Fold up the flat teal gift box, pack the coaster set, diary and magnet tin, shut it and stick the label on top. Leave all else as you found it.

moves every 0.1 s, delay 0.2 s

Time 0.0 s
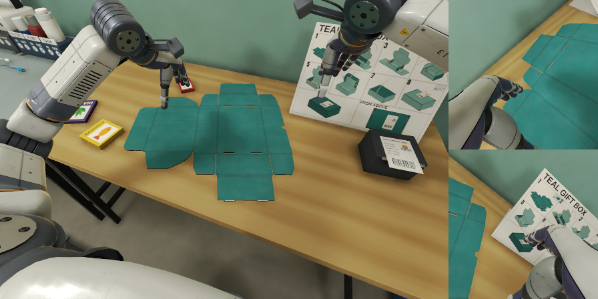C550 R560568361500600500535500593096t515488623i521606624m504606625r487607622l472604602e609539280 L465584372500600500465500406096t515512623i521394624m504394625r487393622l472396602e395578315 E521549

hold
R500497500 L500497500
R500491500e500491500 L500491500e500491500
R500482500e500482500 L500482500e500482500
R500474500e500475500 L500475500e500476500
R500471499e499474500 L500472499e501475502
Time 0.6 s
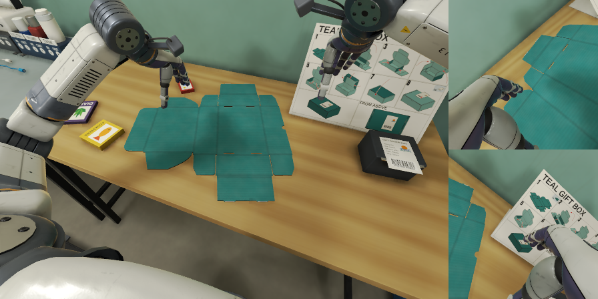C550 R560568361500600500535500594096t515488623i521606624m504606625r487607622l472604602e608539280 L465583372500600500465500407096t515512623i521394624m504394625r487393622l472396602e395578315 E521549

R500475500e499477500 L500475500e501477501
R500478500e500478500 L500477500e501478500
R500480500e500478500 L500479500e500478499
R500483500e501480500 L500483500e498479498
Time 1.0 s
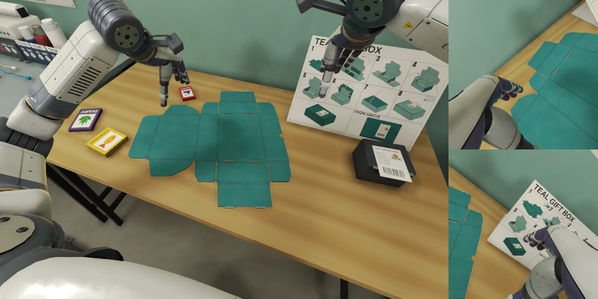C550 R560567361500600500535500594096t515488623i521606624m504606625r487607622l472604602e608538280 L465582372500600500465500406096t515512623i521394624m504394625r487393622l472396602e395578316 E521549

R500491500e501488500 L500492500e497487497
L500498500
hold
hold
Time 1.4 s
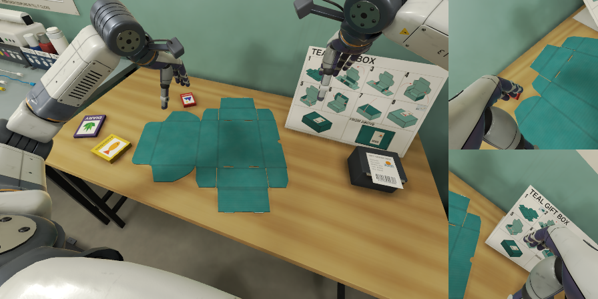C550 R560569362500600500535500594096t515488623i521606624m504606625r487607622l472604602e609539280 L466584372500600500465500406096t515512623i521394624m504394625r487393622l472396602e395579315 E521549

hold
hold
B500502500
B500510500
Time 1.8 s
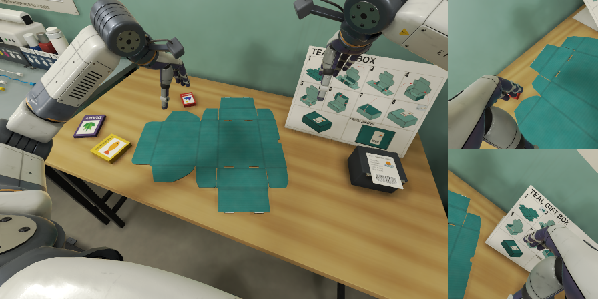C550 R560568361500600500535500594096t515488623i521606624m504606625r487607622l472604602e609539280 L466584372500600500465500406096t515512623i521394624m504394625r487393622l472396602e395578315 E521549

B500523500
B500536500
B500547499
B500555499
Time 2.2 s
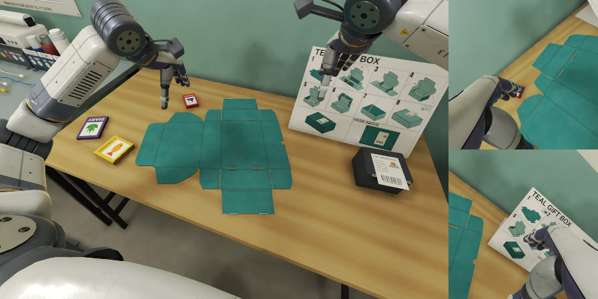C550 R560568362499600500535500594096t515488623i521606624m504606625r487607622l472604602e607539280 L465583372500600500465500406096t515512623i521394624m504394625r487393622l472396602e394579315 E521549

B500561499
B500565500
B499566499
B499564499
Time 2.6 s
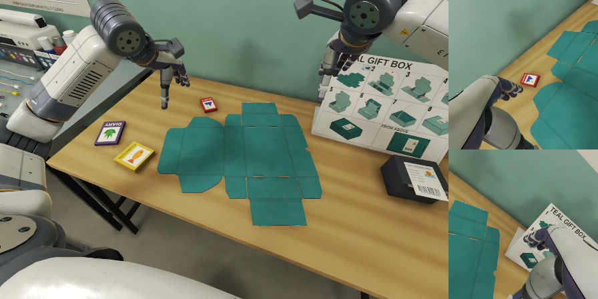C550 R560568361500600500535500594096t515488623i521606624m504606625r487607622l472604602e608539280 L465583372500600500465500406096t515512623i521394624m504394625r487393622l472396602e395578315 E521549

B500560499
B500554500
B500545500
B500534500
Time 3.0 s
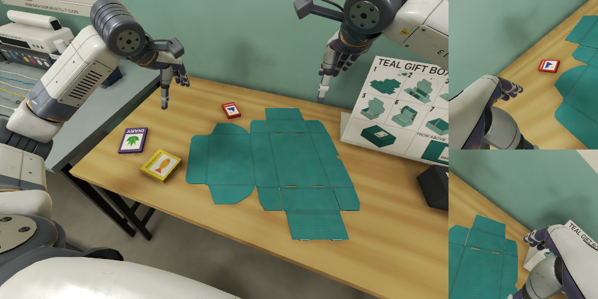C550 R560568361500600500535500594096t515488623i521606624m504606625r487607622l472604602e609539280 L466584372500600500465500407096t515512623i521394624m504394625r487393622l472396602e395578315 E521549

B500521500
B500508498
B500501489
B500499472
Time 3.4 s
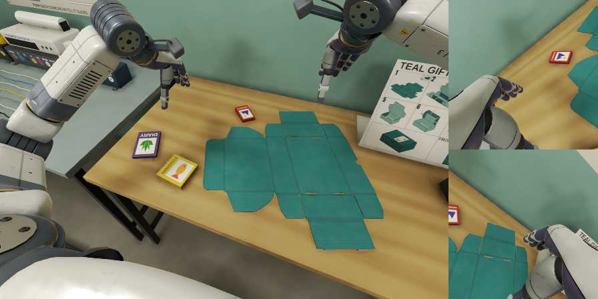C550 R560568361500600500535500594096t515488623i521606624m504606625r487607622l472604602e610539280 L466584372500600500465500407096t515512623i521394624m504394625r487393622l472396602e396578315 E521549

B500500455
B500500445
B500500445
B500500454
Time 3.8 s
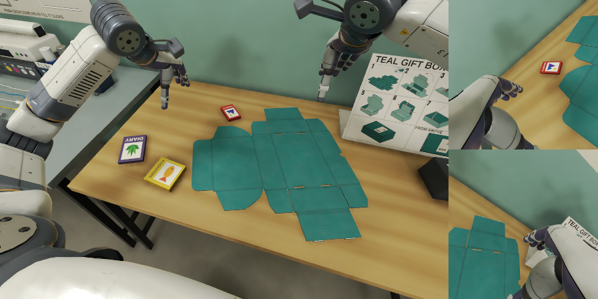C550 R560568361500600500535500593096t515488623i521606624m504606625r487607622l472604602e609539280 L466584372500600500465500407096t515512623i521394624m504394625r487393622l472396602e395578315 E521549

B500501470
hold
hold
hold
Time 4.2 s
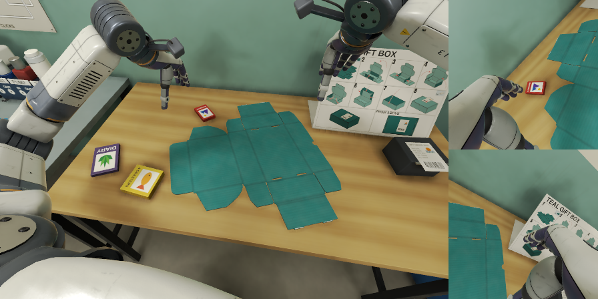C550 R560568361500600500535500594096t515488623i521606624m504606625r487607622l472604602e608539280 L465583372500600500465500406096t515512623i521394624m504394625r487393622l472396602e394578315 E521549

hold
hold
hold
hold
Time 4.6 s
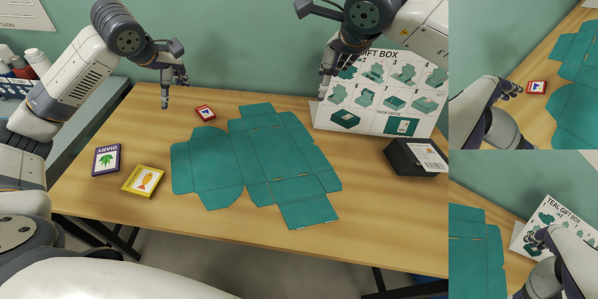C550 R560568361500600500535500594096t515488623i521606624m504606625r487607622l472604602e608539280 L465584372500600500465500407096t515512623i521394624m504394625r487393622l472396602e395578315 E521549

hold
E495500
E474498
E446497
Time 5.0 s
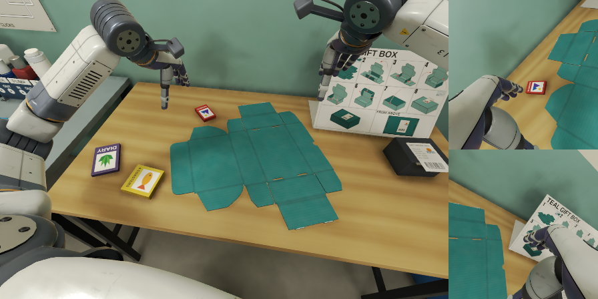C550 R560568362500600500535500594096t515488623i521606624m504606625r487607622l472604602e609539280 L465584372500600500465500406096t515512623i521394624m504394625r487393622l472396602e395578315 E521549

E424495
E422495
E443497
hold
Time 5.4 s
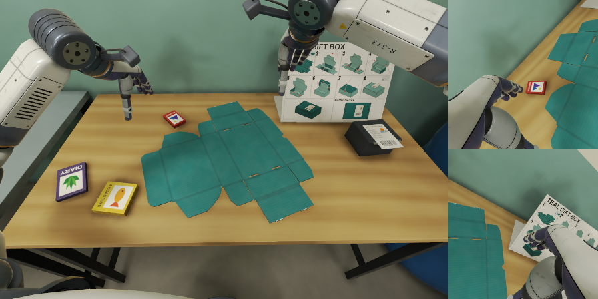C549 R524569372500600500510500599096t515488623i521606624m504606625r487607622l472604602e592539306 L430584358500600500490500401096t515512623i521394624m504394625r487393622l472396602e377579284 E506548

hold
hold
hold
hold
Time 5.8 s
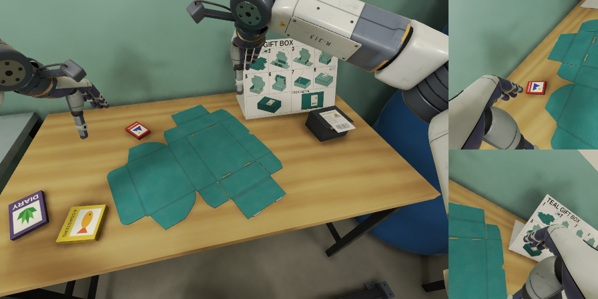C549 R509569374500600500499500600096t515488623i521606624m504606625r487607622l472604602e583539315 L417584350500600500501500400096t515512623i521394624m504394625r487393622l472396602e372579271 E500548

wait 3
R498502498499500502500
R495504496497500504500
R492506494495501507500
R490507492493501510500e502503500
R487508489491502513500e505505499
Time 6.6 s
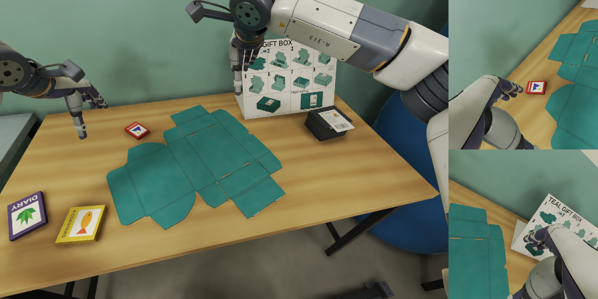C549 R507570373496600497499502600096t515488623i521606624m504606625r487607622l472604602e584541316 L417584350500600500501500400096t515512623i521394624m504394625r487393622l472396602e371579271 E500548

R484507486489502516500e506508499
R482508483486503518500e505512500
R480506481483504520500e506511499
R478503480481505522500e506512499
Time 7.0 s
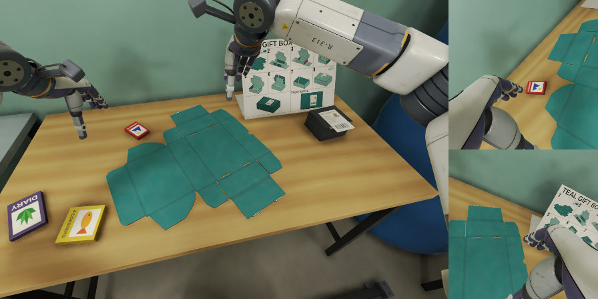C549 R501573367478596485500516599096t515488623i521606624m504606625r487607622l472604602e585544315 L417584350500600500501500400096t515512623i521394624m504394625r487393622l472396602e371579271 E500548

R476499478479507525500e506513499
R476494476476508526500e508515498
R477489476473509528500e508517498
R478483477470510529500e509520497
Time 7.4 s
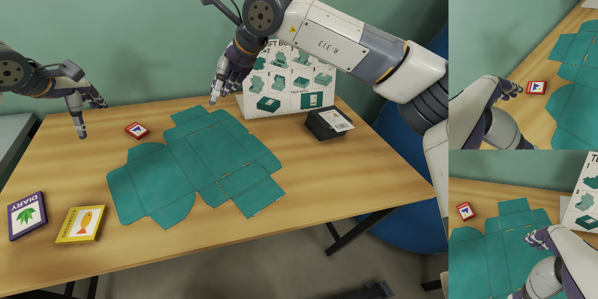C549 R491572358448577464499542591096t515488623i521606624m504606625r487607622l472604602e588548315 L417584350500600500501500400096t515512623i521394624m504394625r487393622l472396602e372579271 E500548

R481477480467511529500e510520496
R485471483464512529500e509519496
R490465488460513530500e510520495
R495461494457513530500e510522494
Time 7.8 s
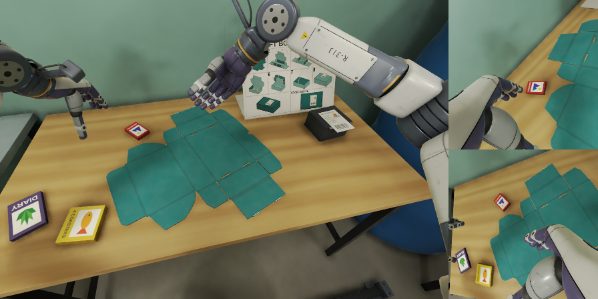C549 R481564348420532450487574566096t515488623i521606624m504606625r487607622l472604602e592556314 L416584350500600500501500400096t515512623i521394624m504394625r487393622l472396602e371579270 E500548

R502457501454512530500e510523493
R509456508451511529500e511520492
R514458515447511529500e511522491
R515463522442511529500e511522490
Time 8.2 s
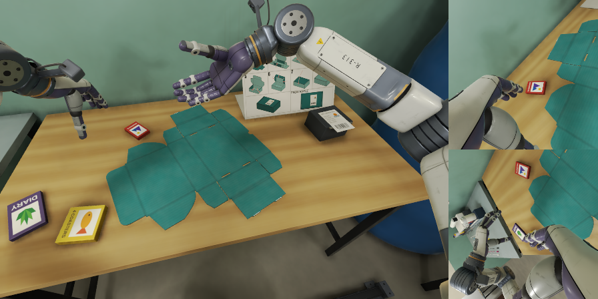C549 R479545347411469465461590519096t515488623i521606624m504606625r487607622l472604602e596564311 L417584350500600500501500400096t515512623i521394624m504394625r487393622l472396602e371579270 E500548

R511473526439511527500e507521492
R503487526439511523500e502517495
R495501521442509519500e501514496
R491512515445508516500
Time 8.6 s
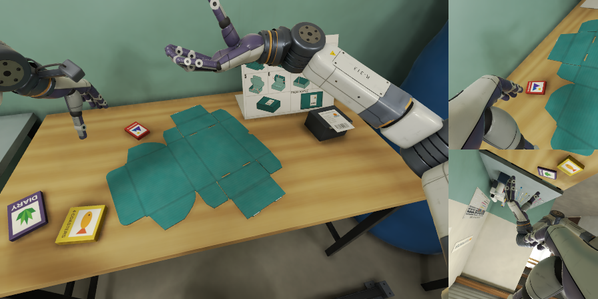C549 R485530358430432522430561463096t515488623i521606624m504606625r487607622l472604602e599571308 L416584350500600500501500400096t515512623i521394624m504394625r487393622l472396602e371579271 E500548

R490522511447507515500
R491529508447507514500
R492536504448507513500
R494541499449507513500e497508499
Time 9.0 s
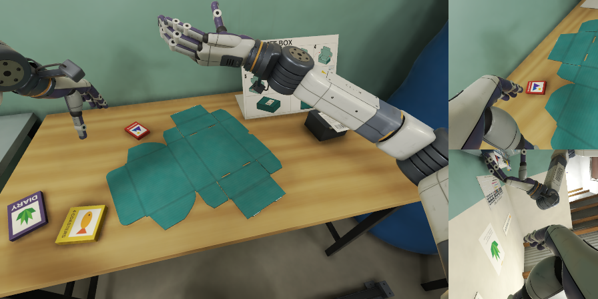C549 R482536366448457574417506445096t515488623i521606624m504606625r487607622l472604602e598575307 L417584350500600500501500400096t515512623i521394624m504394625r487393622l472396602e372579271 E500548

R496547494449508512500
R498549489451509511500
R500552484452510510500e498508498
R502551479455511508500e498506499
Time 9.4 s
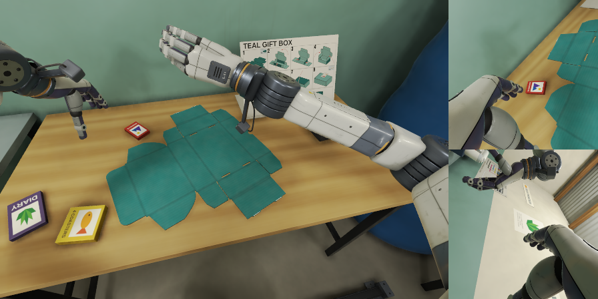C549 R481555366460511591415458468096t515488623i521606624m504606625r487607622l472604602e597579307 L417584350500600500501500400096t515512623i521394624m504394625r487393622l472396602e372579271 E500548

R504550475458513506500e500505499
R505549471460513505500e498506499
R507546470464514504500e499505499
R510543468467514502500e498504499
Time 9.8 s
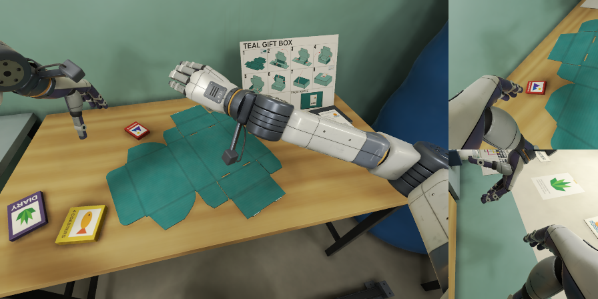C549 R482578357470560574419443513096t515488623i521606624m504606625r487607622l472604602e596582306 L416584350500600500501500400096t515512623i521394624m504394625r487393622l472396602e371579271 E500548

R511539467470514500500e498504500
R512534468473513499500e498504500
R513531469476513498500e498504500
R513527471479513498500e498503500
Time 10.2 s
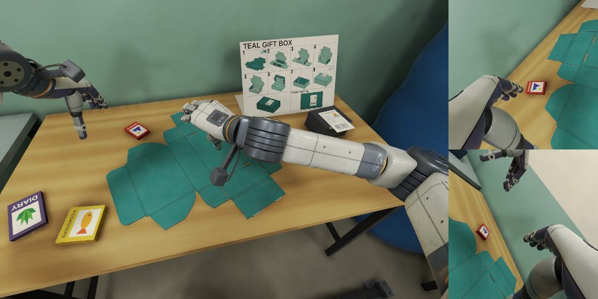C549 R486596343479586546427455552096t515488623i521606624m504606625r487607622l472604602e596584306 L416584350500600500501500400096t515512623i521394624m504394625r487393622l472396602e371579271 E500548

R513523473482512497500e498502500
R512519476484510497500e498502500
R511515479487508497500e498501500
R510512482490507497500
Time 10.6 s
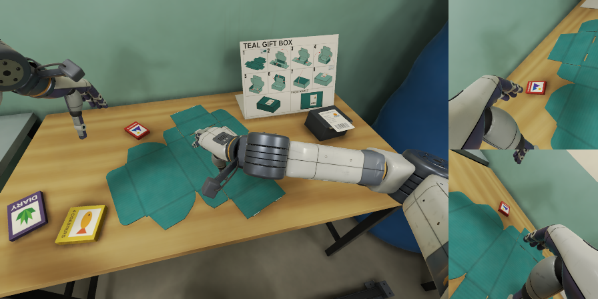C549 R492607331488597523437475573096t515488623i521606624m504606625r487607622l472604602e595585305 L417584350500600500501500400096t515512623i521394624m504394625r487393622l472396602e372579271 E500548

R509509486493506497500
R506507490495505498500
R504504494496503498500
hold
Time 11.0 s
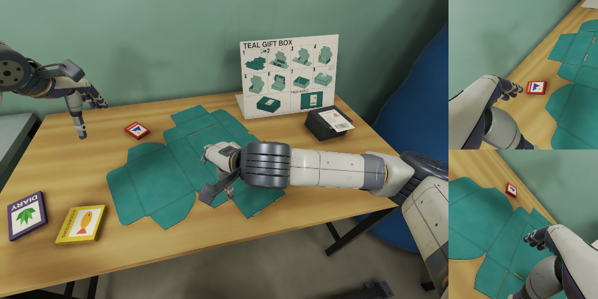C549 R496611323493599511444487582096t515488623i521606624m504606625r487607622l472604602e595586305 L417584350500600500501500400096t515512623i521394624m504394625r487393622l472396602e372579271 E500548

hold
R500500500
L502501501500501500500
L507506505499504499500
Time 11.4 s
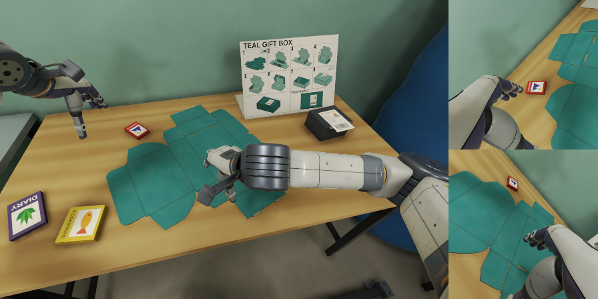C549 R497612322494599509445490583096t515488623i521606624m504606625r487607622l472604602e595586305 L417584350500600500501500400096t515512623i521394624m504394625r487393622l472396602e372579271 E500548

L517514512498510499500e506501510
L528524520497516498500e509502515
L537531525497521498500e512503519
L545537528498524497500e516504523
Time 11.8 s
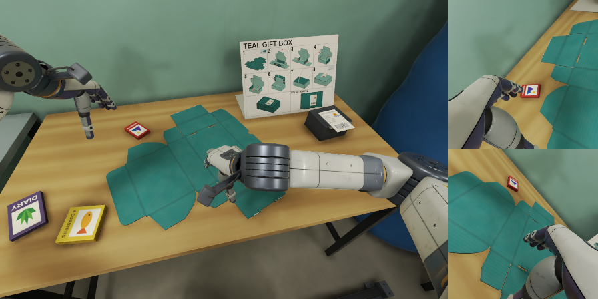C549 R497612322494599509445490583096t515488623i521606624m504606625r487607622l472604602e595586305 L423589354501600497488497401096t515512623i521394624m504394625r487393622l472396602e374580274 E500548

L550540529499526497500e519501527
L552542528500526498500e520500527
L550542526502524499500e522500527
L544539523504521500500e521499524
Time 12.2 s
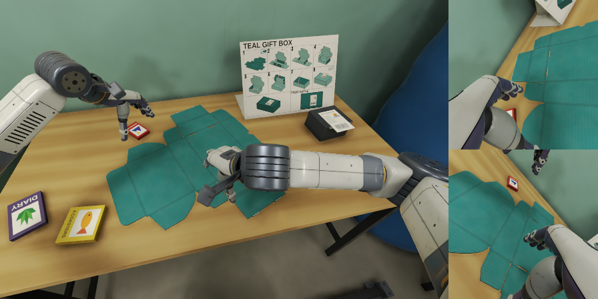C549 R497612322495599509445490583096t515488623i521606624m504606625r487607622l472604602e595586305 L442604365503600494455496411096t515512623i521394624m504394625r487393622l472396602e381580285 E500548

L537535519504518500500e519498521
L529529515504515501500e516498517
L520520511504510501500e511497512
L511511507503506500500e506498506
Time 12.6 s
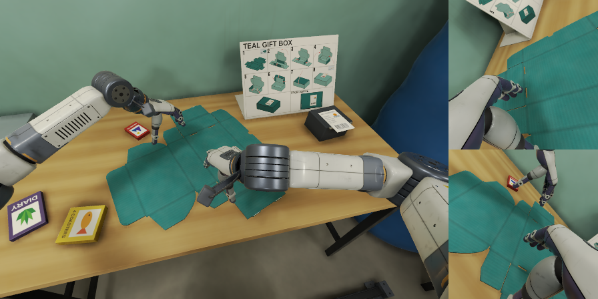C549 R497612322494599509445490583096t515488623i521606624m504606625r487607622l472604602e595586305 L457618373501600497434498425096t515512623i521394624m504394625r487393622l472396602e389580294 E500548

R500500500 L504505503502502500500e502499502
hold
hold
hold
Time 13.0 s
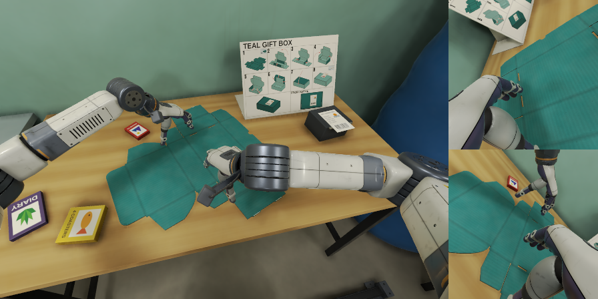C549 R497612322494599509445490583096t515488623i521606624m504606625r487607622l472604602e595587305 L459622375500600500430500429096t515512623i521394624m504394625r487393622l472396602e390579295 E500548

hold
Rm500498500
Ri498500500m500481499r500489501l500498501
Ri496500500m500456485r500458494l502476507
Ri495500500m502444462r502436467l506446496
Rm502458456r503448447l507438468
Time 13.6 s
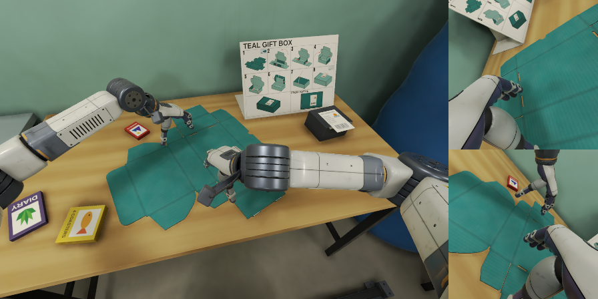C549 R497612322494599509445490583096t515488623i520606624m504595625r487600622l472603603e595587305 L459622375500600500430500428096t515512623i521394624m504394625r487393622l472396602e390579295 E500548

Ri498500500m502482468r502476456l504462454
Rl502488463
Rm500499494l500501483
Rt500501500i500499500m500500496r500501495 Lt500499500i500501500m500501500r500501500l500501500
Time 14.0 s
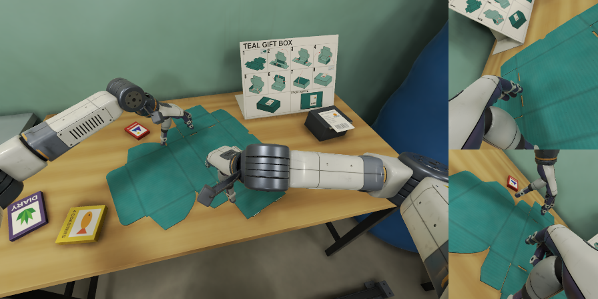C549 R497612322494599509445490583071t515488623i516605624m506544580r490540572l478538570e595587305 L459622375500600500430500428096t515512623i521394624m504394625r487393622l472396602e390579295 E500548

R500504500t500512501i500489501 L500501500t500489501i500512501m500512500r500512500l500509505
R500510500t500514501i500488501m500500498 L500504499i500513501
R500515500t500514499i499485495r500500499 L500507499t500485501i500513501m500512500r500512500
R500516500t500511493i500486488 L501509500t500487500i500512500m500512500r500512500l501510504
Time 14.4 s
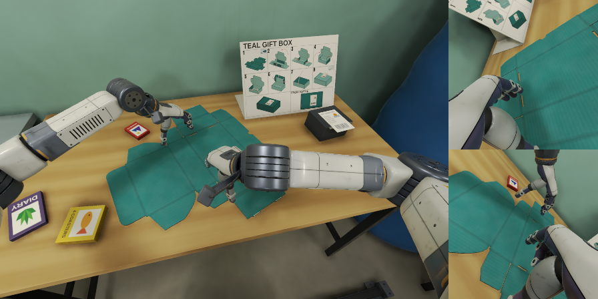C549 R497613322494599509445490583062t515494624i516598625m506544575r490541567l478539560e595587304 L459622375500600500430500428090t515506624i521402625m504400625r488400622l472400605e390579295 E500548

R501516500t500513485i500486483 L501509500t500487500i500511500m500512500r500512500l501511502
R501516499t501510484i500496492 L501509500t500488500i500510500m500512500r500512500l500512502
R500516499t500504491i501497494 L500508500t500488500i500511500m500512500r500512500l500511500
R500515500t499501498i500499500e502505496 L500507500t500490500i500510500m500511500r500511500l500510500
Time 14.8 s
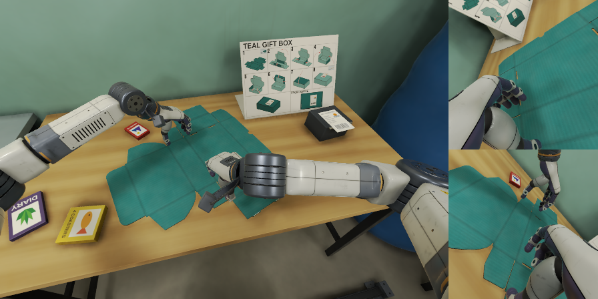C549 R497620322494599509445490583034t516512614i515579611m506544574r490540566l478539560e596591302 L460625375500600500430500428059t515490624i521417626m504415625r488415622l473414610e391581295 E500548

R500516500t500505500i501494498m500500498r500500498l501500498e503504496 L500507500t500496499i500503499m500502499r500506500l500506500
R501516500t500503499i500498500m501500500r500500499l501500499 L501508500t501481496i500511498m500505499r500504500l500504500
R501516500t501507498i501495498m500500498r500500498l501500498 L501508500t500497500i500504500m500502500
R501515500t500498499i500503499m500500501r500500501l500500501 L501508499t501485497i500511498m500507499
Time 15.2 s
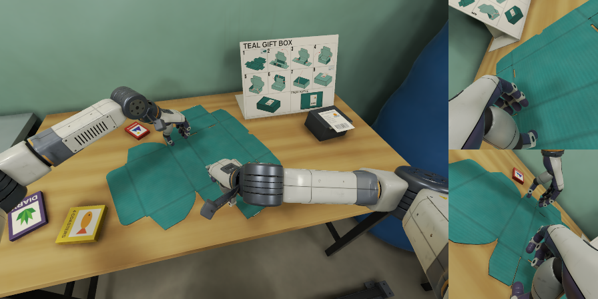C549 R497626322494599509445490583028t516517609i516576609m506544573r490540565l479539559e597593300 L460628375500600500430500428039t515479624i521426625m504425625r488426622l473425610e391582295 E500548

R500515500 L500508500t499506502i500497501m500499501
R500515500 L500508500t500507502i500496501m500500501
R500516500 L500508500t499510502
R500516499 L501508500
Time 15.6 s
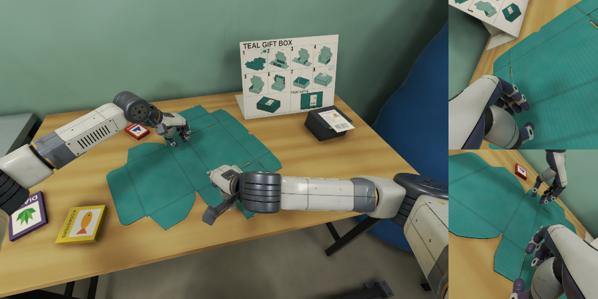C549 R497632322494599509445490583029t516517607i516577608m506544574r490540566l479539559e597596298 L460632375500600500430500428025t515470623i521433625m504429625r488428622l472426609e391584294 E500548

R500512500 L501513500i500499500
L500520500
L500523499
R500500500 L500520500
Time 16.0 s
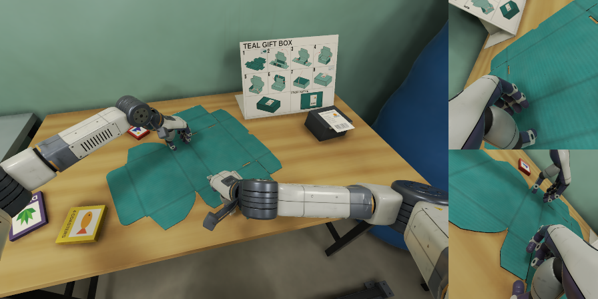C549 R498638322494599509445490583030t516516607i516578608m506544574r490540566l478539560e598598296 L460636375500600500430500428034t515478624i521429626m504429626r488428622l472426609e392586294 E500548

L499515500
Lm500499500
Lt500498500
hold
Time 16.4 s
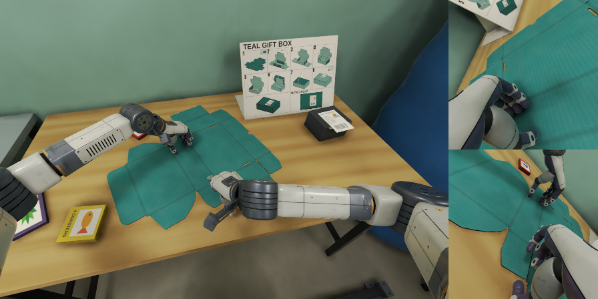C548 R497638323494599509445489583030t516516607i516578608m506544574r490540566l478539560e598598297 L460640376500600501430501428035t515479624i521429625m504429626r488428622l473426609e393587295 E500548

Li500499500m500499500
Lt500497500
L499515499i500499500m500499500
R499501503 Lt500497500i500499500
R499501504 Lt500496500
Li500501500m500501500
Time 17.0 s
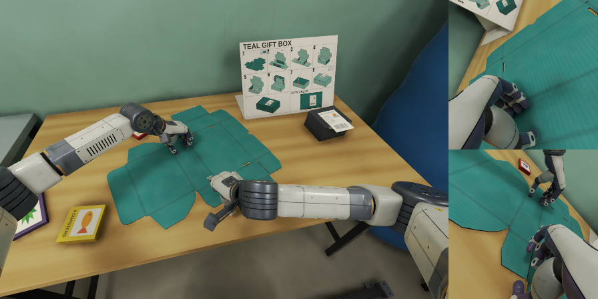C548 R498638323494599509445489583030t516516607i516578608m506544574r490540566l478539560e598598297 L460639376500600501430500428036t515479624i521429625m504429625r488428622l473426609e393587295 E500548

Lt501493499i500503500m500502500
Lt501489498i500505499m500503499
hold
R499502502 Lt501490499
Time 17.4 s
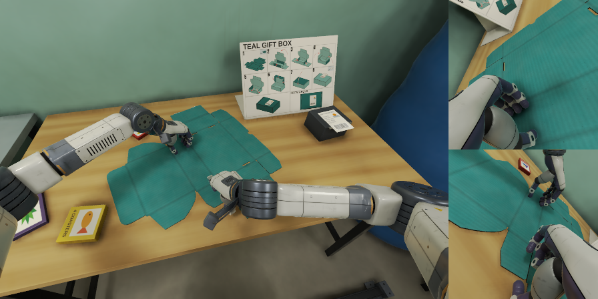C548 R497638323494599509445489583030t516516607i516578608m506544574r490540566l478539560e597598297 L460639376500600501430500428035t515479624i521429625m504430625r488428622l473426609e393587295 E500548

R499510504 L499514500i500502500
R498519506 L500513500t501493499m500499500
R498520506 L500512500t500494500i500499501m500499501
R498515505 Lt500496500i500498501
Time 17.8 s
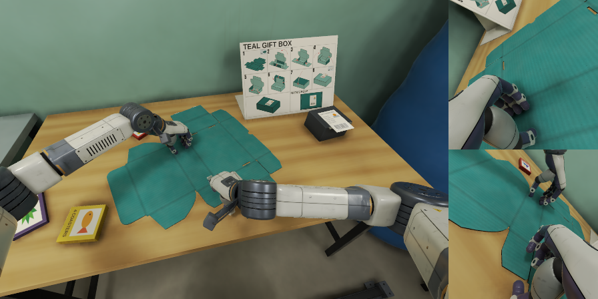C548 R497641324494599509445490583030t516516607i516578608m506544574r490540566l478539560e597600297 L460640376499600500430500428030t515477624i521433624m504431624r488428622l473426609e393587295 E500548

R497508507e497499503 Lt500497500i500497501m500499501
R495504510
R493504513 Lt500498500
R494504512 Li500496500m500499500
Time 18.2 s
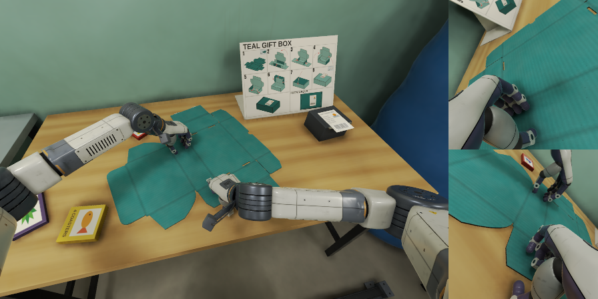C548 R496644326494599509445489583030t516516607i516578608m506544574r490540566l478539560e596600297 L460639376500600500430500428031t515477624i521433625m504430625r488428622l473426609e393587295 E500548

Rt500500499
R499503505 Lt500499500m500498500
Rt501501499
Lt501496500i500500501m500499500
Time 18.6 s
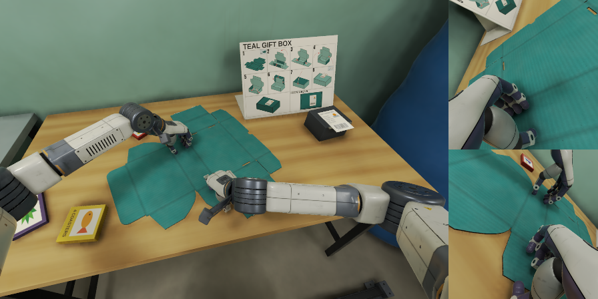C548 R494644328495599508445490583030t516515607i516578608m506544574r490540566l478539560e594600298 L460639376499600500430500428033t514478624i521431624m504430625r488428622l473426609e393587295 E500548

Lt501493499i500501500m500501500
R498494506 Lt501490499i500503500
R495476510 Lt501491499i500502500
R490461517t500502499 Lt501492499i500501500
R485461525 Lt501496500
R489475516500500501500 Lt501499500i500498500m500499500
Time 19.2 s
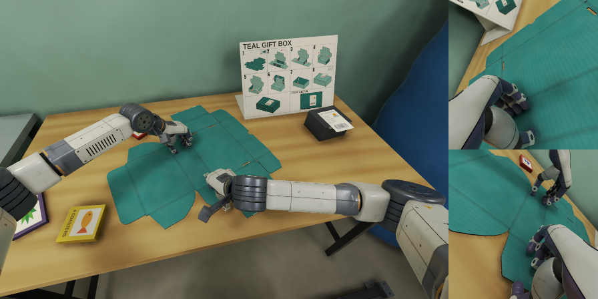C548 R493638329494599509445490583031t517515607i516578608m506544574r490540566l478539560e592597301 L460639376500600501430500428028t514474623i521433624m504431625r488428622l473426609e393587295 E500548

R506490493502500501500t500499500e508496498 Lt501500501i500498501
R518507475504500502500e523506484 Lt501501501i500498501
R520524472504500503500e525515476 Li500497501
R513534481503500503500e518518476 Lt501502501
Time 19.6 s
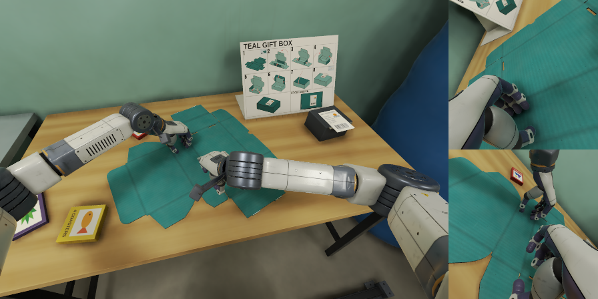C548 R492629331493599511445487583029t516517607i516578608m506544574r490540566l478539560e594595302 L460639376500600500430500428028t514474623i521433625m504430625r488428622l473426609e393587295 E500548

R505533493
R500525501 Lm500499501
R498517505
R496509508
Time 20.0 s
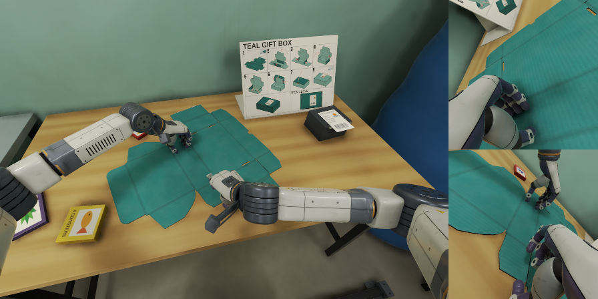C548 R497639324490598515446482582029t516516607i516578608m506544574r490540566l478539560e599600295 L460639376500600501430500428029t514475624i521432625m504430625r488428622l473426609e393587295 E500548

R493504510
R493501512501500500500
R494498511502500501500t500499500
R495491510504500503500
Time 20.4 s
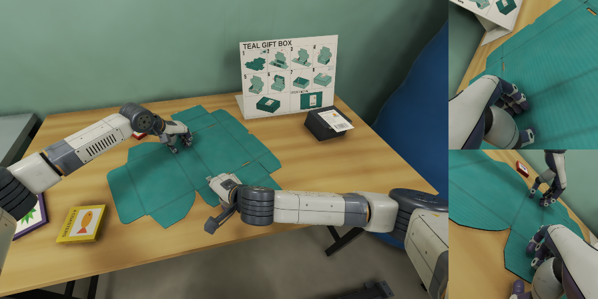C548 R495643327490598515445482582029t516516607i516578608m506544574r490540566l478539560e596601296 L460639376500600501430500428029t514475624i521432625m504429625r488428622l473426609e393587295 E500548

R495482510505500504500t499500500
R493475513506500504500t499502499
R489473518507500504500t499504499e495492509
R484474526507500504500t499505498e490491513
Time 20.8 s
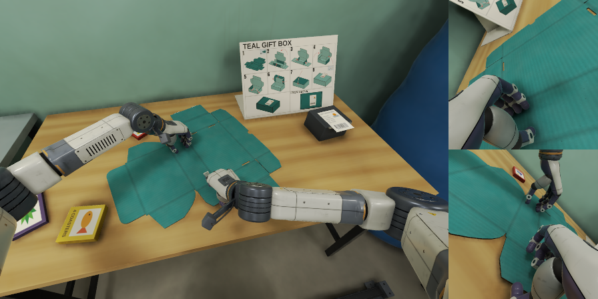C548 R493638330487597520446476581033t517512608i516578608m506544574r490540566l478539560e596601296 L460639376500600501430501428029t513475624i521431625m504429625r488428622l473426609e393587295 E500548

R479481532505500504500t500501500e483493515
R476488538504500503500e478495516
R475498540e475496515
R476509538499500500500e473497514
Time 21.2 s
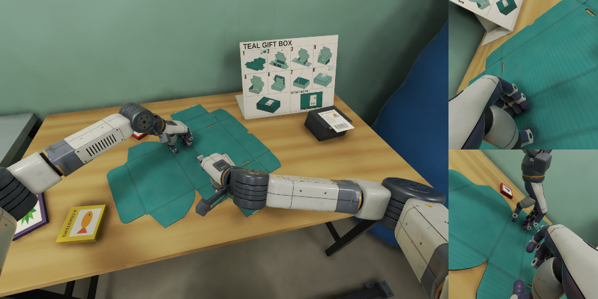C548 R487630338482595527447468579029t516517607i516578608m506544574r490540566l478539560e593598300 L460639376500600501430501428029t513474624i521431625m504429625r488428622l473426609e393587295 E500548

R479520534497500498500
R483527528494500496500
R488529520492500495500
R493524512492500495500
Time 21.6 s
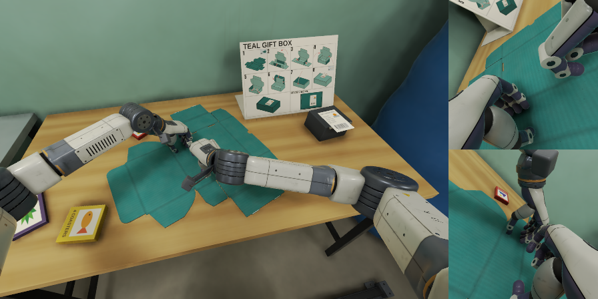C548 R477633354483595526447469579030t516516607i516578608m506544574r490540566l478539560e579597307 L460639376500600501430501428029t513474624i521431625m504429625r488428622l473426609e393587295 E500548

R497514505
R499505502498500499500
R500502501
hold
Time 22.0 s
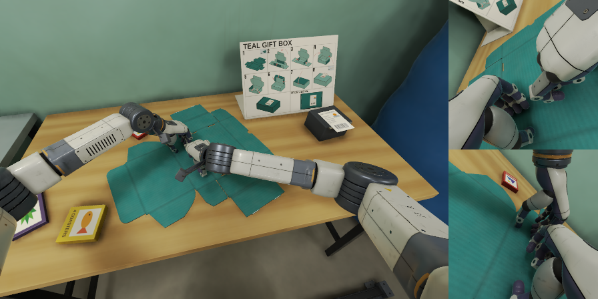C548 R475641357488598518446479581030t516516607i516578608m506544574r490540566l478539560e575597308 L460639376500600501430501428029t513474624i521431625m504429625r488428622l473426609e393587294 E500548

hold
hold
R500502501
R500503501
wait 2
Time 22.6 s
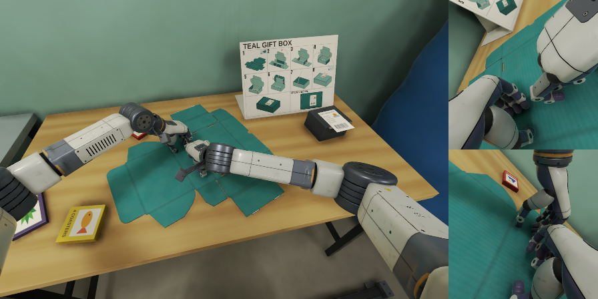C548 R475641357488598517446479581030t516516607i516578608m506544574r490540566l478539560e575597308 L460639376500600501430501428029t513474624i521431625m504429625r488428622l473426609e393587295 E500548

hold
R500491501
R502483499
R510486486499500499500e513492501
R520497471497500498500e522497495
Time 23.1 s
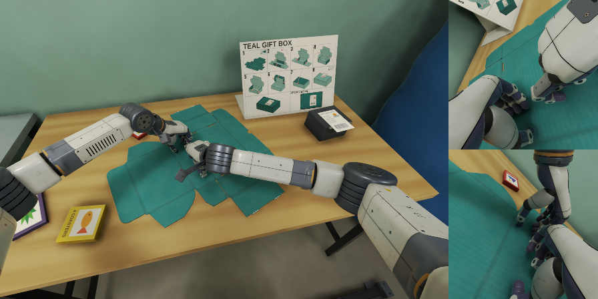C548 R475640357488598517446479581030t516516607i516578608m506544574r490540566l478539560e575596308 L460639376500600501430501428029t513474624i521431625m504429625r488428622l473426609e393587295 E500548

R526502462496500498500e528501490
R528503460496500498500e529503487
R527503460496500498500e527503486
R527503460496500497500e526503486
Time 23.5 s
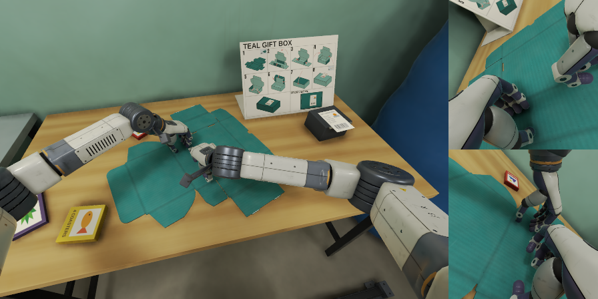C548 R483636345490598515445482582030t516516607i516578608m506544574r490540566l478539560e585595305 L460639376500600501430501428029t513474624i521431625m504429625r488428622l473426609e393587295 E500548

R527503460496500497500e525502485
R525505463e523502485
R515513478498500499500
R505522493498500499500
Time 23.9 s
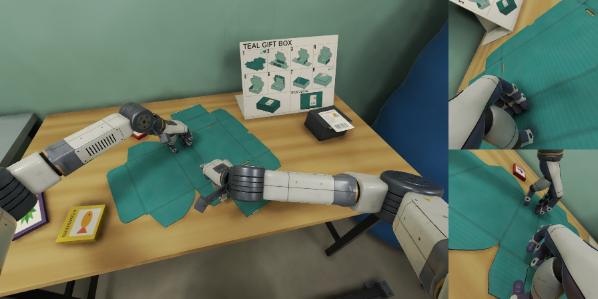C548 R494637329493599510445488583030t516516607i516578608m506544574r490540566l478539560e596596299 L460639376500600501430501428029t513474624i521431625m504429625r488428622l473426609e393587294 E500548

R498521504
R497515505
R498508504
hold
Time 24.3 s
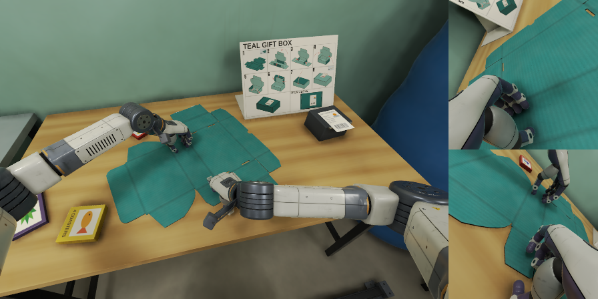C548 R496643325494599509445489583030t516516607i516578608m506544574r490540566l478539560e597599297 L460639376500600501430501428029t513474624i521431625m504429625r488428622l473426609e393587294 E500548

hold
R497504507
R494504512t501500500
R493503513
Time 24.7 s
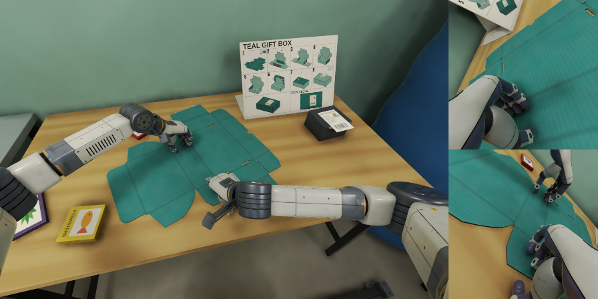C548 R496644326494599508445490583030t515516607i516578608m506544574r490540566l478539560e596599298 L460639376500600501430501428029t513474624i521431625m504429625r488428622l473426609e393587295 E500548

R494503511
hold
R498504505
R499504504
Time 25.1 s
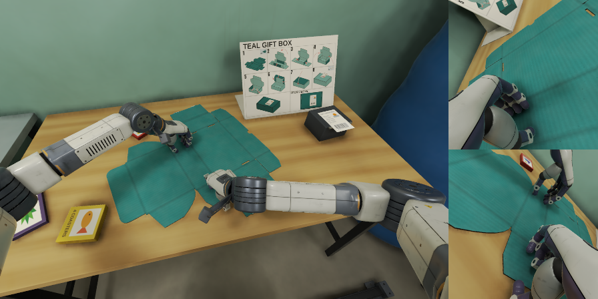C548 R494644329494600508445490583030t516515607i516578608m506544574r490540566l478539560e594599299 L460639376500600501430501428029t513474624i521431625m504429625r488428622l473426609e393587295 E500548

R499504504
hold
R501503502500504500500
R504502500500512500500t500502499
R506501498500518500500
R505500499501520500500e488512497
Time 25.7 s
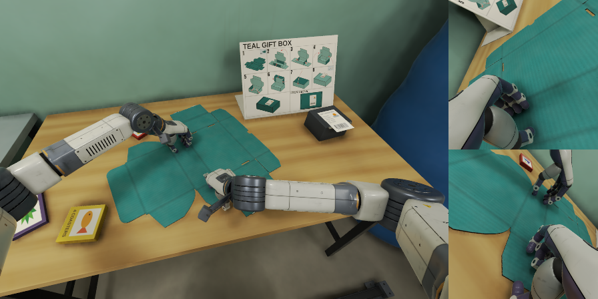C548 R494644329495599509448490585030t517516607i516578608m506544574r490540566l478539560e593600299 L460639376500600501430501428029t513474624i521431625m504429625r488428622l473426609e393587295 E500548

R504501501501520500500e485511499
R503501502500520500500t500499500e483511500
R503502502499517500500
R501503502500510500500
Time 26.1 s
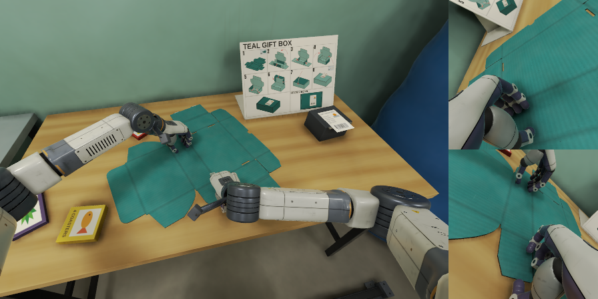C548 R496644328497599510473489596029t516517606i516578608m506544574r490540566l478539560e588605297 L460639376500600501430501428029t513474624i521431625m504429625r488428622l473426609e393587295 E500548

R499504504500504499500
R497504506
R496503507t500499500
hold
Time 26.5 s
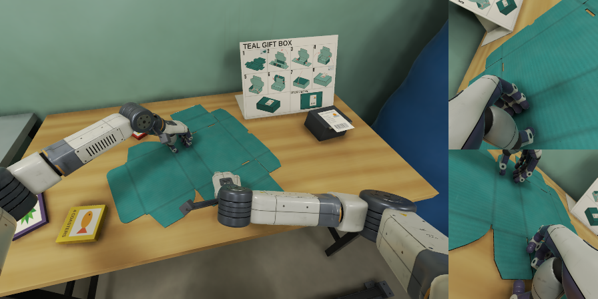C548 R497644329498599510485489598029t516517607i516578608m506544574r490540566l478539560e584607298 L460639376500600501430501428029t513474624i521431625m504429625r488428622l473426609e393587295 E500548

R499504505
Rt502501500
hold
R499501505t503501500
R496485508
R493467513t503502499
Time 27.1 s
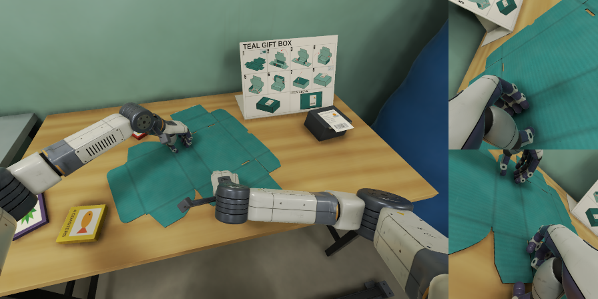C548 R496644330498599510485490598031t515515607i516578608m506544574r490540566l478539560e584607298 L460639376500600501430501428029t513474624i521431625m504429625r488428622l473426609e393587295 E500548

R486460522e485482520
R485469522500500500500t500501499e484483518
R498484503502500500500e498492506
R515500479504500500500e515504492
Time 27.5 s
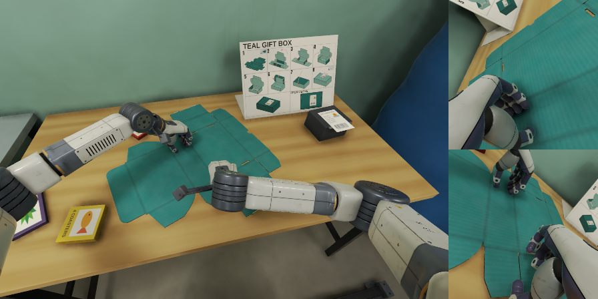C548 R493632335498599510485489598029t518517607i516578608m506544574r490540566l478539560e579601304 L460639376500600501430501428029t512474624i521431625m504429625r488428622l473426609e393587294 E500548

R521518470505500501500e523513482
R516530477504500501500e520515480
R507525488
hold
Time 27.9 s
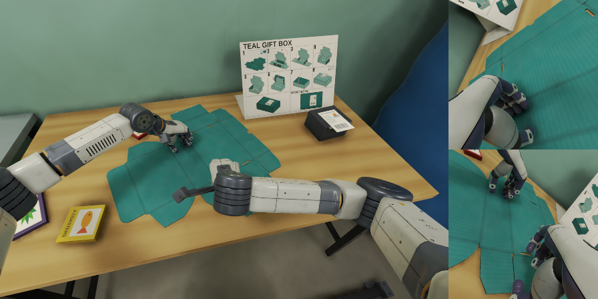C548 R497633328497599516485484598029t517516607i516578608m506544574r490540566l478539560e586605299 L460639376500600501430501428029t512474624i521431625m504429625r488428622l473426609e393587295 E500548

R500502501500500500500
hold
hold
R500511503496500499500
R499520504493500499500
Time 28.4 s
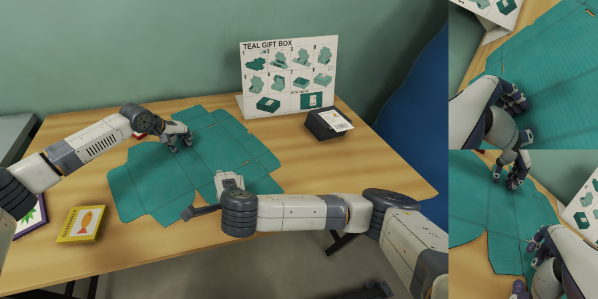C548 R499638326497598517485483597029t517516607i516578608m506544574r490540566l478539560e587606297 L460639376500600501430501428029t513474624i521431625m504429625r488428622l473426609e393587294 E500548

R498520505493500499500
R497514505495500500500
R496507508
R495505509
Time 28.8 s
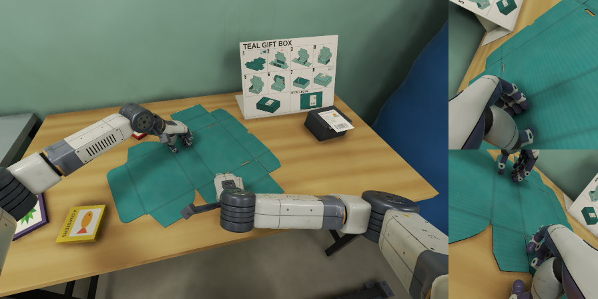C548 R498644326499599510485490598029t517516607i516578608m506544574r490540566l478539560e586607296 L460639376500600501430501428029t513474624i521431625m504429625r488428622l473426609e393587294 E500548

R494504511t500499500
R495504510
R497504507
hold
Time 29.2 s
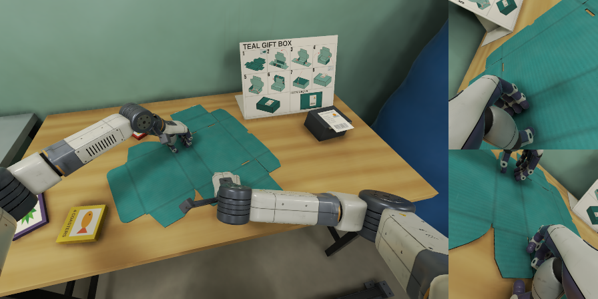C548 R496644329498600508485492598029t515516607i516578608m506544574r490540566l478539560e584607298 L460639376500600501430501428029t512474624i521430625m504429625r488428622l473426609e393587295 E500548

R499505505t502501500
hold
Rt503501500
R499501505
R499495505t504502500e499495505
R499492505
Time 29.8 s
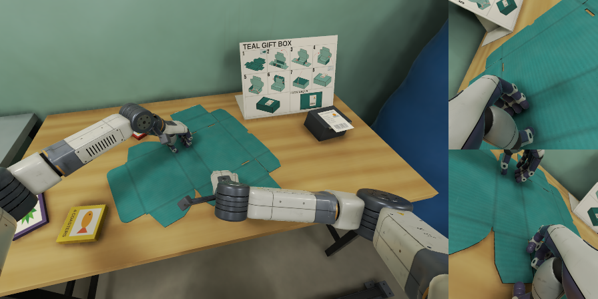C548 R496644330498600508485492598031t515515607i516578608m506544574r490540566l478539560e584607298 L460639376500600501430501428029t512474624i521430625m504429625r488428622l473426609e393587295 E500548

Rt504503499
hold
Rt503504498
hold
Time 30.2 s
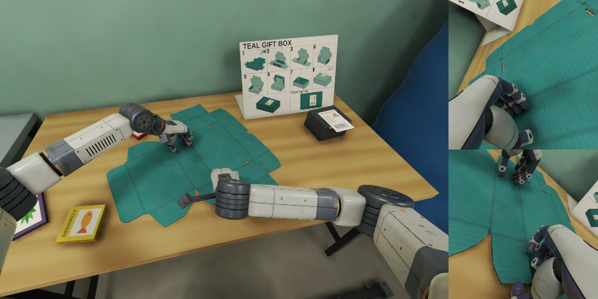C548 R496642330498600508484491598031t516514608i516578608m506544574r490540566l478539560e584605299 L460639376500600501430501428029t512474624i521431625m504429625r488428622l473426609e393587295 E500548

R498499504t503504497
R496492506t503504497
R495484508
R493479512
R493479512t499498501
R492481514t498497501
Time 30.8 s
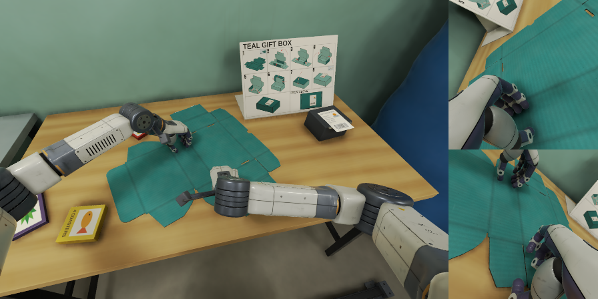C548 R495637331498600509485491598027t519519606i516578608m506544574r490540566l478539560e582604301 L460639376500600501430501428029t512474624i521431625m504429625r488428622l473426609e393587294 E500548

R491484514
R493491511t498499500
hold
R500501502
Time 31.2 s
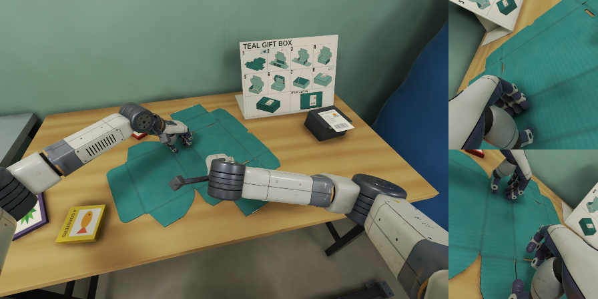C548 R492630336498600509485491598029t517517607i516578608m506544574r490540566l478539560e578601304 L460639376500600501430501428029t512474624i521430625m504429625r488428622l473426609e393587294 E500548

hold
hold
R507509490501500500500 L499515498
R514518478e517508488 L500517498
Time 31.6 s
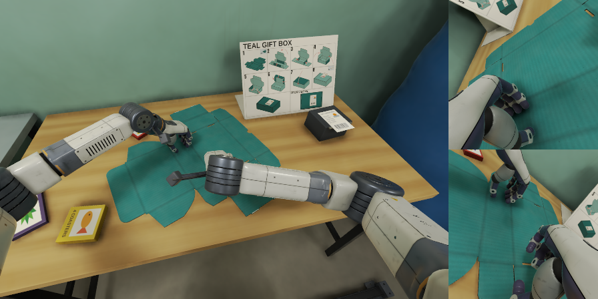C548 R492630336498600509485491598029t516517607i516578608m506544574r490540566l478539560e578601304 L460639376500600501430501428029t512474624i521431625m504429625r488428622l473426609e393587294 E500548

R518529474501500500500e521512483 L500518498
R514534481e517513483
R507532491499500500500e509511487
R501523501498500499500
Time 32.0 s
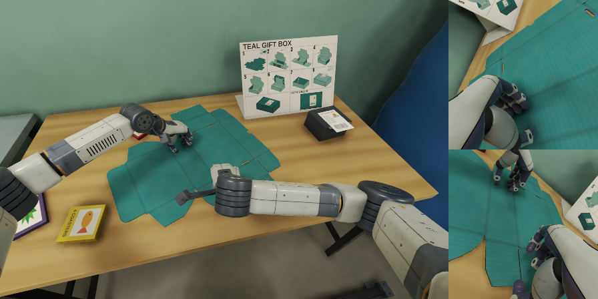C548 R497639328498599511485489598029t516517607i516578608m506544574r490540566l478539560e585605299 L460639377500600501430501428029t512475624i521431625m504430625r488428622l473426609e393587295 E500548

R496512508
R494505509
R494504511
R495504511
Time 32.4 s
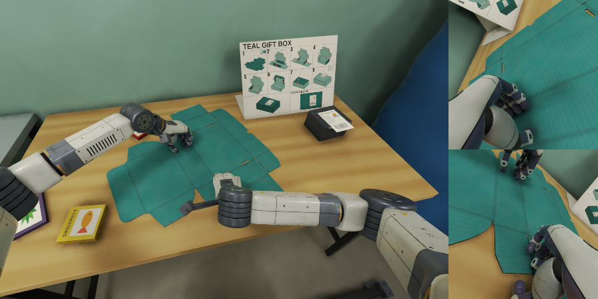C548 R497644328499600509485491598029t515517607i516578608m506544574r490540566l478539560e585606298 L460639377500600502430501428029t512475624i521431625m504430625r488428622l473426609e393587295 E500548

R497504509t502499501
hold
Rt503500500
L499518498
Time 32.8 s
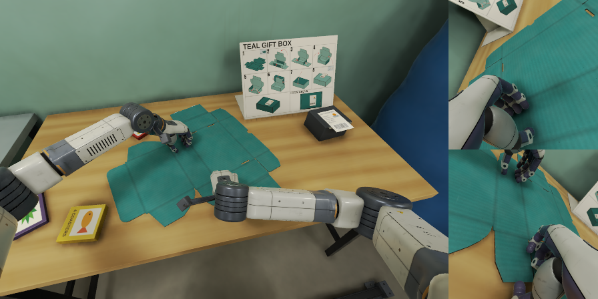C548 R496644330499600509485491598030t515515607i516578608m506544574r490540566l478539560e584606299 L460639377500600502430501428029t512475624i521431625m504430625r488428622l473426609e393587295 E500548

R499505504
R498501505t503500500
R498494506
R497491506t504501500
R497493505
Rt504503499
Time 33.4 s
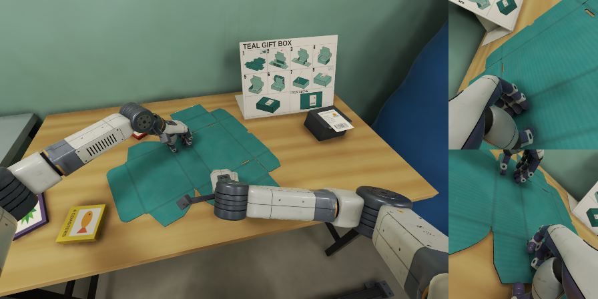C548 R496642330499600509485491598032t515514608i516578608m506544574r490540566l478539560e583606299 L460639377500600501430501428029t512475624i521431625m504430625r488428622l473426609e393587295 E500548

Rt504503498
hold
R497499505t504504498
R496494507t504504498
R495489509
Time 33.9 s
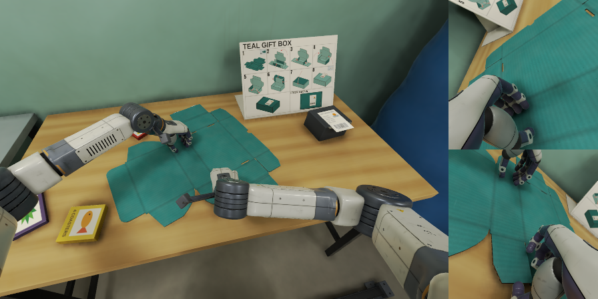C548 R496641330499600509484491598031t515515608i516578608m506544574r490540566l478539560e583605300 L460639377500600502430501428029t512475624i521431625m504430625r488428622l473426609e393587295 E500548

R495490509t504504497
hold
hold
Rt504504497
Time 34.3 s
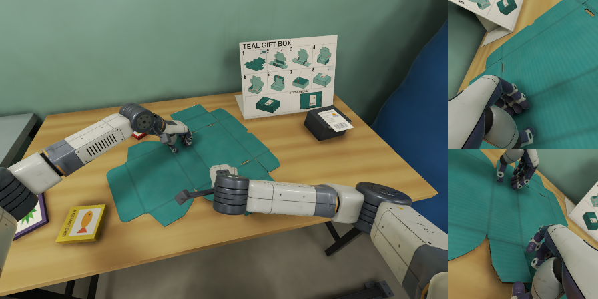C548 R495638331499600509484491598030t515515607i516578608m506544574r490540566l478539560e582604301 L460639377500600502430501428029t512474623i521431625m504429625r488428622l473426609e393587295 E500548

hold
R495498509
R494493511
R493491512e494494507
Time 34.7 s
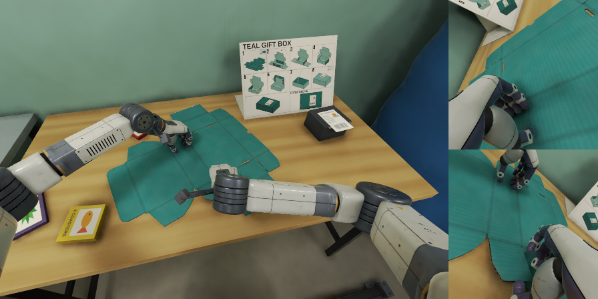C548 R495637331499600509484491598029t516516607i516578608m506544574r490540566l478539560e582604301 L460639377500600502430501428029t512474623i521431625m504429625r488428622l473426609e393587295 E500548

R497496507499501500500t498498501e497495505
Rt497496502
R500501502
hold
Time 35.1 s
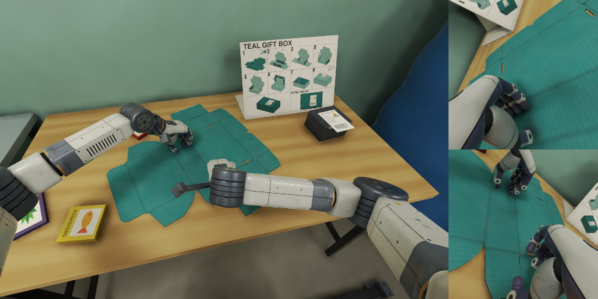C548 R494635333499600509485491598028t518518606i516578608m506544574r490540566l478539560e581602303 L460639377500600502430501428029t512474623i521431625m504429625r488428622l473426609e393587295 E500548

Rt499499500
hold
R504504497500500500500
R510509486501500500500
R513517482502500500500
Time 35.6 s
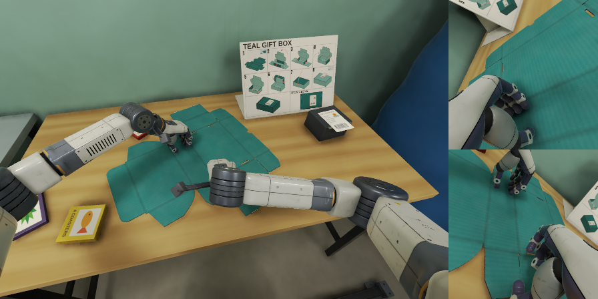C548 R494635333499600509485491598030t516516607i516578608m506544574r490540566l478539560e581603302 L460639377500600501430501428029t512474623i521431625m504429625r488428622l473426609e393587295 E500548

R510523487
R504523496499500500500
R500518502498500500500
R497511506498500500500
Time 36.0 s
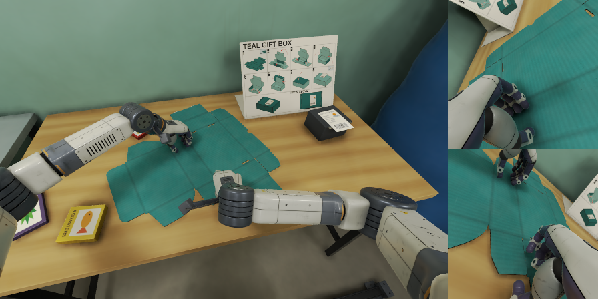C548 R498642327498599511485489598030t516516607i516578608m506544574r490540566l478539560e586607297 L460639377500600502430501428029t512474623i521431625m504429625r488428622l473426609e393587295 E500548

R495506509
R494505511e495497505
R495505511t501500500
R496505509
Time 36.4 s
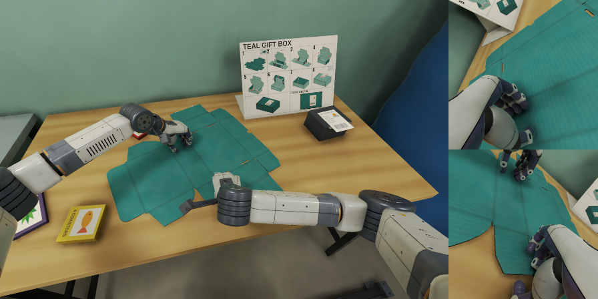C548 R496644329498600509485491598030t515516607i516578608m506544574r490540566l478539560e584607298 L460639377500600502430501428029t512474623i521431625m504429625r488428622l473426609e393587295 E500548

Rt502500500
hold
hold
R498496505
R497486508t503500500
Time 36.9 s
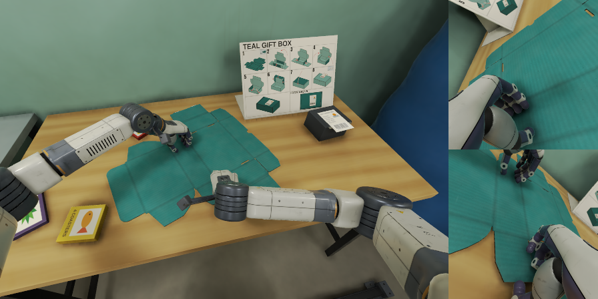C548 R496644330498600509485491598030t515516607i516578608m506544574r490540566l478539560e584606299 L460639377500600502430501428029t512474623i521431625m504429625r488428622l473426609e393587295 E500548

R493473513
R489466519
R485467525e482482519
R483475528
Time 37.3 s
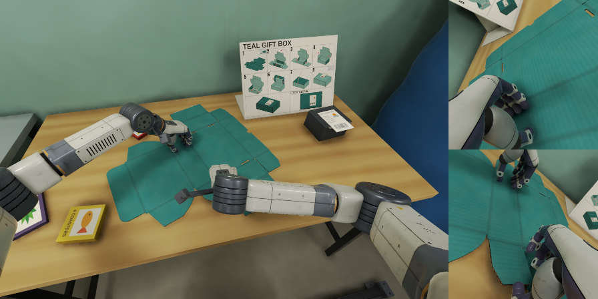C548 R494635333498600509485491598032t515514607i516578608m506544574r490540566l478539560e581603302 L460639377500600502430501428029t512474623i521431625m504429625r488428622l473426609e393587295 E500548

R488487521t503503499
R494498511
hold
hold
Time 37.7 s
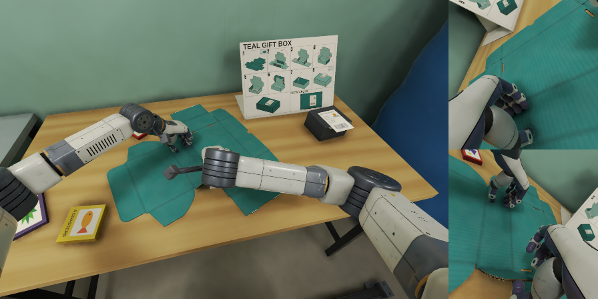C548 R490628339499600509485491598029t517517607i516578608m506544574r490540566l478539560e576599307 L460639377500600502430501428029t512474623i521431625m504429625r488428622l473426609e393587295 E500548

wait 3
R499502504t499500500
Rt499499500
hold
Rt499499500
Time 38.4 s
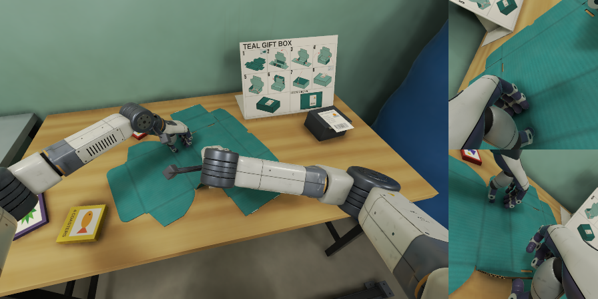C548 R489628340498600509485491598029t517517607i516578608m506544574r490540566l478539560e576599307 L460639377500600502430501428029t512474623i521431625m504429625r488428622l473426609e393587295 E500548

hold
hold
R497503507506500501500
R493504512513500502500
R492504513518500502500
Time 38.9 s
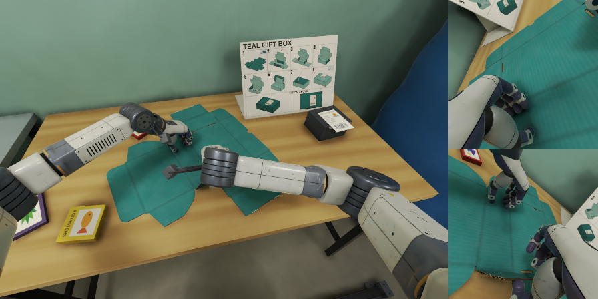C548 R489628340498600510485490598030t516516607i516578608m506544574r490540566l478539560e576599307 L460639377500600502430501428029t512474623i521431625m504429625r488428622l473426609e393587295 E500548

R491503514518500502500
R486504522512500502500e491500502
R480509532504500501500e482497506
R478517536498500500500e477497507
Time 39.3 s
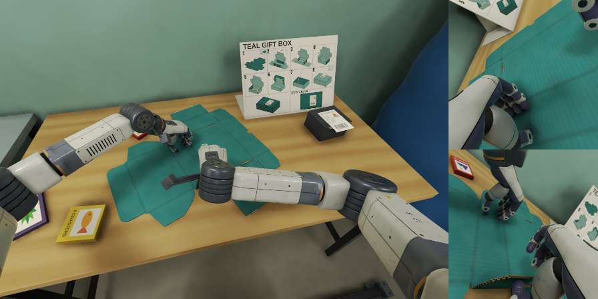C548 R486628345495595532486467593030t516516607i516578608m506544574r490540566l478539560e574601306 L460639377500600502430501428029t512474623i521431625m504429625r488428622l473426609e393587295 E500548

R480526532494500499500e477501504
R486529525491500499500e481501502
R491527516489500499500e486501501
R496519509
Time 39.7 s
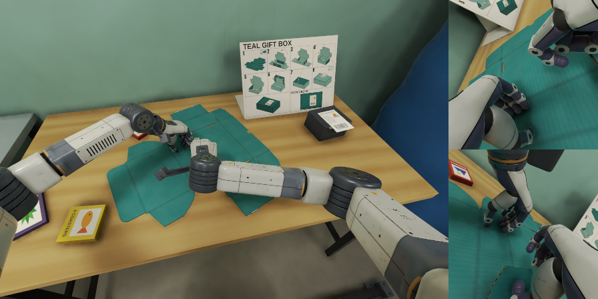C548 R478635358496596529486471594030t516516607i516578608m506544574r490540566l478539560e566600308 L460639377500600502430501428029t512474623i521431625m504429625r488428622l473426609e393587295 E500548

R498509504497500500500
hold
hold
R498488506 L499499498
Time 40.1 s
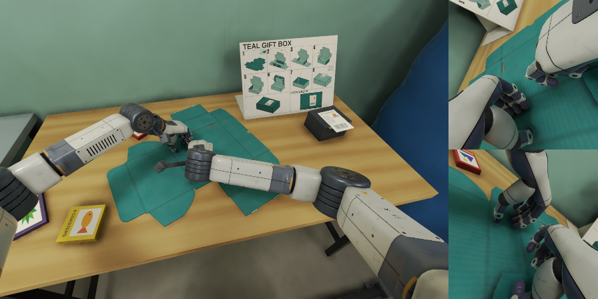C548 R476640360497598521485479597029t515516607i516578608m506544574r490540566l478539560e563600308 L460639377500600502430501428029t512474623i521431625m504429625r488428622l473426609e393587295 E500548

R497470509 L499484498
R498452505500500500500e498479512 L500481499t502502500e495489501
R502449497e501478512 Lt500502500i500499500
R503464495e502484508 L501496498
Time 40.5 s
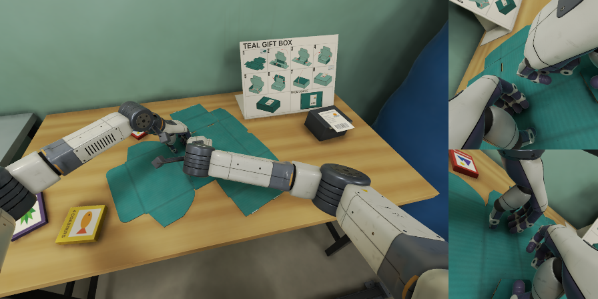C549 R476633360497598520486479597030t516516607i516578608m506544574r490540566l478539560e563596309 L460636375500600500430500428032t515476624i521429625m504429626r488428622l473426609e392585293 E500548

R502487498
hold
hold
hold
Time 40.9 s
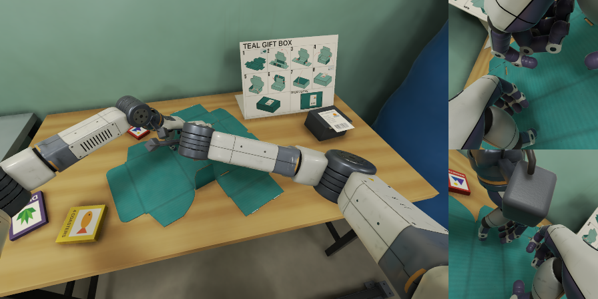C549 R476621360497598521485479597030t516516607i516578608m506544574r490540566l478539560e563592312 L460634375500600500430500428034t515478624i521429625m504429626r488428622l473426609e392584294 E500548

hold
hold
R500500499
R500500498
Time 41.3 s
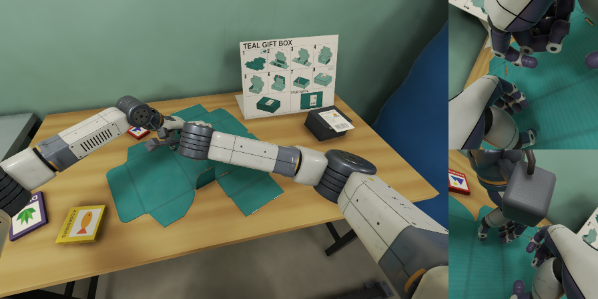C549 R476621360497598521485479597030t516516607i516578608m506544574r490540566l478539560e563592312 L460634375500600500430500428034t515478624i521428625m504429626r488428622l473426609e392584294 E500548

hold
hold
R500500500
hold
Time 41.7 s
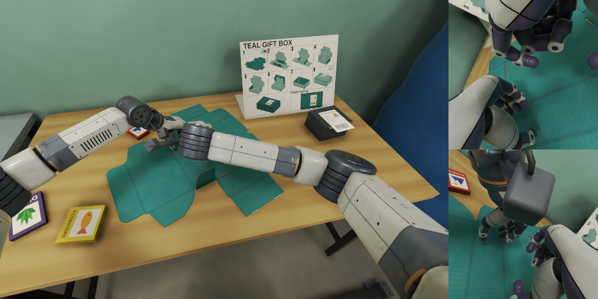C549 R476621359497598521485479597030t516516607i516578608m506544574r490540566l478539560e564592312 L460634375500600500430500428034t515478624i521428625m504429626r488428622l473426609e392584294 E500548

hold
Rt501498504i500503506m500500505r500499501
Rt502491513i500513515m499503523r500499516l501498506
Rt499481517i502522516m498526544r498512541l501502528
Rt499476512i504520510m498550544r496548553l497527546
Rt498481504i505510503m499558527r497562538l492556539
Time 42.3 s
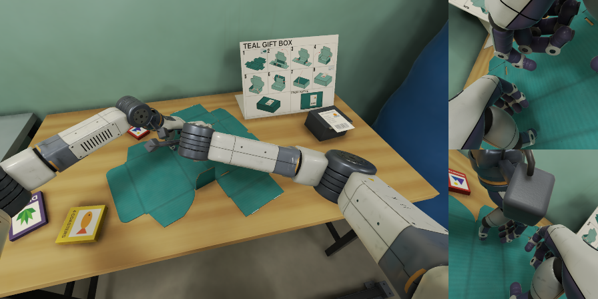C549 R476621359497598521485479597048t517507620i516593623m505547599r490539584l480537569e564592312 L460634375500600500430500428034t515478624i521428625m504429626r488428622l473426609e392584294 E500548

Rt499491499i503505499m500533507r499554514l492561515
Rt499496499m500519500r501523500l497538497
Rr501510499l500516494
Rt500499500l500506496
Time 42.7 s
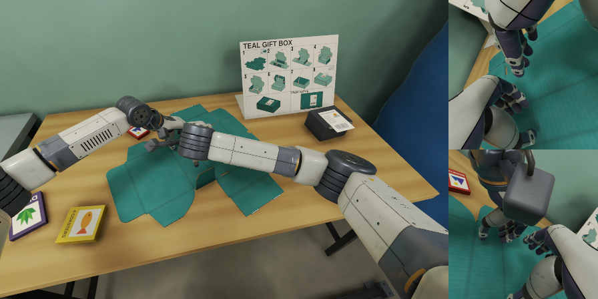C549 R476621359497598521485479597096t515489623i520602625m504601625r487603622l472598606e564592312 L460634375500600500430500428034t515478624i521428625m504429626r488428622l473426609e392584294 E500548

R501500499t500509501i501496500m500492500r500494499l500495502 L498499498
R502497496499497500500t500512502i501491500m500488500r500489500l500490505 L491492492500501499500
R504495492499493499500t500514501r500489500l500488505 L484485485501501499500
R505494489498491499500i500495498m500489499r500488500l500488502 L480481482502501498500
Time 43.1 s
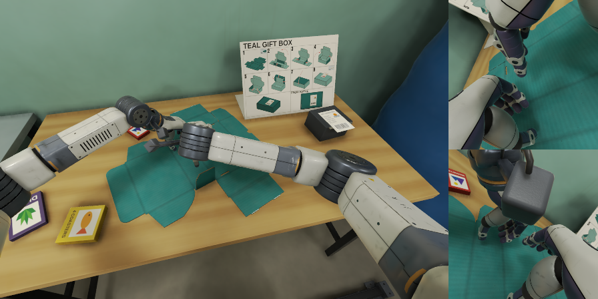C549 R477621358497598520484480597089t515494624i521596627m504599626r487598622l472595607e564592311 L459633374500600500430500429034t515478624i521428625m504429626r488428622l473426609e390584293 E500548

R505495487498491499500t500505500i500493499m500488500r500489500l500489501 L481481481502502498500
R506497488498491499500i500489500m500488500r500489500l500490500 L481481481501502498500
R506497488498491499500t500502498i500488500m500488500r500488500l500491499 L480481482501502499500
R506498488498492499500t500508499i500489500m500488500r500488500l500496500 L480482482501501499500
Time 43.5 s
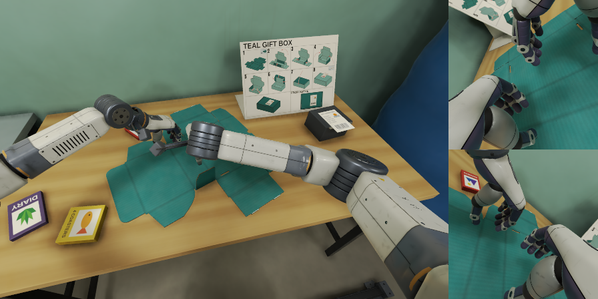C549 R479619354496598518472482594066t515504625i521586626m504585625r488585622l472580609e570591311 L451625366503600503428504430034t515478624i521428625m504429626r488428622l473426609e381580285 E500548

R506497488498492500500t500510500i500490500m500493500r500495500l500497500 L481482481501501498500
R506498488498491500500t500511500i500495500m500495500r500495500l500499500 L480481481501501498500
R506498488498491499500t500512500i500496500m500497500 L480482481501502498500
R506499488498491499500t500505499i500496499 L480481482501502498500
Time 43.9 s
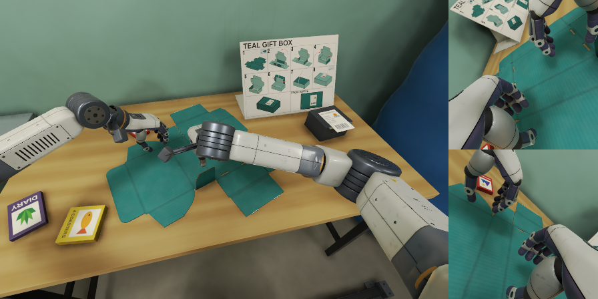C549 R481618349494599514461485591045t515513625i521573626m504574625r488575622l472575609e576591311 L444618359505600505427507432034t515478624i521428625m504429626r488428622l472426609e374576276 E500548

R506499488498492499500t501518496i499488497m500493498 L481481481501502498500
R506499488498492499500t500505499i500497499m500498499e513496498 L481481481
R506499488498491499500t501515497i500494499m500496499e513494499 L481482481501501499500
R505500488498491499500t499494502i500507502m500503501 L480482482502501498500
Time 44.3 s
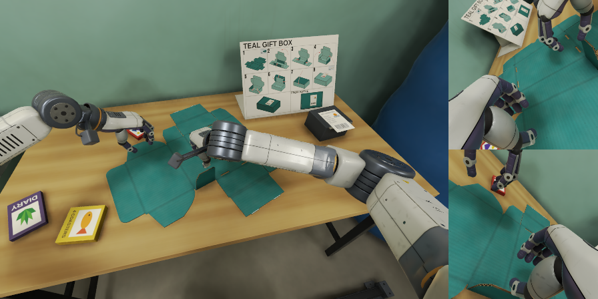C549 R484617344495599511450487586023t516528622i521565624m504568624r488572622l472574609e580590310 L436610351507600507426510433034t515478624i521428625m504429626r488428622l472426609e367571266 E500548

R505501488498492500500m500503501 L480482482502502498500
R505503489498492500500i500506501 L480481481501502498500
R505508491498492499500 L482483483
R502521495 L489489489500501499500
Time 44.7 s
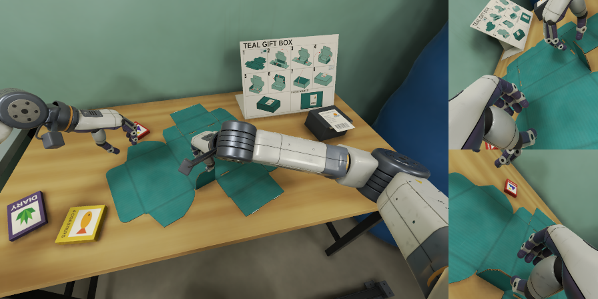C549 R486617339494599508440490580033t515523624i521571625m504571625r488572622l472574609e585588308 L428603344510599509425513435034t515478624i521428625m504429626r488428622l472426609e363565255 E500548

R499531499 L496496496
R499530502
R499520503
R500510501
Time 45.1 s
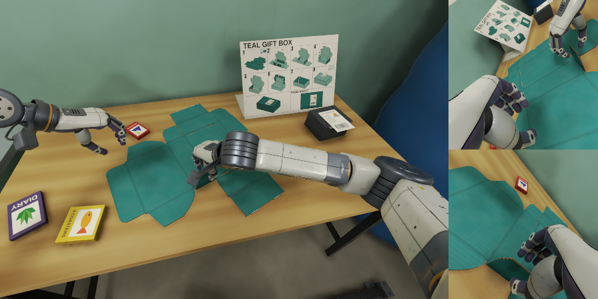C549 R486626338495600507437491577034t514522624i521571625m504571625r488572622l472574609e587591307 L425600341511599509424514436034t515478624i521428625m504429626r488428622l472426609e362562252 E500548

hold
hold
hold
hold
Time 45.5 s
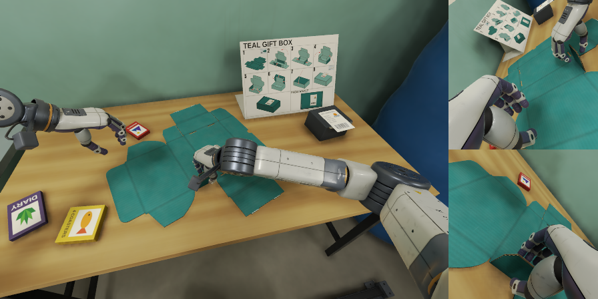C549 R486629338495600507437491577034t514522624i521571625m504571625r488572622l472574609e587594305 L425600341511599509425514436034t515478624i521428625m504429626r488428622l472426609e362562252 E500548

hold
R500499500
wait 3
Rt501506500i500496500m500495500r500494500l500495500
hold
Ri500496500m500495500r500494500l500495500
Rt500504500i500495500m500495500r500494500l500495500
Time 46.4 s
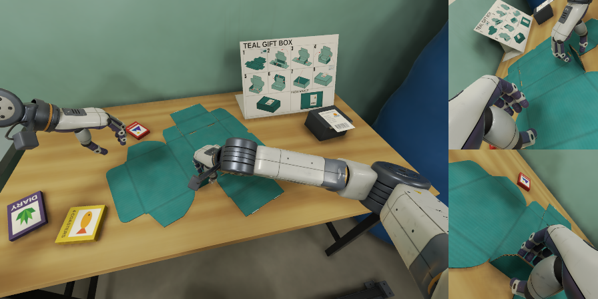C549 R486629338495600507437491577032t515523624i521571625m504571625r488571622l472573609e587594305 L425600341511599509425514436034t515478624i521428625m504429626r488428622l472426609e362562252 E500548

Rt500504500m500495500r500494500l500495500
Ri500495500m500495500r500494500l500495500
Rt500504500i500495500m500495500r500494500l500495500
Rt500504500i500495500m500495500r500494500l500495500
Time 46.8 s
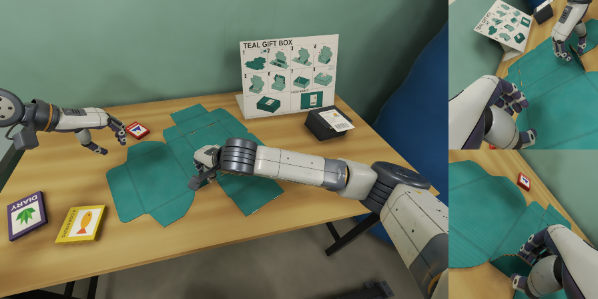C549 R486629338495600507437491577018t515531624i521564625m504563625r488562622l472566609e587594305 L425600341511599509425514436034t515478624i521428625m504429626r488428622l472426609e362562252 E500548

Rt500504500i500495500m500495500r500494500l500495500
Rt500504500i500495500m500495500r500494499l501495500
Rt500504500i500495500m500495500l501495500
Rt499504500i500495500m500495500l500495500
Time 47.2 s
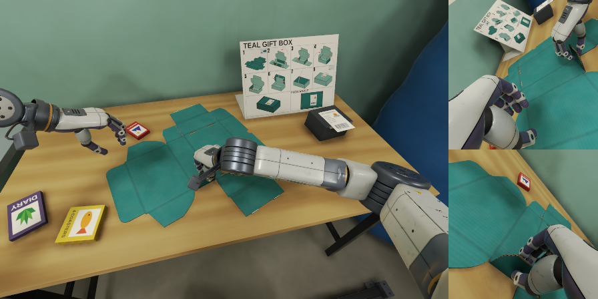C549 R486629338495600507437491577007t516535624i521558625m504557625r487554622l472559609e587594305 L425600341511599509425514436034t515478624i521428625m504429626r488428622l472426609e362562252 E500548

Rt499505500i500495500m500496500r500499500l500496500
Rt500501500i500499500m500499500r500497500l500495500
Rt501513495i500494497m500497498
Rt503524489i499488494m500494496
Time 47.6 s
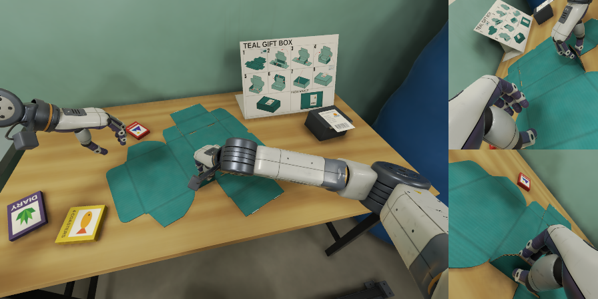C549 R486629338494600507437491577000t515538625i521554626m504552626r487551621l472554609e587594305 L425600341511599509425514436034t515478624i521428625m504429626r488428622l472426609e362562252 E500548

R504500499500498500500t504530485i499485493m501493496r501496498
R519500493500491500500m501493496r501495498
R534499487500485500500t503528486i498484493m501492496l500499500e543485485
R542499485500482500500
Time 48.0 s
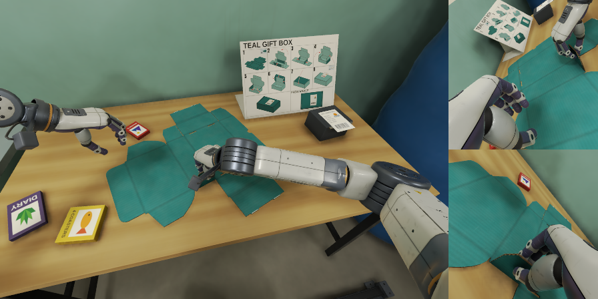C549 R487629338495600507435491576000t516540624i522553625m504552625r487550622l472551609e590593304 L425600341511599509425514436034t515478624i521428625m504429626r488428622l472426609e362562252 E500548

R542499486499481501500i498483492
R539500489499481500500m500492496
R535500491499481500500
R534500493500481500500
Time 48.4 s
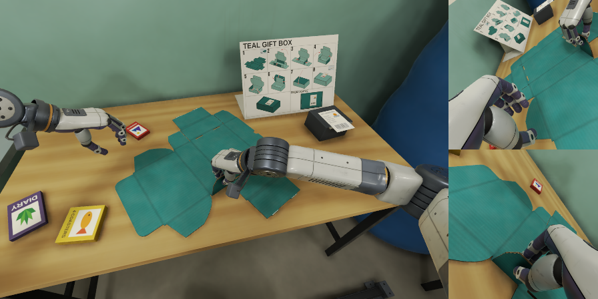C549 R503629333493600505419491557000t516541623i517554625m504551625r488548621l472550609e609585296 L425600341511599509425514436034t515478624i521428625m504429626r488428622l472426609e361562252 E500548

R532500496500481500500i503481492
R529500498499481500500
R526500500499481500500t501526487m501494497
R524500502500481500500
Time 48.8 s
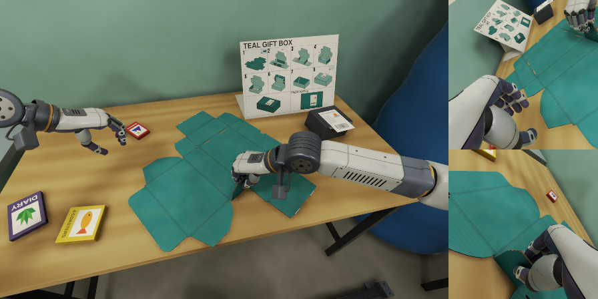C549 R515629330492600504408491538000t516541623i517554625m504550624r488546620l472550609e618580290 L425600341511599509425514436034t515478624i521428625m504429626r488428622l472426609e362562252 E500548

R521500503500482500500
R518500505500482500500
R515500507500483500500t497526488m500496498e498497504
R512500510500483500500
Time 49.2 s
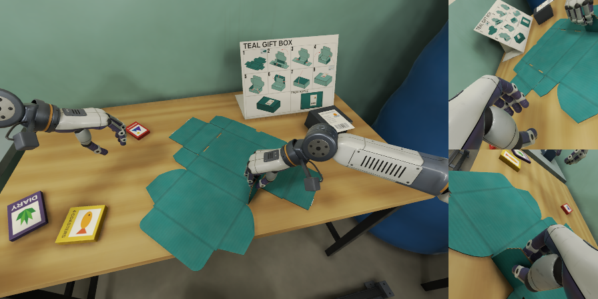C549 R525629331491600501401491510000t519541623i521555626m504549624r488545620l472550609e622576286 L425600341511599509425514436034t515478624i521428625m504429626r488428622l472426609e362562252 E500548

R510500511500484499500
R507499513500484500500
R504499515500485500500
R501500517500486500500t496525487i498479490m501495497
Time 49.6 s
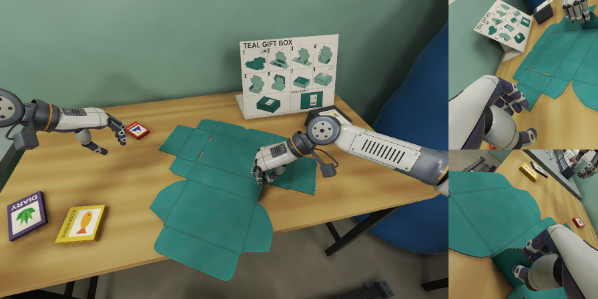C549 R530629335491600499401491488000t519542624i521555626m504550624r488545620l472550609e619576290 L425600341511599509425514436034t515478624i521428625m504429626r488428622l472426609e362562252 E500548

R499500517500487500500
R498500511
R499500504500497499500
hold
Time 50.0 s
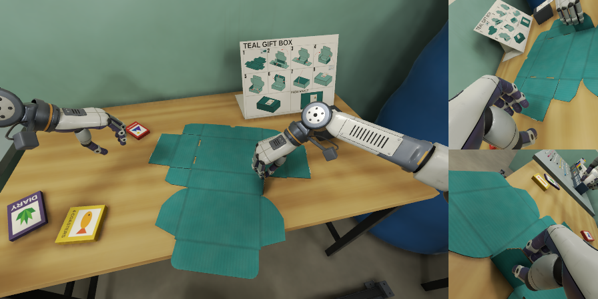C549 R531629340491600498405491471000t518542624i521555626m504550624r488546620l472550609e614577295 L425600341511599509425514436034t515478624i521428625m504429626r488428622l472426609e362562252 E500548

Rt495525487r500499500
Rt497524489i498480491
Rt497512495i499490496m500498499
Rt500499500i499500500m500501500r500501500
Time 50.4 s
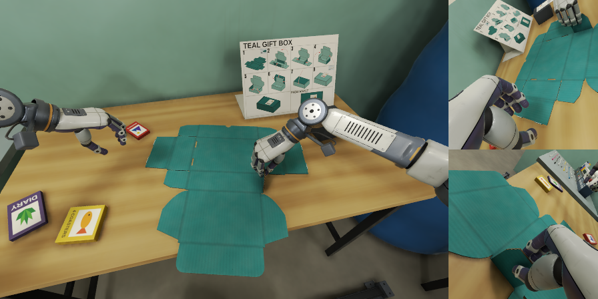C549 R530629341492600497405491469000t518542624i521555626m504550624r488546620l472550609e613577296 L425600341511599509425514436034t515478624i521428625m504429626r488428622l472426609e362562252 E500548

Rt499498500i498503500m500503500r500503500l500503500
Rt500496500i500505500m500504500r500505500l500505500
Rt498489500i500513500m500514500r500514500l500516500
Rt497475500i500520499m500519500r499525502l499522501
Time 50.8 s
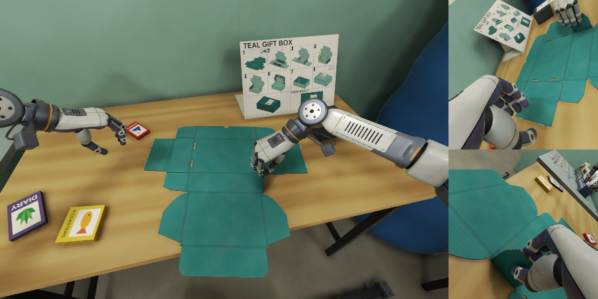C549 R530629341492600497405492469001t519539624i521557626m504552624r488547620l472551609e613577296 L425600341511599509425514436034t515478624i521428625m504429626r488428622l472426609e362562252 E500548

Ri500520499m500523501r500528501l500526500
Rm500517501l500517500
Rr500510500l501510499
Rr500504500
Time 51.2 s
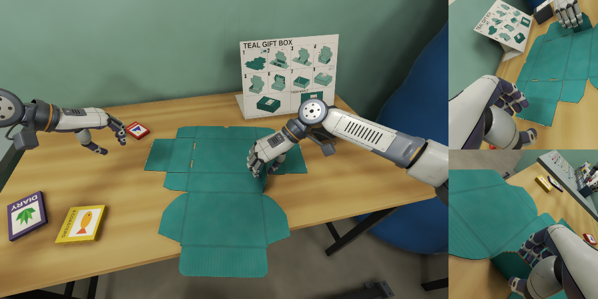C549 R530629341492600497405491469044t516516624i521577625m504574625r487574622l472577610e613577296 L425600341511599509425514436034t515478624i521428625m504429626r488428622l472426609e362562252 E500548

hold
hold
R501491501
R502477501
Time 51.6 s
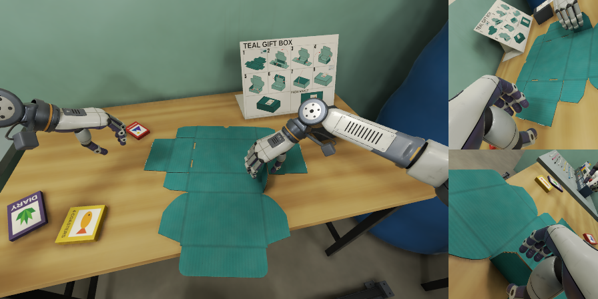C549 R530629341492600497405491469052t515513624i521581625m504580625r488581622l472583609e613577296 L425600341511599509425514436034t515478624i521428625m504429626r488428622l472426609e362562252 E500548

R503462501
R504455501e505479502
R503463501
R502481500
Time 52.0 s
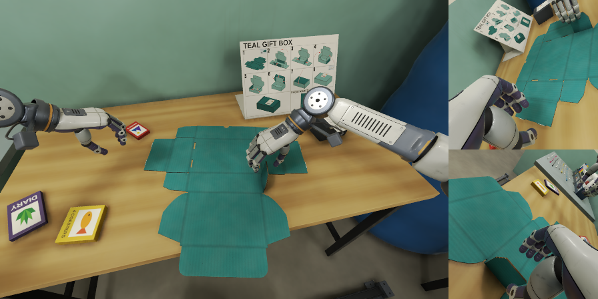C549 R532616342492600498405492469052t515513624i521581625m504580625r488581622l472583609e614572296 L425600341511599509425514436034t515478624i521428625m504429626r488428622l472426609e362562252 E500548

hold
hold
hold
hold
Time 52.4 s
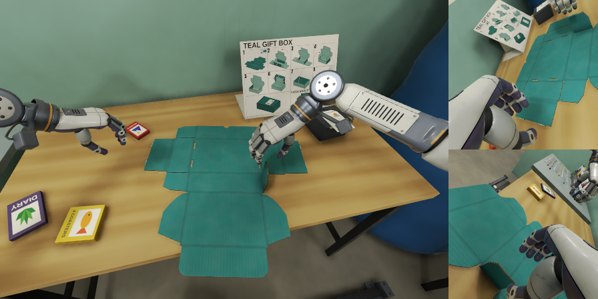C549 R532612342492600498405492469052t515513624i521581625m504580625r488581622l472583609e615570296 L425600341511599509425514436034t515478624i521428625m504429626r488428622l472426609e362562252 E500548

Rt500497501i500504501m500502500r500498499
Rt500489502i501513502m501509501r500483493l501491500
Rt500480500i502517501m502518501r501464474l505469491
Rt500479498i502516499m502522500r502463456l507457469
Rt500485497i502513497m502517498r501478455l505468455
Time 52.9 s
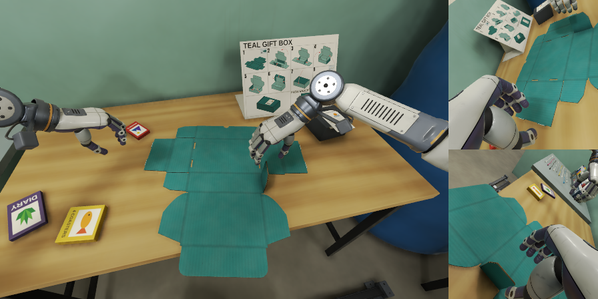C549 R532612342492600497405492469074t515503626i522593627m505589627r489562613l474570608e615570296 L425600341511599509425514436034t515478624i521428625m504429626r488428622l472426609e362562252 E500548

Rm501509499r500494473l502487463
Rr501500491l500500480
Rt500499500r501500498
Rr501500498l500501497
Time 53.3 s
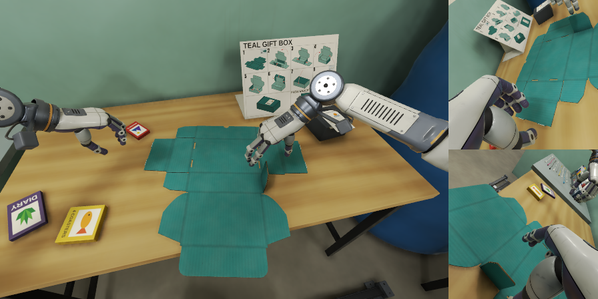C549 R532612342492600497405491469096t515488623i524606624m506606625r489540569l479538563e615570297 L425600341511599509425514436034t515478624i521428625m504429626r488428622l472426609e362562252 E500548

hold
Rr500500497
Rr500500499
Ri498500500m499494500r500500499
Ri496500500m498470495
Ri493499500m499446475
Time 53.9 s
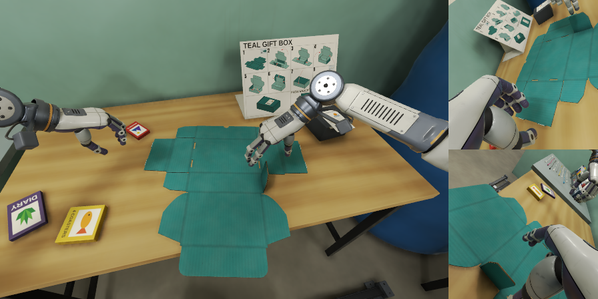C549 R532612342492600497405492469096t515488623i524606624m506606626r490540567l478539560e615570297 L425600341511599509425514436034t515478624i521428625m504429626r488428622l472426609e362562252 E500548

Ri493499500m500448458
Rm500469456
Rm500490474
Rm501498493
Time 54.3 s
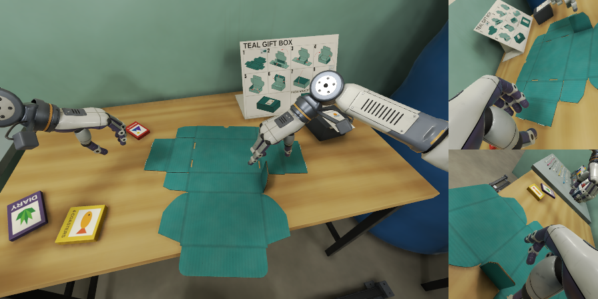C549 R532612342492600497405492469074t515488623i517605624m505548594r490540566l478539560e615570297 L425600341511599509425514436034t515478624i521428625m504429626r488428622l472426609e362562252 E500548

Rm501500496
R501501503500501500500t500505501i500495501 L502501502
R505506515500505500500t500512501i500489501m500500497 L514508514500501501500
R509512528500510500500t500513501i500487501 L528516527499503502500e514520540
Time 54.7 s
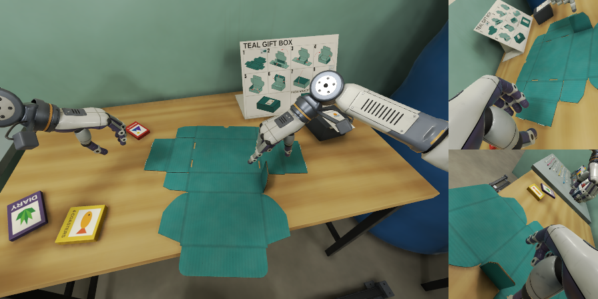C549 R532612342492600497405492469072t515488623i515605624m506544576r490540566l478539560e615570297 L425600341511599509425514436034t515478624i521428625m504429626r488428622l472426609e362562252 E500548

R512516536500513500500t500512498i500487494 L538521536498504502500e521524551
R513517537500514500500t500511493i500487487 L539521538499503502500e525520551
R512516536500514500500t500513485i500488483 L539521536499503502500
R512515535500514500500t501510485i500497493 L538520534499503502500
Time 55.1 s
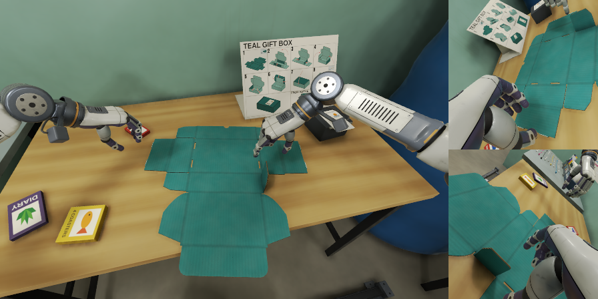C549 R536617353492600498402491482047t515503623i515587622m506544575r490540566l478539560e612572298 L436606352509599507422511439034t515478624i521428625m504429626r488428622l472426609e369571269 E500548

R512515536501514500500t500504491i501497494 L538520534499504502500
R513516536501514500500t499501498i500499499 L538521536499504503500
R513516537501514500500t500505500i501493498m500500498r500501498l501500498e488503509 L539521537500503502500
R512515536501514500500t500502499i500499500m500500499r500501499l500500499e486502511 L538521536500503502500
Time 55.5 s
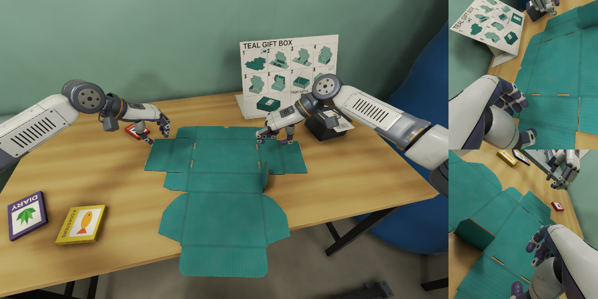C549 R540623367491600500400491502031t516515609i516579609m506544575r490540566l478539560e608574301 L451615366506600504419508442034t515478624i521428625m504429626r488428622l472426609e383578288 E500548

R512514536501514500500t501506498i501495499m500500498r500501498l500500498e484502512 L538521535499503502500
R512516536500514500500t500498498i500503499m500500501r500500501l500500501 L537521535499503502500
R512516536500514500500t500498499 L538521536499503502500
R512516536501514499500 L538520536500504502500
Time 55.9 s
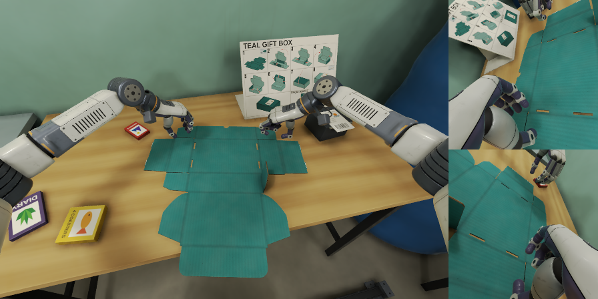C549 R545629382491600501403491520025t516519608i516574608m506544573r490541565l478539558e602576305 L466623380504600502416504446034t515478624i521428625m504429626r488428622l472426609e400581302 E500548

R512515536501513499500 L537520536500504502500
R511515534501512500500 L534520533500503502500
R505519523501509500500 L523522522
R499523510 L510525510
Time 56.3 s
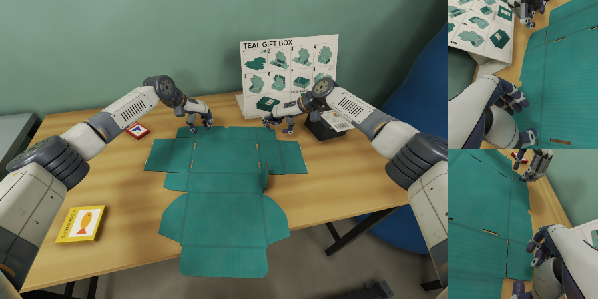C549 R550635396492600503408491538029t516516607i516578608m506544574r490540566l479539560e589577311 L481631394501600500413501451034t515478624i521428625m504429626r488428622l472426609e425581313 E500548

R494520501 L500525502
R492513500 L499523500
R492507500 L499518499500500501500
R491505502
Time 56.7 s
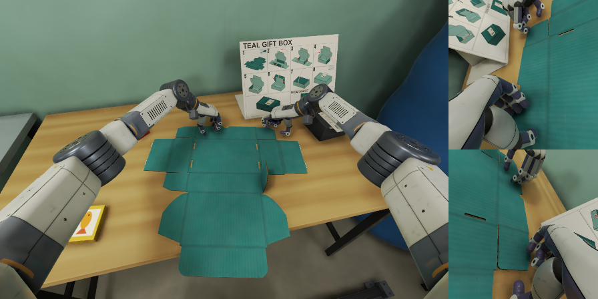C549 R549643401492600504410491543030t516516607i516578608m506544574r490540566l479539560e583580313 L486639399501600500413501451035t515478624i521429625m504429625r488428622l473426609e434583315 E500548

R491504504 L498518500
R490503504 Lm500499500
R493503503 Lt501498501
Lm500498500
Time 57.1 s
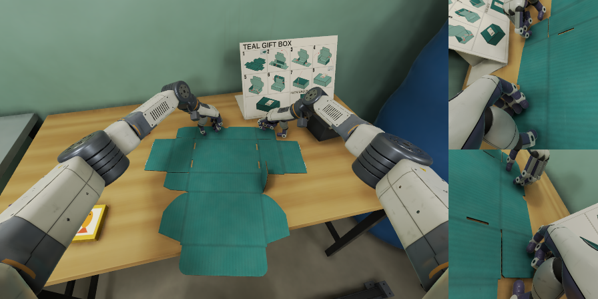C548 R546644401492600504410491543030t516516607i516578608m506544574r490540566l479539560e581581314 L486639400500600501413500451035t515479624i521429625m504430625r488428622l473426609e435583316 E500548

R497503502
Rt501501500 Lt501497500
Li501499501m500501500
Lt501497500
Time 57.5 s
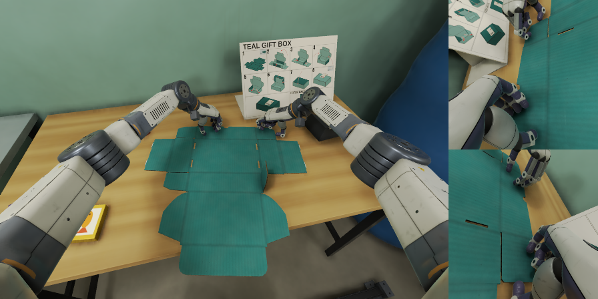C548 R545644401492600504410491543031t515515607i516578608m506544574r490540566l479539560e581581314 L486639400499600501413500451036t515479625i521429625m504428625r488428622l473426609e435582316 E500548

R497500503t502501499
R495493503 Li500498501
R491481503 Lt500496500
R483468503t503502499e512481502
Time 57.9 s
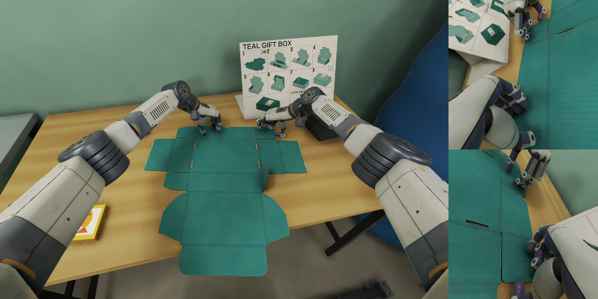C548 R545643401492600504410491543031t515515607i516578608m506544574r490540566l479539560e582581314 L486639400500600501413500451035t515479625i521430625m504429625r488428622l473426609e434582316 E500548

R474463503e508479503
R466469503 Lt501495500i501497500
R469482503t503503499 Lt501495500i501496500
R480495503t502502499 Lt501495500
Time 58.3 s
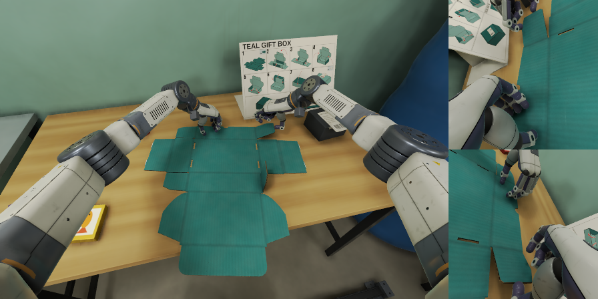C548 R540630402492600505410491543030t516515607i516578608m506544574r490540566l479539560e585574315 L485639400500600501413500451035t515479625i521430626m504429625r488428622l473426609e434583316 E500548

R493503503
hold
Rt501499500 Li500499501
hold
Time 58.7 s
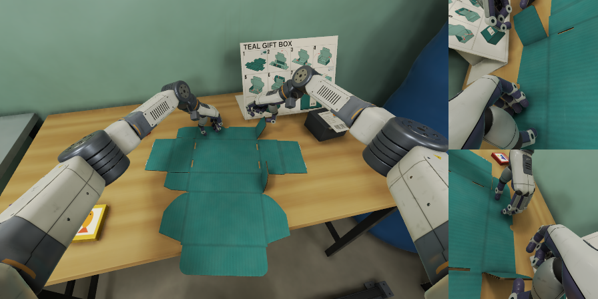C548 R534626402492600504410491543028t517518606i516578608m506544574r490540566l479539560e584573316 L486639400499600501413500451034t515477625i521427625m504429625r488428622l473426609e435582316 E500548

R501506502t500498501 Lt500497500i500499501
R520509502500500502500
R541515501502500505500t500498501
R543519502502500506500
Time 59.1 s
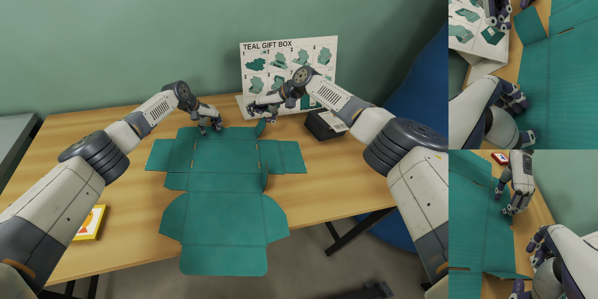C548 R536627401492600505410491543029t517517607i516578608m506544574r490540566l479539560e585573315 L486639400500600501413500451034t515478625i521428626m504429625r488428622l473426609e435582316 E500548

R523514502t499499500 Lt500497499
Rt499500500
hold
Lt500495499i500497500
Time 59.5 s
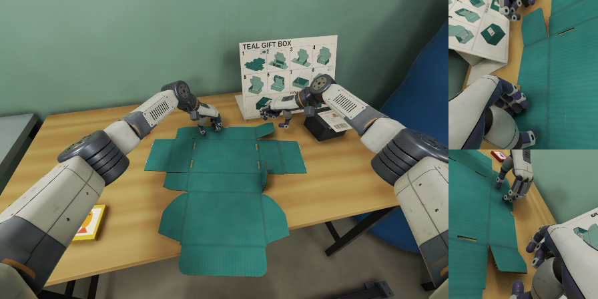C548 R546631401486599507411485543030t516516607i516578608m506544574r490540566l479539560e589577312 L486639400500600501413500451035t515479624i521429625m504429625r488428622l473426609e434583316 E500548

Lt500495500
L501503503499500500500
hold
hold
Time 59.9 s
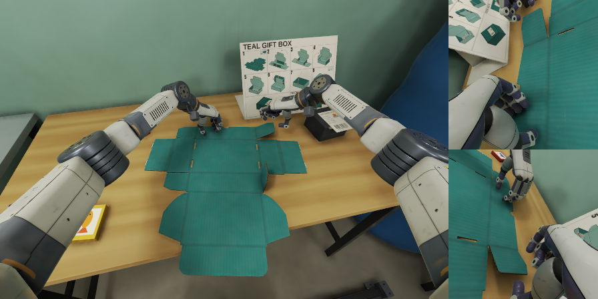C548 R546631401486599507411485543030t516516607i516578608m506544574r490540566l479539560e589577312 L486639399500600500413500451034t515478624i521428625m504429625r488428622l473426609e435582316 E500548

Lt500499500
hold
R502505500 L499506499t499500500i500500501
R509516500501500502500 L498514498t500501500i500501500
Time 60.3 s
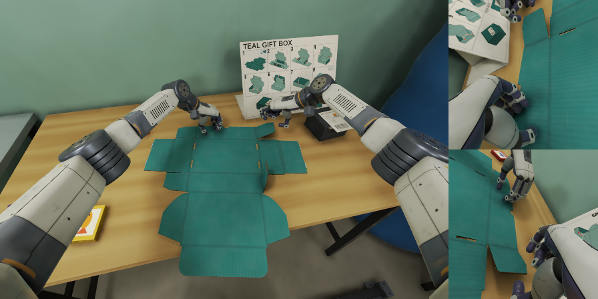C549 R546631401486599506411485543030t516516607i516578608m506544574r490540566l479539560e589577312 L486639400500600500413500451033t515475624i521427625m504429625r488428622l473426609e435582315 E500548

R513526500 L497520497
R509529501 L496521497500500501500t500502500i500501500
R501526503
R496519503 Lt500503501i500502500
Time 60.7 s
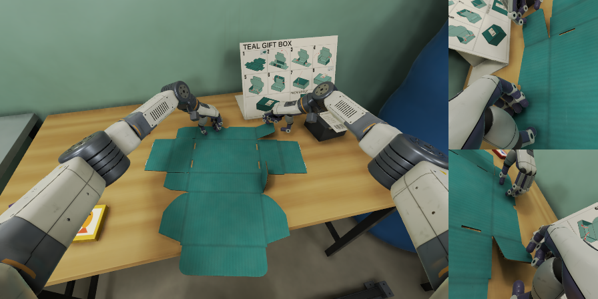C548 R550639401484598508411483543030t516516607i516578608m506544574r490540566l479539560e587581312 L486640400501600502413501451033t514475624i520427625m504429625r488428622l473426609e434583316 E500548

R493513503
R490507503 Lt500503501
R488503503500500501500 Li501503500
R488499503501500502500 L496521498t501504502
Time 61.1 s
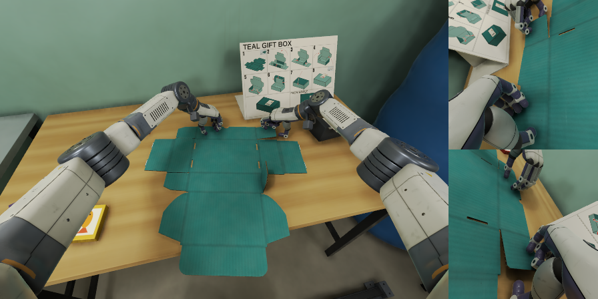C548 R547643401484598508411483543030t516516607i516578608m506544574r490540566l479539560e584583312 L486640400501600502413502451033t514476623i520427625m504429625r488428622l473426609e434583316 E500548

R491493503502500504500
R492485503502501506500 Lt501505502i501503500
R491479503502500507500
R485476503503500507500 Lt501506501i501504500
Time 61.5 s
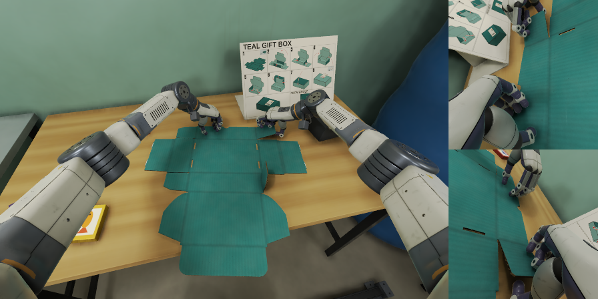C548 R543640401480597510412477542030t516516607i516578608m506544574r490540566l479539560e587584311 L486639400500600502413501451032t515475624i521428626m504429625r488428622l473426609e434583316 E500548

R477476503503500506500e509496498 Lt501507501
R465481503502500506500e501496501 Li500503500
R457488503502500505500 Lt501507502
R453499503
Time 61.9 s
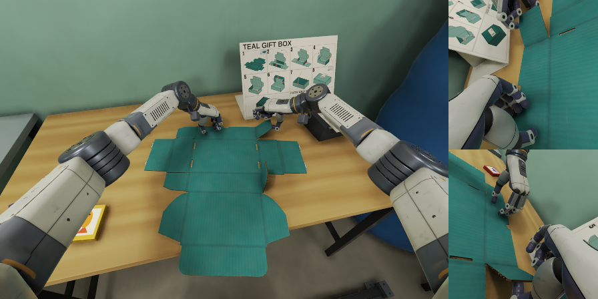C548 R534630401471595514415468541030t516516607i516578608m506544574r490540566l479539560e589582310 L486639400500600502413501451033t515477624i521429626m504429625r488428622l473426609e434583316 E500548

R454509504500500500500 Lt502507502
R459521504498500497500
R466528504497500494500t501500499
R475531504495500491500 Lt503508501i500501500
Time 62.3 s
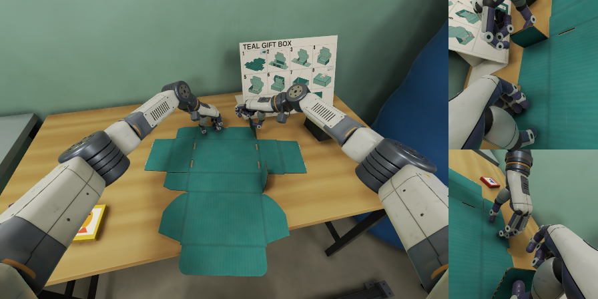C548 R517631402470594514415467541030t516516607i516578608m506544574r490540566l479539560e581584313 L486639400500600502413501451032t514476624i521429626m504429625r488428622l473426609e435583316 E500548

R484527504495500491500 Lt503509501
R493517504497500494500
hold
Lt504509501
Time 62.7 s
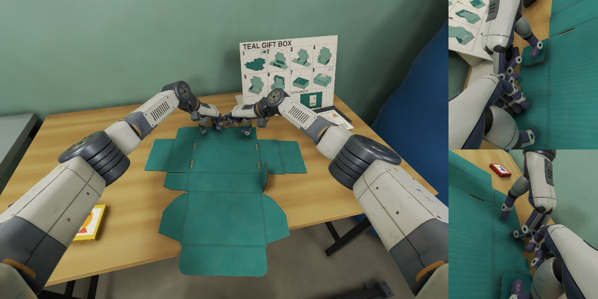C548 R510640402480598509412478542029t517516607i516578608m506544574r490540566l479539560e570584316 L486639400500600502413501451032t514476624i521430626m504429625r488428622l473426609e435583316 E500548

Rt499499500 Li500500499
Lt504510501
R497492502 L495508498t504510502i500499500
R494475503e510484503 L495490498
R495457503 L496484498t504509502
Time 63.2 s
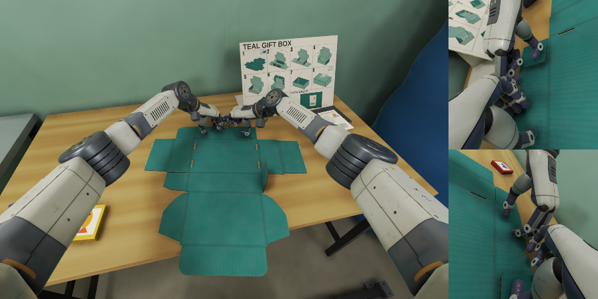C548 R510640402481598509412479542030t516516607i516578608m506544574r490540566l479539560e570583316 L486639400500600502413501451032t514476623i521429625m504429625r488428622l473426609e434583316 E500548

R500447500 L498485499t500499500
R504458498500500500500 Lt498493499
R504480499 Lt497492499
hold
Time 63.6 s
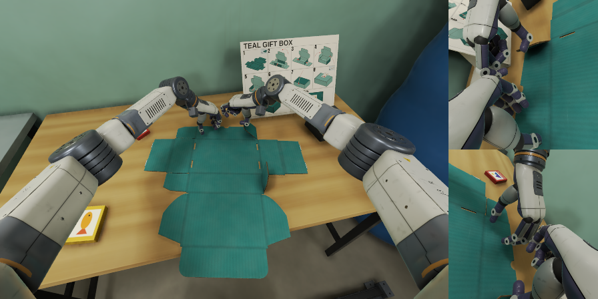C549 R509623401481598509412479542030t516516607i516578608m506544574r490540566l479539560e577574316 L485635398500600501413500451041t518485626i521429625m504429625r488428622l473426609e431582314 E500548

hold
hold
hold
hold
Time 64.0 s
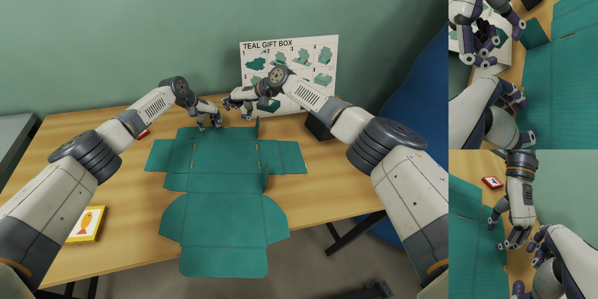C549 R510621401481598509412479543030t516516607i516578608m506544574r490540566l479539560e577574316 L485635398500600501413500451035t515478625i521429625m504429625r488428622l473426609e431582314 E500548

hold
Li500499500
Lt499505501i499493502m500506497r500502499
Lt499516501i497481502m501520483r501517490l501508498
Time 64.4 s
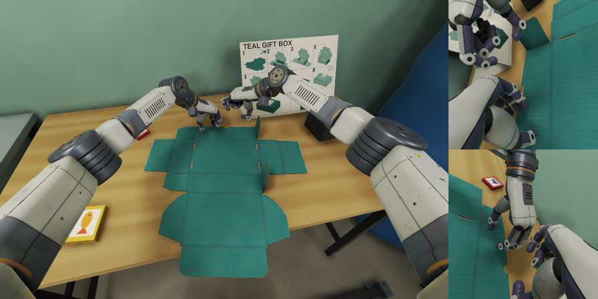C549 R510621401481598509412479542030t516516607i516578608m506544574r490540566l479539560e577574316 L485635398500600501413500451035t515478625i521429625m504429625r488428622l473426609e431582314 E500548

L500500500t500527500i496474500m501525467r502531470l505528485
Lt500528497i495474496m502519459r502527456l507534467
Lm501509470r501513461l505524455
Lm501501484r501503477
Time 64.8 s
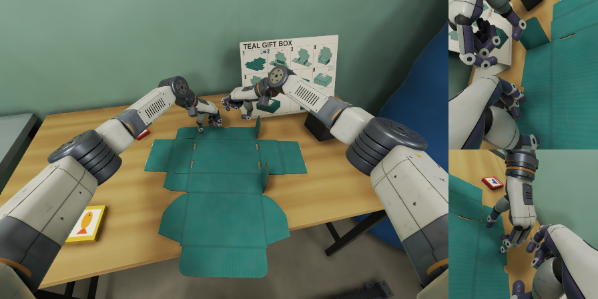C549 R510621401481598509412479542030t516516607i516578608m506544574r490540566l479539560e577574316 L485635398500600501413500451055t515499626i518406627m505452600r489453602l475446601e431582314 E500548

Lm500500492l500500483
Li500499500m500500496r500500498
Lr500500498
Lt500499501i500502501r500499496
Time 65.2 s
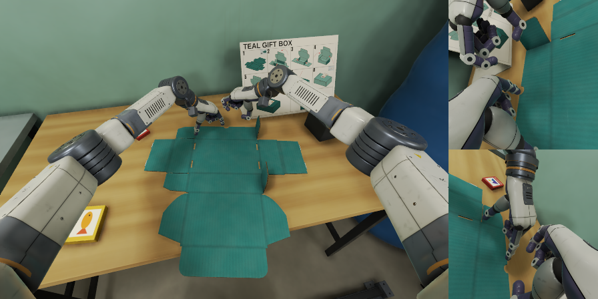C549 R510621401481598509412479542030t516516607i516578608m506544574r490540566l479539560e577574316 L485635398500600501413500451071t515511623i515395623m506456575r490461570l479461561e431582314 E500548

R500495491499501499500 L495500492500500499500t501485501i500518499l500500499
R501487477498501497500 L487501480500501499500t501483499
R502483463498502496500e541484490 L479502469500501499500t500487501i500514495
R502486456498502496500e541481489 L478501465501502498500i501513484
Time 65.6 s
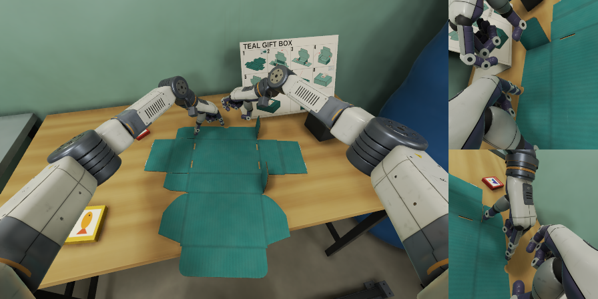C549 R510620399482598508412480543030t516516607i516578608m506544574r490540566l479539560e581573315 L484635396501600501413501451060t515506624i515406625m506456574r490460566l479461560e425584312 E500548

R503494454497502496500e537484487 L478502465i501510485e454508478
R504499455497502496500 L479502466500502498500t500502497i500503492
R505504455497502496500 L479502467t501497494i500500497
R505505456497502496500 L479502467500502498500t501492487
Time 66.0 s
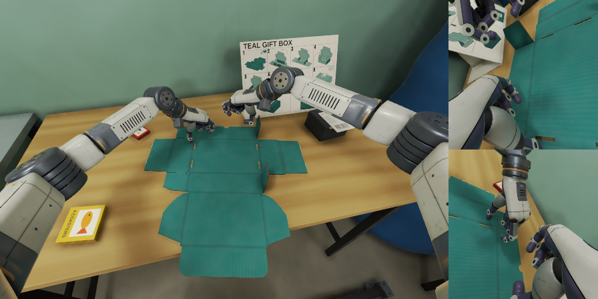C549 R511615382488599506412487546030t516516607i516578608m506544574r490540566l479539560e597566310 L476635383502600502412503453041t515496625i516423609m506456574r490460566l479461559e406587303 E500548

R505509456497501495500 L478502467t501488487i500501499
R504512457497501495500 L478502467500502498500t501487498i501508498m500500498r500500498l500499499
R504515458497502495500e516497489 L478502467t499503503i500500499m501500500r499500500l500499500
R505518459497502496500e512498491 L479502467500502499500t500501495i500499500m500500501r500500501
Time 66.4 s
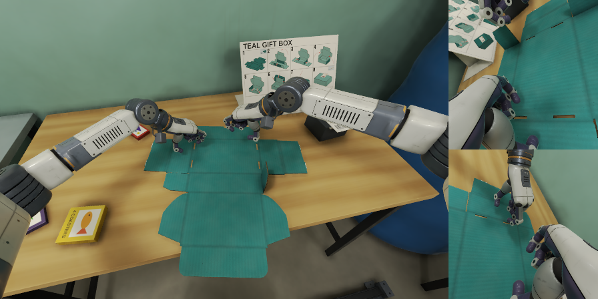C549 R514618364495600504413494549030t516516607i516578608m506544574r490540566l479539560e606564305 L467636370504600503411505455031t516486613i516422608m506456574r490460566l479461559e393589293 E500548

R505521461497501497500 L479502467500502499500m500500501r500500501l500500501
R505526463 L478501467500502498500t500499492
R504532469 L478501467500502498500t499497501i500504499m500500499r500500499l500501500
R503537476 L479502467t500499498i500499500r500500499
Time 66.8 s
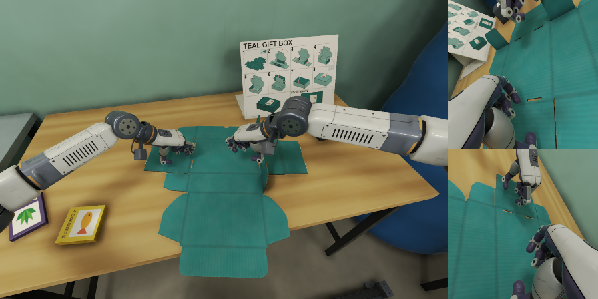C549 R516626348500600500414500551030t516516607i516578608m506544574r490540566l479539560e611565300 L459637356506600504410507457030t516485609i516423608m506457575r490460566l478460560e382588281 E500548

R502536486500500500500 L485509475500501499500i500499500r500499500
R501533494 L495518487r500500501e494500489
R500528499 L503521497m500500501l501500500e502505499
R500525500 L507517501e505506504
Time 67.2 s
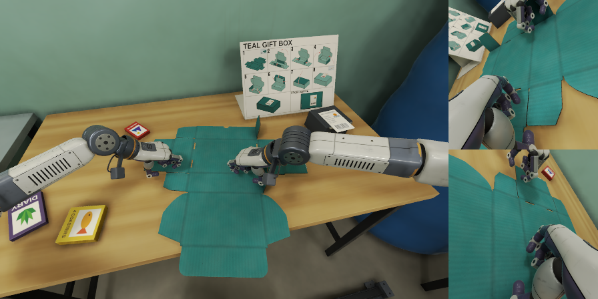C549 R517639339500600500414500551030t516516607i516578608m506544574r490540566l479539560e613572298 L452639345508600504409509459029t516483607i516423607m506457574r490460566l478461559e375586272 E500548

R500517500 L508509501
R501517500 L509504501
Ri500499500 L509503502
Rt501499501 L510502503
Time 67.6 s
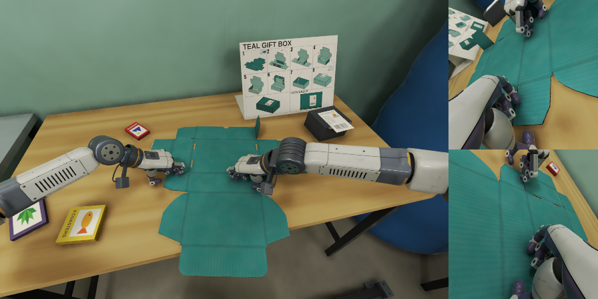C548 R517644340500600501414499551029t515517606i516578607m506544574r490540566l479539560e611575299 L454644345508600504409509459029t516484607i516423607m506457575r490460566l479461560e377589274 E500548

L507502503
Ri500499501 L506503502
Rt502499501
hold
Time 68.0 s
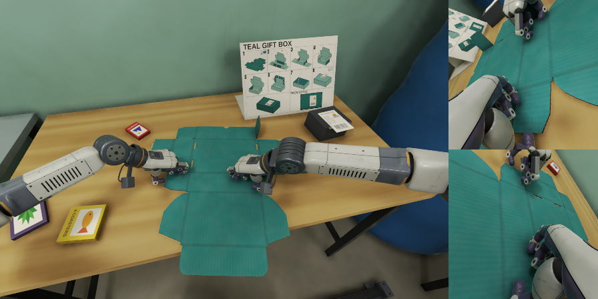C548 R517644340501600501414500551029t515516607i516578607m506544574r490540566l479539560e612574299 L457644345508600504409509459031t515485607i516423607m506457575r490460566l479461560e378589275 E500548

hold
L505496503t502497499
L507487503
L514472503
Ri499500501 L523462502t502495498
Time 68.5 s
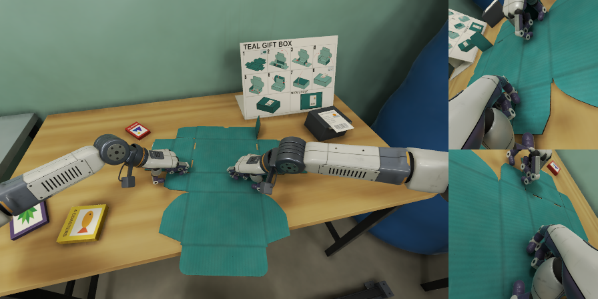C548 R517644340501600501414500551030t515516607i516578607m506544574r490540566l479539560e612574299 L457642345508600504409509459032t515486608i516423607m506457575r490460566l479461560e378588275 E500548

Rt502499500 L532464501
L535475501t503494497
Ri500500502 L525490502t503495498
Rt503499501
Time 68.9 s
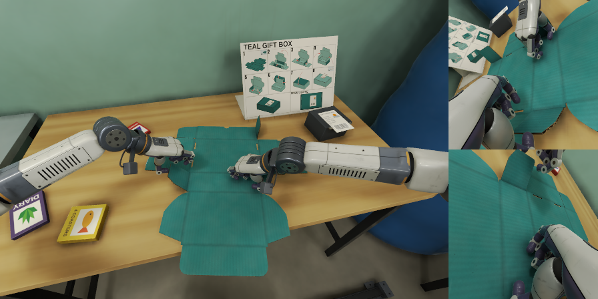C548 R517644341500600501414500551030t515516607i516578607m506544574r490540566l479539560e612574300 L466627345508600504409509459029t516483607i516423607m506457575r490460566l479461560e380586281 E500548

hold
Lt500501500
Ri499500501 Lt499502501
L488508503500500498500t499503501
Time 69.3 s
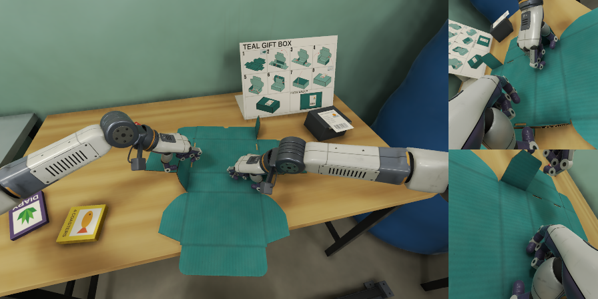C548 R517644341500600501414499551030t516516607i516577608m506544574r490540566l479539560e612574299 L469626345508600504409509459025t518480605i516423607m506457575r490460566l479461560e381586283 E500548

L465512503501500496500t499503501
L453521503502500494500t499503501
L459531503502500494500
Ri499501501 L476535503501500496500
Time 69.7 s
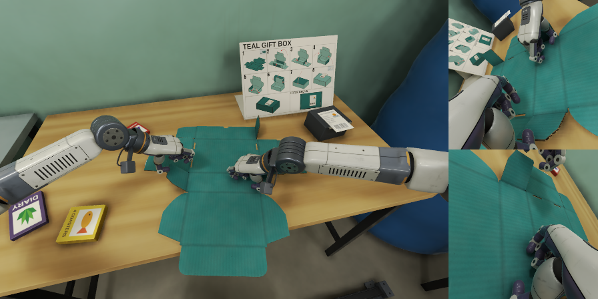C548 R517644340500600501414500551029t516516607i516577607m506544574r490540566l479539560e611574299 L458630345512599506410514459029t517483607i516422607m506457575r490460566l479461560e375585275 E500548

L491533504e500506494
L500524503
L504516502500500500500
L506509502
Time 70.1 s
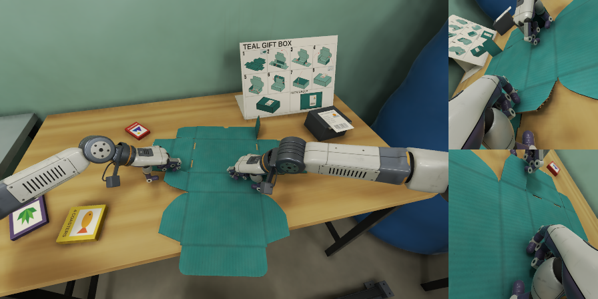C548 R517644340500600501414500551029t516516607i516577607m506544574r490540566l479539560e611574299 L453641345516598507410517460030t516484607i516422607m506457575r490460566l479461560e374588270 E500548

Rt503499500 L511505503
L513501502500500499500
L511497502501500497500
L508490502502500495500
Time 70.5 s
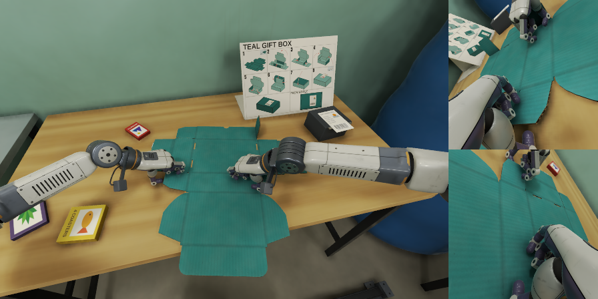C548 R517644340500600501414500551029t516516607i516578607m506544574r490540566l479539560e611574299 L457643345516598508410518460030t516484607i516423607m506457575r490460566l479461560e376589272 E500548

L507483502502500494500
L510477502502500494500
Ri499502502 L516474502502500493500
L526476502503500493500
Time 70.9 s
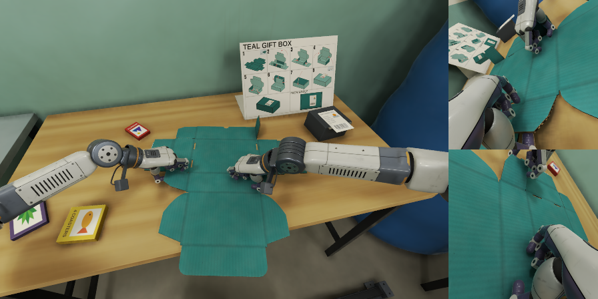C548 R517644340500600501414500551029t516516607i516578607m506544574r490540566l479539560e612574299 L460638345522597510412525460030t516484607i516422607m506457575r490460566l479461560e375589271 E500548

L536482502502500494500
L544491501501500496500
L547500501
L544511501500500501500
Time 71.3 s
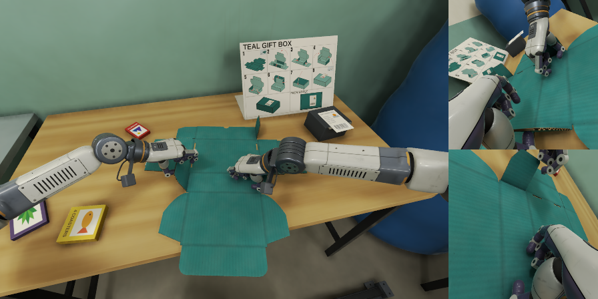C548 R517644340500600501414499551029t516516607i516578607m506544574r490540566l479539560e612574299 L474628345531594514414534461030t516484607i516422607m506457575r490460566l479461560e379591275 E500548

L539522502498500504500t500499500
L530529502497500507500e525512520
Rt502498501 L521530503496500509500
L511523503497499508500
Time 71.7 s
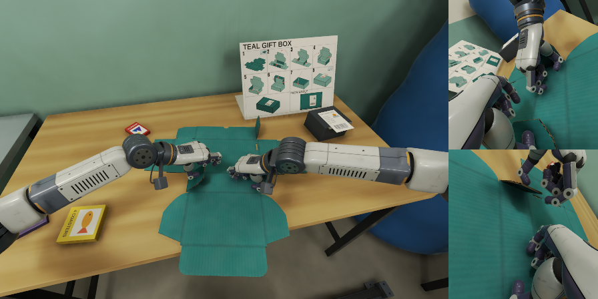C548 R517644340500600501414499551029t516516607i516578607m506544574r490540566l479539560e612574299 L490635345526596512413529461029t516484607i516422607m506457575r490460566l479461560e389597284 E500548

L504513502
L500505502499500502500
hold
Ri499503502 Lt500501500
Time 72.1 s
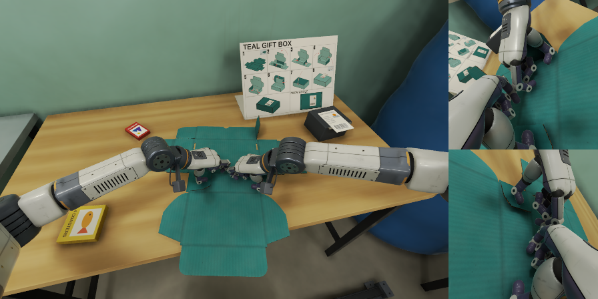C548 R517644340500600501414499551029t516516607i516577608m506544574r490540566l479539560e612574299 L492640345519598509411521460029t516483607i516423607m506457575r490460566l479461560e393598287 E500548

R501514500 L501500502
R501499500 L504486502
R501482501i499503501e503487501 L507468502i500499500
R501466507t501500500i499503501 L504453501
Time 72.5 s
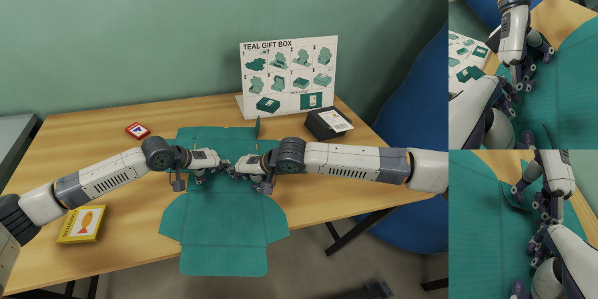C549 R517644340500600500414500551030t517515607i516578608m506544574r490540566l479539560e612574298 L493639344519598509411521460029t516484607i516423607m506457575r490460566l479461560e393598287 E500548

R501458513t499501500i500499499 L496450502
R501463522 L484469515501500501500
R501470531t498501500i500498499 L476492532501500501500
R501479539 L472509542502500502500
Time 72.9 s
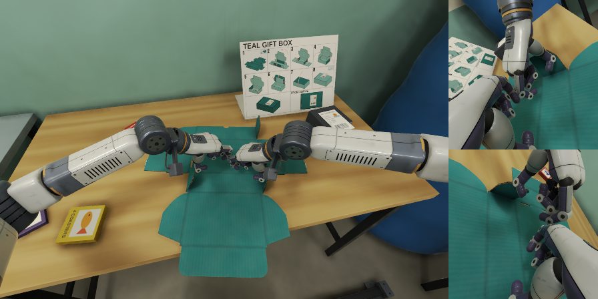C548 R517630344500600500414500551031t517516608i516579608m506544574r490540566l479539560e612566300 L491621347519598510411521460030t516484607i516422607m506457575r490460566l479461560e392591291 E500548

R502485541t499500499i500499499 L472511544502500502500
R502491542 L472510542503500502500
R502496543e481499514 L472510541503500502500
R501502544e478501515 L472512541503500502500
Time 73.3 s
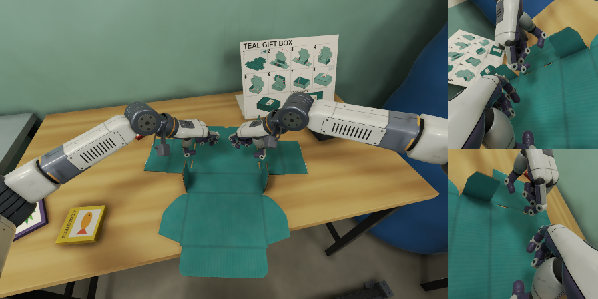C549 R518623360500600500414500551030t516516607i516578607m506544574r490540566l479539560e607564304 L480625363516598512410520461030t516484607i516422607m506457575r490460566l479461560e393590292 E500548

R501507544 L472512542503499503500
R501512542 L472512542503499503500
R502516541501501500500 L472511542503500502500
R501520540 L472512541503500502500
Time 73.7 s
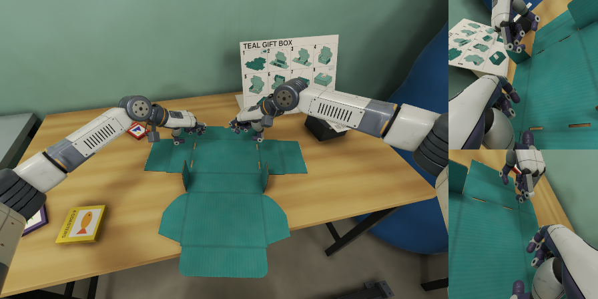C549 R518625377500600499414500551030t516516607i516578607m506544574r490540566l479539560e598566310 L469629379513598516410518461030t516484607i516422607m506457575r490460566l479461560e397589296 E500548

R501524538 L472512541503500502500
R500527536 L473514541503499503500
R500529532 L475517538503499503500
R500529520 L486521525
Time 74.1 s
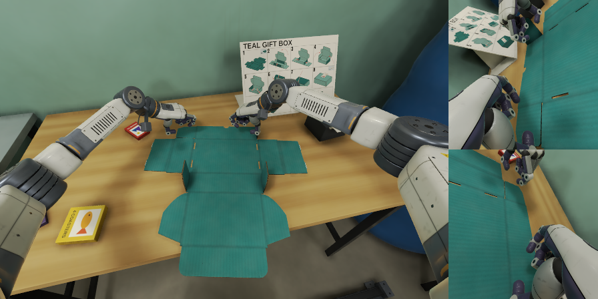C549 R518633392499600499414500551030t516516607i516578607m506544574r490540566l479539560e584573314 L457634396511598519409517462030t516484607i516422607m506457575r490460566l479461560e406588303 E500548

R501528507 L497524509
R501525501 L505520501
R500522500 L507513499
R500517500 L509506500
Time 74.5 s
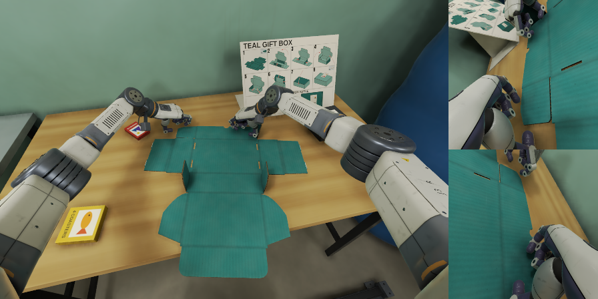C549 R518644398499600500414499551029t516516607i516578607m506544574r490540566l479539560e574579315 L454642402509598520409516462030t516484607i516422607m506457575r490460566l479461560e415589307 E500548

L509505502
R500517500 L510504504e501498502
R500517500499500500500t500499501i500500501e499503499 L509504503
L508503502
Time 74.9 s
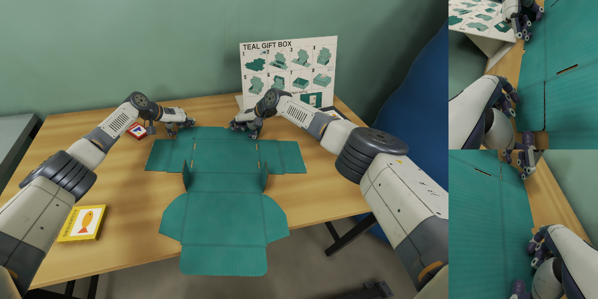C548 R518644399500600501414500552029t516517606i516578607m506544574r490540566l479539560e573579317 L457643403508597521409516461031t515485607i516422607m506457575r490460566l479461560e416589308 E500548

hold
Lt502497499
Rt501499501 Lt503497499
hold
L506499503t504496499
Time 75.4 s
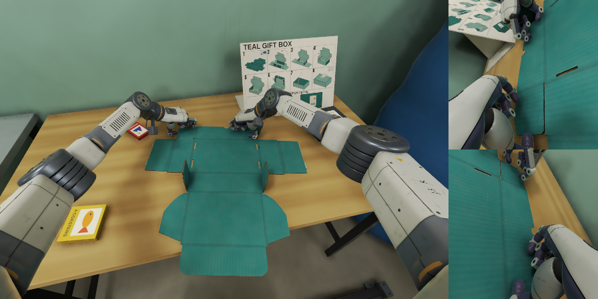C548 R519644399501600501415500552029t516516607i516577607m506544574r490540566l479539560e573578317 L458643403508597521409516462032t514486608i516422607m506457575r490460566l479461560e416589309 E500548

L506493503
L511480503t504496498
Ri499501501 L519467503t504495497
Rt500498501 L529463502
Ri499502502 L536471502t504494497
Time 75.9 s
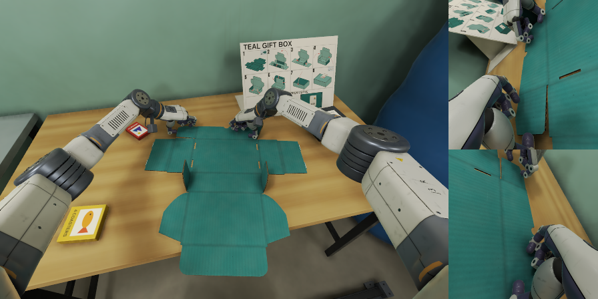C548 R519644399501600501415500552029t516516607i516577607m506544574r490540566l479539560e573578317 L458640403508597521409516462032t514486608i516422607m506457575r490460566l479461560e415588308 E500548

L519488502500501498500
L483505503501501496500t503499499
L458520504501500494500t502501500
L459532504502500494500t500503501
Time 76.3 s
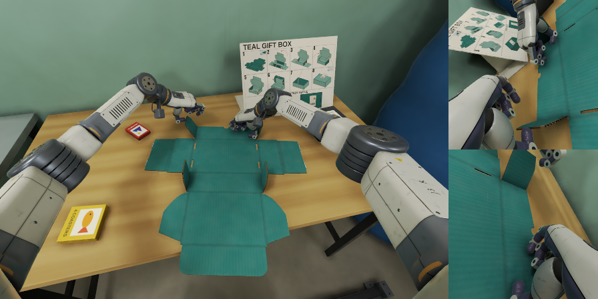C548 R518644399500600501415499552029t516516607i516577608m506544574r490540566l479539560e572578317 L466626403509597522409517463025t517480605i516422607m506457575r490460566l479461560e413585309 E500548

L476537503501501495500t498504501
Rt501499500 L492533503t497503501
Ri499503501 L501525504
L504517503
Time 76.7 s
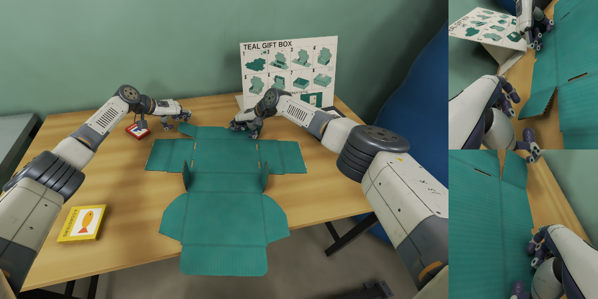C548 R518644399500600501415500552029t516516607i516577608m506544574r490540566l479539560e573578317 L454637403517596524410525464028t518482606i516422607m506457575r490460566l479461560e413590307 E500548

Ri499504501 L507510503t500501500
L511506503
L513502503500500500500
L511498502501500498500e496500499
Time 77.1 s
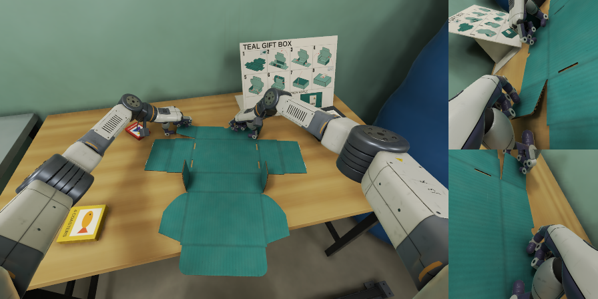C548 R518644399500600501415500552029t516516607i516577607m506544574r490540566l479539560e573578317 L456642403517596524410525464030t516484607i516422607m506457575r490460566l479461560e416591307 E500548

L508492502502501496500
L507485502502501494500
L510479503502501493500
Ri499503502 L516476502502501493500
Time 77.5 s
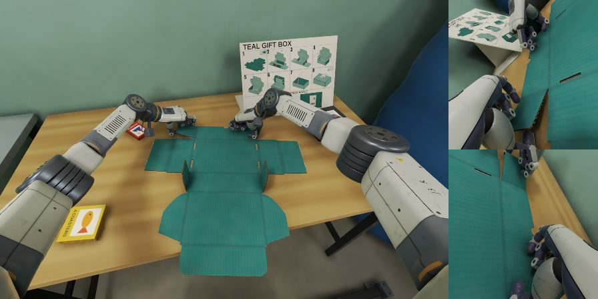C548 R518644399500600501415500552029t516516607i516578607m506544574r490540566l479539560e573578317 L460639403520594526411529465030t516484607i516422607m506457575r490460566l479461560e414592306 E500548

Rt501498501 L526477502503501493500
L537482501502501494500
L544492501501501496500
Ri499504502 L547502502
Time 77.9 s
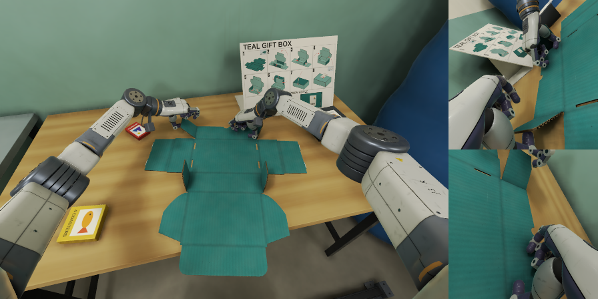C548 R518644399500600501415500552029t516516607i516578607m506544574r490540566l479539560e573578317 L468629402529591530413538468030t516484607i516422607m506457575r490460566l479461560e414592306 E500548

L544513502499500501500e521502507
L540523503498499503500e523501507
L530529503497499507500
L521532503496498509500
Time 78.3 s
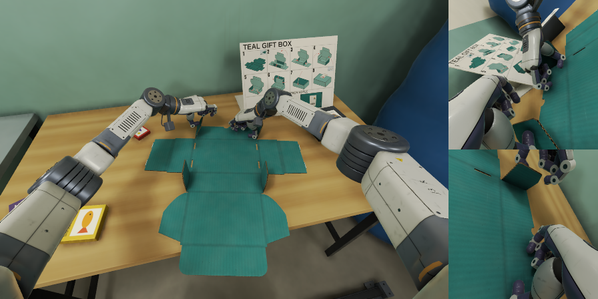C548 R518644399500600501415500552029t516516607i516578607m506544574r490540566l479539560e573578317 L486630402530591529414539468030t516484607i516422607m506457575r490460566l479461560e422593308 E500548

L512525504496498508500
L505514504498499505500
hold
L499504503
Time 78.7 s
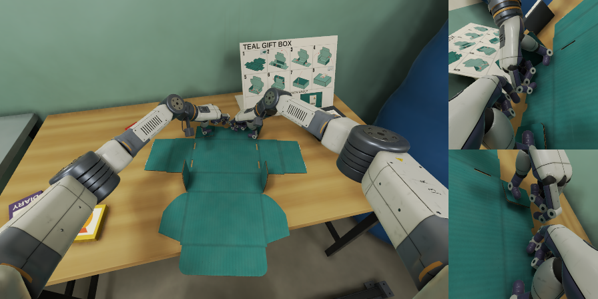C548 R518644399500600501415500552029t516516607i516578607m506544574r490540566l479539560e573578317 L493639402520594526411529465030t516484607i516422607m506457575r490460566l479461560e429592311 E500548

hold
R500514499 L500501503
R500500499 L504486503t499500500
R500481500 L506469503
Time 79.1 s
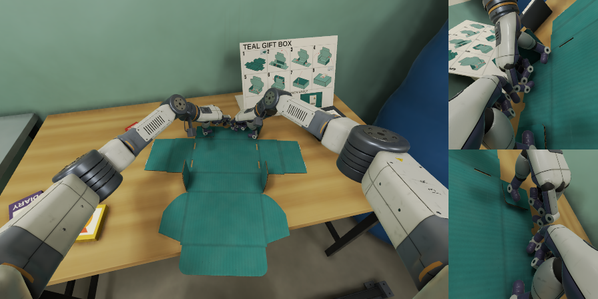C548 R518644399500600501415500552029t516516607i516578607m506544574r490540566l479539560e573578317 L493639402519595526411528465030t516484607i516422607m506457575r490460566l479461560e429592311 E500548

R500460500i499504501 L503454502
R501447499t499501499i500499499 L497449499
R500462498i500497498 L496464498t501500500
L497486499
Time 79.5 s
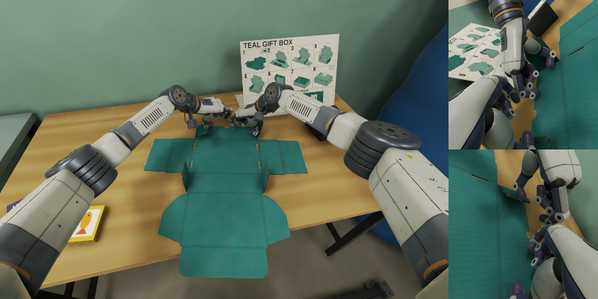C549 R518634398500600500414500552033t517515608i515582609m506544574r490540566l479539560e578572316 L494626401519595525411528465030t515484607i516422607m506457575r490460566l479461560e425586311 E500548

hold
Ri500499500
hold
hold
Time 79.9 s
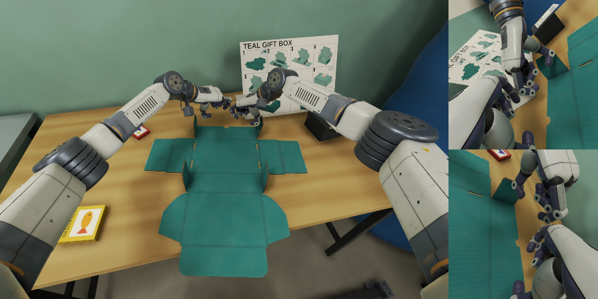C549 R518628398500600500414500552030t516516607i516579607m506544574r490540566l479539560e579570316 L493620401519595525411528465030t516484607i516422607m506457575r490460566l479461560e424584311 E500548

hold
Rt501498504i500503506m500500504
Rt503491512i501512514m499503522
Rt500482516i503521516m499525542
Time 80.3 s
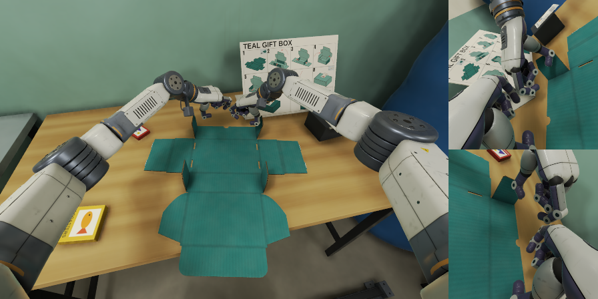C549 R518628398500600500414500552030t516516607i516578608m506544574r490540566l479539560e579570316 L493620401519595525411528465030t516484607i516422607m506457575r490460566l479461560e424585312 E500548

Rt498476512i505521510m500549544
Rt499482505i506514503m501557528
R500500500t499490500i505504500m501533509
Rt499496499i503502500m501520501
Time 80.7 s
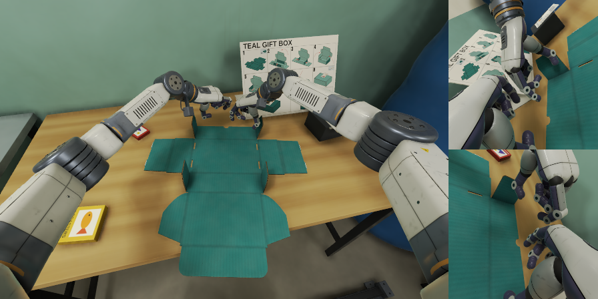C549 R518628398500600500414500552080t516494624i519602625m505577622r490540566l479539560e579570316 L493620401519595525411528465030t516484607i516422607m506457575r490460566l479461560e424585312 E500548

hold
Rm500506500
hold
Lt501502504i500497506m500500504
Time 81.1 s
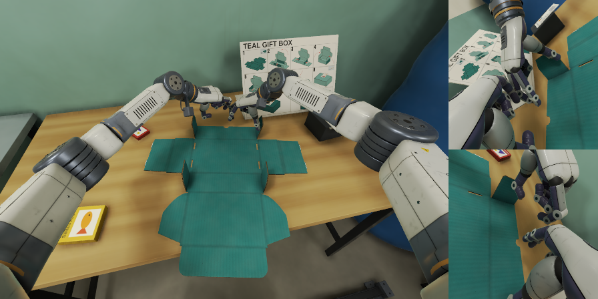C549 R518628398500600500414500552096t515488623i523606624m506606626r490540566l479539560e579570316 L493620401519595525411528465030t516484607i516422607m506457575r490460566l479461560e424585311 E500548

Lt503509512i501489514m499497521
Lt500518516i504479516m498475542
Lt497524512i506479511m500451544
Lt499518505i504487503m501442528
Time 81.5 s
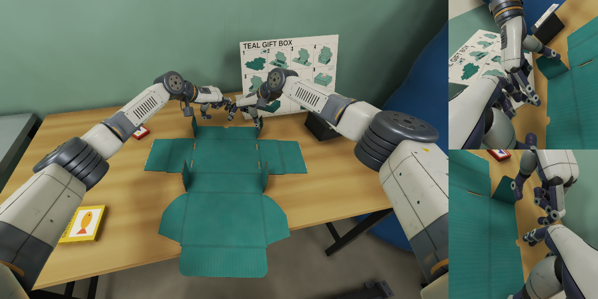C549 R518628398500600500414500552096t515488623i523606624m506606626r490540566l479539560e579570316 L493620401519595525411528465047t518493619i517409621m505453597r490460566l479461560e424585311 E500548

Rm501501499 L502500500t499511500i505490499m502463508
Rm502502499 Lt500504499i503490497m501480500
Li504490497m501488499
Rm503503499 Li503492497m501487499
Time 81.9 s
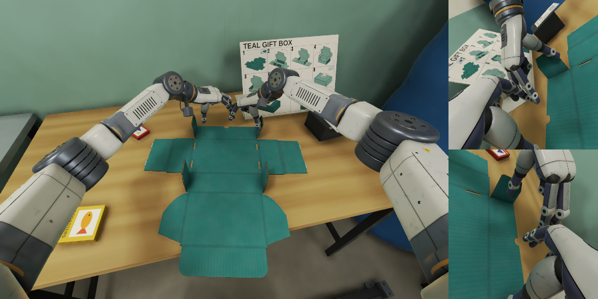C549 R519628398500600500415500553096t515488623i523606624m504604626r490540566l479539560e579570316 L493620401519595525411528464096t516512623i523399625m506403625r490460566l479461560e423585311 E500548

Li502493498m501486499
Rm504503499 Li502494497m501486498
Rm504504499 Li501496498m500485498
Li501498499m500485497
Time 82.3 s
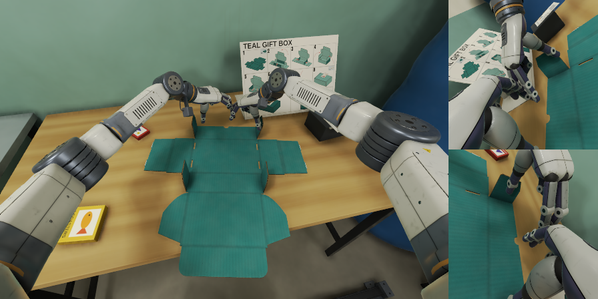C549 R520627398499600500415499553096t515488623i523605624m505605626r490540566l479539560e580570316 L493620402519595525411527464096t516512623i525394624m506399626r490460566l479461560e423585311 E500548

Rm505504499 Li500500501m500484497
Rm505503498 Li500503501m500483496
Li500505502m501482496
Ri500501499m505503498 Li499505501m501481495
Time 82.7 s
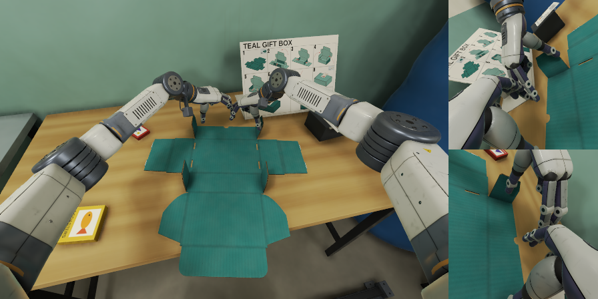C549 R520628398499600500416499554096t515488623i524605624m505606626r490540566l479539560e580570316 L492620402519595525411528464096t516512623i525393624m506399626r490460566l479461560e423585311 E500548

Ri500501500m505504499 Li499502501m501480495
Rm505504499 Li499498500
Rm505504499 Li500496499m501480494
Lm501479494
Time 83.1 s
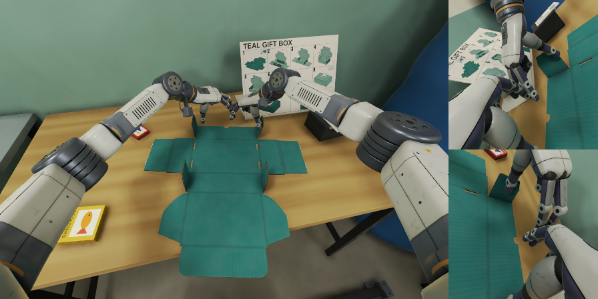C549 R520628398499600500416499554096t515488623i524607624m506606625r490540566l479539560e580570316 L492621402519595525411528464096t516512623i524397625m506398626r490460566l479461560e423585311 E500548

Ri500499500m505503499 Lm501478494
Lm501478494
Rt500501501i500498501m505501499 Lt499498501i501500500m501483495
R493493497t500512501i500484501m501489499e498492501 L503496499500502500500t499484501i500510500m500506499
R493482497m501488500e499486503 L499494499501504501500i500510500m500509499
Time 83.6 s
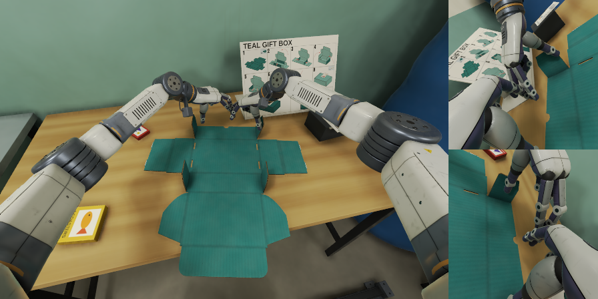C549 R520627398499600500416499554096t515488623i524605624m506606625r490540566l479539560e580570316 L492621402519595525411527464096t515512623i524398625m506396626r490460566l479461560e423585311 E500548

R493480489500499498500t500513501m500488500 L494493498501506502500t500488501i500509499m500512500
R493491475500504499500t500512500i500490500m500488500 L490497498500506503500t501495500i500509499m501513500
R492501464500507500500t500513500i500488500m500488500 L488497498500506504500t501494499i500511500m500512500e497491503
R493507461500509500500t500512500i500488500m500488500 L488497499501506504500t500499498i500512500m500512500
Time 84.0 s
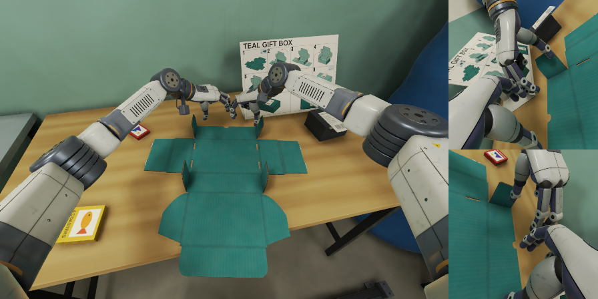C549 R518622394500600500417500555071t515503625i523588625m506590625r490540566l479539560e585566315 L490619401519595525408526470071t515495627i524410625m506410625r490460566l479461560e423583312 E500548

R492507461500509500500t500511500i500488500m500488500 L488497499501506503500t500492499i500512500m500512500
R491507460500510500500t500510500i500495500m500490500 L488499498500506503500t500490500i500512500m500512500
R492507461499510500500t500508500i500496500m500495500 L487498498500506503500t500490500i500511500m500512500
R493507461499510500500t500503500m500497500e514494493 L487498498501506503500t500489500i500505500m500505500
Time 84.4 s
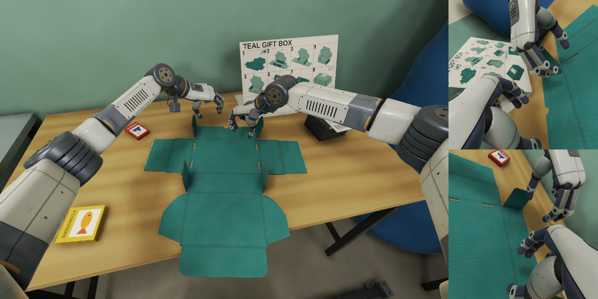C549 R515625378500600501424500565041t515518625i523573626m506575625r490540566l479539560e596563311 L485618400516596524405522478048t515488624i524426625m506425625r490460566l479461560e421581312 E500548

R493507461499509500500t500499500e511497494 L488498498501505503500t500489500i500503500m500504500
R492507461500509500500t500505499i500496499m500495499r500500499l500500499e510501494 L488499499501505503500t500496499i500503499m500503499r500500499
R492507461500510500500t500501500i500499500m500499500r499500500l500499500e507506495 L487499499500506503500t501484496i499511498m500511497r500500497l500499498
R492508461499510500500t500506499i500497499m500498499r500500499l500500499e505508496 L487500499500506503500t500495499i500502500m500502500r500500499l500499500
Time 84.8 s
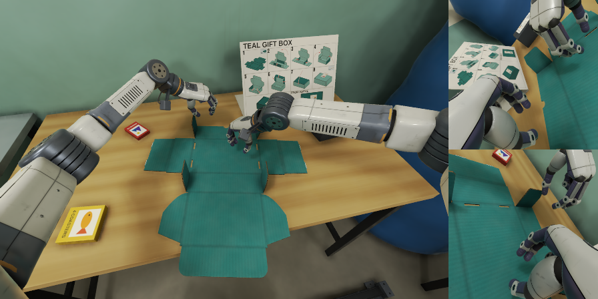C549 R512627362500600500433500575035t515521624i523571625m506571625r490540566l479539560e601562308 L480617399514596525403518486029t515476625i524432625m506432625r490460566l479461560e420579312 E500548

R492507462499510501500t500499500i500502500m500502500r500500501l500500501 L488499498500506503500t501484496i499506498m500505498r500500498l500500498
R492507461499510500500i500501500 L488500498501505503500t499505502i501494501m500494502r500500502l500500501
R492507460500510500500 L488500498501505503500
R492507460500509500500 L488501498501506503500m500495502
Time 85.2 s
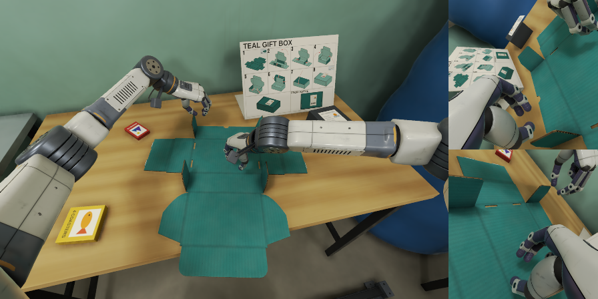C549 R509630347500600500444500583032t515523624i523571625m506571625r490540566l478539560e603566307 L475617399512596524401514494012t516465622i523438624m506437623r490460565l479461558e419578313 E500548

R492507462500509500500e493512502 L488502498500506503500
R492507462499509500500 L489504499500506503500
R494513470499508499500 L493515502500504503500
R497521485 L499530506
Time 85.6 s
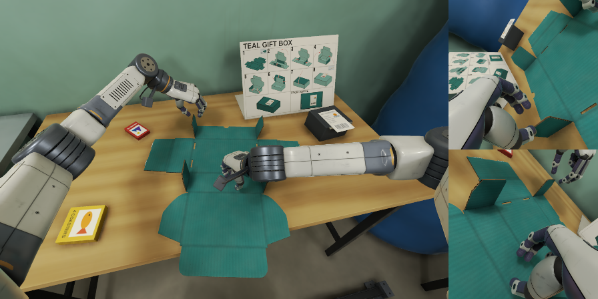C549 R506633331499600500456499590034t515523624i524571625m506572625r490540567l478539560e600572307 L470617398510597524401510502026t515474624i524433625m506433625r490460566l478461559e419576313 E500548

R500523497 L503535508
R500518501 L504528507
R500510500 L502515504
hold
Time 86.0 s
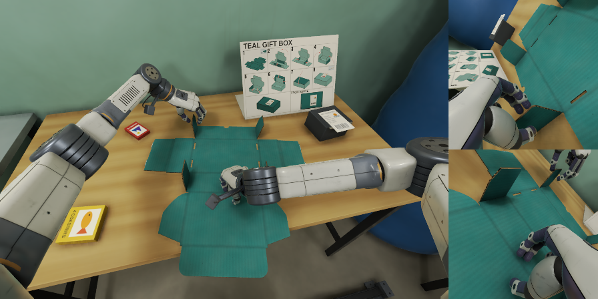C549 R505639327500600500459500591035t515521624i523571625m506572625r490540567l478539560e598577307 L470629400509597523400509503026t515474624i524433625m506433625r490460566l478461559e427578314 E500548

Rt501503500m500499500r500500499l501500499
R501509500t501507500i500497500m500497500r500500497l501500498
Rt502512498i500495499m500495499l501500497
Rr500500497
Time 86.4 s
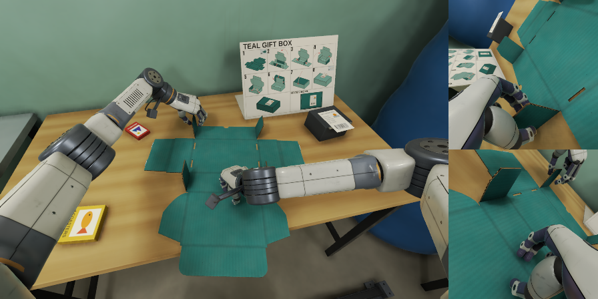C549 R505639328500600500459500591034t514522624i523571625m506571625r490540565l479539559e598577307 L471630401509597524400509503026t515474624i524433625m506433625r490460566l478461559e428579315 E500548

Rt502510498r500500497l501500497
Rt502506499i500500501m500501500r500500497 L499502503
R501509502501500500500t501504500i500502501r500500497l500500498 L499502504
Rt501503500i500503501m500502501l500501498
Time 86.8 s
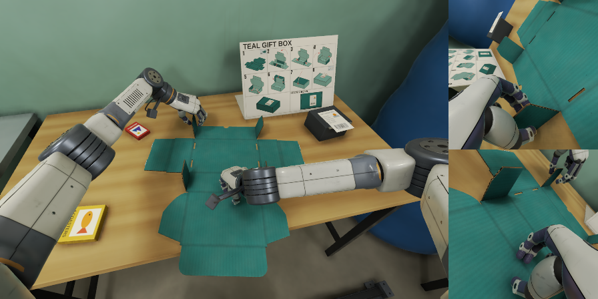C548 R505640327500600499459501591027t514524623i523566624m506567624r490540562l479539556e598577307 L470630401509597524400509503026t515474624i524433625m506433625r490460566l478461559e428579315 E500548

R501509502t501502501m500502501r500501499
Rt501501501i501504501l500501500
Rr500501502l500500502
Rt501501500m500502500 L500502502t500494500i500504500m500505500
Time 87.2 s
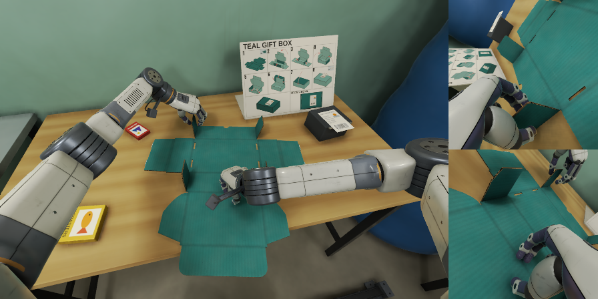C548 R505639328500600500459500591030t514523624i523568625m506569625r491541560l479540554e598577307 L470630402509597524400509503026t515474624i524433625m506433625r490460566l478461559e429578316 E500548

Rt501501500i500503500r500500503l500499502
Rl500499502 Li500505500m500505500
Rt501501500 Lt500495500i500505500m500505500
Lt500496500i500505500m500505500
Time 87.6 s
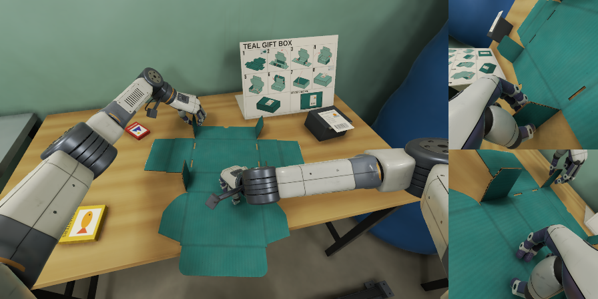C548 R505639328500600500459500591032t514523624i523569625m506570625r491541563l479540557e598577307 L470630402509597524400509503017t515468624i524436625m506437625r490460566l478461559e429578316 E500548

Rt501504500i500500501m500499500 Lt500496500i500505500m500505500
Rt502506500i500499500m500498500r499500498l500501498 Lt500495500i500505500m500505500
Rr499500497 Li500505500m500505500
Rl501501498 Lt500495500i500505500m500506500
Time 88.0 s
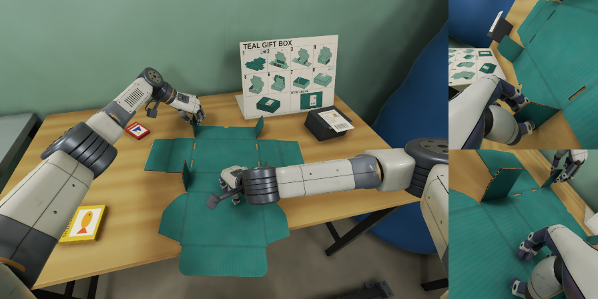C548 R505639328500600500459500591032t514522624i523569625m506570625r490541563l478539557e598577307 L470630402509597524400509503006t515464625i524442625m506443626r490460566l478461559e429578316 E500548

Rt501504500i500501500m500501500r500501498l501500498 Lt500495500i500505500
Rt501502500l501500499 Lt501490496i499504498m500505497r500500499
Rr500500501l500500501 Lt503474488i497511495m499511493r500500497l500500498
Rt501501500 Lt506461476i495517490m498518487
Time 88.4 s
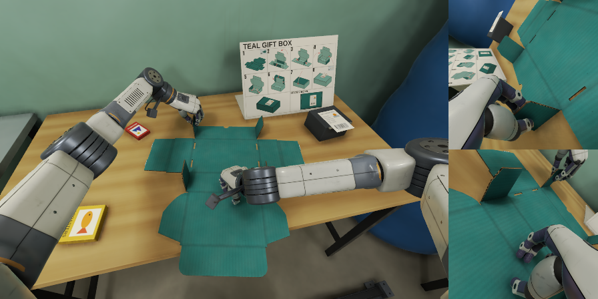C548 R505639328500600499459501591031t514523624i523569625m506569625r490541560l479540554e598577307 L470630402509597524400509503000t515461625i524447626m507447626r490460566l478461559e429578316 E500548

Ri500502501m500501501r500499502l500499502 Lt506460475i495519490m497520487r500500497l501500497
Rr500500502 L500499500t506460476i495520490m497521487r500500497
Ri500502501 L500491494501500500500t506461476r500500497l501499498
L499483488503500500500r500500497l501499498e463507488
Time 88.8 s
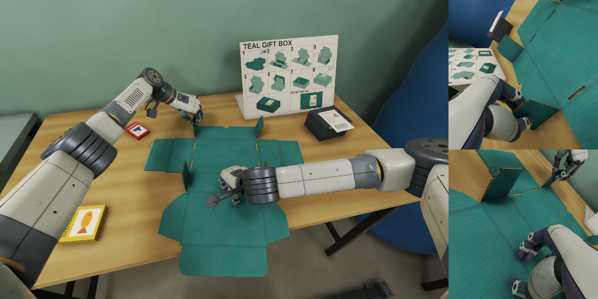C549 R505639328500600500459500591031t514523624i523568625m506569625r490541562l478539556e598577307 L470630401509597524400509503000t515458624i523447625m507447625r490460563l479460556e429578316 E500548

L498477479506500500500r500500497l500500498e450508482
Rt501501500l501500501 L499474473508501499500l500500498
L499472465511501499500t508461476r500499497l500500498
Rr500500501 L500471460514500499500
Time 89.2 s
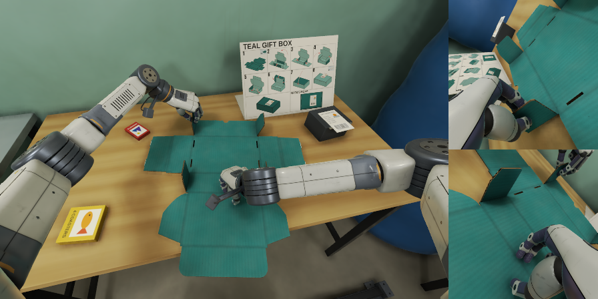C549 R505640327500600500459500591032t514522624i523568625m506569625r490541563l479539557e598578307 L470621395509594532400508504000t513459624i522447625m507447625r490460559l479460554e412581309 E500548

R502509501 L500474458514500499500i497521489l500499498
L501481461513501499500
Rm500503501l500500501 L501487466511501500500r499499499
L501491468511501500500e473499476
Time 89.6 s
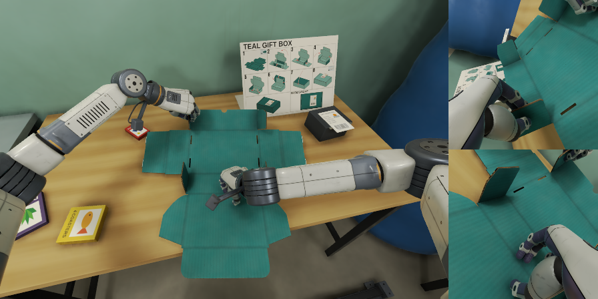C549 R505640328500600500458500591032t513521624i523567625m506568624r490541564l479539558e598578307 L470609381509585552400508505000t513459624i522447625m507448625r490459557l478459552e394583297 E500548

Rr500499501 L501492469511501499500e474497476
L500497467511501499500r500498499e476500474
L500499466511501500500
L500501466511501500500
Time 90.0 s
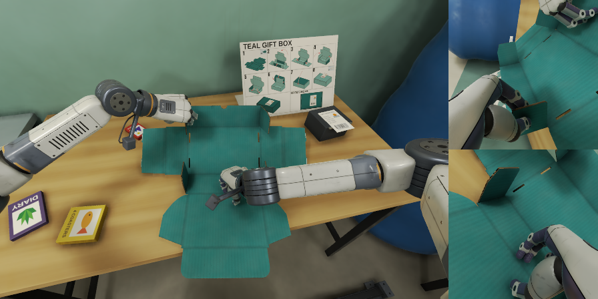C549 R505639328500600500459500591032t513521624i523567625m506569625r490540565l479539558e598577307 L470604370510574566400507507000t512459624i523447625m507448625r490458556l478459551e383582287 E500548

Rr500500499 L500502467511500500500
L500506469511500500500
Rl500500499 L501508471511500500500t511461476l500499500
L500509472510501500500
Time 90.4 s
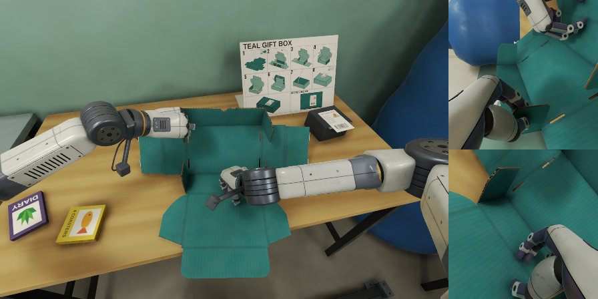C548 R505639328500600500459500591032t513521624i523567625m506569625r490540564l479539559e598577307 L469602358510561579400506508000t512459623i523447625m507448625r490457556l478459551e376583276 E500548

Rt502503500m500501500 L500510473510501500500
L499513476511500500500
L500514479511500500500
Rt502504500r500501499 L500515480510500500500
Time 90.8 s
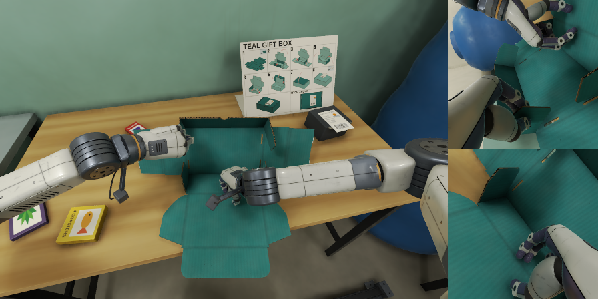C548 R505639328500600500459500591032t513521624i523568625m506570625r490540564l478539558e598578307 L469603347510546588401504509000t512459623i523447625m507448625r490457556l478458551e372587265 E500548

Rt502505500i500502500l501500499 L500516480511500500500
Rr500501498l501501498 L499520480513500500500
L499519484512499500500
Rt502506500m500499500r500500498 L499514492
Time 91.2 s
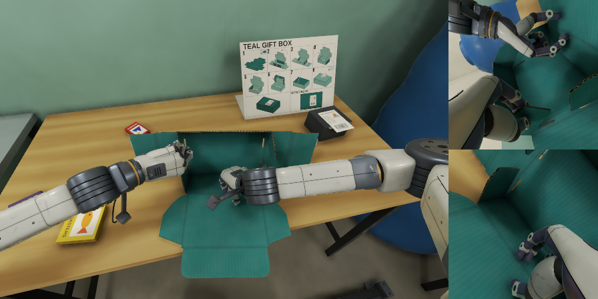C548 R505639328500600500459500591033t514521624i523568625m506570625r490541563l479539557e598577307 L470606339511529595401503510000t512459624i523447625m507448625r490457556l478458551e372594253 E500548

Rr500500498l500500499 Lt512460475
Rt502506500i500500501l500500498
hold
R501507502t501504500i500501500
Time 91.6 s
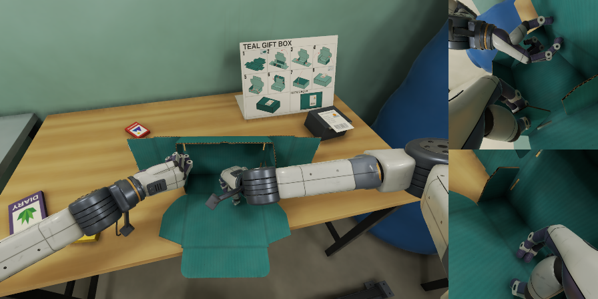C548 R505639328500600500459500591032t514522624i523568625m506569625r490541560l479540555e598577307 L470608337510522597401502510000t513459624i523447625m507448625r490457556l478458551e373598248 E500548

R501495502t501504500m500501500r500500501l500500501
R501481500t501503500i500502500e501487503
R499465488496502499500t501499501i500502501m500502501r500500502l500499502e499478507
R498456474492503498500t500497501r500500502l500500502e493473510
R497453467489503496500t500498500l500500502
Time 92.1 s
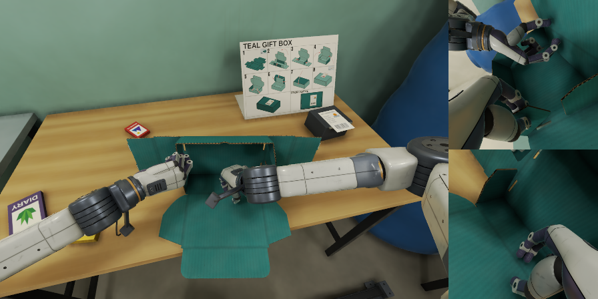C549 R505635327500600499459501591030t515525624i523570625m506570625r490541561l478540555e598573308 L470608336510523597401502510000t513459624i523447625m507448625r490457556l478458551e373598247 E500548

R496452470489503496500r500500502l500500502
R495450474488503496500r500500502
R494448478488503496500l500500502
R492446483488503495500r500500502
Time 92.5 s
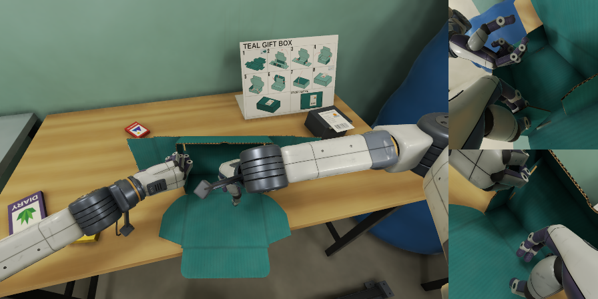C549 R504616314504599486464515592034t515523624i523571626m506571625r490541563l478540558e594563312 L470608336510523597401502510000t513459624i523447625m507447625r490457556l478458551e373598247 E500548

R491444488488504496500l501500501e479463509 Le500500500
R489443495488503496500r500499501 Lt513460475m498521487
R488443502488503496500
R487448514487503496500e480463502
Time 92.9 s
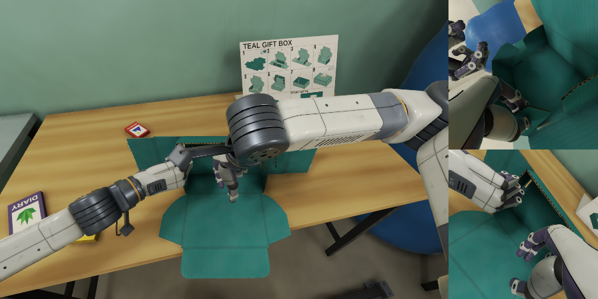C549 R502594307508595470470531590034t515522624i523571626m506571625r490541566l479540559e586549316 L470608336510523597401502510000t513459624i523447625m507447625r490457556l478458551e373598247 E500548

R486454527488504496500e481463500 L499506501498500500500m499520488
R486469542488504496500e478477502
R487487551489503497500e476495505
R490506556491503497500e476508507
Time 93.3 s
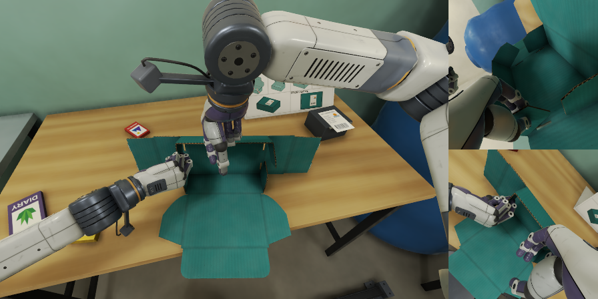C549 R497574314512589455476547585034t515522624i523571626m506571625r490540566l479540559e578536317 L470608336511522597401503510000t513459624i523447625m505447625r490457556l478458551e373598247 E500548

R493519556494502498500e480505505
R496529552497501499500e485502503
R498533549
R499538546
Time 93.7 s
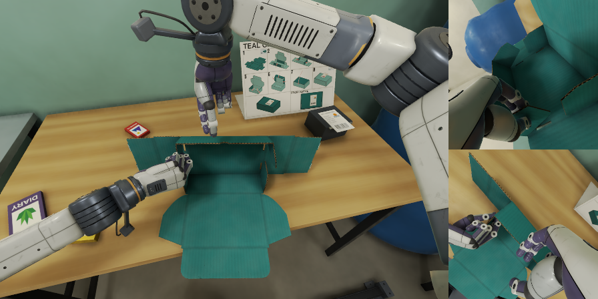C549 R493576334513582444481558579034t515522624i523571626m506571625r490540566l479540559e569538318 L470608336511523597401503510000t513459624i523447625m505447625r490457556l478458551e373598247 E500548

R499538542
R500527528
hold
hold
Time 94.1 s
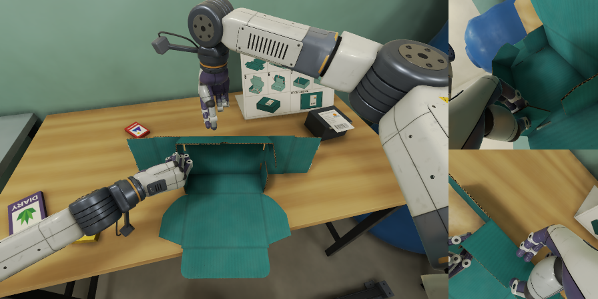C549 R492590352513581443481558579034t515522624i523571626m506571625r490540566l479540559e563544320 L470608336511523597401503510000t513459624i523447625m505447625r490457556l478458551e373598247 E500548

hold
hold
hold
R499501501
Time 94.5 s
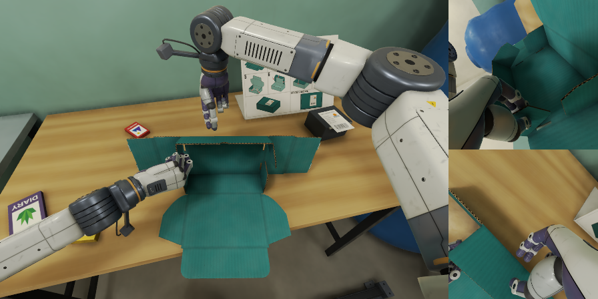C549 R492591353513582444481557580034t515522624i523571626m506571625r490540566l479540559e563545320 L470608336511523597401503510000t513459624i523447625m505447625r490457556l478458551e373598247 E500548

R499501501
hold
hold
R500514494
R500526488
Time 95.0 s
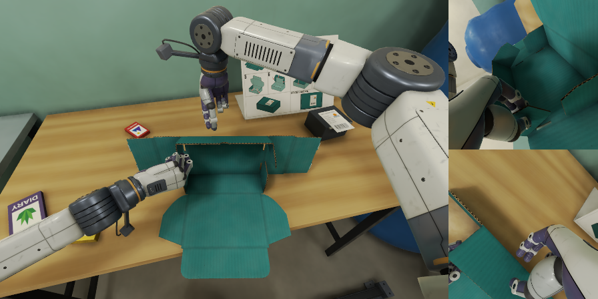C549 R492591353513582444481557580034t515522624i523571626m506571625r490540566l479540559e563545320 L470608336511523597401503510000t513459624i523447625m505447625r490457556l478458551e373598247 E500548

R501529487e510513500 L499509499498498500500
R501522491e506507500 L499513499498496500500
R501525491i501506501 L498515503
R502528494i501512503 L498514509
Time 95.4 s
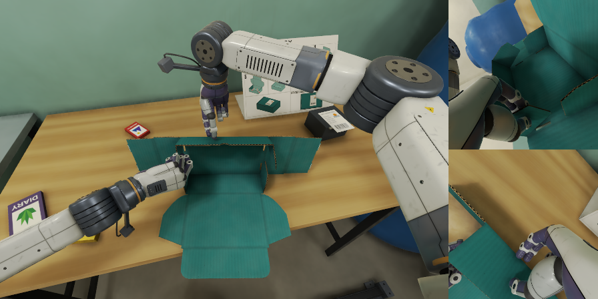C549 R491598350512583445481556581030t515522624i523564624m506571625r490540566l479540559e566548321 L470609335510523597400503509000t514458623i523447625m506447625r490457556l478458551e374601245 E500548

R503525496i502519505 L498510511t512461476i495522488
Ri503526508
Ri503534510
Ri504538510
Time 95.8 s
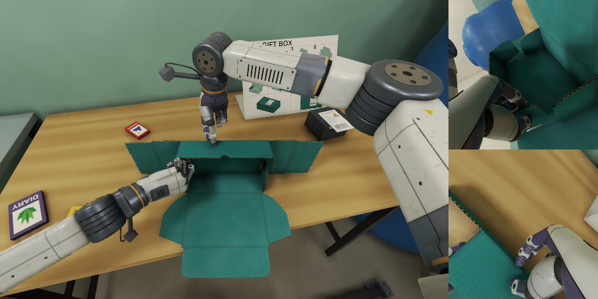C548 R491602350511583445481556581023t515523624i521550616m506571625r490540566l479540559e567549321 L470612335508523597400503508000t516458624i524447625m506447625r490457556l478458551e375602245 E500548

Ri504542510 L498503508499499501500
R505511497i504546509 L498503506
R504503498i504548508 L498502503t509462476
R503496500i504550506 L498501502
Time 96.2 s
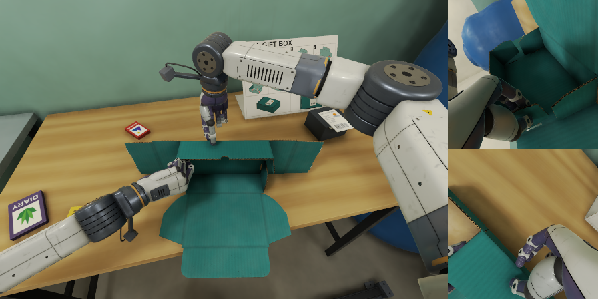C548 R491601350511583445480556581024t515523624i522551617m506571625r490540566l479540559e566549321 L470612336508523597400503508000t517458624i525447625m506447625r490457556l478458551e375602246 E500548

R503493504i504548503 L498503502
R501498506
R499500503i499486500 L498504501
R499507497i498472502 L499504500
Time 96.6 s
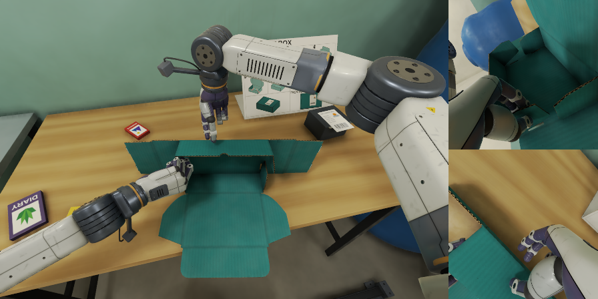C549 R492598349512582444481557580048t515523624i526600625m506571625r490540566l479540559e565547320 L470611335508523597400502507000t516458624i525447625m506447625r490457556l478458551e374601244 E500548

R500512496i498473501 L499505501
R501515497 L499507503t508462477i494521489
R500517497 L498508504
R500515497 L499507504
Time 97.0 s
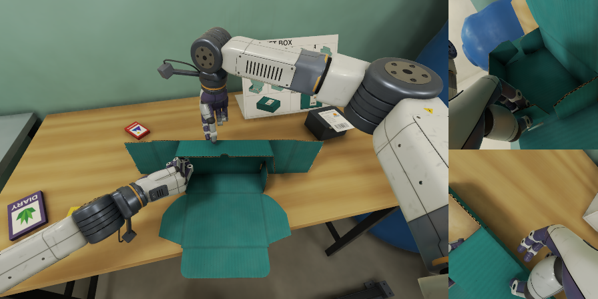C549 R492600349513582444481557580036t515522624i524577626m506571625r490540566l479540559e566549321 L470611335508523597400502507000t516458624i525447625m506447625r490457556l478458551e374602244 E500548

hold
Rt501505500
Rt501506500 L498502502i495522488m499520488
Rt501507500
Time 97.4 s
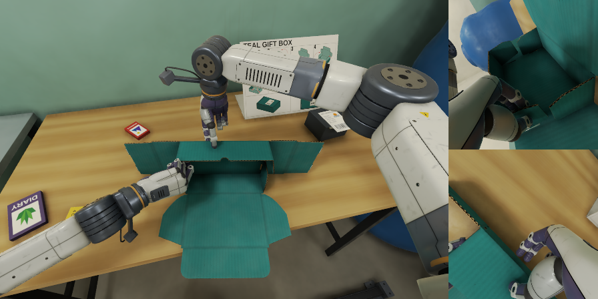C549 R491603348513582444481558579039t514518624i524572626m506571625r490540566l479540559e566551321 L470613335508523597400502507000t516458624i523447625m505447625r490457556l478458551e375603244 E500548

R501509497t501508500 Lt506470485i496517492m499515492
Lt502489496i499506498m500506498
Rt502509500 Lt500501500i499499500m499499500
Lt499502499i497495500m498497500
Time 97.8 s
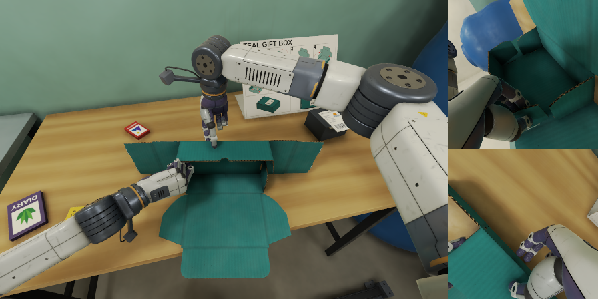C549 R491603348513581443481558579038t514519625i524572626m506571625r490540566l479540559e566551321 L469613335507522597400502507000t516459624i526448625m507447625r490456556l478458551e375602244 E500548

Rt502510499 Lt500503499i499494500m500495499
Lt500516500i500483500m499482500r500503503l501502503
Rt502510499 Lt500525500i500479500m500477500r500504506l500501503
Rt502510499 Lt499519500m500482500r500502507l500501504
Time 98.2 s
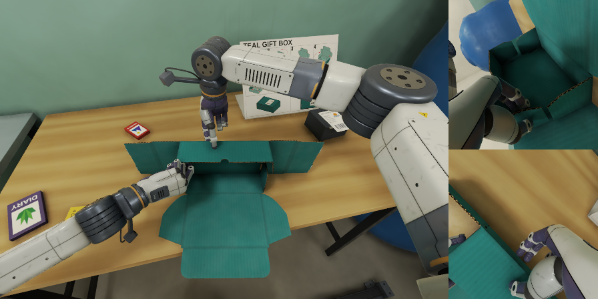C549 R492603348513581443481558579037t514520625i524572626m506571625r490540566l479540559e566551321 L469614335507524597400502507005t516463624i524442625m506443625r490457556l478458551e375602244 E500548

Lr500501507l500501502
Rt503510499 Lt500502500i500497500r500501507l501502504
Lr500500508
Rt504510499 Lr500499508l501501504
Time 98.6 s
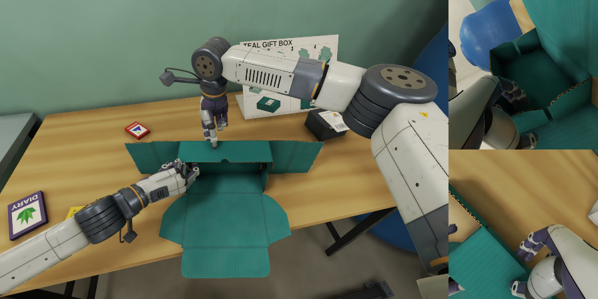C549 R492603348513582444481558579036t514521625i524572626m506571625r490540566l479540559e566551321 L469614335507524597400502507046t515484624i524423625m506422625r490461562l478460555e375602244 E500548

L501499501500501500500r500498507l500500502
R501509499 L499497492501506498500r500497506
R501510499t504510499 L496494481503512497500r500498505
R501511499t504510498 L489492475503517496500r500499504
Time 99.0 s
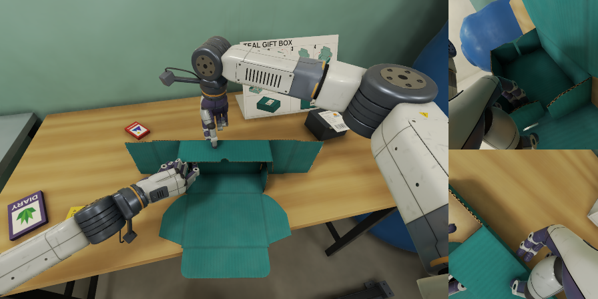C549 R492603348513581444481558579035t514522625i524572626m506571625r490540566l479540559e566551321 L469614335509523597400502508047t515484624i524423625m506422625r490461569l479461559e374601243 E500548

R501511499t503512498 L482491475503519496500r500500499
L475491480502520496500r500500496
R501511499t503513498 L469491485502520497500r500501494
Rt503514498 L459495495501516499500r500501495
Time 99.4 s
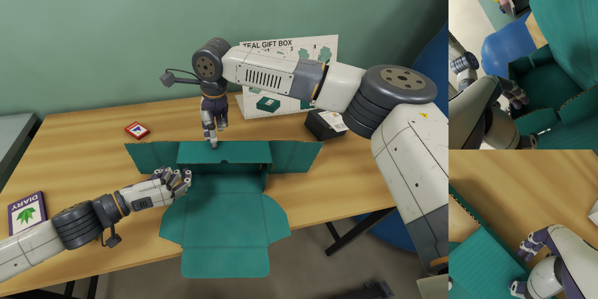C549 R492604348513582444481558579037t515520624i524572626m506571625r490540566l479540559e566551321 L465610325532518593405507531047t515484624i524423625m506422625r490459572l478461559e364581237 E500548

L450500504499512502500r500500498
Rt503515498 L446503512498509504500r500500498
L446503516498508504500
Rt503516498 L448503521498508504500
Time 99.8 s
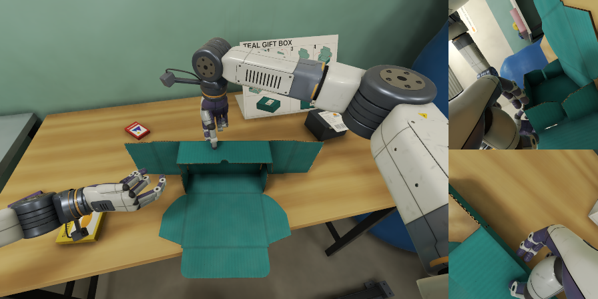C549 R492604348513581443481558579037t515519624i524572626m506571625r490540566l479540559e566551321 L449608322550518585414507550047t515484624i524423625m506422625r490460567l478461559e360559239 E500548

L448503525498509504500
Rt503517498 L451504531498508504500
L455505536497508504500
Rt503518497 L462505542497508504500
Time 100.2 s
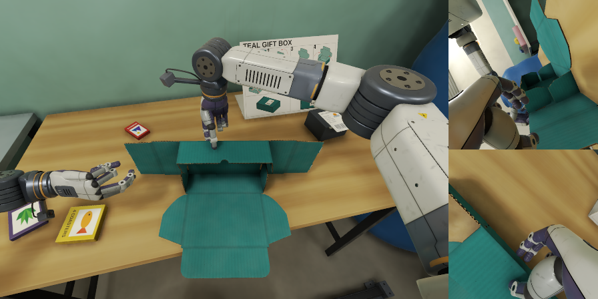C549 R492604348513581443481558579037t515520624i524572626m506571625r490540566l479540559e566551321 L429609330559522577420504560047t515484624i524423625m506422625r490460566l478461559e360565239 E500548

L469506548497508504500
L480506554497508504500
Rt504518497 L492507556497508504500
L507507555497508505500
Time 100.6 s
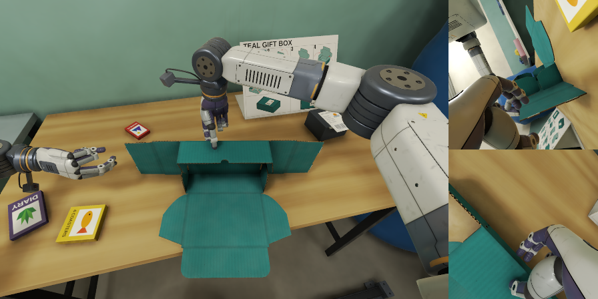C548 R492604348513581443481558579036t515520625i524572626m506571625r490540566l479540559e566551321 L414611345567528569428502569047t515484624i524423625m506422625r490460566l478461559e368586255 E500548

L521508551497508505500
Rt504519497 L536509541497508505500
Rt504519496 L542510529498508504500
Rt504520496 L530507516499505503500
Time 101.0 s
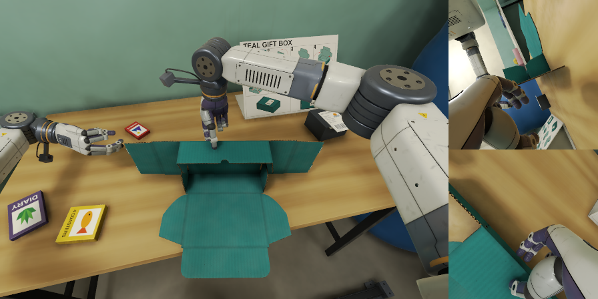C549 R492604348513581443481558579036t515520625i524572626m506571625r490540566l479540559e566551321 L418613365573534560436501577047t515484624i524423625m506422625r490460566l478461559e382590280 E500548

L513503507
Rt503520496
Rt503520496
hold
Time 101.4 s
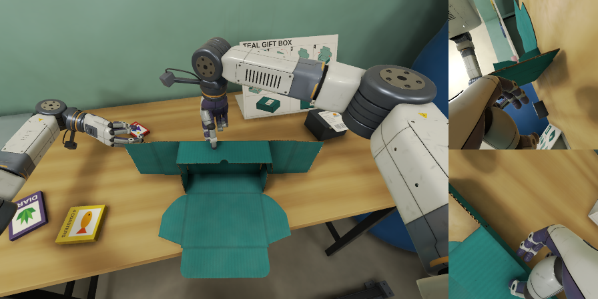C549 R492604348513581443481558579036t516521625i524572626m506571625r490540566l479540559e565551321 L428615370575537555441500581047t515484624i524423625m506422625r490460566l478461559e386590286 E500548

Rt504521496
L500502502
hold
L501503502
L501502502
hold
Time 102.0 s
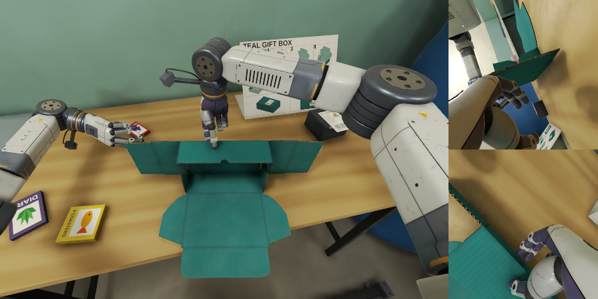C548 R492604348513581443481558579035t515521625i524572626m506571625r490540566l479540559e566551321 L428615370575537555441500581047t515484624i524423625m506422625r490460566l478461559e386590286 E500548

Rt504522495
hold
L505502499
L515503493
L523504487500500499500
Rt504522495 L526503485
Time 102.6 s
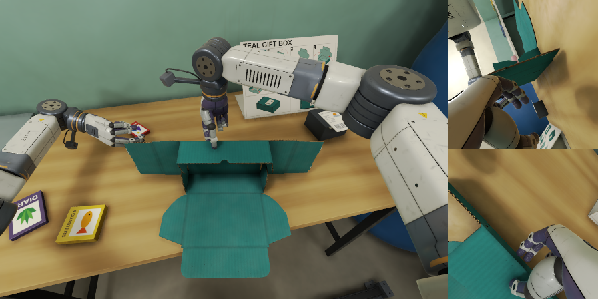C548 R492604348513581443481558579035t515521624i524572626m506571625r490540566l479540559e566551321 L429616369575537555441500581047t515484624i524423625m506422625r490460566l478461559e386591284 E500548

L525503483501500498500
Rt504522495 L523504481501500498500
L521505478501499498500
L521505477501499498500
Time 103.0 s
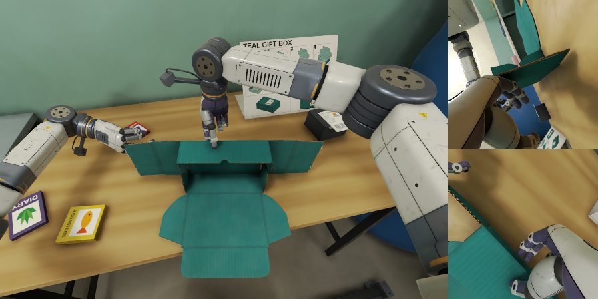C548 R492604348513581443481558579035t515521624i524572626m506571625r490540566l479540559e566551321 L440616362575535555441500581047t515484624i524423625m506422625r490460566l478461559e382595277 E500548

Rt504523495 L520506470502498497500
R501512500t505523495 L519507460503497496500m500497501
L516509451503495496500m501496501
L513509445503492496500
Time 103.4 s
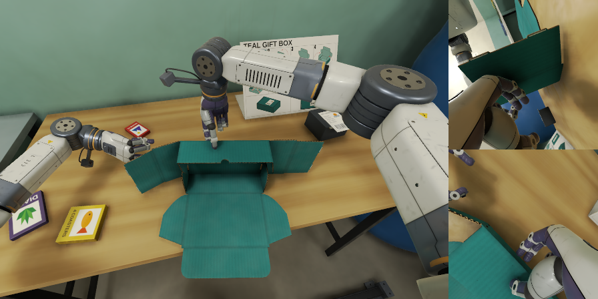C549 R492604348513581443481559579036t514521625i524572626m506571625r490540566l479540559e566551321 L447618352575532558439500579046t515484624i524423625m506425625r490460566l478461559e377597265 E500548

Rt505525494 L516509446504490496500m501494500
L524508452504489496500
L533508466504489497500m500491500
L540507485504489497500m500492501
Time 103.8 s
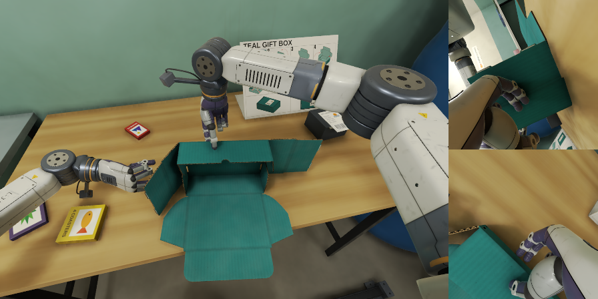C548 R492604348513581443481558579036t514520625i524572626m506571625r490540566l479540559e566551321 L453620331569525568430500572045t515484624i524423625m507426625r490460566l478461559e369592244 E500548

Rt505525494 L540506503504490497500
L534505516503490496500
Rt506525494 L523504519503492497500m501490503
L512503515m500494502
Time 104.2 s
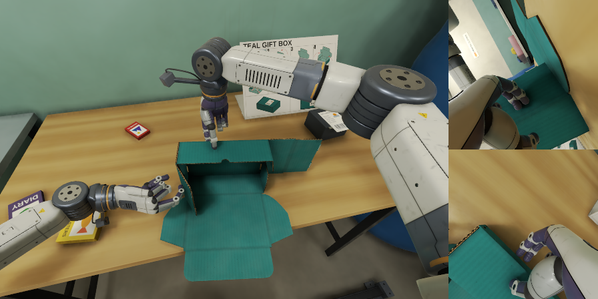C548 R492603348513581443481558579035t514521624i524572626m506571625r490540566l479540559e566551321 L467622326560518578421500561046t515484624i524423625m506425623r490460566l478461559e372599242 E500548

hold
Lm500502501
Rt505526493 Lm500503500
L499503504499498501500t500495500m500499499
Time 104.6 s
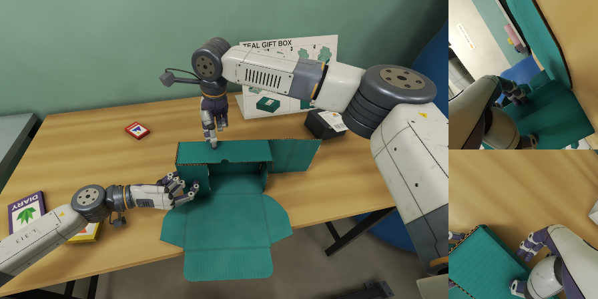C548 R492603348513581443481558579035t515521625i524572626m506571625r490540566l479540559e566551321 L472622330556515582417500556051t515484624i524422625m507415626r490460566l478461559e374602243 E500548

R501511501 L503505501499491501500m499500499
R501509501 L506507498499484500500
L506508501499480500500t500497500
R500509502 L504507507497480501500t500494499i500503500m500504500
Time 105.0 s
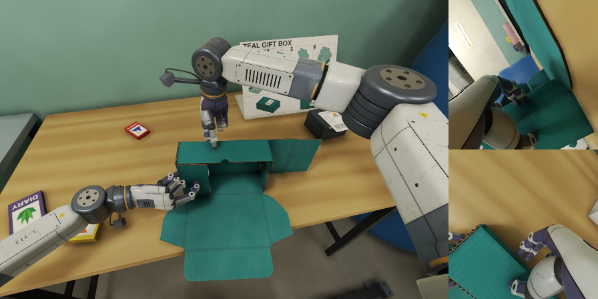C548 R492603348513581443481558579035t515522624i524572626m506571625r490540566l479540559e566551321 L472623329550516585414500550048t515481624i524422625m506415625r490460566l478461559e374601241 E500548

L502506512497480501500r500500498l501500499
L500506513496480501500l501500498e495481533
Rt506522494 L500507514496479501500i500502500
L499508514496479502500r500499499
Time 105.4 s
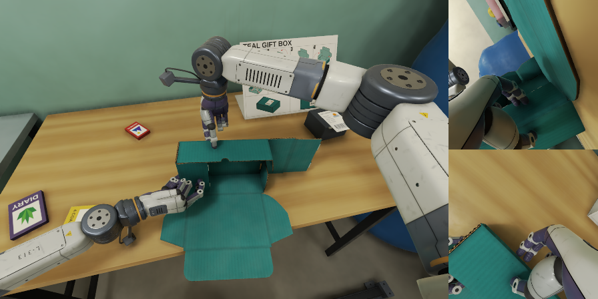C548 R492603348513581443481558579032t515524624i524572626m506571625r490540566l479540559e566551321 L473625331525518595403501526044t514479624i524424625m506416625r490460565l479461559e372596248 E500548

Rt506521495 L500508513496479501500i500502500
L499507512495479500500r500500499
L499506511496480500500t501497500i500504500m500503500r500500499
Rt506520496 L498507510497482501500
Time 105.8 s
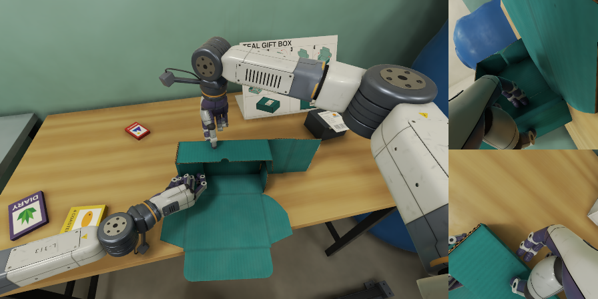C548 R492603348513581443481558579032t515524624i524572626m506571625r490540566l479540559e566551321 L473627334498523597400501498040t515476623i524424625m506418625r490459563l479461557e376601256 E500548

L497506509497487501500t501497500
Rt505519496 L496505506498491500500t500496500i500503500m500503500
L495503505499496500500i500503500
Rt504519496 L495503503499500500500t500497500i500504500
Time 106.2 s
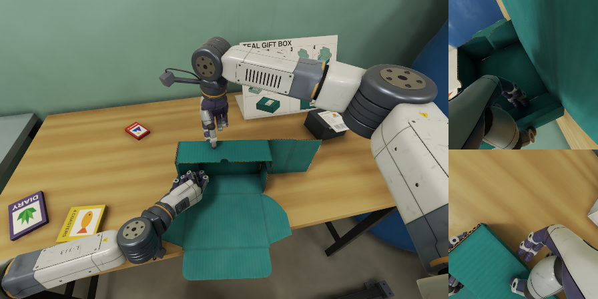C548 R492603348513581443481558579033t516524625i524572626m506571625r490540566l479540559e565551321 L472629336478527594403500477035t515474623i524427625m506421625r490459562l479461557e382608258 E500548

Lt501496499i500504499m500503499
Rt504518496 Li500505499m500504499
hold
Lt501496499
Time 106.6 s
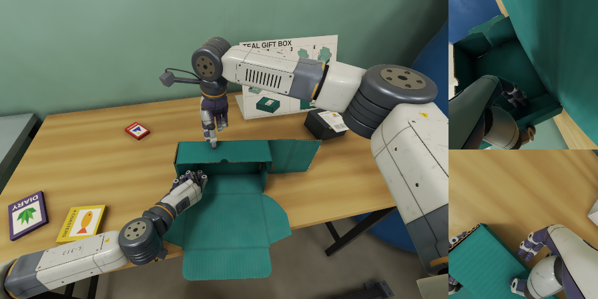C548 R492603348513581443481558579033t516523625i524572626m506571625r490540566l479540559e566551321 L471629335476528593403500475032t515472623i524428625m506422625r490459563l479461557e382608257 E500548

Rt503517496 Lt501494499i499504499l500499499
Lt501493499i499505500m500503500
L498502505500501499500t501492498i499506499m500504499r500500499
Rt503517496 L500502507500502499500t501491498i499507499m500505499l500500499
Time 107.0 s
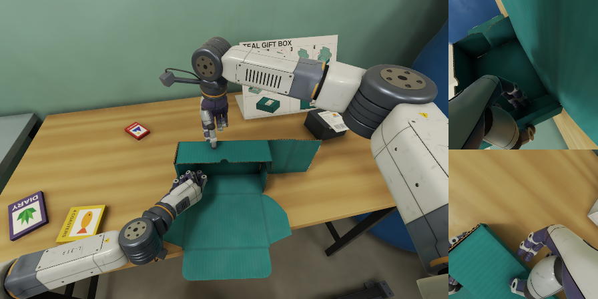C548 R492603348513581443481558579033t516523625i524572626m506571625r490540566l479540559e566551321 L471629335476528593403500475030t515471623i524429625m506424625r490459562l479460557e382608257 E500548

L501502507t501488497i499507498m500505499
Rt503516497 L501502506t501487497
Lt502484496i500506499
L501502506500501500500t502483495m500502500r500501500
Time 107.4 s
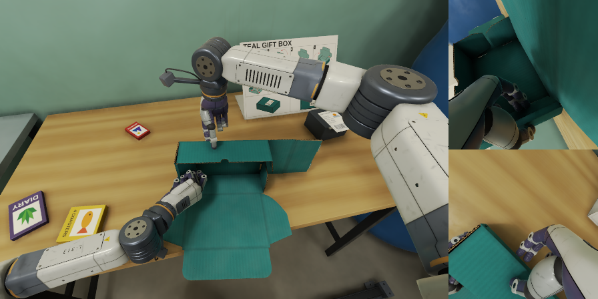C548 R492603348513581443481558579033t515523624i524572626m506571625r490540566l479540559e566551321 L472629336477527593403500476026t515471624i523433625m506428624r490458561l479460556e382608258 E500548

Rt504515497 Lt502482494i500505499r500500499l500500499
Lt502481494i499505499m500505499
L501502505t502480494i499505499
Lt502479493
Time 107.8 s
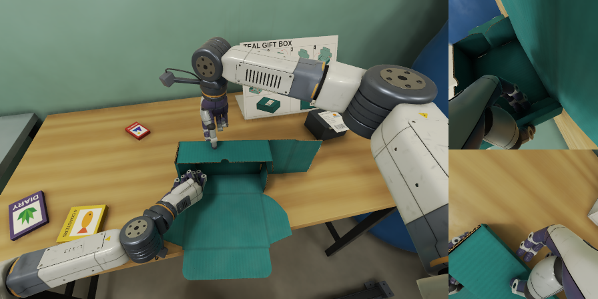C548 R492603348513581444481558579034t515523624i524572626m506571625r490540566l479540559e566551321 L472629336477527593403500476024t515471623i524435625m506430624r490458561l478460555e382608258 E500548

Rt504514497 Lt502478493i499505499m500503499r500501499l501499499
L500502505t503477492
L499502504t503476492i500505499
Rt504514497 Lt503475491i500506498m500503499
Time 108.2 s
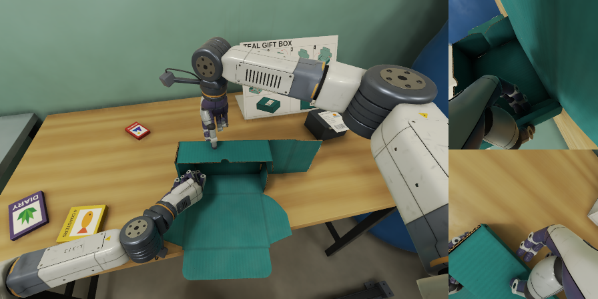C548 R492603348513581444481558579034t515523624i524572626m506571625r490540566l479540559e566551321 L472629336477527593403499476021t515470623i523436624m506433623r490458560l479460554e382608258 E500548

Lt503475490r500501499
Lt504474490i499506498m500503499
Lt504473489i499506498r500501499l500500499
Rt504514498 Lt504473489m500503499
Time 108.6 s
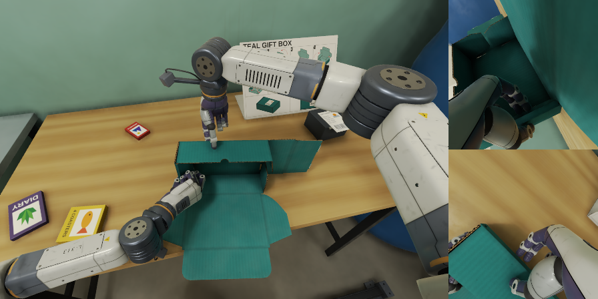C548 R492603348513581444481558579034t515523624i524572626m506571625r490540566l479540559e566551321 L471629336477527593403499476017t514468623i523438624m506435623r490457560l479459554e382607258 E500548

Lt504472488i499507498r500501499
Rt504513498 Lt504471487
Lt505470487i499507498m499503499r500501499
Lt505469486
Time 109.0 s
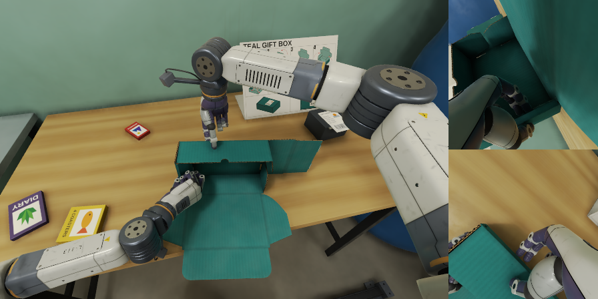C548 R492603348513581444481558579034t515522624i524572626m506571625r490540566l479540559e566551321 L471629336476527593403499476016t514468623i523439624m506436623r490457559l479459553e382608258 E500548

L501501503t505469485i499507497r500501499l500500499
L501501501t505469485i499507497m500502499
L501501500t505468484l500499499
Lt506464482i499512496m500507498
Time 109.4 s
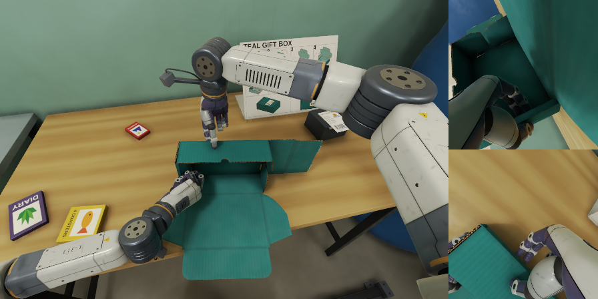C548 R492604348513581443481558579034t515522624i524572626m506571625r490540566l479540559e566551321 L471629336476527593403499476012t514466622i522440623m505438622r490456558l478459552e382607257 E500548

Lt506463481i499513496m500508498r500501500
Lt507463480i499514496
Lt507462479r500501499
Lt507461477i498512495
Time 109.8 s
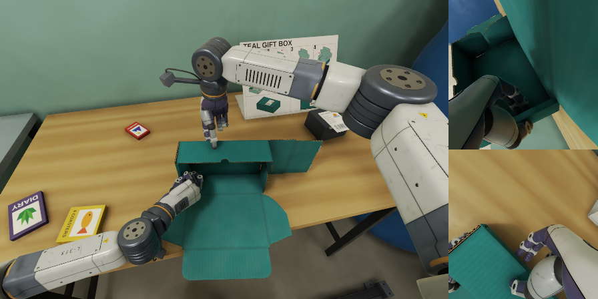C549 R492604348513581443481558579035t515522624i524572626m506571625r490540566l479540559e566551321 L470629336476526593403499476007t514464623i523443623m506441622r490456557l478458552e382607257 E500548

Lt507460477l500500499
L502501501499504498500
L500501500499510498500
L498501499499515498500
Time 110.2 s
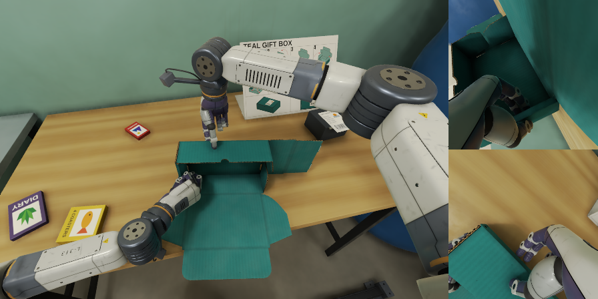C548 R492604348513581443481558579035t515522624i524572626m506571625r490540566l479540559e566551321 L470629335476526594403499476004t514463623i523444623m506443621r490456556l478458551e381607256 E500548

L497501499498515498500t508461476m500503499
L497501498498513498500
Lt508460476m500502499
hold
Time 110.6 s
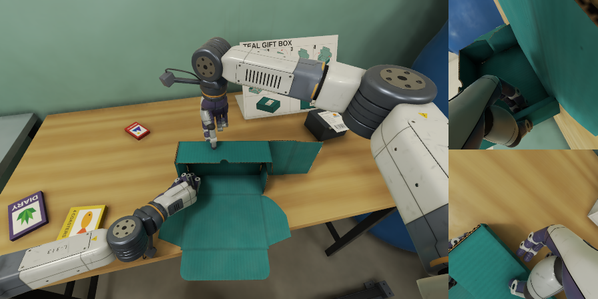C549 R492604348513581443481558579036t516520625i524572626m506571625r490540566l479540559e566551321 L470629335491526596400499491004t514463623i523445623m506443621r490455557l478458551e375599255 E500548

Rt501517497
Lt508460475
hold
R501498504t500518497
R501481510e499487499 L501501499498502498500
R513471511504497502500e513481497 Lm500502499
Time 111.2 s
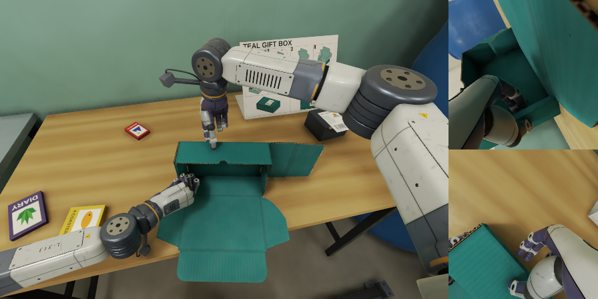C549 R492604348513581443481558579037t517520625i524572626m506571625r490540566l479540559e566551321 L469629335494526596400499494004t514463623i523444623m506443621r490455557l478458551e374599254 E500548

R533470506507492505500t500503499 Li498512495
R550477502509488508500t499490502 Lt508463477m500504499
R550484502508488508500t498487503 Li498514494
R530492501505493505500t499489502
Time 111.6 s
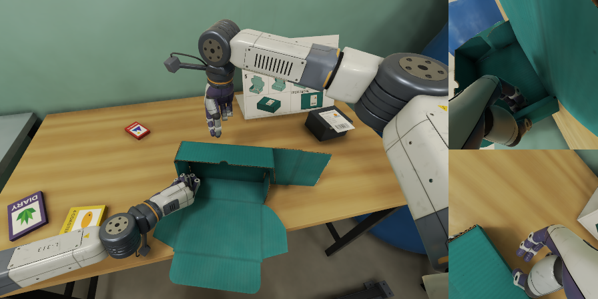C549 R500594351513585449474552581021t517536622i524572626m506571625r490540566l479540559e579546318 L470629334496527596400500496004t514461622i523443624m506442621r490456556l478458551e375598254 E500548

hold
Rt500497500
hold
hold
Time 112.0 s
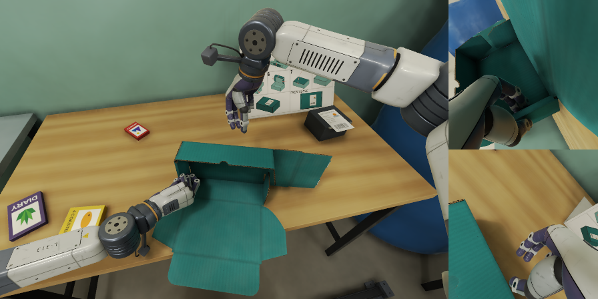C549 R510591351512589456463545581033t515523625i524572626m506571625r490540566l479540559e587546315 L470628334496527596400500496004t514461622i524443623m506442622r490456556l478458551e374598254 E500548

hold
L500500500500500500500t508462476
hold
hold
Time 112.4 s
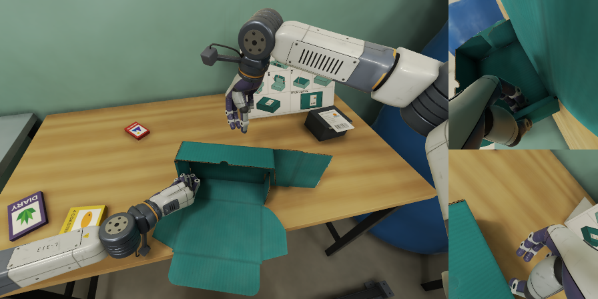C549 R510591351512589456464545581034t515522625i524572626m506571625r490540566l479540559e587546315 L470628334496527596400500496004t514461622i524443623m506442622r490456556l478458551e374598254 E500548

hold
hold
R514497501503497502500 L499502500
R529493502505493504500 L499502500499500500500
R539491502506491505500 L499503499
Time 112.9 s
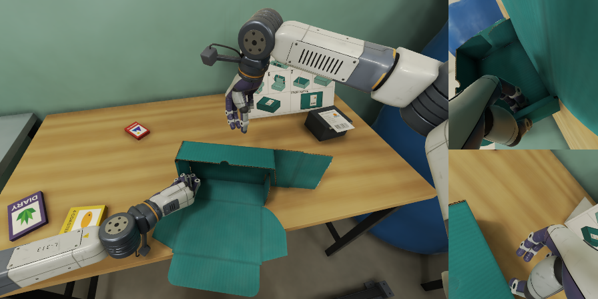C549 R510591351512589456463545581034t515522625i524572626m506571625r490540566l479540559e589546314 L470628334496527596400500496004t514461622i525443623m506442622r490456556l478458551e374598254 E500548

R540492502506491506500 L499504499
R545492504508490507500 L498504499499500500500
R551493505509488508500e545506468 L498503501498500500500
R556495506509487508500 L499498505491500500500t509462476i496514494m500503500
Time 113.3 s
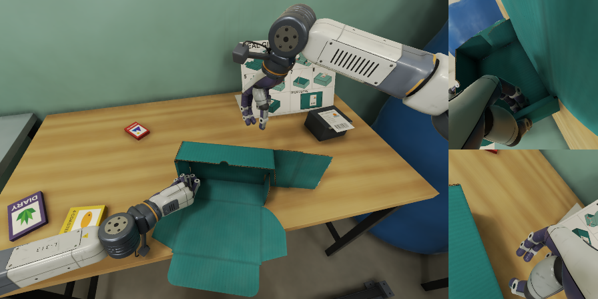C549 R525588353510593465451535580034t515522625i524572626m506571625r490540566l479540559e605549306 L470629334496527596400500496004t514461622i525443623m506442622r490456556l478458551e374598253 E500548

R558496507509487508500 L499494509484500500500
R557499508509487508500 L499492513479500501500
R557501508510487508500 L500492514478500501500
R557503508510486508500 L500492514478500500500i498515494m499505499
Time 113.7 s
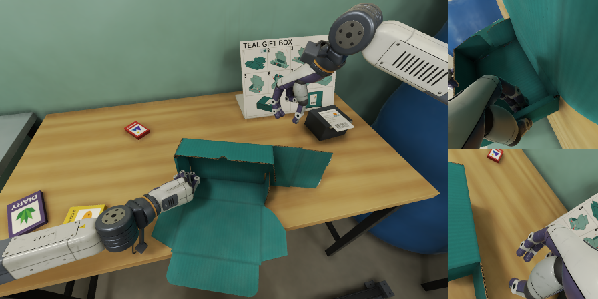C549 R547585356504598479434518573034t515522625i524572626m506571625r490540566l479540559e621552292 L470627336497540592400500496004t514460622i523442624m506441622r490456556l478458550e372590262 E500548

R557506509510486508500e521511469 L500493514478500500500
R556511510509487508500e516509474 L500494515478500500500
R554516511510487508500e512511478 L501494516478499500500
R549524511510487508500e507514486 L501496515479499500500
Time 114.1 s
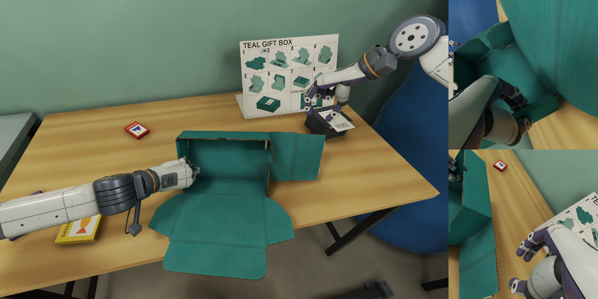C549 R569587360495600493420501560034t515522625i524572626m506571625r490540566l479540559e630558279 L469625341496564576400497497004t515460622i523442624m505441623r490456556l478458550e373579274 E500548

R543530512510486508500e502516494 L501496516479500500500
R530532510510486508500e498517501 L500497516479500500500
R516528508509487508500e496515503 L500498516479500499500t507464476i498517492m500504497
R506518504506492505500 L501500516479500499500t507460475i497523491m500510496
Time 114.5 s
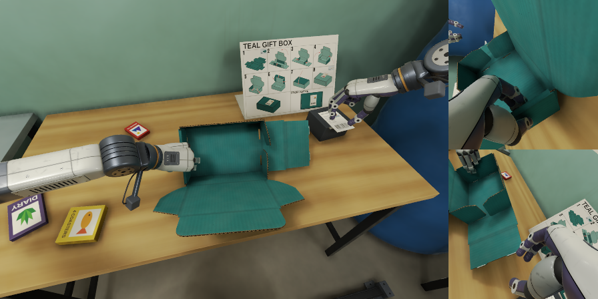C549 R586595364485599502413486547034t515522625i524572626m506571625r490540566l479540559e632562276 L469624346495581558400496497004t516460622i523441624m505441623r490456556l478458551e376572282 E500548

L501501516478500500500
L501501516479500500500t506464479i498522492m500508498
L500502516479499500500t506463475i502526489m500511495
L500505515479499501500t504463476
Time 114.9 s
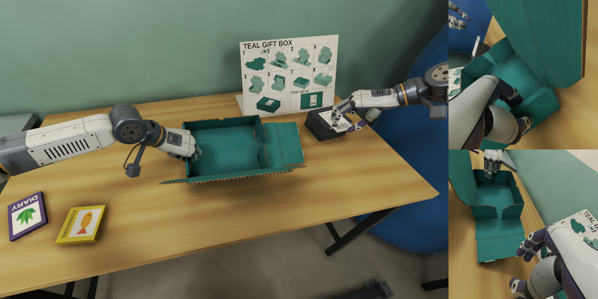C549 R590603366477597509409475534034t515522625i524572626m506571625r490540566l479540559e631566277 L470625351496594533400496499002t516457622i518439625m505441624r490456556l478458551e382569290 E500548

L501506515479500501500t499466479i494525490m500507497
L501507515480500501500t501463475i496526488m500510495
L501508515480500501500
L500509514480500501500t502463476i499526488
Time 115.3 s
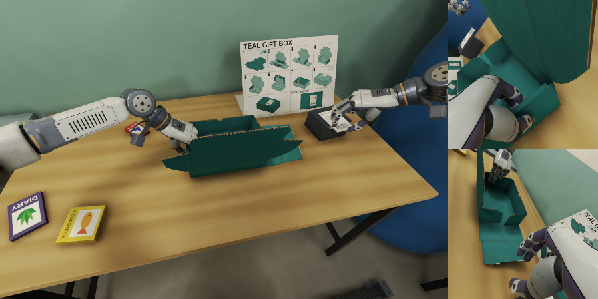C549 R590603366477597509409476534034t515522625i524572626m506571625r490540566l479540559e631566277 L470626356496600504400496499002t519457622i521439626m505441624r490457556l478458551e391570299 E500548

L500509512481500501500t500465478i495524489m500508496
L500506508487500501500t499470483i496519492m500506497r500500499
Lt500466480i495520491m499507497
Lt500461476i492520491m499508497
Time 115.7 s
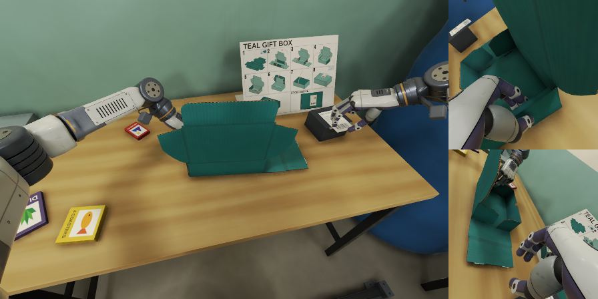C549 R590603366477597509409476534034t515522625i524572626m506571625r490540566l479540559e631566277 L470629361496597475400496501003t519459623i527441625m506441624r490456555l478458550e407573309 E500548

L499503500t501461474i494523489m499509496
Lt502461475i497524489r500500501
R488502501t500501500i500498500m500499500 Lt501464478i496522491m500507497
R468504502498499498500 Lt500466480i494520492m500505498
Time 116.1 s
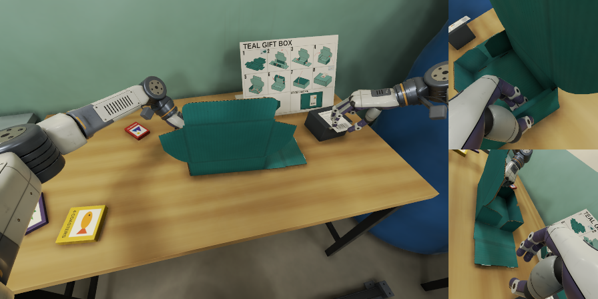C549 R590603366477597509409476534034t515522625i524572626m506571625r490540566l479540559e631566277 L470630361495596473400495501003t518459623i526440625m506442623r490456554l478458550e408573309 E500548

R451506503497498497500 L500501499499501500500t499468481
R445506504497498497500t500501500 L499501498499504500500t498468482i494519492m500504499
R445506504497499498500e488500518 L499501497499507500500t499470483
R445506503497499498500 L500500497499507500500t500471484
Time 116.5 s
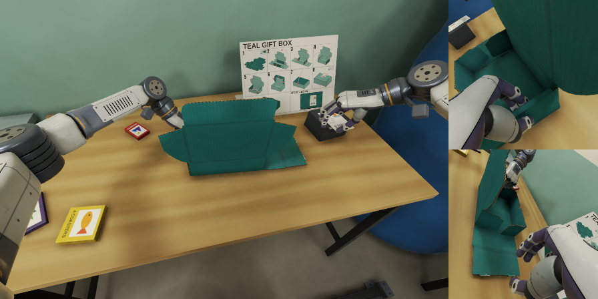C549 R577605367480598506408479533032t515523625i524570626m506570625r490540566l479540559e628568282 L470630361495596473400495502003t516459623i521440626m506441624r490456555l478458550e408573309 E500548

R445505503497499497500 L500500496499508500500m500504498
R445506503497499497500 L500500496499507500500e505497503
R445506504498499497500 L500500496500508500500t499471484i498519492e505496504
R445507503497499498500 L500500497500507500500t499471485
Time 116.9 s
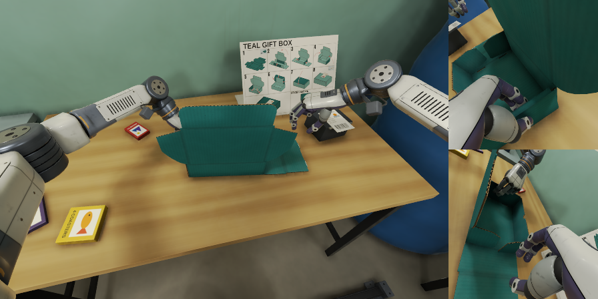C549 R555607368484599501407484533032t515524625i524570626m506570625r490540566l479540559e621568291 L470630360492596473401495512004t516459623i522440626m506441624r490456555l478458550e409573310 E500548

R445506503497499498500 L500500496499508500500m500503499
R445506503497499497500e469500527 L500500496499508500500t498472485
R445506503498499497500e467497527 L500500496499508500500
R445506504498499497500e464497526 L499501496499507500500
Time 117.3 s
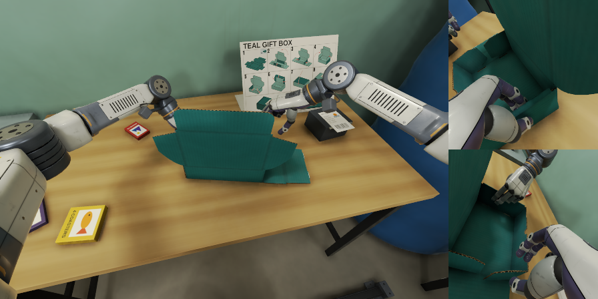C549 R533609369487599497406489532032t515524625i524570626m506570625r490540566l479540559e609569301 L470630358489596474403495522004t516459623i522440626m506441624r490456555l478458551e411572311 E500548

R446506504497499498500e461498525 L500500496500507500500
R445506503497498498500 L500500496500507500500
R446506503497499498500 L500500496499508500500
R445506503498499497500 L500500497499507500500
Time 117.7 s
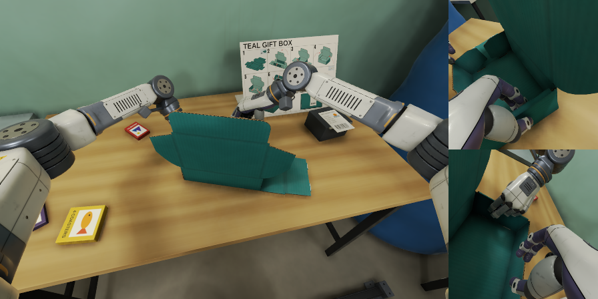C549 R511612370491599492405494531031t515524625i524570626m506570625r490540566l479540559e594568311 L469630357487596476405495532004t516459623i522440626m506441624r490456555l478458551e413572312 E500548

R445507503498499497500 L500500497499506500500
R444507503497499497500e445497515
R457505503498499498500e456497510
R472504499i502513502e475497505 Lt498472485i499517493
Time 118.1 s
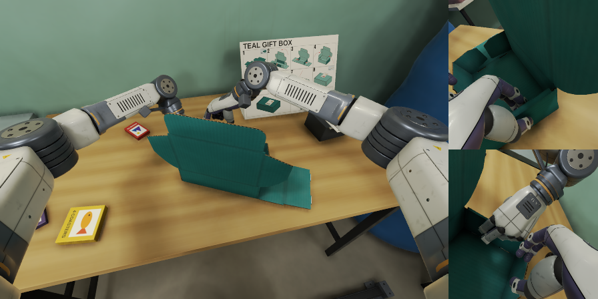C549 R490614371495599488404499529029t515524625i523564625m506570625r490540566l479540559e574568318 L469630356485596477408495540004t515459623i522440626m506441624r490456555l478458551e413572312 E500548

Re490501502 Lt504473487m500509496
Ri504528507
Ri505531507
R494505494499499500500i505535507
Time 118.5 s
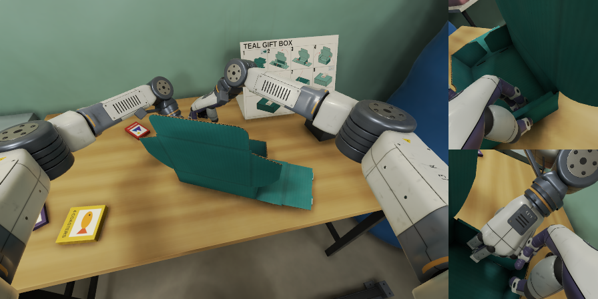C549 R483614373496599487404500530020t515524625i521548619m506570625r490540566l479540559e569567319 L467630356487596477408497538004t516460624i524441625m506442623r490456554l478458550e411573311 E500548

R504502498496499501500i506539506
R513500503492500502500i507539503
R508499511488501503500i506527499
R494501516485501503500i504513499
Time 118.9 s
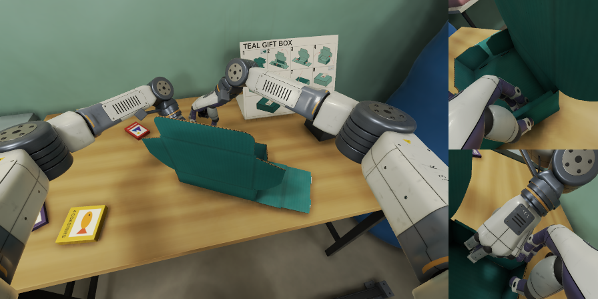C549 R485614373494599484405499530034t515524625i523575626m506570625r490540566l479540559e569568319 L468630355488597478408497539004t517460624i524441625m506442623r490456555l478458550e412572311 E500548

R484504512487500503500i501503500
R483506507491501502500i497483501
R490505503496501501500i496478501
Ri496480500
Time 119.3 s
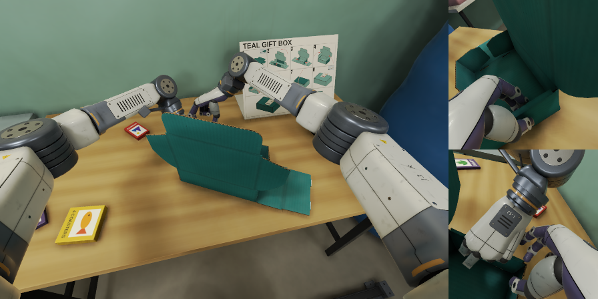C549 R483614377490594468405501531044t515524625i528594625m506570625r490540566l479540559e556568320 L469630356486596477408496540004t517460624i524441625m506442623r490456555l478458551e414572312 E500548

R501500501500500500500
hold
R500500500
hold
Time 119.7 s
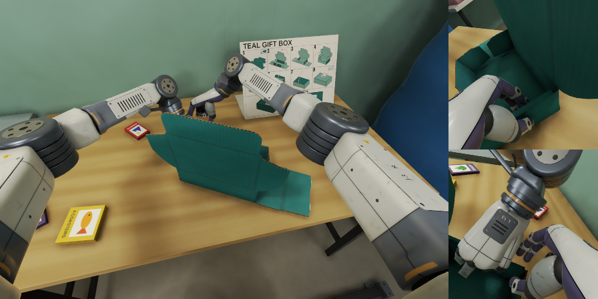C549 R480615377489593464405501532032t515524625i524571626m506570625r490540566l479540559e549568319 L469630356485596477409495540004t517460624i524441625m506442623r490456555l478458551e414572312 E500548

R501501499
R504504496500501500500
R507508491
R506512490500501500500
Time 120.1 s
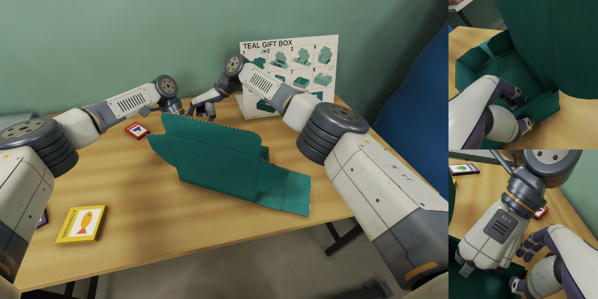C549 R480616377489593464405501532032t515524625i524570626m506570625r490540566l479540559e552568319 L469630356485596477409495540004t517460624i524441625m506442623r490456555l478458551e414572312 E500548

R502513492
R500513496
R501513497
R502513498
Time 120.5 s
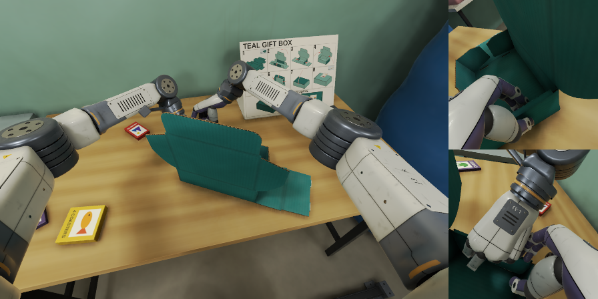C549 R482619374488593465406501533031t515524625i524570626m506568624r490540566l479540559e558572319 L469630356485596477409495540004t517460624i524441625m506442623r490456555l478458551e414572312 E500548

Rm500504503
hold
R502511499m500505504
hold
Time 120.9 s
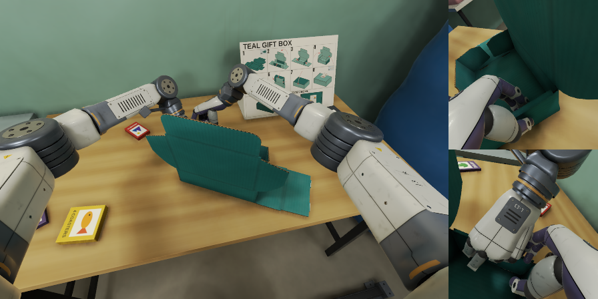C549 R482620374487593466406499533030t515524625i524570626m507567623r490540566l479540559e559573319 L469630356485596477409495540004t517460624i524441625m506442623r490456555l478458551e414572313 E500548

R503513499m499506505 Lt501477489i497513495m499505497
R503516498m499507505 Lt500480491i497511496m499503498
R504518498m499508505 Lt500482492i498510496m500502498
R504520498 Lt500484493
R504521498m499509505 Lt500485494i499510497m500502499
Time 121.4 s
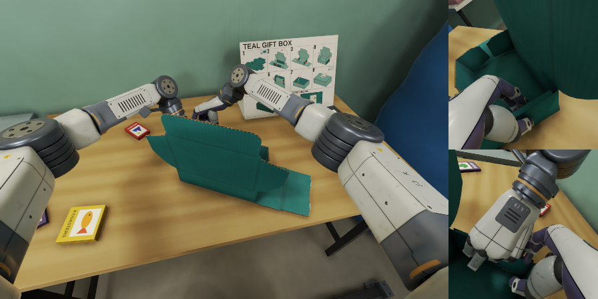C548 R482620374486593466406498533030t515524625i524570626m507567624r490540566l479540559e559573319 L469630356485596477409495540005t516460624i523441625m506441623r490456555l478458551e414572313 E500548

Lt500486495i499509497
Rm498510506 Lt500487495m500501499
Lm500501499
Rm498511506
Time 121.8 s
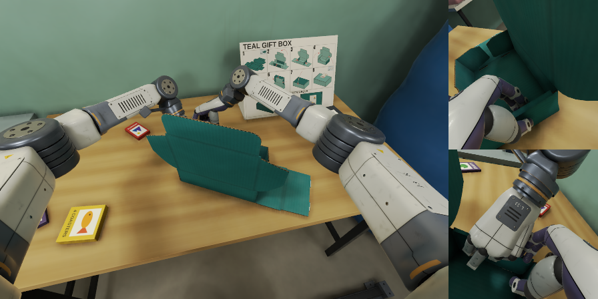C548 R482621374486593467406497533030t515524625i524570626m507568624r490540566l479540559e560574319 L469630356485596477408495540005t515461624i524440626m506441623r490456555l478458551e414572313 E500548

Rm497511506 Lm500501500
Rm497512506 Lt501488496
hold
Rm498513506
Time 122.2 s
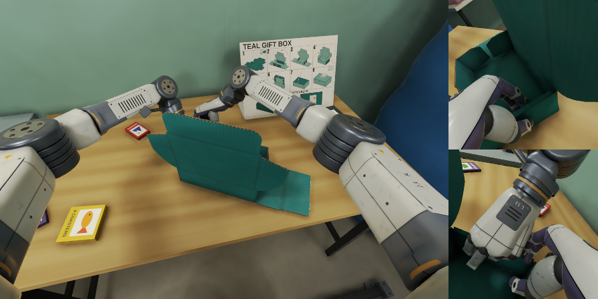C548 R482621374486593467406497533030t515524625i524570626m506568624r490540566l479540559e560574319 L469630356485596476408495540006t515461624i524440626m506440623r490456555l478458551e414572313 E500548

hold
R501515500t500489500i500510500m497526504e494498501 Lt502480492i498512496m500505498r500501501l501500501
R497506501497499496500t500487500i500512500m496531503 Lt504472487i497516494m499508496
R496495503m496533502 Lt504472486
R497484507m497526500 Lt503470486i496518493
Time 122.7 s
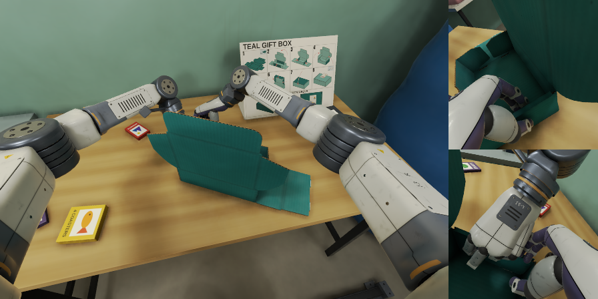C548 R482620374486593466406498533039t515519625i524575626m506572625r490540566l479540559e559572320 L469630356485596476408495540005t515461624i524441626m506441623r490457556l478458551e414572313 E500548

R510480509501499499500m498517498 Lt502469485m500506498r500500499l500500499
R530487504506497502500m501501499 Lm500503499
R548497500511495504500m503485499 Lt501472486i498520492m500506498
R554501499512495505500m503482499e560507489 Lt501479491i499516494m500504499
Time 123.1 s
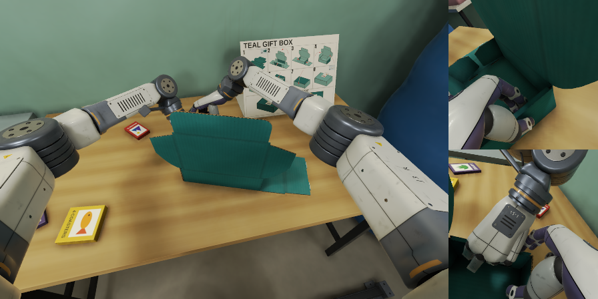C549 R485615376489594466405500531067t515511625i524582626m503603626r490540566l479540559e562569319 L469630355485596476408496540004t516460624i522440626m505442622r490457556l478458551e415572312 E500548

R553501500512495505500m502486499
R551502499512495505500 Lt501476489i497517493m500505498
R551502499512494504500 L499501502500497500500t501478490i497516494
R552502499512494504500 L500500508500492501500t501479491i497515494m500505498
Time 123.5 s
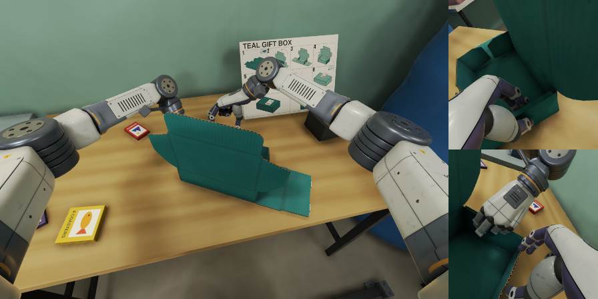C549 R505615376484597482404489524058t515511625i524582626m506584625r490540566l479540559e584573314 L469630356485596476408496540004t516460624i524440626m506441623r490457556l478458551e414572312 E500548

R552502500512495505500e537507480 L500500513500487501500t502476489i496516494m500506498
R552503500512495505500e535506479 L500501514500485500500t502479491i496514495m500505499
R541502500509496504500 L500501514500484500500
R521501499 L499501514500484500500t502480492i497513495m500504499
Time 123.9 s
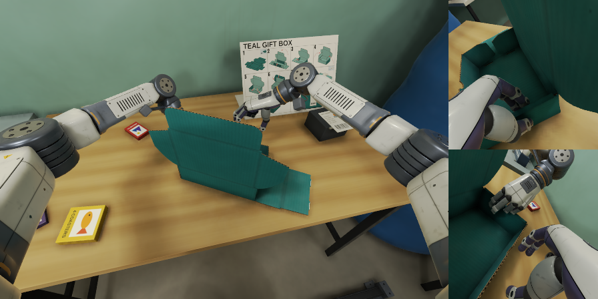C549 R526616377478598497403479514057t515511625i524582626m506583625r490540566l479540559e600576306 L469630359487596475404495528004t515460624i524441626m506441623r490457556l478458551e414572312 E500548

L499500511500488500500t503477490i498515494m500506498
R499500500 Lt503480492i498513495m500505498
L500500501500498500500
hold
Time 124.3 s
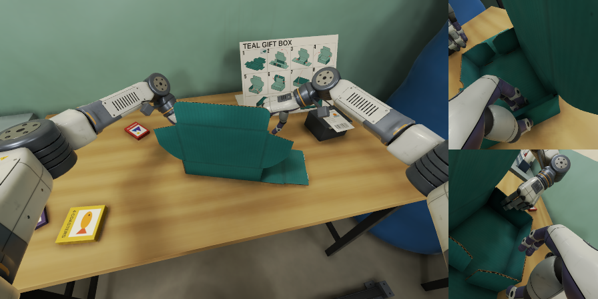C549 R533616377476597503403476509057t515511625i524582626m506583625r490540566l479540559e603577304 L469630364492596473401495510004t515460624i524441626m506441624r490457556l478458551e413573311 E500548

L500501500
hold
hold
L500500499t504478490i497514494
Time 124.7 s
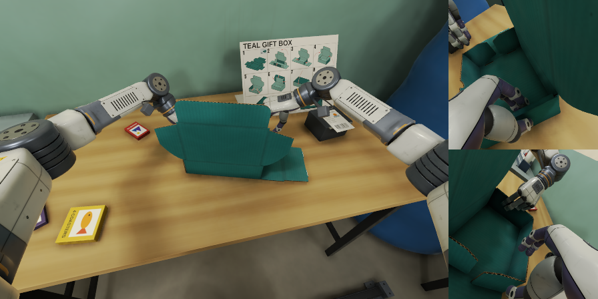C549 R534616377476597502403476510057t515511625i524582626m506583625r490540566l479540559e603577304 L469630364492596473401495509005t515461624i524441626m506441623r490457556l478458551e412573311 E500548

Lt504475489i497516494m500506498
L500500499
Lt504480492i498513495m500504499
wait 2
R500520490500505500500
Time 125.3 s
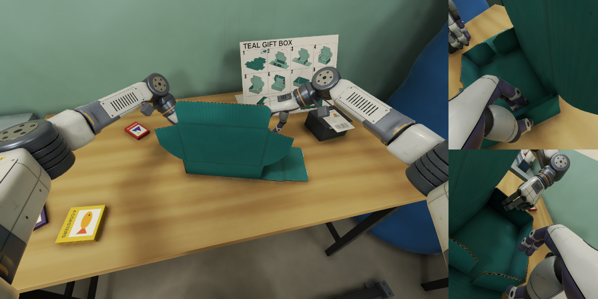C549 R534616377476597502403476510057t515511625i524582626m506583625r490540566l479540559e603577304 L469630363492596473401495509005t515461624i524441626m506441624r490457556l478458551e412573311 E500548

R497538481500509500500
R483537483500508500500
R467519494e491509503 L500500500499500500500
R460506503e481501514 L499500500
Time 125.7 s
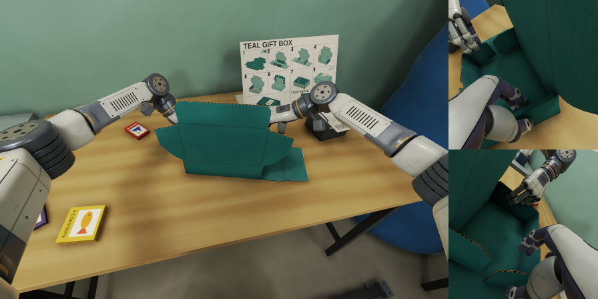C549 R531627372476597504405476518057t515511625i524582626m506583625r490540566l479540559e607582299 L469630363492596473401495509005t515461624i524441626m506441624r490457556l478458551e412573311 E500548

R469502506
R494501502
R520499496
R542492494501502502500
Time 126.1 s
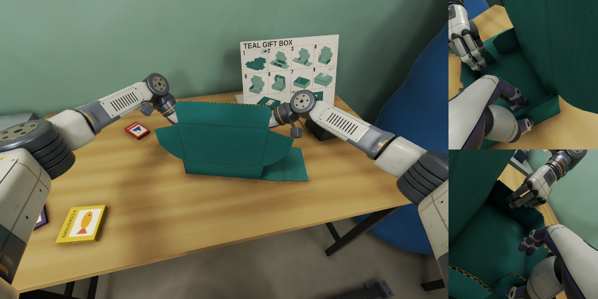C549 R520628373476597504405476518057t515511625i524582626m506583625r490540566l479540559e602583303 L470630363493596473401495510005t515461624i524441626m506441624r490457555l478458551e413573311 E500548

R546487495501503504500
R532489497
R513496499500501501500
R501500500
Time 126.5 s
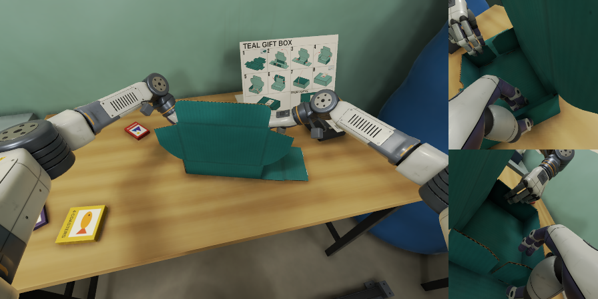C549 R535624371473596506406472521057t515511625i524582626m506583625r490540566l479540559e611582296 L469629363493596473401495509005t515460624i524441626m506441624r490457555l478458551e412573311 E500548

hold
hold
R523496496501503505500e515499486 Lt506473487i497518492m499508496
R546493493502506510500e528501470 L500500500501500500500t506471486m499509496
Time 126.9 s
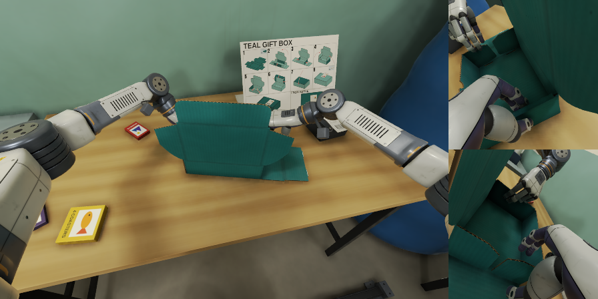C549 R536624371473596507406472521057t515511625i524582626m506583625r490540566l479540559e611582295 L469630363493596473401495510005t515460624i524441626m506441624r490457555l478458551e412573311 E500548

R562495491503508512500e533503460 L500497497505500500500t506470486i496519492m499510496
R560502490504509512500e527507461 L501495493509500499500
R556511491504509511500e521509463 L499493491512500499500
R549520492504508510500e513512470 L498493490514500498500
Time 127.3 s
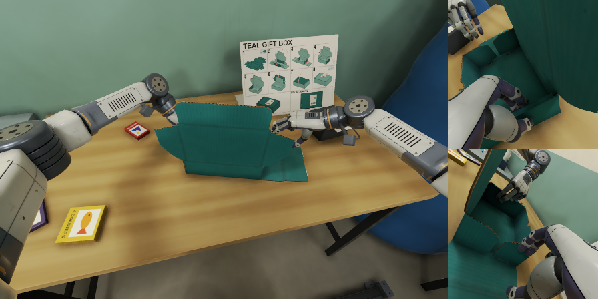C549 R555623369461591513414458528057t515511625i524582626m506583625r490540566l479540559e622583282 L469629363493598479401495509004t515460624i522441626m506441624r490457556l478458551e407572309 E500548

R532527495503504509500e502517483 L498493491513500498500
R514529498502502507500e495518494 L499495493510500499500e479494488
R502520500501500504500 L500498496506500499500
R499509501
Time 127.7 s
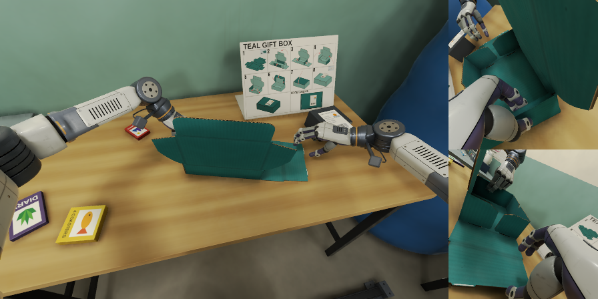C549 R569632367451585520422447532057t515511625i524582626m506583625r490540566l479540559e625589274 L469626360494600496401495509004t515460624i521441626m505441624r490457556l478458551e398570304 E500548

hold
hold
hold
hold
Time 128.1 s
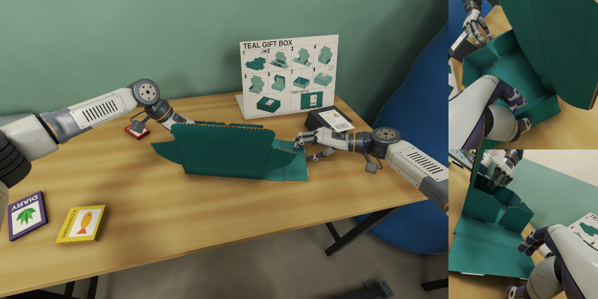C549 R569634367450584521422446532057t515511625i524582626m506583625r490540566l479540559e624591274 L469626359495600499400495508004t515460624i521441626m505441624r490457556l478458551e396570303 E500548

hold
L500499500
hold
hold
L500499500
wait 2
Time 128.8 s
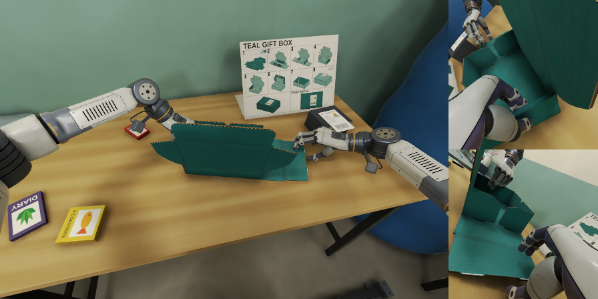C549 R569634367450584521422446532057t515511625i524582626m506583625r490540566l479540559e624591274 L469626359495600498400495508004t515460624i521441626m505441624r490457556l478458551e396570303 E500548

R495500502502500503500
R490501504503500505500
R485501503502499506500
R484500502502499505500 L500500501
R489500500 L500502503496500501500
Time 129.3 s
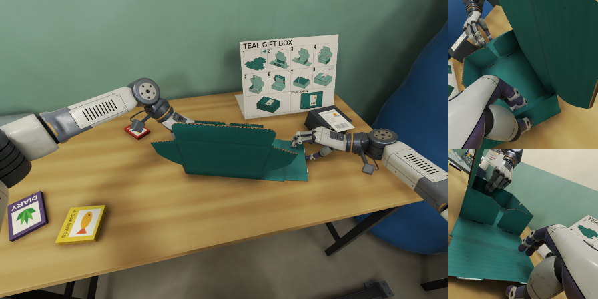C549 R565634368445581523425441530057t515511625i524582626m506583625r490540566l479540559e622593274 L469626359495600498400495508004t515460624i521441626m505441624r490457556l478458551e396570303 E500548

R495500500 L501504505492500501500
L502506508488500501500
L502507510486500501500t507468483i499522490m500512494
L501507510486500501500t507464480i498524489m500514493
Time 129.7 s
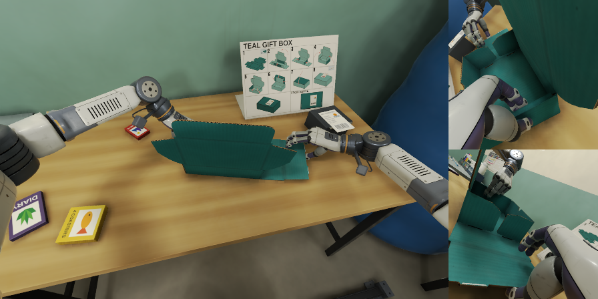C549 R563634368443579523427439529057t515510625i524582626m506583625r490540566l479540559e621595275 L469627361494599489401495509004t515460624i521441626m505441624r490457556l478458551e401571306 E500548

L501506508488500501500t508461476i499526487m499516492
L501504504493500501500
Lt505466482i496521491m499512495r499499500
Lt505467483i497520491m502510496
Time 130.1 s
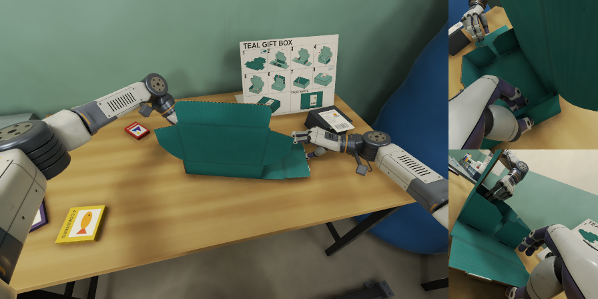C549 R563634368443579523427439529058t515510625i524582626m506583625r490540566l479540559e621595275 L470629363493596473401496510003t515460624i523442626m503442623r490457556l478458551e412572311 E500548

Rt500501500 Lt506464479i496522489m502512494
Rt500501499 Lt504470485i496518492m501509496
Lt502484494i499510497m500505498
Lt499500500i499500500m499500500
Rt500501500 Lt499502500i499498500m499498500
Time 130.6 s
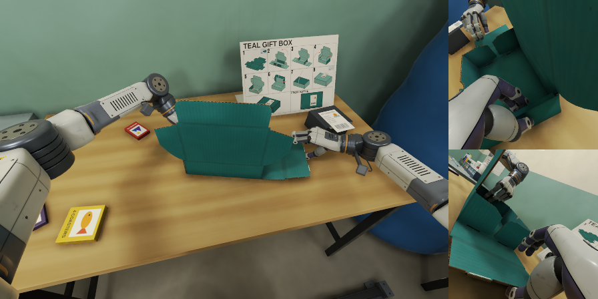C549 R563634368443579523427439529057t515511624i524582626m506583625r490540566l479540559e621595275 L470630363493596473401496510004t517460624i525442626m505441624r489456556l478458551e412572311 E500548

Lt500504500i499496500m499496500
Lt500512499i500490499m500489500r500501502l500501501
Lt500516499i500489499m501487501r500502505l501502505
Lt499511500i500493500m502493501r500501504l501501504
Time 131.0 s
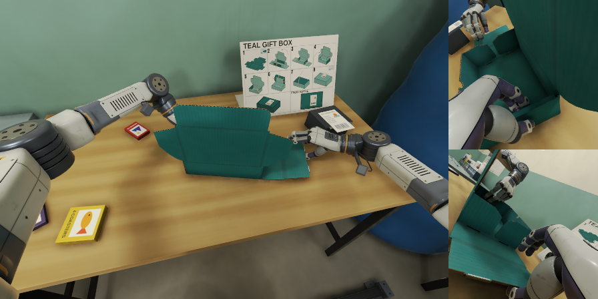C549 R563634368443579523427439529056t515511624i524582626m506583625r490540566l479540559e621595275 L470630363493596473401496510014t516466625i524437626m504436624r490457556l478459551e412572311 E500548

Lm502499501r500502506l501502504
Lt499500500r500500504l501501504
Rt500500501 Lr500500502
L500493500r500500503l500499503
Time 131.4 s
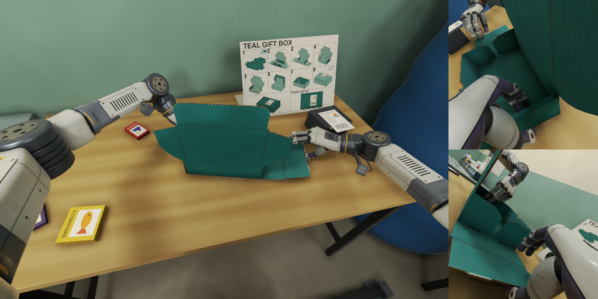C549 R563634368443579523427439529056t515511624i524582626m506583625r490540566l479540559e621595275 L470629363493596473401496510033t515477624i524430626m506429625r490459562l478461555e412572311 E500548

L499479500l500500502
L498469501503499499500e489484499
Rt501500500 L497468502508499498500r500501501e481484494
L493478506512499496500e478490491
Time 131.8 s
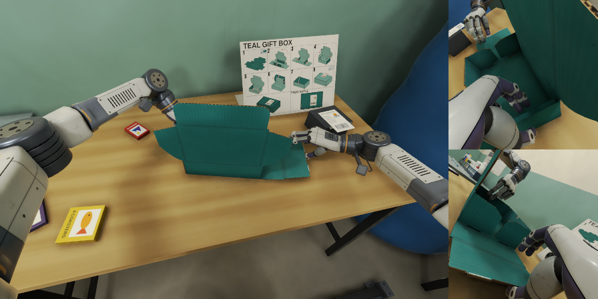C549 R563634368443579523427439529057t515511625i524582626m506583625r490540566l479540559e621595275 L470624363493596473401496510031t515476624i524430626m506430625r490459565l478461559e411571311 E500548

L488490513514500495500e481496491
L487503514512500496500
L493511509
L498515503
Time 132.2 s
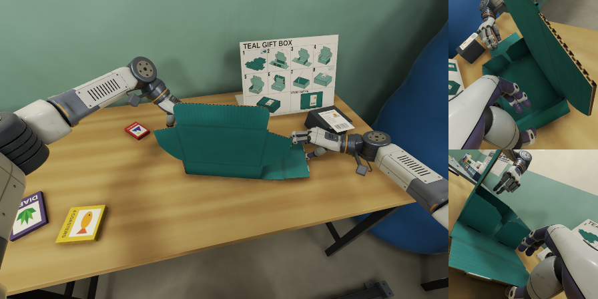C549 R563634368443579523427439529057t516510625i524582626m506583625r490540566l479540559e621595275 L466617368499600491400499508031t515476624i524430626m506430625r490460566l478461560e403567308 E500548

L501515500
Rt500501499 L500513500
L499515500
Rt499500500 L498515501m500496503
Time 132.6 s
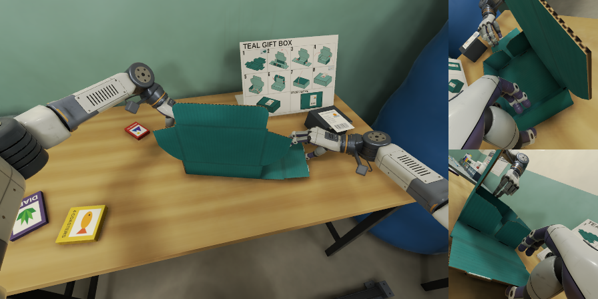C549 R563634368443579523427439529057t516510625i524582626m506583625r490540566l479540559e621595275 L466621369500600493400500508030t515476624i524430626m506433623r490460566l478461560e403569308 E500548

L497514501m500494505
Lm500491506
Lm500490507
Lm500488508
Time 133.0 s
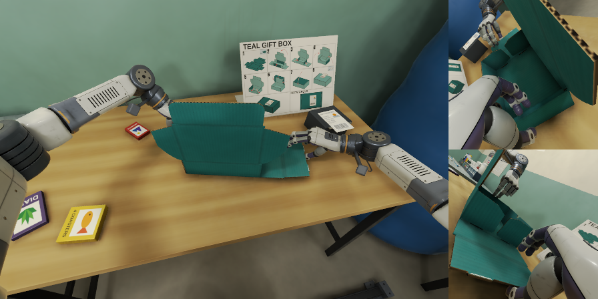C548 R562634368443579524427439529057t515510625i524582626m506583625r490540566l479540559e621595276 L466622370501600494400501509028t515476624i524430626m506436621r490460566l478461560e403570308 E500548

L497510501t500502500i500499499m500485508
L497496501m500483508
L500482501i500499500m499483507
L517484500498500500500m500487504
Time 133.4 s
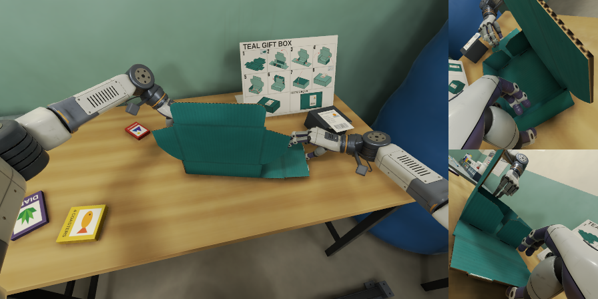C548 R563634368443579523427439529058t515510625i524582626m506583625r490540566l479540559e621595275 L466620369500600494400501508033t515478624i524429625m506430626r490460566l478461560e402569308 E500548

Rt501501500 L535491498m500504498e516495509
L545502497500500499500m501509496e522500511
L545507499500500499500m500509496e524503510
L544512499500500498500m500505498e525508509
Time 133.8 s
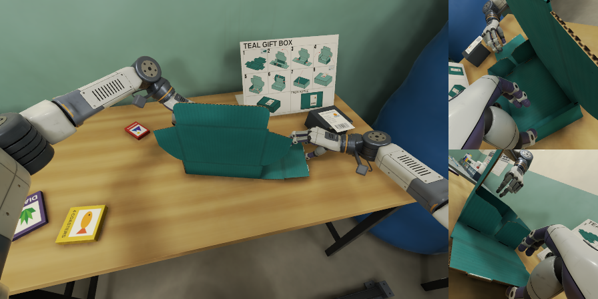C549 R563634368443579523427439529057t515510625i524582626m506583625r490540566l479540559e621595275 L476616369501600493400501508037t515478624i524429626m506424627r490460566l478461560e408567311 E500548

L539515499500500498500e524509508
L526521499e517511504
L511527499e510513501
Rt499500500 L501531500
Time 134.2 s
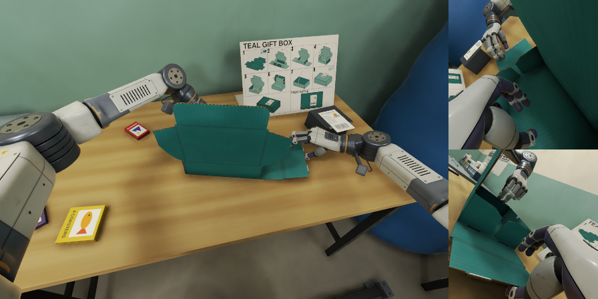C549 R562634368443579523427439529057t515511625i524582626m506583625r490540566l479540559e621595275 L492622368503600492400503508035t515478624i524429626m506428625r490460566l478461560e417570314 E500548

L499532500
L499530500
L499528500
Rt500501500 L500524500
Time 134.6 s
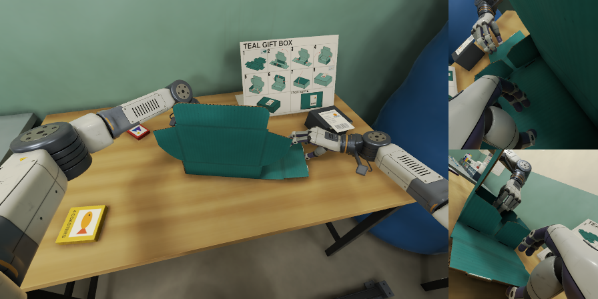C549 R563634368443579523427439529057t515510625i524582626m506583625r490540566l479540559e621595275 L492634368503600492400503508035t515478624i524429626m506429625r490460566l478461560e419575313 E500548

L500521500
L500516499
Rt501500500 L499516499499500500500t499499501
Lt500498501i499502500m500501500
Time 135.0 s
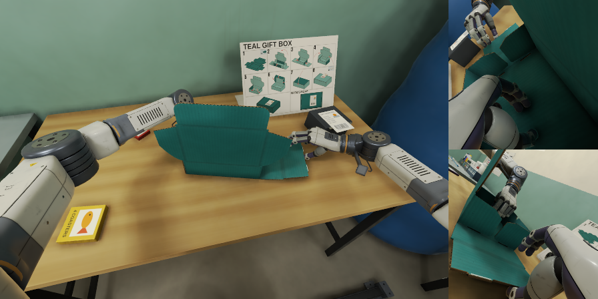C548 R563634368443579524427439529057t514510625i524582626m506583625r490540566l479540559e621595276 L492640369503600494400503508036t516479624i524429626m506429625r490460566l478461560e421580314 E500548

Lt500493499i499504499m500504499r500500498l500499498
Rt501501500 Lt500488498i499506498m500506498r500500497l501500497
R499496502 L499516499t500489499i500504499m500505499l501499497
R496487501499501501500 Lt500492500i500501500m500501500r500500497l501499497
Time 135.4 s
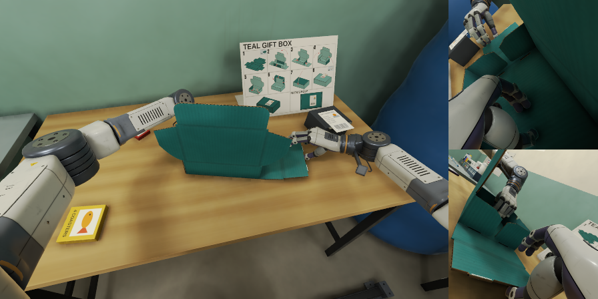C548 R563634368443579524427439529058t515510625i524582626m506583625r490540566l479540559e621595276 L492640370501600494400502508031t516478623i523433625m506432624r490460564l478461558e421579314 E500548

R493477500 Lt499501502i501494502m500495502r500500502l500500502
R489470500500501500500e510485497 Li500494501r500500502l500500502
R484467501e510483498 Lt498502501m500496501
R479467501 Li500499500m500497501r500500502l500500502
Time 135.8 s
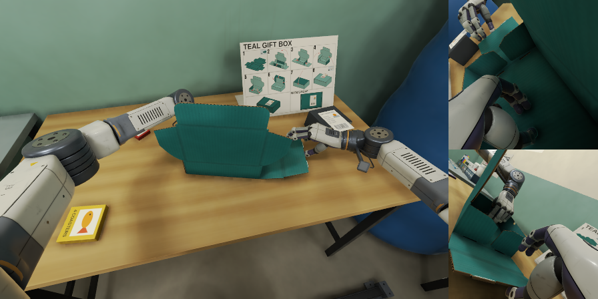C548 R560625368443579524427438530058t515510625i524582626m506583625r490540566l479540559e624592275 L492639370501600494400502508033t516479624i524430626m506431625r490460564l479461558e421579314 E500548

R473468501499500499500t501502499 Lt498499501
R467470502498500498500
R464474502498500496500 Lt498498501m500497501
R462480503497500495500 Lm500497500
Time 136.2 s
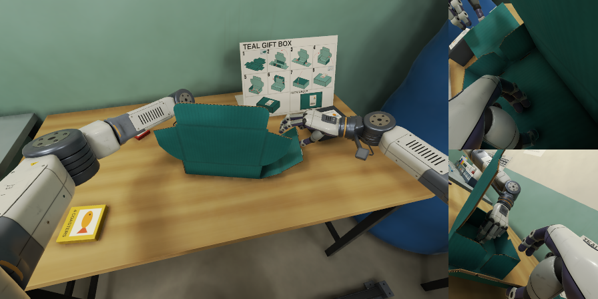C548 R550612367445580524426440530058t515510624i524582626m506583625r490540566l479540559e625586277 L492639370501600494400502508035t516479625i524429626m506429625r490460566l478461560e421579314 E500548

R462487503497500494500t501502500e494483521 Lt498498500
R460492504496500493500 Lt498498500
R473487503497500494500 Lm500501500
R495473501t501502501 Lt498497500
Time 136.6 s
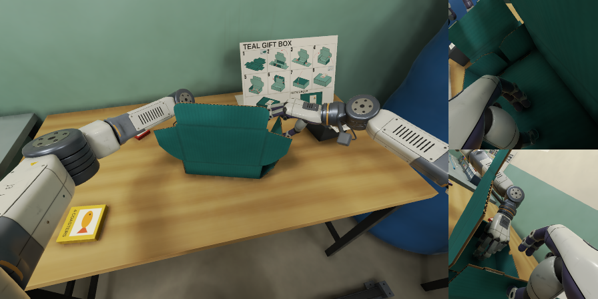C548 R535605367452585521421447533057t515511624i524582626m506583625r490540566l479540559e623579285 L492639370501600494400502508036t516479625i524429626m506427625r490460566l478461560e421579314 E500548

R523470497500501500500 Lt497497500m500502500
R543480493501503502500
R553496490501504502500t500500501e524493464
R556505490500504502500t499499500e522493463 Lm500501500
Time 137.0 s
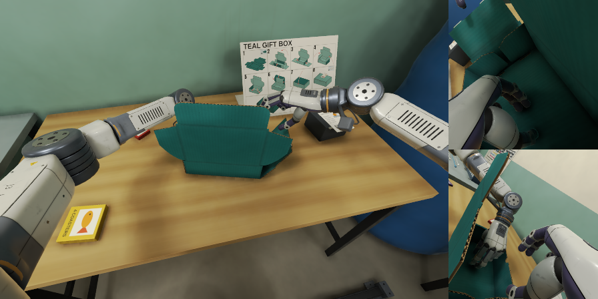C548 R540595365454586521421449534055t516512625i524582626m506583625r490540566l479540559e627574282 L492639369501600494400502508035t515479625i524429626m506428625r490460566l478461560e421579314 E500548

R555512490500504502500t499498500e519495463
R553519489500504503500e516497464
R550528489501504503500 Lt497496500
R546535490501504502500
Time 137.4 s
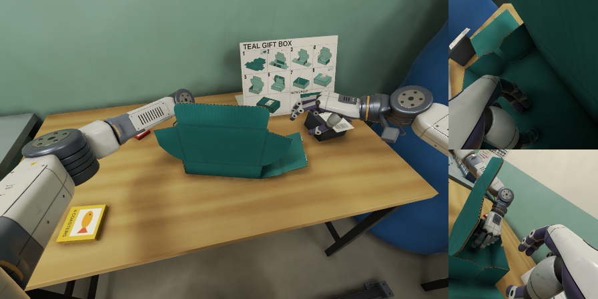C548 R562598360452584525425446538057t515511625i524582626m506583625r490540566l479540559e635572267 L492639369501600494400502508035t515479625i524429626m506429625r490460566l478461560e421579314 E500548

R537543492501504502500
R528550495500504502500 Lt497496499
R514555499500504502500e494529491
R500557504501504502500e487543495 Lm500499500
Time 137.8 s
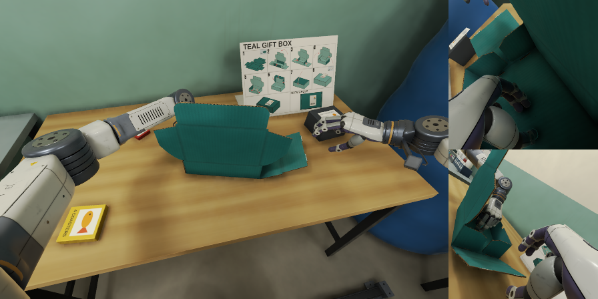C548 R578614356451582529429443541057t515511625i524582626m506583625r490540566l479540559e637574258 L492639370501600494400502508035t515478625i524429626m506429625r490460566l478461560e421579314 E500548

R493547505e486540497
R495526504500502500500e492522499 Lt497495500
Re498506499
R500501503
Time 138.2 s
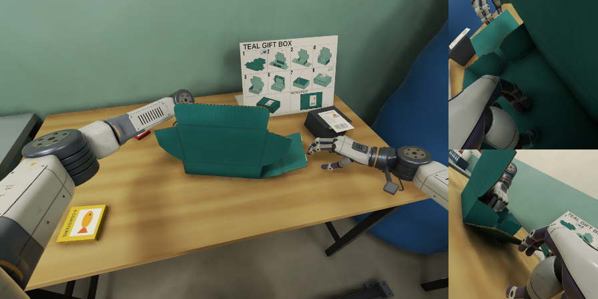C548 R577631356450581532432441543057t515511625i524582626m506583625r490540566l479540559e633588256 L492639369502600494400502508035t515479624i524429626m506429625r490460566l478461560e421579314 E500548

hold
R500503503t500504500i500496500m500495500
R499507505501498502500 Lm500499501
R496511506502497504500t500504500i500496500
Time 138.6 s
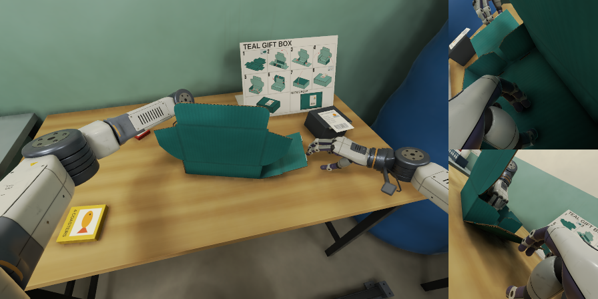C548 R577631356451581532432441544056t515511625i524582626m506582626r490540566l479540559e633588256 L492639369501600494400502508035t515478624i524429626m506429625r490460566l478461560e421579314 E500548

R489511507501496504500t500503499e488520507 Lt497495501
R483505506501495503500t501510499i500495499m500495499r500501498l500500499e489517508
R480493507501494503500t500502500i500498500m500498500r499500500l500499500
R480482508502493504500t500499500i500501500m501500500r500500501
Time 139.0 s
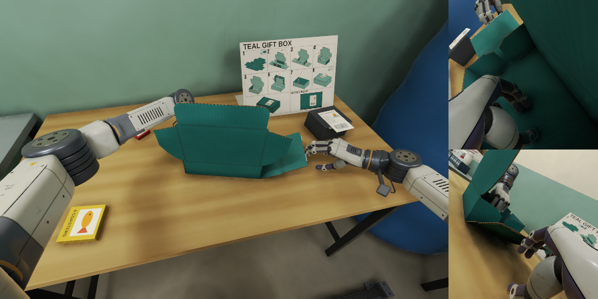C548 R573633358445578531432437538045t515517624i524577626m506578625r490540565l479540559e629595259 L492639370501600494400502508035t515478625i524429626m506428626r490460566l478461560e421579314 E500548

R478478509501491504500m500502500 Lt497495499
R479483508500491504500m500502500
R488492506
hold
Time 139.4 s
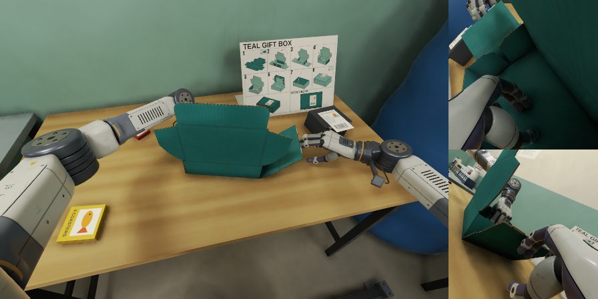C548 R564625359438574526432433529046t515516624i524578626m506577625r490540566l479539559e626596265 L492639369501600494400502508035t515478625i524429626m506428626r490460566l478461560e421579314 E500548

Rm500501500
L501502502500500500500
R500502503 Lm501500500
hold
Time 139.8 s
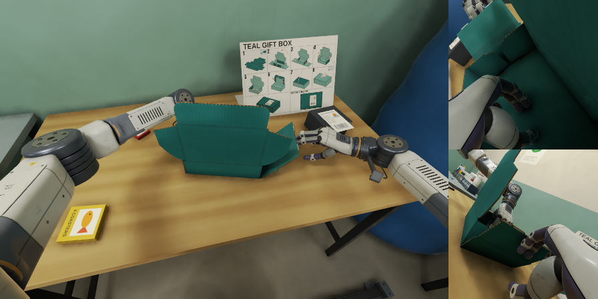C548 R563624360437574525432432529047t515516624i524578626m506578625r490540566l479539559e625596265 L492639369501600494400501508034t514477625i524429626m506428625r490460566l478461560e421579314 E500548

L499502500499500499500t501502500
Lt501503500
R497500501500499500500 L499504500t502504500m499500500
R485494504500494503500 L499511499499500499500t503504500
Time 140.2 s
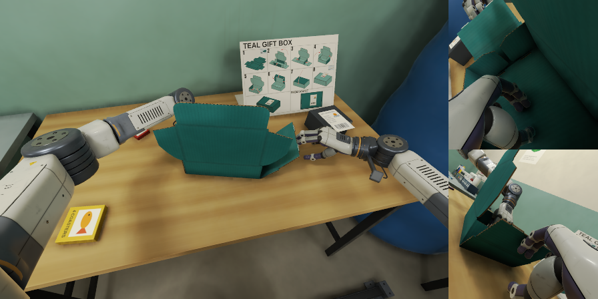C549 R563624359437574525432432529047t515516624i524578626m506578625r490540566l479539559e625596265 L492639369501600493400502508031t513474624i524429626m507429625r490460566l478461560e421579313 E500548

R472489507500489505500 L498517498499500498500t503505501
R466488509500488504500 L497518498
R466492510498490501500
R466496511497491498500 Lt504505502
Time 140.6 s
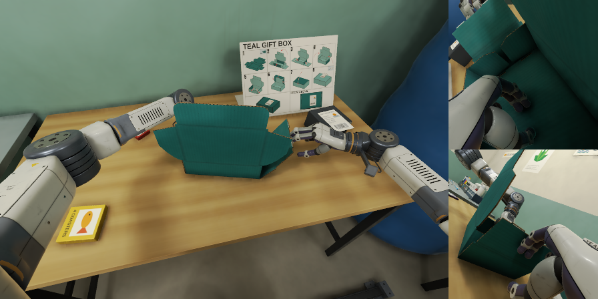C548 R554620361431570518433429521047t515516624i524578626m506578625r490540566l479539559e620599273 L492639370503600494400503508032t513475623i524429626m506429625r490460566l478461560e421580314 E500548

R465498511497490496500e483495530 Lt504506502
R461500511496488494500 Lt504507502
R459504511495486492500 Lm500499501
R463513510494487490500 Lt505507502
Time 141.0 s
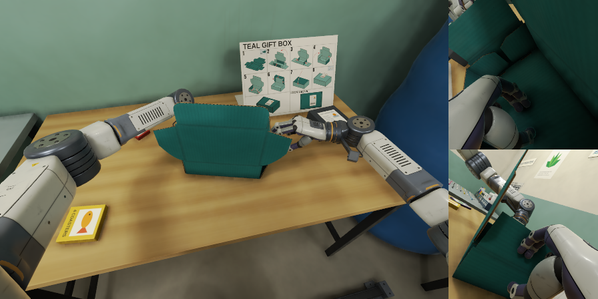C548 R540619364433574505427433514047t515516624i524578626m506578625r490540566l479539559e612598285 L492639370502600494400503508032t514476623i524429626m506429625r490460566l478461560e421580314 E500548

R471519509495489490500 Lt505508502
R483516506496494494500
Lt506508502
R500505502499500499500m500502502 L497518498498500499500
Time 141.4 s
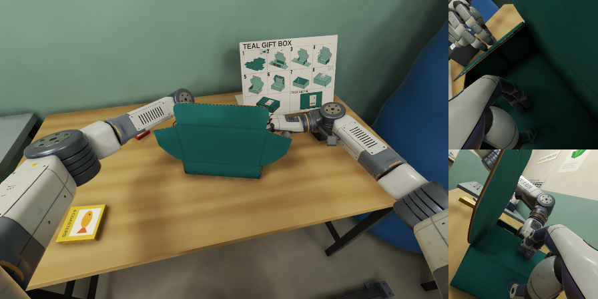C548 R529623366442581491419442506046t515516624i524578626m506577624r490540566l479539559e601596296 L492639370502600494400503508032t514476624i524429626m506429625r490460566l478461560e422580314 E500548

R500504502500500499500 Lt506509503
Lt506510503m500498501
Lt506510502
Rt500501500i500498500m500499500
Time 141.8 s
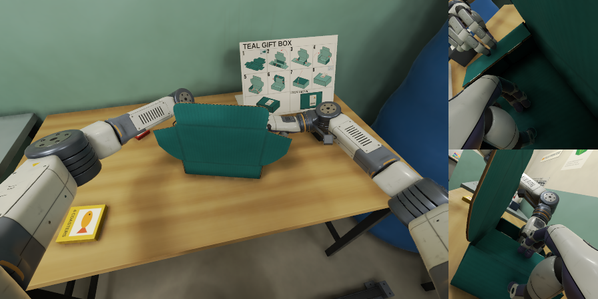C548 R529624366442581491418443506047t515516624i524578626m506578626r490540566l479539559e601596296 L492639370502600494400503508033t515476625i524429626m506428626r490460566l478461560e422580314 E500548

R497503499499500496500t500505501i500495500m500494500 Lm500500499
R493503495497500491500i500495500 L496519497t506511502
R492505493497499485500t500505500i500494500m500499499
R494508495497499482500t500500499i500494500
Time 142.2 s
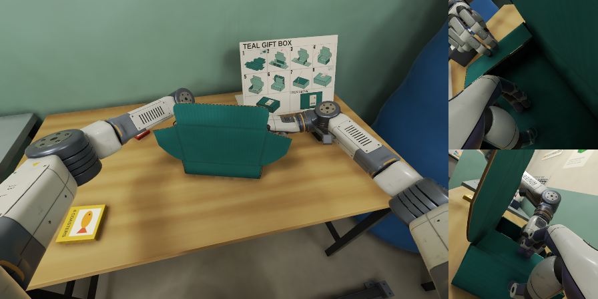C548 R528624364447584490415447506041t515519625i524574626m506576626r490540566l479539559e602595296 L493639370502600494400503508033t515477624i524429626m506428625r490460566l478461560e422580314 E500548

R495511496497500480500i500494500e503482509 Lt506511501
R496512497498500480500t501501500i500499500e502481509 Lm500501500
R497512497498500480500t501509499i500497499m500496500r500500499 Lt506512501
R498512497498500479500r500500498l500501499
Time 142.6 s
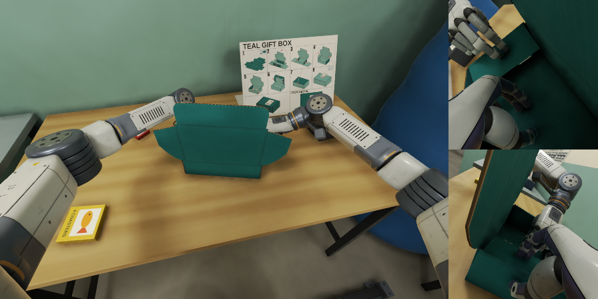C548 R527627362470594487405470507039t515519624i523569626m506577625r490540566l479539559e603588299 L493639370502600494400503508033t515477624i524429626m506428625r490460566l478461560e422580314 E500548

R498511497498500479500l500501498
R498511496498500479500t500503500r500501498
R498509497498500481500i500497500
R499507498498500483500 Lt506512502
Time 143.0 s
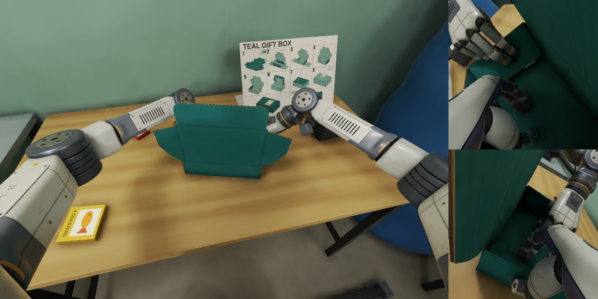C548 R527630360497599485400498508030t515525624i523569625m506573625r490540564l479540558e601582304 L493639370502600494400503508033t515477624i524429626m506429625r490460566l478461560e422580314 E500548

R500504499498500486500t501503499i500494499m500498499 Lt507513502
R501503500499500490500t501505499i500495499m500497499
R501502500
R501500501
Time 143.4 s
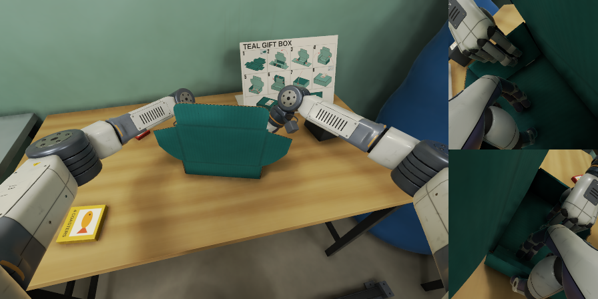C548 R528632358516597483402518508026t515528623i524567625m506571624r490541564l479540557e598579307 L493639370502600494400503508033t515477624i524429626m506429625r490460566l478461560e422580314 E500548

R502500501 Lt506514501
Rt500502500i499495500
Rm500499500
Rt500502500
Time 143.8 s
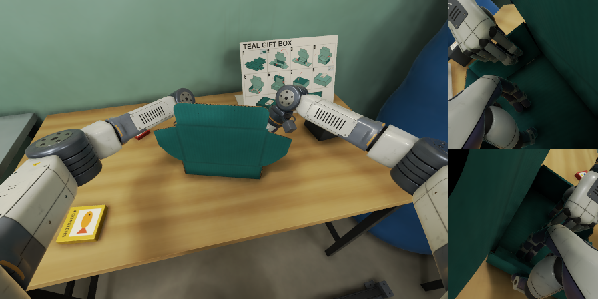C548 R528631358517597483402519508024t516530623i524567625m506570624r490541564l479540557e598578307 L493639370502600494400503508033t515477624i524429626m506429625r490460566l478461560e422580314 E500548

R500501502t500503500m500498501
Ri500494498m500498500
R500500502t500503499m500498500
R499498502500500502500t500505499i500492499m500497500r500500499
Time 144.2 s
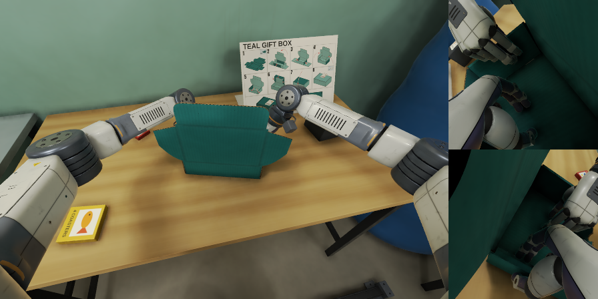C548 R528631358517597483402519508022t515531624i523566626m506569625r490541564l479540557e598578307 L493639370502600494400503508034t515477624i524429626m506429625r490460566l478461560e422580314 E500548

R499497502500500504500t500506499i499493499m500497500l500500499
R500496502500499504500t501508498i499493498m500497499
R501497502500499503500t501510497i499492498m500496499r499500499
R500498502t501512497i499491498m500496499 Lt507512502
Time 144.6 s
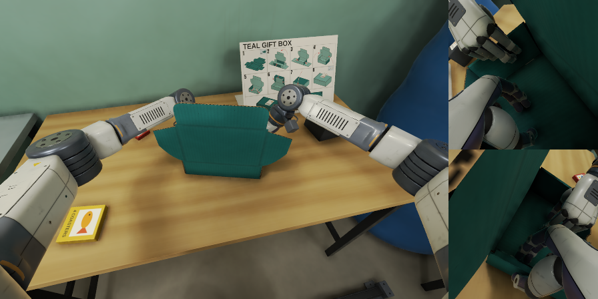C548 R528630358514598484401515508018t515532624i524564626m506566624r491541563l478540557e599579306 L493639370502600494400503508034t515478624i524429626m506429625r490460566l478461560e422580314 E500548

Rt501512496m500496499l501500499
Rt502513496i499490497m500495499r500500499
Rt502515495i499489497
Rt502516495m500494499
Rt502518494i498488497m500494498r500501499l500500499
Rt502519493i498488496m499493497
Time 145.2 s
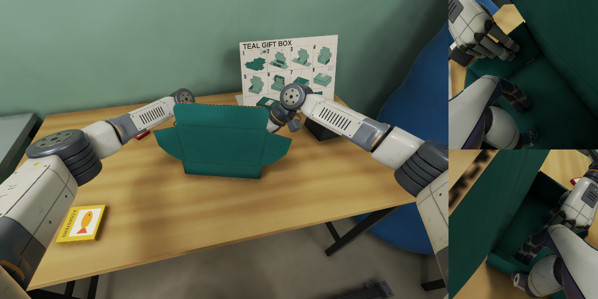C548 R528630358512598484401514508015t515533624i524562626m506564625r490541561l479540555e599579306 L493639370502600494400503508034t515477624i524429626m506429625r490460566l478461560e422580314 E500548

R499501503t502521493i498487496m499492497 Lt507512503
Rt503522492i498486495r500500499l500501499
hold
R500501503t503524491i497486495m500491497 Lt507512501
Rt503525490i497485495m500491496r500500499
Rt503526489m500490496
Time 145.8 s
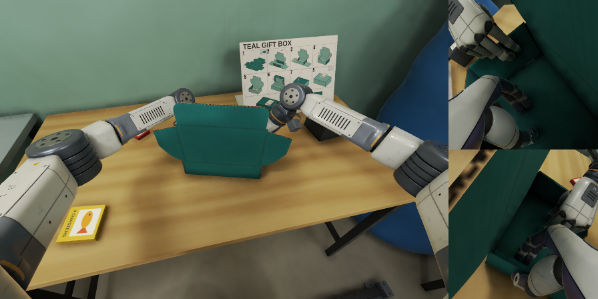C548 R528630358512598484401513507015t516533624i525562626m506563625r490541560l478541554e599579306 L493639370502600494400503508033t515477625i524429626m506429625r490460566l478461560e422580314 E500548

R501501502500500502500t503527489i497484494
R503500502500500506500t503528488m499489496l501500499
R504501502500500508500t503529487i496483493m499489495r500501499 Lt506513501
R503501502500500509500
R502501502500500507500t503529487i496481492m499487494
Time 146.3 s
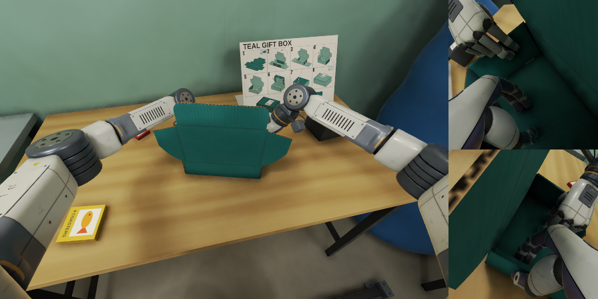C548 R529630358505599484400507508013t516534624i525562626m507563625r490542559l479541553e601581304 L493639370502600494400503508033t515477624i524429626m506429625r490460566l478461560e422580314 E500548

hold
R500501502500500501500t503529486i496479491r500500499
Rt503530485i496478491m499486493l500500499
hold
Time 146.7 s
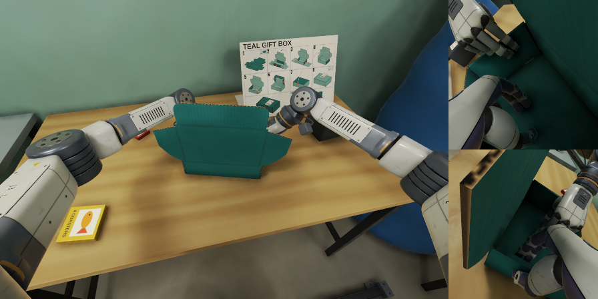C548 R529630358499599485400500508012t516536623i525562626m507563625r490542559l479541553e603582303 L493639370502600494400503508034t515477624i524429626m506429625r490460566l478461560e422580314 E500548

Rt504532484i495477491m499485493
R500501502
Rt504533483i494476490m499484493r499501499l500501499 Lt506512502
Rt504534482m499484492
Rt505535481i494475489m499483492
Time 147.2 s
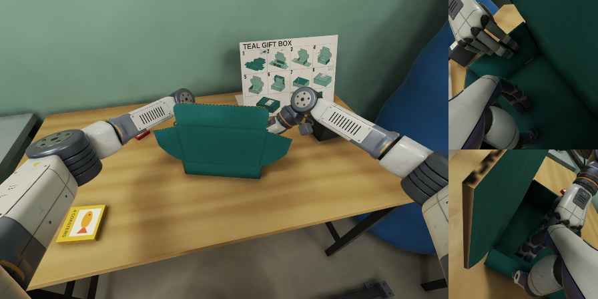C548 R529630358499599485400500508012t516536623i525562626m507563624r490542558l478541552e603582303 L493639370502600494400503508034t515477624i524429626m506429625r490460566l478461560e422580314 E500548

Rt504536480r500500499
Rt504537479i491476489
hold
Rt505536480i494478490m498488495
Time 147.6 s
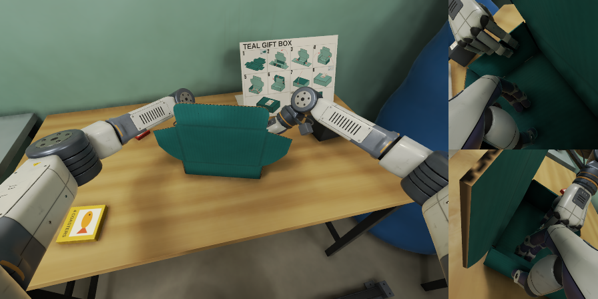C548 R530630358499599485400500508006t517537623i527558625m507559623r490543557l478542551e603582302 L493639370502600494400503508034t515477624i524429626m506429625r490460566l478461560e422580314 E500548

Rt506533483i497480491m498489496r500501499 Lt503510502
Rt505529486i498482493m499492497l500500499
Rt506531484i497480491m500489495 Lt502509502
Rt505526487i497483492m500492496 Lt502509501
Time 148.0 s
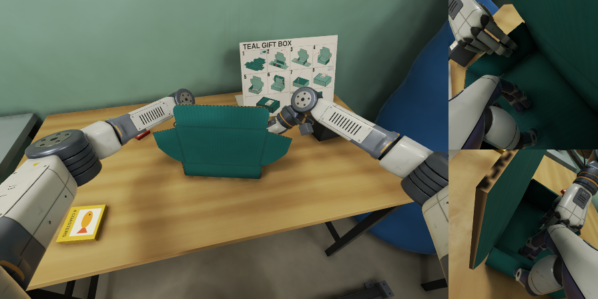C548 R530630358499599485400500508003t515539623i523557625m505558623r490543556l478542551e603582303 L493639370502600494400503508035t518479624i524429626m506429625r490460566l478461560e422580314 E500548

R499500503t505527487e501495502 Lt501509501
R498497503500498500500t505529485i499482492m499491496
R499495502i496482492 Lt500509501
R499494502t504533482i496480491m499489495
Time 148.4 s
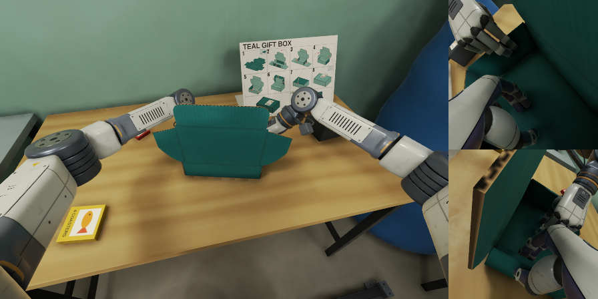C548 R530629358499599485400500508004t517538623i525556625m506558623r490543556l478542550e603581303 L493639370502600494400502508035t518478625i524429626m506429625r490460566l478461560e422580314 E500548

R499494503t506536479i497477489m499487493 Lt499508501
hold
R500499503t507538478i498475488m500485492 Lt498507501m500499501
R500504503
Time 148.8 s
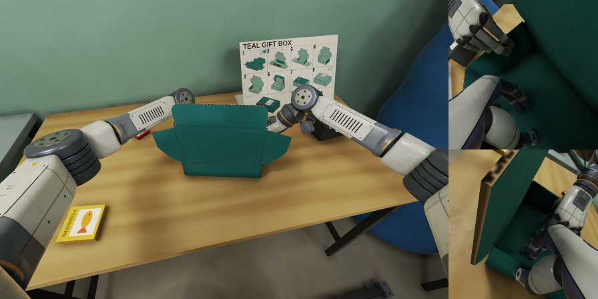C548 R530628358499599485400500506003t515539623i520557625m505558624r490543556l478542550e603581303 L493639370502600494400503508035t517479624i524429626m506429625r490460566l478461560e421580314 E500548

R500504503
R499502502 Lt497507502
hold
hold
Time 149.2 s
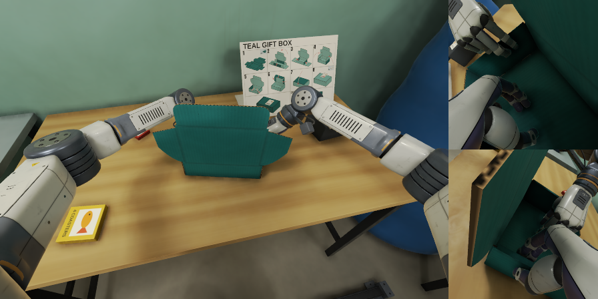C548 R530629358499599485400500506003t516539623i525556626m504557623r490543556l478542550e603581303 L493639370502600494400503508035t517478624i524429626m506429625r490460566l478461560e421580314 E500548

Lt497507501
Rt504536480i494477489m501488494 L496512499t498501500i500502500m500501500
Rt504533482i494479490m501489495 L496492499t499494499i500504499m500504499r500500499l501500499
Rt503531484m501490496 L496470500t500490498i499506499m500506498r500500497l501500497e489485501
Rt503530485i495480491m499491496 L499450501t500499500i500499500m500501500r500500499l501500499e489476503
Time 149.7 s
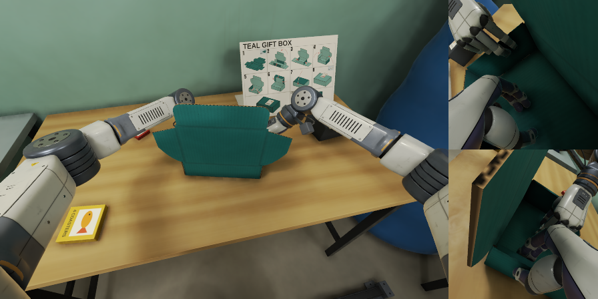C549 R529629358498599485400499506003t516539623i525556626m506557624r490543556l478542550e603581302 L492638369501600493400502508032t515477625i524430625m506429625r490460566l479461560e420579313 E500548

Rt502530486m499491496 L500447499i500498500r500500501l500500501e491475503
Rt503525489i495484493m499492497 L500452499e494478503
R501502500499498500500t505523490i501485494m500493497 L502461501499499500500i500499500e497479503
R501501499499494500500t506520492i502487495m500495498 L510478503497495500500t500501500e505487504
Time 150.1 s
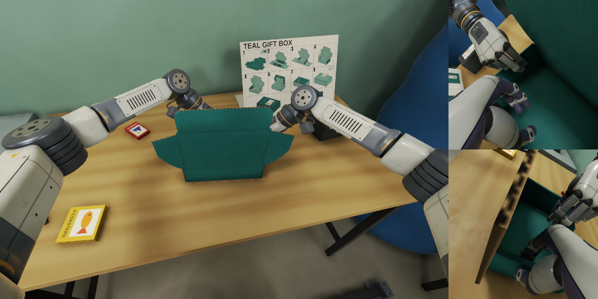C549 R530629358499599485400500506004t513538623i519556625m506558624r490543556l478542550e603581303 L492619369503600493400504508029t515475624i523431625m506431625r490460565l479461559e417570314 E500548

R502500496500490500500 L518494504495492500500
R502501495500487499500t503520492 L522501504495490501500
R502501495500487499500t503522490i498485493m499494497 L522502505495489501500
R501501495500487500500t503525489i497483493m499493497 L521502505495489501500
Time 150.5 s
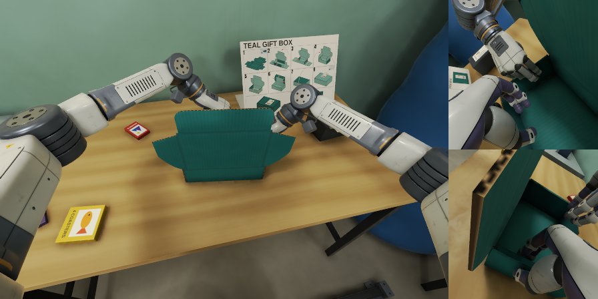C549 R530629357501599485400500494004t516538623i523557626m507558624r490543556l478542550e601581303 L497614370504599487400503498031t515476624i523430625m506430625r490460566l479461560e421567316 E500548

R502500495500487500500t502521491i497486494m499495498 L521502505495489501500
R502500495500486500500t502522491i497485494 L522502504495489501500
R502500495500488500500t503525489i497483493m500493497 L522502504495489500500
Rt503528487i497481492m500492497 L521502504495489500500
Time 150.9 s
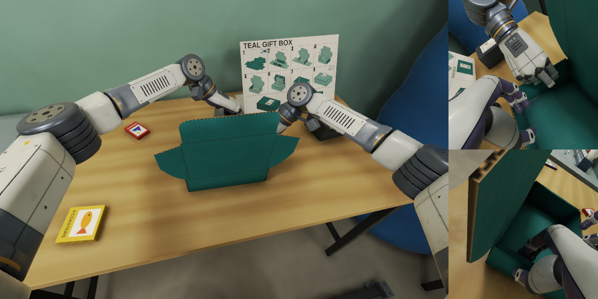C549 R531629355504599485403500476004t516538623i523557626m506557624r490543556l478542550e599581305 L506614371505598481401501483031t515476624i523430625m506430625r490460566l479461560e428567317 E500548

Rt503527487m500492496 L518502504496490501500
Rt502519492i499486494m499496498 L512501502
hold
Rt502522491i497485494m499495498
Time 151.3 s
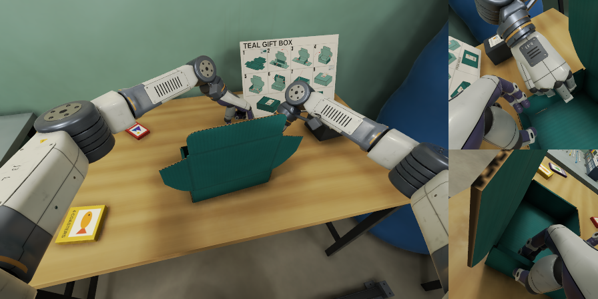C549 R531629354504599485405500470004t516538623i523557626m507558624r490543556l478542550e598581306 L513615373506597476404499471031t515476624i523430625m506430625r490460566l479461560e433567318 E500548

Rt502525489i496483493m500493497 L499500500
R500500500500499500500t503527487i496482492m500491496
Rt503523490i497483493m500493497
Rt502519492i498485494m499495498 L503502501500499500500
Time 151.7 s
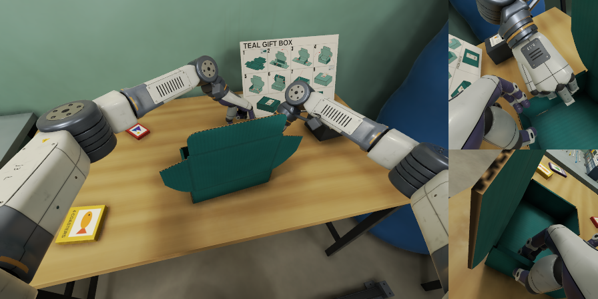C549 R531629354504599485405500470004t515539623i523557626m506558624r490543556l478542550e598581306 L513615373506597476404499471031t515476624i523430625m506430625r490460566l479461560e433567318 E500548

L510505503500496500500
L515509503500494500500
Rt502522491 L511513501e506502500
Rt502525489i496483493m500493497 L505516498
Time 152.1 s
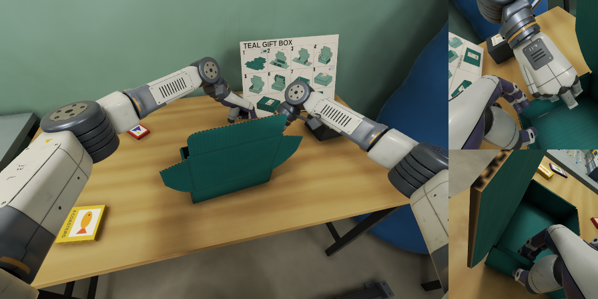C549 R531629354504599485405500470004t516538624i524557626m506558624r490543556l478542550e598581306 L517616374508597476406499467031t515476624i523430625m506430625r490460566l479461560e436567318 E500548

Rt503527487i496481492m500491496 L499516497
L498514497
Rt502519492i498485494m500495498 L497512498
Rt502521491i497484493m499494497 Lm500496502
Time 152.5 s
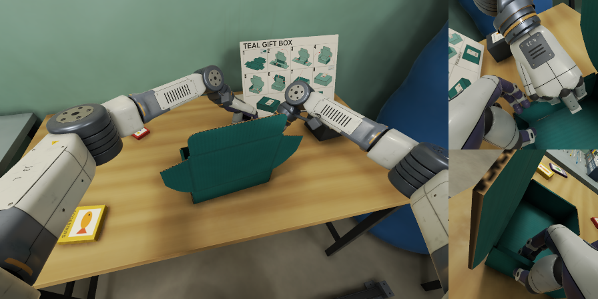C549 R532629354504599486405500470004t515539623i524557626m506558625r490543556l478542550e598581306 L518620373509597477406500465029t515476624i523430625m506433623r490460566l479461560e436569318 E500548

Rt503524489i496483492m499492496 Lm500495503
Rt503527487i496481491m499491495
Lm500494504
Rt503525488i497482492m500492496
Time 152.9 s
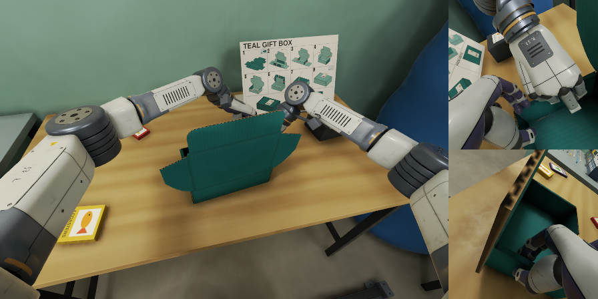C549 R532629354504599486405500470004t515539623i523557626m506558624r490543556l478542550e598581306 L518621373509597478406501465030t515476624i523430625m506433623r490460566l479461560e435569318 E500548

Rt502517493i498486494m500496498r500500499 L498512499m500493505
Rt502516494i499486495 L497515498
R500500501t502512495i500488495m500498499 L496518498m500492505
Rt502513495 L496519498m499491505
Rt502514495m500497499 L496520498m499491505
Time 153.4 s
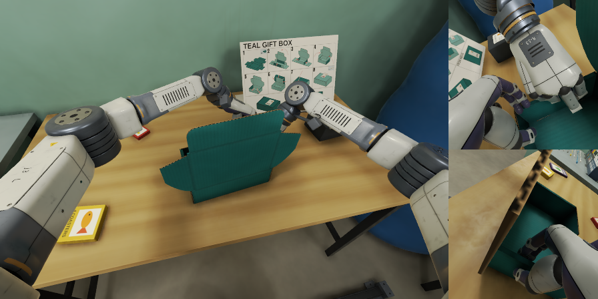C548 R532629354504599486405500470005t515538624i524557626m506559625r490543555l478542550e598581306 L518621374510597479406502465030t515476624i523430625m507433624r490460566l479461560e435570318 E500548

Rt502514495i497488496r500500501 Lm499490505
Rm500498499 Lm499490506
Ri497489496 Lm499489506
Rt502513495
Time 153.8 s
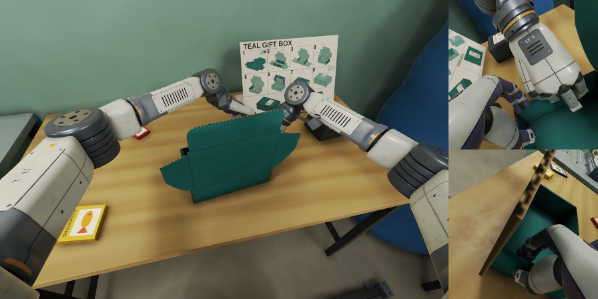C548 R532629354504599486405500470005t515538624i524557626m506559625r490543556l478542550e598581307 L517621374511597479406503465030t515476624i523430625m506432624r490460566l479461560e434570319 E500548

Lm499488506
Rt503513496
Rt504518493i497487495m500496499l501500501 L498517499m499488506
Rt505528487i496482492m499492496 L501508499
Rt505529486m499491496 L502498500m499488505
Rt505529486i496481491 L502488503497499503500m499488504
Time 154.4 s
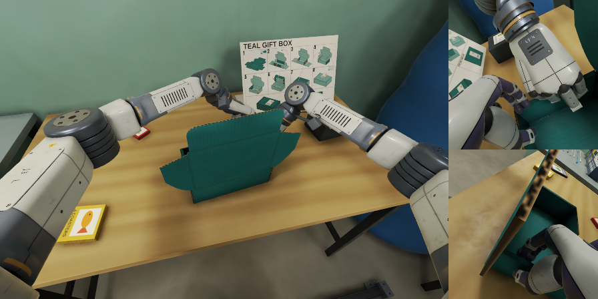C548 R532629354504599486405500470005t515537624i524557626m506558625r490543556l478542551e598581307 L517621374511597479406503465030t515476624i523430625m506431625r490460566l479461560e434570319 E500548

L496481505498500502500
Ri493481491m500493497 L482484504501503501500
L476492501502505500500m501507497e484494499
Rt504524490i491486494m500492497r500500499 L483499500m501510496
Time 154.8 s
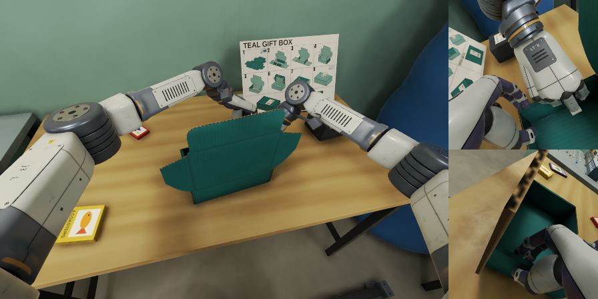C549 R531629354504599485405500470003t516538624i530554625m506559625r490543556l478542551e597581305 L516615374508597477406500465036t515476624i523430625m505420630r490460566l479461560e434566318 E500548

Rt505520492i493486494m499493497 Lm501509496
hold
Ri496486494 L500500500
R501500500t507523490i497485493m500491496 L487499500502503501500
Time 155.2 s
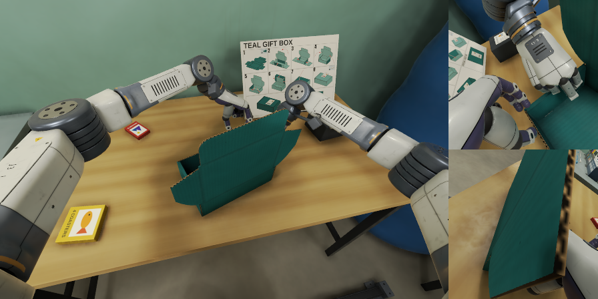C549 R532629354504599485405500470004t514538623i524555626m506560625r490543556l478542551e598581306 L511614374507597478405500469032t515476624i523430625m506429626r490460566l479461560e431566318 E500548

R501500499t508526488i497483492m500489495 L471498501504506501500
Rt507521492i498486494m500492497 L461497501504507501500
L459498501504507501500
Rt507521492 L461499500503508501500
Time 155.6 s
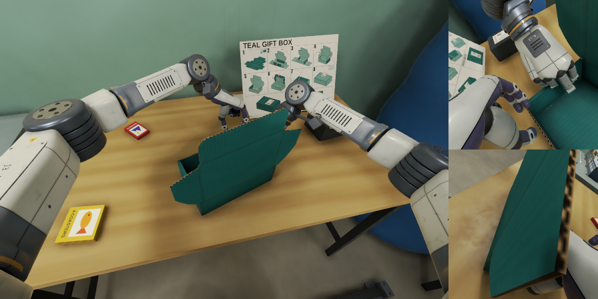C549 R532629354504599485405500470004t514538623i523555625m506559625r490543556l478542551e598581305 L504614375505598481404500474031t515476624i523430625m506430626r490460566l479461560e424566317 E500548

R500500501500501500500 L462499501503508501500e479497494
R500500507500506500500 L462499501503507500500e479497494
R499500516500513500500 L461499501503507500500e479499492
R499500522500517500500t508522491i496485494m499491496 L461499501503507500500e480501491
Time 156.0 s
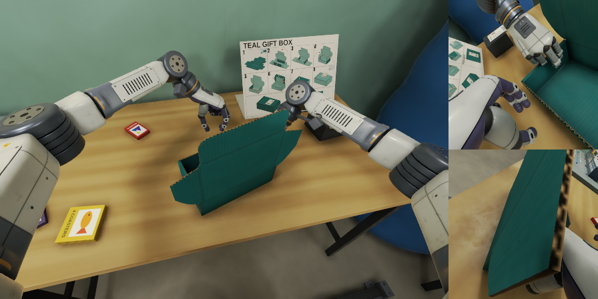C549 R532629354504599485404500471004t514538624i525555625m506560625r490543556l478542551e598581305 L488613375502599486401500484031t515476624i523430625m506430626r490460566l479461560e415565314 E500548

R498500523500518500500t509525489i495484493m499489495 L461499501503508501500e482500491
R499500522500518500500t509528487i495483492m499487494 L461499501504508501500e483498493
R499500521500518500500t509525489i496484493m499489495 L462499501504507501500e483498492
R500500515500513500500t509528487i497483492m499488494 L473499501502505501500
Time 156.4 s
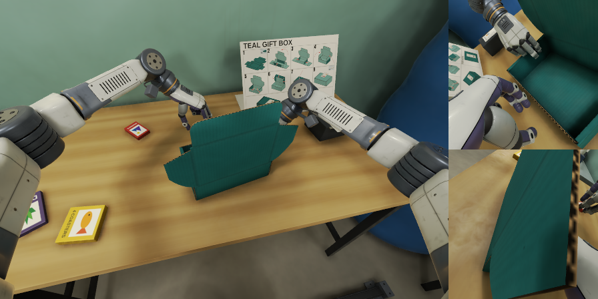C549 R531629362501599484400500492004t514538624i523555626m506560625r490543556l478542551e597580306 L472613375501600490400500494031t515476624i523430625m506430626r490460566l479461560e408565311 E500548

R499500507t509529486i496482492 L489500500
Rt509528487 L499500500
Rt508521491i496486494m500493497 L501500500500500500500
Rt506522491i491484493m500492497
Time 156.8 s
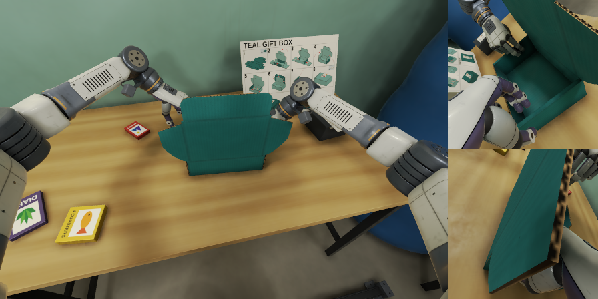C549 R531629367498599484400500507004t516538624i527555626m505559625r490543556l478542551e597580306 L463612376500600493400500500031t515476624i523430625m506430626r490460566l479461560e405565309 E500548

Ri491485493m500493497
Rt507524489m500491496
R500500499t508528487i497482492m500489495
R501500498t508530485m500488494
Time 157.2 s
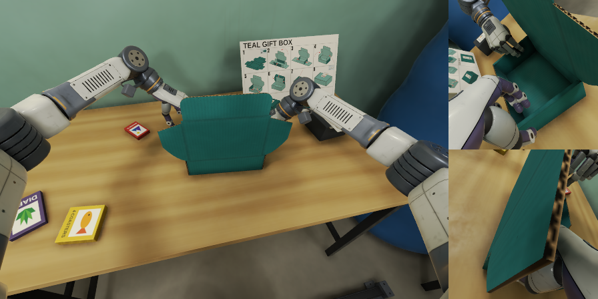C549 R531629367499599484400500507005t516538624i522556626m506559625r490543556l478542551e597580307 L463612376500600493400500500031t515476624i523430625m506430626r490460566l479461560e405565309 E500548

Rt507529486m499489495
Rt504521491i492485493m499494497
Ri491484493
Rt504522491i493485493
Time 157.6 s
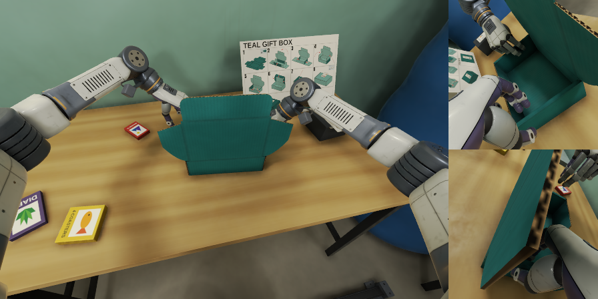C549 R531629367498599485400500507004t519537624i529554625m507558625r490543556l478542551e597580306 L463612376500600493400500500031t515476624i523430625m506430626r490460566l479461560e405565309 E500548

Rt504514495i498490496m500495498 L500501499
Rt501503499i500498499m500499500 L500503495500498500500
R500496500t500498500i501501500m500501500 L501505490500497500500
R499484500t501496500i501503500m500503500 L501506488500496500500
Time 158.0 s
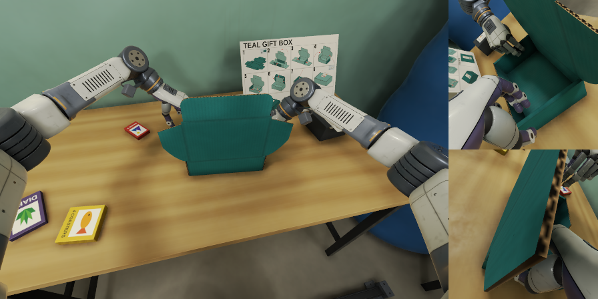C549 R531629367498599484400500507005t517537624i525556626m506559625r490543556l478542551e597580306 L463613375500600493400500500031t515476624i523430625m506430626r490460566l479461560e404565309 E500548

R500472501501499500500t500494500i501508500m500507500r500499501l500500501 L501505488500497500500
R503468503503495500500t499487500i499515499m500513500r500498504l500499501 L500506488500497500500
R506474507505490500500t498490500i499512499m500508500l501498505 L501506488500497500500
R510487513506488500500i498506500m500503500r500498507l500499503 L501506488500496500500
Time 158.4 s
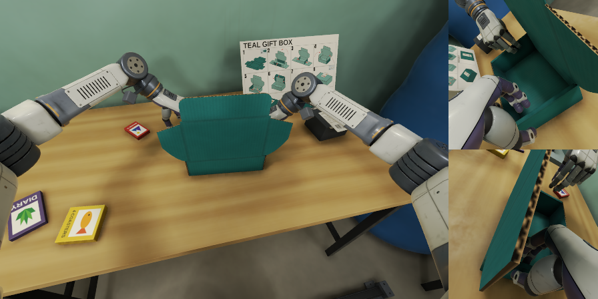C549 R531622367499599485400499506016t517532624i526561626m506564625r490542556l478542551e598577307 L464615371500600493400500495031t515476624i523430625m506430626r490460566l479461560e399567305 E500548

R512499517505489500500r500499505l500499503 L501507490500497500500
R509510512r500500504l500500502 L500511494
R503514505r500500502 L501514498
R501516500r500500502l500500502 L500515500
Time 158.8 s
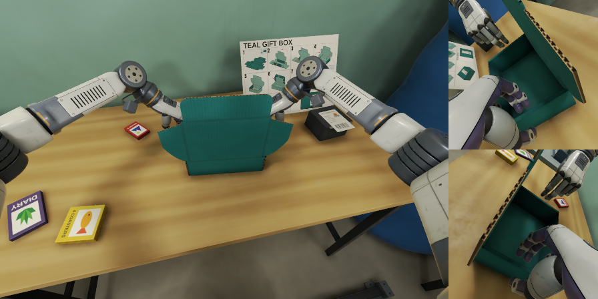C549 R535617372500600492400499491032t516523624i524570626m506570625r490540563l478540555e594575310 L464617366500600493400500490031t515476624i523430625m506430626r490460566l479461560e395568303 E500548

R500514500 L500513501e501503500
R501515500500500499500l500500502 L499515500
R502516501 L498516501
Rm500503503
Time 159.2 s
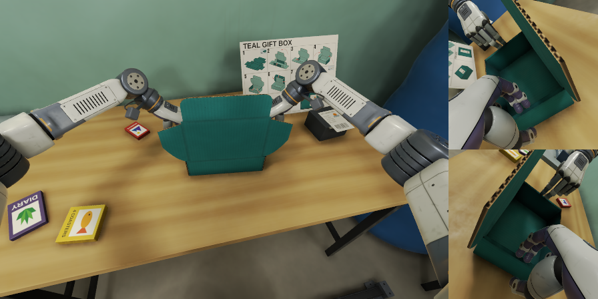C548 R535621374499600494400498490031t515523624i524570626m506568623r490540565l478540558e593577311 L465621367501600494400501490030t515476624i523430625m506432623r490460566l479461560e396569304 E500548

R503515501m500504504 L497515501m500496504
Ri500501500e501500499 Lm500496505
Rm500505505l501499501 Lm500495506
Rm501506505 Lm500494506
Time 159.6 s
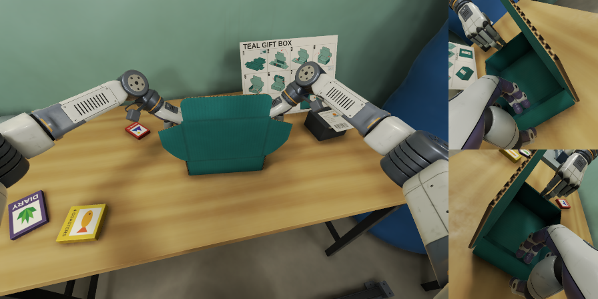C548 R534621374498600495401498490030t515523624i524569625m506567622r490540566l478540559e594577311 L465621367502600495400502490030t515476624i523430625m506433622r490460566l479461560e396570304 E500548

Rm501506506 Lm500493506
R503512501m501507506 L496502502m500492506
R503509501m501508506 L496486501m500491506
R503506501 L485482495m501492505
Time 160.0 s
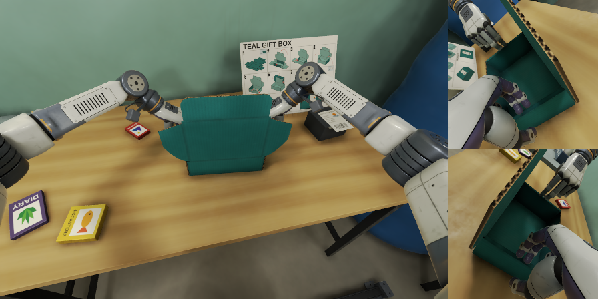C548 R534621374498600495401498490030t515523624i524570625m506567623r490540566l479539560e594576311 L465621367503600495400502491029t515476624i523430625m506433623r490460566l479461560e395570304 E500548

R503504500m500509505 L470488487498500501500m501499500
R502503499m500510505 L458498477498500500500m500504497e468495474
L456504471498500500500m500505496
Rm500508502 L458505467498500500500
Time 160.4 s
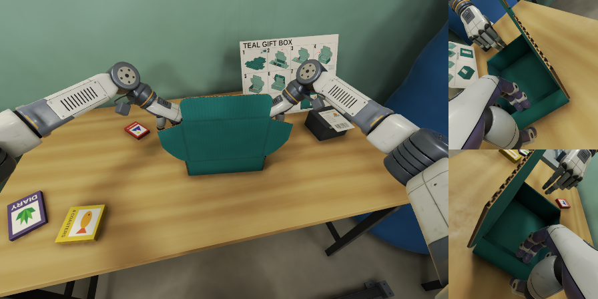C549 R535620373499600494400498490032t515523624i524570625m506570626r490540566l479539560e594575310 L457616362500600493400500490033t515476624i523430625m507425629r490460566l479461560e387567297 E500548

L460505465498500500500
L461504464498500500500m500501500
L461505463
Rm500507501 L461506462498501500500
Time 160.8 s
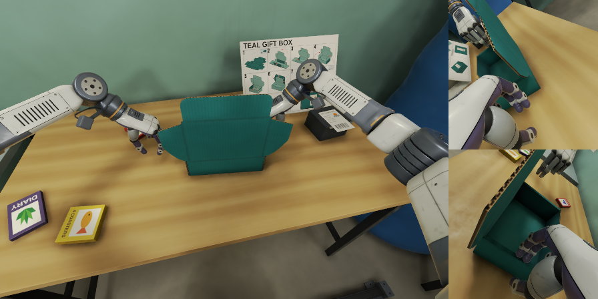C549 R535620373500600494400499490032t515523624i524570625m506570627r490540566l479539560e594575310 L440617349501600491400500490031t515476624i523430625m507430625r490460566l479461560e374566282 E500548

L462507462497501500500
L463508462
Rm501506501 L464508462498500499500
L464509460498500499500
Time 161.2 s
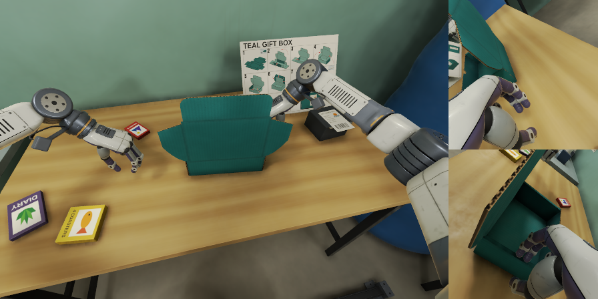C549 R535620373500600493400499490032t515523624i524570625m506571626r490540566l479539560e594575310 L425619333501599489400500491031t515476624i523430625m507430625r490460566l479461560e366564265 E500548

L466510460498500500500
Rm501505502 L467512459
R500504500m500504502 L469514459
L476515464
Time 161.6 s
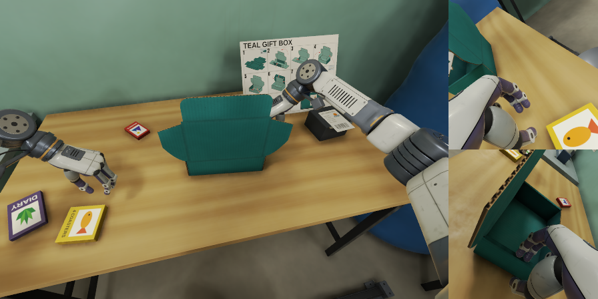C549 R535620373500600493400499490033t515523624i524570625m507571625r490540566l479539560e594575310 L411623317501599487400500491031t515476624i523430625m507430625r490460566l479461560e361559247 E500548

L485515472
L494511484
Rm500503502 L498505494
hold
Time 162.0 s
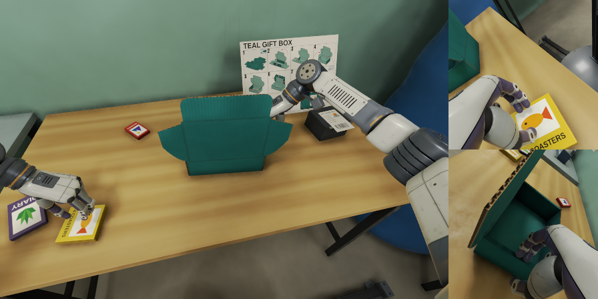C549 R535620373500600493400499490032t515523624i524570625m506571625r490540566l479539560e594575310 L403629303501599487400500491031t515476624i523430625m507430625r490460566l479461560e360555237 E500548

hold
L500501501
hold
hold
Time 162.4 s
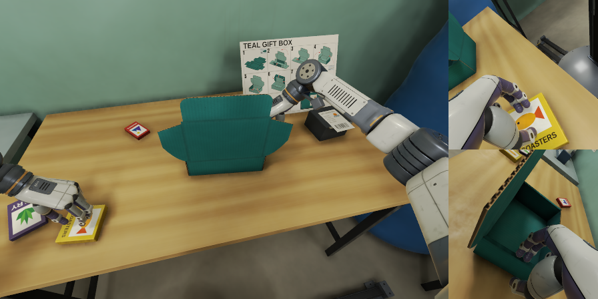C549 R535620373500600493400499490032t515523624i524570625m506571626r490540566l479539560e594575310 L403629302501599487400500491031t515476624i523430625m507430625r490460566l479461560e360555237 E500548

Rm500503501 L500501501
hold
L500501501
L500501501
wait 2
Lt500501500i500499500
Lt500510501i501487500m500494500r500500503
Lt497531499i500470497m500478499r499498517l501501510
Rm500503502 Lt500548491i498453489m499460494r497469545l498489534
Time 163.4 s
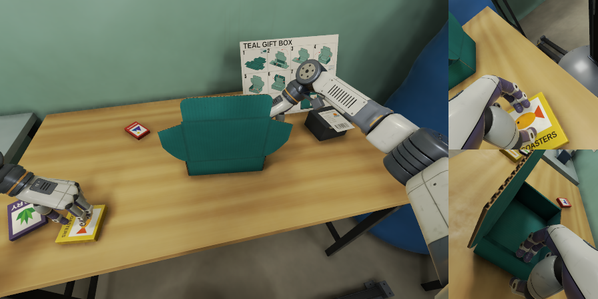C549 R535620373500600493400499490032t515523624i524570625m506570625r490540566l479539560e594575310 L403630302501599487400500491032t515477624i523429625m507430625r490460566l479461560e360555237 E500548

Lt500548483i497457485m498449484r494428542l493451544
Lt500529485r498413518l490417515
Lt499514489i499485490m498481490l492426490
Rm500503501 Lt501505495m499492495l497463483
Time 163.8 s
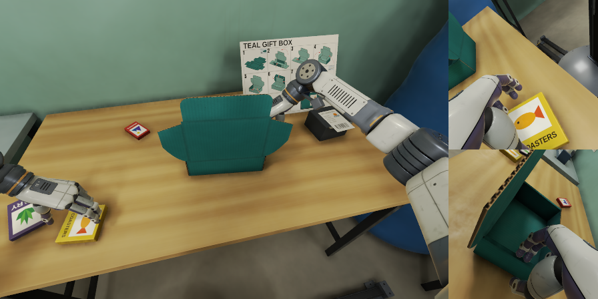C549 R535620373500600493400499490032t515523624i524570625m506570625r490540566l479539560e594575310 L403630302501599487400500491096t515527615i522380614m505383617r486414616l474435604e360555237 E500548

Lt501503497i500496497r501493496l500490491
L500505501t501497504i500509508m500508507r501508507l503507507
L500518501500499500500t500488510i500512510m500512510r501511509l503504504
L500528501499498500500t500488509i500513509m500512509r500512509l502504504
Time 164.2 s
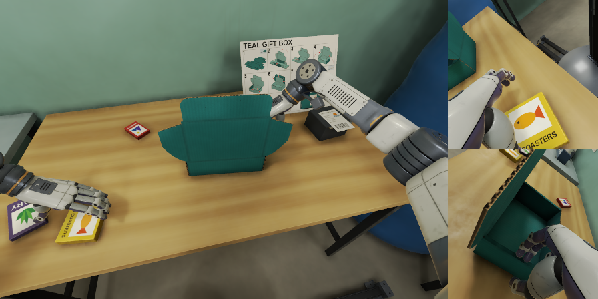C549 R535620373500600493400499490032t515523624i524570625m506570625r490540566l479539560e594575310 L403630302501599487400500491096t515536607i521370607m504370609r487370605l469378587e360555237 E500548

Rm500502502 L500525501t500491506r500505504l501503503
L500517500t501497502m500501500r500503502
Lt500507495i500499500m500501500r500501501l500501501
Lt500503498i500500501l500501501
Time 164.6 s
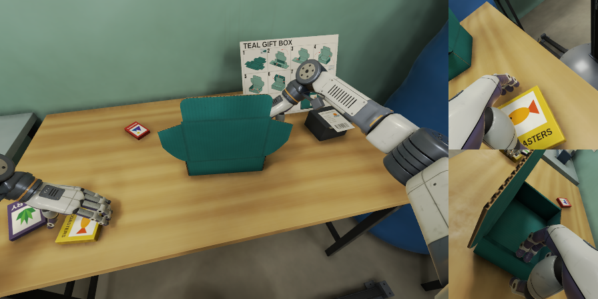C549 R535620373500600493400499490032t515523624i524570625m506570625r490540566l479539560e594575310 L403638303501599486401500489096t515523617i521384618m504383619r488382615l472384593e360557240 E500548

Lt500500499m500501501
hold
Rm500503501 Lt500497502
Lt500491504i500506502m500503501
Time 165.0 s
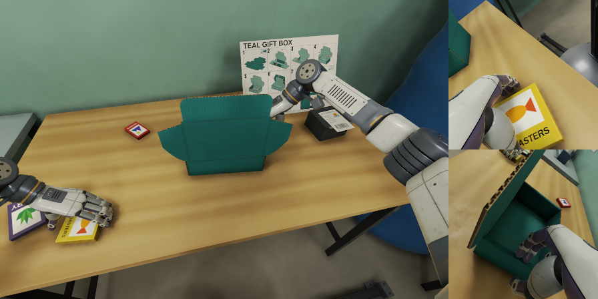C549 R535620373500600493400499490032t515523624i524570625m506570626r490540566l479539560e594575310 L403640302501599486401500489096t515525616i521384618m504384619r488383616l472386595e360557240 E500548

Lt500499501i500500499m500499500
L500500501i500499499m500499500
Lt500503499
hold
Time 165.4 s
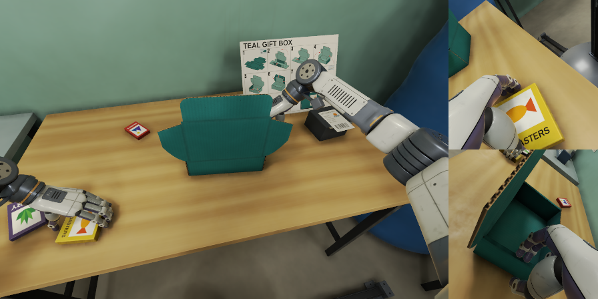C549 R535620373500600493400499490032t515523624i524570625m506570625r490540566l479539560e594575310 L403639302501599486401500489096t515521618i521386618m504384620r488383616l472386595e360557240 E500548

L501500501
hold
Lt500498501i500501501m500503502r500503502l500502502
Rm499502501 Lt500488506i500510506m500513505r500512506l500511508
Li500511506m500513505r500512505
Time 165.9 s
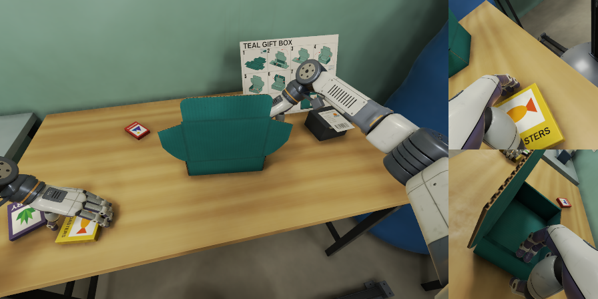C549 R535620373500600493400499490032t515523624i524570625m506570625r490540566l479539560e594575310 L403639303501599486401500489096t515522618i521384618m504384620r488383616l472386595e360557240 E500548

Lt500487505i500512506m500512504r500512503l500511507
Lt500488502i500511502m500509501r500508501l500508505
Lt500501500i500506501r500506501l500503502
Rm500502501 L499501501500500500500i500502501m500501500r500502501l500504502
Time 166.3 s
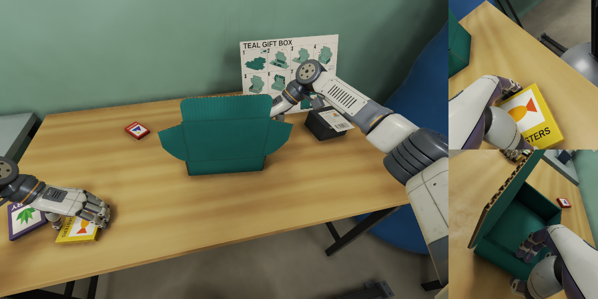C549 R535620373500600493400499490032t515523624i524570625m506570625r490540566l479539560e594575310 L403639303501599486401500489096t515510623i521395624m504397625r488397621l472398604e360557240 E500548

Lt500493502i500503502m500501501r500502500l500501500
Lt500480504i500507502m500502501r500501500l500499500
Lt500475504i500512503m500504501l500498499
Rm501502502 L500501500r500502500l500493496
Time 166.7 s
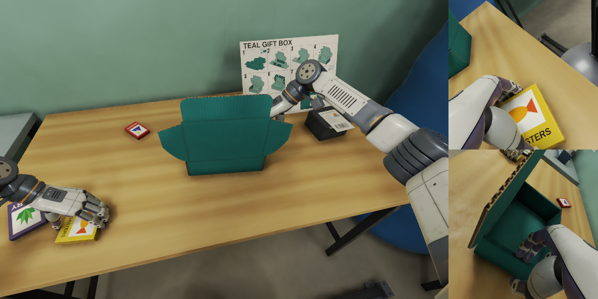C549 R535620373500600493400499490032t515523624i524570625m506570625r490540566l479539560e594575310 L403639303502599486401500489096t515512623i521397625m504399625r488400622l472401605e360557240 E500548

Lt500476504i499517502m500509500r500503501l500496498
Lm500510500r500504501
L500497500
L500491501i500513501m500508500
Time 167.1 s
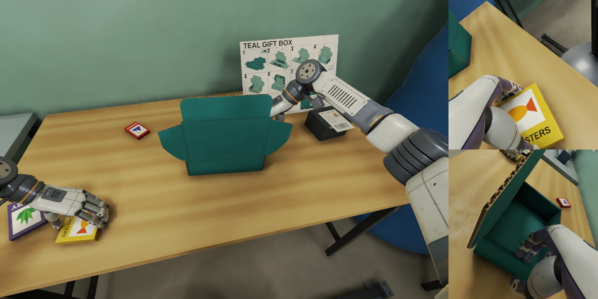C549 R535620373500600493400499490032t515523624i524570625m507570625r490540566l479539560e594575310 L403639303501599486401500489095t515510624i521400625m504400625r487399622l472395602e360557240 E500548

Rm500502501 L500481501
L501471501
L504463508
Rm499503501 L509458519
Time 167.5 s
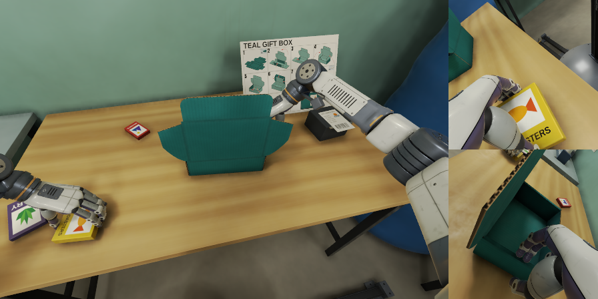C549 R535620373500600493400499490032t515523624i524570625m507570625r490540566l479539560e594575310 L403633302501599486401500489095t516510624i521400625m504399625r487399622l472396602e360555238 E500548

L516463531t498476504r500502500l500501501
L522472540
L527481545e506513544
L529487547e510511548
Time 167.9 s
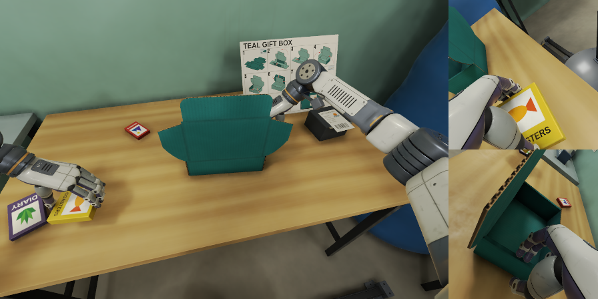C549 R535620373500600493400499490032t515523624i524570625m506570625r490540566l479539560e594575310 L408618313501599486401500489096t515510624i521400624m504399625r487399621l472397603e360558245 E500548

L530490548e514509551
L531494547t500476504r500503501l500499499
L533496546
Rm500502502 L534498545
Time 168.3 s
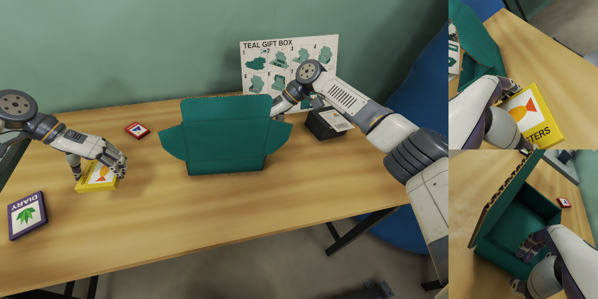C549 R535620373500600493400499490032t515523624i524570625m506570625r490540566l479539560e594575310 L420614332501599486401500489096t515510624i521400624m504399625r487399621l472397603e365562265 E500548

L535498545l500497498
L536500544501501500500e529504544
L538501543e532501543
L538502541
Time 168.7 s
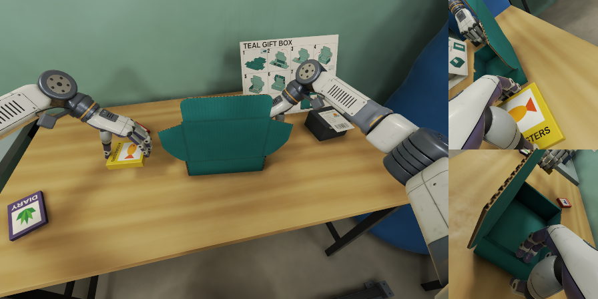C549 R535620373500600493400499490032t515523624i524570625m506570625r490540566l479539560e594575310 L434613349502599486401500490096t515510624i521399624m504399625r487399622l472394601e376565284 E500548

Rm501503501 L540502539
L542503538
L545504535
L547505532
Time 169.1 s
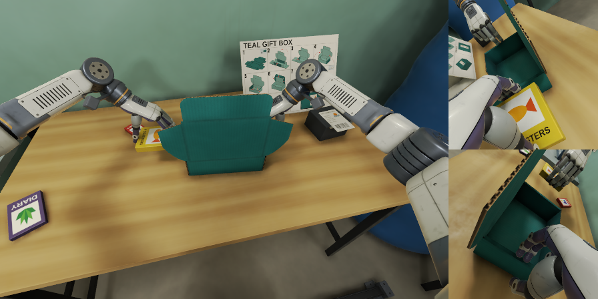C549 R535620373500600493400499490032t515523624i524570625m507570625r490540566l479539560e594575310 L449614365501599486400500490096t515510624i521399624m504399625r487399622l472394600e391566300 E500548

Rm500503502 L549505525e544501527
L551504520e543499523
Rm499503502 L553504510e536499517
L554505500e529501512
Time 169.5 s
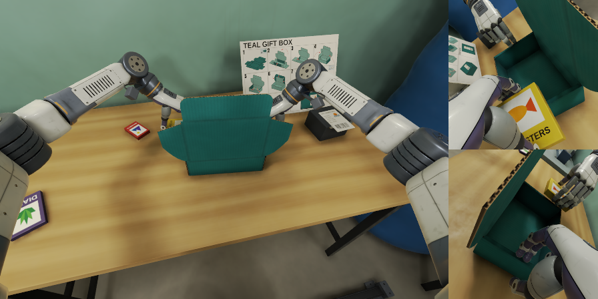C549 R535620373500600493400499490032t515523624i524570625m507570625r490540566l479539560e594575310 L468616376501599486400500490096t515510624i521399624m504399625r487399622l472394600e409567311 E500548

L552504488e518503507
L548503478e508502503
L534514479500501500500t499476504i500514503r501502500
L516530489
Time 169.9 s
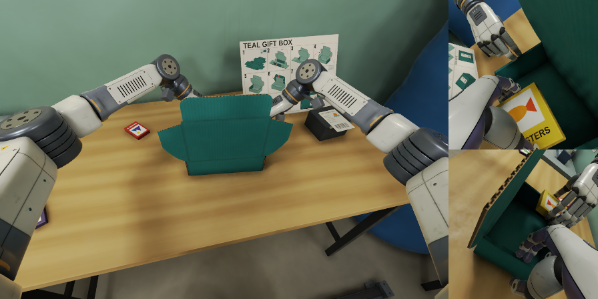C549 R535620373500600493400499490032t515523624i524570625m506570625r490540566l479539560e594575310 L489617373501599486400500490096t515510624i521399624m504399625r487399622l472394600e417568314 E500548

L503543498
Rm500502501 L499545502
L499536502
L500525501
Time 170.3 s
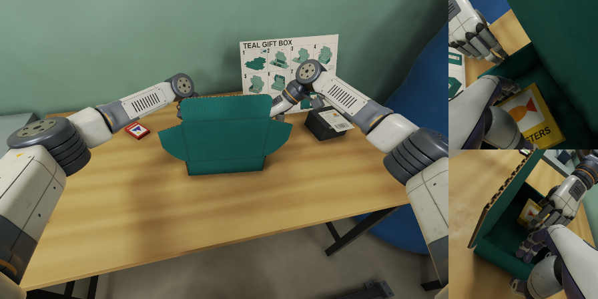C549 R535620373500600493400499490032t515523624i524570625m506570625r490540566l479539560e594575310 L493631370501599486400499491096t515510624i521399625m504399625r488398621l472394600e420575314 E500548

L500513500
hold
hold
Lt500478504i500513502m500508501
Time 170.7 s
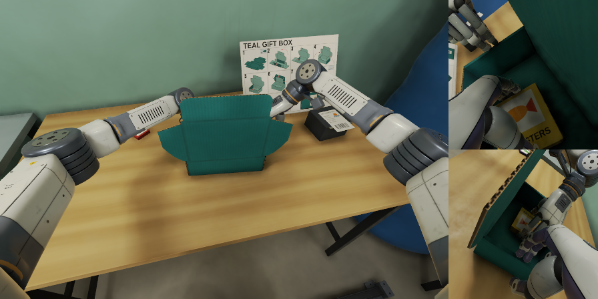C549 R535620373500600493400499490032t515523624i524570625m506570625r490540566l479539560e594575310 L493638370501599486400500491096t515510624i521399625m504399625r488398621l472394600e421579313 E500548

L500501501t500490502i500506501m500504500r500501500
Lt500501500i500499500m500499500r500499500
Lt500502499i500497500m500497500r500497500l500497498
Lt500504498i500496499m500495500r500497500l500495497
Lt500509495i500490496m500490497r500491497l500492494
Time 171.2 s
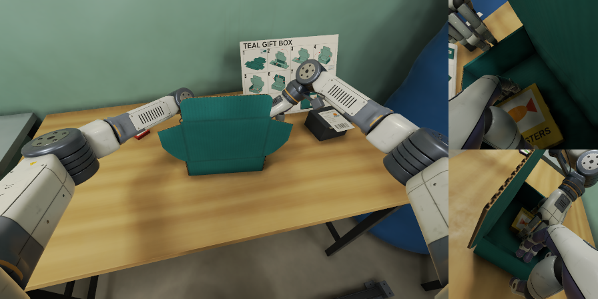C549 R535620373500600493400499490032t515523624i524570625m506570625r490540566l479539560e594575310 L493638370501599486400500491096t514513623i521397625m504398625r488397621l472393600e421579313 E500548

Lt500510495i500492496m500492497l500497498
Rm501503501 Lt501503498i500495497m500495498r500494498l500502501
Lt501498501l499503502
Li500501500l500503502
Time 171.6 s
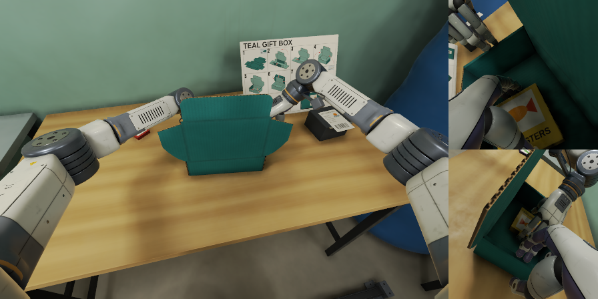C549 R535620373500600493400499490032t515523624i524570625m506570625r490540566l479539560e594575310 L493638370501599486400500491096t515522618i521389621m504389622r488389619l472388597e421579313 E500548

Lt500497501l500501501
Rm500502501
hold
L500489501e496492500
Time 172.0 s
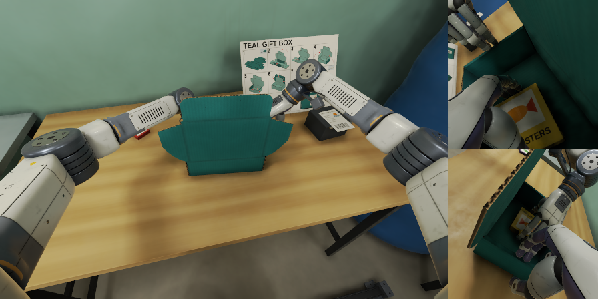C549 R535620373500600493400499490032t515523624i524570625m507570625r490540566l479539560e594575310 L493638370501599486400500491096t515517620i521389621m504388622r488388619l472391599e421579313 E500548

L500475501e493483502
Rm499502502 L500463501
L500462500
L500461500
L500462500
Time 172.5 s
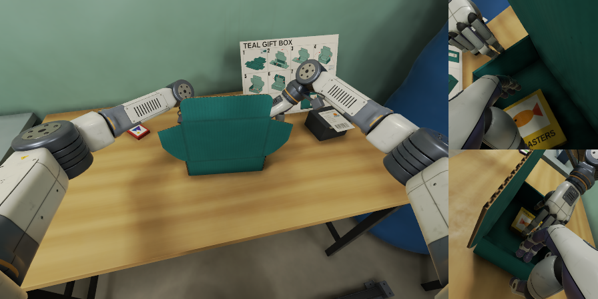C549 R535620373500600493400499490032t515523624i524570625m506570625r490540566l479539560e594575310 L493628370501599486400500491096t515517620i521389621m504388622r488388619l472391599e419572314 E500548

L500473501
L501487501
hold
hold
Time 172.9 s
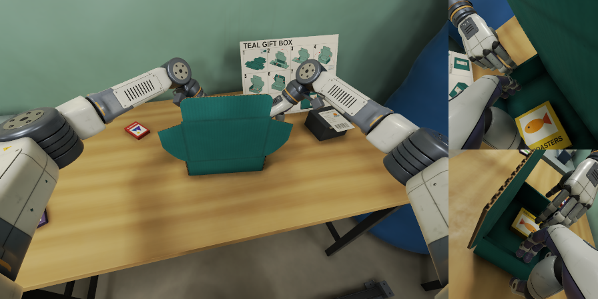C549 R535620373500600493400499490032t515523624i524570625m506570625r490540566l479539560e594575310 L493615370501599486400500491096t515517620i521389621m504388622r488388619l472391599e417567315 E500548

Rm500503501
hold
Rm501503501
hold
L500501501
hold
Rm500502502
hold
L500501500t500499501i500499500m500502501r500502501l500503502
L485499496500498500500t500498502i500502502m500503502r500503502
L464497490500495500500e461495485
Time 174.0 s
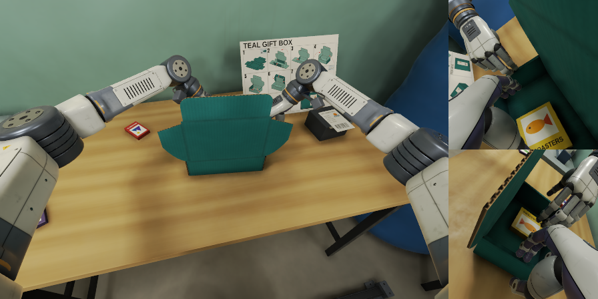C549 R535620373500600493400499490032t515523624i524570625m507570625r490540566l479539560e594575310 L493615370501599486400500491096t515517621i521389621m504388622r488388619l472391599e418567315 E500548

L447497484500494500500t500495502i500502501
L443499480500494499500t500499500i500502501
L445502479500494499500
L446504479499493500500
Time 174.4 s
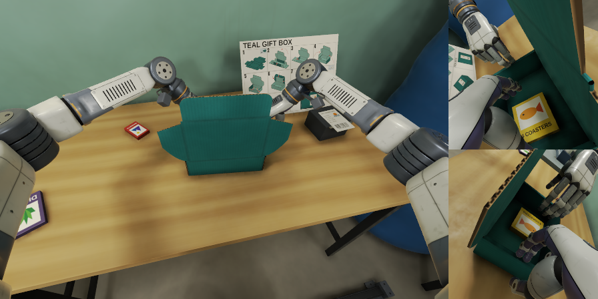C549 R535620373500600493400499490032t515523624i524570625m507570625r490540566l479539560e594575310 L479614365502599487401500485096t515513623i521391623m504391624r488391621l472394601e400566306 E500548

L446505479499494500500e458498464
Rm499503501 L445505479499494500500e461494463
L446505478499494500500
L446506477499494501500
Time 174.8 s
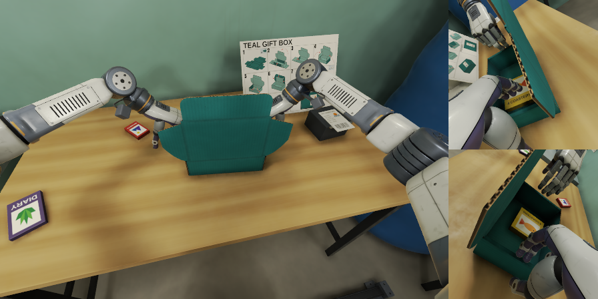C549 R535620373500600493400499490032t515523624i524570625m507570626r490540566l479539560e594575310 L457615356504599487403500476096t515514622i521392623m504391624r488391621l472394601e382566291 E500548

Rm500503501 L445506478500494500500
L446506478500494500500
L446506478499494500500
L447507477499494500500
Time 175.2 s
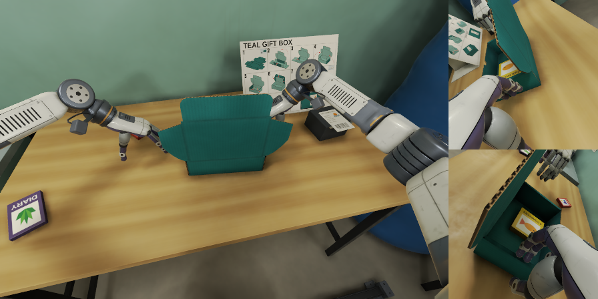C549 R535620373500600493400499490032t515523624i524570625m506570625r490540566l479539560e594575310 L435617347505599488405501468096t515514622i521392623m504391624r488391621l472394601e370565274 E500548

L447507478500493500500
L446507477500493500500
L446507477499494501500
L447508477499494501500
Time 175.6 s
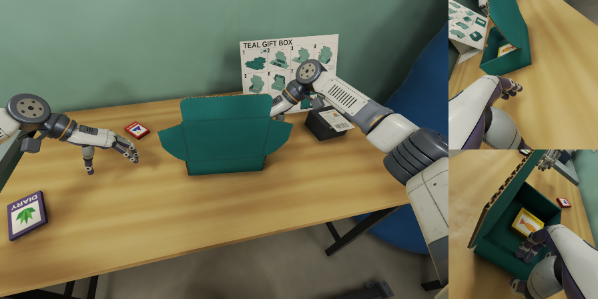C549 R535620373500600493400499490032t515523624i524570625m506570625r490540566l479539560e594575310 L414620337506599488409501459096t515514622i521392623m504391624r488391621l472394601e363562257 E500548

L447508477500494500500
L446508477500494500500
L446509476499494500500
Rm501502502 L447509476499494500500
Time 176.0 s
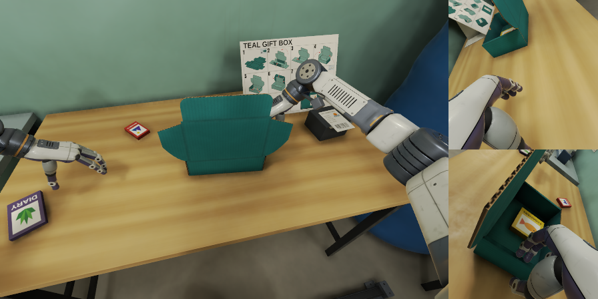C549 R535620373500600493400499490032t515523624i524570625m506570625r490540566l479539560e594575310 L392623327507599489412501452096t515514622i521392623m504391624r488391621l472394601e360558244 E500548

L447510475500493500500
L448510475500493501500
L456510477500494501500
L468509482499494500500
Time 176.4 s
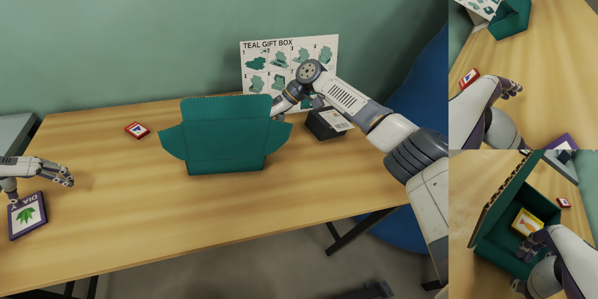C549 R535620373500600493400499490032t515523624i524570625m507570625r490540566l479539560e594575310 L374626318508599489416501445096t515514622i521392623m504391624r488391621l472394601e360555237 E500548

L482507488
Rm500503502 L493504495500498500500
hold
L500500501
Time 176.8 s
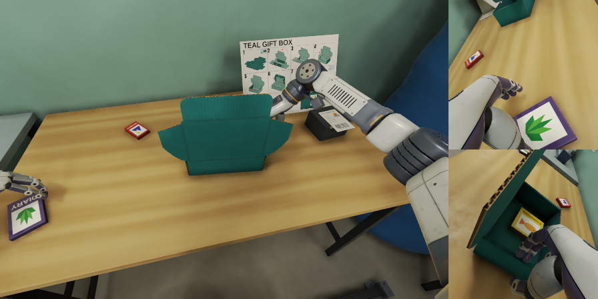C549 R535620373500600493400499490032t515523624i524570625m507570625r490540566l479539560e594575310 L360629310509599489421500439096t515514622i521392623m504391624r488391621l472394601e360552233 E500548

hold
Rm499503501
hold
L500510501
Rm500503501 L499524501500499500500
L499529500
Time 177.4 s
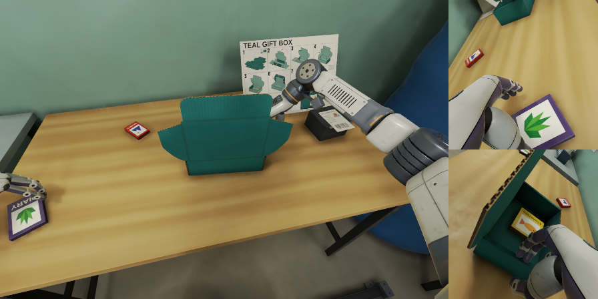C549 R535620373500600493400499490032t515523624i524570625m506570625r490540566l479539560e594575310 L359629310509599490421500438096t515514622i521392623m504391624r488391621l472394601e360553233 E500548

L500522500
L500511501
hold
hold
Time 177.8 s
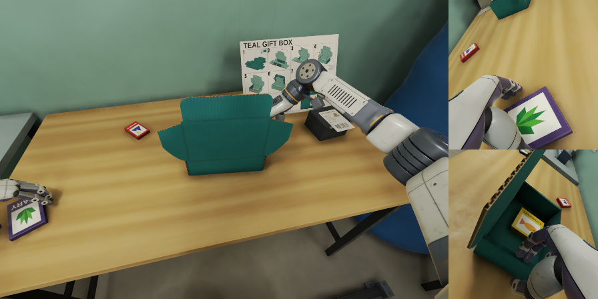C549 R535620373500600493400499490032t515523624i524570625m506570625r490540566l479539560e594575310 L359639310509599490422501438096t515514622i521392623m504391624r488391621l472394601e360555236 E500548

L500501500
hold
Lt500493502i500507502m500509501r500509501l500506504
Lt500489503i500512502m500513501r500513501l500509505
Lt500490502i500510502r500512501
Li500512501m500513501r500512500l500505503
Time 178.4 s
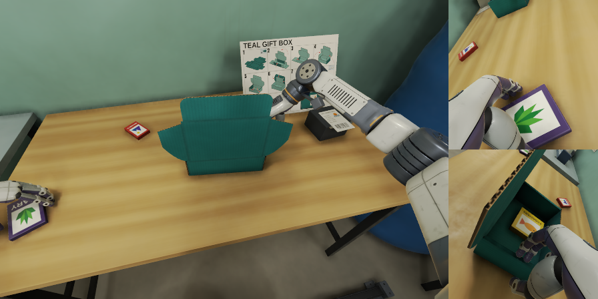C549 R535620373500600493400499490032t515523624i524570625m506570625r490540566l479539560e594575310 L359639310509599490422501438096t515513622i521393624m504392624r488393621l472395602e360555236 E500548

Lt500491500i500505500m500506500r500505500l500502501
Lt499500500i500504500m500505500r499500500l500504502
Rm501502502 Li500498500m500505500l500505502
Lt500501500l500504502
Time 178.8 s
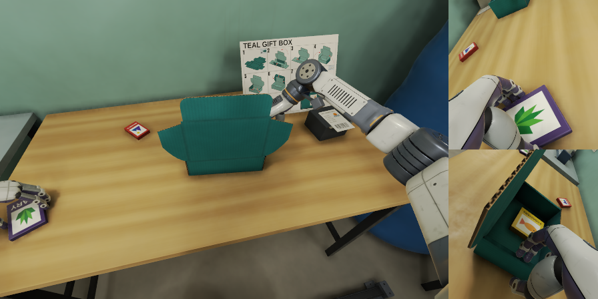C549 R535620373500600493400499490032t515523624i524570625m506570625r490540566l479539560e594575310 L359639310509599490422501438082t516504624i521407625m504406625r488407622l473404607e360555236 E500548

Lm500505500r500499500
Lt500491501i500504500m500501500r501500500l500502501
Lt500482502i500509501m500503500r501501500
Rm500502501 Lt500474501i499512500m500506500r500502500
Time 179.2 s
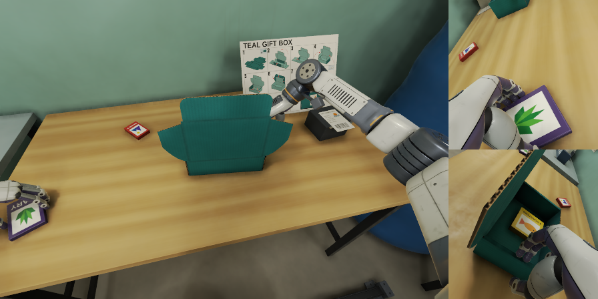C549 R535620373500600493400499490032t515523624i524570625m507570626r490540566l479539560e594575310 L359639310509599490422501438084t515505624i521405626m504407625r487405622l473410609e360555236 E500548

Lm500507500
Li499513500m500509500r500503500
L500499501i500513501
Rm499502501 L500494501
L500486501
L501475501
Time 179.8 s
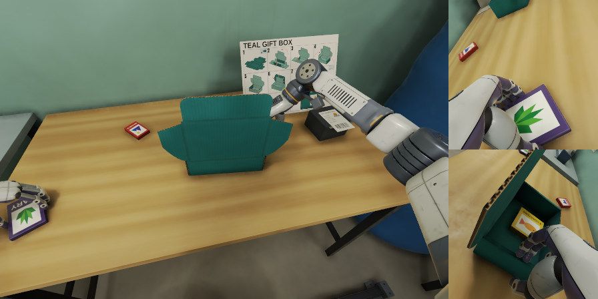C549 R535620373500600493400499490032t515523624i524570625m507570625r490540566l479539560e594575310 L359639310509599490422501438080t515501625i521407625m504406625r488406622l473410609e360555236 E500548

L501465502
L503454506499503500500
L507448512499507500500
L515449520500508500500
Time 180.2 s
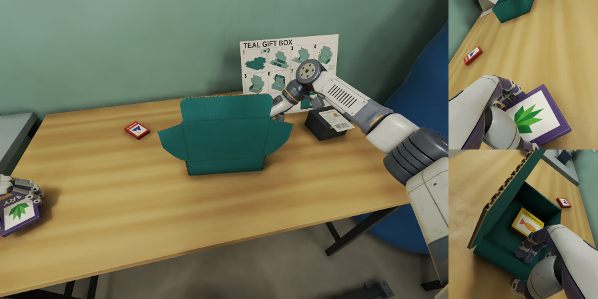C549 R535620373500600493400499490032t515523624i524570625m506570625r490540566l479539560e594575310 L359628311509599490422500438080t515501625i521407625m504406625r488406622l473410609e360552233 E500548

Rm500502502 L525456527500508500500
L534468533500508500500
Rm501502502 L540479537499508500500
L545489537499508500500e503511537
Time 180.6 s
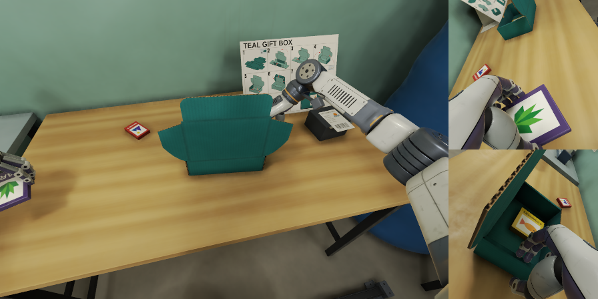C549 R535620373500600493400499490032t515523624i524570625m506570625r490540566l479539560e594575310 L365611317507599489416500446080t515501625i521407625m504406625r488406622l473410609e360553236 E500548

Rm501503501 L548494537500508500500e505508539
Rm500503501 L549499535500508500500
L550502533500508500500
L550505532500508500500
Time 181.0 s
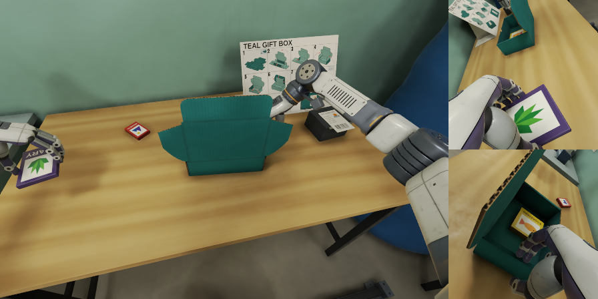C549 R535620373500600493400499490032t515523624i524570625m507570625r490540566l479539560e594575310 L384605333506599487410500457080t515501625i521407625m504406625r488406622l473410609e362559254 E500548

L551507531501508499500t499478501r500503500
L552508529501508499500
L552509527500508500500e519506538
L553509525500508500500
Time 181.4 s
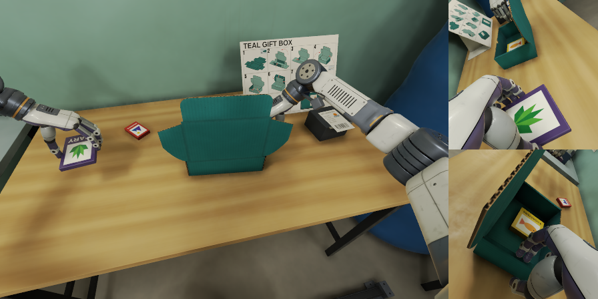C549 R535620373500600493400499490032t515523624i524570625m506570625r490540566l479539560e594575310 L401607344505599487406500466080t515501625i521407625m504407625r488406622l473410609e366562266 E500548

L554509524500508500500
L555510523501508500500
L555509521501508500500
L556509519500508500500e531506534
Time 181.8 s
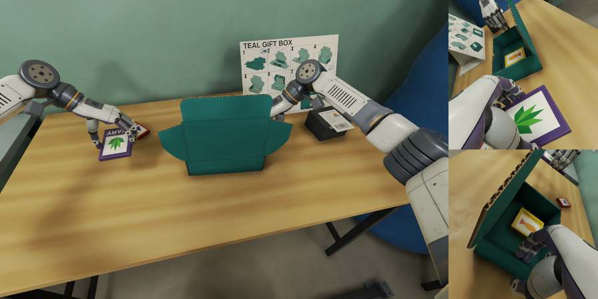C549 R535620373500600493400499490032t515523624i524570625m506570625r490540566l479539560e594575310 L425611356503599486402500478080t514502625i521407626m504407625r488406622l473410609e377566285 E500548

L556508518500507500500e533503533
L557508516500506500500e534503530
L558508514501504500500e535503529
L558507512
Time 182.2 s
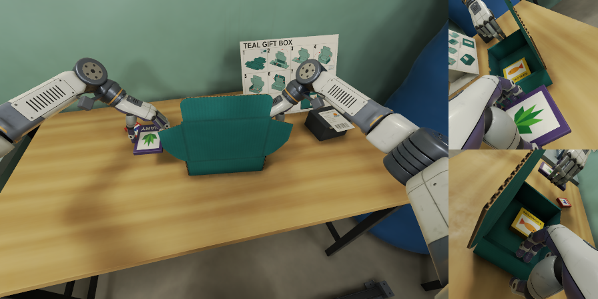C549 R535620373500600493400499490032t515523624i524570625m506570625r490540566l479539560e594575310 L447614363502599486401500488080t514502625i521407626m504407625r488406622l473410609e390568299 E500548

L558505511
L559505508
L559504507
L559503505e538498518
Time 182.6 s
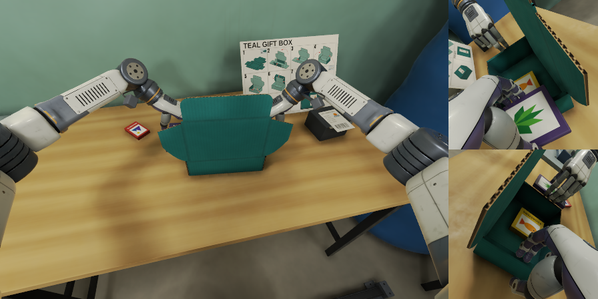C549 R535620373500600493400499490032t515523624i524570625m506570625r490540566l479539560e594575310 L470617368501599486400500491080t514502625i521407626m504407625r488406622l473410609e405570308 E500548

Rm499503501 L552505503
L532515501
L511526501
Rm500502501 L499532501
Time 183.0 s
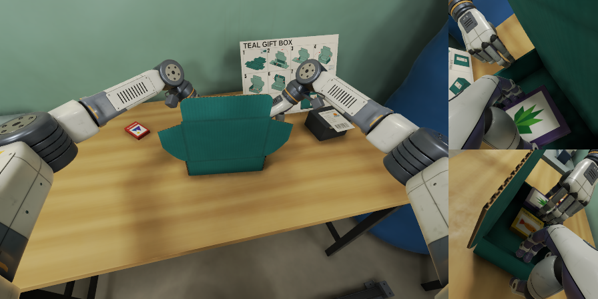C549 R535620373500600493400499490032t515523624i524570625m506571625r490540566l479539560e594575310 L492618370501599486400500491080t514502625i521407626m504407625r488406622l473410609e418570314 E500548

L498530501
Rm500502501 L500524500
L501516500
Rm500502502 L500508501
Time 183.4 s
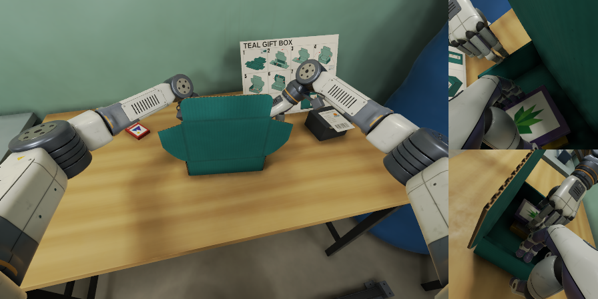C549 R535620373500600493400499490032t515523624i524570625m506570625r490540566l479539560e594575310 L493630370501599486400500491080t514502625i521407626m504407625r488406622l473410609e419577313 E500548

L500503501
hold
hold
Lt500485501i500508501m500505500
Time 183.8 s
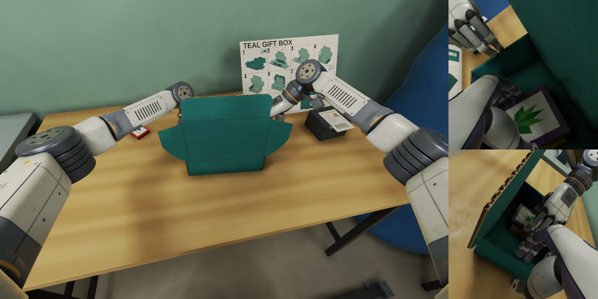C549 R535620373500600493400499490032t515523624i524570625m506570625r490540566l479539560e594575310 L493633370501599487400500491080t514502625i521407626m504407625r488406622l473410609e420578313 E500548

Lt500497500i500502500m500501500r500501500
Lt500502500i500498500m500498500r500498500l500499499
Lt500503500i500496500m500496500r500496500l500497499
Lt500506500i500493500m500491500r500491500l500492497
Rm501503501 Lt500507499i500492500m500490500r500492500l500489495
Lt501503500m500494500r500494500
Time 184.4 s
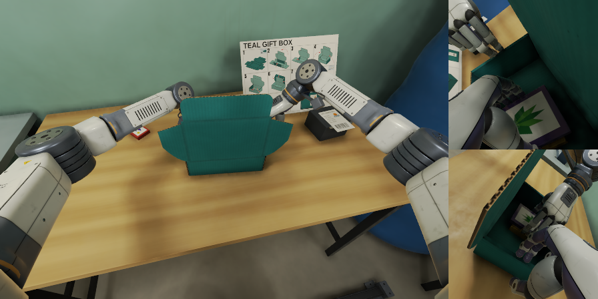C549 R535620373500600493400499490032t515523624i524570625m506570625r490540566l479539560e594575310 L493633370501599487400500491086t514505624i521404626m504404625r487404622l472408608e420578313 E500548

Ll499495497
L500495500
L500480500
L500464501e495480504
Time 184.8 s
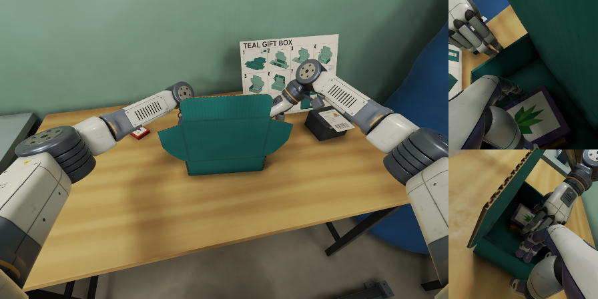C549 R535620373500600493400499490032t515523624i524570625m507570625r490540566l479539560e594575310 L493633370501599487400500491096t515509624i521397625m504396625r487396622l473401605e420577313 E500548

Rm500502502 L500455501e494476504
L500460500e496478504
L500476500
hold
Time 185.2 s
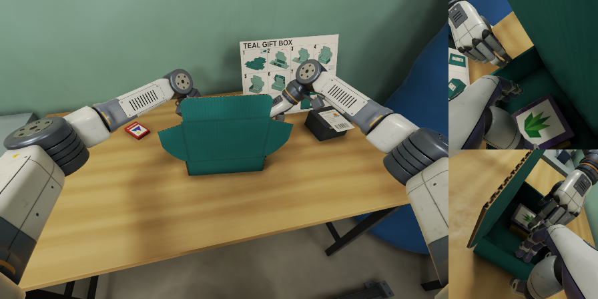C549 R535620373500600493400499490032t515523624i524570625m507570625r490540566l479539560e594575310 L493619370501599487400500491096t515509624i521397625m504396625r487396622l473401605e417569314 E500548

Rm500502501 L500500501
hold
Rm499503501 Lt500498500i500502500m500503500r500502500l500502501
L485499506499496500500t500494500i500506500m500505500r500505500
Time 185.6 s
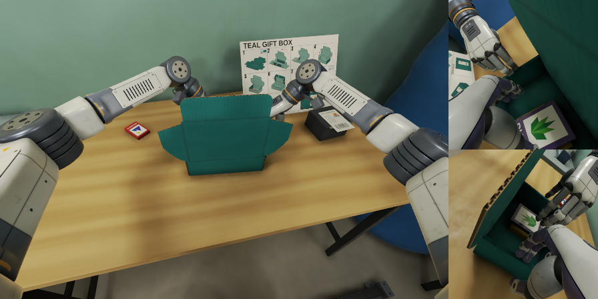C549 R535620373500600493400499490032t515523624i524570625m507570625r490540566l479539560e594575310 L493615370501599487400500491096t515509624i521397625m504396625r487396622l473401605e417568314 E500548

L465497513499491500500m500505500
L448499520500486500500t500498500i500501500m500501500r500505500
L445503522500485500500t500499500i500501500m500503500
R500504500m500502501 L445506522500485500500e475499488
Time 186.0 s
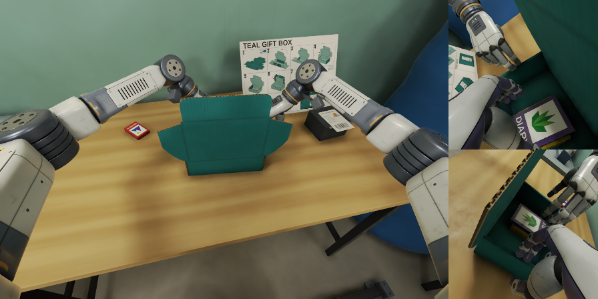C549 R535620373500600493400499490032t515523624i524570625m506571625r490540566l479539560e594575310 L484614373502599486401500483087t515503624i521403625m504401625r487401622l473404607e410568312 E500548

L446508522500485500500e479499490
L446509523500485500500e482500489
L446510523500485500500e487500493
Rm501502502 L446511522500485500500
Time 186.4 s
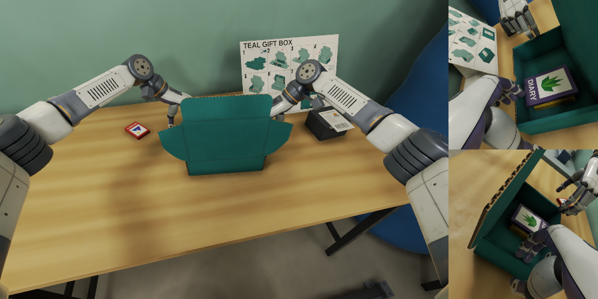C549 R535620373500600493400499490032t515523624i524570625m506570625r490540566l479539560e594575310 L463616381505599487407500462085t515503624i521404625m504403625r488403622l473404607e402568307 E500548

L447512522500485501500
L448513522500485501500
L447513522500485500500
L447514520501485500500
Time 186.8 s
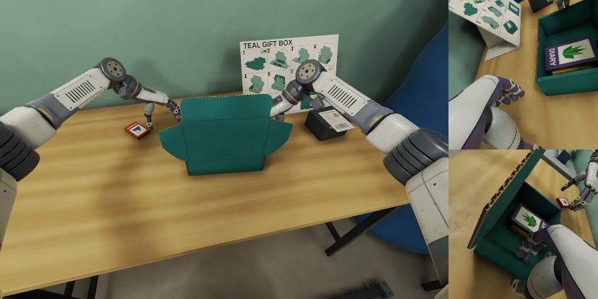C549 R535620373500600493400499490032t515523624i524570625m506570625r490540566l479539560e594575310 L441621390508599488417500444085t515503624i521404625m504403625r488403622l473404607e400569306 E500548

L447515519501485501500
L455515515500485501500
Rm500503501 L467514509500486500500
L481510504500490500500
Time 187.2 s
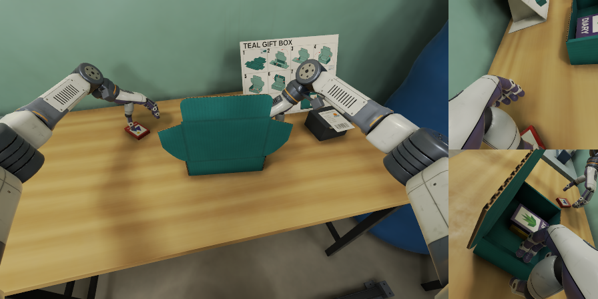C549 R535620373500600493400499490032t515523624i524570625m507569625r490540566l479539560e594575310 L420626398510599491431500428085t515503624i521404625m504403625r488403622l473404607e402571307 E500548

L491505501500495501500
L499501501
hold
hold
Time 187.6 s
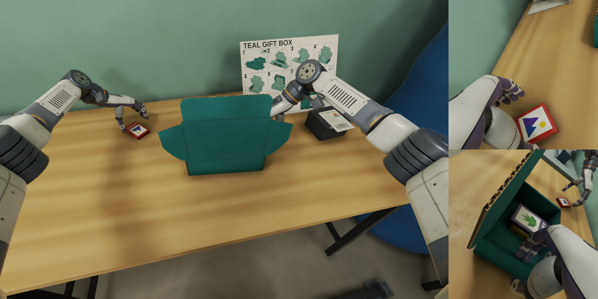C549 R535620373500600493400499490032t515523624i524570625m506570625r490540566l479539560e594575310 L413629399511599491440500420085t515503624i521404625m504403625r488403622l473404607e401572306 E500548

L500515501
L501528501
L501530500
L501518501
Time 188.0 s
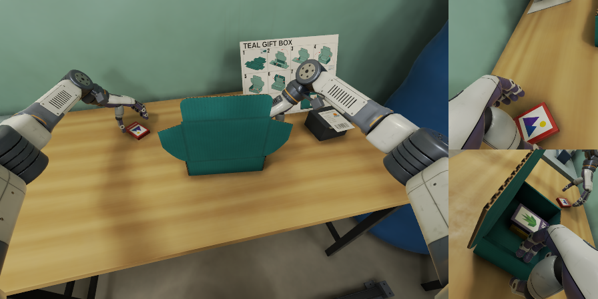C549 R535620373500600493400499490032t515523624i524570625m506570625r490540566l479539560e594575310 L413633399511599492440500420085t515503624i521404625m504403625r488403622l473404607e404574307 E500548

Rm500503502 L500508500
hold
hold
hold
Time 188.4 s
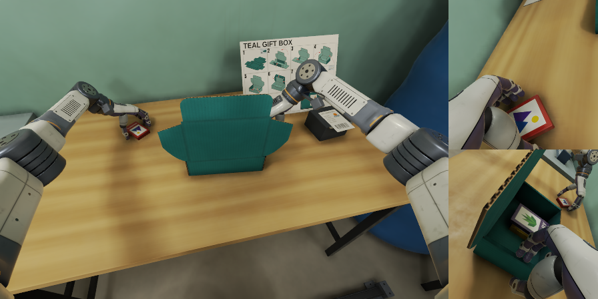C549 R535620373500600493400499490032t515523624i524570625m506570625r490540566l479539560e594575310 L413639399511599492440500420085t515503624i521404625m504403625r488403622l473404607e406576308 E500548

Lt500493500i500506500m500506500r500506500l500506502
Lt500487500i500512500m500512500r500512500l500511503
Lt500487500i500512500m500512500r500512500l499512502
Lt499488500i500512500m500512500r500512500l499509500
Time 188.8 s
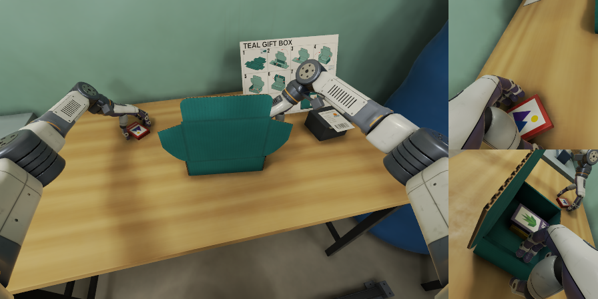C549 R535620373500600493400499490032t515523624i524570625m506570625r490540566l479539560e594575310 L413639399511599492440500420073t516497624i521410625m504408625r488409622l474412609e406576308 E500548

Lt499500500i500502500m500504500r500506500l499501499
Lt500494500i500503500r500505500l500500499
Lt501486499i500506500m500501500r500501500
Lt501477497i500512499m500505499r500503500l500502500
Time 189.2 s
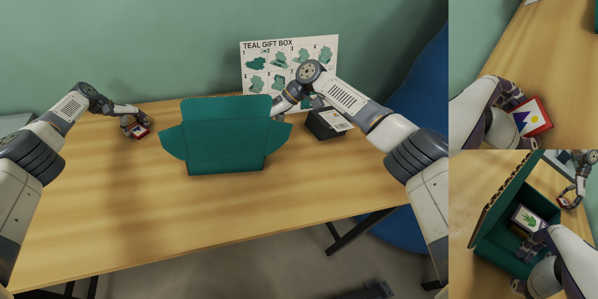C549 R535620373500600493400499490032t515523624i524570625m506570625r490540566l479539560e594575310 L413639399511599492440500420057t515490624i521418625m504417625r488419622l473418610e406576308 E500548

Rm500504501
Lt500479496i500514498m500507499r500504499l500503500
hold
L500495501t500479496l500500499
L500488501t500478496
Rm500503502 L500477501l500501500e485488494
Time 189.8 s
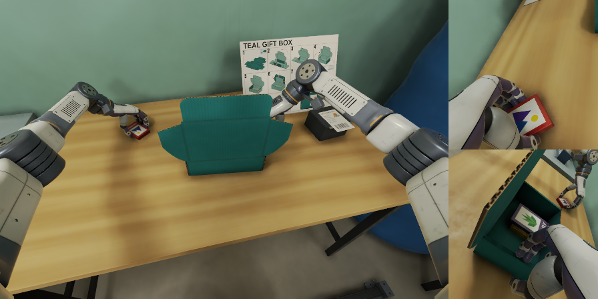C549 R535620373500600493400499490032t515523624i524570625m506570625r490540566l479539560e594575310 L413639399511599492440500420053t516487624i521419625m504419625r487419621l473421609e406576308 E500548

L501471499e480485491
L509470491l500503501e469486483
L518475482
L526479476500501500500
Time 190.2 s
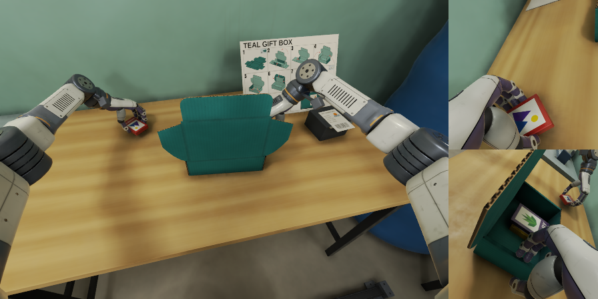C549 R535620373500600493400499490032t515523624i524570625m506570625r490540566l479539560e594575310 L413630398511599492440500420053t515487624i521419625m504419625r487419621l473421609e398571304 E500548

L536482475500503499500l500499500
L546485477500508499500
L551488479500513499500e497494499
L552490481500517500500
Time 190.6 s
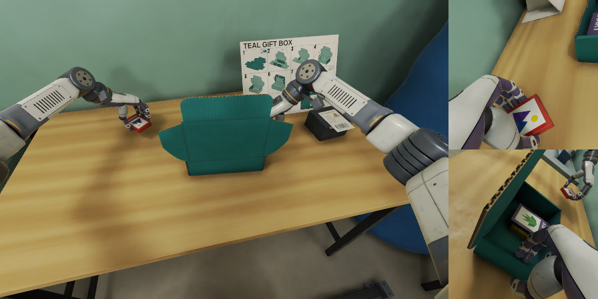C549 R535620373500600493400499490032t515523624i524570625m506570625r490540566l479539560e594575310 L425622389511599492438500422053t516487624i521419625m504419625r487419621l473421609e388568296 E500548

L553491482499519500500
L554493483499520500500
L554494485499519500500
L554496485500519499500e521499516
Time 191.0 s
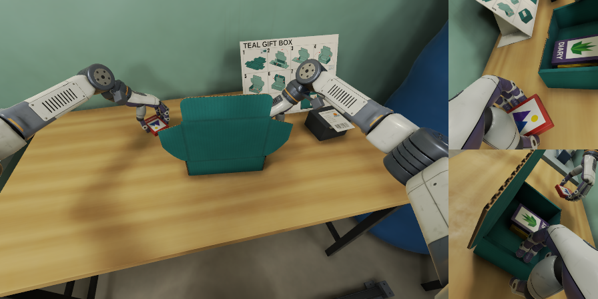C549 R535620373500600493400499490032t515523624i524570625m506570625r490540566l479539560e594575310 L446617381508599489421500438053t515487624i521419625m504419625r487419621l473421609e391567300 E500548

L554496486500519499500e524500516
L553498486500518500500e528501518
L554499487500518500500e532502519
L555502488500519500500
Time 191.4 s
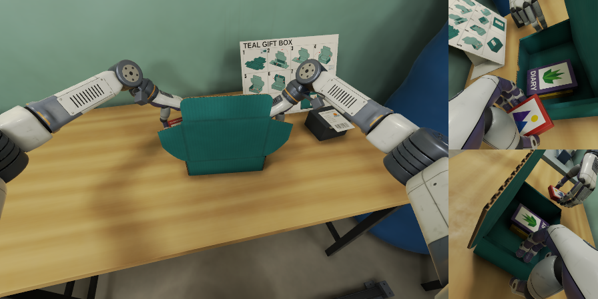C549 R535620373500600493400499490032t515523624i524570625m506570625r490540566l479539560e594575310 L467616375505599488408500461053t515487624i521419625m504419625r487419621l473421609e401568306 E500548

L555505490500519500500
L546513492499516500500
L526528495499509500500
L508536499
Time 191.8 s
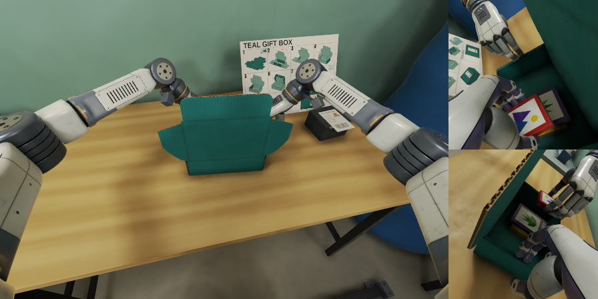C549 R535620373500600493400499490032t515523624i524570625m506570625r490540566l479539560e594575310 L489617371502599487401500486053t515487624i521419625m504419625r487419621l473421609e416570314 E500548

L499531500e503512498
L499518501
Lt499478497i499513499
hold
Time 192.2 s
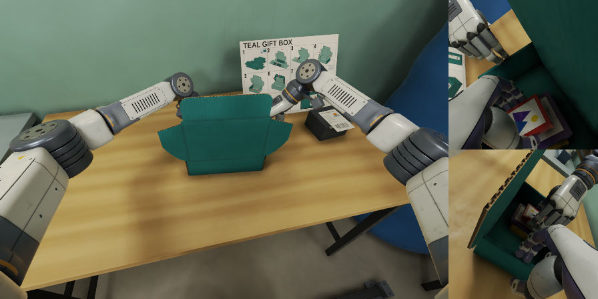C549 R535620373500600493400499490032t515523624i524570625m506570625r490540566l479539560e594575310 L493629370501599486400500491053t515487624i521419625m504419625r487419621l473421609e420575314 E500548

hold
Rm501503502
hold
hold
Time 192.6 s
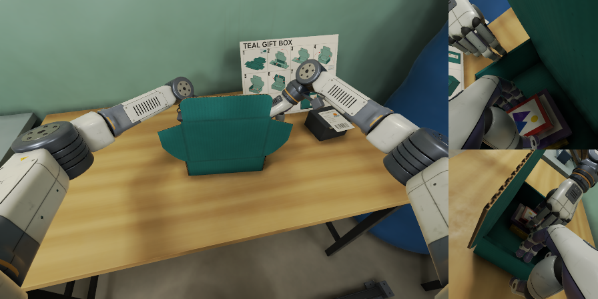C549 R535620373500600493400499490032t515523624i524570625m507570625r490540566l479539560e594575310 L493630370501599486400500491053t515487624i521419626m504419625r487419621l473421609e420575314 E500548

Lt500486498i500508499m500503499r501502500
Lt500498500i500501500m500501500r500501500
Lt500502500i500498500m500498500r500498500l500498500
Lt500504500i500496500m500496500r500496500l500496500
Rm500504501 Lt500508500i500492500m500492500r500492500l500491500
Lt500510500i500490500m500491500r500491500l500488498
L500501500t500507500i500494500m500494500
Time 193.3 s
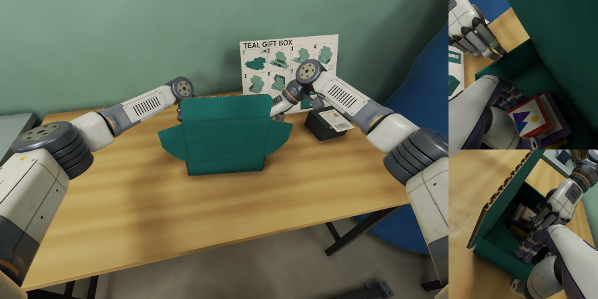C549 R535620373500600493400499490032t515523624i524570625m507570625r490540566l479539560e594575310 L493630370501599486400500491062t515492625i521415626m504415625r487415621l473416610e419575314 E500548

Rm500503502
L500496500
L500482501t500499500
L500470501
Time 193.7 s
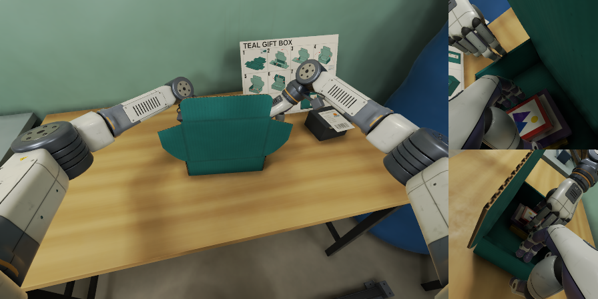C549 R535620373500600493400499490032t515523624i524570625m506570625r490540566l479539560e594575310 L493629370501599486400500491075t514499625i521409626m504409625r487409621l473407608e419575314 E500548

L500464501
Rm499504501 L500469500500500500500
L500481501
hold
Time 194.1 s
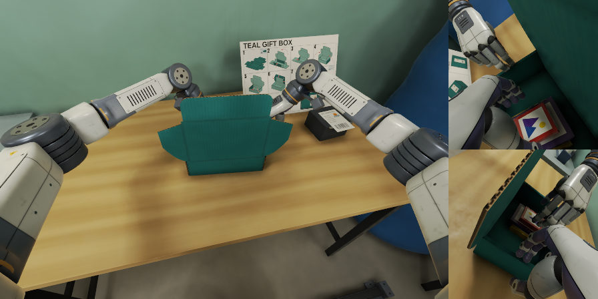C549 R535620373500600493400499490032t515523624i524570625m506570625r490540566l479539560e594575310 L493617370501599486400500491074t514498625i521409626m504409625r487408621l473407607e418570314 E500548

Rm500503502
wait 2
R501496500
R501486500m501503502
R505474504m501501500
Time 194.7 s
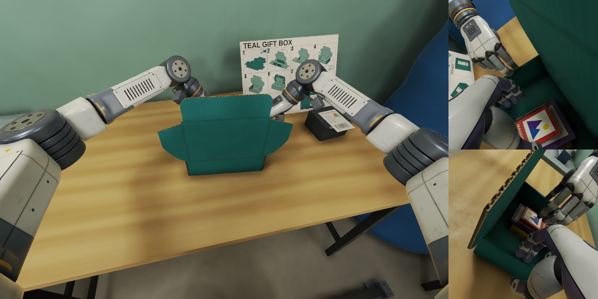C549 R535620373500600493400499490032t515523624i524570625m506570625r490540566l479539560e594575310 L493615370501599486400500491074t514498625i521409626m504409625r487408621l473407607e418569314 E500548

R511466508m500498499
R511474507m500497498
R506488503
hold
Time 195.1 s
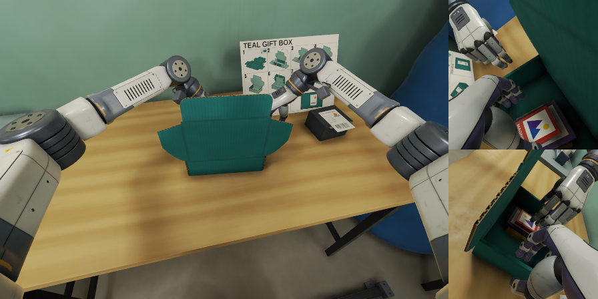C549 R538610375500600493400500490033t515523624i524570625m506572626r490540566l479539560e594570311 L493615370501599486400500491074t514498625i521409626m504409625r487409621l473407607e418569314 E500548

hold
hold
hold
Lt500503500i500497500m500498500r500499500
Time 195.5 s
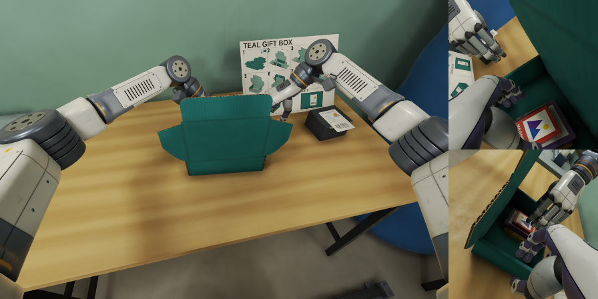C549 R539608375500600493400500490032t515523624i524570625m507570625r490540566l479539560e594570311 L493615370501599486400500491074t514498625i521409626m504409625r487409621l473407607e418569314 E500548

Lt500508500i500491500m500494501r500496501l500498500
Lt501512499i500490500m500489501r500491501l499495498
Lt501511498i500490498m500488500r500490500l499492496
Lm500491499r500491499l500493496
Li500497499r500493499l499491495
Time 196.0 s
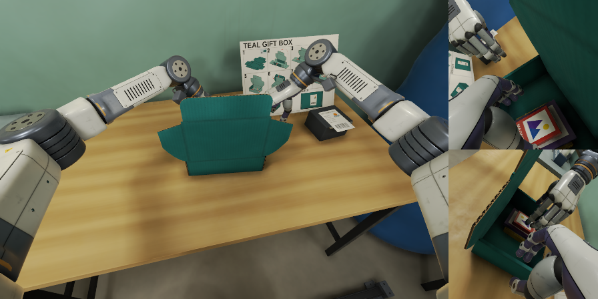C549 R539609375501600493400500490032t515523624i524570625m507570625r490540566l479539560e594570311 L493615370501599486400500491096t515509624i521397625m504398626r487400622l473404607e418569314 E500548

Lm500498500l499494497
Ll499494497
hold
hold
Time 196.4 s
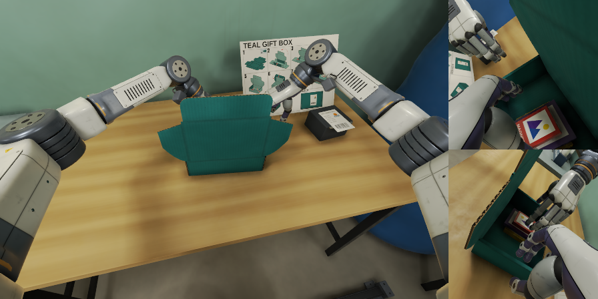C549 R539609375501600493400500490032t515523624i524570625m507570625r490540566l479539560e594570311 L493615370501599486400500491096t515512623i521395624m504393625r487393621l472397603e418569314 E500548

Rt499497501i500504501m500502501r500500501
Rt499487502i499515502m500510502r500496509l500500502
Rt499475501i498524501m499523502r498509538l501500523
Rt500470498i497530498m498529500r497542554l497520545
Rt501477497m498524499r497561544l491554543
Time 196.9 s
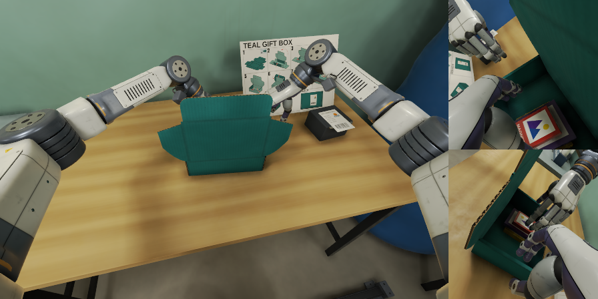C549 R539609375501600493400500490047t515516626i523580627m507576627r490537572l479538561e594570311 L493615370501599486400500491096t515512623i521394624m504393625r487393621l472395602e418569314 E500548

Ri499511497m498515498r499554519l491564519
Rr500530501l496542499
Rr500514498l501518493
Rl501507496
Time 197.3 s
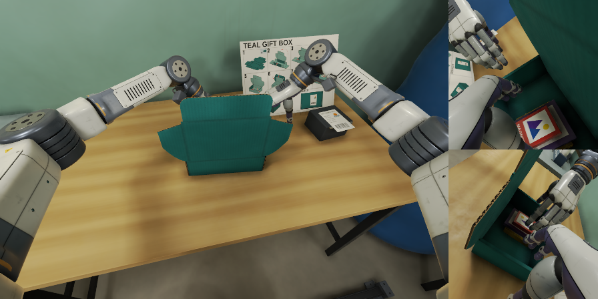C549 R539609375501600493400500490096t515489623i521603625m504604626r487597624l471593607e594570311 L493615370501599486400500491096t515512623i521394624m504393625r487393621l472395602e418569314 E500548

hold
Rl500502499
hold
hold
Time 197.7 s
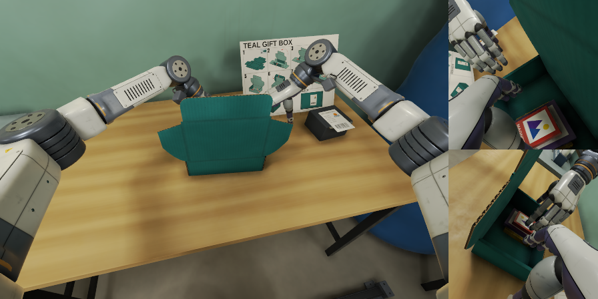C549 R539609375501600493400500490096t515488623i521603625m504606626r487606622l472604602e594570311 L493615370501599486400500491096t515512623i521394624m504393625r487393621l472395602e418569314 E500548

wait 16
R500495500501507500500t500511501i500490500m500489500r500489500l500492505 L498493498t500482502i500512501m500512500r500512500l500509505
R501489499501513500500 L495486497e492489499
R502486498501516500500t500514501i500489500m500489500r500489500 L492482496t500484501i500513500m500512500r500512500l500509504e489487498
R502486496500516500500t499512500i500491500m500489500r500489500l500494503 L491483495t500488500i500511500m500512500r500512500l501510504e489491497
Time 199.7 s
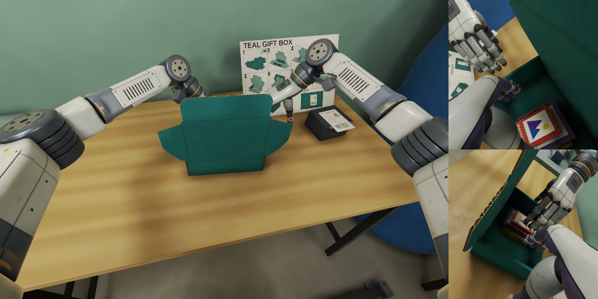C549 R539607375500600493400500499084t516497624i521594626m504597626r487598622l472598605e597570309 L492613369501599486400500491081t515499625i521404626m504403625r487403622l472402606e416567314 E500548

R502487496500516499500t500512500i500489500m500488500r500489500l501493503e518493490 L489484495500499500500t500488500i500512500m500512500r500512500l500509502
R502487496501516499500t500512500i500489500m500488500r500489500l501492502e519492489 L489484495500496500500t500487500i500513500m500512500r500512500l500516502
R502487495501516500500t500511500i500490500m500488500r500488500l500489501 L488484495501490501500t500489500i500512500m500512500r500512500
R502488494501516500500t500510500i500488500m500488500r500488500l500488500 L489484494501484501500t500491500i500512500m500512500r500512500l500511500
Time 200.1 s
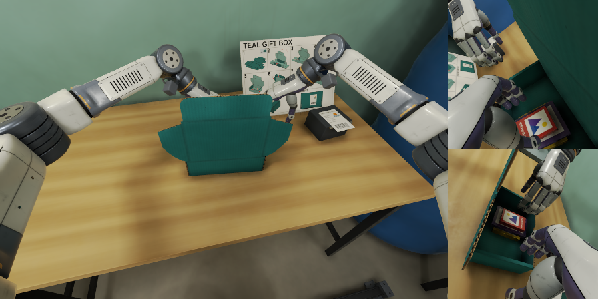C549 R540601373500600494402501521057t515511624i521582626m504584626r487585622l473590609e604567305 L488606367501599486401500489052t515484625i521419625m504417625r487417621l473415609e411564312 E500548

R502488493501516500500t500509500i500488500m500487500r500488500l500488500 L489484493501481501500t500493500i500510500m500512500r500512500l500510500
R502488493500517499500t500509500i500494500m500494500r500494500l500488500 L488485493501480501500t500497499i500503499m500501499r500506500l500506500
R503489493500516499500t500502500i500496500m500495500r500494500l500495500 L488485494501480501500t501482495i500510498m500505498r500504500l500504500
R503489493501516500500t500503500l500495500 L488485494501480502500t500496499i500503500m500502500
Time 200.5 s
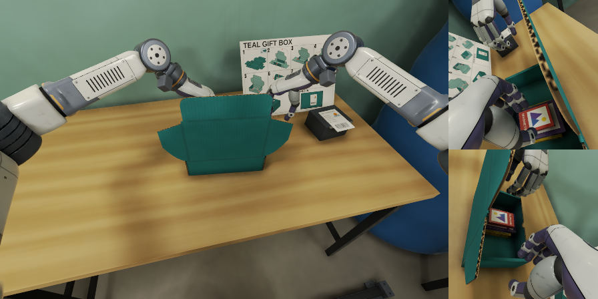C549 R541596371499600495409501542032t515522625i521569626m504570626r487571622l473574609e611565301 L484599365503599489406499466030t515475624i521431625m504430625r487431622l472429610e401559308 E500548

R503490492501516500500t500501499i500497499m500498499l500498500 L488485493501480502500t501486496i500509498m500507499e481482488
R503489492500516500500t500509498i500495499m500497499 L489485492501480501500t499508502i500497501m500502501
R502489492500516499500t500502500i501500500m500499500 L488485492501480501500
R502490491501516499500i500502500 L488486493501480502500t499510503
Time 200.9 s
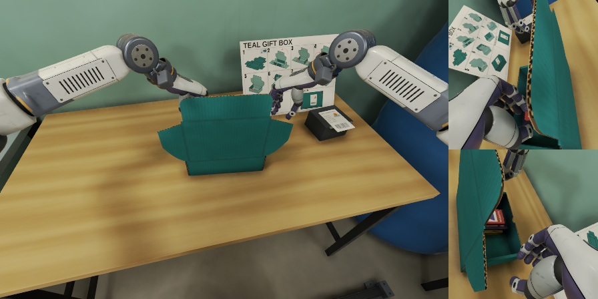C549 R542592368499600496421501562025t515526624i521566625m504567625r487568622l472570609e615563297 L479594362503600491419498441013t516464622i521438624m504434624r487432622l473430610e393554303 E500548

R502490491501516499500m500501500 L487487493501480502500
R502490491500517500500i500501500 L488487492501480502500
R501490490500517500500 L488486491501480501500
R501490490501516499500 L488487491501480501500
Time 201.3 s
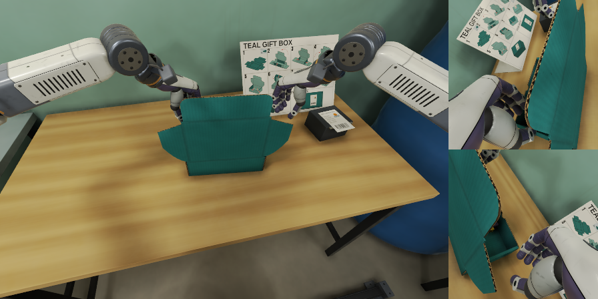C549 R542588364499600498437501578026t515526624i521568625m504567625r487568622l472570609e619560294 L474589359503600494439497421026t515474624i521433625m504433625r487432622l473430610e388549298 E500548

R501491490501516499500e504490497 L488487491501480502500e494487493
R500491490500516499500 L487488490501480502500e495486493
R500492489500516500500 L487489489501480502500e495487493
R499492488500516499500 L488490488501480502500e497489495
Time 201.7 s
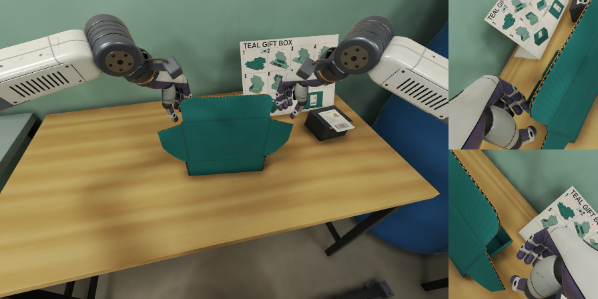C549 R543584360499600499456501590026t515526624i521567625m504567625r487568622l472570609e620556293 L469583356503600496463498407026t515474624i521433625m504433625r487432622l473430610e386544295 E500548

R497494488500516499500 L488492487501480502500e498490496
R495494489501516499500 L489495486501480502500
R494496489501516499500 L491500485501480502500
R493500490500515499500 L494506485501482502500
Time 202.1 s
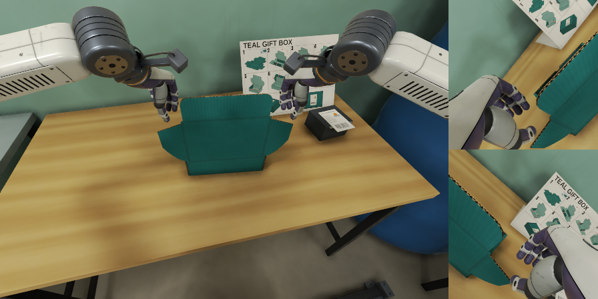C549 R542581356500600500478500597026t515526624i521567625m504567625r487568622l472570609e619554294 L464580350501600499490499400026t515474624i521433625m504433625r487432622l473430610e384540293 E500548

R495515493500510500500 L497520490501488501500
R498529498 L499532496
R500531500 L500531499
R500522500 L501521500
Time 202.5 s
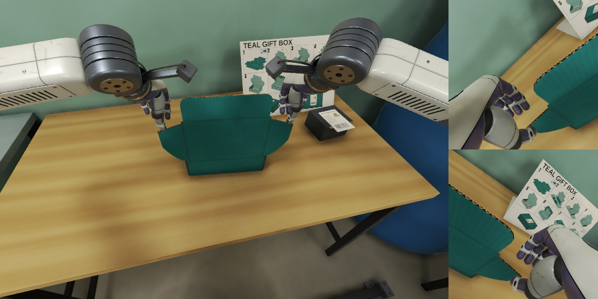C549 R540586353500600500492500600026t515526624i521567625m504567625r487568622l472570609e618556296 L463586346500600500508500400026t515474624i521433625m504433625r487432622l473430610e385542294 E500548

R500510500 L500510500
R500503499
hold
L500501500
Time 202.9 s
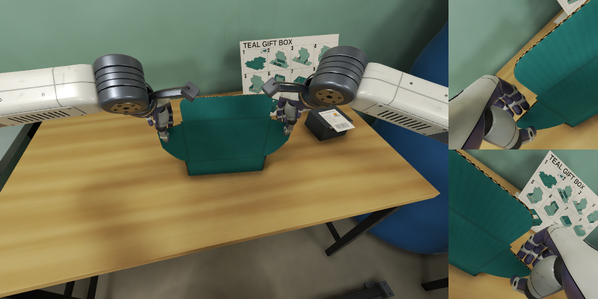C549 R540592353500600500492500600026t515526624i521567625m504567625r487568622l472570609e618558295 L463592346500600500508500400026t515474624i521433625m504433625r487432622l473430610e385544294 E500548

hold
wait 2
L500499499
hold
hold
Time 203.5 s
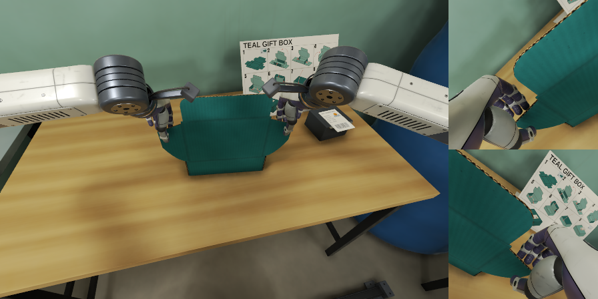C549 R540592353500600500492500600026t515526624i521567625m504567625r487568622l472570609e618558295 L463592346500600500508500400026t515474624i521433625m504433625r487432622l473430610e385544294 E500548

hold
Rt500505500i500495500m500496500r500494500l500495500 Lt500494500i500504500m500505500r500505500l500505500
hold
Rt500505500i500495500m500496500r500494500l500495500 Lt500494500i500505500m500505500r500505500l500506500
Rt500504500i500495500m500496500r500494500l500495500 Lt500495500i500505500m500505500r500505500l500506500
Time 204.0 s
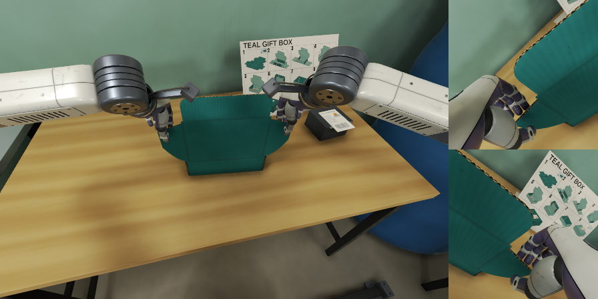C549 R540592353500600500492500600019t515530624i521564625m504564625r487563622l472566609e618558295 L463592346500600500508500400019t515470625i521436625m504436625r487436622l472433610e385544294 E500548

Rt500504500i500495500m500496500r500494500l500495500 Lt500495500i500505500m500505500r500505500l500506500
Rt500504500i500495500m500496500r500494500l500495500 Lt500495500i500505500m500505500r500505500l500506500
Rt500505500i500495500m500495500r500494499l500495500 Lt500495500i500505500m500505500r500505500l500506500
Rt500505500i500495500m500495500r500494499l500495500 Lt500495500i500505500m500505500r500505500l500506500
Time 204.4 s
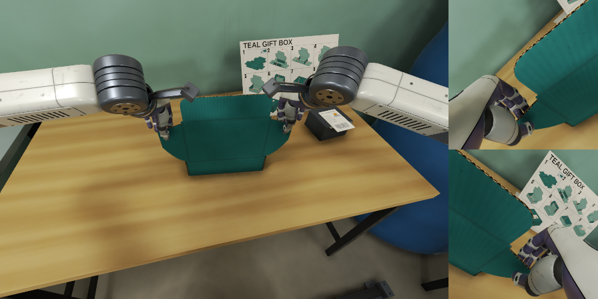C549 R540592353500600500492500600010t515534624i521558625m504560625r487556622l472561609e618558295 L463592346500600500508500400007t515464625i521441625m504442625r487441622l472441610e385544294 E500548

Rt500505500i500495500m500495500l500495500 Lt500495500i500505500m500505500r500505500l500505500
Rt500505500i500495500m500495500r501500500l501495500 Lt500500499i500505500m500504500r500505500
R500500501500497500500t500500499i500499500m500495500 L500500501500502500500t501486494i500507497m500504497r500505500l500503499
R500500504500493500500t501514495i499492497m500498499r501498499l500496500 L500500502500505500500t503472487i499513494m501507496e498496497
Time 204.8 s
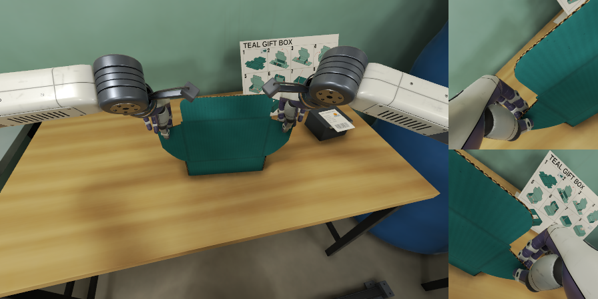C549 R540592353500600500492500600001t515538625i521554626m504554625r487552622l472554609e618558295 L463592346500600500508500400000t515462625i521446626m504447626r487447622l472447610e385544294 E500548

R500501505500490500500t503527487i498486493m501495496 L500500504500508500500t505461479i499517490m501508494e497498496
R500500506500489500500t503528487r500497499 L501499504500509500500t505464480m501509495r502506497
R499500506500487500500t503526488i499484493m501494497l500499500 L501499505500512500500t505466481i499519490r502507497
R498500507500483500500i500483493e504498496 L501499506500516500500t504467482i500521490m501510495
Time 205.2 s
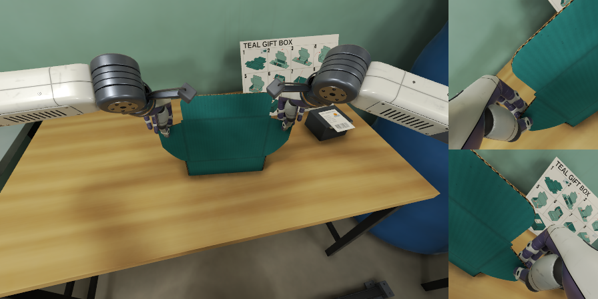C549 R540592354500600500480500598000t515541624i520554626m504553625r488552621l472551609e619559294 L463592347500600500499500400000t515458623i519446625m504447625r487450622l473449609e384544293 E500548

R497500507500480500500t503524489m500494497r500498499 L502499508500520500500r501505497
R495499507500478500500t503528486i499481491m500493496r500497499 L504499508500521499500
R494500507500478500500t504531484i499479490m500492496 L505499508500522499500
R493500507500478501500t505534482i500477489m500492496 L506499508500522499500
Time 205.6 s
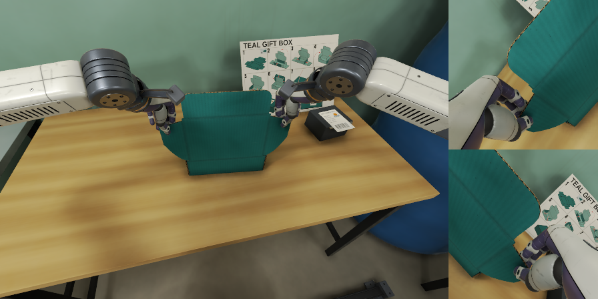C549 R540592357501600500456500590000t515541624i519554626m504552624r488550621l472550609e620559293 L463592350499600500474499403000t516458624i522446625m505448625r488452621l473449609e381546290 E500548

R492500506500478501500t505535481r501497499 L507499508500522500500r500503499
R491500505500478501500t505535481 L508499507500522499500
R490500505500478501500 L509499506500522499500
R490500505500478500500 L509499505500522499500e505499505
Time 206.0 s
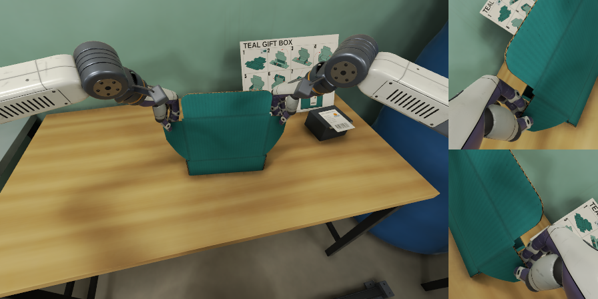C549 R538592360501600500432500573000t515540624i520552625m504552624r488550621l472550609e619560294 L464592353499600499447499415000t516459624i522446625m505448625r487451621l473449609e380548290 E500548

R489499504500478500500 L510499505501522500500i498519490m499509495r501505498e505500506
R489499503499478500500i499480490m501493496 L510498505501522500500
R489499502499478501500 L510498504500522499500
R489500502500479501500 L510499504499521499500
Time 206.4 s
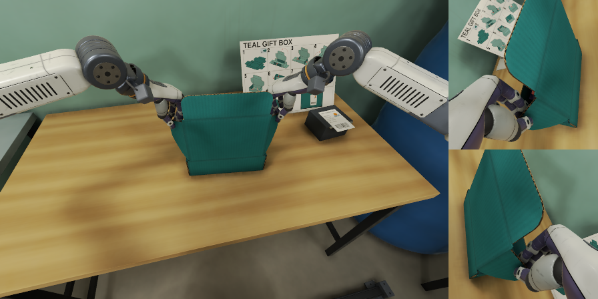C549 R535592362501600500413501550000t514540624i520551625m504552624r488551622l472550609e615561298 L466592355499600500424500435000t515459624i521447625m504447625r487451622l473449609e382549292 E500548

R489500501500479501500 L510499503500521499500
R489500500499479500500 L511499502500522500500
R488500500499478500500t506536480i498482491r501494497 L511499501500522500500
R488500500500478500500 L511499501500522499500
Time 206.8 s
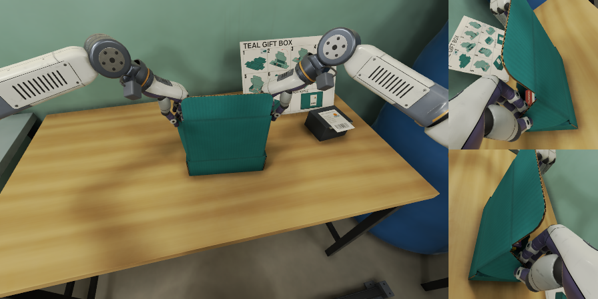C549 R532592363500600500403500522000t514540624i521551625m504552624r488552622l472550609e609563302 L469593357499600500409500460000t515459624i520448625m503447625r487451622l473449609e385551296 E500548

R489500499500478500500e482497513 L511499501499521499500
R489500498499479500500e481497513 L512499500499521500500t504465481i499517492
R489500497499479500500 L512499499500521500500e517501514
R489500496499479500500 L511499497500522500500e517501514
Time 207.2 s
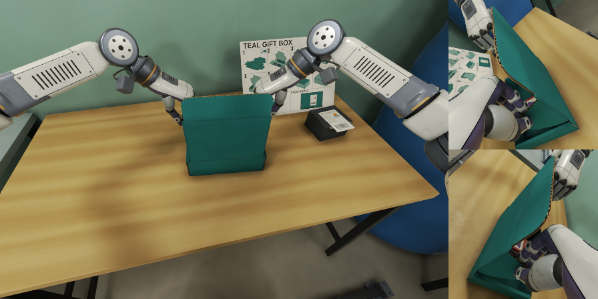C549 R528592363500600500400501492000t515539624i522551625m504552624r488552622l472550609e602562307 L473592358500600500401500488000t515459624i521448624m503447625r487451622l473449609e391554301 E500548

R489500496500479500500 L510499497500522500500e518501513
R490500495500479500500 L510499496499522500500e520501514
R491500496499483500500 L509499497499517500500e516500511
R494500497499491500500 Le509500506
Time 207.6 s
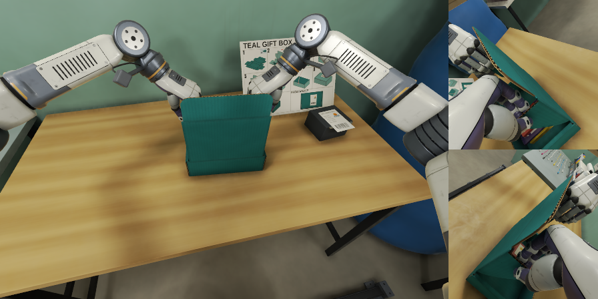C549 R525592362500600501407500464000t515539624i522551625m504552624r488552622l472550609e595562312 L476592357500600500402500518000t515459624i522448625m503446625r487452622l473449609e398554306 E500548

L503499499500503500500
hold
hold
Rt504529487i498487494m500495498r501495497 Lt503473487i498513494m501508496r501503498
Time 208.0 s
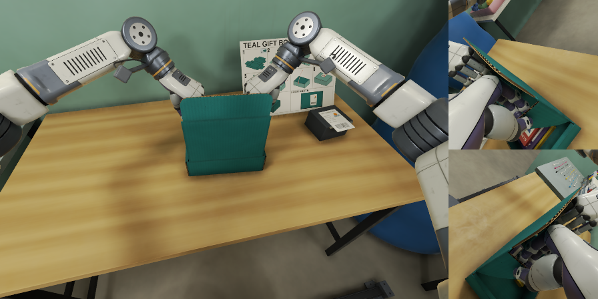C549 R524592361500600500410500456000t515539624i522551625m504552624r488552622l472550609e592562313 L477592357500600500403500526000t515459624i522448625m503446625r487452622l473449609e400554307 E500548

Rt501510496i499496498m500498499r500498499 L503499499t501490497i499504498m500503499r500501499
Rt500499500i499501500m500501500r500501500l500501500 Lt500501500i500499500m500499500r500499500l500499500
R499500499t499497500i499503500m500503500r500504500l500504500 Lt500503500i500497500m500497500r500497500l500496500
Rt499496500i500505500m500505500r500505500l499505500 Lt500504499i500495500m500495499r500495500l499494500
Rt499485499i500519500m500515500r500518500l499521500 Lt499516499i500483500m500485499r500475500l499483501
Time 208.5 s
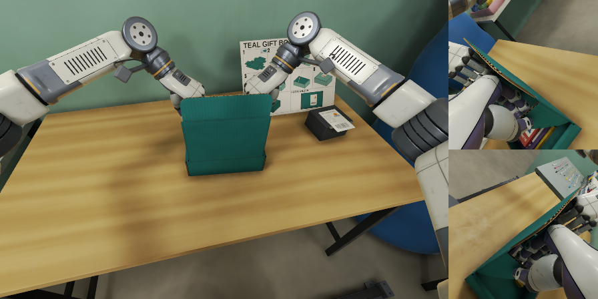C549 R524592361500600500410500456001t516537625i522551625m504553625r488553622l472551609e592562313 L477592357500600500403500526001t516462625i522447625m503445625r487451622l473448609e401554308 E500548

Rt500475498i500522500m500519500r500522500l500525500 Lt499525498i499478501m500481500r499472500l499477501
Rt500476497i499521500l501521500 Lt499525498i499481501m501484501r501481500
Rt500482497m500512500r500510500l501512499 Lt499518498m501489501r501490500l500488500
Rt499491498i499505500l501505499 Li499496500r501497500l501494499
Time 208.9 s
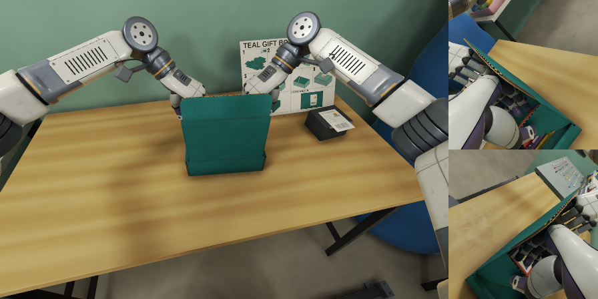C549 R524592361500600500410500457038t516517624i523570625m504570625r488572622l471573610e592562313 L478592356500600500403500526039t516482624i522429625m503429625r486426622l471428610e401554308 E500548

Rt499496500i499499500m500500501r500498500l501499500 Lt499503499
Rt500516502i499491500m500494500r500493500l501493500 Lt499498500
Rt501532499i499484498m500490499 Lt500495501
Rt502542493i499481496m500489497 Lt500493501
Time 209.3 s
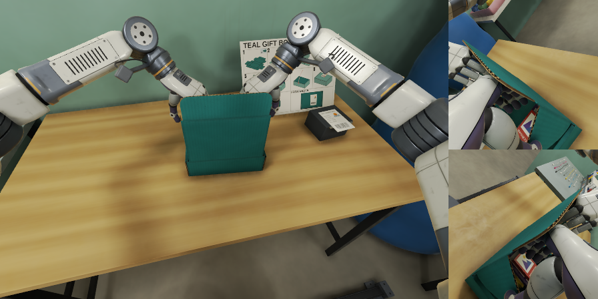C549 R524592361500600500410500457058t516504622i521577625m504576625r488577622l472579609e592562313 L478592356500600500403500526059t515495622i521422626m504422625r488421622l472420609e401554308 E500548

Rt499500501i500509501m500507501r500506500l500507500 Lt500493501
Rt498485502 Lt499492501
Rt498475503l500506500 Lt500493501
Rt499485500i500505500 Lt500493500
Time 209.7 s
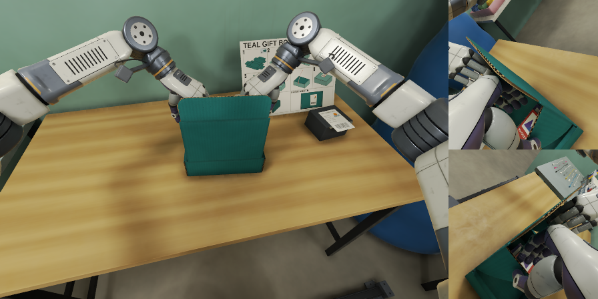C549 R524592361500600500410500457026t516529623i521568625m504572625r488575622l473577609e592562313 L478592356500600500403500526054t515490623i521422626m504422625r488421622l472419609e400554308 E500548

Rt499491500r500501500 Lt500494500
Rt499496500
R501498500t499500501 L499498500t500495500
R505485501t499503500 L495486499t501496500
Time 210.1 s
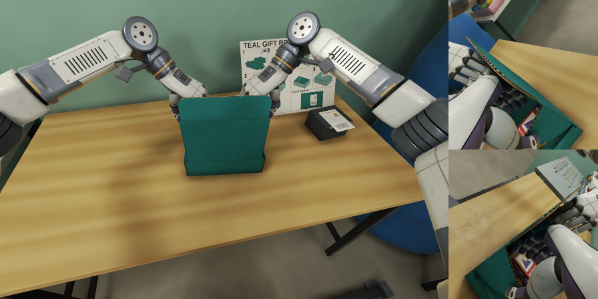C549 R524592361500600500410500457055t515508624i521578626m504578626r488578622l473581609e592562313 L478592356500600500403500526049t514486624i521422626m504422625r488421622l472419609e401554308 E500548

R511473501t499505500 L489473499
R522470502t500506500 L479469497
R529477502500501500500t501505500 L472476496499499499500t501500500
R524487504497506502500t501504500 L477486498498494498500t500503500
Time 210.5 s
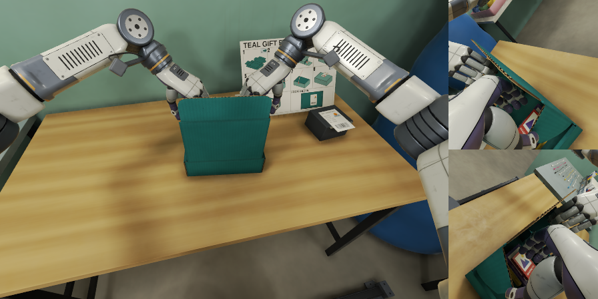C549 R527585361500600500410500457053t514510625i521578625m504578626r488579622l473581609e593558312 L475585356500600500403500526045t515482624i521422626m504422625r488421622l472419609e399551306 E500548

R514496505494512505500 L488492499496490496500
R507501505492516506500 L496496499495487494500
R507502504492518506500e514506492 L497498497495487494500e486502490
R506502503492518506500e516506489 L497499496495487494500
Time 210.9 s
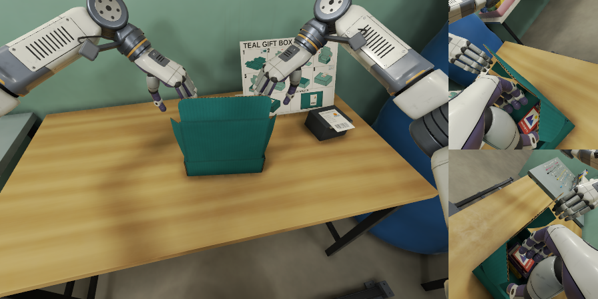C549 R535581363495600495406494467049t515515625i521578625m504578626r488579622l473581609e598559310 L467579355504600497402504517047t515484624i521422625m504422625r488421622l472419609e393551302 E500548

R506502502493517507500 L496500495495487494500
R506502501493517507500 L496502495495487494500
R507503501492518507500 L496503496495487494500
R507503500492518507500 L496502496495487494500
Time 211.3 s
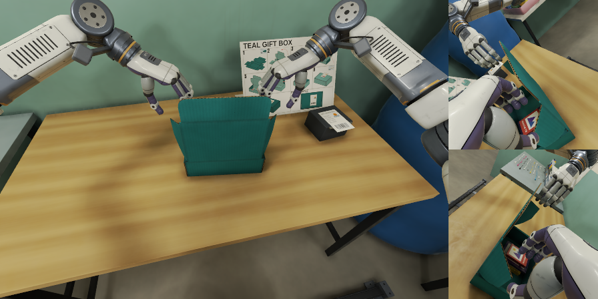C549 R537582364484598487402483492048t515515625i521578625m504578626r488579622l473581609e604562306 L466579353513599492401513498047t515484624i521422625m504422625r488421622l472419609e387553297 E500548

R507504499492517506500 L496502495496487494500
R506503498493517506500 L496502495496487494500
R506503498493517507500 L496503495495487494500
R506504497493517507500 L497503496495487494500
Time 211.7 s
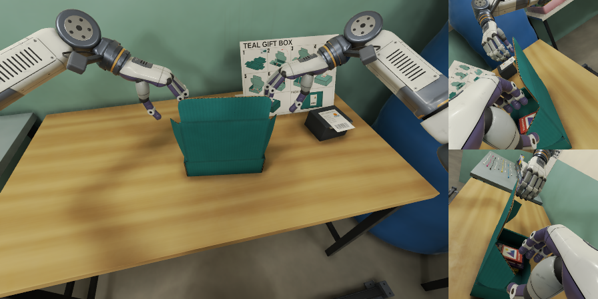C549 R539583363472594481405476518048t515515625i521578625m504578626r488579622l473581609e611566300 L465580351523597489404520479047t515484624i521422625m504422625r488421622l473419609e381556291 E500548

R506504497492517507500e519504480 L497504496495487494500e486501485
R505504496492518506500 L497504496495487494500
R505504496492518506500 L496503495495487494500
R504505496493517507500 L496504495495487494500
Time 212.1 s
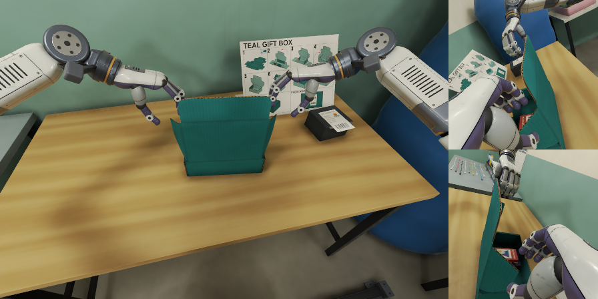C549 R541584362459589480414470542048t515515625i521578625m504578626r488579622l473581609e619568293 L464582349533594487412526461047t515484624i521422626m504422625r488421622l473419609e376557285 E500548

R504504496493517507500 L496504496496487494500
R504505496492517507500 L497505496495487494500
R504505496492517507500 L497504496495487495500
R504505496493518507500 L497504496495487494500
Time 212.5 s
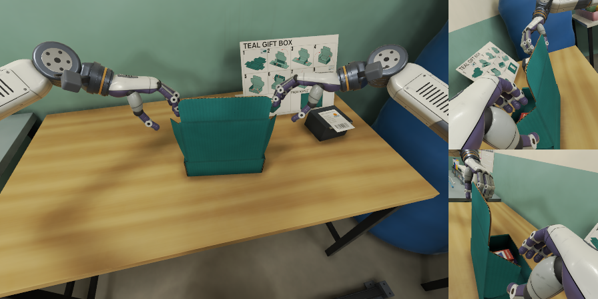C549 R542585361447583482430469565048t515515625i521578625m504578626r488579622l473581609e625570284 L463583348543590489423530444047t515484624i521422626m504422625r488421622l472419609e371558278 E500548

R503505495493518506500 L497504496496487494500
R503504495492517506500 L497505495495487494500
R503504495492517506500 L497504495495487494500
R503505495492517506500 L497504496495487494500
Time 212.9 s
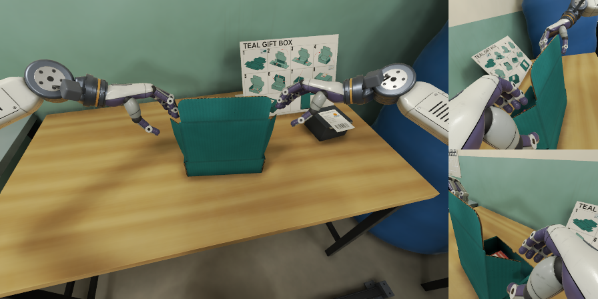C549 R543587359437577488449471581048t515515625i521578625m504578626r488579622l473581609e629570278 L462584346551585491435531431047t515484624i521422625m504422625r488421622l472419609e369558273 E500548

R502504495493516506500 L497504496496488495500
R501503496496511504500 L498503497497492497500
hold
hold
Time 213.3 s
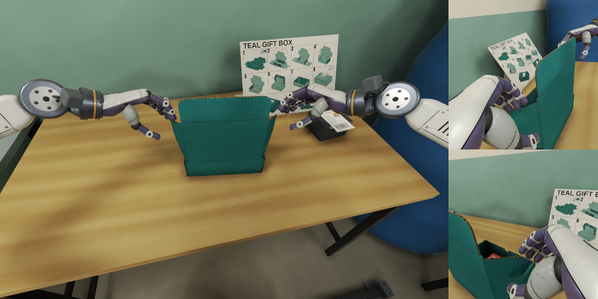C549 R544588358428570496473477594048t515515625i521578625m504578626r488579622l473581609e634567270 L462586345559580496453531418047t515484624i521422625m504422625r488421622l472419609e366558266 E500548

R500500501
hold
hold
R501502498497507503500e503493495 L499502499499495498500
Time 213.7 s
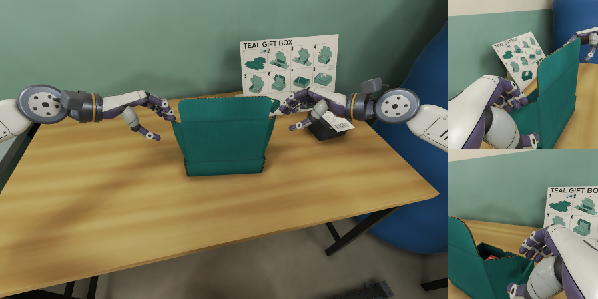C549 R544589357428569498475478594048t515515625i521578625m504578626r488579622l473581609e634566270 L461586344560580496454530417047t515484624i521422625m504422625r488421622l472419609e366558266 E500548

R502504496494513505500 L498504497497490496500
R503505494492517507500 L497505495495487494500
R502504494492517507500 L497505495495486494500
R501505494492517507500 L497506496495486494500
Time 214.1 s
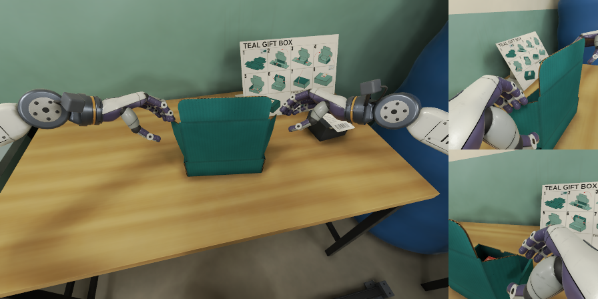C549 R544590357425566502487482598048t515515625i521578625m504578626r488579622l473581609e636564267 L461587344563578499462530412047t515484624i521422625m504422625r488421622l473419609e364557263 E500548

R501505495492518506500 L498506496495487494500
R501505494492518506500 L498506496495487494500
R501503495493517506500 L499505496495487494500
R501503495495513505500 L498505496495487494500
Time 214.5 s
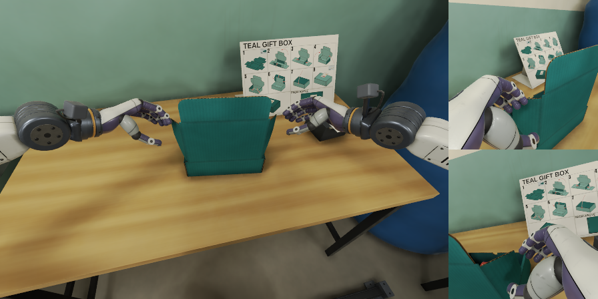C549 R544591355421560514512493599048t515515625i521578625m504578626r488579622l473581609e637564263 L460589343569572506482526405047t515484624i521422625m504422625r488421622l473419609e363557259 E500548

R501504496497508504500 L498505497495487494500
R501504496 L498506497495487494500
R500504496 L499506497495487494500
R500504496 L499506497495486494500
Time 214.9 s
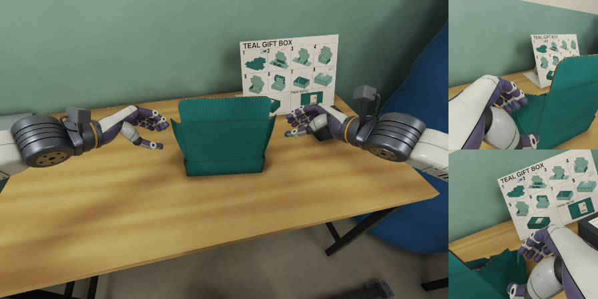C549 R545592353420556523528500596048t515515625i521578625m504578626r488579622l473581609e637566262 L460591341573567514501520402047t515484624i521422625m504422625r488421622l473419609e362559256 E500548

R501504496 L499505497495486494500
R501504496 L499506497495487494500e501504501
R501505496 L499506497496487494500e502503503
R500505496 L500506498496487494500
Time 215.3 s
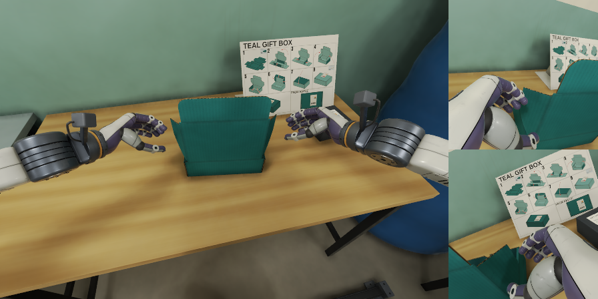C549 R545594352420556523528500596048t515515625i521578625m504578626r488579622l473581609e638566261 L459593340574563524520513403047t515484624i521422625m504422625r488421622l472419609e362562255 E500548

R500504496 L500506498495487494500
R500503496 L500506498495487494500
R499504497 L501506500495488494500
R491503503 L508504507497492496500
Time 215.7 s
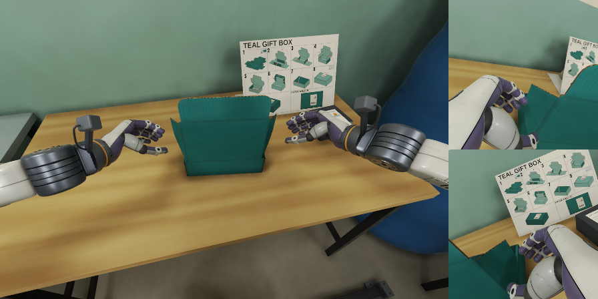C549 R545595350420556523528500596048t515515625i521578625m504578626r488579622l473581609e638566259 L459595340574558533538504408047t515484624i521422625m504422625r488421622l473419609e363563257 E500548

R483502511 L514502515
R481501515e490507525 L516501518
R483500514e491505522 L514501516
R486499510500497500500e492504517 L512500513500503500500
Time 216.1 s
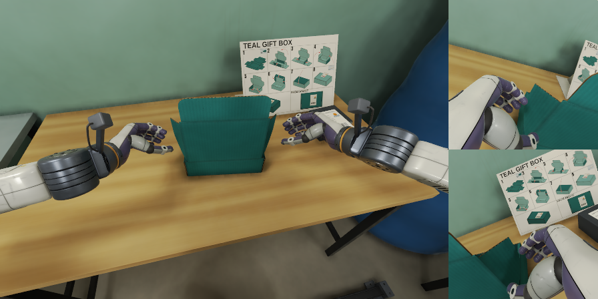C549 R541596352420556523527500596048t515515625i521578625m504578626r488579622l473581609e636569265 L463596344573556539547499412047t515484624i521422625m504422625r488421622l472419609e366567266 E500548

R488500508500494500500e493503514 L510499511500506501500
R488500507500491500500 L510499510500509500500
R488500507500489500500 L511500509500511500500
R487500505500488500500 L511500507500512500500
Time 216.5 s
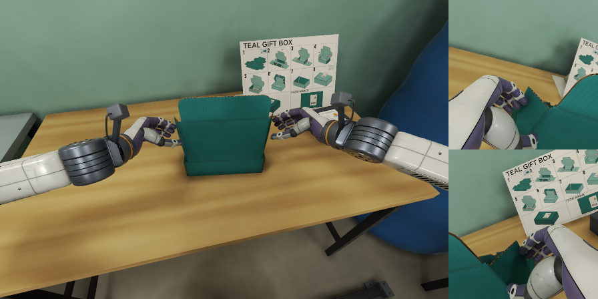C549 R535597356419556518522500597048t515515625i521578625m504578626r488579622l473581609e633569272 L467596349575556534542499409047t515484624i521422625m504422625r488421622l473419609e369568271 E500548

R487500503500488500500 L512500505500513500500
R487500500500487500500i501500500 L513500502500513500500
R489499499500488500500 L512500501500512500500i501499500
R493499500500492500500i501499500 L508500501500508500500
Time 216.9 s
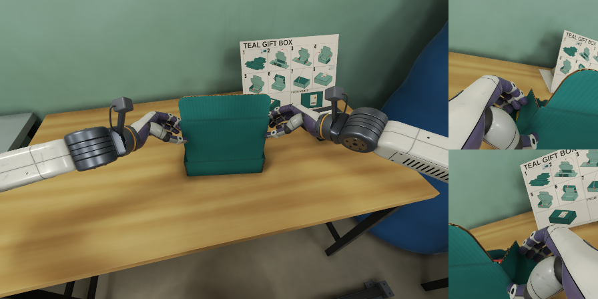C549 R530597357417556505506501600049t515515625i521579625m504578626r488579622l473581609e631567277 L472596351580556521526499403047t515484624i521422625m504421625r488421622l472419609e370567273 E500548

Li501500500
hold
Rt500501500
hold
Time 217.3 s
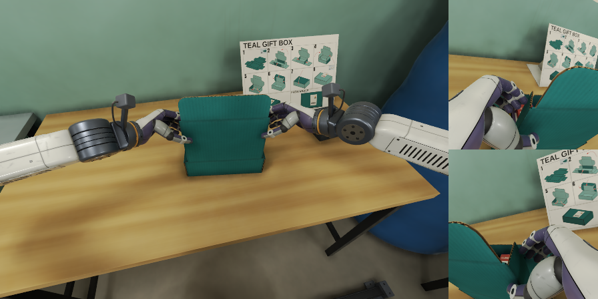C549 R528596357417556497496501600048t515515625i521578625m504578626r488579622l473581609e630566278 L475596351582556514517499401048t515484624i521421625m504421625r488421622l473419609e370566274 E500548

R497500499499501500500i500495500m500494500r500495500l500495500 L500500501499501500500t500495500m500505500r500505500l500506500
R493499499498501500500 L500499505498504500500e502490505
R490499498m500494500r500495500 L501498506498505500500m500505500r500505500l500506500e501489505
R492500498499499500500i500494500m500494500r500495500l500495500 L503498503499505499500t500496500m500505500r500505500l500506500e501492504
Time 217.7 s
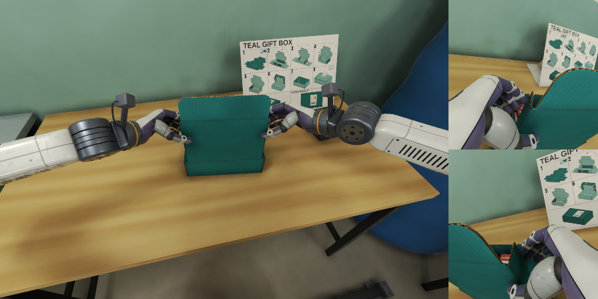C549 R527596356417556497497502600045t515515625i521576626m504574626r488575622l472577609e630566279 L475596351582556511515498401043t515481624i521421625m504425625r488425622l473424609e370564275 E500548

R494500497499497500500i500499500m500494500r500495500l500495500 L505500498500504499500t500501500m500505500r500505500l500506500
R495500496500497500500m500494500r500495500l500495500 L505500497500503500500m500505500r500505500l500505500
R495500496500497500500t500499500i500501500m500494500r500495500l500495500 L506500497500503500500m500505500r500505500l500505500
R495500496500496500500m500494500r500495500l500495500 L506500497500504500500t501492499i499504500m500502499r500501500l500499500
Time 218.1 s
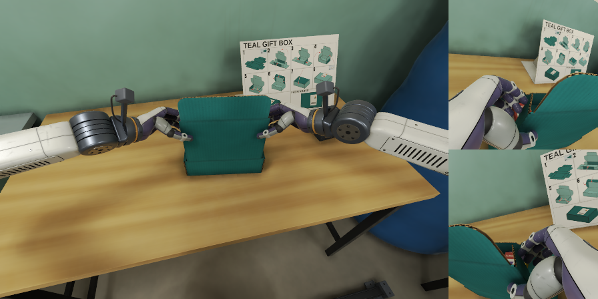C549 R524596355417556494495503600040t515515625i521574626m504567626r488569622l472571609e629566280 L476596351583556506510497401040t515481624i521421625m504431625r488431622l473431609e371562276 E500548

R496500497500496500500t500502500i500499500m500499500r500496500l500496500 L505500497500504500500
R495500497500497500500t501510499i500495499m500499499 L505500498500503500500
R495500496500497500500 L505500498500503500500t501493499i500503499m500503499r500501500l500500501
R495500496500496500500 L505500497500503500500t501493499i500504499m500504499l500501500
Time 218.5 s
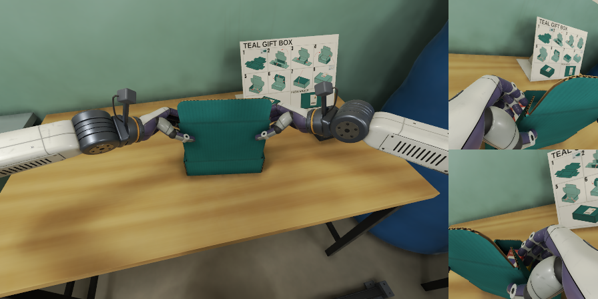C549 R522596354418556491491503600036t515518624i521573625m504564626r488564622l472566609e628566281 L478596350583556502505497400034t515477624i521424625m504432625r488432622l473430609e371561277 E500548

R496500496500497500500 L505500497500503500500t501493499i500504500m500505500
R496500497500497500500 L505499497500503500500t501493499i500504500m500505499r500501500l500502500
R496499496500497500500 L505499497500504500500t501492499i500504500m500505499r500502500
R496500496500496501500 L505500497500504500500t501491498i500505499m500505499r500503500l500503500
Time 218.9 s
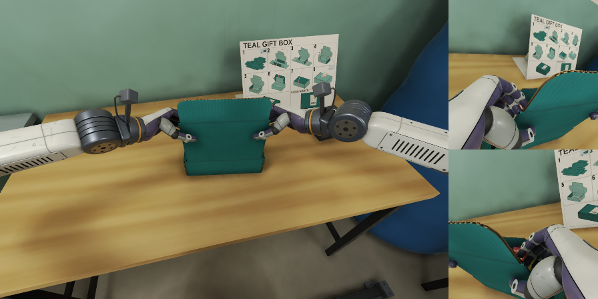C549 R521596352418556487486503599028t516524624i521570625m504564625r488564622l472566609e628566282 L480596349583556499501497400025t515472623i521429625m504435625r488433622l473431609e372560278 E500548

R497500497 L504500498t501491498i500505499m500506499r500503500l500503500
Lt501491498i500505499m500506499r500503500l500503500
R499500499 Lt501491498m501506499l500502500
Lt502490497i500504499m501506498r500502500l500502500
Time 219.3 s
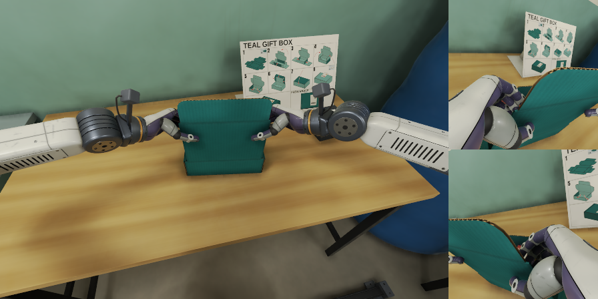C549 R520596351418556484483503598027t516524624i521569625m504564625r488564622l472566609e628566282 L481596348583556496497497400016t515467623i521434624m504438624r488437622l473435609e372560279 E500548

Lt502489497i500505499m501507498r500502500l500502500
R500500500t500503500i500497500m500495500r500497500l500496500 Lt502489497i500505499m500507498r500502500l500502500
Lt502489497i500504499m500507497r500502500l500502500
Rt500503500i500497500m500495499r500497500 Lt502489497i500504499m500508497r500502500l500502500
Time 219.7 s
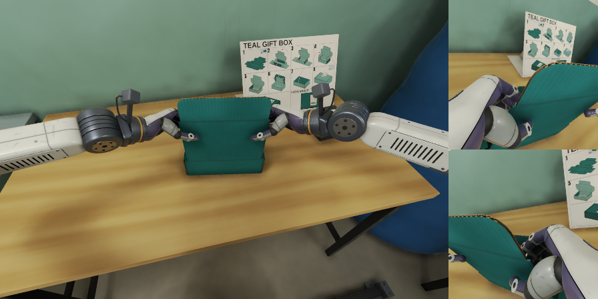C549 R519596351418555484483503598027t516525624i521569625m504564625r488563622l472565609e628566282 L481596348583556496497497400006t515462621i521439623m505442624r488439622l473437609e372560279 E500548

Rt500504500i500496500m500495499r500496500l500497500 Lt502488496i500505499m500509496r500502500l500503500
Rm500495499l500497500 Lt503486495i500506498m500510496r500502500
Rt500503499i500496500m500495499r500497500 Lt503485494i500507498m500511496r500502500
Rt500505499i500496500m500494499r500497500l500497500 Lt503483494r500502500l500501500
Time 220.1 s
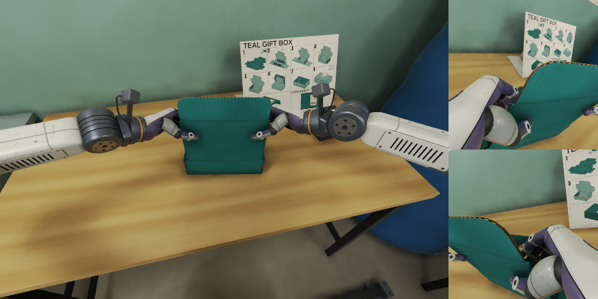C549 R520596351418555484483503598019t516529624i521565625m504560626r488559622l472561609e628566282 L481596348583556496497497400004t514461622i521441623m504442624r488441622l473440609e372560279 E500548

Rt500507498i500495499r500497500 Lt503482493i500508498m501512495l500501500
Rt500508499m500495499l500497500 Lt504480492i499509497r500502500l500502500
Rt500509498i499495499m501494498r500498500 Lt504479491i499511496m502514493r500503500
Rt501510498r500498500l501498500 Lt504478490l500502500
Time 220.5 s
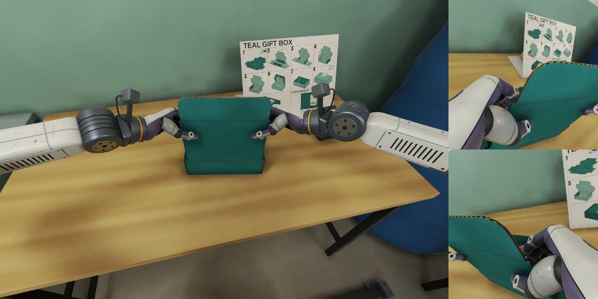C549 R519596351418555484483503598014t516531623i521562625m504557626r488556622l472558609e628566282 L481596348583556496497497400004t514461622i521441623m503443625r488443622l473441609e372560279 E500548

Rt501511497i500495499m501494498r500498500l501498500 Lt504477490i500512496m501515493r501506498
Rt501511497i500496499m500494498r500498500 Lt504476489i500513495
Rt501510497i500495499m500493498r500498500l500498500 Lt503474488m500515493
Rt501511497m500492497r500498500l500498500 Lt504472487i499514494m500516492l499501500
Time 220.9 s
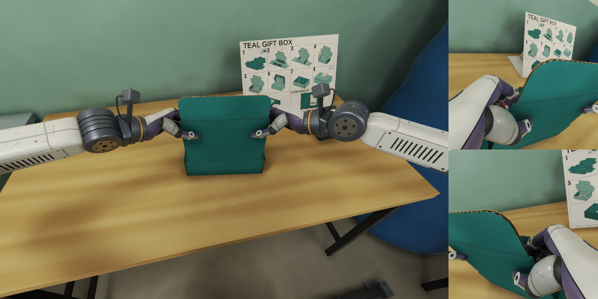C549 R520596351418555484483503598005t516536623i521557624m504555626r488553622l473555609e628566282 L481596348583556496497497400003t515461623i521442624m505443625r488445622l473443609e372560279 E500548

Rt502513496i500494499m500491497r500498500l500498500
Rt502515495i500494498m500491496r500498500l500498500 Lt504471486i499515494
Rt502517494i500493498m501490496r500497500l500498500
Rt502519493i499492497m501489495r500496498l500498500
Rt502518494m501490496 Lt504474487i501514494m502515492r500504498
R499500500499502499500t501508498i500497499m500496498r500499499 L500501501t502488496i501506498m501507497r500502499
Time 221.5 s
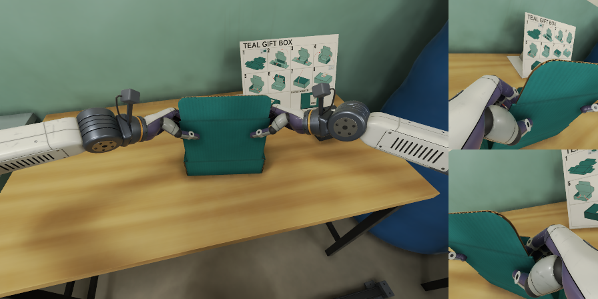C549 R520596351418555484483502598004t515535623i521556625m504553626r487551622l472551609e627566282 L481596348583556496497497400003t515461623i519442624m503444625r488445622l472444609e372560279 E500548

R500501500499505499500t500499500i501501500m500501500r500501501l500502500e501494500 L500501502499499500500t500501500i500499500m499500500r500499500
R502501501499505500500t500498500i501503500m500503500r500504501l500504500 L498500503t499502500i499497500m498497500r500497500l500497500
R504501502t500496500i500505500m500505500r500505500l500506500 L495500504499499500500t499504500i499495500m499495500r500495500l500495500
R507500504t500487500i500514500m500516499r500521499l500519500 L492500504t500514500i499485501m500486500r501488500l500483500
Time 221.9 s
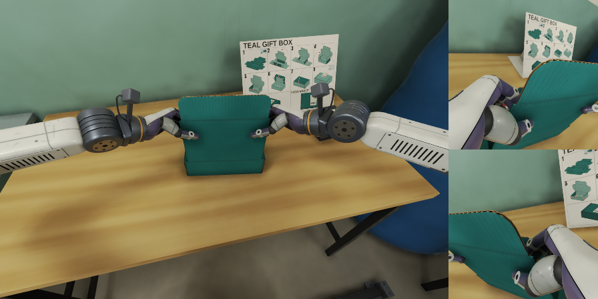C549 R520596351418556488487503599007t515534624i521557625m503555627r487552623l472553609e628565282 L481596349583556496498497400007t515463623i520441624m504442626r488445622l472444609e372560279 E500548

R509500504t500472499i500524500m500531498r500527500l500528500 L491500504t500528499i500471500m500471498r500476500l501479501
R511500504t500458498i499541498m501538497r501531500l500536497 L490500503t500537498i501461498m500471499r500470500l499472499
R511500503t500469499i499541495m501527499r501529499l500525497 L489500502t500526499i502465496m500481499l500481499
R511500504t499487500i499529495m501514500r501518499l501515497 L488500502t500509500i502485499r500487500l501490499
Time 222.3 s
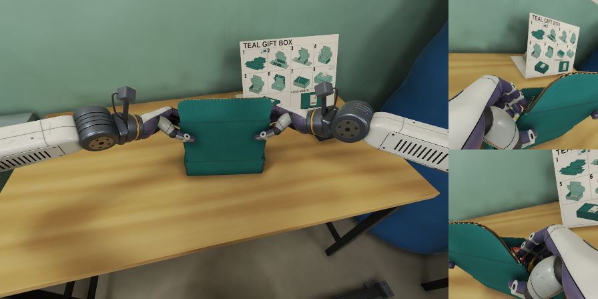C549 R523596353418555488488504599062t516507624i521584625m503585625r487579623l472582610e629565280 L477596350583556497499496400061t515490624i519411625m503416625r488421622l472420610e371558278 E500548

R512500504t500501501i500503501r500511499 L487500503t500497501i501506501l501497499e496491494
R515500504i501491504l500504498 L485500503i500515503l500497499
R519500504i501488504 L481500503i500513502m501500501
R525500504t500501500 L475501501
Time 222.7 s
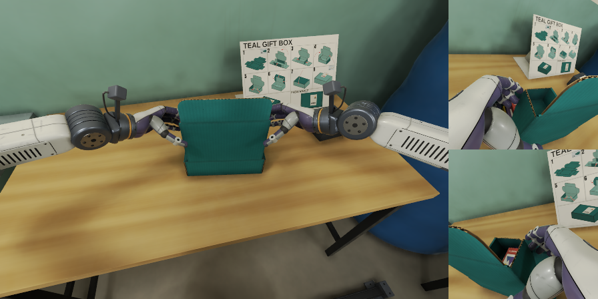C549 R528596354418555488488504599093t515494624i521605624m504599625r488599622l473596607e630565278 L472596351583556497499496400077t515498624i521403624m503409625r488409622l473409608e370556275 E500548

R531499504 L469500501i500505500
R529487501502499495500 L467501497503503503500i500504501
R520470496505497489500 L472501492509507507500i500501500
R510458490507495485500 L479504487513510510500i500499500
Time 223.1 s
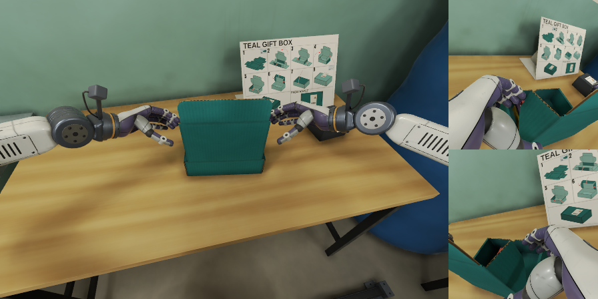C549 R539595356419557488488503599088t515495624i521599625m504599625r488599621l473596607e633565272 L461596351582557497498497400073t515498624i521410625m504409626r488409622l472407608e366555268 E500548

R507455486508495484500e504476495 L482507484514511511500
R502458480508495484500 L488511481513511512500
R498461476508495484500 L493514480513511512500
R489466471508494483500 L498516480513512512500
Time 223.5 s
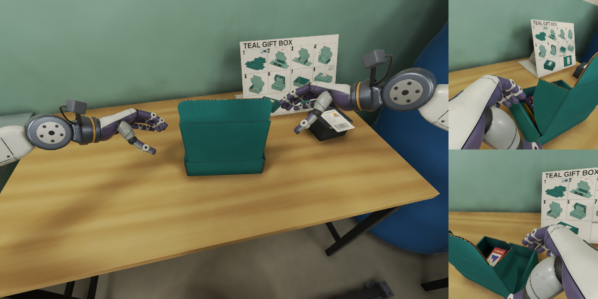C549 R543578351433574490481496598088t515495624i521599625m504599625r488599621l473596607e635556270 L453599345572569497483513402073t515497624i521410625m504409626r488409622l472407608e363557259 E500548

R481471469507494483500 L501517481514512511500
R472479470507495484500 L506518483514511511500
R466487472508495484500 L509519483513511511500
R460495477508495484500 L512519485513511511500
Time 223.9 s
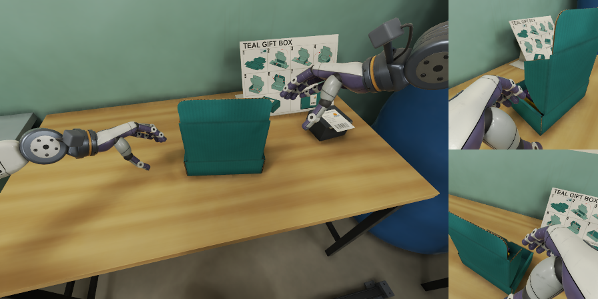C549 R537567339453588495473491596088t515495624i521599625m504599625r488599621l473596607e634550273 L453606338560580501465527410073t515497624i521410625m504409626r488409622l472407608e362558255 E500548

R457501482508495484500e472478541 L514519486513511511500
R454506488507495484500 L517519488513511511500
R454509493507495484500 L518517490513511511500
R459510497508495484500 L520517491513511511500
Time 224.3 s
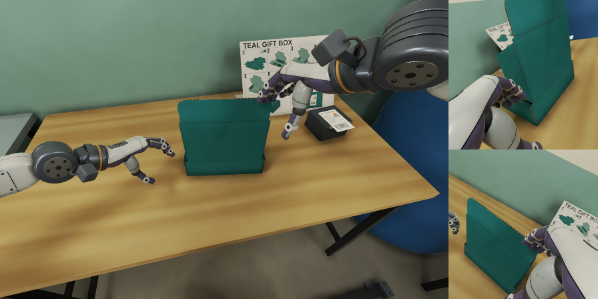C549 R522567331473596503464487592088t515495624i521599625m504599625r488599621l473596607e623542288 L458614332547588508447535423073t515497624i521410625m504409626r488409622l472407608e363560257 E500548

R468509499508495484500 L520517492513510511500
R481505500506496488500 L523516493514511511500
R492502499 L524515495514511511500
L524514497514511511500
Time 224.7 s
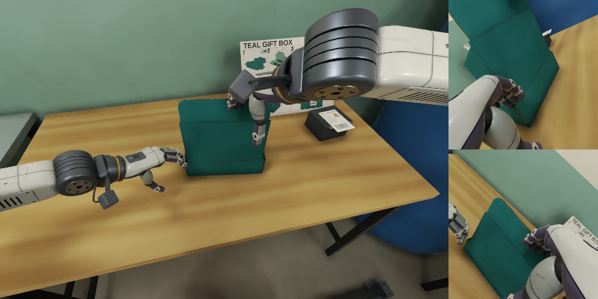C549 R509571331493599512455486588088t515495624i521599625m504599625r488599621l473596607e607535302 L466621329535592518431538439073t515497624i521410625m504409626r488409622l472407608e365564263 E500548

L525513498514511511500
L524512500514511511500e514514523
L524512501513510511500
L525512503513510511500
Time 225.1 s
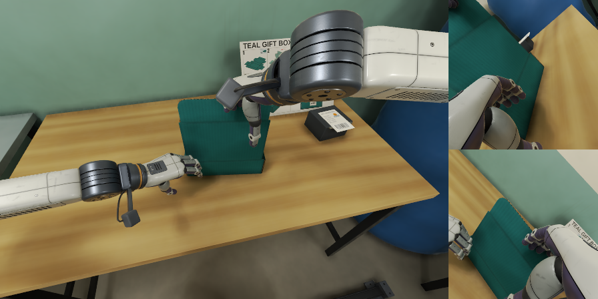C549 R509571330494599513455486588088t515495624i521599625m504599625r488599621l473596607e606535302 L475626329525592531417536458073t515497624i521409625m504409626r488409622l472407608e370571271 E500548

L526511504513511511500
L525509505514511511500
L525509506514511512500
L524508507513511512500
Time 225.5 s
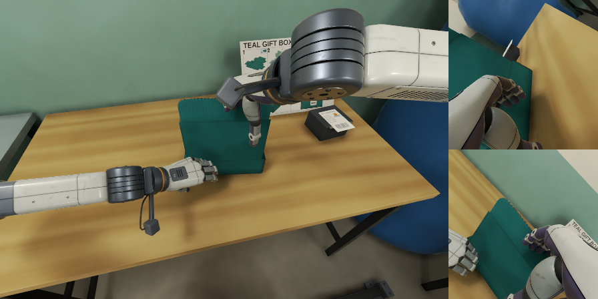C549 R509570330494599513455486588088t515495624i521599625m504599625r488599621l473596607e606535302 L485630331516588544407529477073t515497624i521409625m504409626r488409622l472407608e377576282 E500548

L525507508513511511500
L524506509514511511500
L524506509514511511500
L520504509513511511500
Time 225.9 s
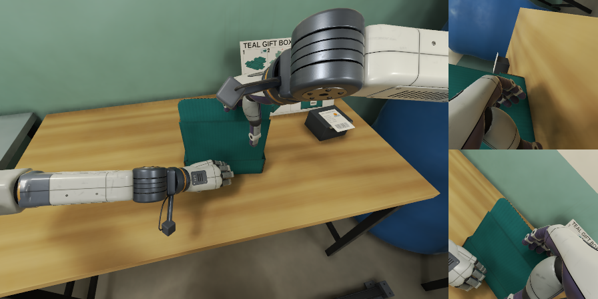C549 R509570330494599513455486588088t515495624i521599625m504599625r488599621l473596607e606535302 L494633335510581558401516496073t515497624i521409625m504409626r488409622l472407608e387579292 E500548

L516503507513511511500
L509502504510507508500
hold
L500500500501501500500
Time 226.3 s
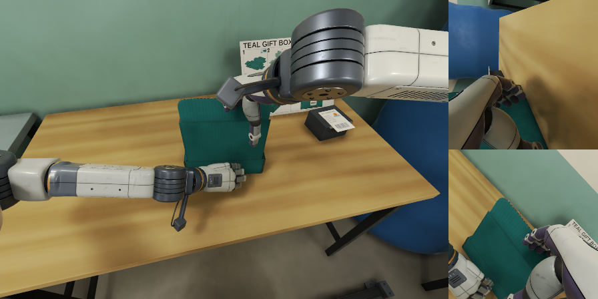C549 R509570330494599513455486588088t515495624i521599625m504599625r488599621l473596607e606535302 L501634338508571570401500511073t515497624i521409625m504409626r488409622l472407608e394578299 E500548

hold
hold
R498501514501503501500e497498502 L500500506
R496503529502506501500 L499500511
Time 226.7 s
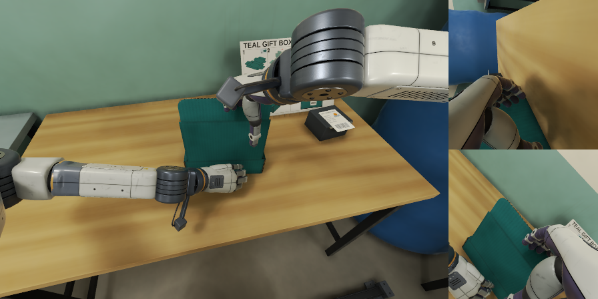C549 R509570330494599513455486588088t515495624i521599625m504599625r488599621l473596607e607535302 L501634339508570571401500512073t515497624i521409625m504409626r488409622l472407608e394578299 E500548

R493505543502510501500 L499500512
R492508551502512501500 L499500508
R492512554501513500500 L499500504
R493517553499513499500e475506516
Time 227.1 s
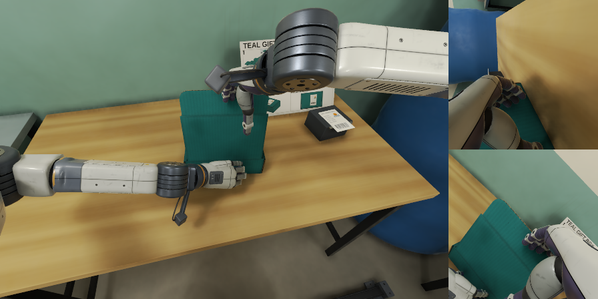C549 R506572345494599515466483592088t515495624i521599625m504599625r488598622l473596607e601536306 L501634342509570570401500512073t515497624i521409625m504409626r488409622l472407608e395577300 E500548

R493523551497512499500e472507516
R492527550496512499500e471511516
R492532546495512499500e468514516
R493533540494512499500
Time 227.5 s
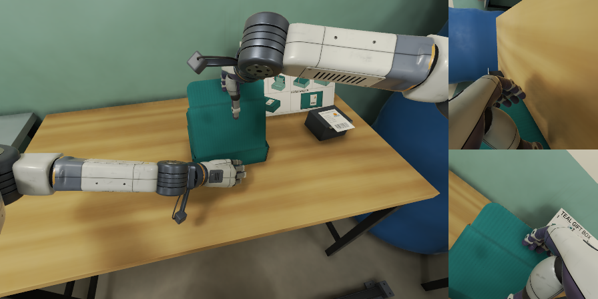C549 R503580366498599512482487598088t515495624i521598626m504598625r488599621l473596607e590539313 L500634343508570571401500512073t515497624i521409625m504409626r488409622l472407608e395576300 E500548

R496523525496508500500
hold
Ri499501500 L501500500
Ri499502500
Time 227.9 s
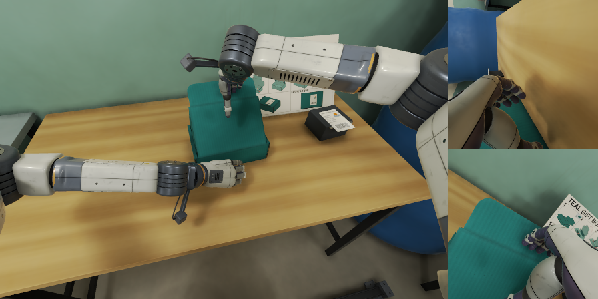C549 R501589376500600506493494600088t515495624i521597626m504598625r488599621l473596607e581544316 L500634343509571570401500512073t515497624i521409625m504409626r488409622l472407608e395576300 E500548

hold
R499501501
R500502503i500502499 L500500501
R500510511499497500500 L504500505500497500500
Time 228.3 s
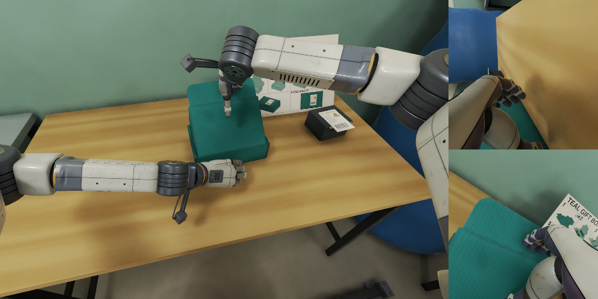C549 R501589376500600507493493599088t515495624i521598626m504598625r488599621l473596607e581544317 L500634343509570570401500512073t515497624i521409625m504409626r488409622l472407608e395577300 E500548

R499520521498493500500 L509500509500494500500e513503508
R498529528494491499500 L512500512500492500500e516504510
R498532531490490498500 L512500513500492500500e517507509
R497533532487490497500i500502499 L511500512500492500500e516510507
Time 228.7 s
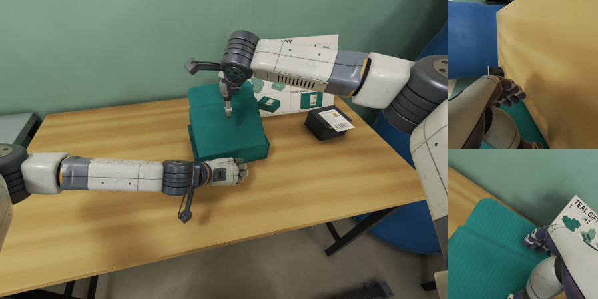C549 R501596383500600503485497599088t515495624i521598625m504598625r488599621l473596607e579548318 L503634346504570571400500505073t515497624i521409625m504409626r488409622l472407608e399578303 E500548

R495533532486491497500 L511500511500492500500
R494533530487494497500 L510500511500492500500
R495532526489498498500i500500501 L510501511500493500500
R497522516493500498500i500499501m499501500 L507500508
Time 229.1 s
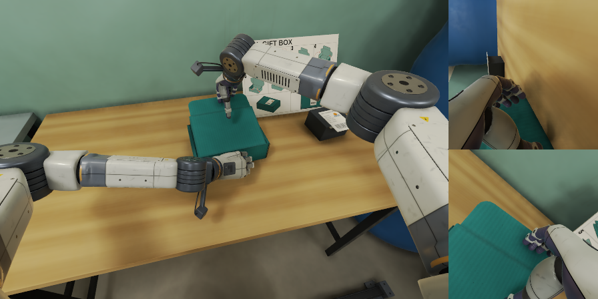C549 R499609395505599484474516595088t515495624i521600624m504598625r488599621l473596607e563555321 L507634350496571571400500494073t515497624i521409625m504409626r488409622l472407608e405581305 E500548

R499510507i500498501m499502500 L503499504500498500500
L501499500
hold
hold
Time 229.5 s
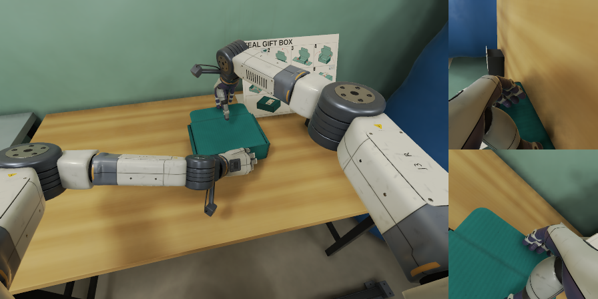C549 R498614399506597478474523594088t515495624i521599626m504598625r488599621l473596607e552558321 L509634352493571570401500490073t515497624i521409625m504409626r488409622l472407608e408582307 E500548

hold
hold
R501500501m500501500
hold
hold
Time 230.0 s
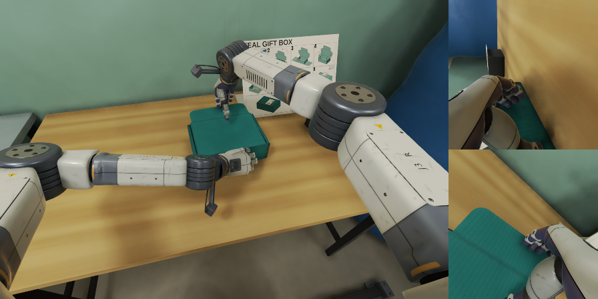C549 R498614399506597479474522594088t515495624i521599626m504599625r488599621l473596607e553558321 L509634352493571570401500490073t515497624i521409625m504409626r488409622l472407608e408582306 E500548

hold
R500515498501500501500 L499500502
R501528497m501501500 L499500503
R502528497495500498500
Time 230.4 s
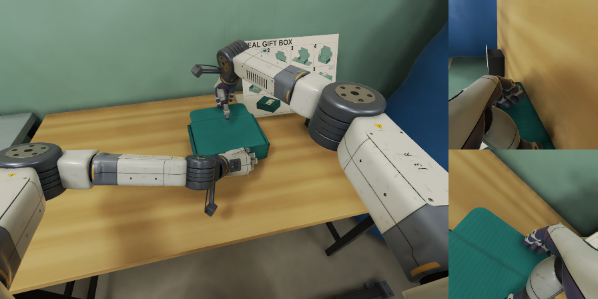C549 R499616399506598479474522594089t515495624i521599626m504599625r488599621l473596607e553559321 L509634353493571570401500490073t515497624i521409625m504409626r488409622l472407608e408582307 E500548

R502516498488500496500m501500500
R500511497486500496500m499500500
R501508495488500497500
R501506494492500498500e457497490
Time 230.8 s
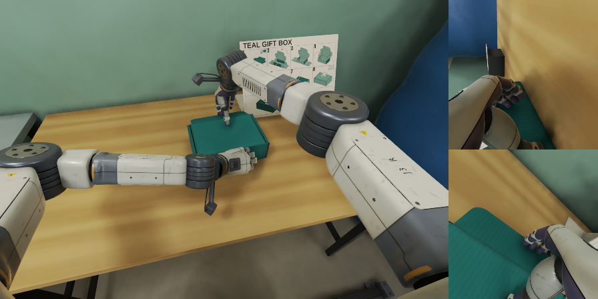C549 R499622398509595470475532591089t515495624i521598626m505599625r488599621l473596607e542562319 L509634353493571570401500490073t516497624i521409625m504409626r488408622l472407608e408582307 E500548

Re476498493 Lr499501499
R501503497m500498501 Lt498500500
hold
Ri501498500m499497502
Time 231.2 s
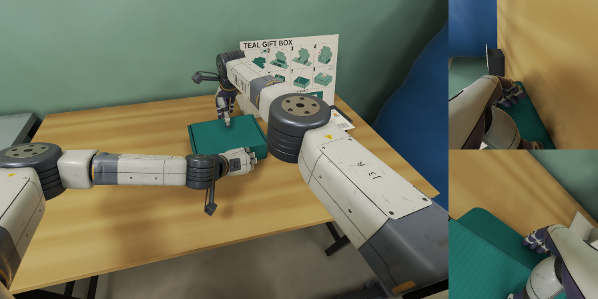C549 R499623397510593464475537590090t515495624i521600625m504601624r488599621l473596607e531561317 L509634353493571570401500490073t516497624i521409625m504409626r488409621l472407608e408582307 E500548

hold
Rm499496501e508501501 Lt497499500
R502505494 Lr499500501
R504508489m500496501 L499501502500501500500
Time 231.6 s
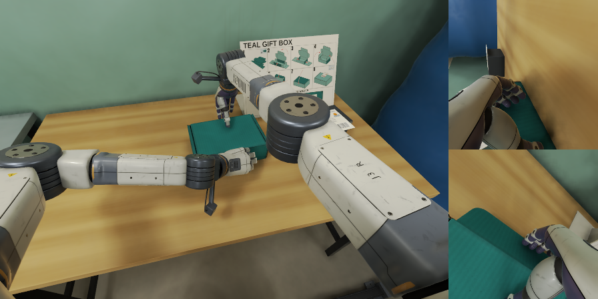C549 R499623397510593464475537590089t515495624i521598625m503600625r488599621l473596606e532561317 L509634353493571570401500490073t516497624i521409625m504409626r488409621l472407608e408582307 E500548

R505508487 L499500502
R503506490m500494501
R501502497500500500500m500492501
R499498503504501501500i499495501m500490501 Lt496500500
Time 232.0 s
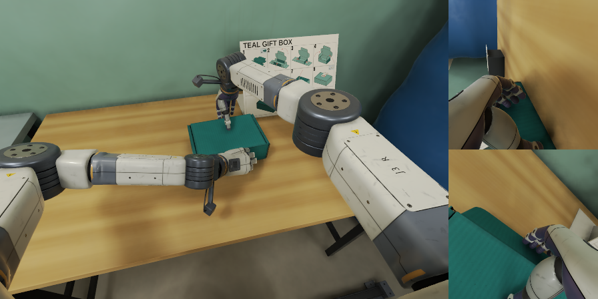C549 R500624394510593465475536590092t515495624i522602624m504603625r488599621l473596606e546561320 L508634353494571570400500491073t516497624i521409625m504409626r487409622l472407608e407582306 E500548

R498494507508501503500i499494502m500490501e519492501
R498491509511501503500m500491500 Lr499501500
R498483507513500503500i500498501m500493500
R499469502515500504500i500501500 L499500502t496501500r500501500
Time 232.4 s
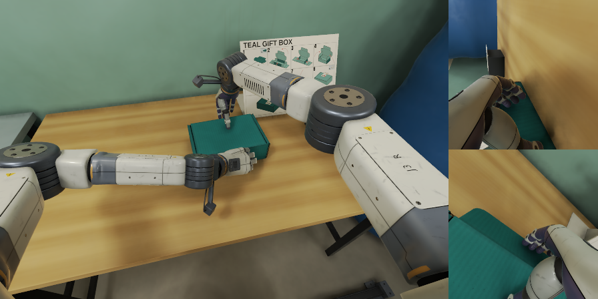C549 R499622396507597475475526593087t515495624i521596626m504597626r488599621l473596606e552558321 L508634353493571570400500491072t515497624i521409625m504409626r487408622l472407608e407581306 E500548

R502456495517500505500i500502499m501498500
R504451487517500505500i500502499m501500500
R505453481516500505500m501502499e543467491 Lt499500500
R505456476516500505500m500503500
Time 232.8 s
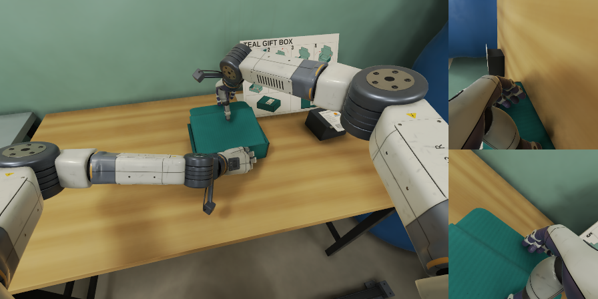C549 R500607396501600497474503597085t515495624i521597626m504593626r488599621l473596606e569548320 L508634353493571570400500491073t513497625i521409625m504409626r487409622l472407608e407581306 E500548

R506459471516500504500m500505500 Lr500499500
R508462467516500504500 Lt501500500
R509464464516500504500 Lt501500500
R510466462515499504500
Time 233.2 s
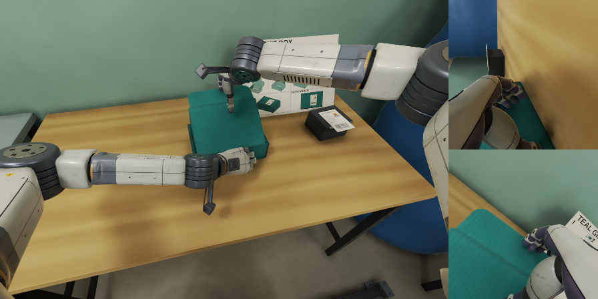C549 R502590386495598521475479594088t515495624i521598625m505597626r488599621l473597606e585538315 L508634353493571570400500491073t513497625i521409625m504409626r487409622l472407608e408582306 E500548

R508473468512499504500e526490485 Lt501500500
R504485482506500502500e513493492 Lt501500500
hold
hold
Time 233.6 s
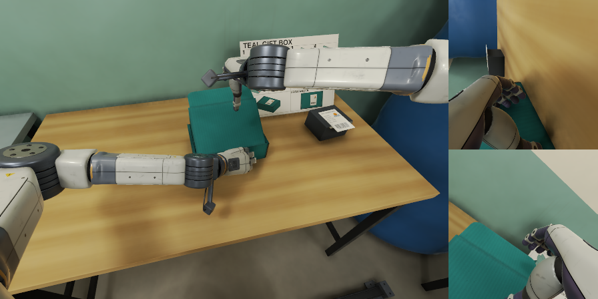C549 R505579375490592537476462589088t515495624i521598625m505598626r488599621l473597606e595535309 L508634353493571570400500491073t514497625i521409625m504409626r487408622l472407608e407582307 E500548

hold
R497511514t500496500i500504500m499504500r500503500l500505498 L500500501
R494522527501500500500 L500500501
R491530535r500503500 L499500502500501500500
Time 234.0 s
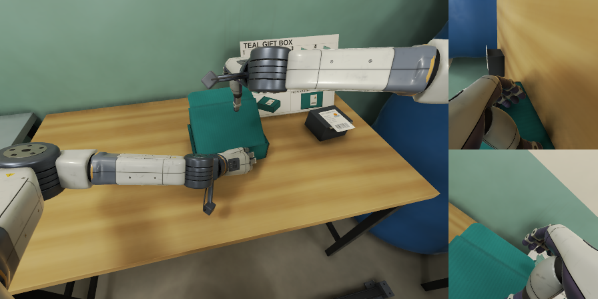C549 R505581376490593537476462589090t515494624i521599625m504599626r488600622l472598606e594536310 L508634353493571570400500491073t514497625i521409625m504409626r487408622l472407608e407582306 E500548

R491530536e480519512 L499501502
R491529535501500500500e479518511
R492527533e479517510
R494520524496501499500
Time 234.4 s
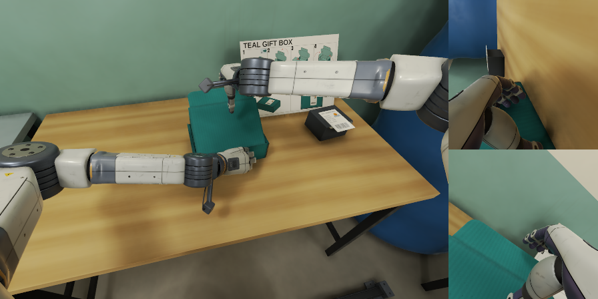C549 R501592390490592537476462589096t515491624i521602625m504602626r488603622l472601604e587543315 L508634354494571570400500492073t515497625i521409625m504409626r487408622l472407608e407581306 E500548

R497512515490501498500
R498506509487500497500
R498505507486500496500
R498505504487500497500t500501500
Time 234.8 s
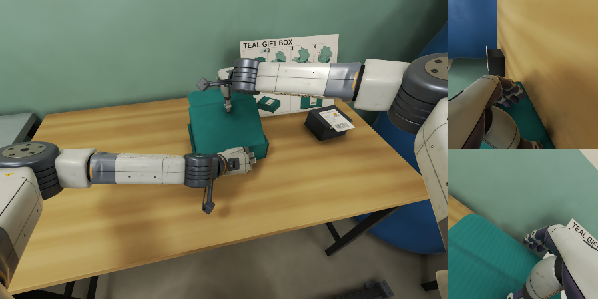C549 R499598397493596527476472593096t515491624i521602625m504602626r488603622l472601604e579545317 L508634354494571570400500492073t515497625i521409625m504409626r487408622l472407608e407581306 E500548

R499505502488500497500
R500506500489500497500
R500506500489500497500
R500507500488500497500
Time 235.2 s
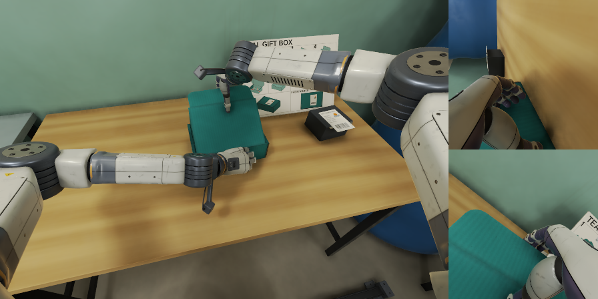C549 R499601397498599510475490596095t515492624i521602625m504602626r488603622l472601604e573544319 L508634354494571570400500492073t515497625i521409625m504409626r487408622l472407608e407581306 E500548

R500508501487500497500
R500509501486500496500i500497501
R500509500486500496500i500496502
R501513497484500495500i500495502
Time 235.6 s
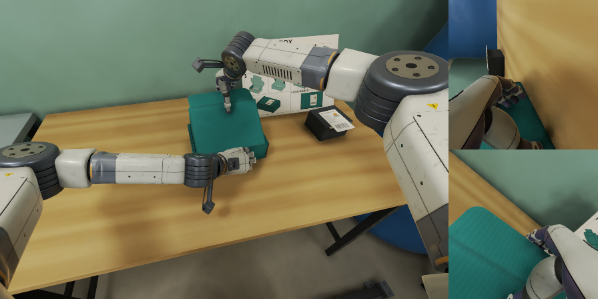C549 R499603397502600492475508596096t515492624i521606624m504602626r488603622l472601604e565546320 L508634353494571570400500492073t515497625i521409625m504409626r487408622l472407608e407581306 E500548

R502516493482500495500i500493502 Lt500500499r500501500
R503518486487500497500i500492502e487507501
R505517481i500492503e513500500
R508515476504500500500i500491503e537494499 Lt499500500
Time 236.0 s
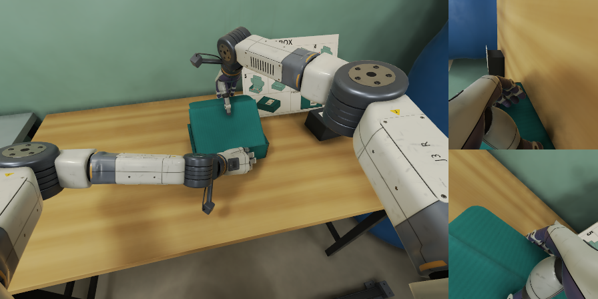C549 R500608394507596472476529593096t515492624i521606624m504602626r488603622l472601604e555550321 L508634353495571570400500492073t516497624i521409625m504409626r488408622l472407608e408581306 E500548

R508513474509500502500e546492496 Ll500501500
R507509476512500503500t500502501i500490503e545493494
R505504481512500503500t500505502 Lt498500500
R504502485513500503500t500506502i499493502 Lr499501500l501502501
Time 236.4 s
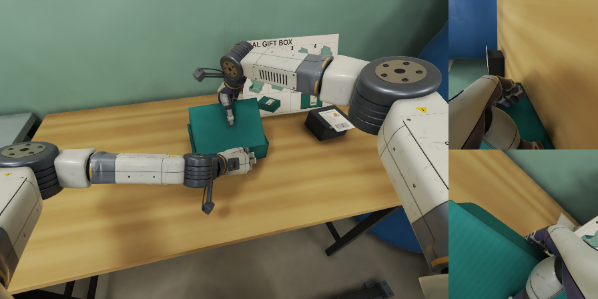C549 R502612386505598481475520595096t515487623i521602625m504602626r488603622l472601604e570547320 L508634353494571571400500492073t516497624i521409625m504409626r488408622l472408608e407581306 E500548

R504501486512500503500t500505502i499497501r500496500l500499501
R503501491508500503500t501509503i499498501m500498500r500495500l500497502 Ll500500501
Ri500499500 Ll499499500
Rt501507502l499500500 Lt498500501
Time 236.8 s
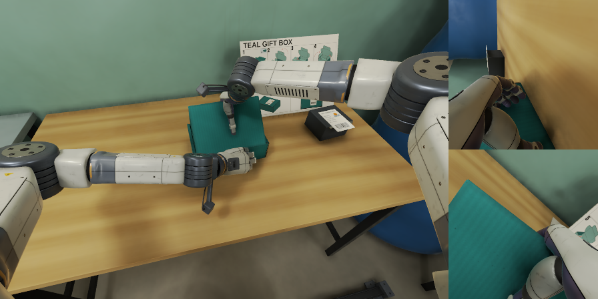C549 R503612381502600495475505597096t515489623i521601626m504602626r488599622l472600604e579545318 L508634353494571570400500492073t515497624i521409625m504409626r488408622l473409608e407581307 E500548

Rl500502499
Ri500498501
Rt500506502i500496501l500502499
R501502498504500501500 Lt499502499
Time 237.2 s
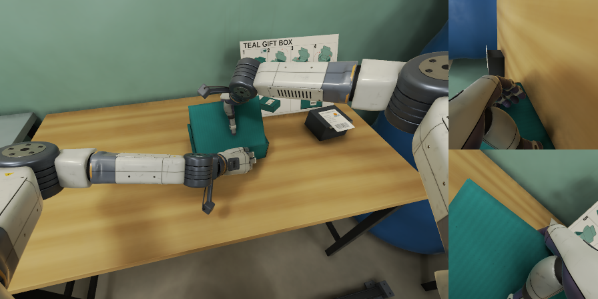C549 R503612381501600495474505597096t515489624i521603625m504600626r488598622l472601604e579545318 L508634353494571570400500492072t515496625i521409625m504409626r487409622l472408608e407581307 E500548

R502498495508500502500t500505502 Lt499497500i500503501m500501500
R502496495i500497501 Lt500492500i500505500m500503499
R501497499502501500500 Lt500490500i500505500
R500499502497501499500t500507502i500494502m500497500r500497500l500499500 Lt500494500i500502500
R499499502496500499500i500492502 Lt500507499i500495500m500498500
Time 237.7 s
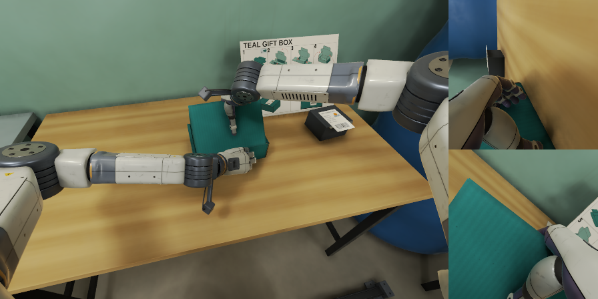C549 R504610380500600501474499597096t515490624i521602625m504600626r488598622l472602604e581544317 L508634353494571571400500492065t515492625i521413626m504411625r488409621l472408608e407581307 E500548

R500499500497500500500t500505501l500501499
R500499500497500500500l500504498e498497500
R501499500497500499500t500505501i500497500r500499500l500494503e497495500 Lt499504500
R500499500497500499500t500506502i499496500m500498500r500498500l500502499 Lt499503500
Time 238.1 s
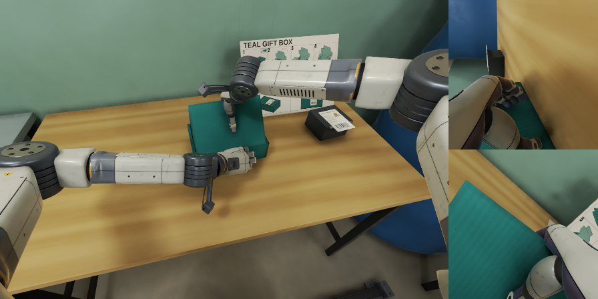C549 R504610380501600496475505597089t514493625i522598627m504597626r488595621l472602603e580544317 L508634354494571571400500492070t516495624i521410626m504410625r488409621l472408608e407581306 E500548

R500499499496500499500t500507502i499495500
R500499499495500499500t500507502i499494501m500497500l500502499
R500499499495500499500t500507501i500494501l500501499
R500500500495500498500t500507501i500493501 Lt498502500
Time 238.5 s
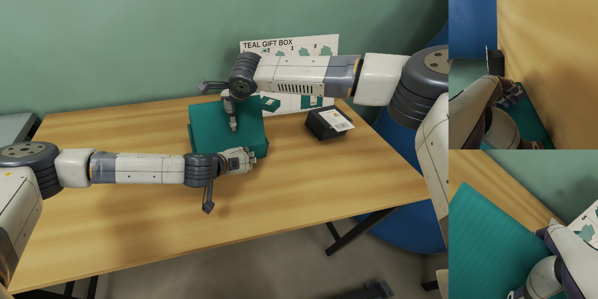C549 R504609380503599490475510596084t515497626i521596626m504596626r488593621l472603603e578543317 L508634354494571570400500492073t516497624i521409626m504410625r487409621l472408608e407581306 E500548

R500500500496500499500t500507501i500493501m500498500
Rt500507501i500493501r500499500l500496503
R500500500499500500500t500509501i500493501m500497500l501490505
Rt500509500i500493500l500498502 Lt498501500r501500500
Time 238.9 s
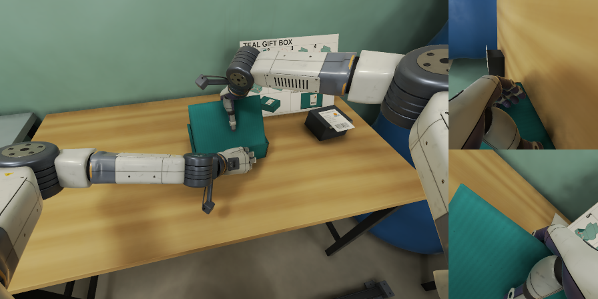C549 R504609379504599484475516595076t515502626i521592627m504593626r488593621l472603602e577543318 L508634354494571570400500492073t516498624i521409626m504410625r487409622l472408608e407581306 E500548

Rt500510500r500499500l500503499
Rt500512500i500493500m500498500r500498500l500496502 Lt498500500
Rt500514500i500493500m500496500r500497500l500501500 Lr499500500
Rt500515499i500492500r500497500l500499501 Lt500499500r499500500
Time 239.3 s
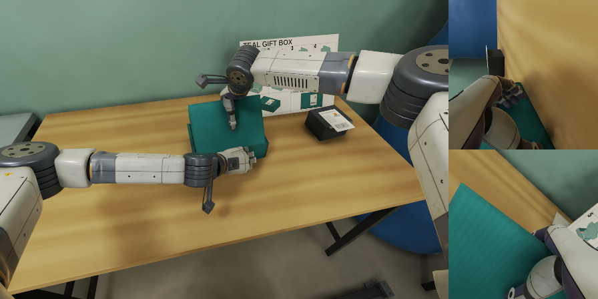C549 R504609379504599483475517595071t515504626i521589627m504591626r488592621l472601604e576543318 L508634354494571570400500492074t514498625i521409626m504410625r488409622l472408608e407581306 E500548

Rt501516499i499491500m500496500r500497500l500498501 Lt501499500
Rt501516498i499490499m500496499r500497500l500499501
Rt502518498i499488499m500494499r500495500 Lt501499500
Rt502521496i500488498m500493499r500494500l500498501
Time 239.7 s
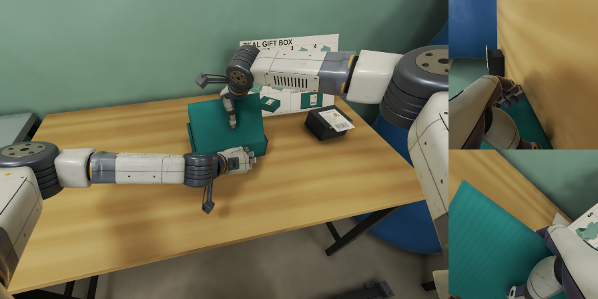C549 R504609379505598483475517595060t514510626i521584626m504587626r488589621l472596606e576543318 L508634354494571570400500492073t514498624i521409626m504410625r487409622l472408608e407581306 E500548

Rt502525495i500487498m500492499r500492500l500498501
Rt502528494i500487498m500491499r500491500l500498501
Rt502531492i500486498m500490499r500491500
Rt503532491m500491499r500492500l500498501
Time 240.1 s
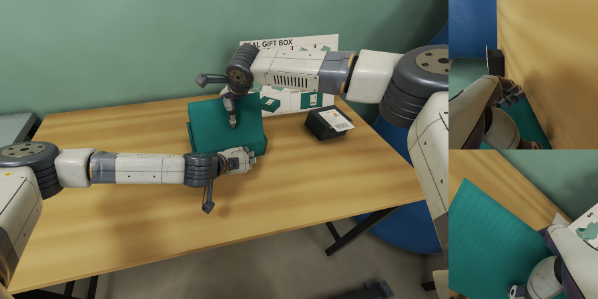C549 R504609379505598483475518595048t514514625i521575625m504578624r488581621l472594608e576543318 L508634354494571571400500492072t515497624i521409626m504410625r487409622l472408608e407581307 E500548

Rt502523495i500495499m500496500r500494500
Rt501516497i500501500m500501501
Rt501510498i500503500m500503501
Rt501507499i500503501m500504501r500499500
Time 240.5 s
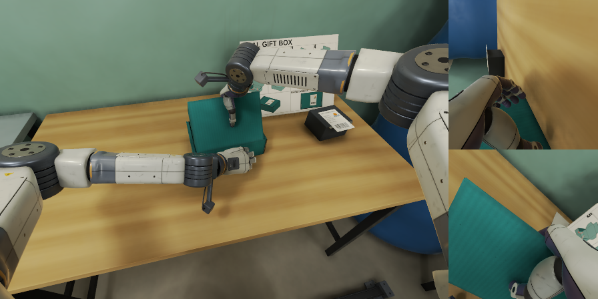C549 R504608379505598482475518595036t514518624i521570625m504569623r488572622l472592608e576543318 L508634354494571571400500492072t515497624i521409626m504410625r487409622l472408608e407581307 E500548

Rt501505500r500499500
Rt501504500i500502500m500502501r499500500
Rt501504500
Rt501503500m500501500
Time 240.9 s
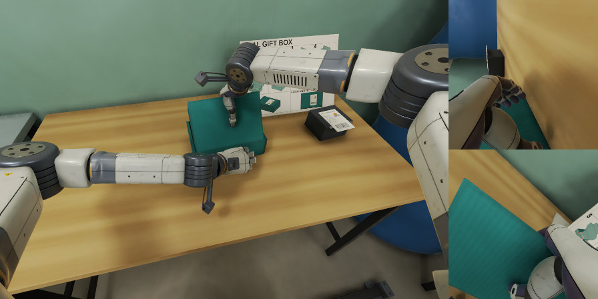C549 R504608380505598483475518595043t514515624i521574626m504573625r488573622l472591609e576543318 L508634354494571570400500492072t515497624i521409626m504410625r487409622l472408608e407581306 E500548

Ri500501500m500501500r501500500
Rt501503500
R501503499t501503500
Rr500499499
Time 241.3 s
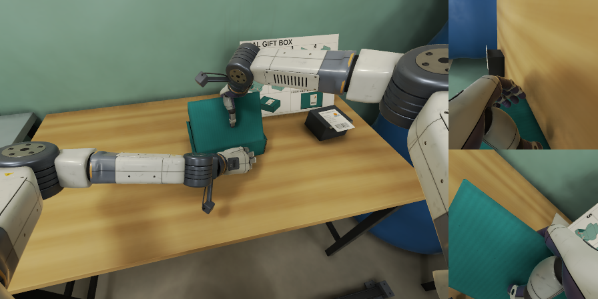C549 R504608380505599483475517595046t514514624i521576625m504574625r487575622l472591609e576543318 L508634354494571570400500492072t515497624i521409626m504410625r487409622l472408608e407581306 E500548

Rt501503500
R500501502498500499500t500501500r500499500 L500500502
R499499505494500498500t500499500r500500501 L499500504
R497495509492500498500t500498500i500502500m500503500r500502501l500502499 L498500506
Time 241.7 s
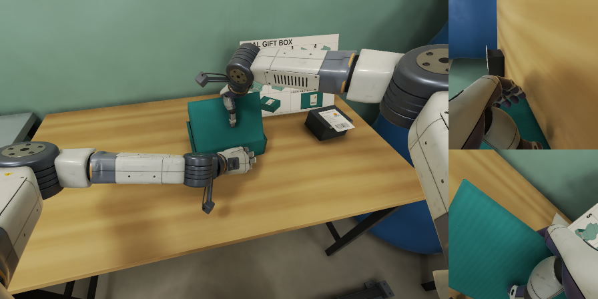C549 R504608380505598483475517595047t515513624i522577625m504574625r488576622l472591609e576543318 L508634354494571570400500492072t515497624i521409626m504410625r487409622l472408608e407581306 E500548

R496491512493500499500t500497500i500505500m500505500r500504500l500504498 L498500507
R496487514495500499500t500490500i500513500m500515500r501510500l500508496 L498500506
R496485515497500499500t500481499i499520500m500522500r501520499l499513494 L499500505
R496483515502500501500t501481498i499520499m500518500r500521499l499512494 L499500504
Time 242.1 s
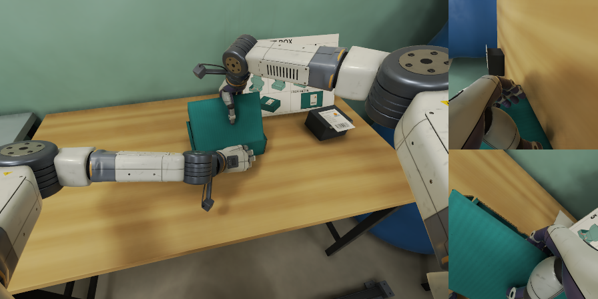C549 R503606383507596474475527593057t514507625i522581625m504578625r488580623l473591608e568544319 L507634356494571570400500492072t515497624i521409626m504410625r487409622l472408608e407580306 E500548

R495481515509500502500t501492499i499517497r499516498l499506497 L499500503500499500500
R497482511514500503500t500502501i500510498r499504499l500499500
R499485507516500504500t500505501i500499500r500498500l500498501e518486496
R500489504515500504500i500492502
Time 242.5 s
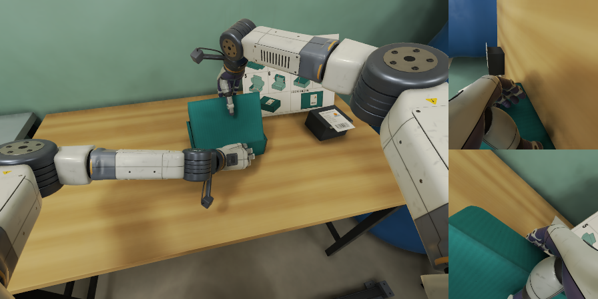C549 R501599389506598479475522594096t515490624i521605624m504598625r488602621l472601604e566541319 L507634357493571570400500491072t515496625i521409626m504410625r487409622l472408608e407580307 E500548

R499489503515500504500t500503500 Lt499501500
R499491502515500504500r500499500
R500491500515500504500i500498500 Lr500499500
R501493499514500504500
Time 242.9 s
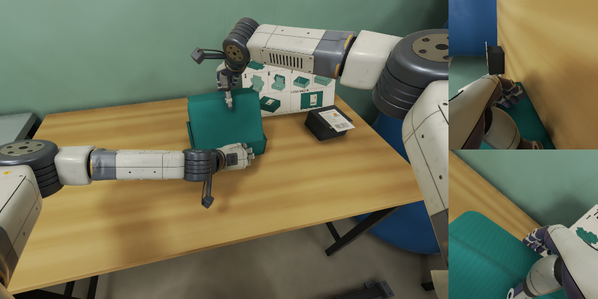C549 R500594392500600500474500597090t515494624i521600625m504599625r488600622l473598606e574537317 L507634357493571570400500491072t515497625i521409626m504410625r487409621l472408608e407580307 E500548

R501494499514500504500
R501496496515500504500
R502500492517500504500e519504495 Lt499502500
R502502492513500503500e515505496
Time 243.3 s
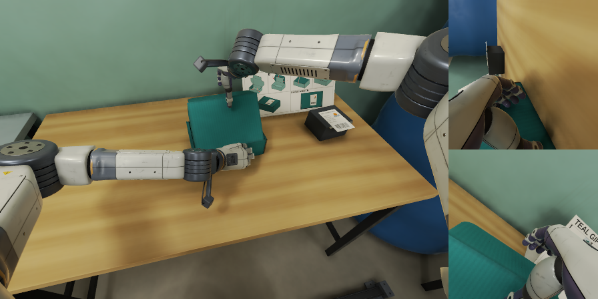C549 R500591392495598521475479594087t515496625i521598625m504599625r488599622l472598606e581537316 L507634357493571570400500491072t515497625i521409626m504410625r487408622l472408608e407580307 E500548

R501502495507499502500e508503498 Lt499502499
hold
hold
R500500501
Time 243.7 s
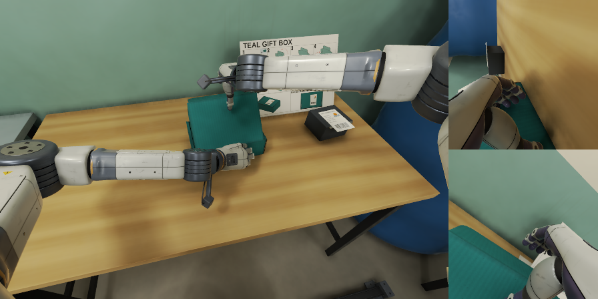C549 R501591390491593535476464590088t515495624i521598625m504599625r488599622l472598606e584538315 L507634357493571570400500491073t515498625i521409626m504410625r487408622l472408608e407580307 E500548

R500503501498500500500
R500517502492500498500 L500500501t499500500
R499530502486500496500 L500500502
R499530500486500496500
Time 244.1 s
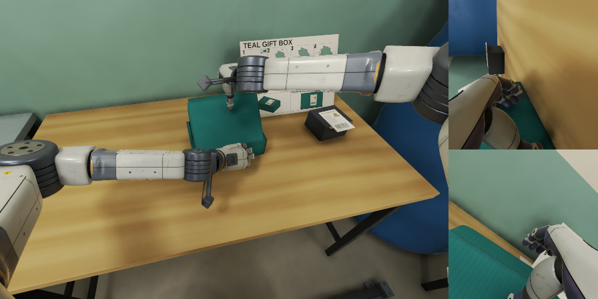C549 R501592390491594533475465591088t515495624i521598625m504599625r488599622l472598606e584538315 L507634357493571570400500491074t515498624i521409626m504410625r487408621l472408608e407580307 E500548

R500522497489500497500
R501516496493500498500 Lt499499501r500501500
R501514496495500499500e497502501
R501512496e499500500 Lt498499501
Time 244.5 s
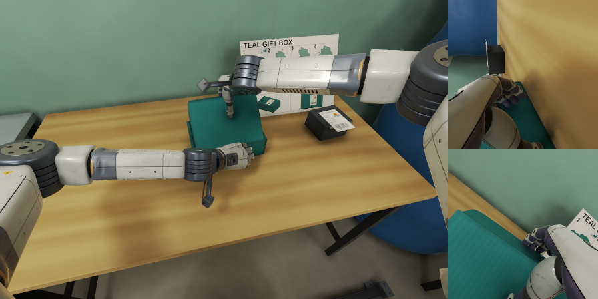C549 R501603389496599517474483595089t515495624i521599625m504599625r488599622l472598606e580541317 L507634358493571570400500491073t515498624i521409626m504410625r487408621l472408608e408580307 E500548

R502512495498500499500i501499501e500501500
R501515497494500498500 Lt498499500
R500518501489500497500m501498500
R499518505485500496500
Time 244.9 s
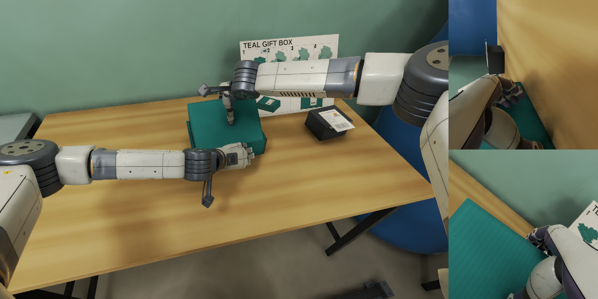C549 R502608388497599513474487596090t515495624i521600625m504600625r488599622l472598606e579542317 L507634358493571570400500491073t515497625i521409626m504410625r487409621l472408608e407580307 E500548

R498518506484500496500i500497501m500497500
R498512504489500498500
Lt498499499
hold
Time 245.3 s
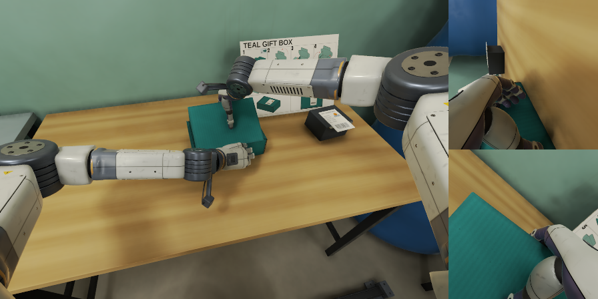C549 R501614389502600494473507596089t515495624i521599626m504599625r488599621l472600605e571546319 L507634358493571570400500491073t515497625i521409626m504410625r488409621l472408608e408580307 E500548

Rl499499501
Lr500499500
R500505501496501499500i499497500m500497501
R499510505491501497500
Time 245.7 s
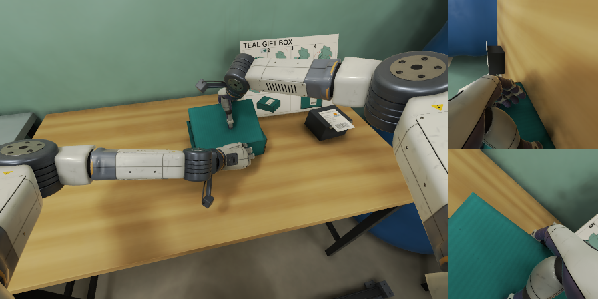C549 R501614389502600492473508596089t515495624i521599626m504599625r488599621l472599605e571546319 L507634358494571570400500491072t515497624i521409626m504410625r488409621l472408608e407580307 E500548

R496512506492501498500
R491510505498501500500i500498500
R490503506505500502500
R491499510509500502500i500499500m501499500l501499500
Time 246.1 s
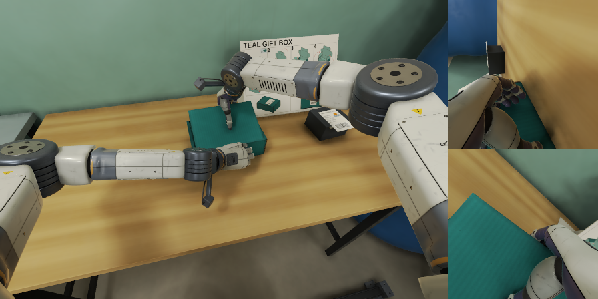C549 R500618391504599484475516595089t513494624i520597626m504597626r488599621l471599605e565549320 L507634358493571570400500491072t515497624i521409626m504410625r488408621l472408608e408580307 E500548

R495498510511500502500t503503501i500500499m501500500l501500500e503495499 Lt499500501
R498499507511500503500t503504501i500502500m500502499e507493499
R500499503511500503500t502505501
R501499501511500503500t502505501 Lt500501500
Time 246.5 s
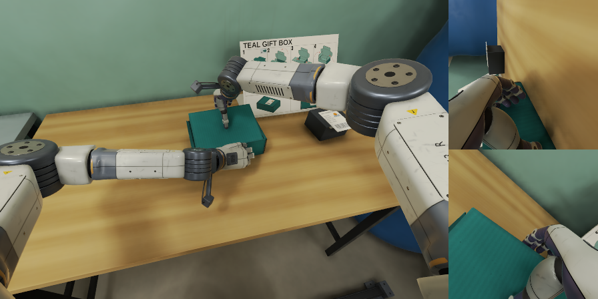C549 R497617394501600497474503596090t515492624i521597625m505597626r488599621l472599605e566548320 L507634358493571570400500491072t514496625i521409626m504410625r488408621l472408608e408580307 E500548

R501500500513500503500t501505501 Lt501501500
R501502499515500504500t501505501
R500504498513500504500t500505501
R500507499508500503500
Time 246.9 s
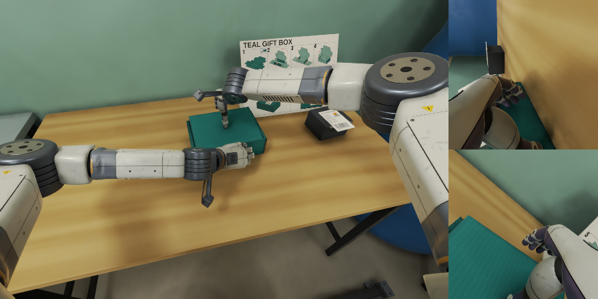C549 R497616395497599514474485595090t516493624i521598625m504598625r488599621l472599605e571547320 L507634358493571570400500491073t515497625i521409626m504410625r488408621l472408608e407580307 E500548

R500507501504500501500t500505501
R500505501
hold
hold
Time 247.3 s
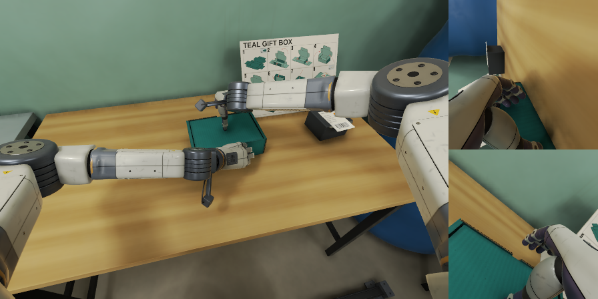C549 R497618395494598521474478594088t515495624i521598625m504598625r488599621l472599605e573548319 L507634358493571570400500491073t515497625i521409626m504410625r488408621l472408608e407580307 E500548

R500502501
R500496502
R501488501t500503501
R507476500t500499500e508484497
R511471498t499497499e512479495
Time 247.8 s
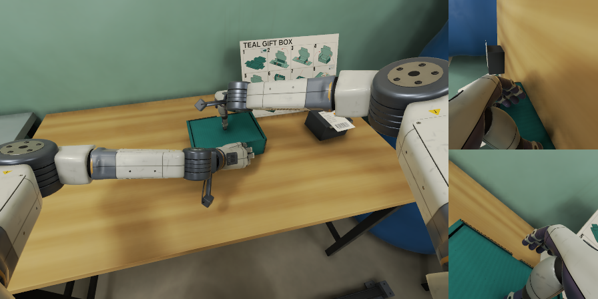C549 R497616395494598521474478594085t516499625i521598625m504598625r488599621l472599605e573547319 L507634358493571570400500491073t515497625i521409626m504410625r488408621l472408608e407580307 E500548

R510478499
hold
Rt500499500
hold
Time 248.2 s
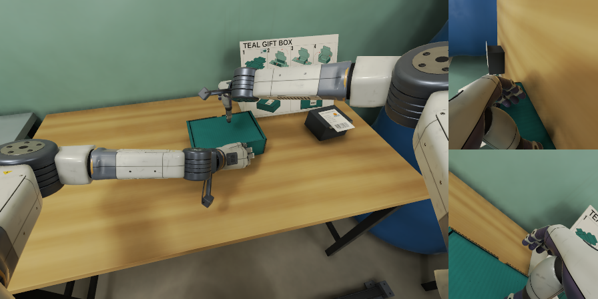C549 R500608394494597522474477594087t515496624i521598625m504598625r488599621l472599605e577542318 L507634358493571570400500491073t515497625i521409626m504410625r488408621l472408608e407580307 E500548

hold
hold
Rt500498500i501502500m500501501r500492500l500499501
Rt500495499i502505499m501504500r500465493l502480505
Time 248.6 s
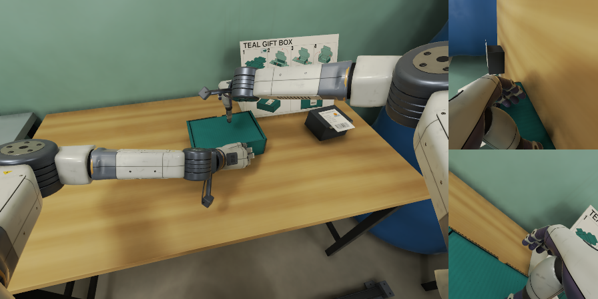C549 R500608394494597522474478594088t515495624i521598625m504598625r488599621l472599605e577542318 L507634358493571570400500491073t515497625i521409626m504410625r488408621l472408608e407580307 E500548

R500500500t500494499i503506499m502506500r501446471l506451495
Rt500495499i502505499m502506500r502452454l507442468
Rt500497499r502477454l503462452
Rr501494476l501489464
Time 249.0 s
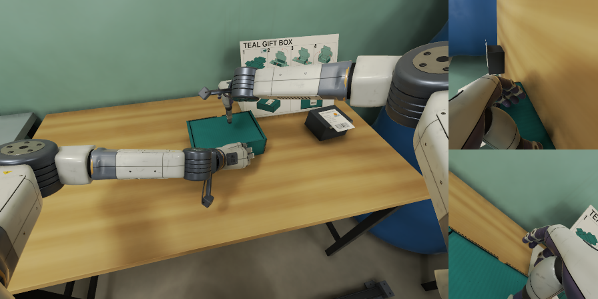C549 R500608394494597522474478594096t515489623i523605624m506604625r489545594l478550600e577542318 L507634358493571570400500491073t515497625i521409626m504410625r488408621l472408608e407580307 E500548

Rm500501500l500502482
Rr500500498l500501495
Rr500500498l500501497
R501500500t500506502i500496501m500497500r500500496l500500498
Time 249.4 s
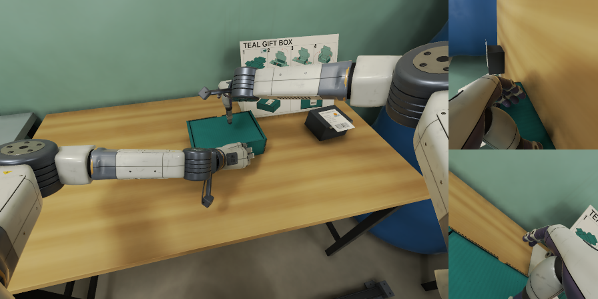C549 R500608394494597522474478594096t515488623i524606624m506606626r490540570l479539562e577542318 L507634358493571570400500491073t515497625i521409626m504410625r488408621l472408608e407580307 E500548

R517498497504501501500t500517502i500485501m500488500r500500497
R537496494508502501500t500516501
R552496490510503502500i500489500m500489500e549503483
R554497488511503502500t500508500i500489500m500489500e550506479
R554500486511503501500t500514500i500488500m500488500e551511475
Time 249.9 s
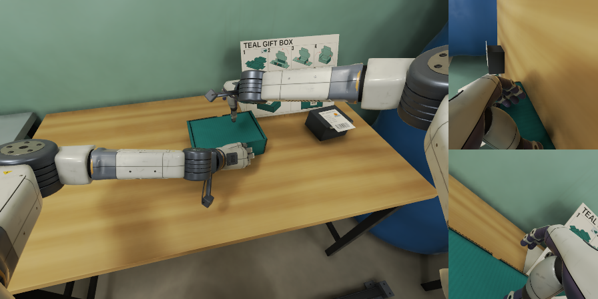C549 R510607393494596529476471593075t515504625i523591625m506595626r490540566l478539559e589543314 L507634358493571570400500491073t515497625i521409626m504410625r488408621l472408608e408580307 E500548

R552502485511503501500t500514500i500489500m500488500e548516473
R553504485511503501500i500488500m500488500e547517469
R553505485511503502500t500508500i500495500m500488500e543519467
R553507484511503502500t500502500i500494500m500494500e541521464
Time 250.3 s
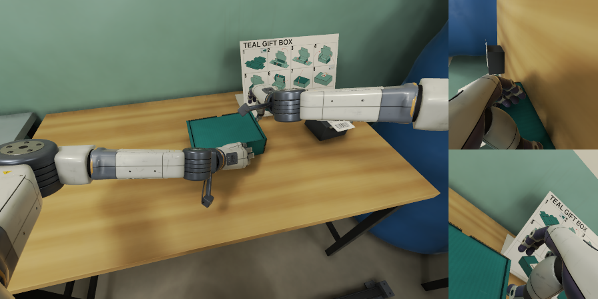C549 R531606388494590543481456588047t515517625i523578626m506581626r490540566l478539559e609548303 L507634358493571570400500491073t515497625i521409626m504410625r488408621l472408608e407580307 E500548

R552507484511503502500t500502500i500496500m500495500e538520462
R552508484511503501500t500501499i500497499m500498499e533519461 Le500500500
R552510485511503501500t501510498i500495499m500494498r500500498l501500499e530519459
R551510486511503501500t500502500i500499500m500499500r500501500l501500500e525516461
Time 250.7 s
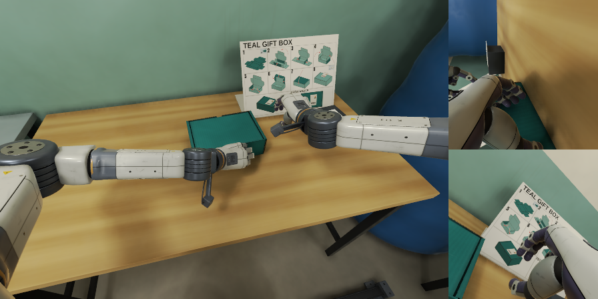C549 R552608383493582557486443581035t515521625i523571626m506572626r490540566l478539559e624555288 L507634358493571570400500491073t515497625i521409626m504410625r488408621l472408608e407580307 E500548

R551512486511503502500t501507499i500496500m500496500r500500499l501500499
R552513486511503502500t500497501i500502501m500501501r500500501l500500501
R553513487511504501500i500502500m500501500
R552514489511503501500e510508473
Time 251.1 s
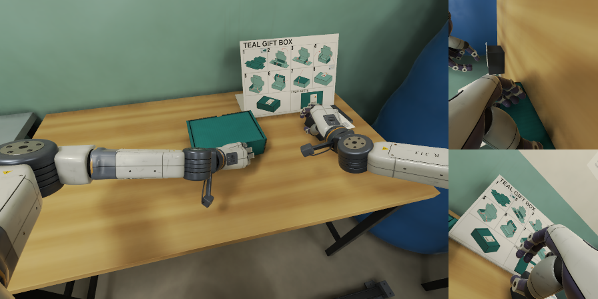C549 R573612378495572569491431572025t515527624i523567625m506568625r490540565l479539559e634562272 L507634358493571570400500491073t515497625i521409626m504410625r488408621l472408608e407580307 E500548

R551515492512503501500e507505480
R551517495511503501500e504506486
R550518498511503501500e501508494
R543515501511503502500
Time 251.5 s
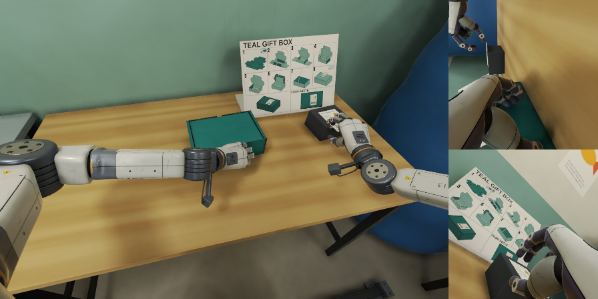C549 R594618374497561580495420560030t515524624i524570625m506570625r490540566l479539560e637565263 L507634358493571570400500491073t515497625i521409626m504410625r488408621l472408608e407580307 E500548

R532513503511503502500
R518508503508502501500
hold
R501500501501501500500
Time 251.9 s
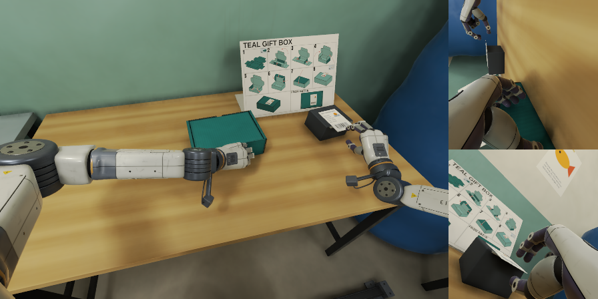C549 R610623375499548588499412548031t515524624i524570625m506570625r490540566l479539560e636569264 L507634358493571570400500491073t515497625i521409626m504410625r488408621l472408608e407580307 E500548

hold
hold
R497500515
R495500528
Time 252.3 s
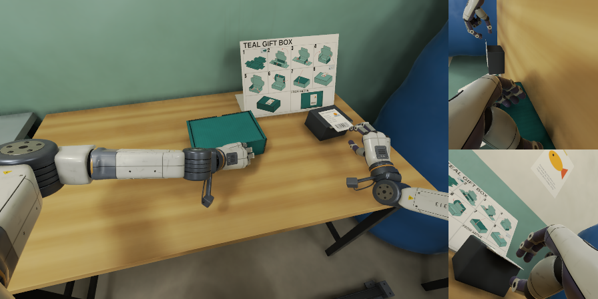C549 R611623375499547588499412547031t515524624i524570625m506570625r490540566l479539560e636569265 L507634358493571570400500491073t515497625i521409626m504410625r488408621l472408608e407580307 E500548

R494499531
R497500522
R499499512
hold
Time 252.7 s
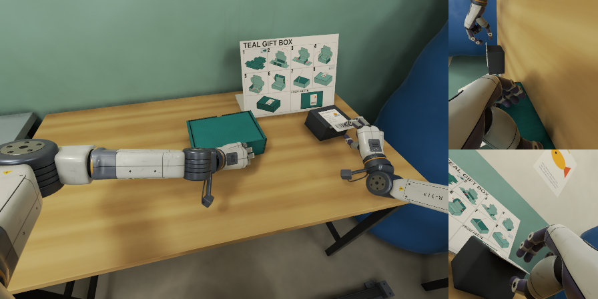C549 R609623384499547588500412547031t515524624i524570625m506570625r490540566l479539560e632572271 L507634358493571570400500491073t515497625i521409626m504410625r488408621l472408608e407580307 E500548

hold
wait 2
Rt500505500i500496500m500496500
hold
Rt500505500i500496500m500496500
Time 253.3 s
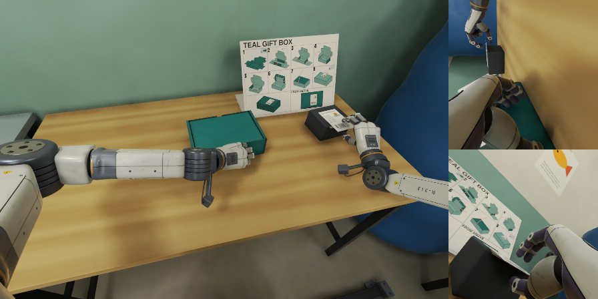C549 R609623386500547588500412547030t515524624i524570625m506570625r490540566l479539560e632572273 L507634358493571570400500491073t515497625i521409626m504410625r488408621l472408608e407580307 E500548

Rt500504500i500496500m500496500
Rt500504500i500496500m500496500
Rt500504500i500496500m500496500
Rt499504500i500495500m500495500
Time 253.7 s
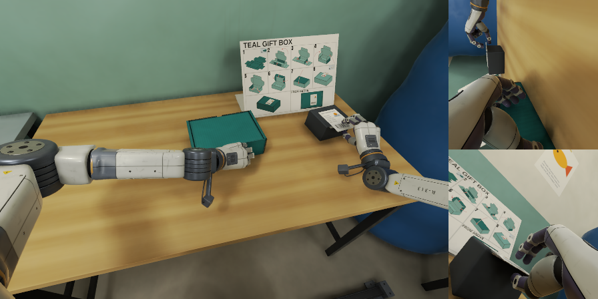C549 R609623386500547588500412547019t515530624i524565625m506564625r490540566l479539560e632572272 L507634358493571570400500491073t515497625i521409626m504410625r488408621l472408608e407580307 E500548

Rt499504500i500495500m500495500
Rt500504500i500495500m500495500
Rt500505500i500495500m500495500
Rt500505500i500495500m500495500
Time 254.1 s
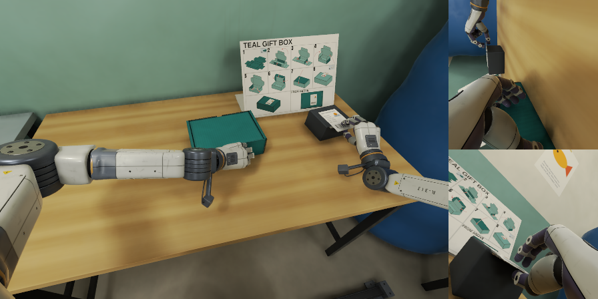C549 R609623386500547588500412547008t515535624i524559625m506559625r490540566l479539560e632572273 L507634358493571570400500491073t515497625i521409626m504410625r488408621l472408608e407580307 E500548

Rt500505500i500495500m500495500
R500499500m500499500
R500496499t501507497i499497498m500497498r500500499l500500499
R500491496t501513494i498494497m500494496r500500497l501500497
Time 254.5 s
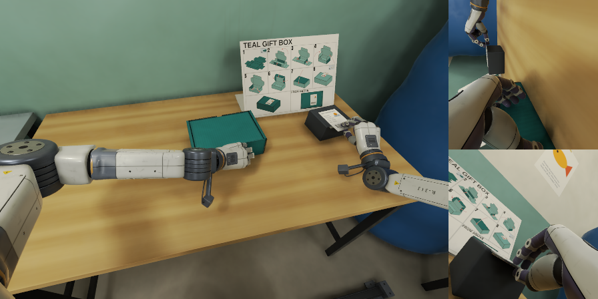C549 R609623386500547588500412547001t515538625i524554626m506555626r490540566l479539560e632572273 L507634358493571570400500491073t515497625i521409626m504410625r488408621l472408608e407580307 E500548

R501484491t502516493i498493496m499491495
R502476486m499492496r500500497l501501497
R503469484t502513495i499493497r500500497l501500497e512483477
R503465483e512480475
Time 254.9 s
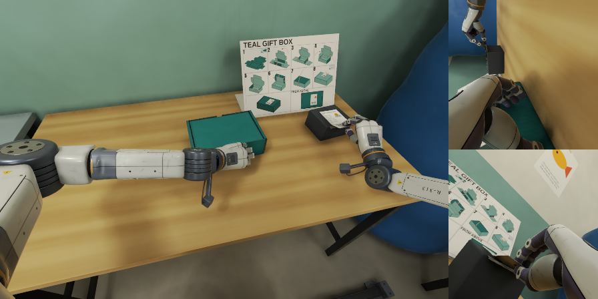C549 R609618384500547588499412547000t515543623i523553625m506553625r490540564l479539557e635569268 L507634358493571570400500491073t515497625i521409626m504410625r488408621l472408608e407580307 E500548

R502459485r500500497l500500498
R502456487r500500497l500500498
R501469492
Rr500501498l500501498
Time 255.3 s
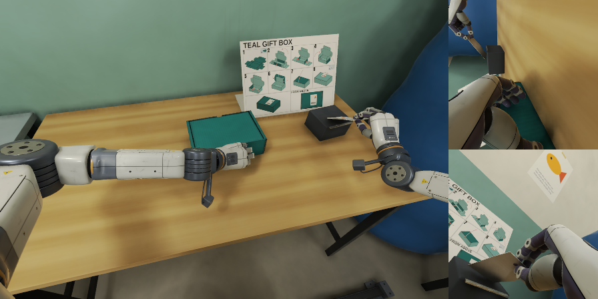C549 R610604378500547588500412547000t515542623i524553625m506553625r490540560l479539554e639562257 L507634358493571570400500491073t515497625i521409626m504410625r488408621l472408608e407580307 E500548

hold
hold
R500500500r500501499l500501499
R488499500 L501498497t500490500i500511500m500512501r500512500l500511501
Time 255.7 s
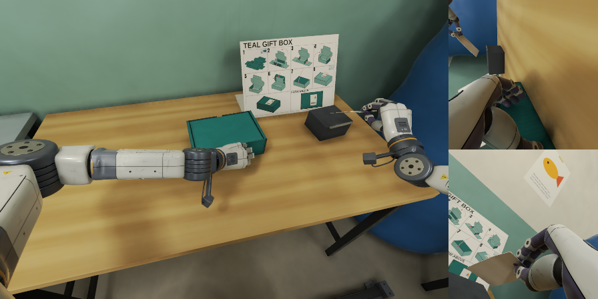C549 R610598376500547588499412547000t515542623i524553625m506553625r490540558l479540552e640561255 L507634358493571570400500491073t515497625i521409626m504410625r488408621l472408608e407580307 E500548

R467500501499500499500 L502494492
R449500503498500498500r499501499l500501499 L500487488498499499500t500491500i500511500m500512500r500512500l500513500
R442500503498500497500e492504526 L494478488493497498500t500491500i500506500l500504500
R442500503498500497500e490503530 L488472493489496498500t500491500i500505500m500506500r500505500l500505500
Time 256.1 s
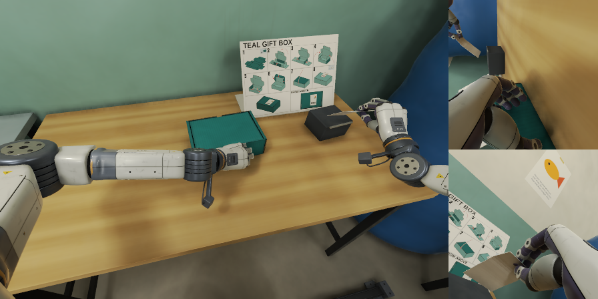C549 R602598377500548588499412548000t515542623i524553625m506553625r490541557l478541551e638562259 L507633356493571570400500491055t515489625i521419626m504420626r488419621l472418609e407579307 E500548

R442500502498500497500t501512495r500501499 L481469501488496498500t500497500i500502500m500501500r500505500
R443501502497500497500 L477473508487497498500t500492498i500508499m500505499
R443500503 L474475513487496497500t500499500i500501500m500501500
R442500503498500498500e478507539 L473478515487496497500t501488498i500506499m500504499
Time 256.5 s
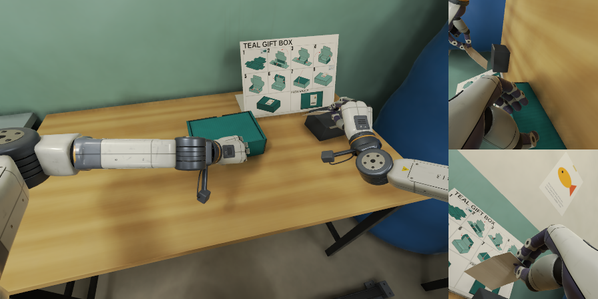C549 R579598377502550587495413550000t515542623i524553625m506553625r490542556l478542551e634564272 L502622354492580560401501486042t515482625i521424626m504425625r488425621l472424609e401568306 E500548

R443500503498500497500e475505540 L473479516488496497500t500501500i500499500m500499500
R443500503498500497500e472504540 L473481518488496497500
R443500503498500497500e468507539 L473482520487496497500
R442500503498500498500e465508538 L472483521487496497500
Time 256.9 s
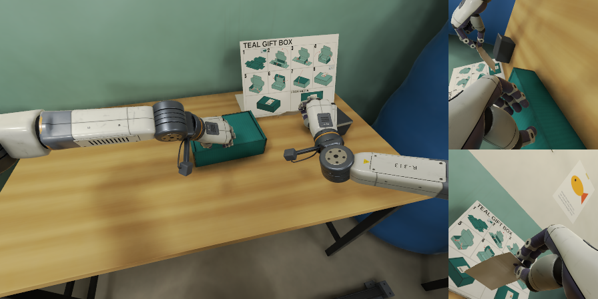C549 R556598378504552585492415552000t515542623i524553625m506553625r490543556l478542550e624567287 L491614359493589545402502480032t516475624i521428625m504428625r488427621l472424609e395558303 E500548

R442500503498500498500e461507537 L472484521487496498500
R443500502498500498500 L472486520488496498500
R442500502498500497500 L472487521488496497500
R443501502497500497500e453507529 L472490522488496497500
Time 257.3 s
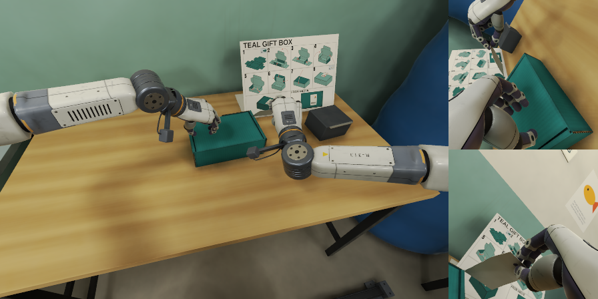C549 R533599379505555584490417555000t515542623i524553625m506553625r490543556l478542550e608570302 L480607366495596528403502475037t515479624i521427625m504427625r488427621l472424609e392554302 E500548

R442500503498500497500e450504527 L471491523487496497500
R443499503498500498500e450503523 L472497522487496497500
R443500503498500498500e448506519 L474505522488496497500
R456506500498500498500e459507512 L482509517491497498500
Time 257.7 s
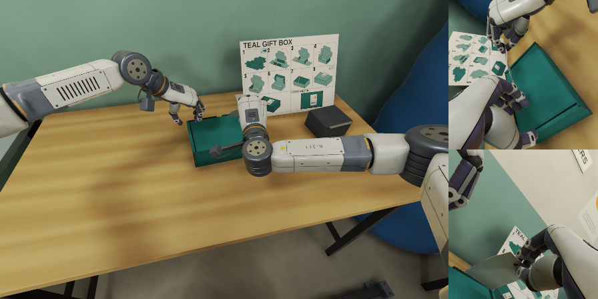C549 R511599380508557582486419557000t515542623i524553625m506553625r490543556l478542550e588573313 L469603374498599511405502469037t515479624i521427625m504427625r488427621l472424609e393555303 E500548

R477517497e477511504 L493506513495498500500
R496523493e495513498 L504502508
R505522488e502512496 L513501505
R506519485e504510496 L518503505
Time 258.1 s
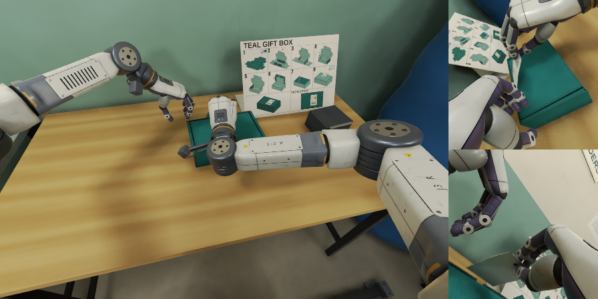C549 R496603379509558581485421559000t515542623i524553625m506553625r490543556l478542550e577577315 L463606380500600500406500466037t515479624i521427625m504427625r488427621l472424609e398557306 E500548

R504521484e504510496 L522505506
R503524486 L524508507
R503525489 L526508507
R503520493 L520507505
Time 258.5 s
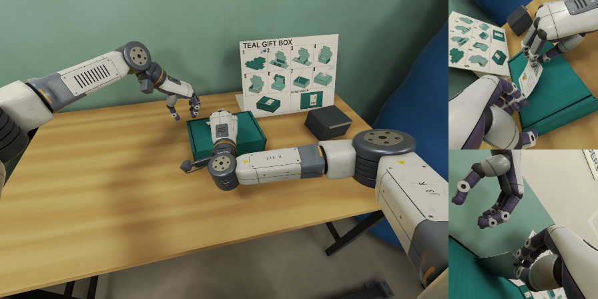C549 R498611374509558581485421559000t515542623i524553625m506553625r490543556l478542550e578581314 L470607383500600500406500466037t515479624i521427625m504427625r488427621l472424609e404557309 E500548

R501510497 L510504502
L502501500
hold
L500500500
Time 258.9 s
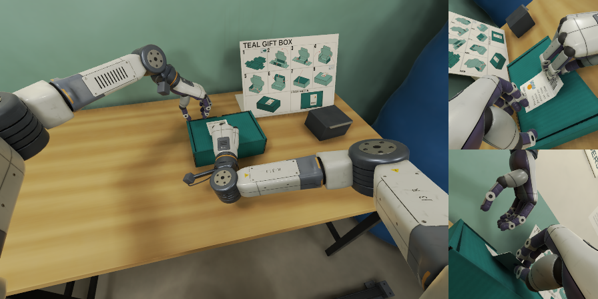C549 R498618371509558581485421559000t515542623i524553625m506553625r490543556l478542550e578584312 L476610384500600500406500465037t515479624i521427625m504427625r488427621l472424609e408559311 E500548

hold
Rt501512496i498492497m500492496
hold
R500499499
hold
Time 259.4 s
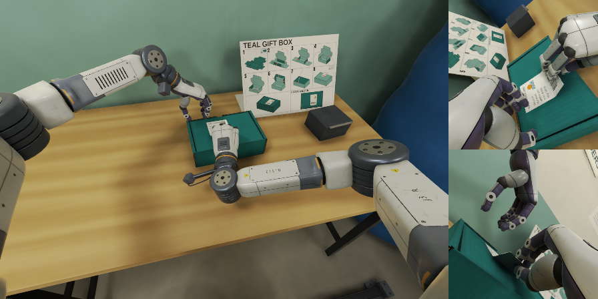C549 R498618371509558581485421559000t515542623i524553625m506553624r490543556l478542550e578584312 L477610384500600500406500465037t515479624i521427625m504427625r488427621l472424609e408559311 E500548

hold
hold
L519503506e516498506
L538507511e535500515
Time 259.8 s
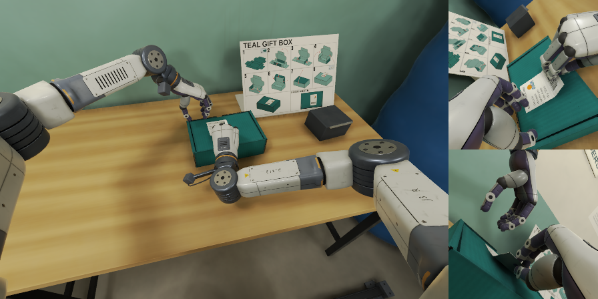C549 R498618371509558581485421559000t515542624i524552625m507553624r490543556l478542550e578584312 L477610384500600500406500465037t515479624i521427625m504427625r488427621l472424609e408559311 E500548

L546517513e543508515
L537526511e537514511
L521525506
L507520502
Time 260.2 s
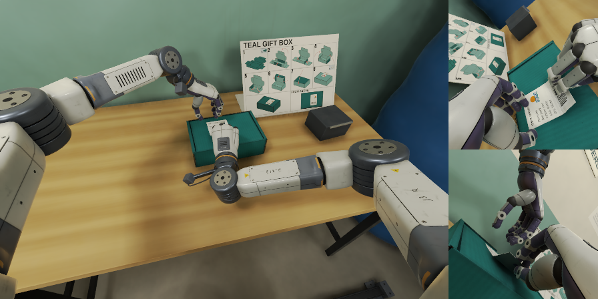C549 R498618371509558581485421559000t515542624i524552625m507553624r490543556l478542550e577584312 L489614388500600500406499466037t515479624i521427625m504427625r488427621l472424609e422561316 E500548

L500511501
L500507500
hold
hold
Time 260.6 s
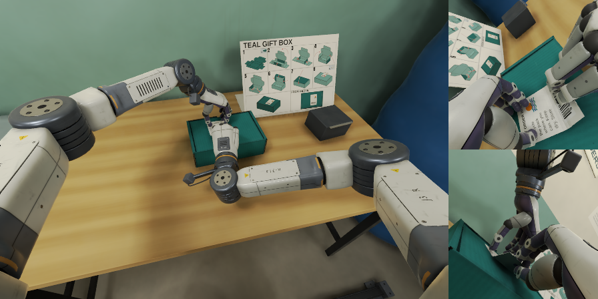C549 R499617371509558581485421559000t515542624i524552625m507553624r490543556l478542550e578584313 L493620390500600500406500465037t515479624i521427625m504427625r488427621l472424609e425564317 E500548

Rt501510496i498495498m499495497 Lt500495500i500501500m500501500
R499499500t500503499i499498499m500498499 Lt501491499i500503500m500502500
Rt500499500i500501500m500501500 Lt501490499i500504500
R500498499t500497500i501503500m500503500 Lm500502500
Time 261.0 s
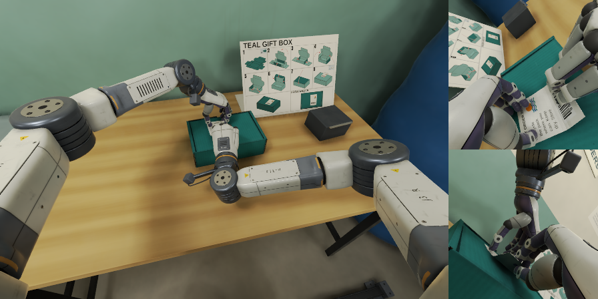C549 R498617371509558581485421559000t515542624i524553625m507553624r490543556l478542550e578584313 L493620390500600500406500465037t515479624i521428625m504427625r488427621l472424609e425564317 E500548

R503497489t500495500i501505500m500505500 Lt500498500i500502500m500501500
R506495477t500483500i500516500m500516500r500500503l500498504e508499498 Lt499502500i499500500
R509491463t499481500m500514501r500499504l500499503e511498497 Lt499504500i500498500m500499500
R515485458500499500500t499481499r500498507l501498506e517495496 L499502499t499505500
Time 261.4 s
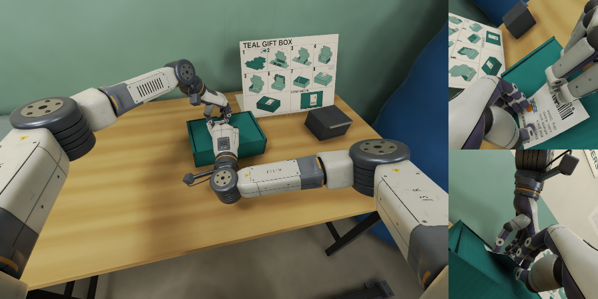C549 R499616368509558581485421559004t516537624i524557625m507557624r490543556l478542550e579584312 L494621390500600500406500465026t517471623i521431625m504429625r488427621l472424609e425564317 E500548

R529481471497496500500t499487499r500499504l501499502e539485491 L500494499t499507501i500495501m500498500
R545478490494492501500i500501501r500500504l501498503e562472482 L501486496
R555478504491490502500t500498500m499501500r500500502l501499503e575462471 L505486485
R557478507491489502500t500501500r500500502e575460460 L507495473i501500500
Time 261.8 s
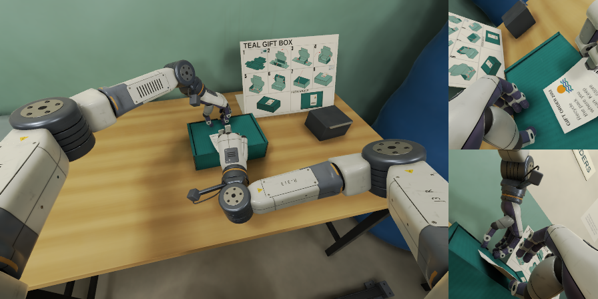C549 R507611356506560580483422560038t515516623i524570625m507569625r490541562l479540556e594579309 L494620389500600500406500465035t515477624i521428625m504428625r488427621l472424609e424563317 E500548

R556479508491489502500t501504501r500500502l500500502e570459451 L505508476i500501500
R555481509491488502500t501505501e560463444 L501515489
R556482512491489502500t500505501r500499501e553466440 L500514498
R556483513491489502500t500505501r500499501e544473439 L501505500
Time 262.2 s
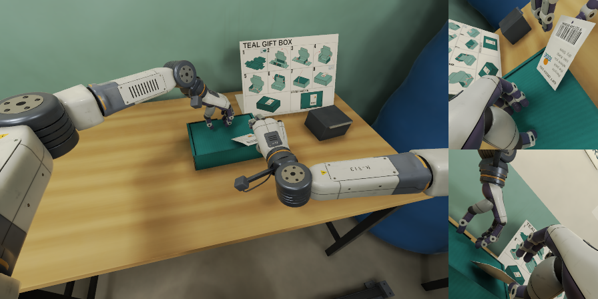C549 R529602358493569572475429566038t515517624i524570626m506570625r490541565l479539559e621563291 L495619382499600501406500465038t515479624i521427626m504427625r488427621l472424609e418562316 E500548

R556483513491488503500t500504500e533478444 L500494499i500499500
R553484514491488503500t500503500 L501486497
R544486512491488502500t500502500 L505486483
R533488509492489502500t500502500 L508495469
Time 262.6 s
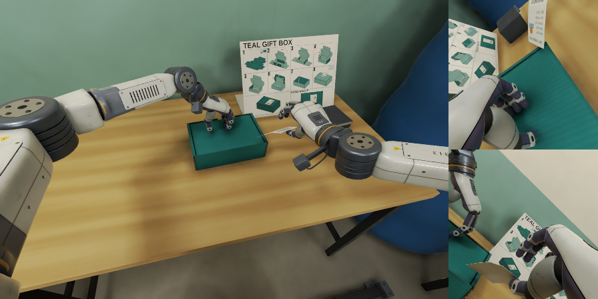C549 R551596363480577560466437570032t515523625i524570626m506570625r490540566l479539559e636554269 L495620381500600500406500465038t514480624i521427625m504427625r488427621l472424609e417561315 E500548

R517492505495493502500 L506509473
L503516487e497503499
L501515497
Rt499500500
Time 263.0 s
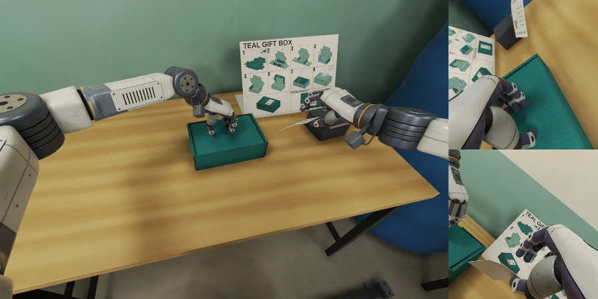C549 R562592366471582550459442571030t515525625i524570626m506570625r490540566l479539559e637548264 L498619372500600501406500465038t514480624i521427625m504427625r488427621l472424609e413561314 E500548

Rt499499500
Lt501499500
hold
Li500498500
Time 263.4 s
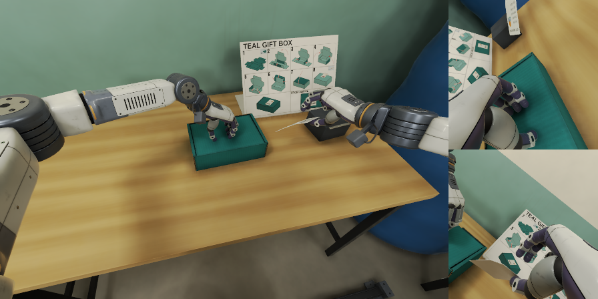C549 R562593366471582550459442571030t515524624i524570626m506570625r490540566l479539559e637548264 L498621372500600500406500465038t514480624i521428625m504427625r488427621l472424609e413561314 E500548

hold
Li500498501
Rt500499500 Lt502498501
R501501501
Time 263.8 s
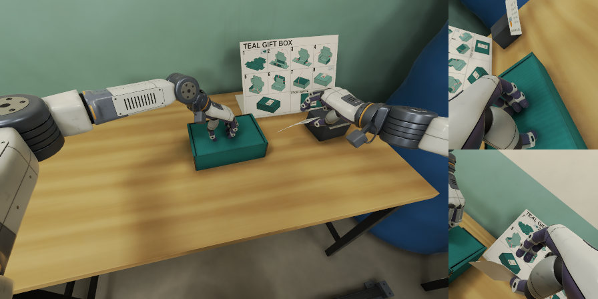C549 R562593366472582550459443571031t515524625i524570626m506570625r490540566l479539559e637548264 L498621372500600500406500465037t515480624i521428625m504427625r488427621l472424609e413561314 E500548

hold
Rt501500500 Li501497500
hold
Lt502499499
Rt500500499
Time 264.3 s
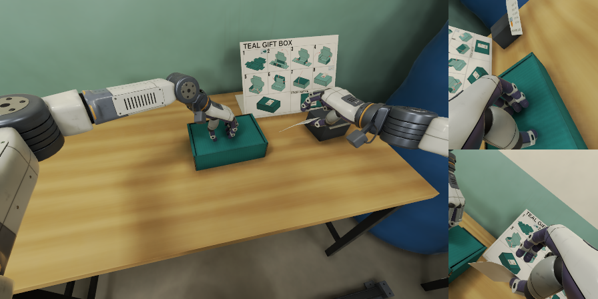C549 R562593366472582550459443571032t515523625i524570626m506570625r490540566l479539559e637548264 L498621372500600500406500465037t515479625i521427626m504427625r488427621l472424609e413560314 E500548

hold
hold
hold
Li500499500
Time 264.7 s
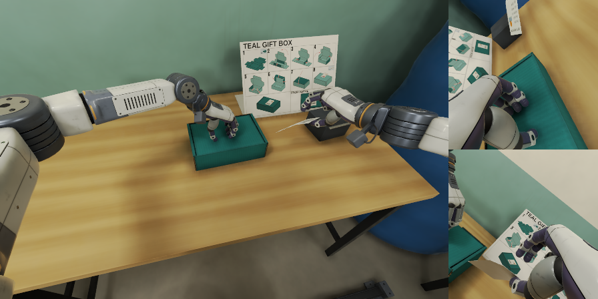C549 R562593366472582550459443571032t515523624i524570626m506570625r490540566l479539559e637548264 L498621372500600500406500465037t516479624i522426625m504427625r488427621l472424609e413561314 E500548

Lt500500501
Rt500501501
Li499500501
R492500501500501499500 L499501501t500501500
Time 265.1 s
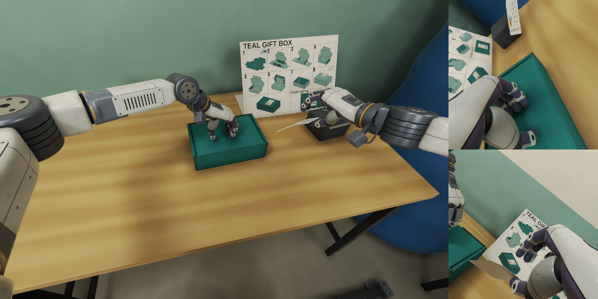C549 R562593366472582550459443571032t515523624i524570626m506570625r490540566l479539559e637548264 L498621372500600500406500465037t516478625i522426625m504427625r488427621l472424609e413561314 E500548

R473499500501505497500 L499491501i500501500
R455497501501508496500 L495482502i500501500
R447498505501509495500e476496548 L485477502498500499500
R446499510502510495500e468491556 L476479502496500498500e485494493
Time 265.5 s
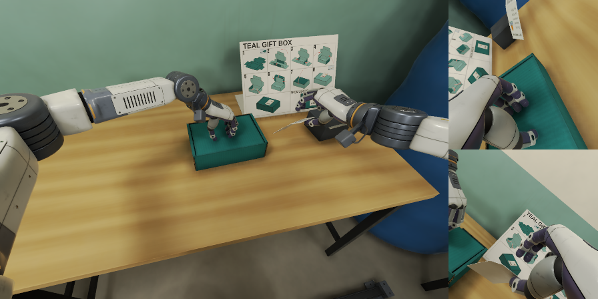C549 R553592366477582552461443573031t515524625i524570626m506570625r490540566l479539559e635549270 L498617372499600500406500466037t515479625i521427626m504427625r488427621l472424609e412559313 E500548

R446501514502510494500 L471482503496500498500e483493493
R448502517502510495500 L470484505496500499500
R449504518501510494500t500499500 L469489506496500499500
R450505518501510495500e443497551 L468490508496501498500
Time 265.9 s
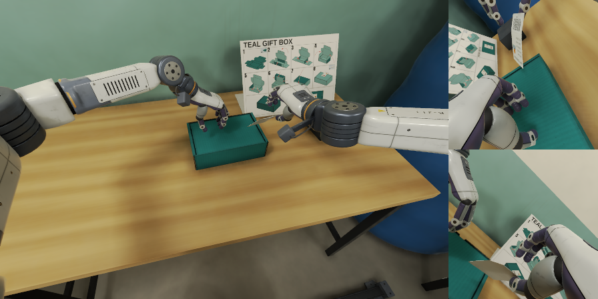C549 R533591371490582556467444576031t515524625i524570626m506570625r490540566l479539559e620545293 L488608372502600495406500466037t515479625i521427626m504427625r488427621l472424609e406555311 E500548

R449506517501510494500e439497546 L467493508496501498500
R449507515502510494500e435500540 L467494509496500499500
R448509512502510494500e433505534 L468497509496500499500
R451508509502510495500t499500500e436506526 L468497511496500499500
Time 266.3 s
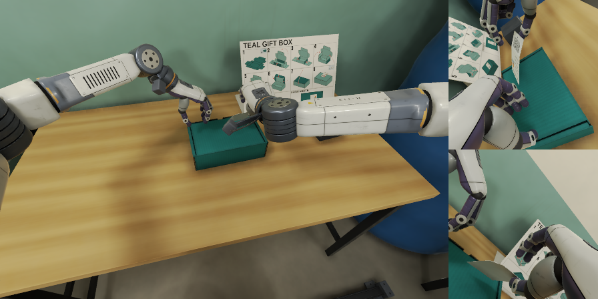C549 R513594378504582558474445580032t515523625i524570626m506570625r490540566l479539559e596545311 L475606375504599490406500466037t515479625i521427626m504427625r488427621l472424609e402556308 E500548

R460507504502510495500e442507519 L468499511496500499500
R473508499502508495500e458506511 L472499510496500499500
R488513496 L484501508
R498521493500502499500 L496503506
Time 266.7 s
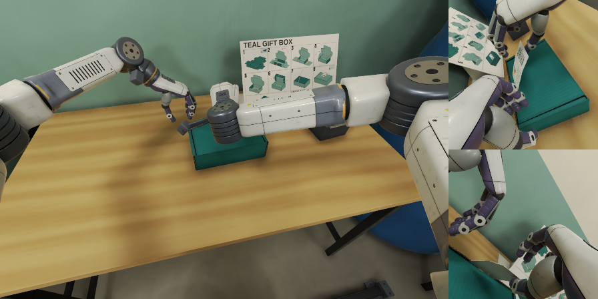C549 R497597380517579558481445581032t514523625i524570626m506570625r490540566l479539559e573548319 L462606379506599484406500466037t515479625i521427626m504427625r488427621l472424609e402557308 E500548

R504521490 L505503505
R504521485t501501500 L510505503
R504522485t501501499e502510501 L514508503
R503523487 L518510505
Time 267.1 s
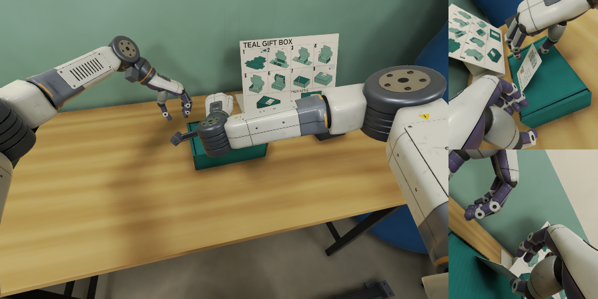C549 R497605376519579558482445581032t514523625i524570626m506570625r490540566l479539559e571553319 L462606381506598483406500466037t515479625i521427626m504427625r488427621l472424609e404558309 E500548

R503523492 L522512506
R502521495 L524512506
R501516498 L525512506
R500510499 L521511505
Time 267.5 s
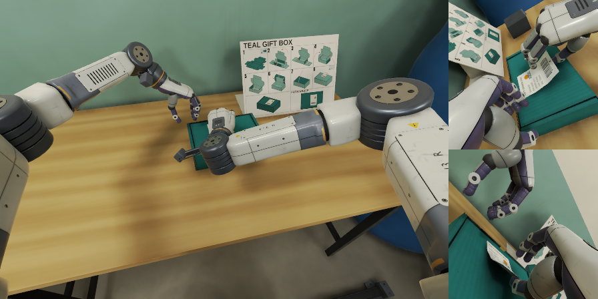C549 R498614372519579558482445581031t515524624i524570626m506570625r490540566l479539559e571558319 L470611383506598483406500466037t515479625i521427626m504427625r488427621l472424609e410560312 E500548

Rt500499501
L503502501
hold
hold
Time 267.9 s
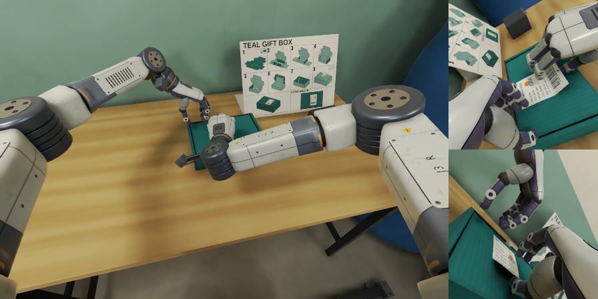C549 R498617371519579558482445581032t515523624i524570626m506570625r490540566l479539559e571560320 L476614385506598484406500466037t515479625i521427626m504427625r488427621l472424609e415562314 E500548

L521504502
L540507503
Rt500501500 L548510501e532503509
L539510499e524500506
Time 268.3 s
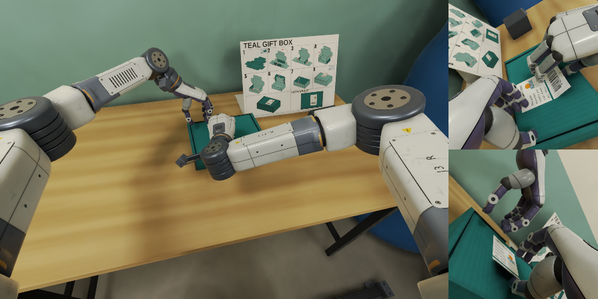C549 R498617372519579558482445581032t515523625i524570626m506570625r490540566l479539559e571560320 L483615385506598483406500466038t515479625i521427626m504427625r488427621l472424609e421563316 E500548

Rt500501500 L524511498e515502503
L511510498
R499500500 L503510499
L501510499
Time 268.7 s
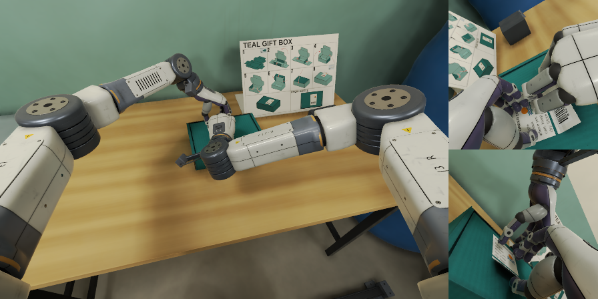C549 R498617372519579558482445581031t515524625i524570626m506570625r490540566l479539559e571560319 L494619385506598483406500466038t515479625i521427626m504427625r488427621l472424609e427564318 E500548

L500507500
hold
Lt499500500m499498502
hold
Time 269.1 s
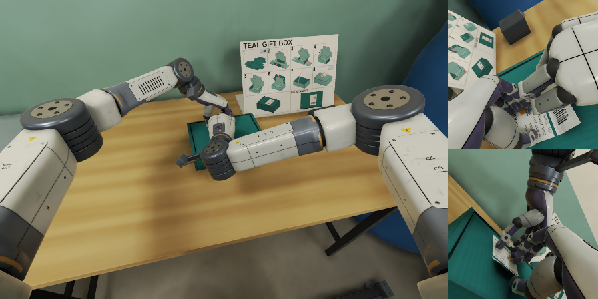C549 R498617372519579558482445581031t515524625i524570626m506570625r490540566l479539559e571560320 L495621385506599484406500466037t515480624i521427626m504428624r488427621l472424609e428565318 E500548

hold
R500501500
R501501498
R501501496 L499507500t500499500m500496503
R502501496e501497500
R501501498
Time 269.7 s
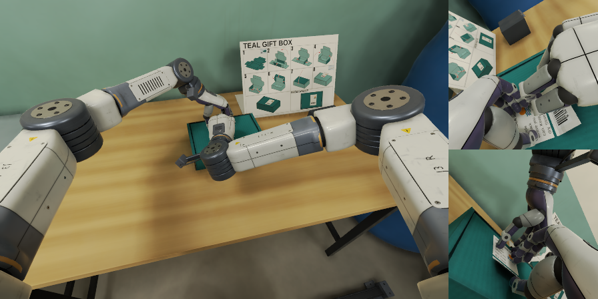C549 R498617371519579558482445581031t515524625i524570626m506570625r490540566l479539559e571560320 L495621385506599484406501466037t515480624i521427626m504429624r488427621l472424609e428565318 E500548

Lm500495503
Lm500494503
hold
Lm499493503
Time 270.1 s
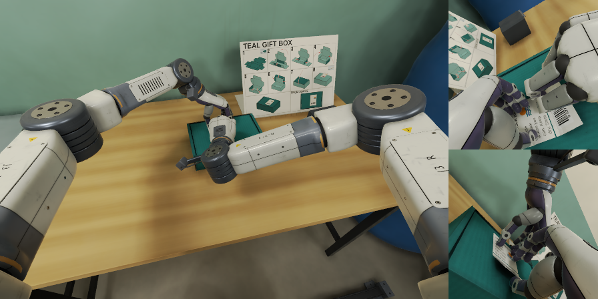C549 R499617370519579558482445581031t515524625i524570626m506570625r490540566l479539559e571559320 L495621385507599485406501466036t515479625i521427626m504429625r488427621l472424609e428565318 E500548

R501500496
R503500488
R507498479 Lm500492503
R511494471e512496498
R522487472499498501500e523487495 Lm500492503
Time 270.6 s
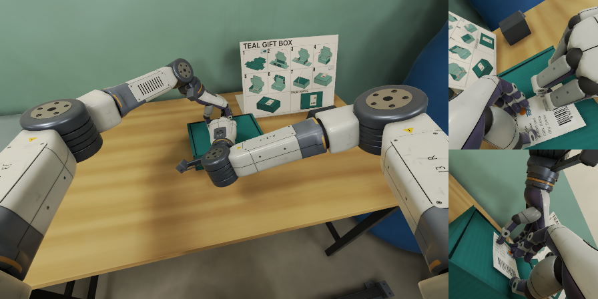C549 R500617365519579558481445581031t515524625i524570626m506570625r490540566l479539559e573560320 L495621385507599485406501466037t515479625i521427626m504429625r488427621l472424609e427565318 E500548

R536480480498496503500e546480488 Lm499491503
R549478492497494505500e565478477
R555478500496494506500e574478467
R556481504496493506500e572479458 L500507500m499491503
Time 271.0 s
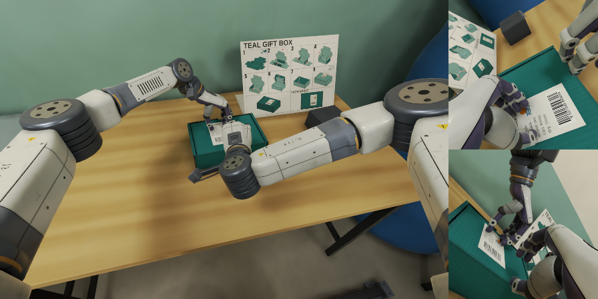C548 R512609357513581558480445581031t515524625i524570626m506570625r490540566l479539559e589553315 L495620385507599485406501466037t515479624i521427626m504428625r488427621l472424609e428565318 E500548

R555481507497493506500e570481450
R556484509497493506500e565487443
R557485510496494506500e556493440 Lm499490503
R557486512496494506500e549496438
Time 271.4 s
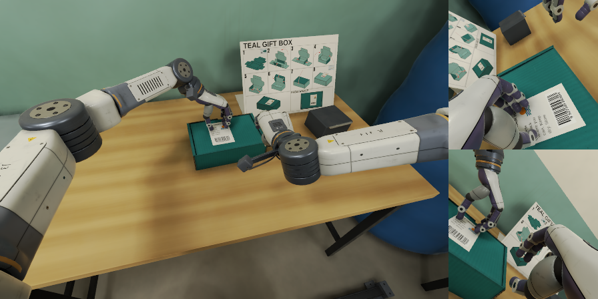C548 R534602359501584555476447581031t515524625i524570626m506570625r490540566l479539559e617546297 L495620385507599485406501466037t515479624i521427626m504428625r488427621l472424609e427565318 E500548

R557487513496493506500e540498439
R550490513497493506500e530500448
R541492512497493506500
R525496508497494505500 Lm500490504
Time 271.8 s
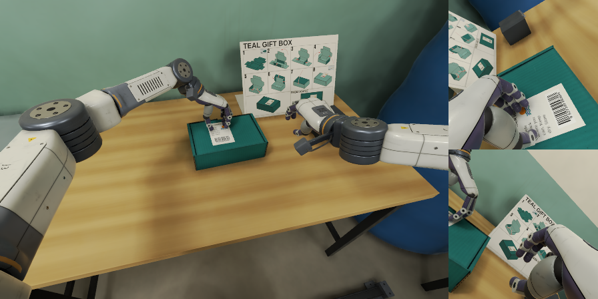C548 R555596363490586550473449582031t515524625i524570626m506570625r490540566l479539559e633545274 L495621385507599485406501466037t515479624i521427626m504428625r488427621l472424609e427565318 E500548

R511498505
Lm500489504
R500501502 Lm500489503
hold
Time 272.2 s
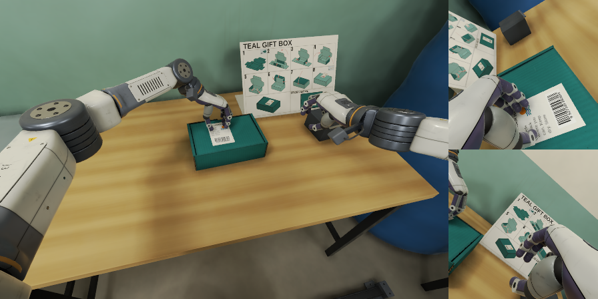C549 R562595365483587547471450581031t515524625i524570626m506570625r490540566l479539559e636545268 L495621385507599485406501466037t515479624i521427626m504428625r488427621l472424609e427565318 E500548

hold
Lm499489503
Lm499488503
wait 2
L500498500
L501490498
R501501502 L504489489503500502500
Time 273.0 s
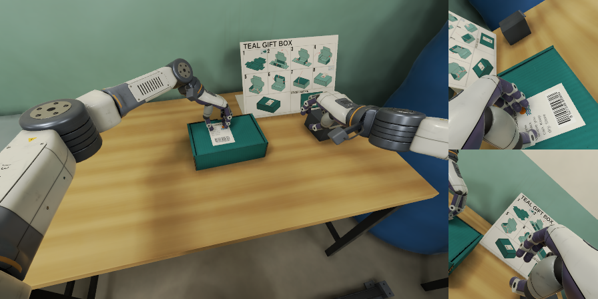C549 R562595365483587547471450582031t515524625i524570626m506570625r490540566l479539559e636545268 L494621385507599485406501466037t515479624i521427626m504427625r488427621l472424609e427565318 E500548

L505492479507500503500m500506499
L504499478507500503500m501510498
L503505485505500502500m501509498
L502513494503500501500m500505498
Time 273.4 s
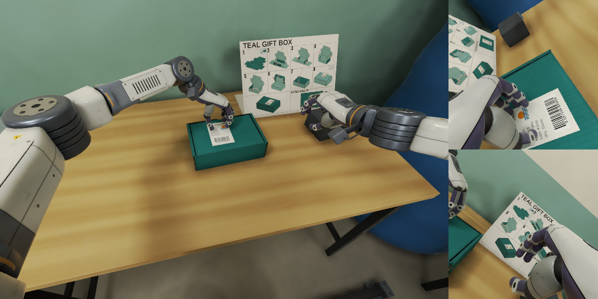C549 R562595365483587547471450582031t515524625i524570626m506570625r490540566l479539559e636545267 L496617380503599490406500466041t515479624i521427626m503420628r488427621l472424609e419562316 E500548

L501515499m500502499
L500510500
L499504500
L499497499
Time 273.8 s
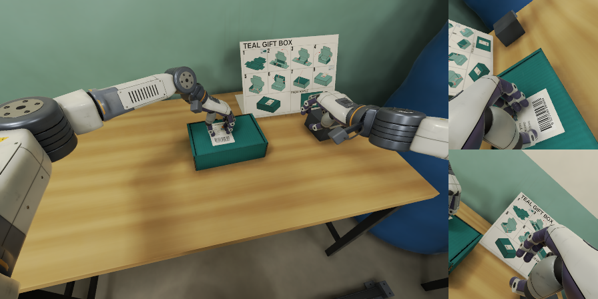C549 R562595365483587547471450582031t515524625i524570626m506570625r490540566l479539559e636545267 L496621377502600494406500466037t515480624i521427626m504427625r488427621l472424609e417563315 E500548

L501489497i500500499e497490500
L504486486501500500500e491486499
L507490475503500501500
L505500476504500501500
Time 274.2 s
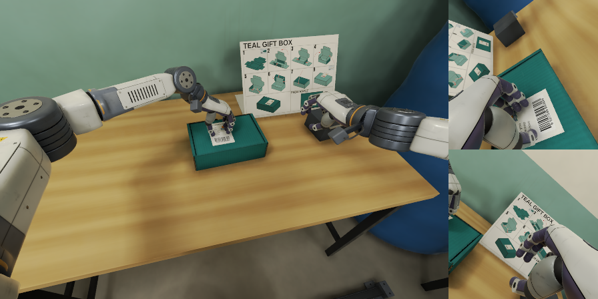C549 R562595365483587547471450582031t515524625i524570626m506570625r490540566l479539559e636545267 L497618376502600494406500466037t515479624i521427625m504427625r488427621l472424609e416560314 E500548

L503507486503500501500
L501512495
L501514499
L500510500
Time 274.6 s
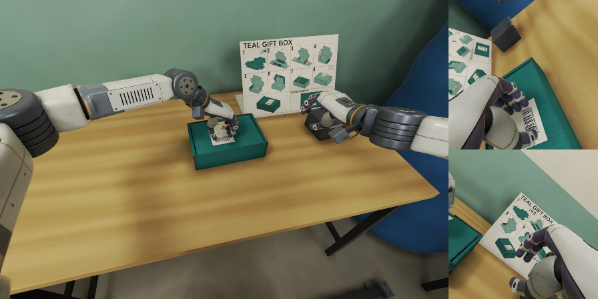C549 R562595365483587547471450582031t515524625i524570626m506570625r490540566l479539559e636545267 L499618369500600498406500466037t515479624i521427625m504427625r488427621l472424609e412558313 E500548

hold
hold
hold
Rt500494500i500505500m500505500 L500492500t500507500i500494501m500493500r500494500l500494500
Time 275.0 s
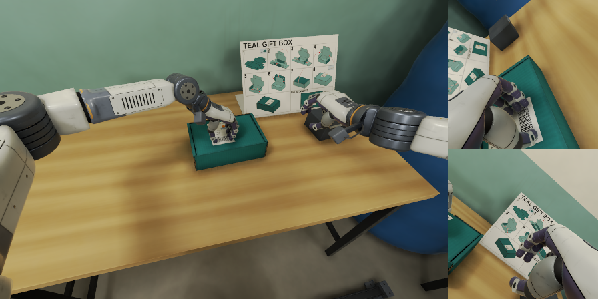C549 R562595365483587547471450582031t515524625i524570626m506570625r490540566l479539559e636545267 L499620369500600498406500466037t515479624i521427625m504427625r488427621l472424609e412559314 E500548

Rt500483500i500517500m500517500 L499477500t500521500i500482501m500483500r500484501l500484499
Rt500480500i500520500m500520500 L493461498502496498500t500522499i500481500m500478499r500483501l500483498e486476494
L484454494503492497500t500514500m500486500r500486500
L472457489503490496500
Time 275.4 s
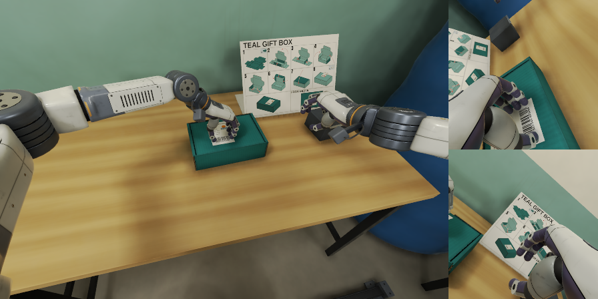C549 R562595365483587547471450582051t515514625i524580626m506580626r490540566l479539559e636545267 L498615369500600498406500466061t515491625i521415626m504416626r488416622l472413609e410555312 E500548

L462466486502490496500l500498499
L455475484502490497500t500499500m500501500e455486469
L452481483502489497500l500499500e454490464
L451486481502490497500e456494461
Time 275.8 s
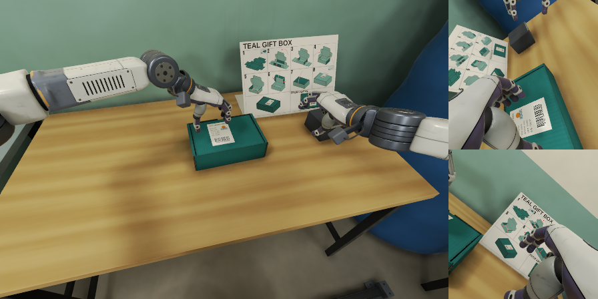C549 R562595365483587547471450582073t515503625i524591626m506591625r490540566l479539559e636545267 L487599364505600503412506453079t515500625i521407625m504406626r488407622l472406607e394547303 E500548

L450489480502490497500e458499458
L448493481502490497500e461501455
L450496482502490497500
L459497485502490496500
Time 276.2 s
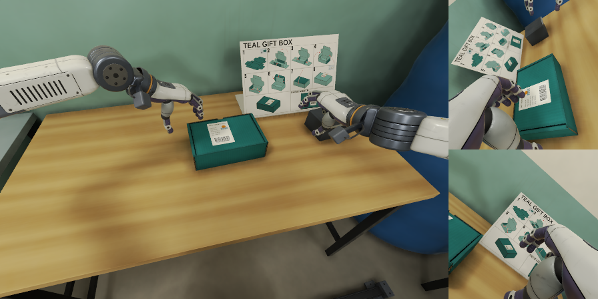C549 R562595365483587547471450582073t515503625i524591626m506591625r490540566l479539559e636545267 L467593357509599508420512442078t515500624i521407625m504407625r488407622l472405607e377546286 E500548

L471498488502490497500
L484500493
L494500498500497500500
hold
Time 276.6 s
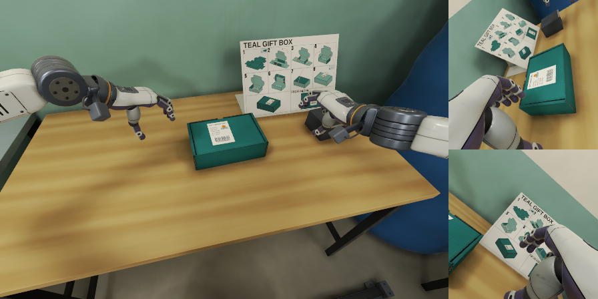C549 R562595365483587547471450582073t515503625i524591626m506591625r490540566l479539559e636545267 L452592351512598513429517431078t515500624i521407625m504407625r488407622l472405607e369548273 E500548

hold
hold
hold
hold
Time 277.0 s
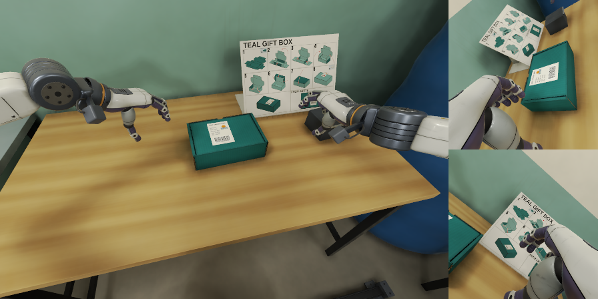C549 R562595365483587547471450582073t515503625i524591626m506591625r490540566l479539559e636545267 L451592351512598512430517431078t515500624i521407625m504407625r488407622l472405607e369548272 E500548

R499499499
hold
hold
hold
hold
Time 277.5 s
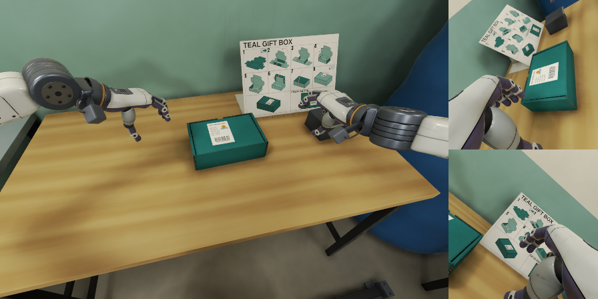C549 R562595364483587547471450582073t515503625i524591626m506591625r490540566l479539559e636545267 L451592351512599512430517431078t515500624i521407625m504407625r488407622l472405607e369548272 E500548

hold
hold
hold
hold
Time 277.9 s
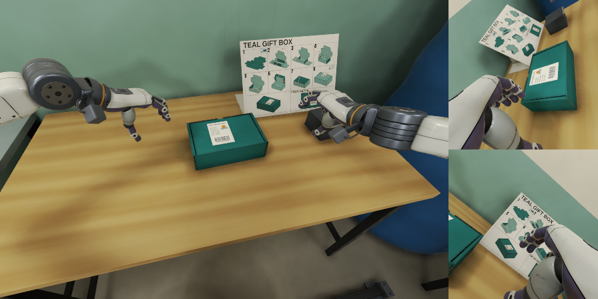C549 R562595364483587547471450582073t515503625i524591626m506591625r490540566l479539559e636545267 L451592351512599512430517431078t515500624i521407625m504407625r488407622l472405607e369548272 E500548

hold
hold
hold
hold
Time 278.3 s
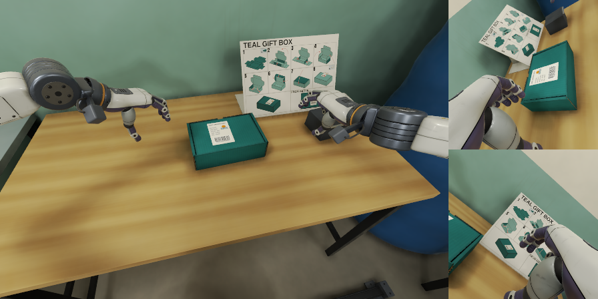C549 R562595364483587547471450582073t515503625i524591626m506591625r490540566l479539559e636545267 L451592351512599512430517431078t515500624i521407625m504407625r488407622l472405607e369548272 E500548

done
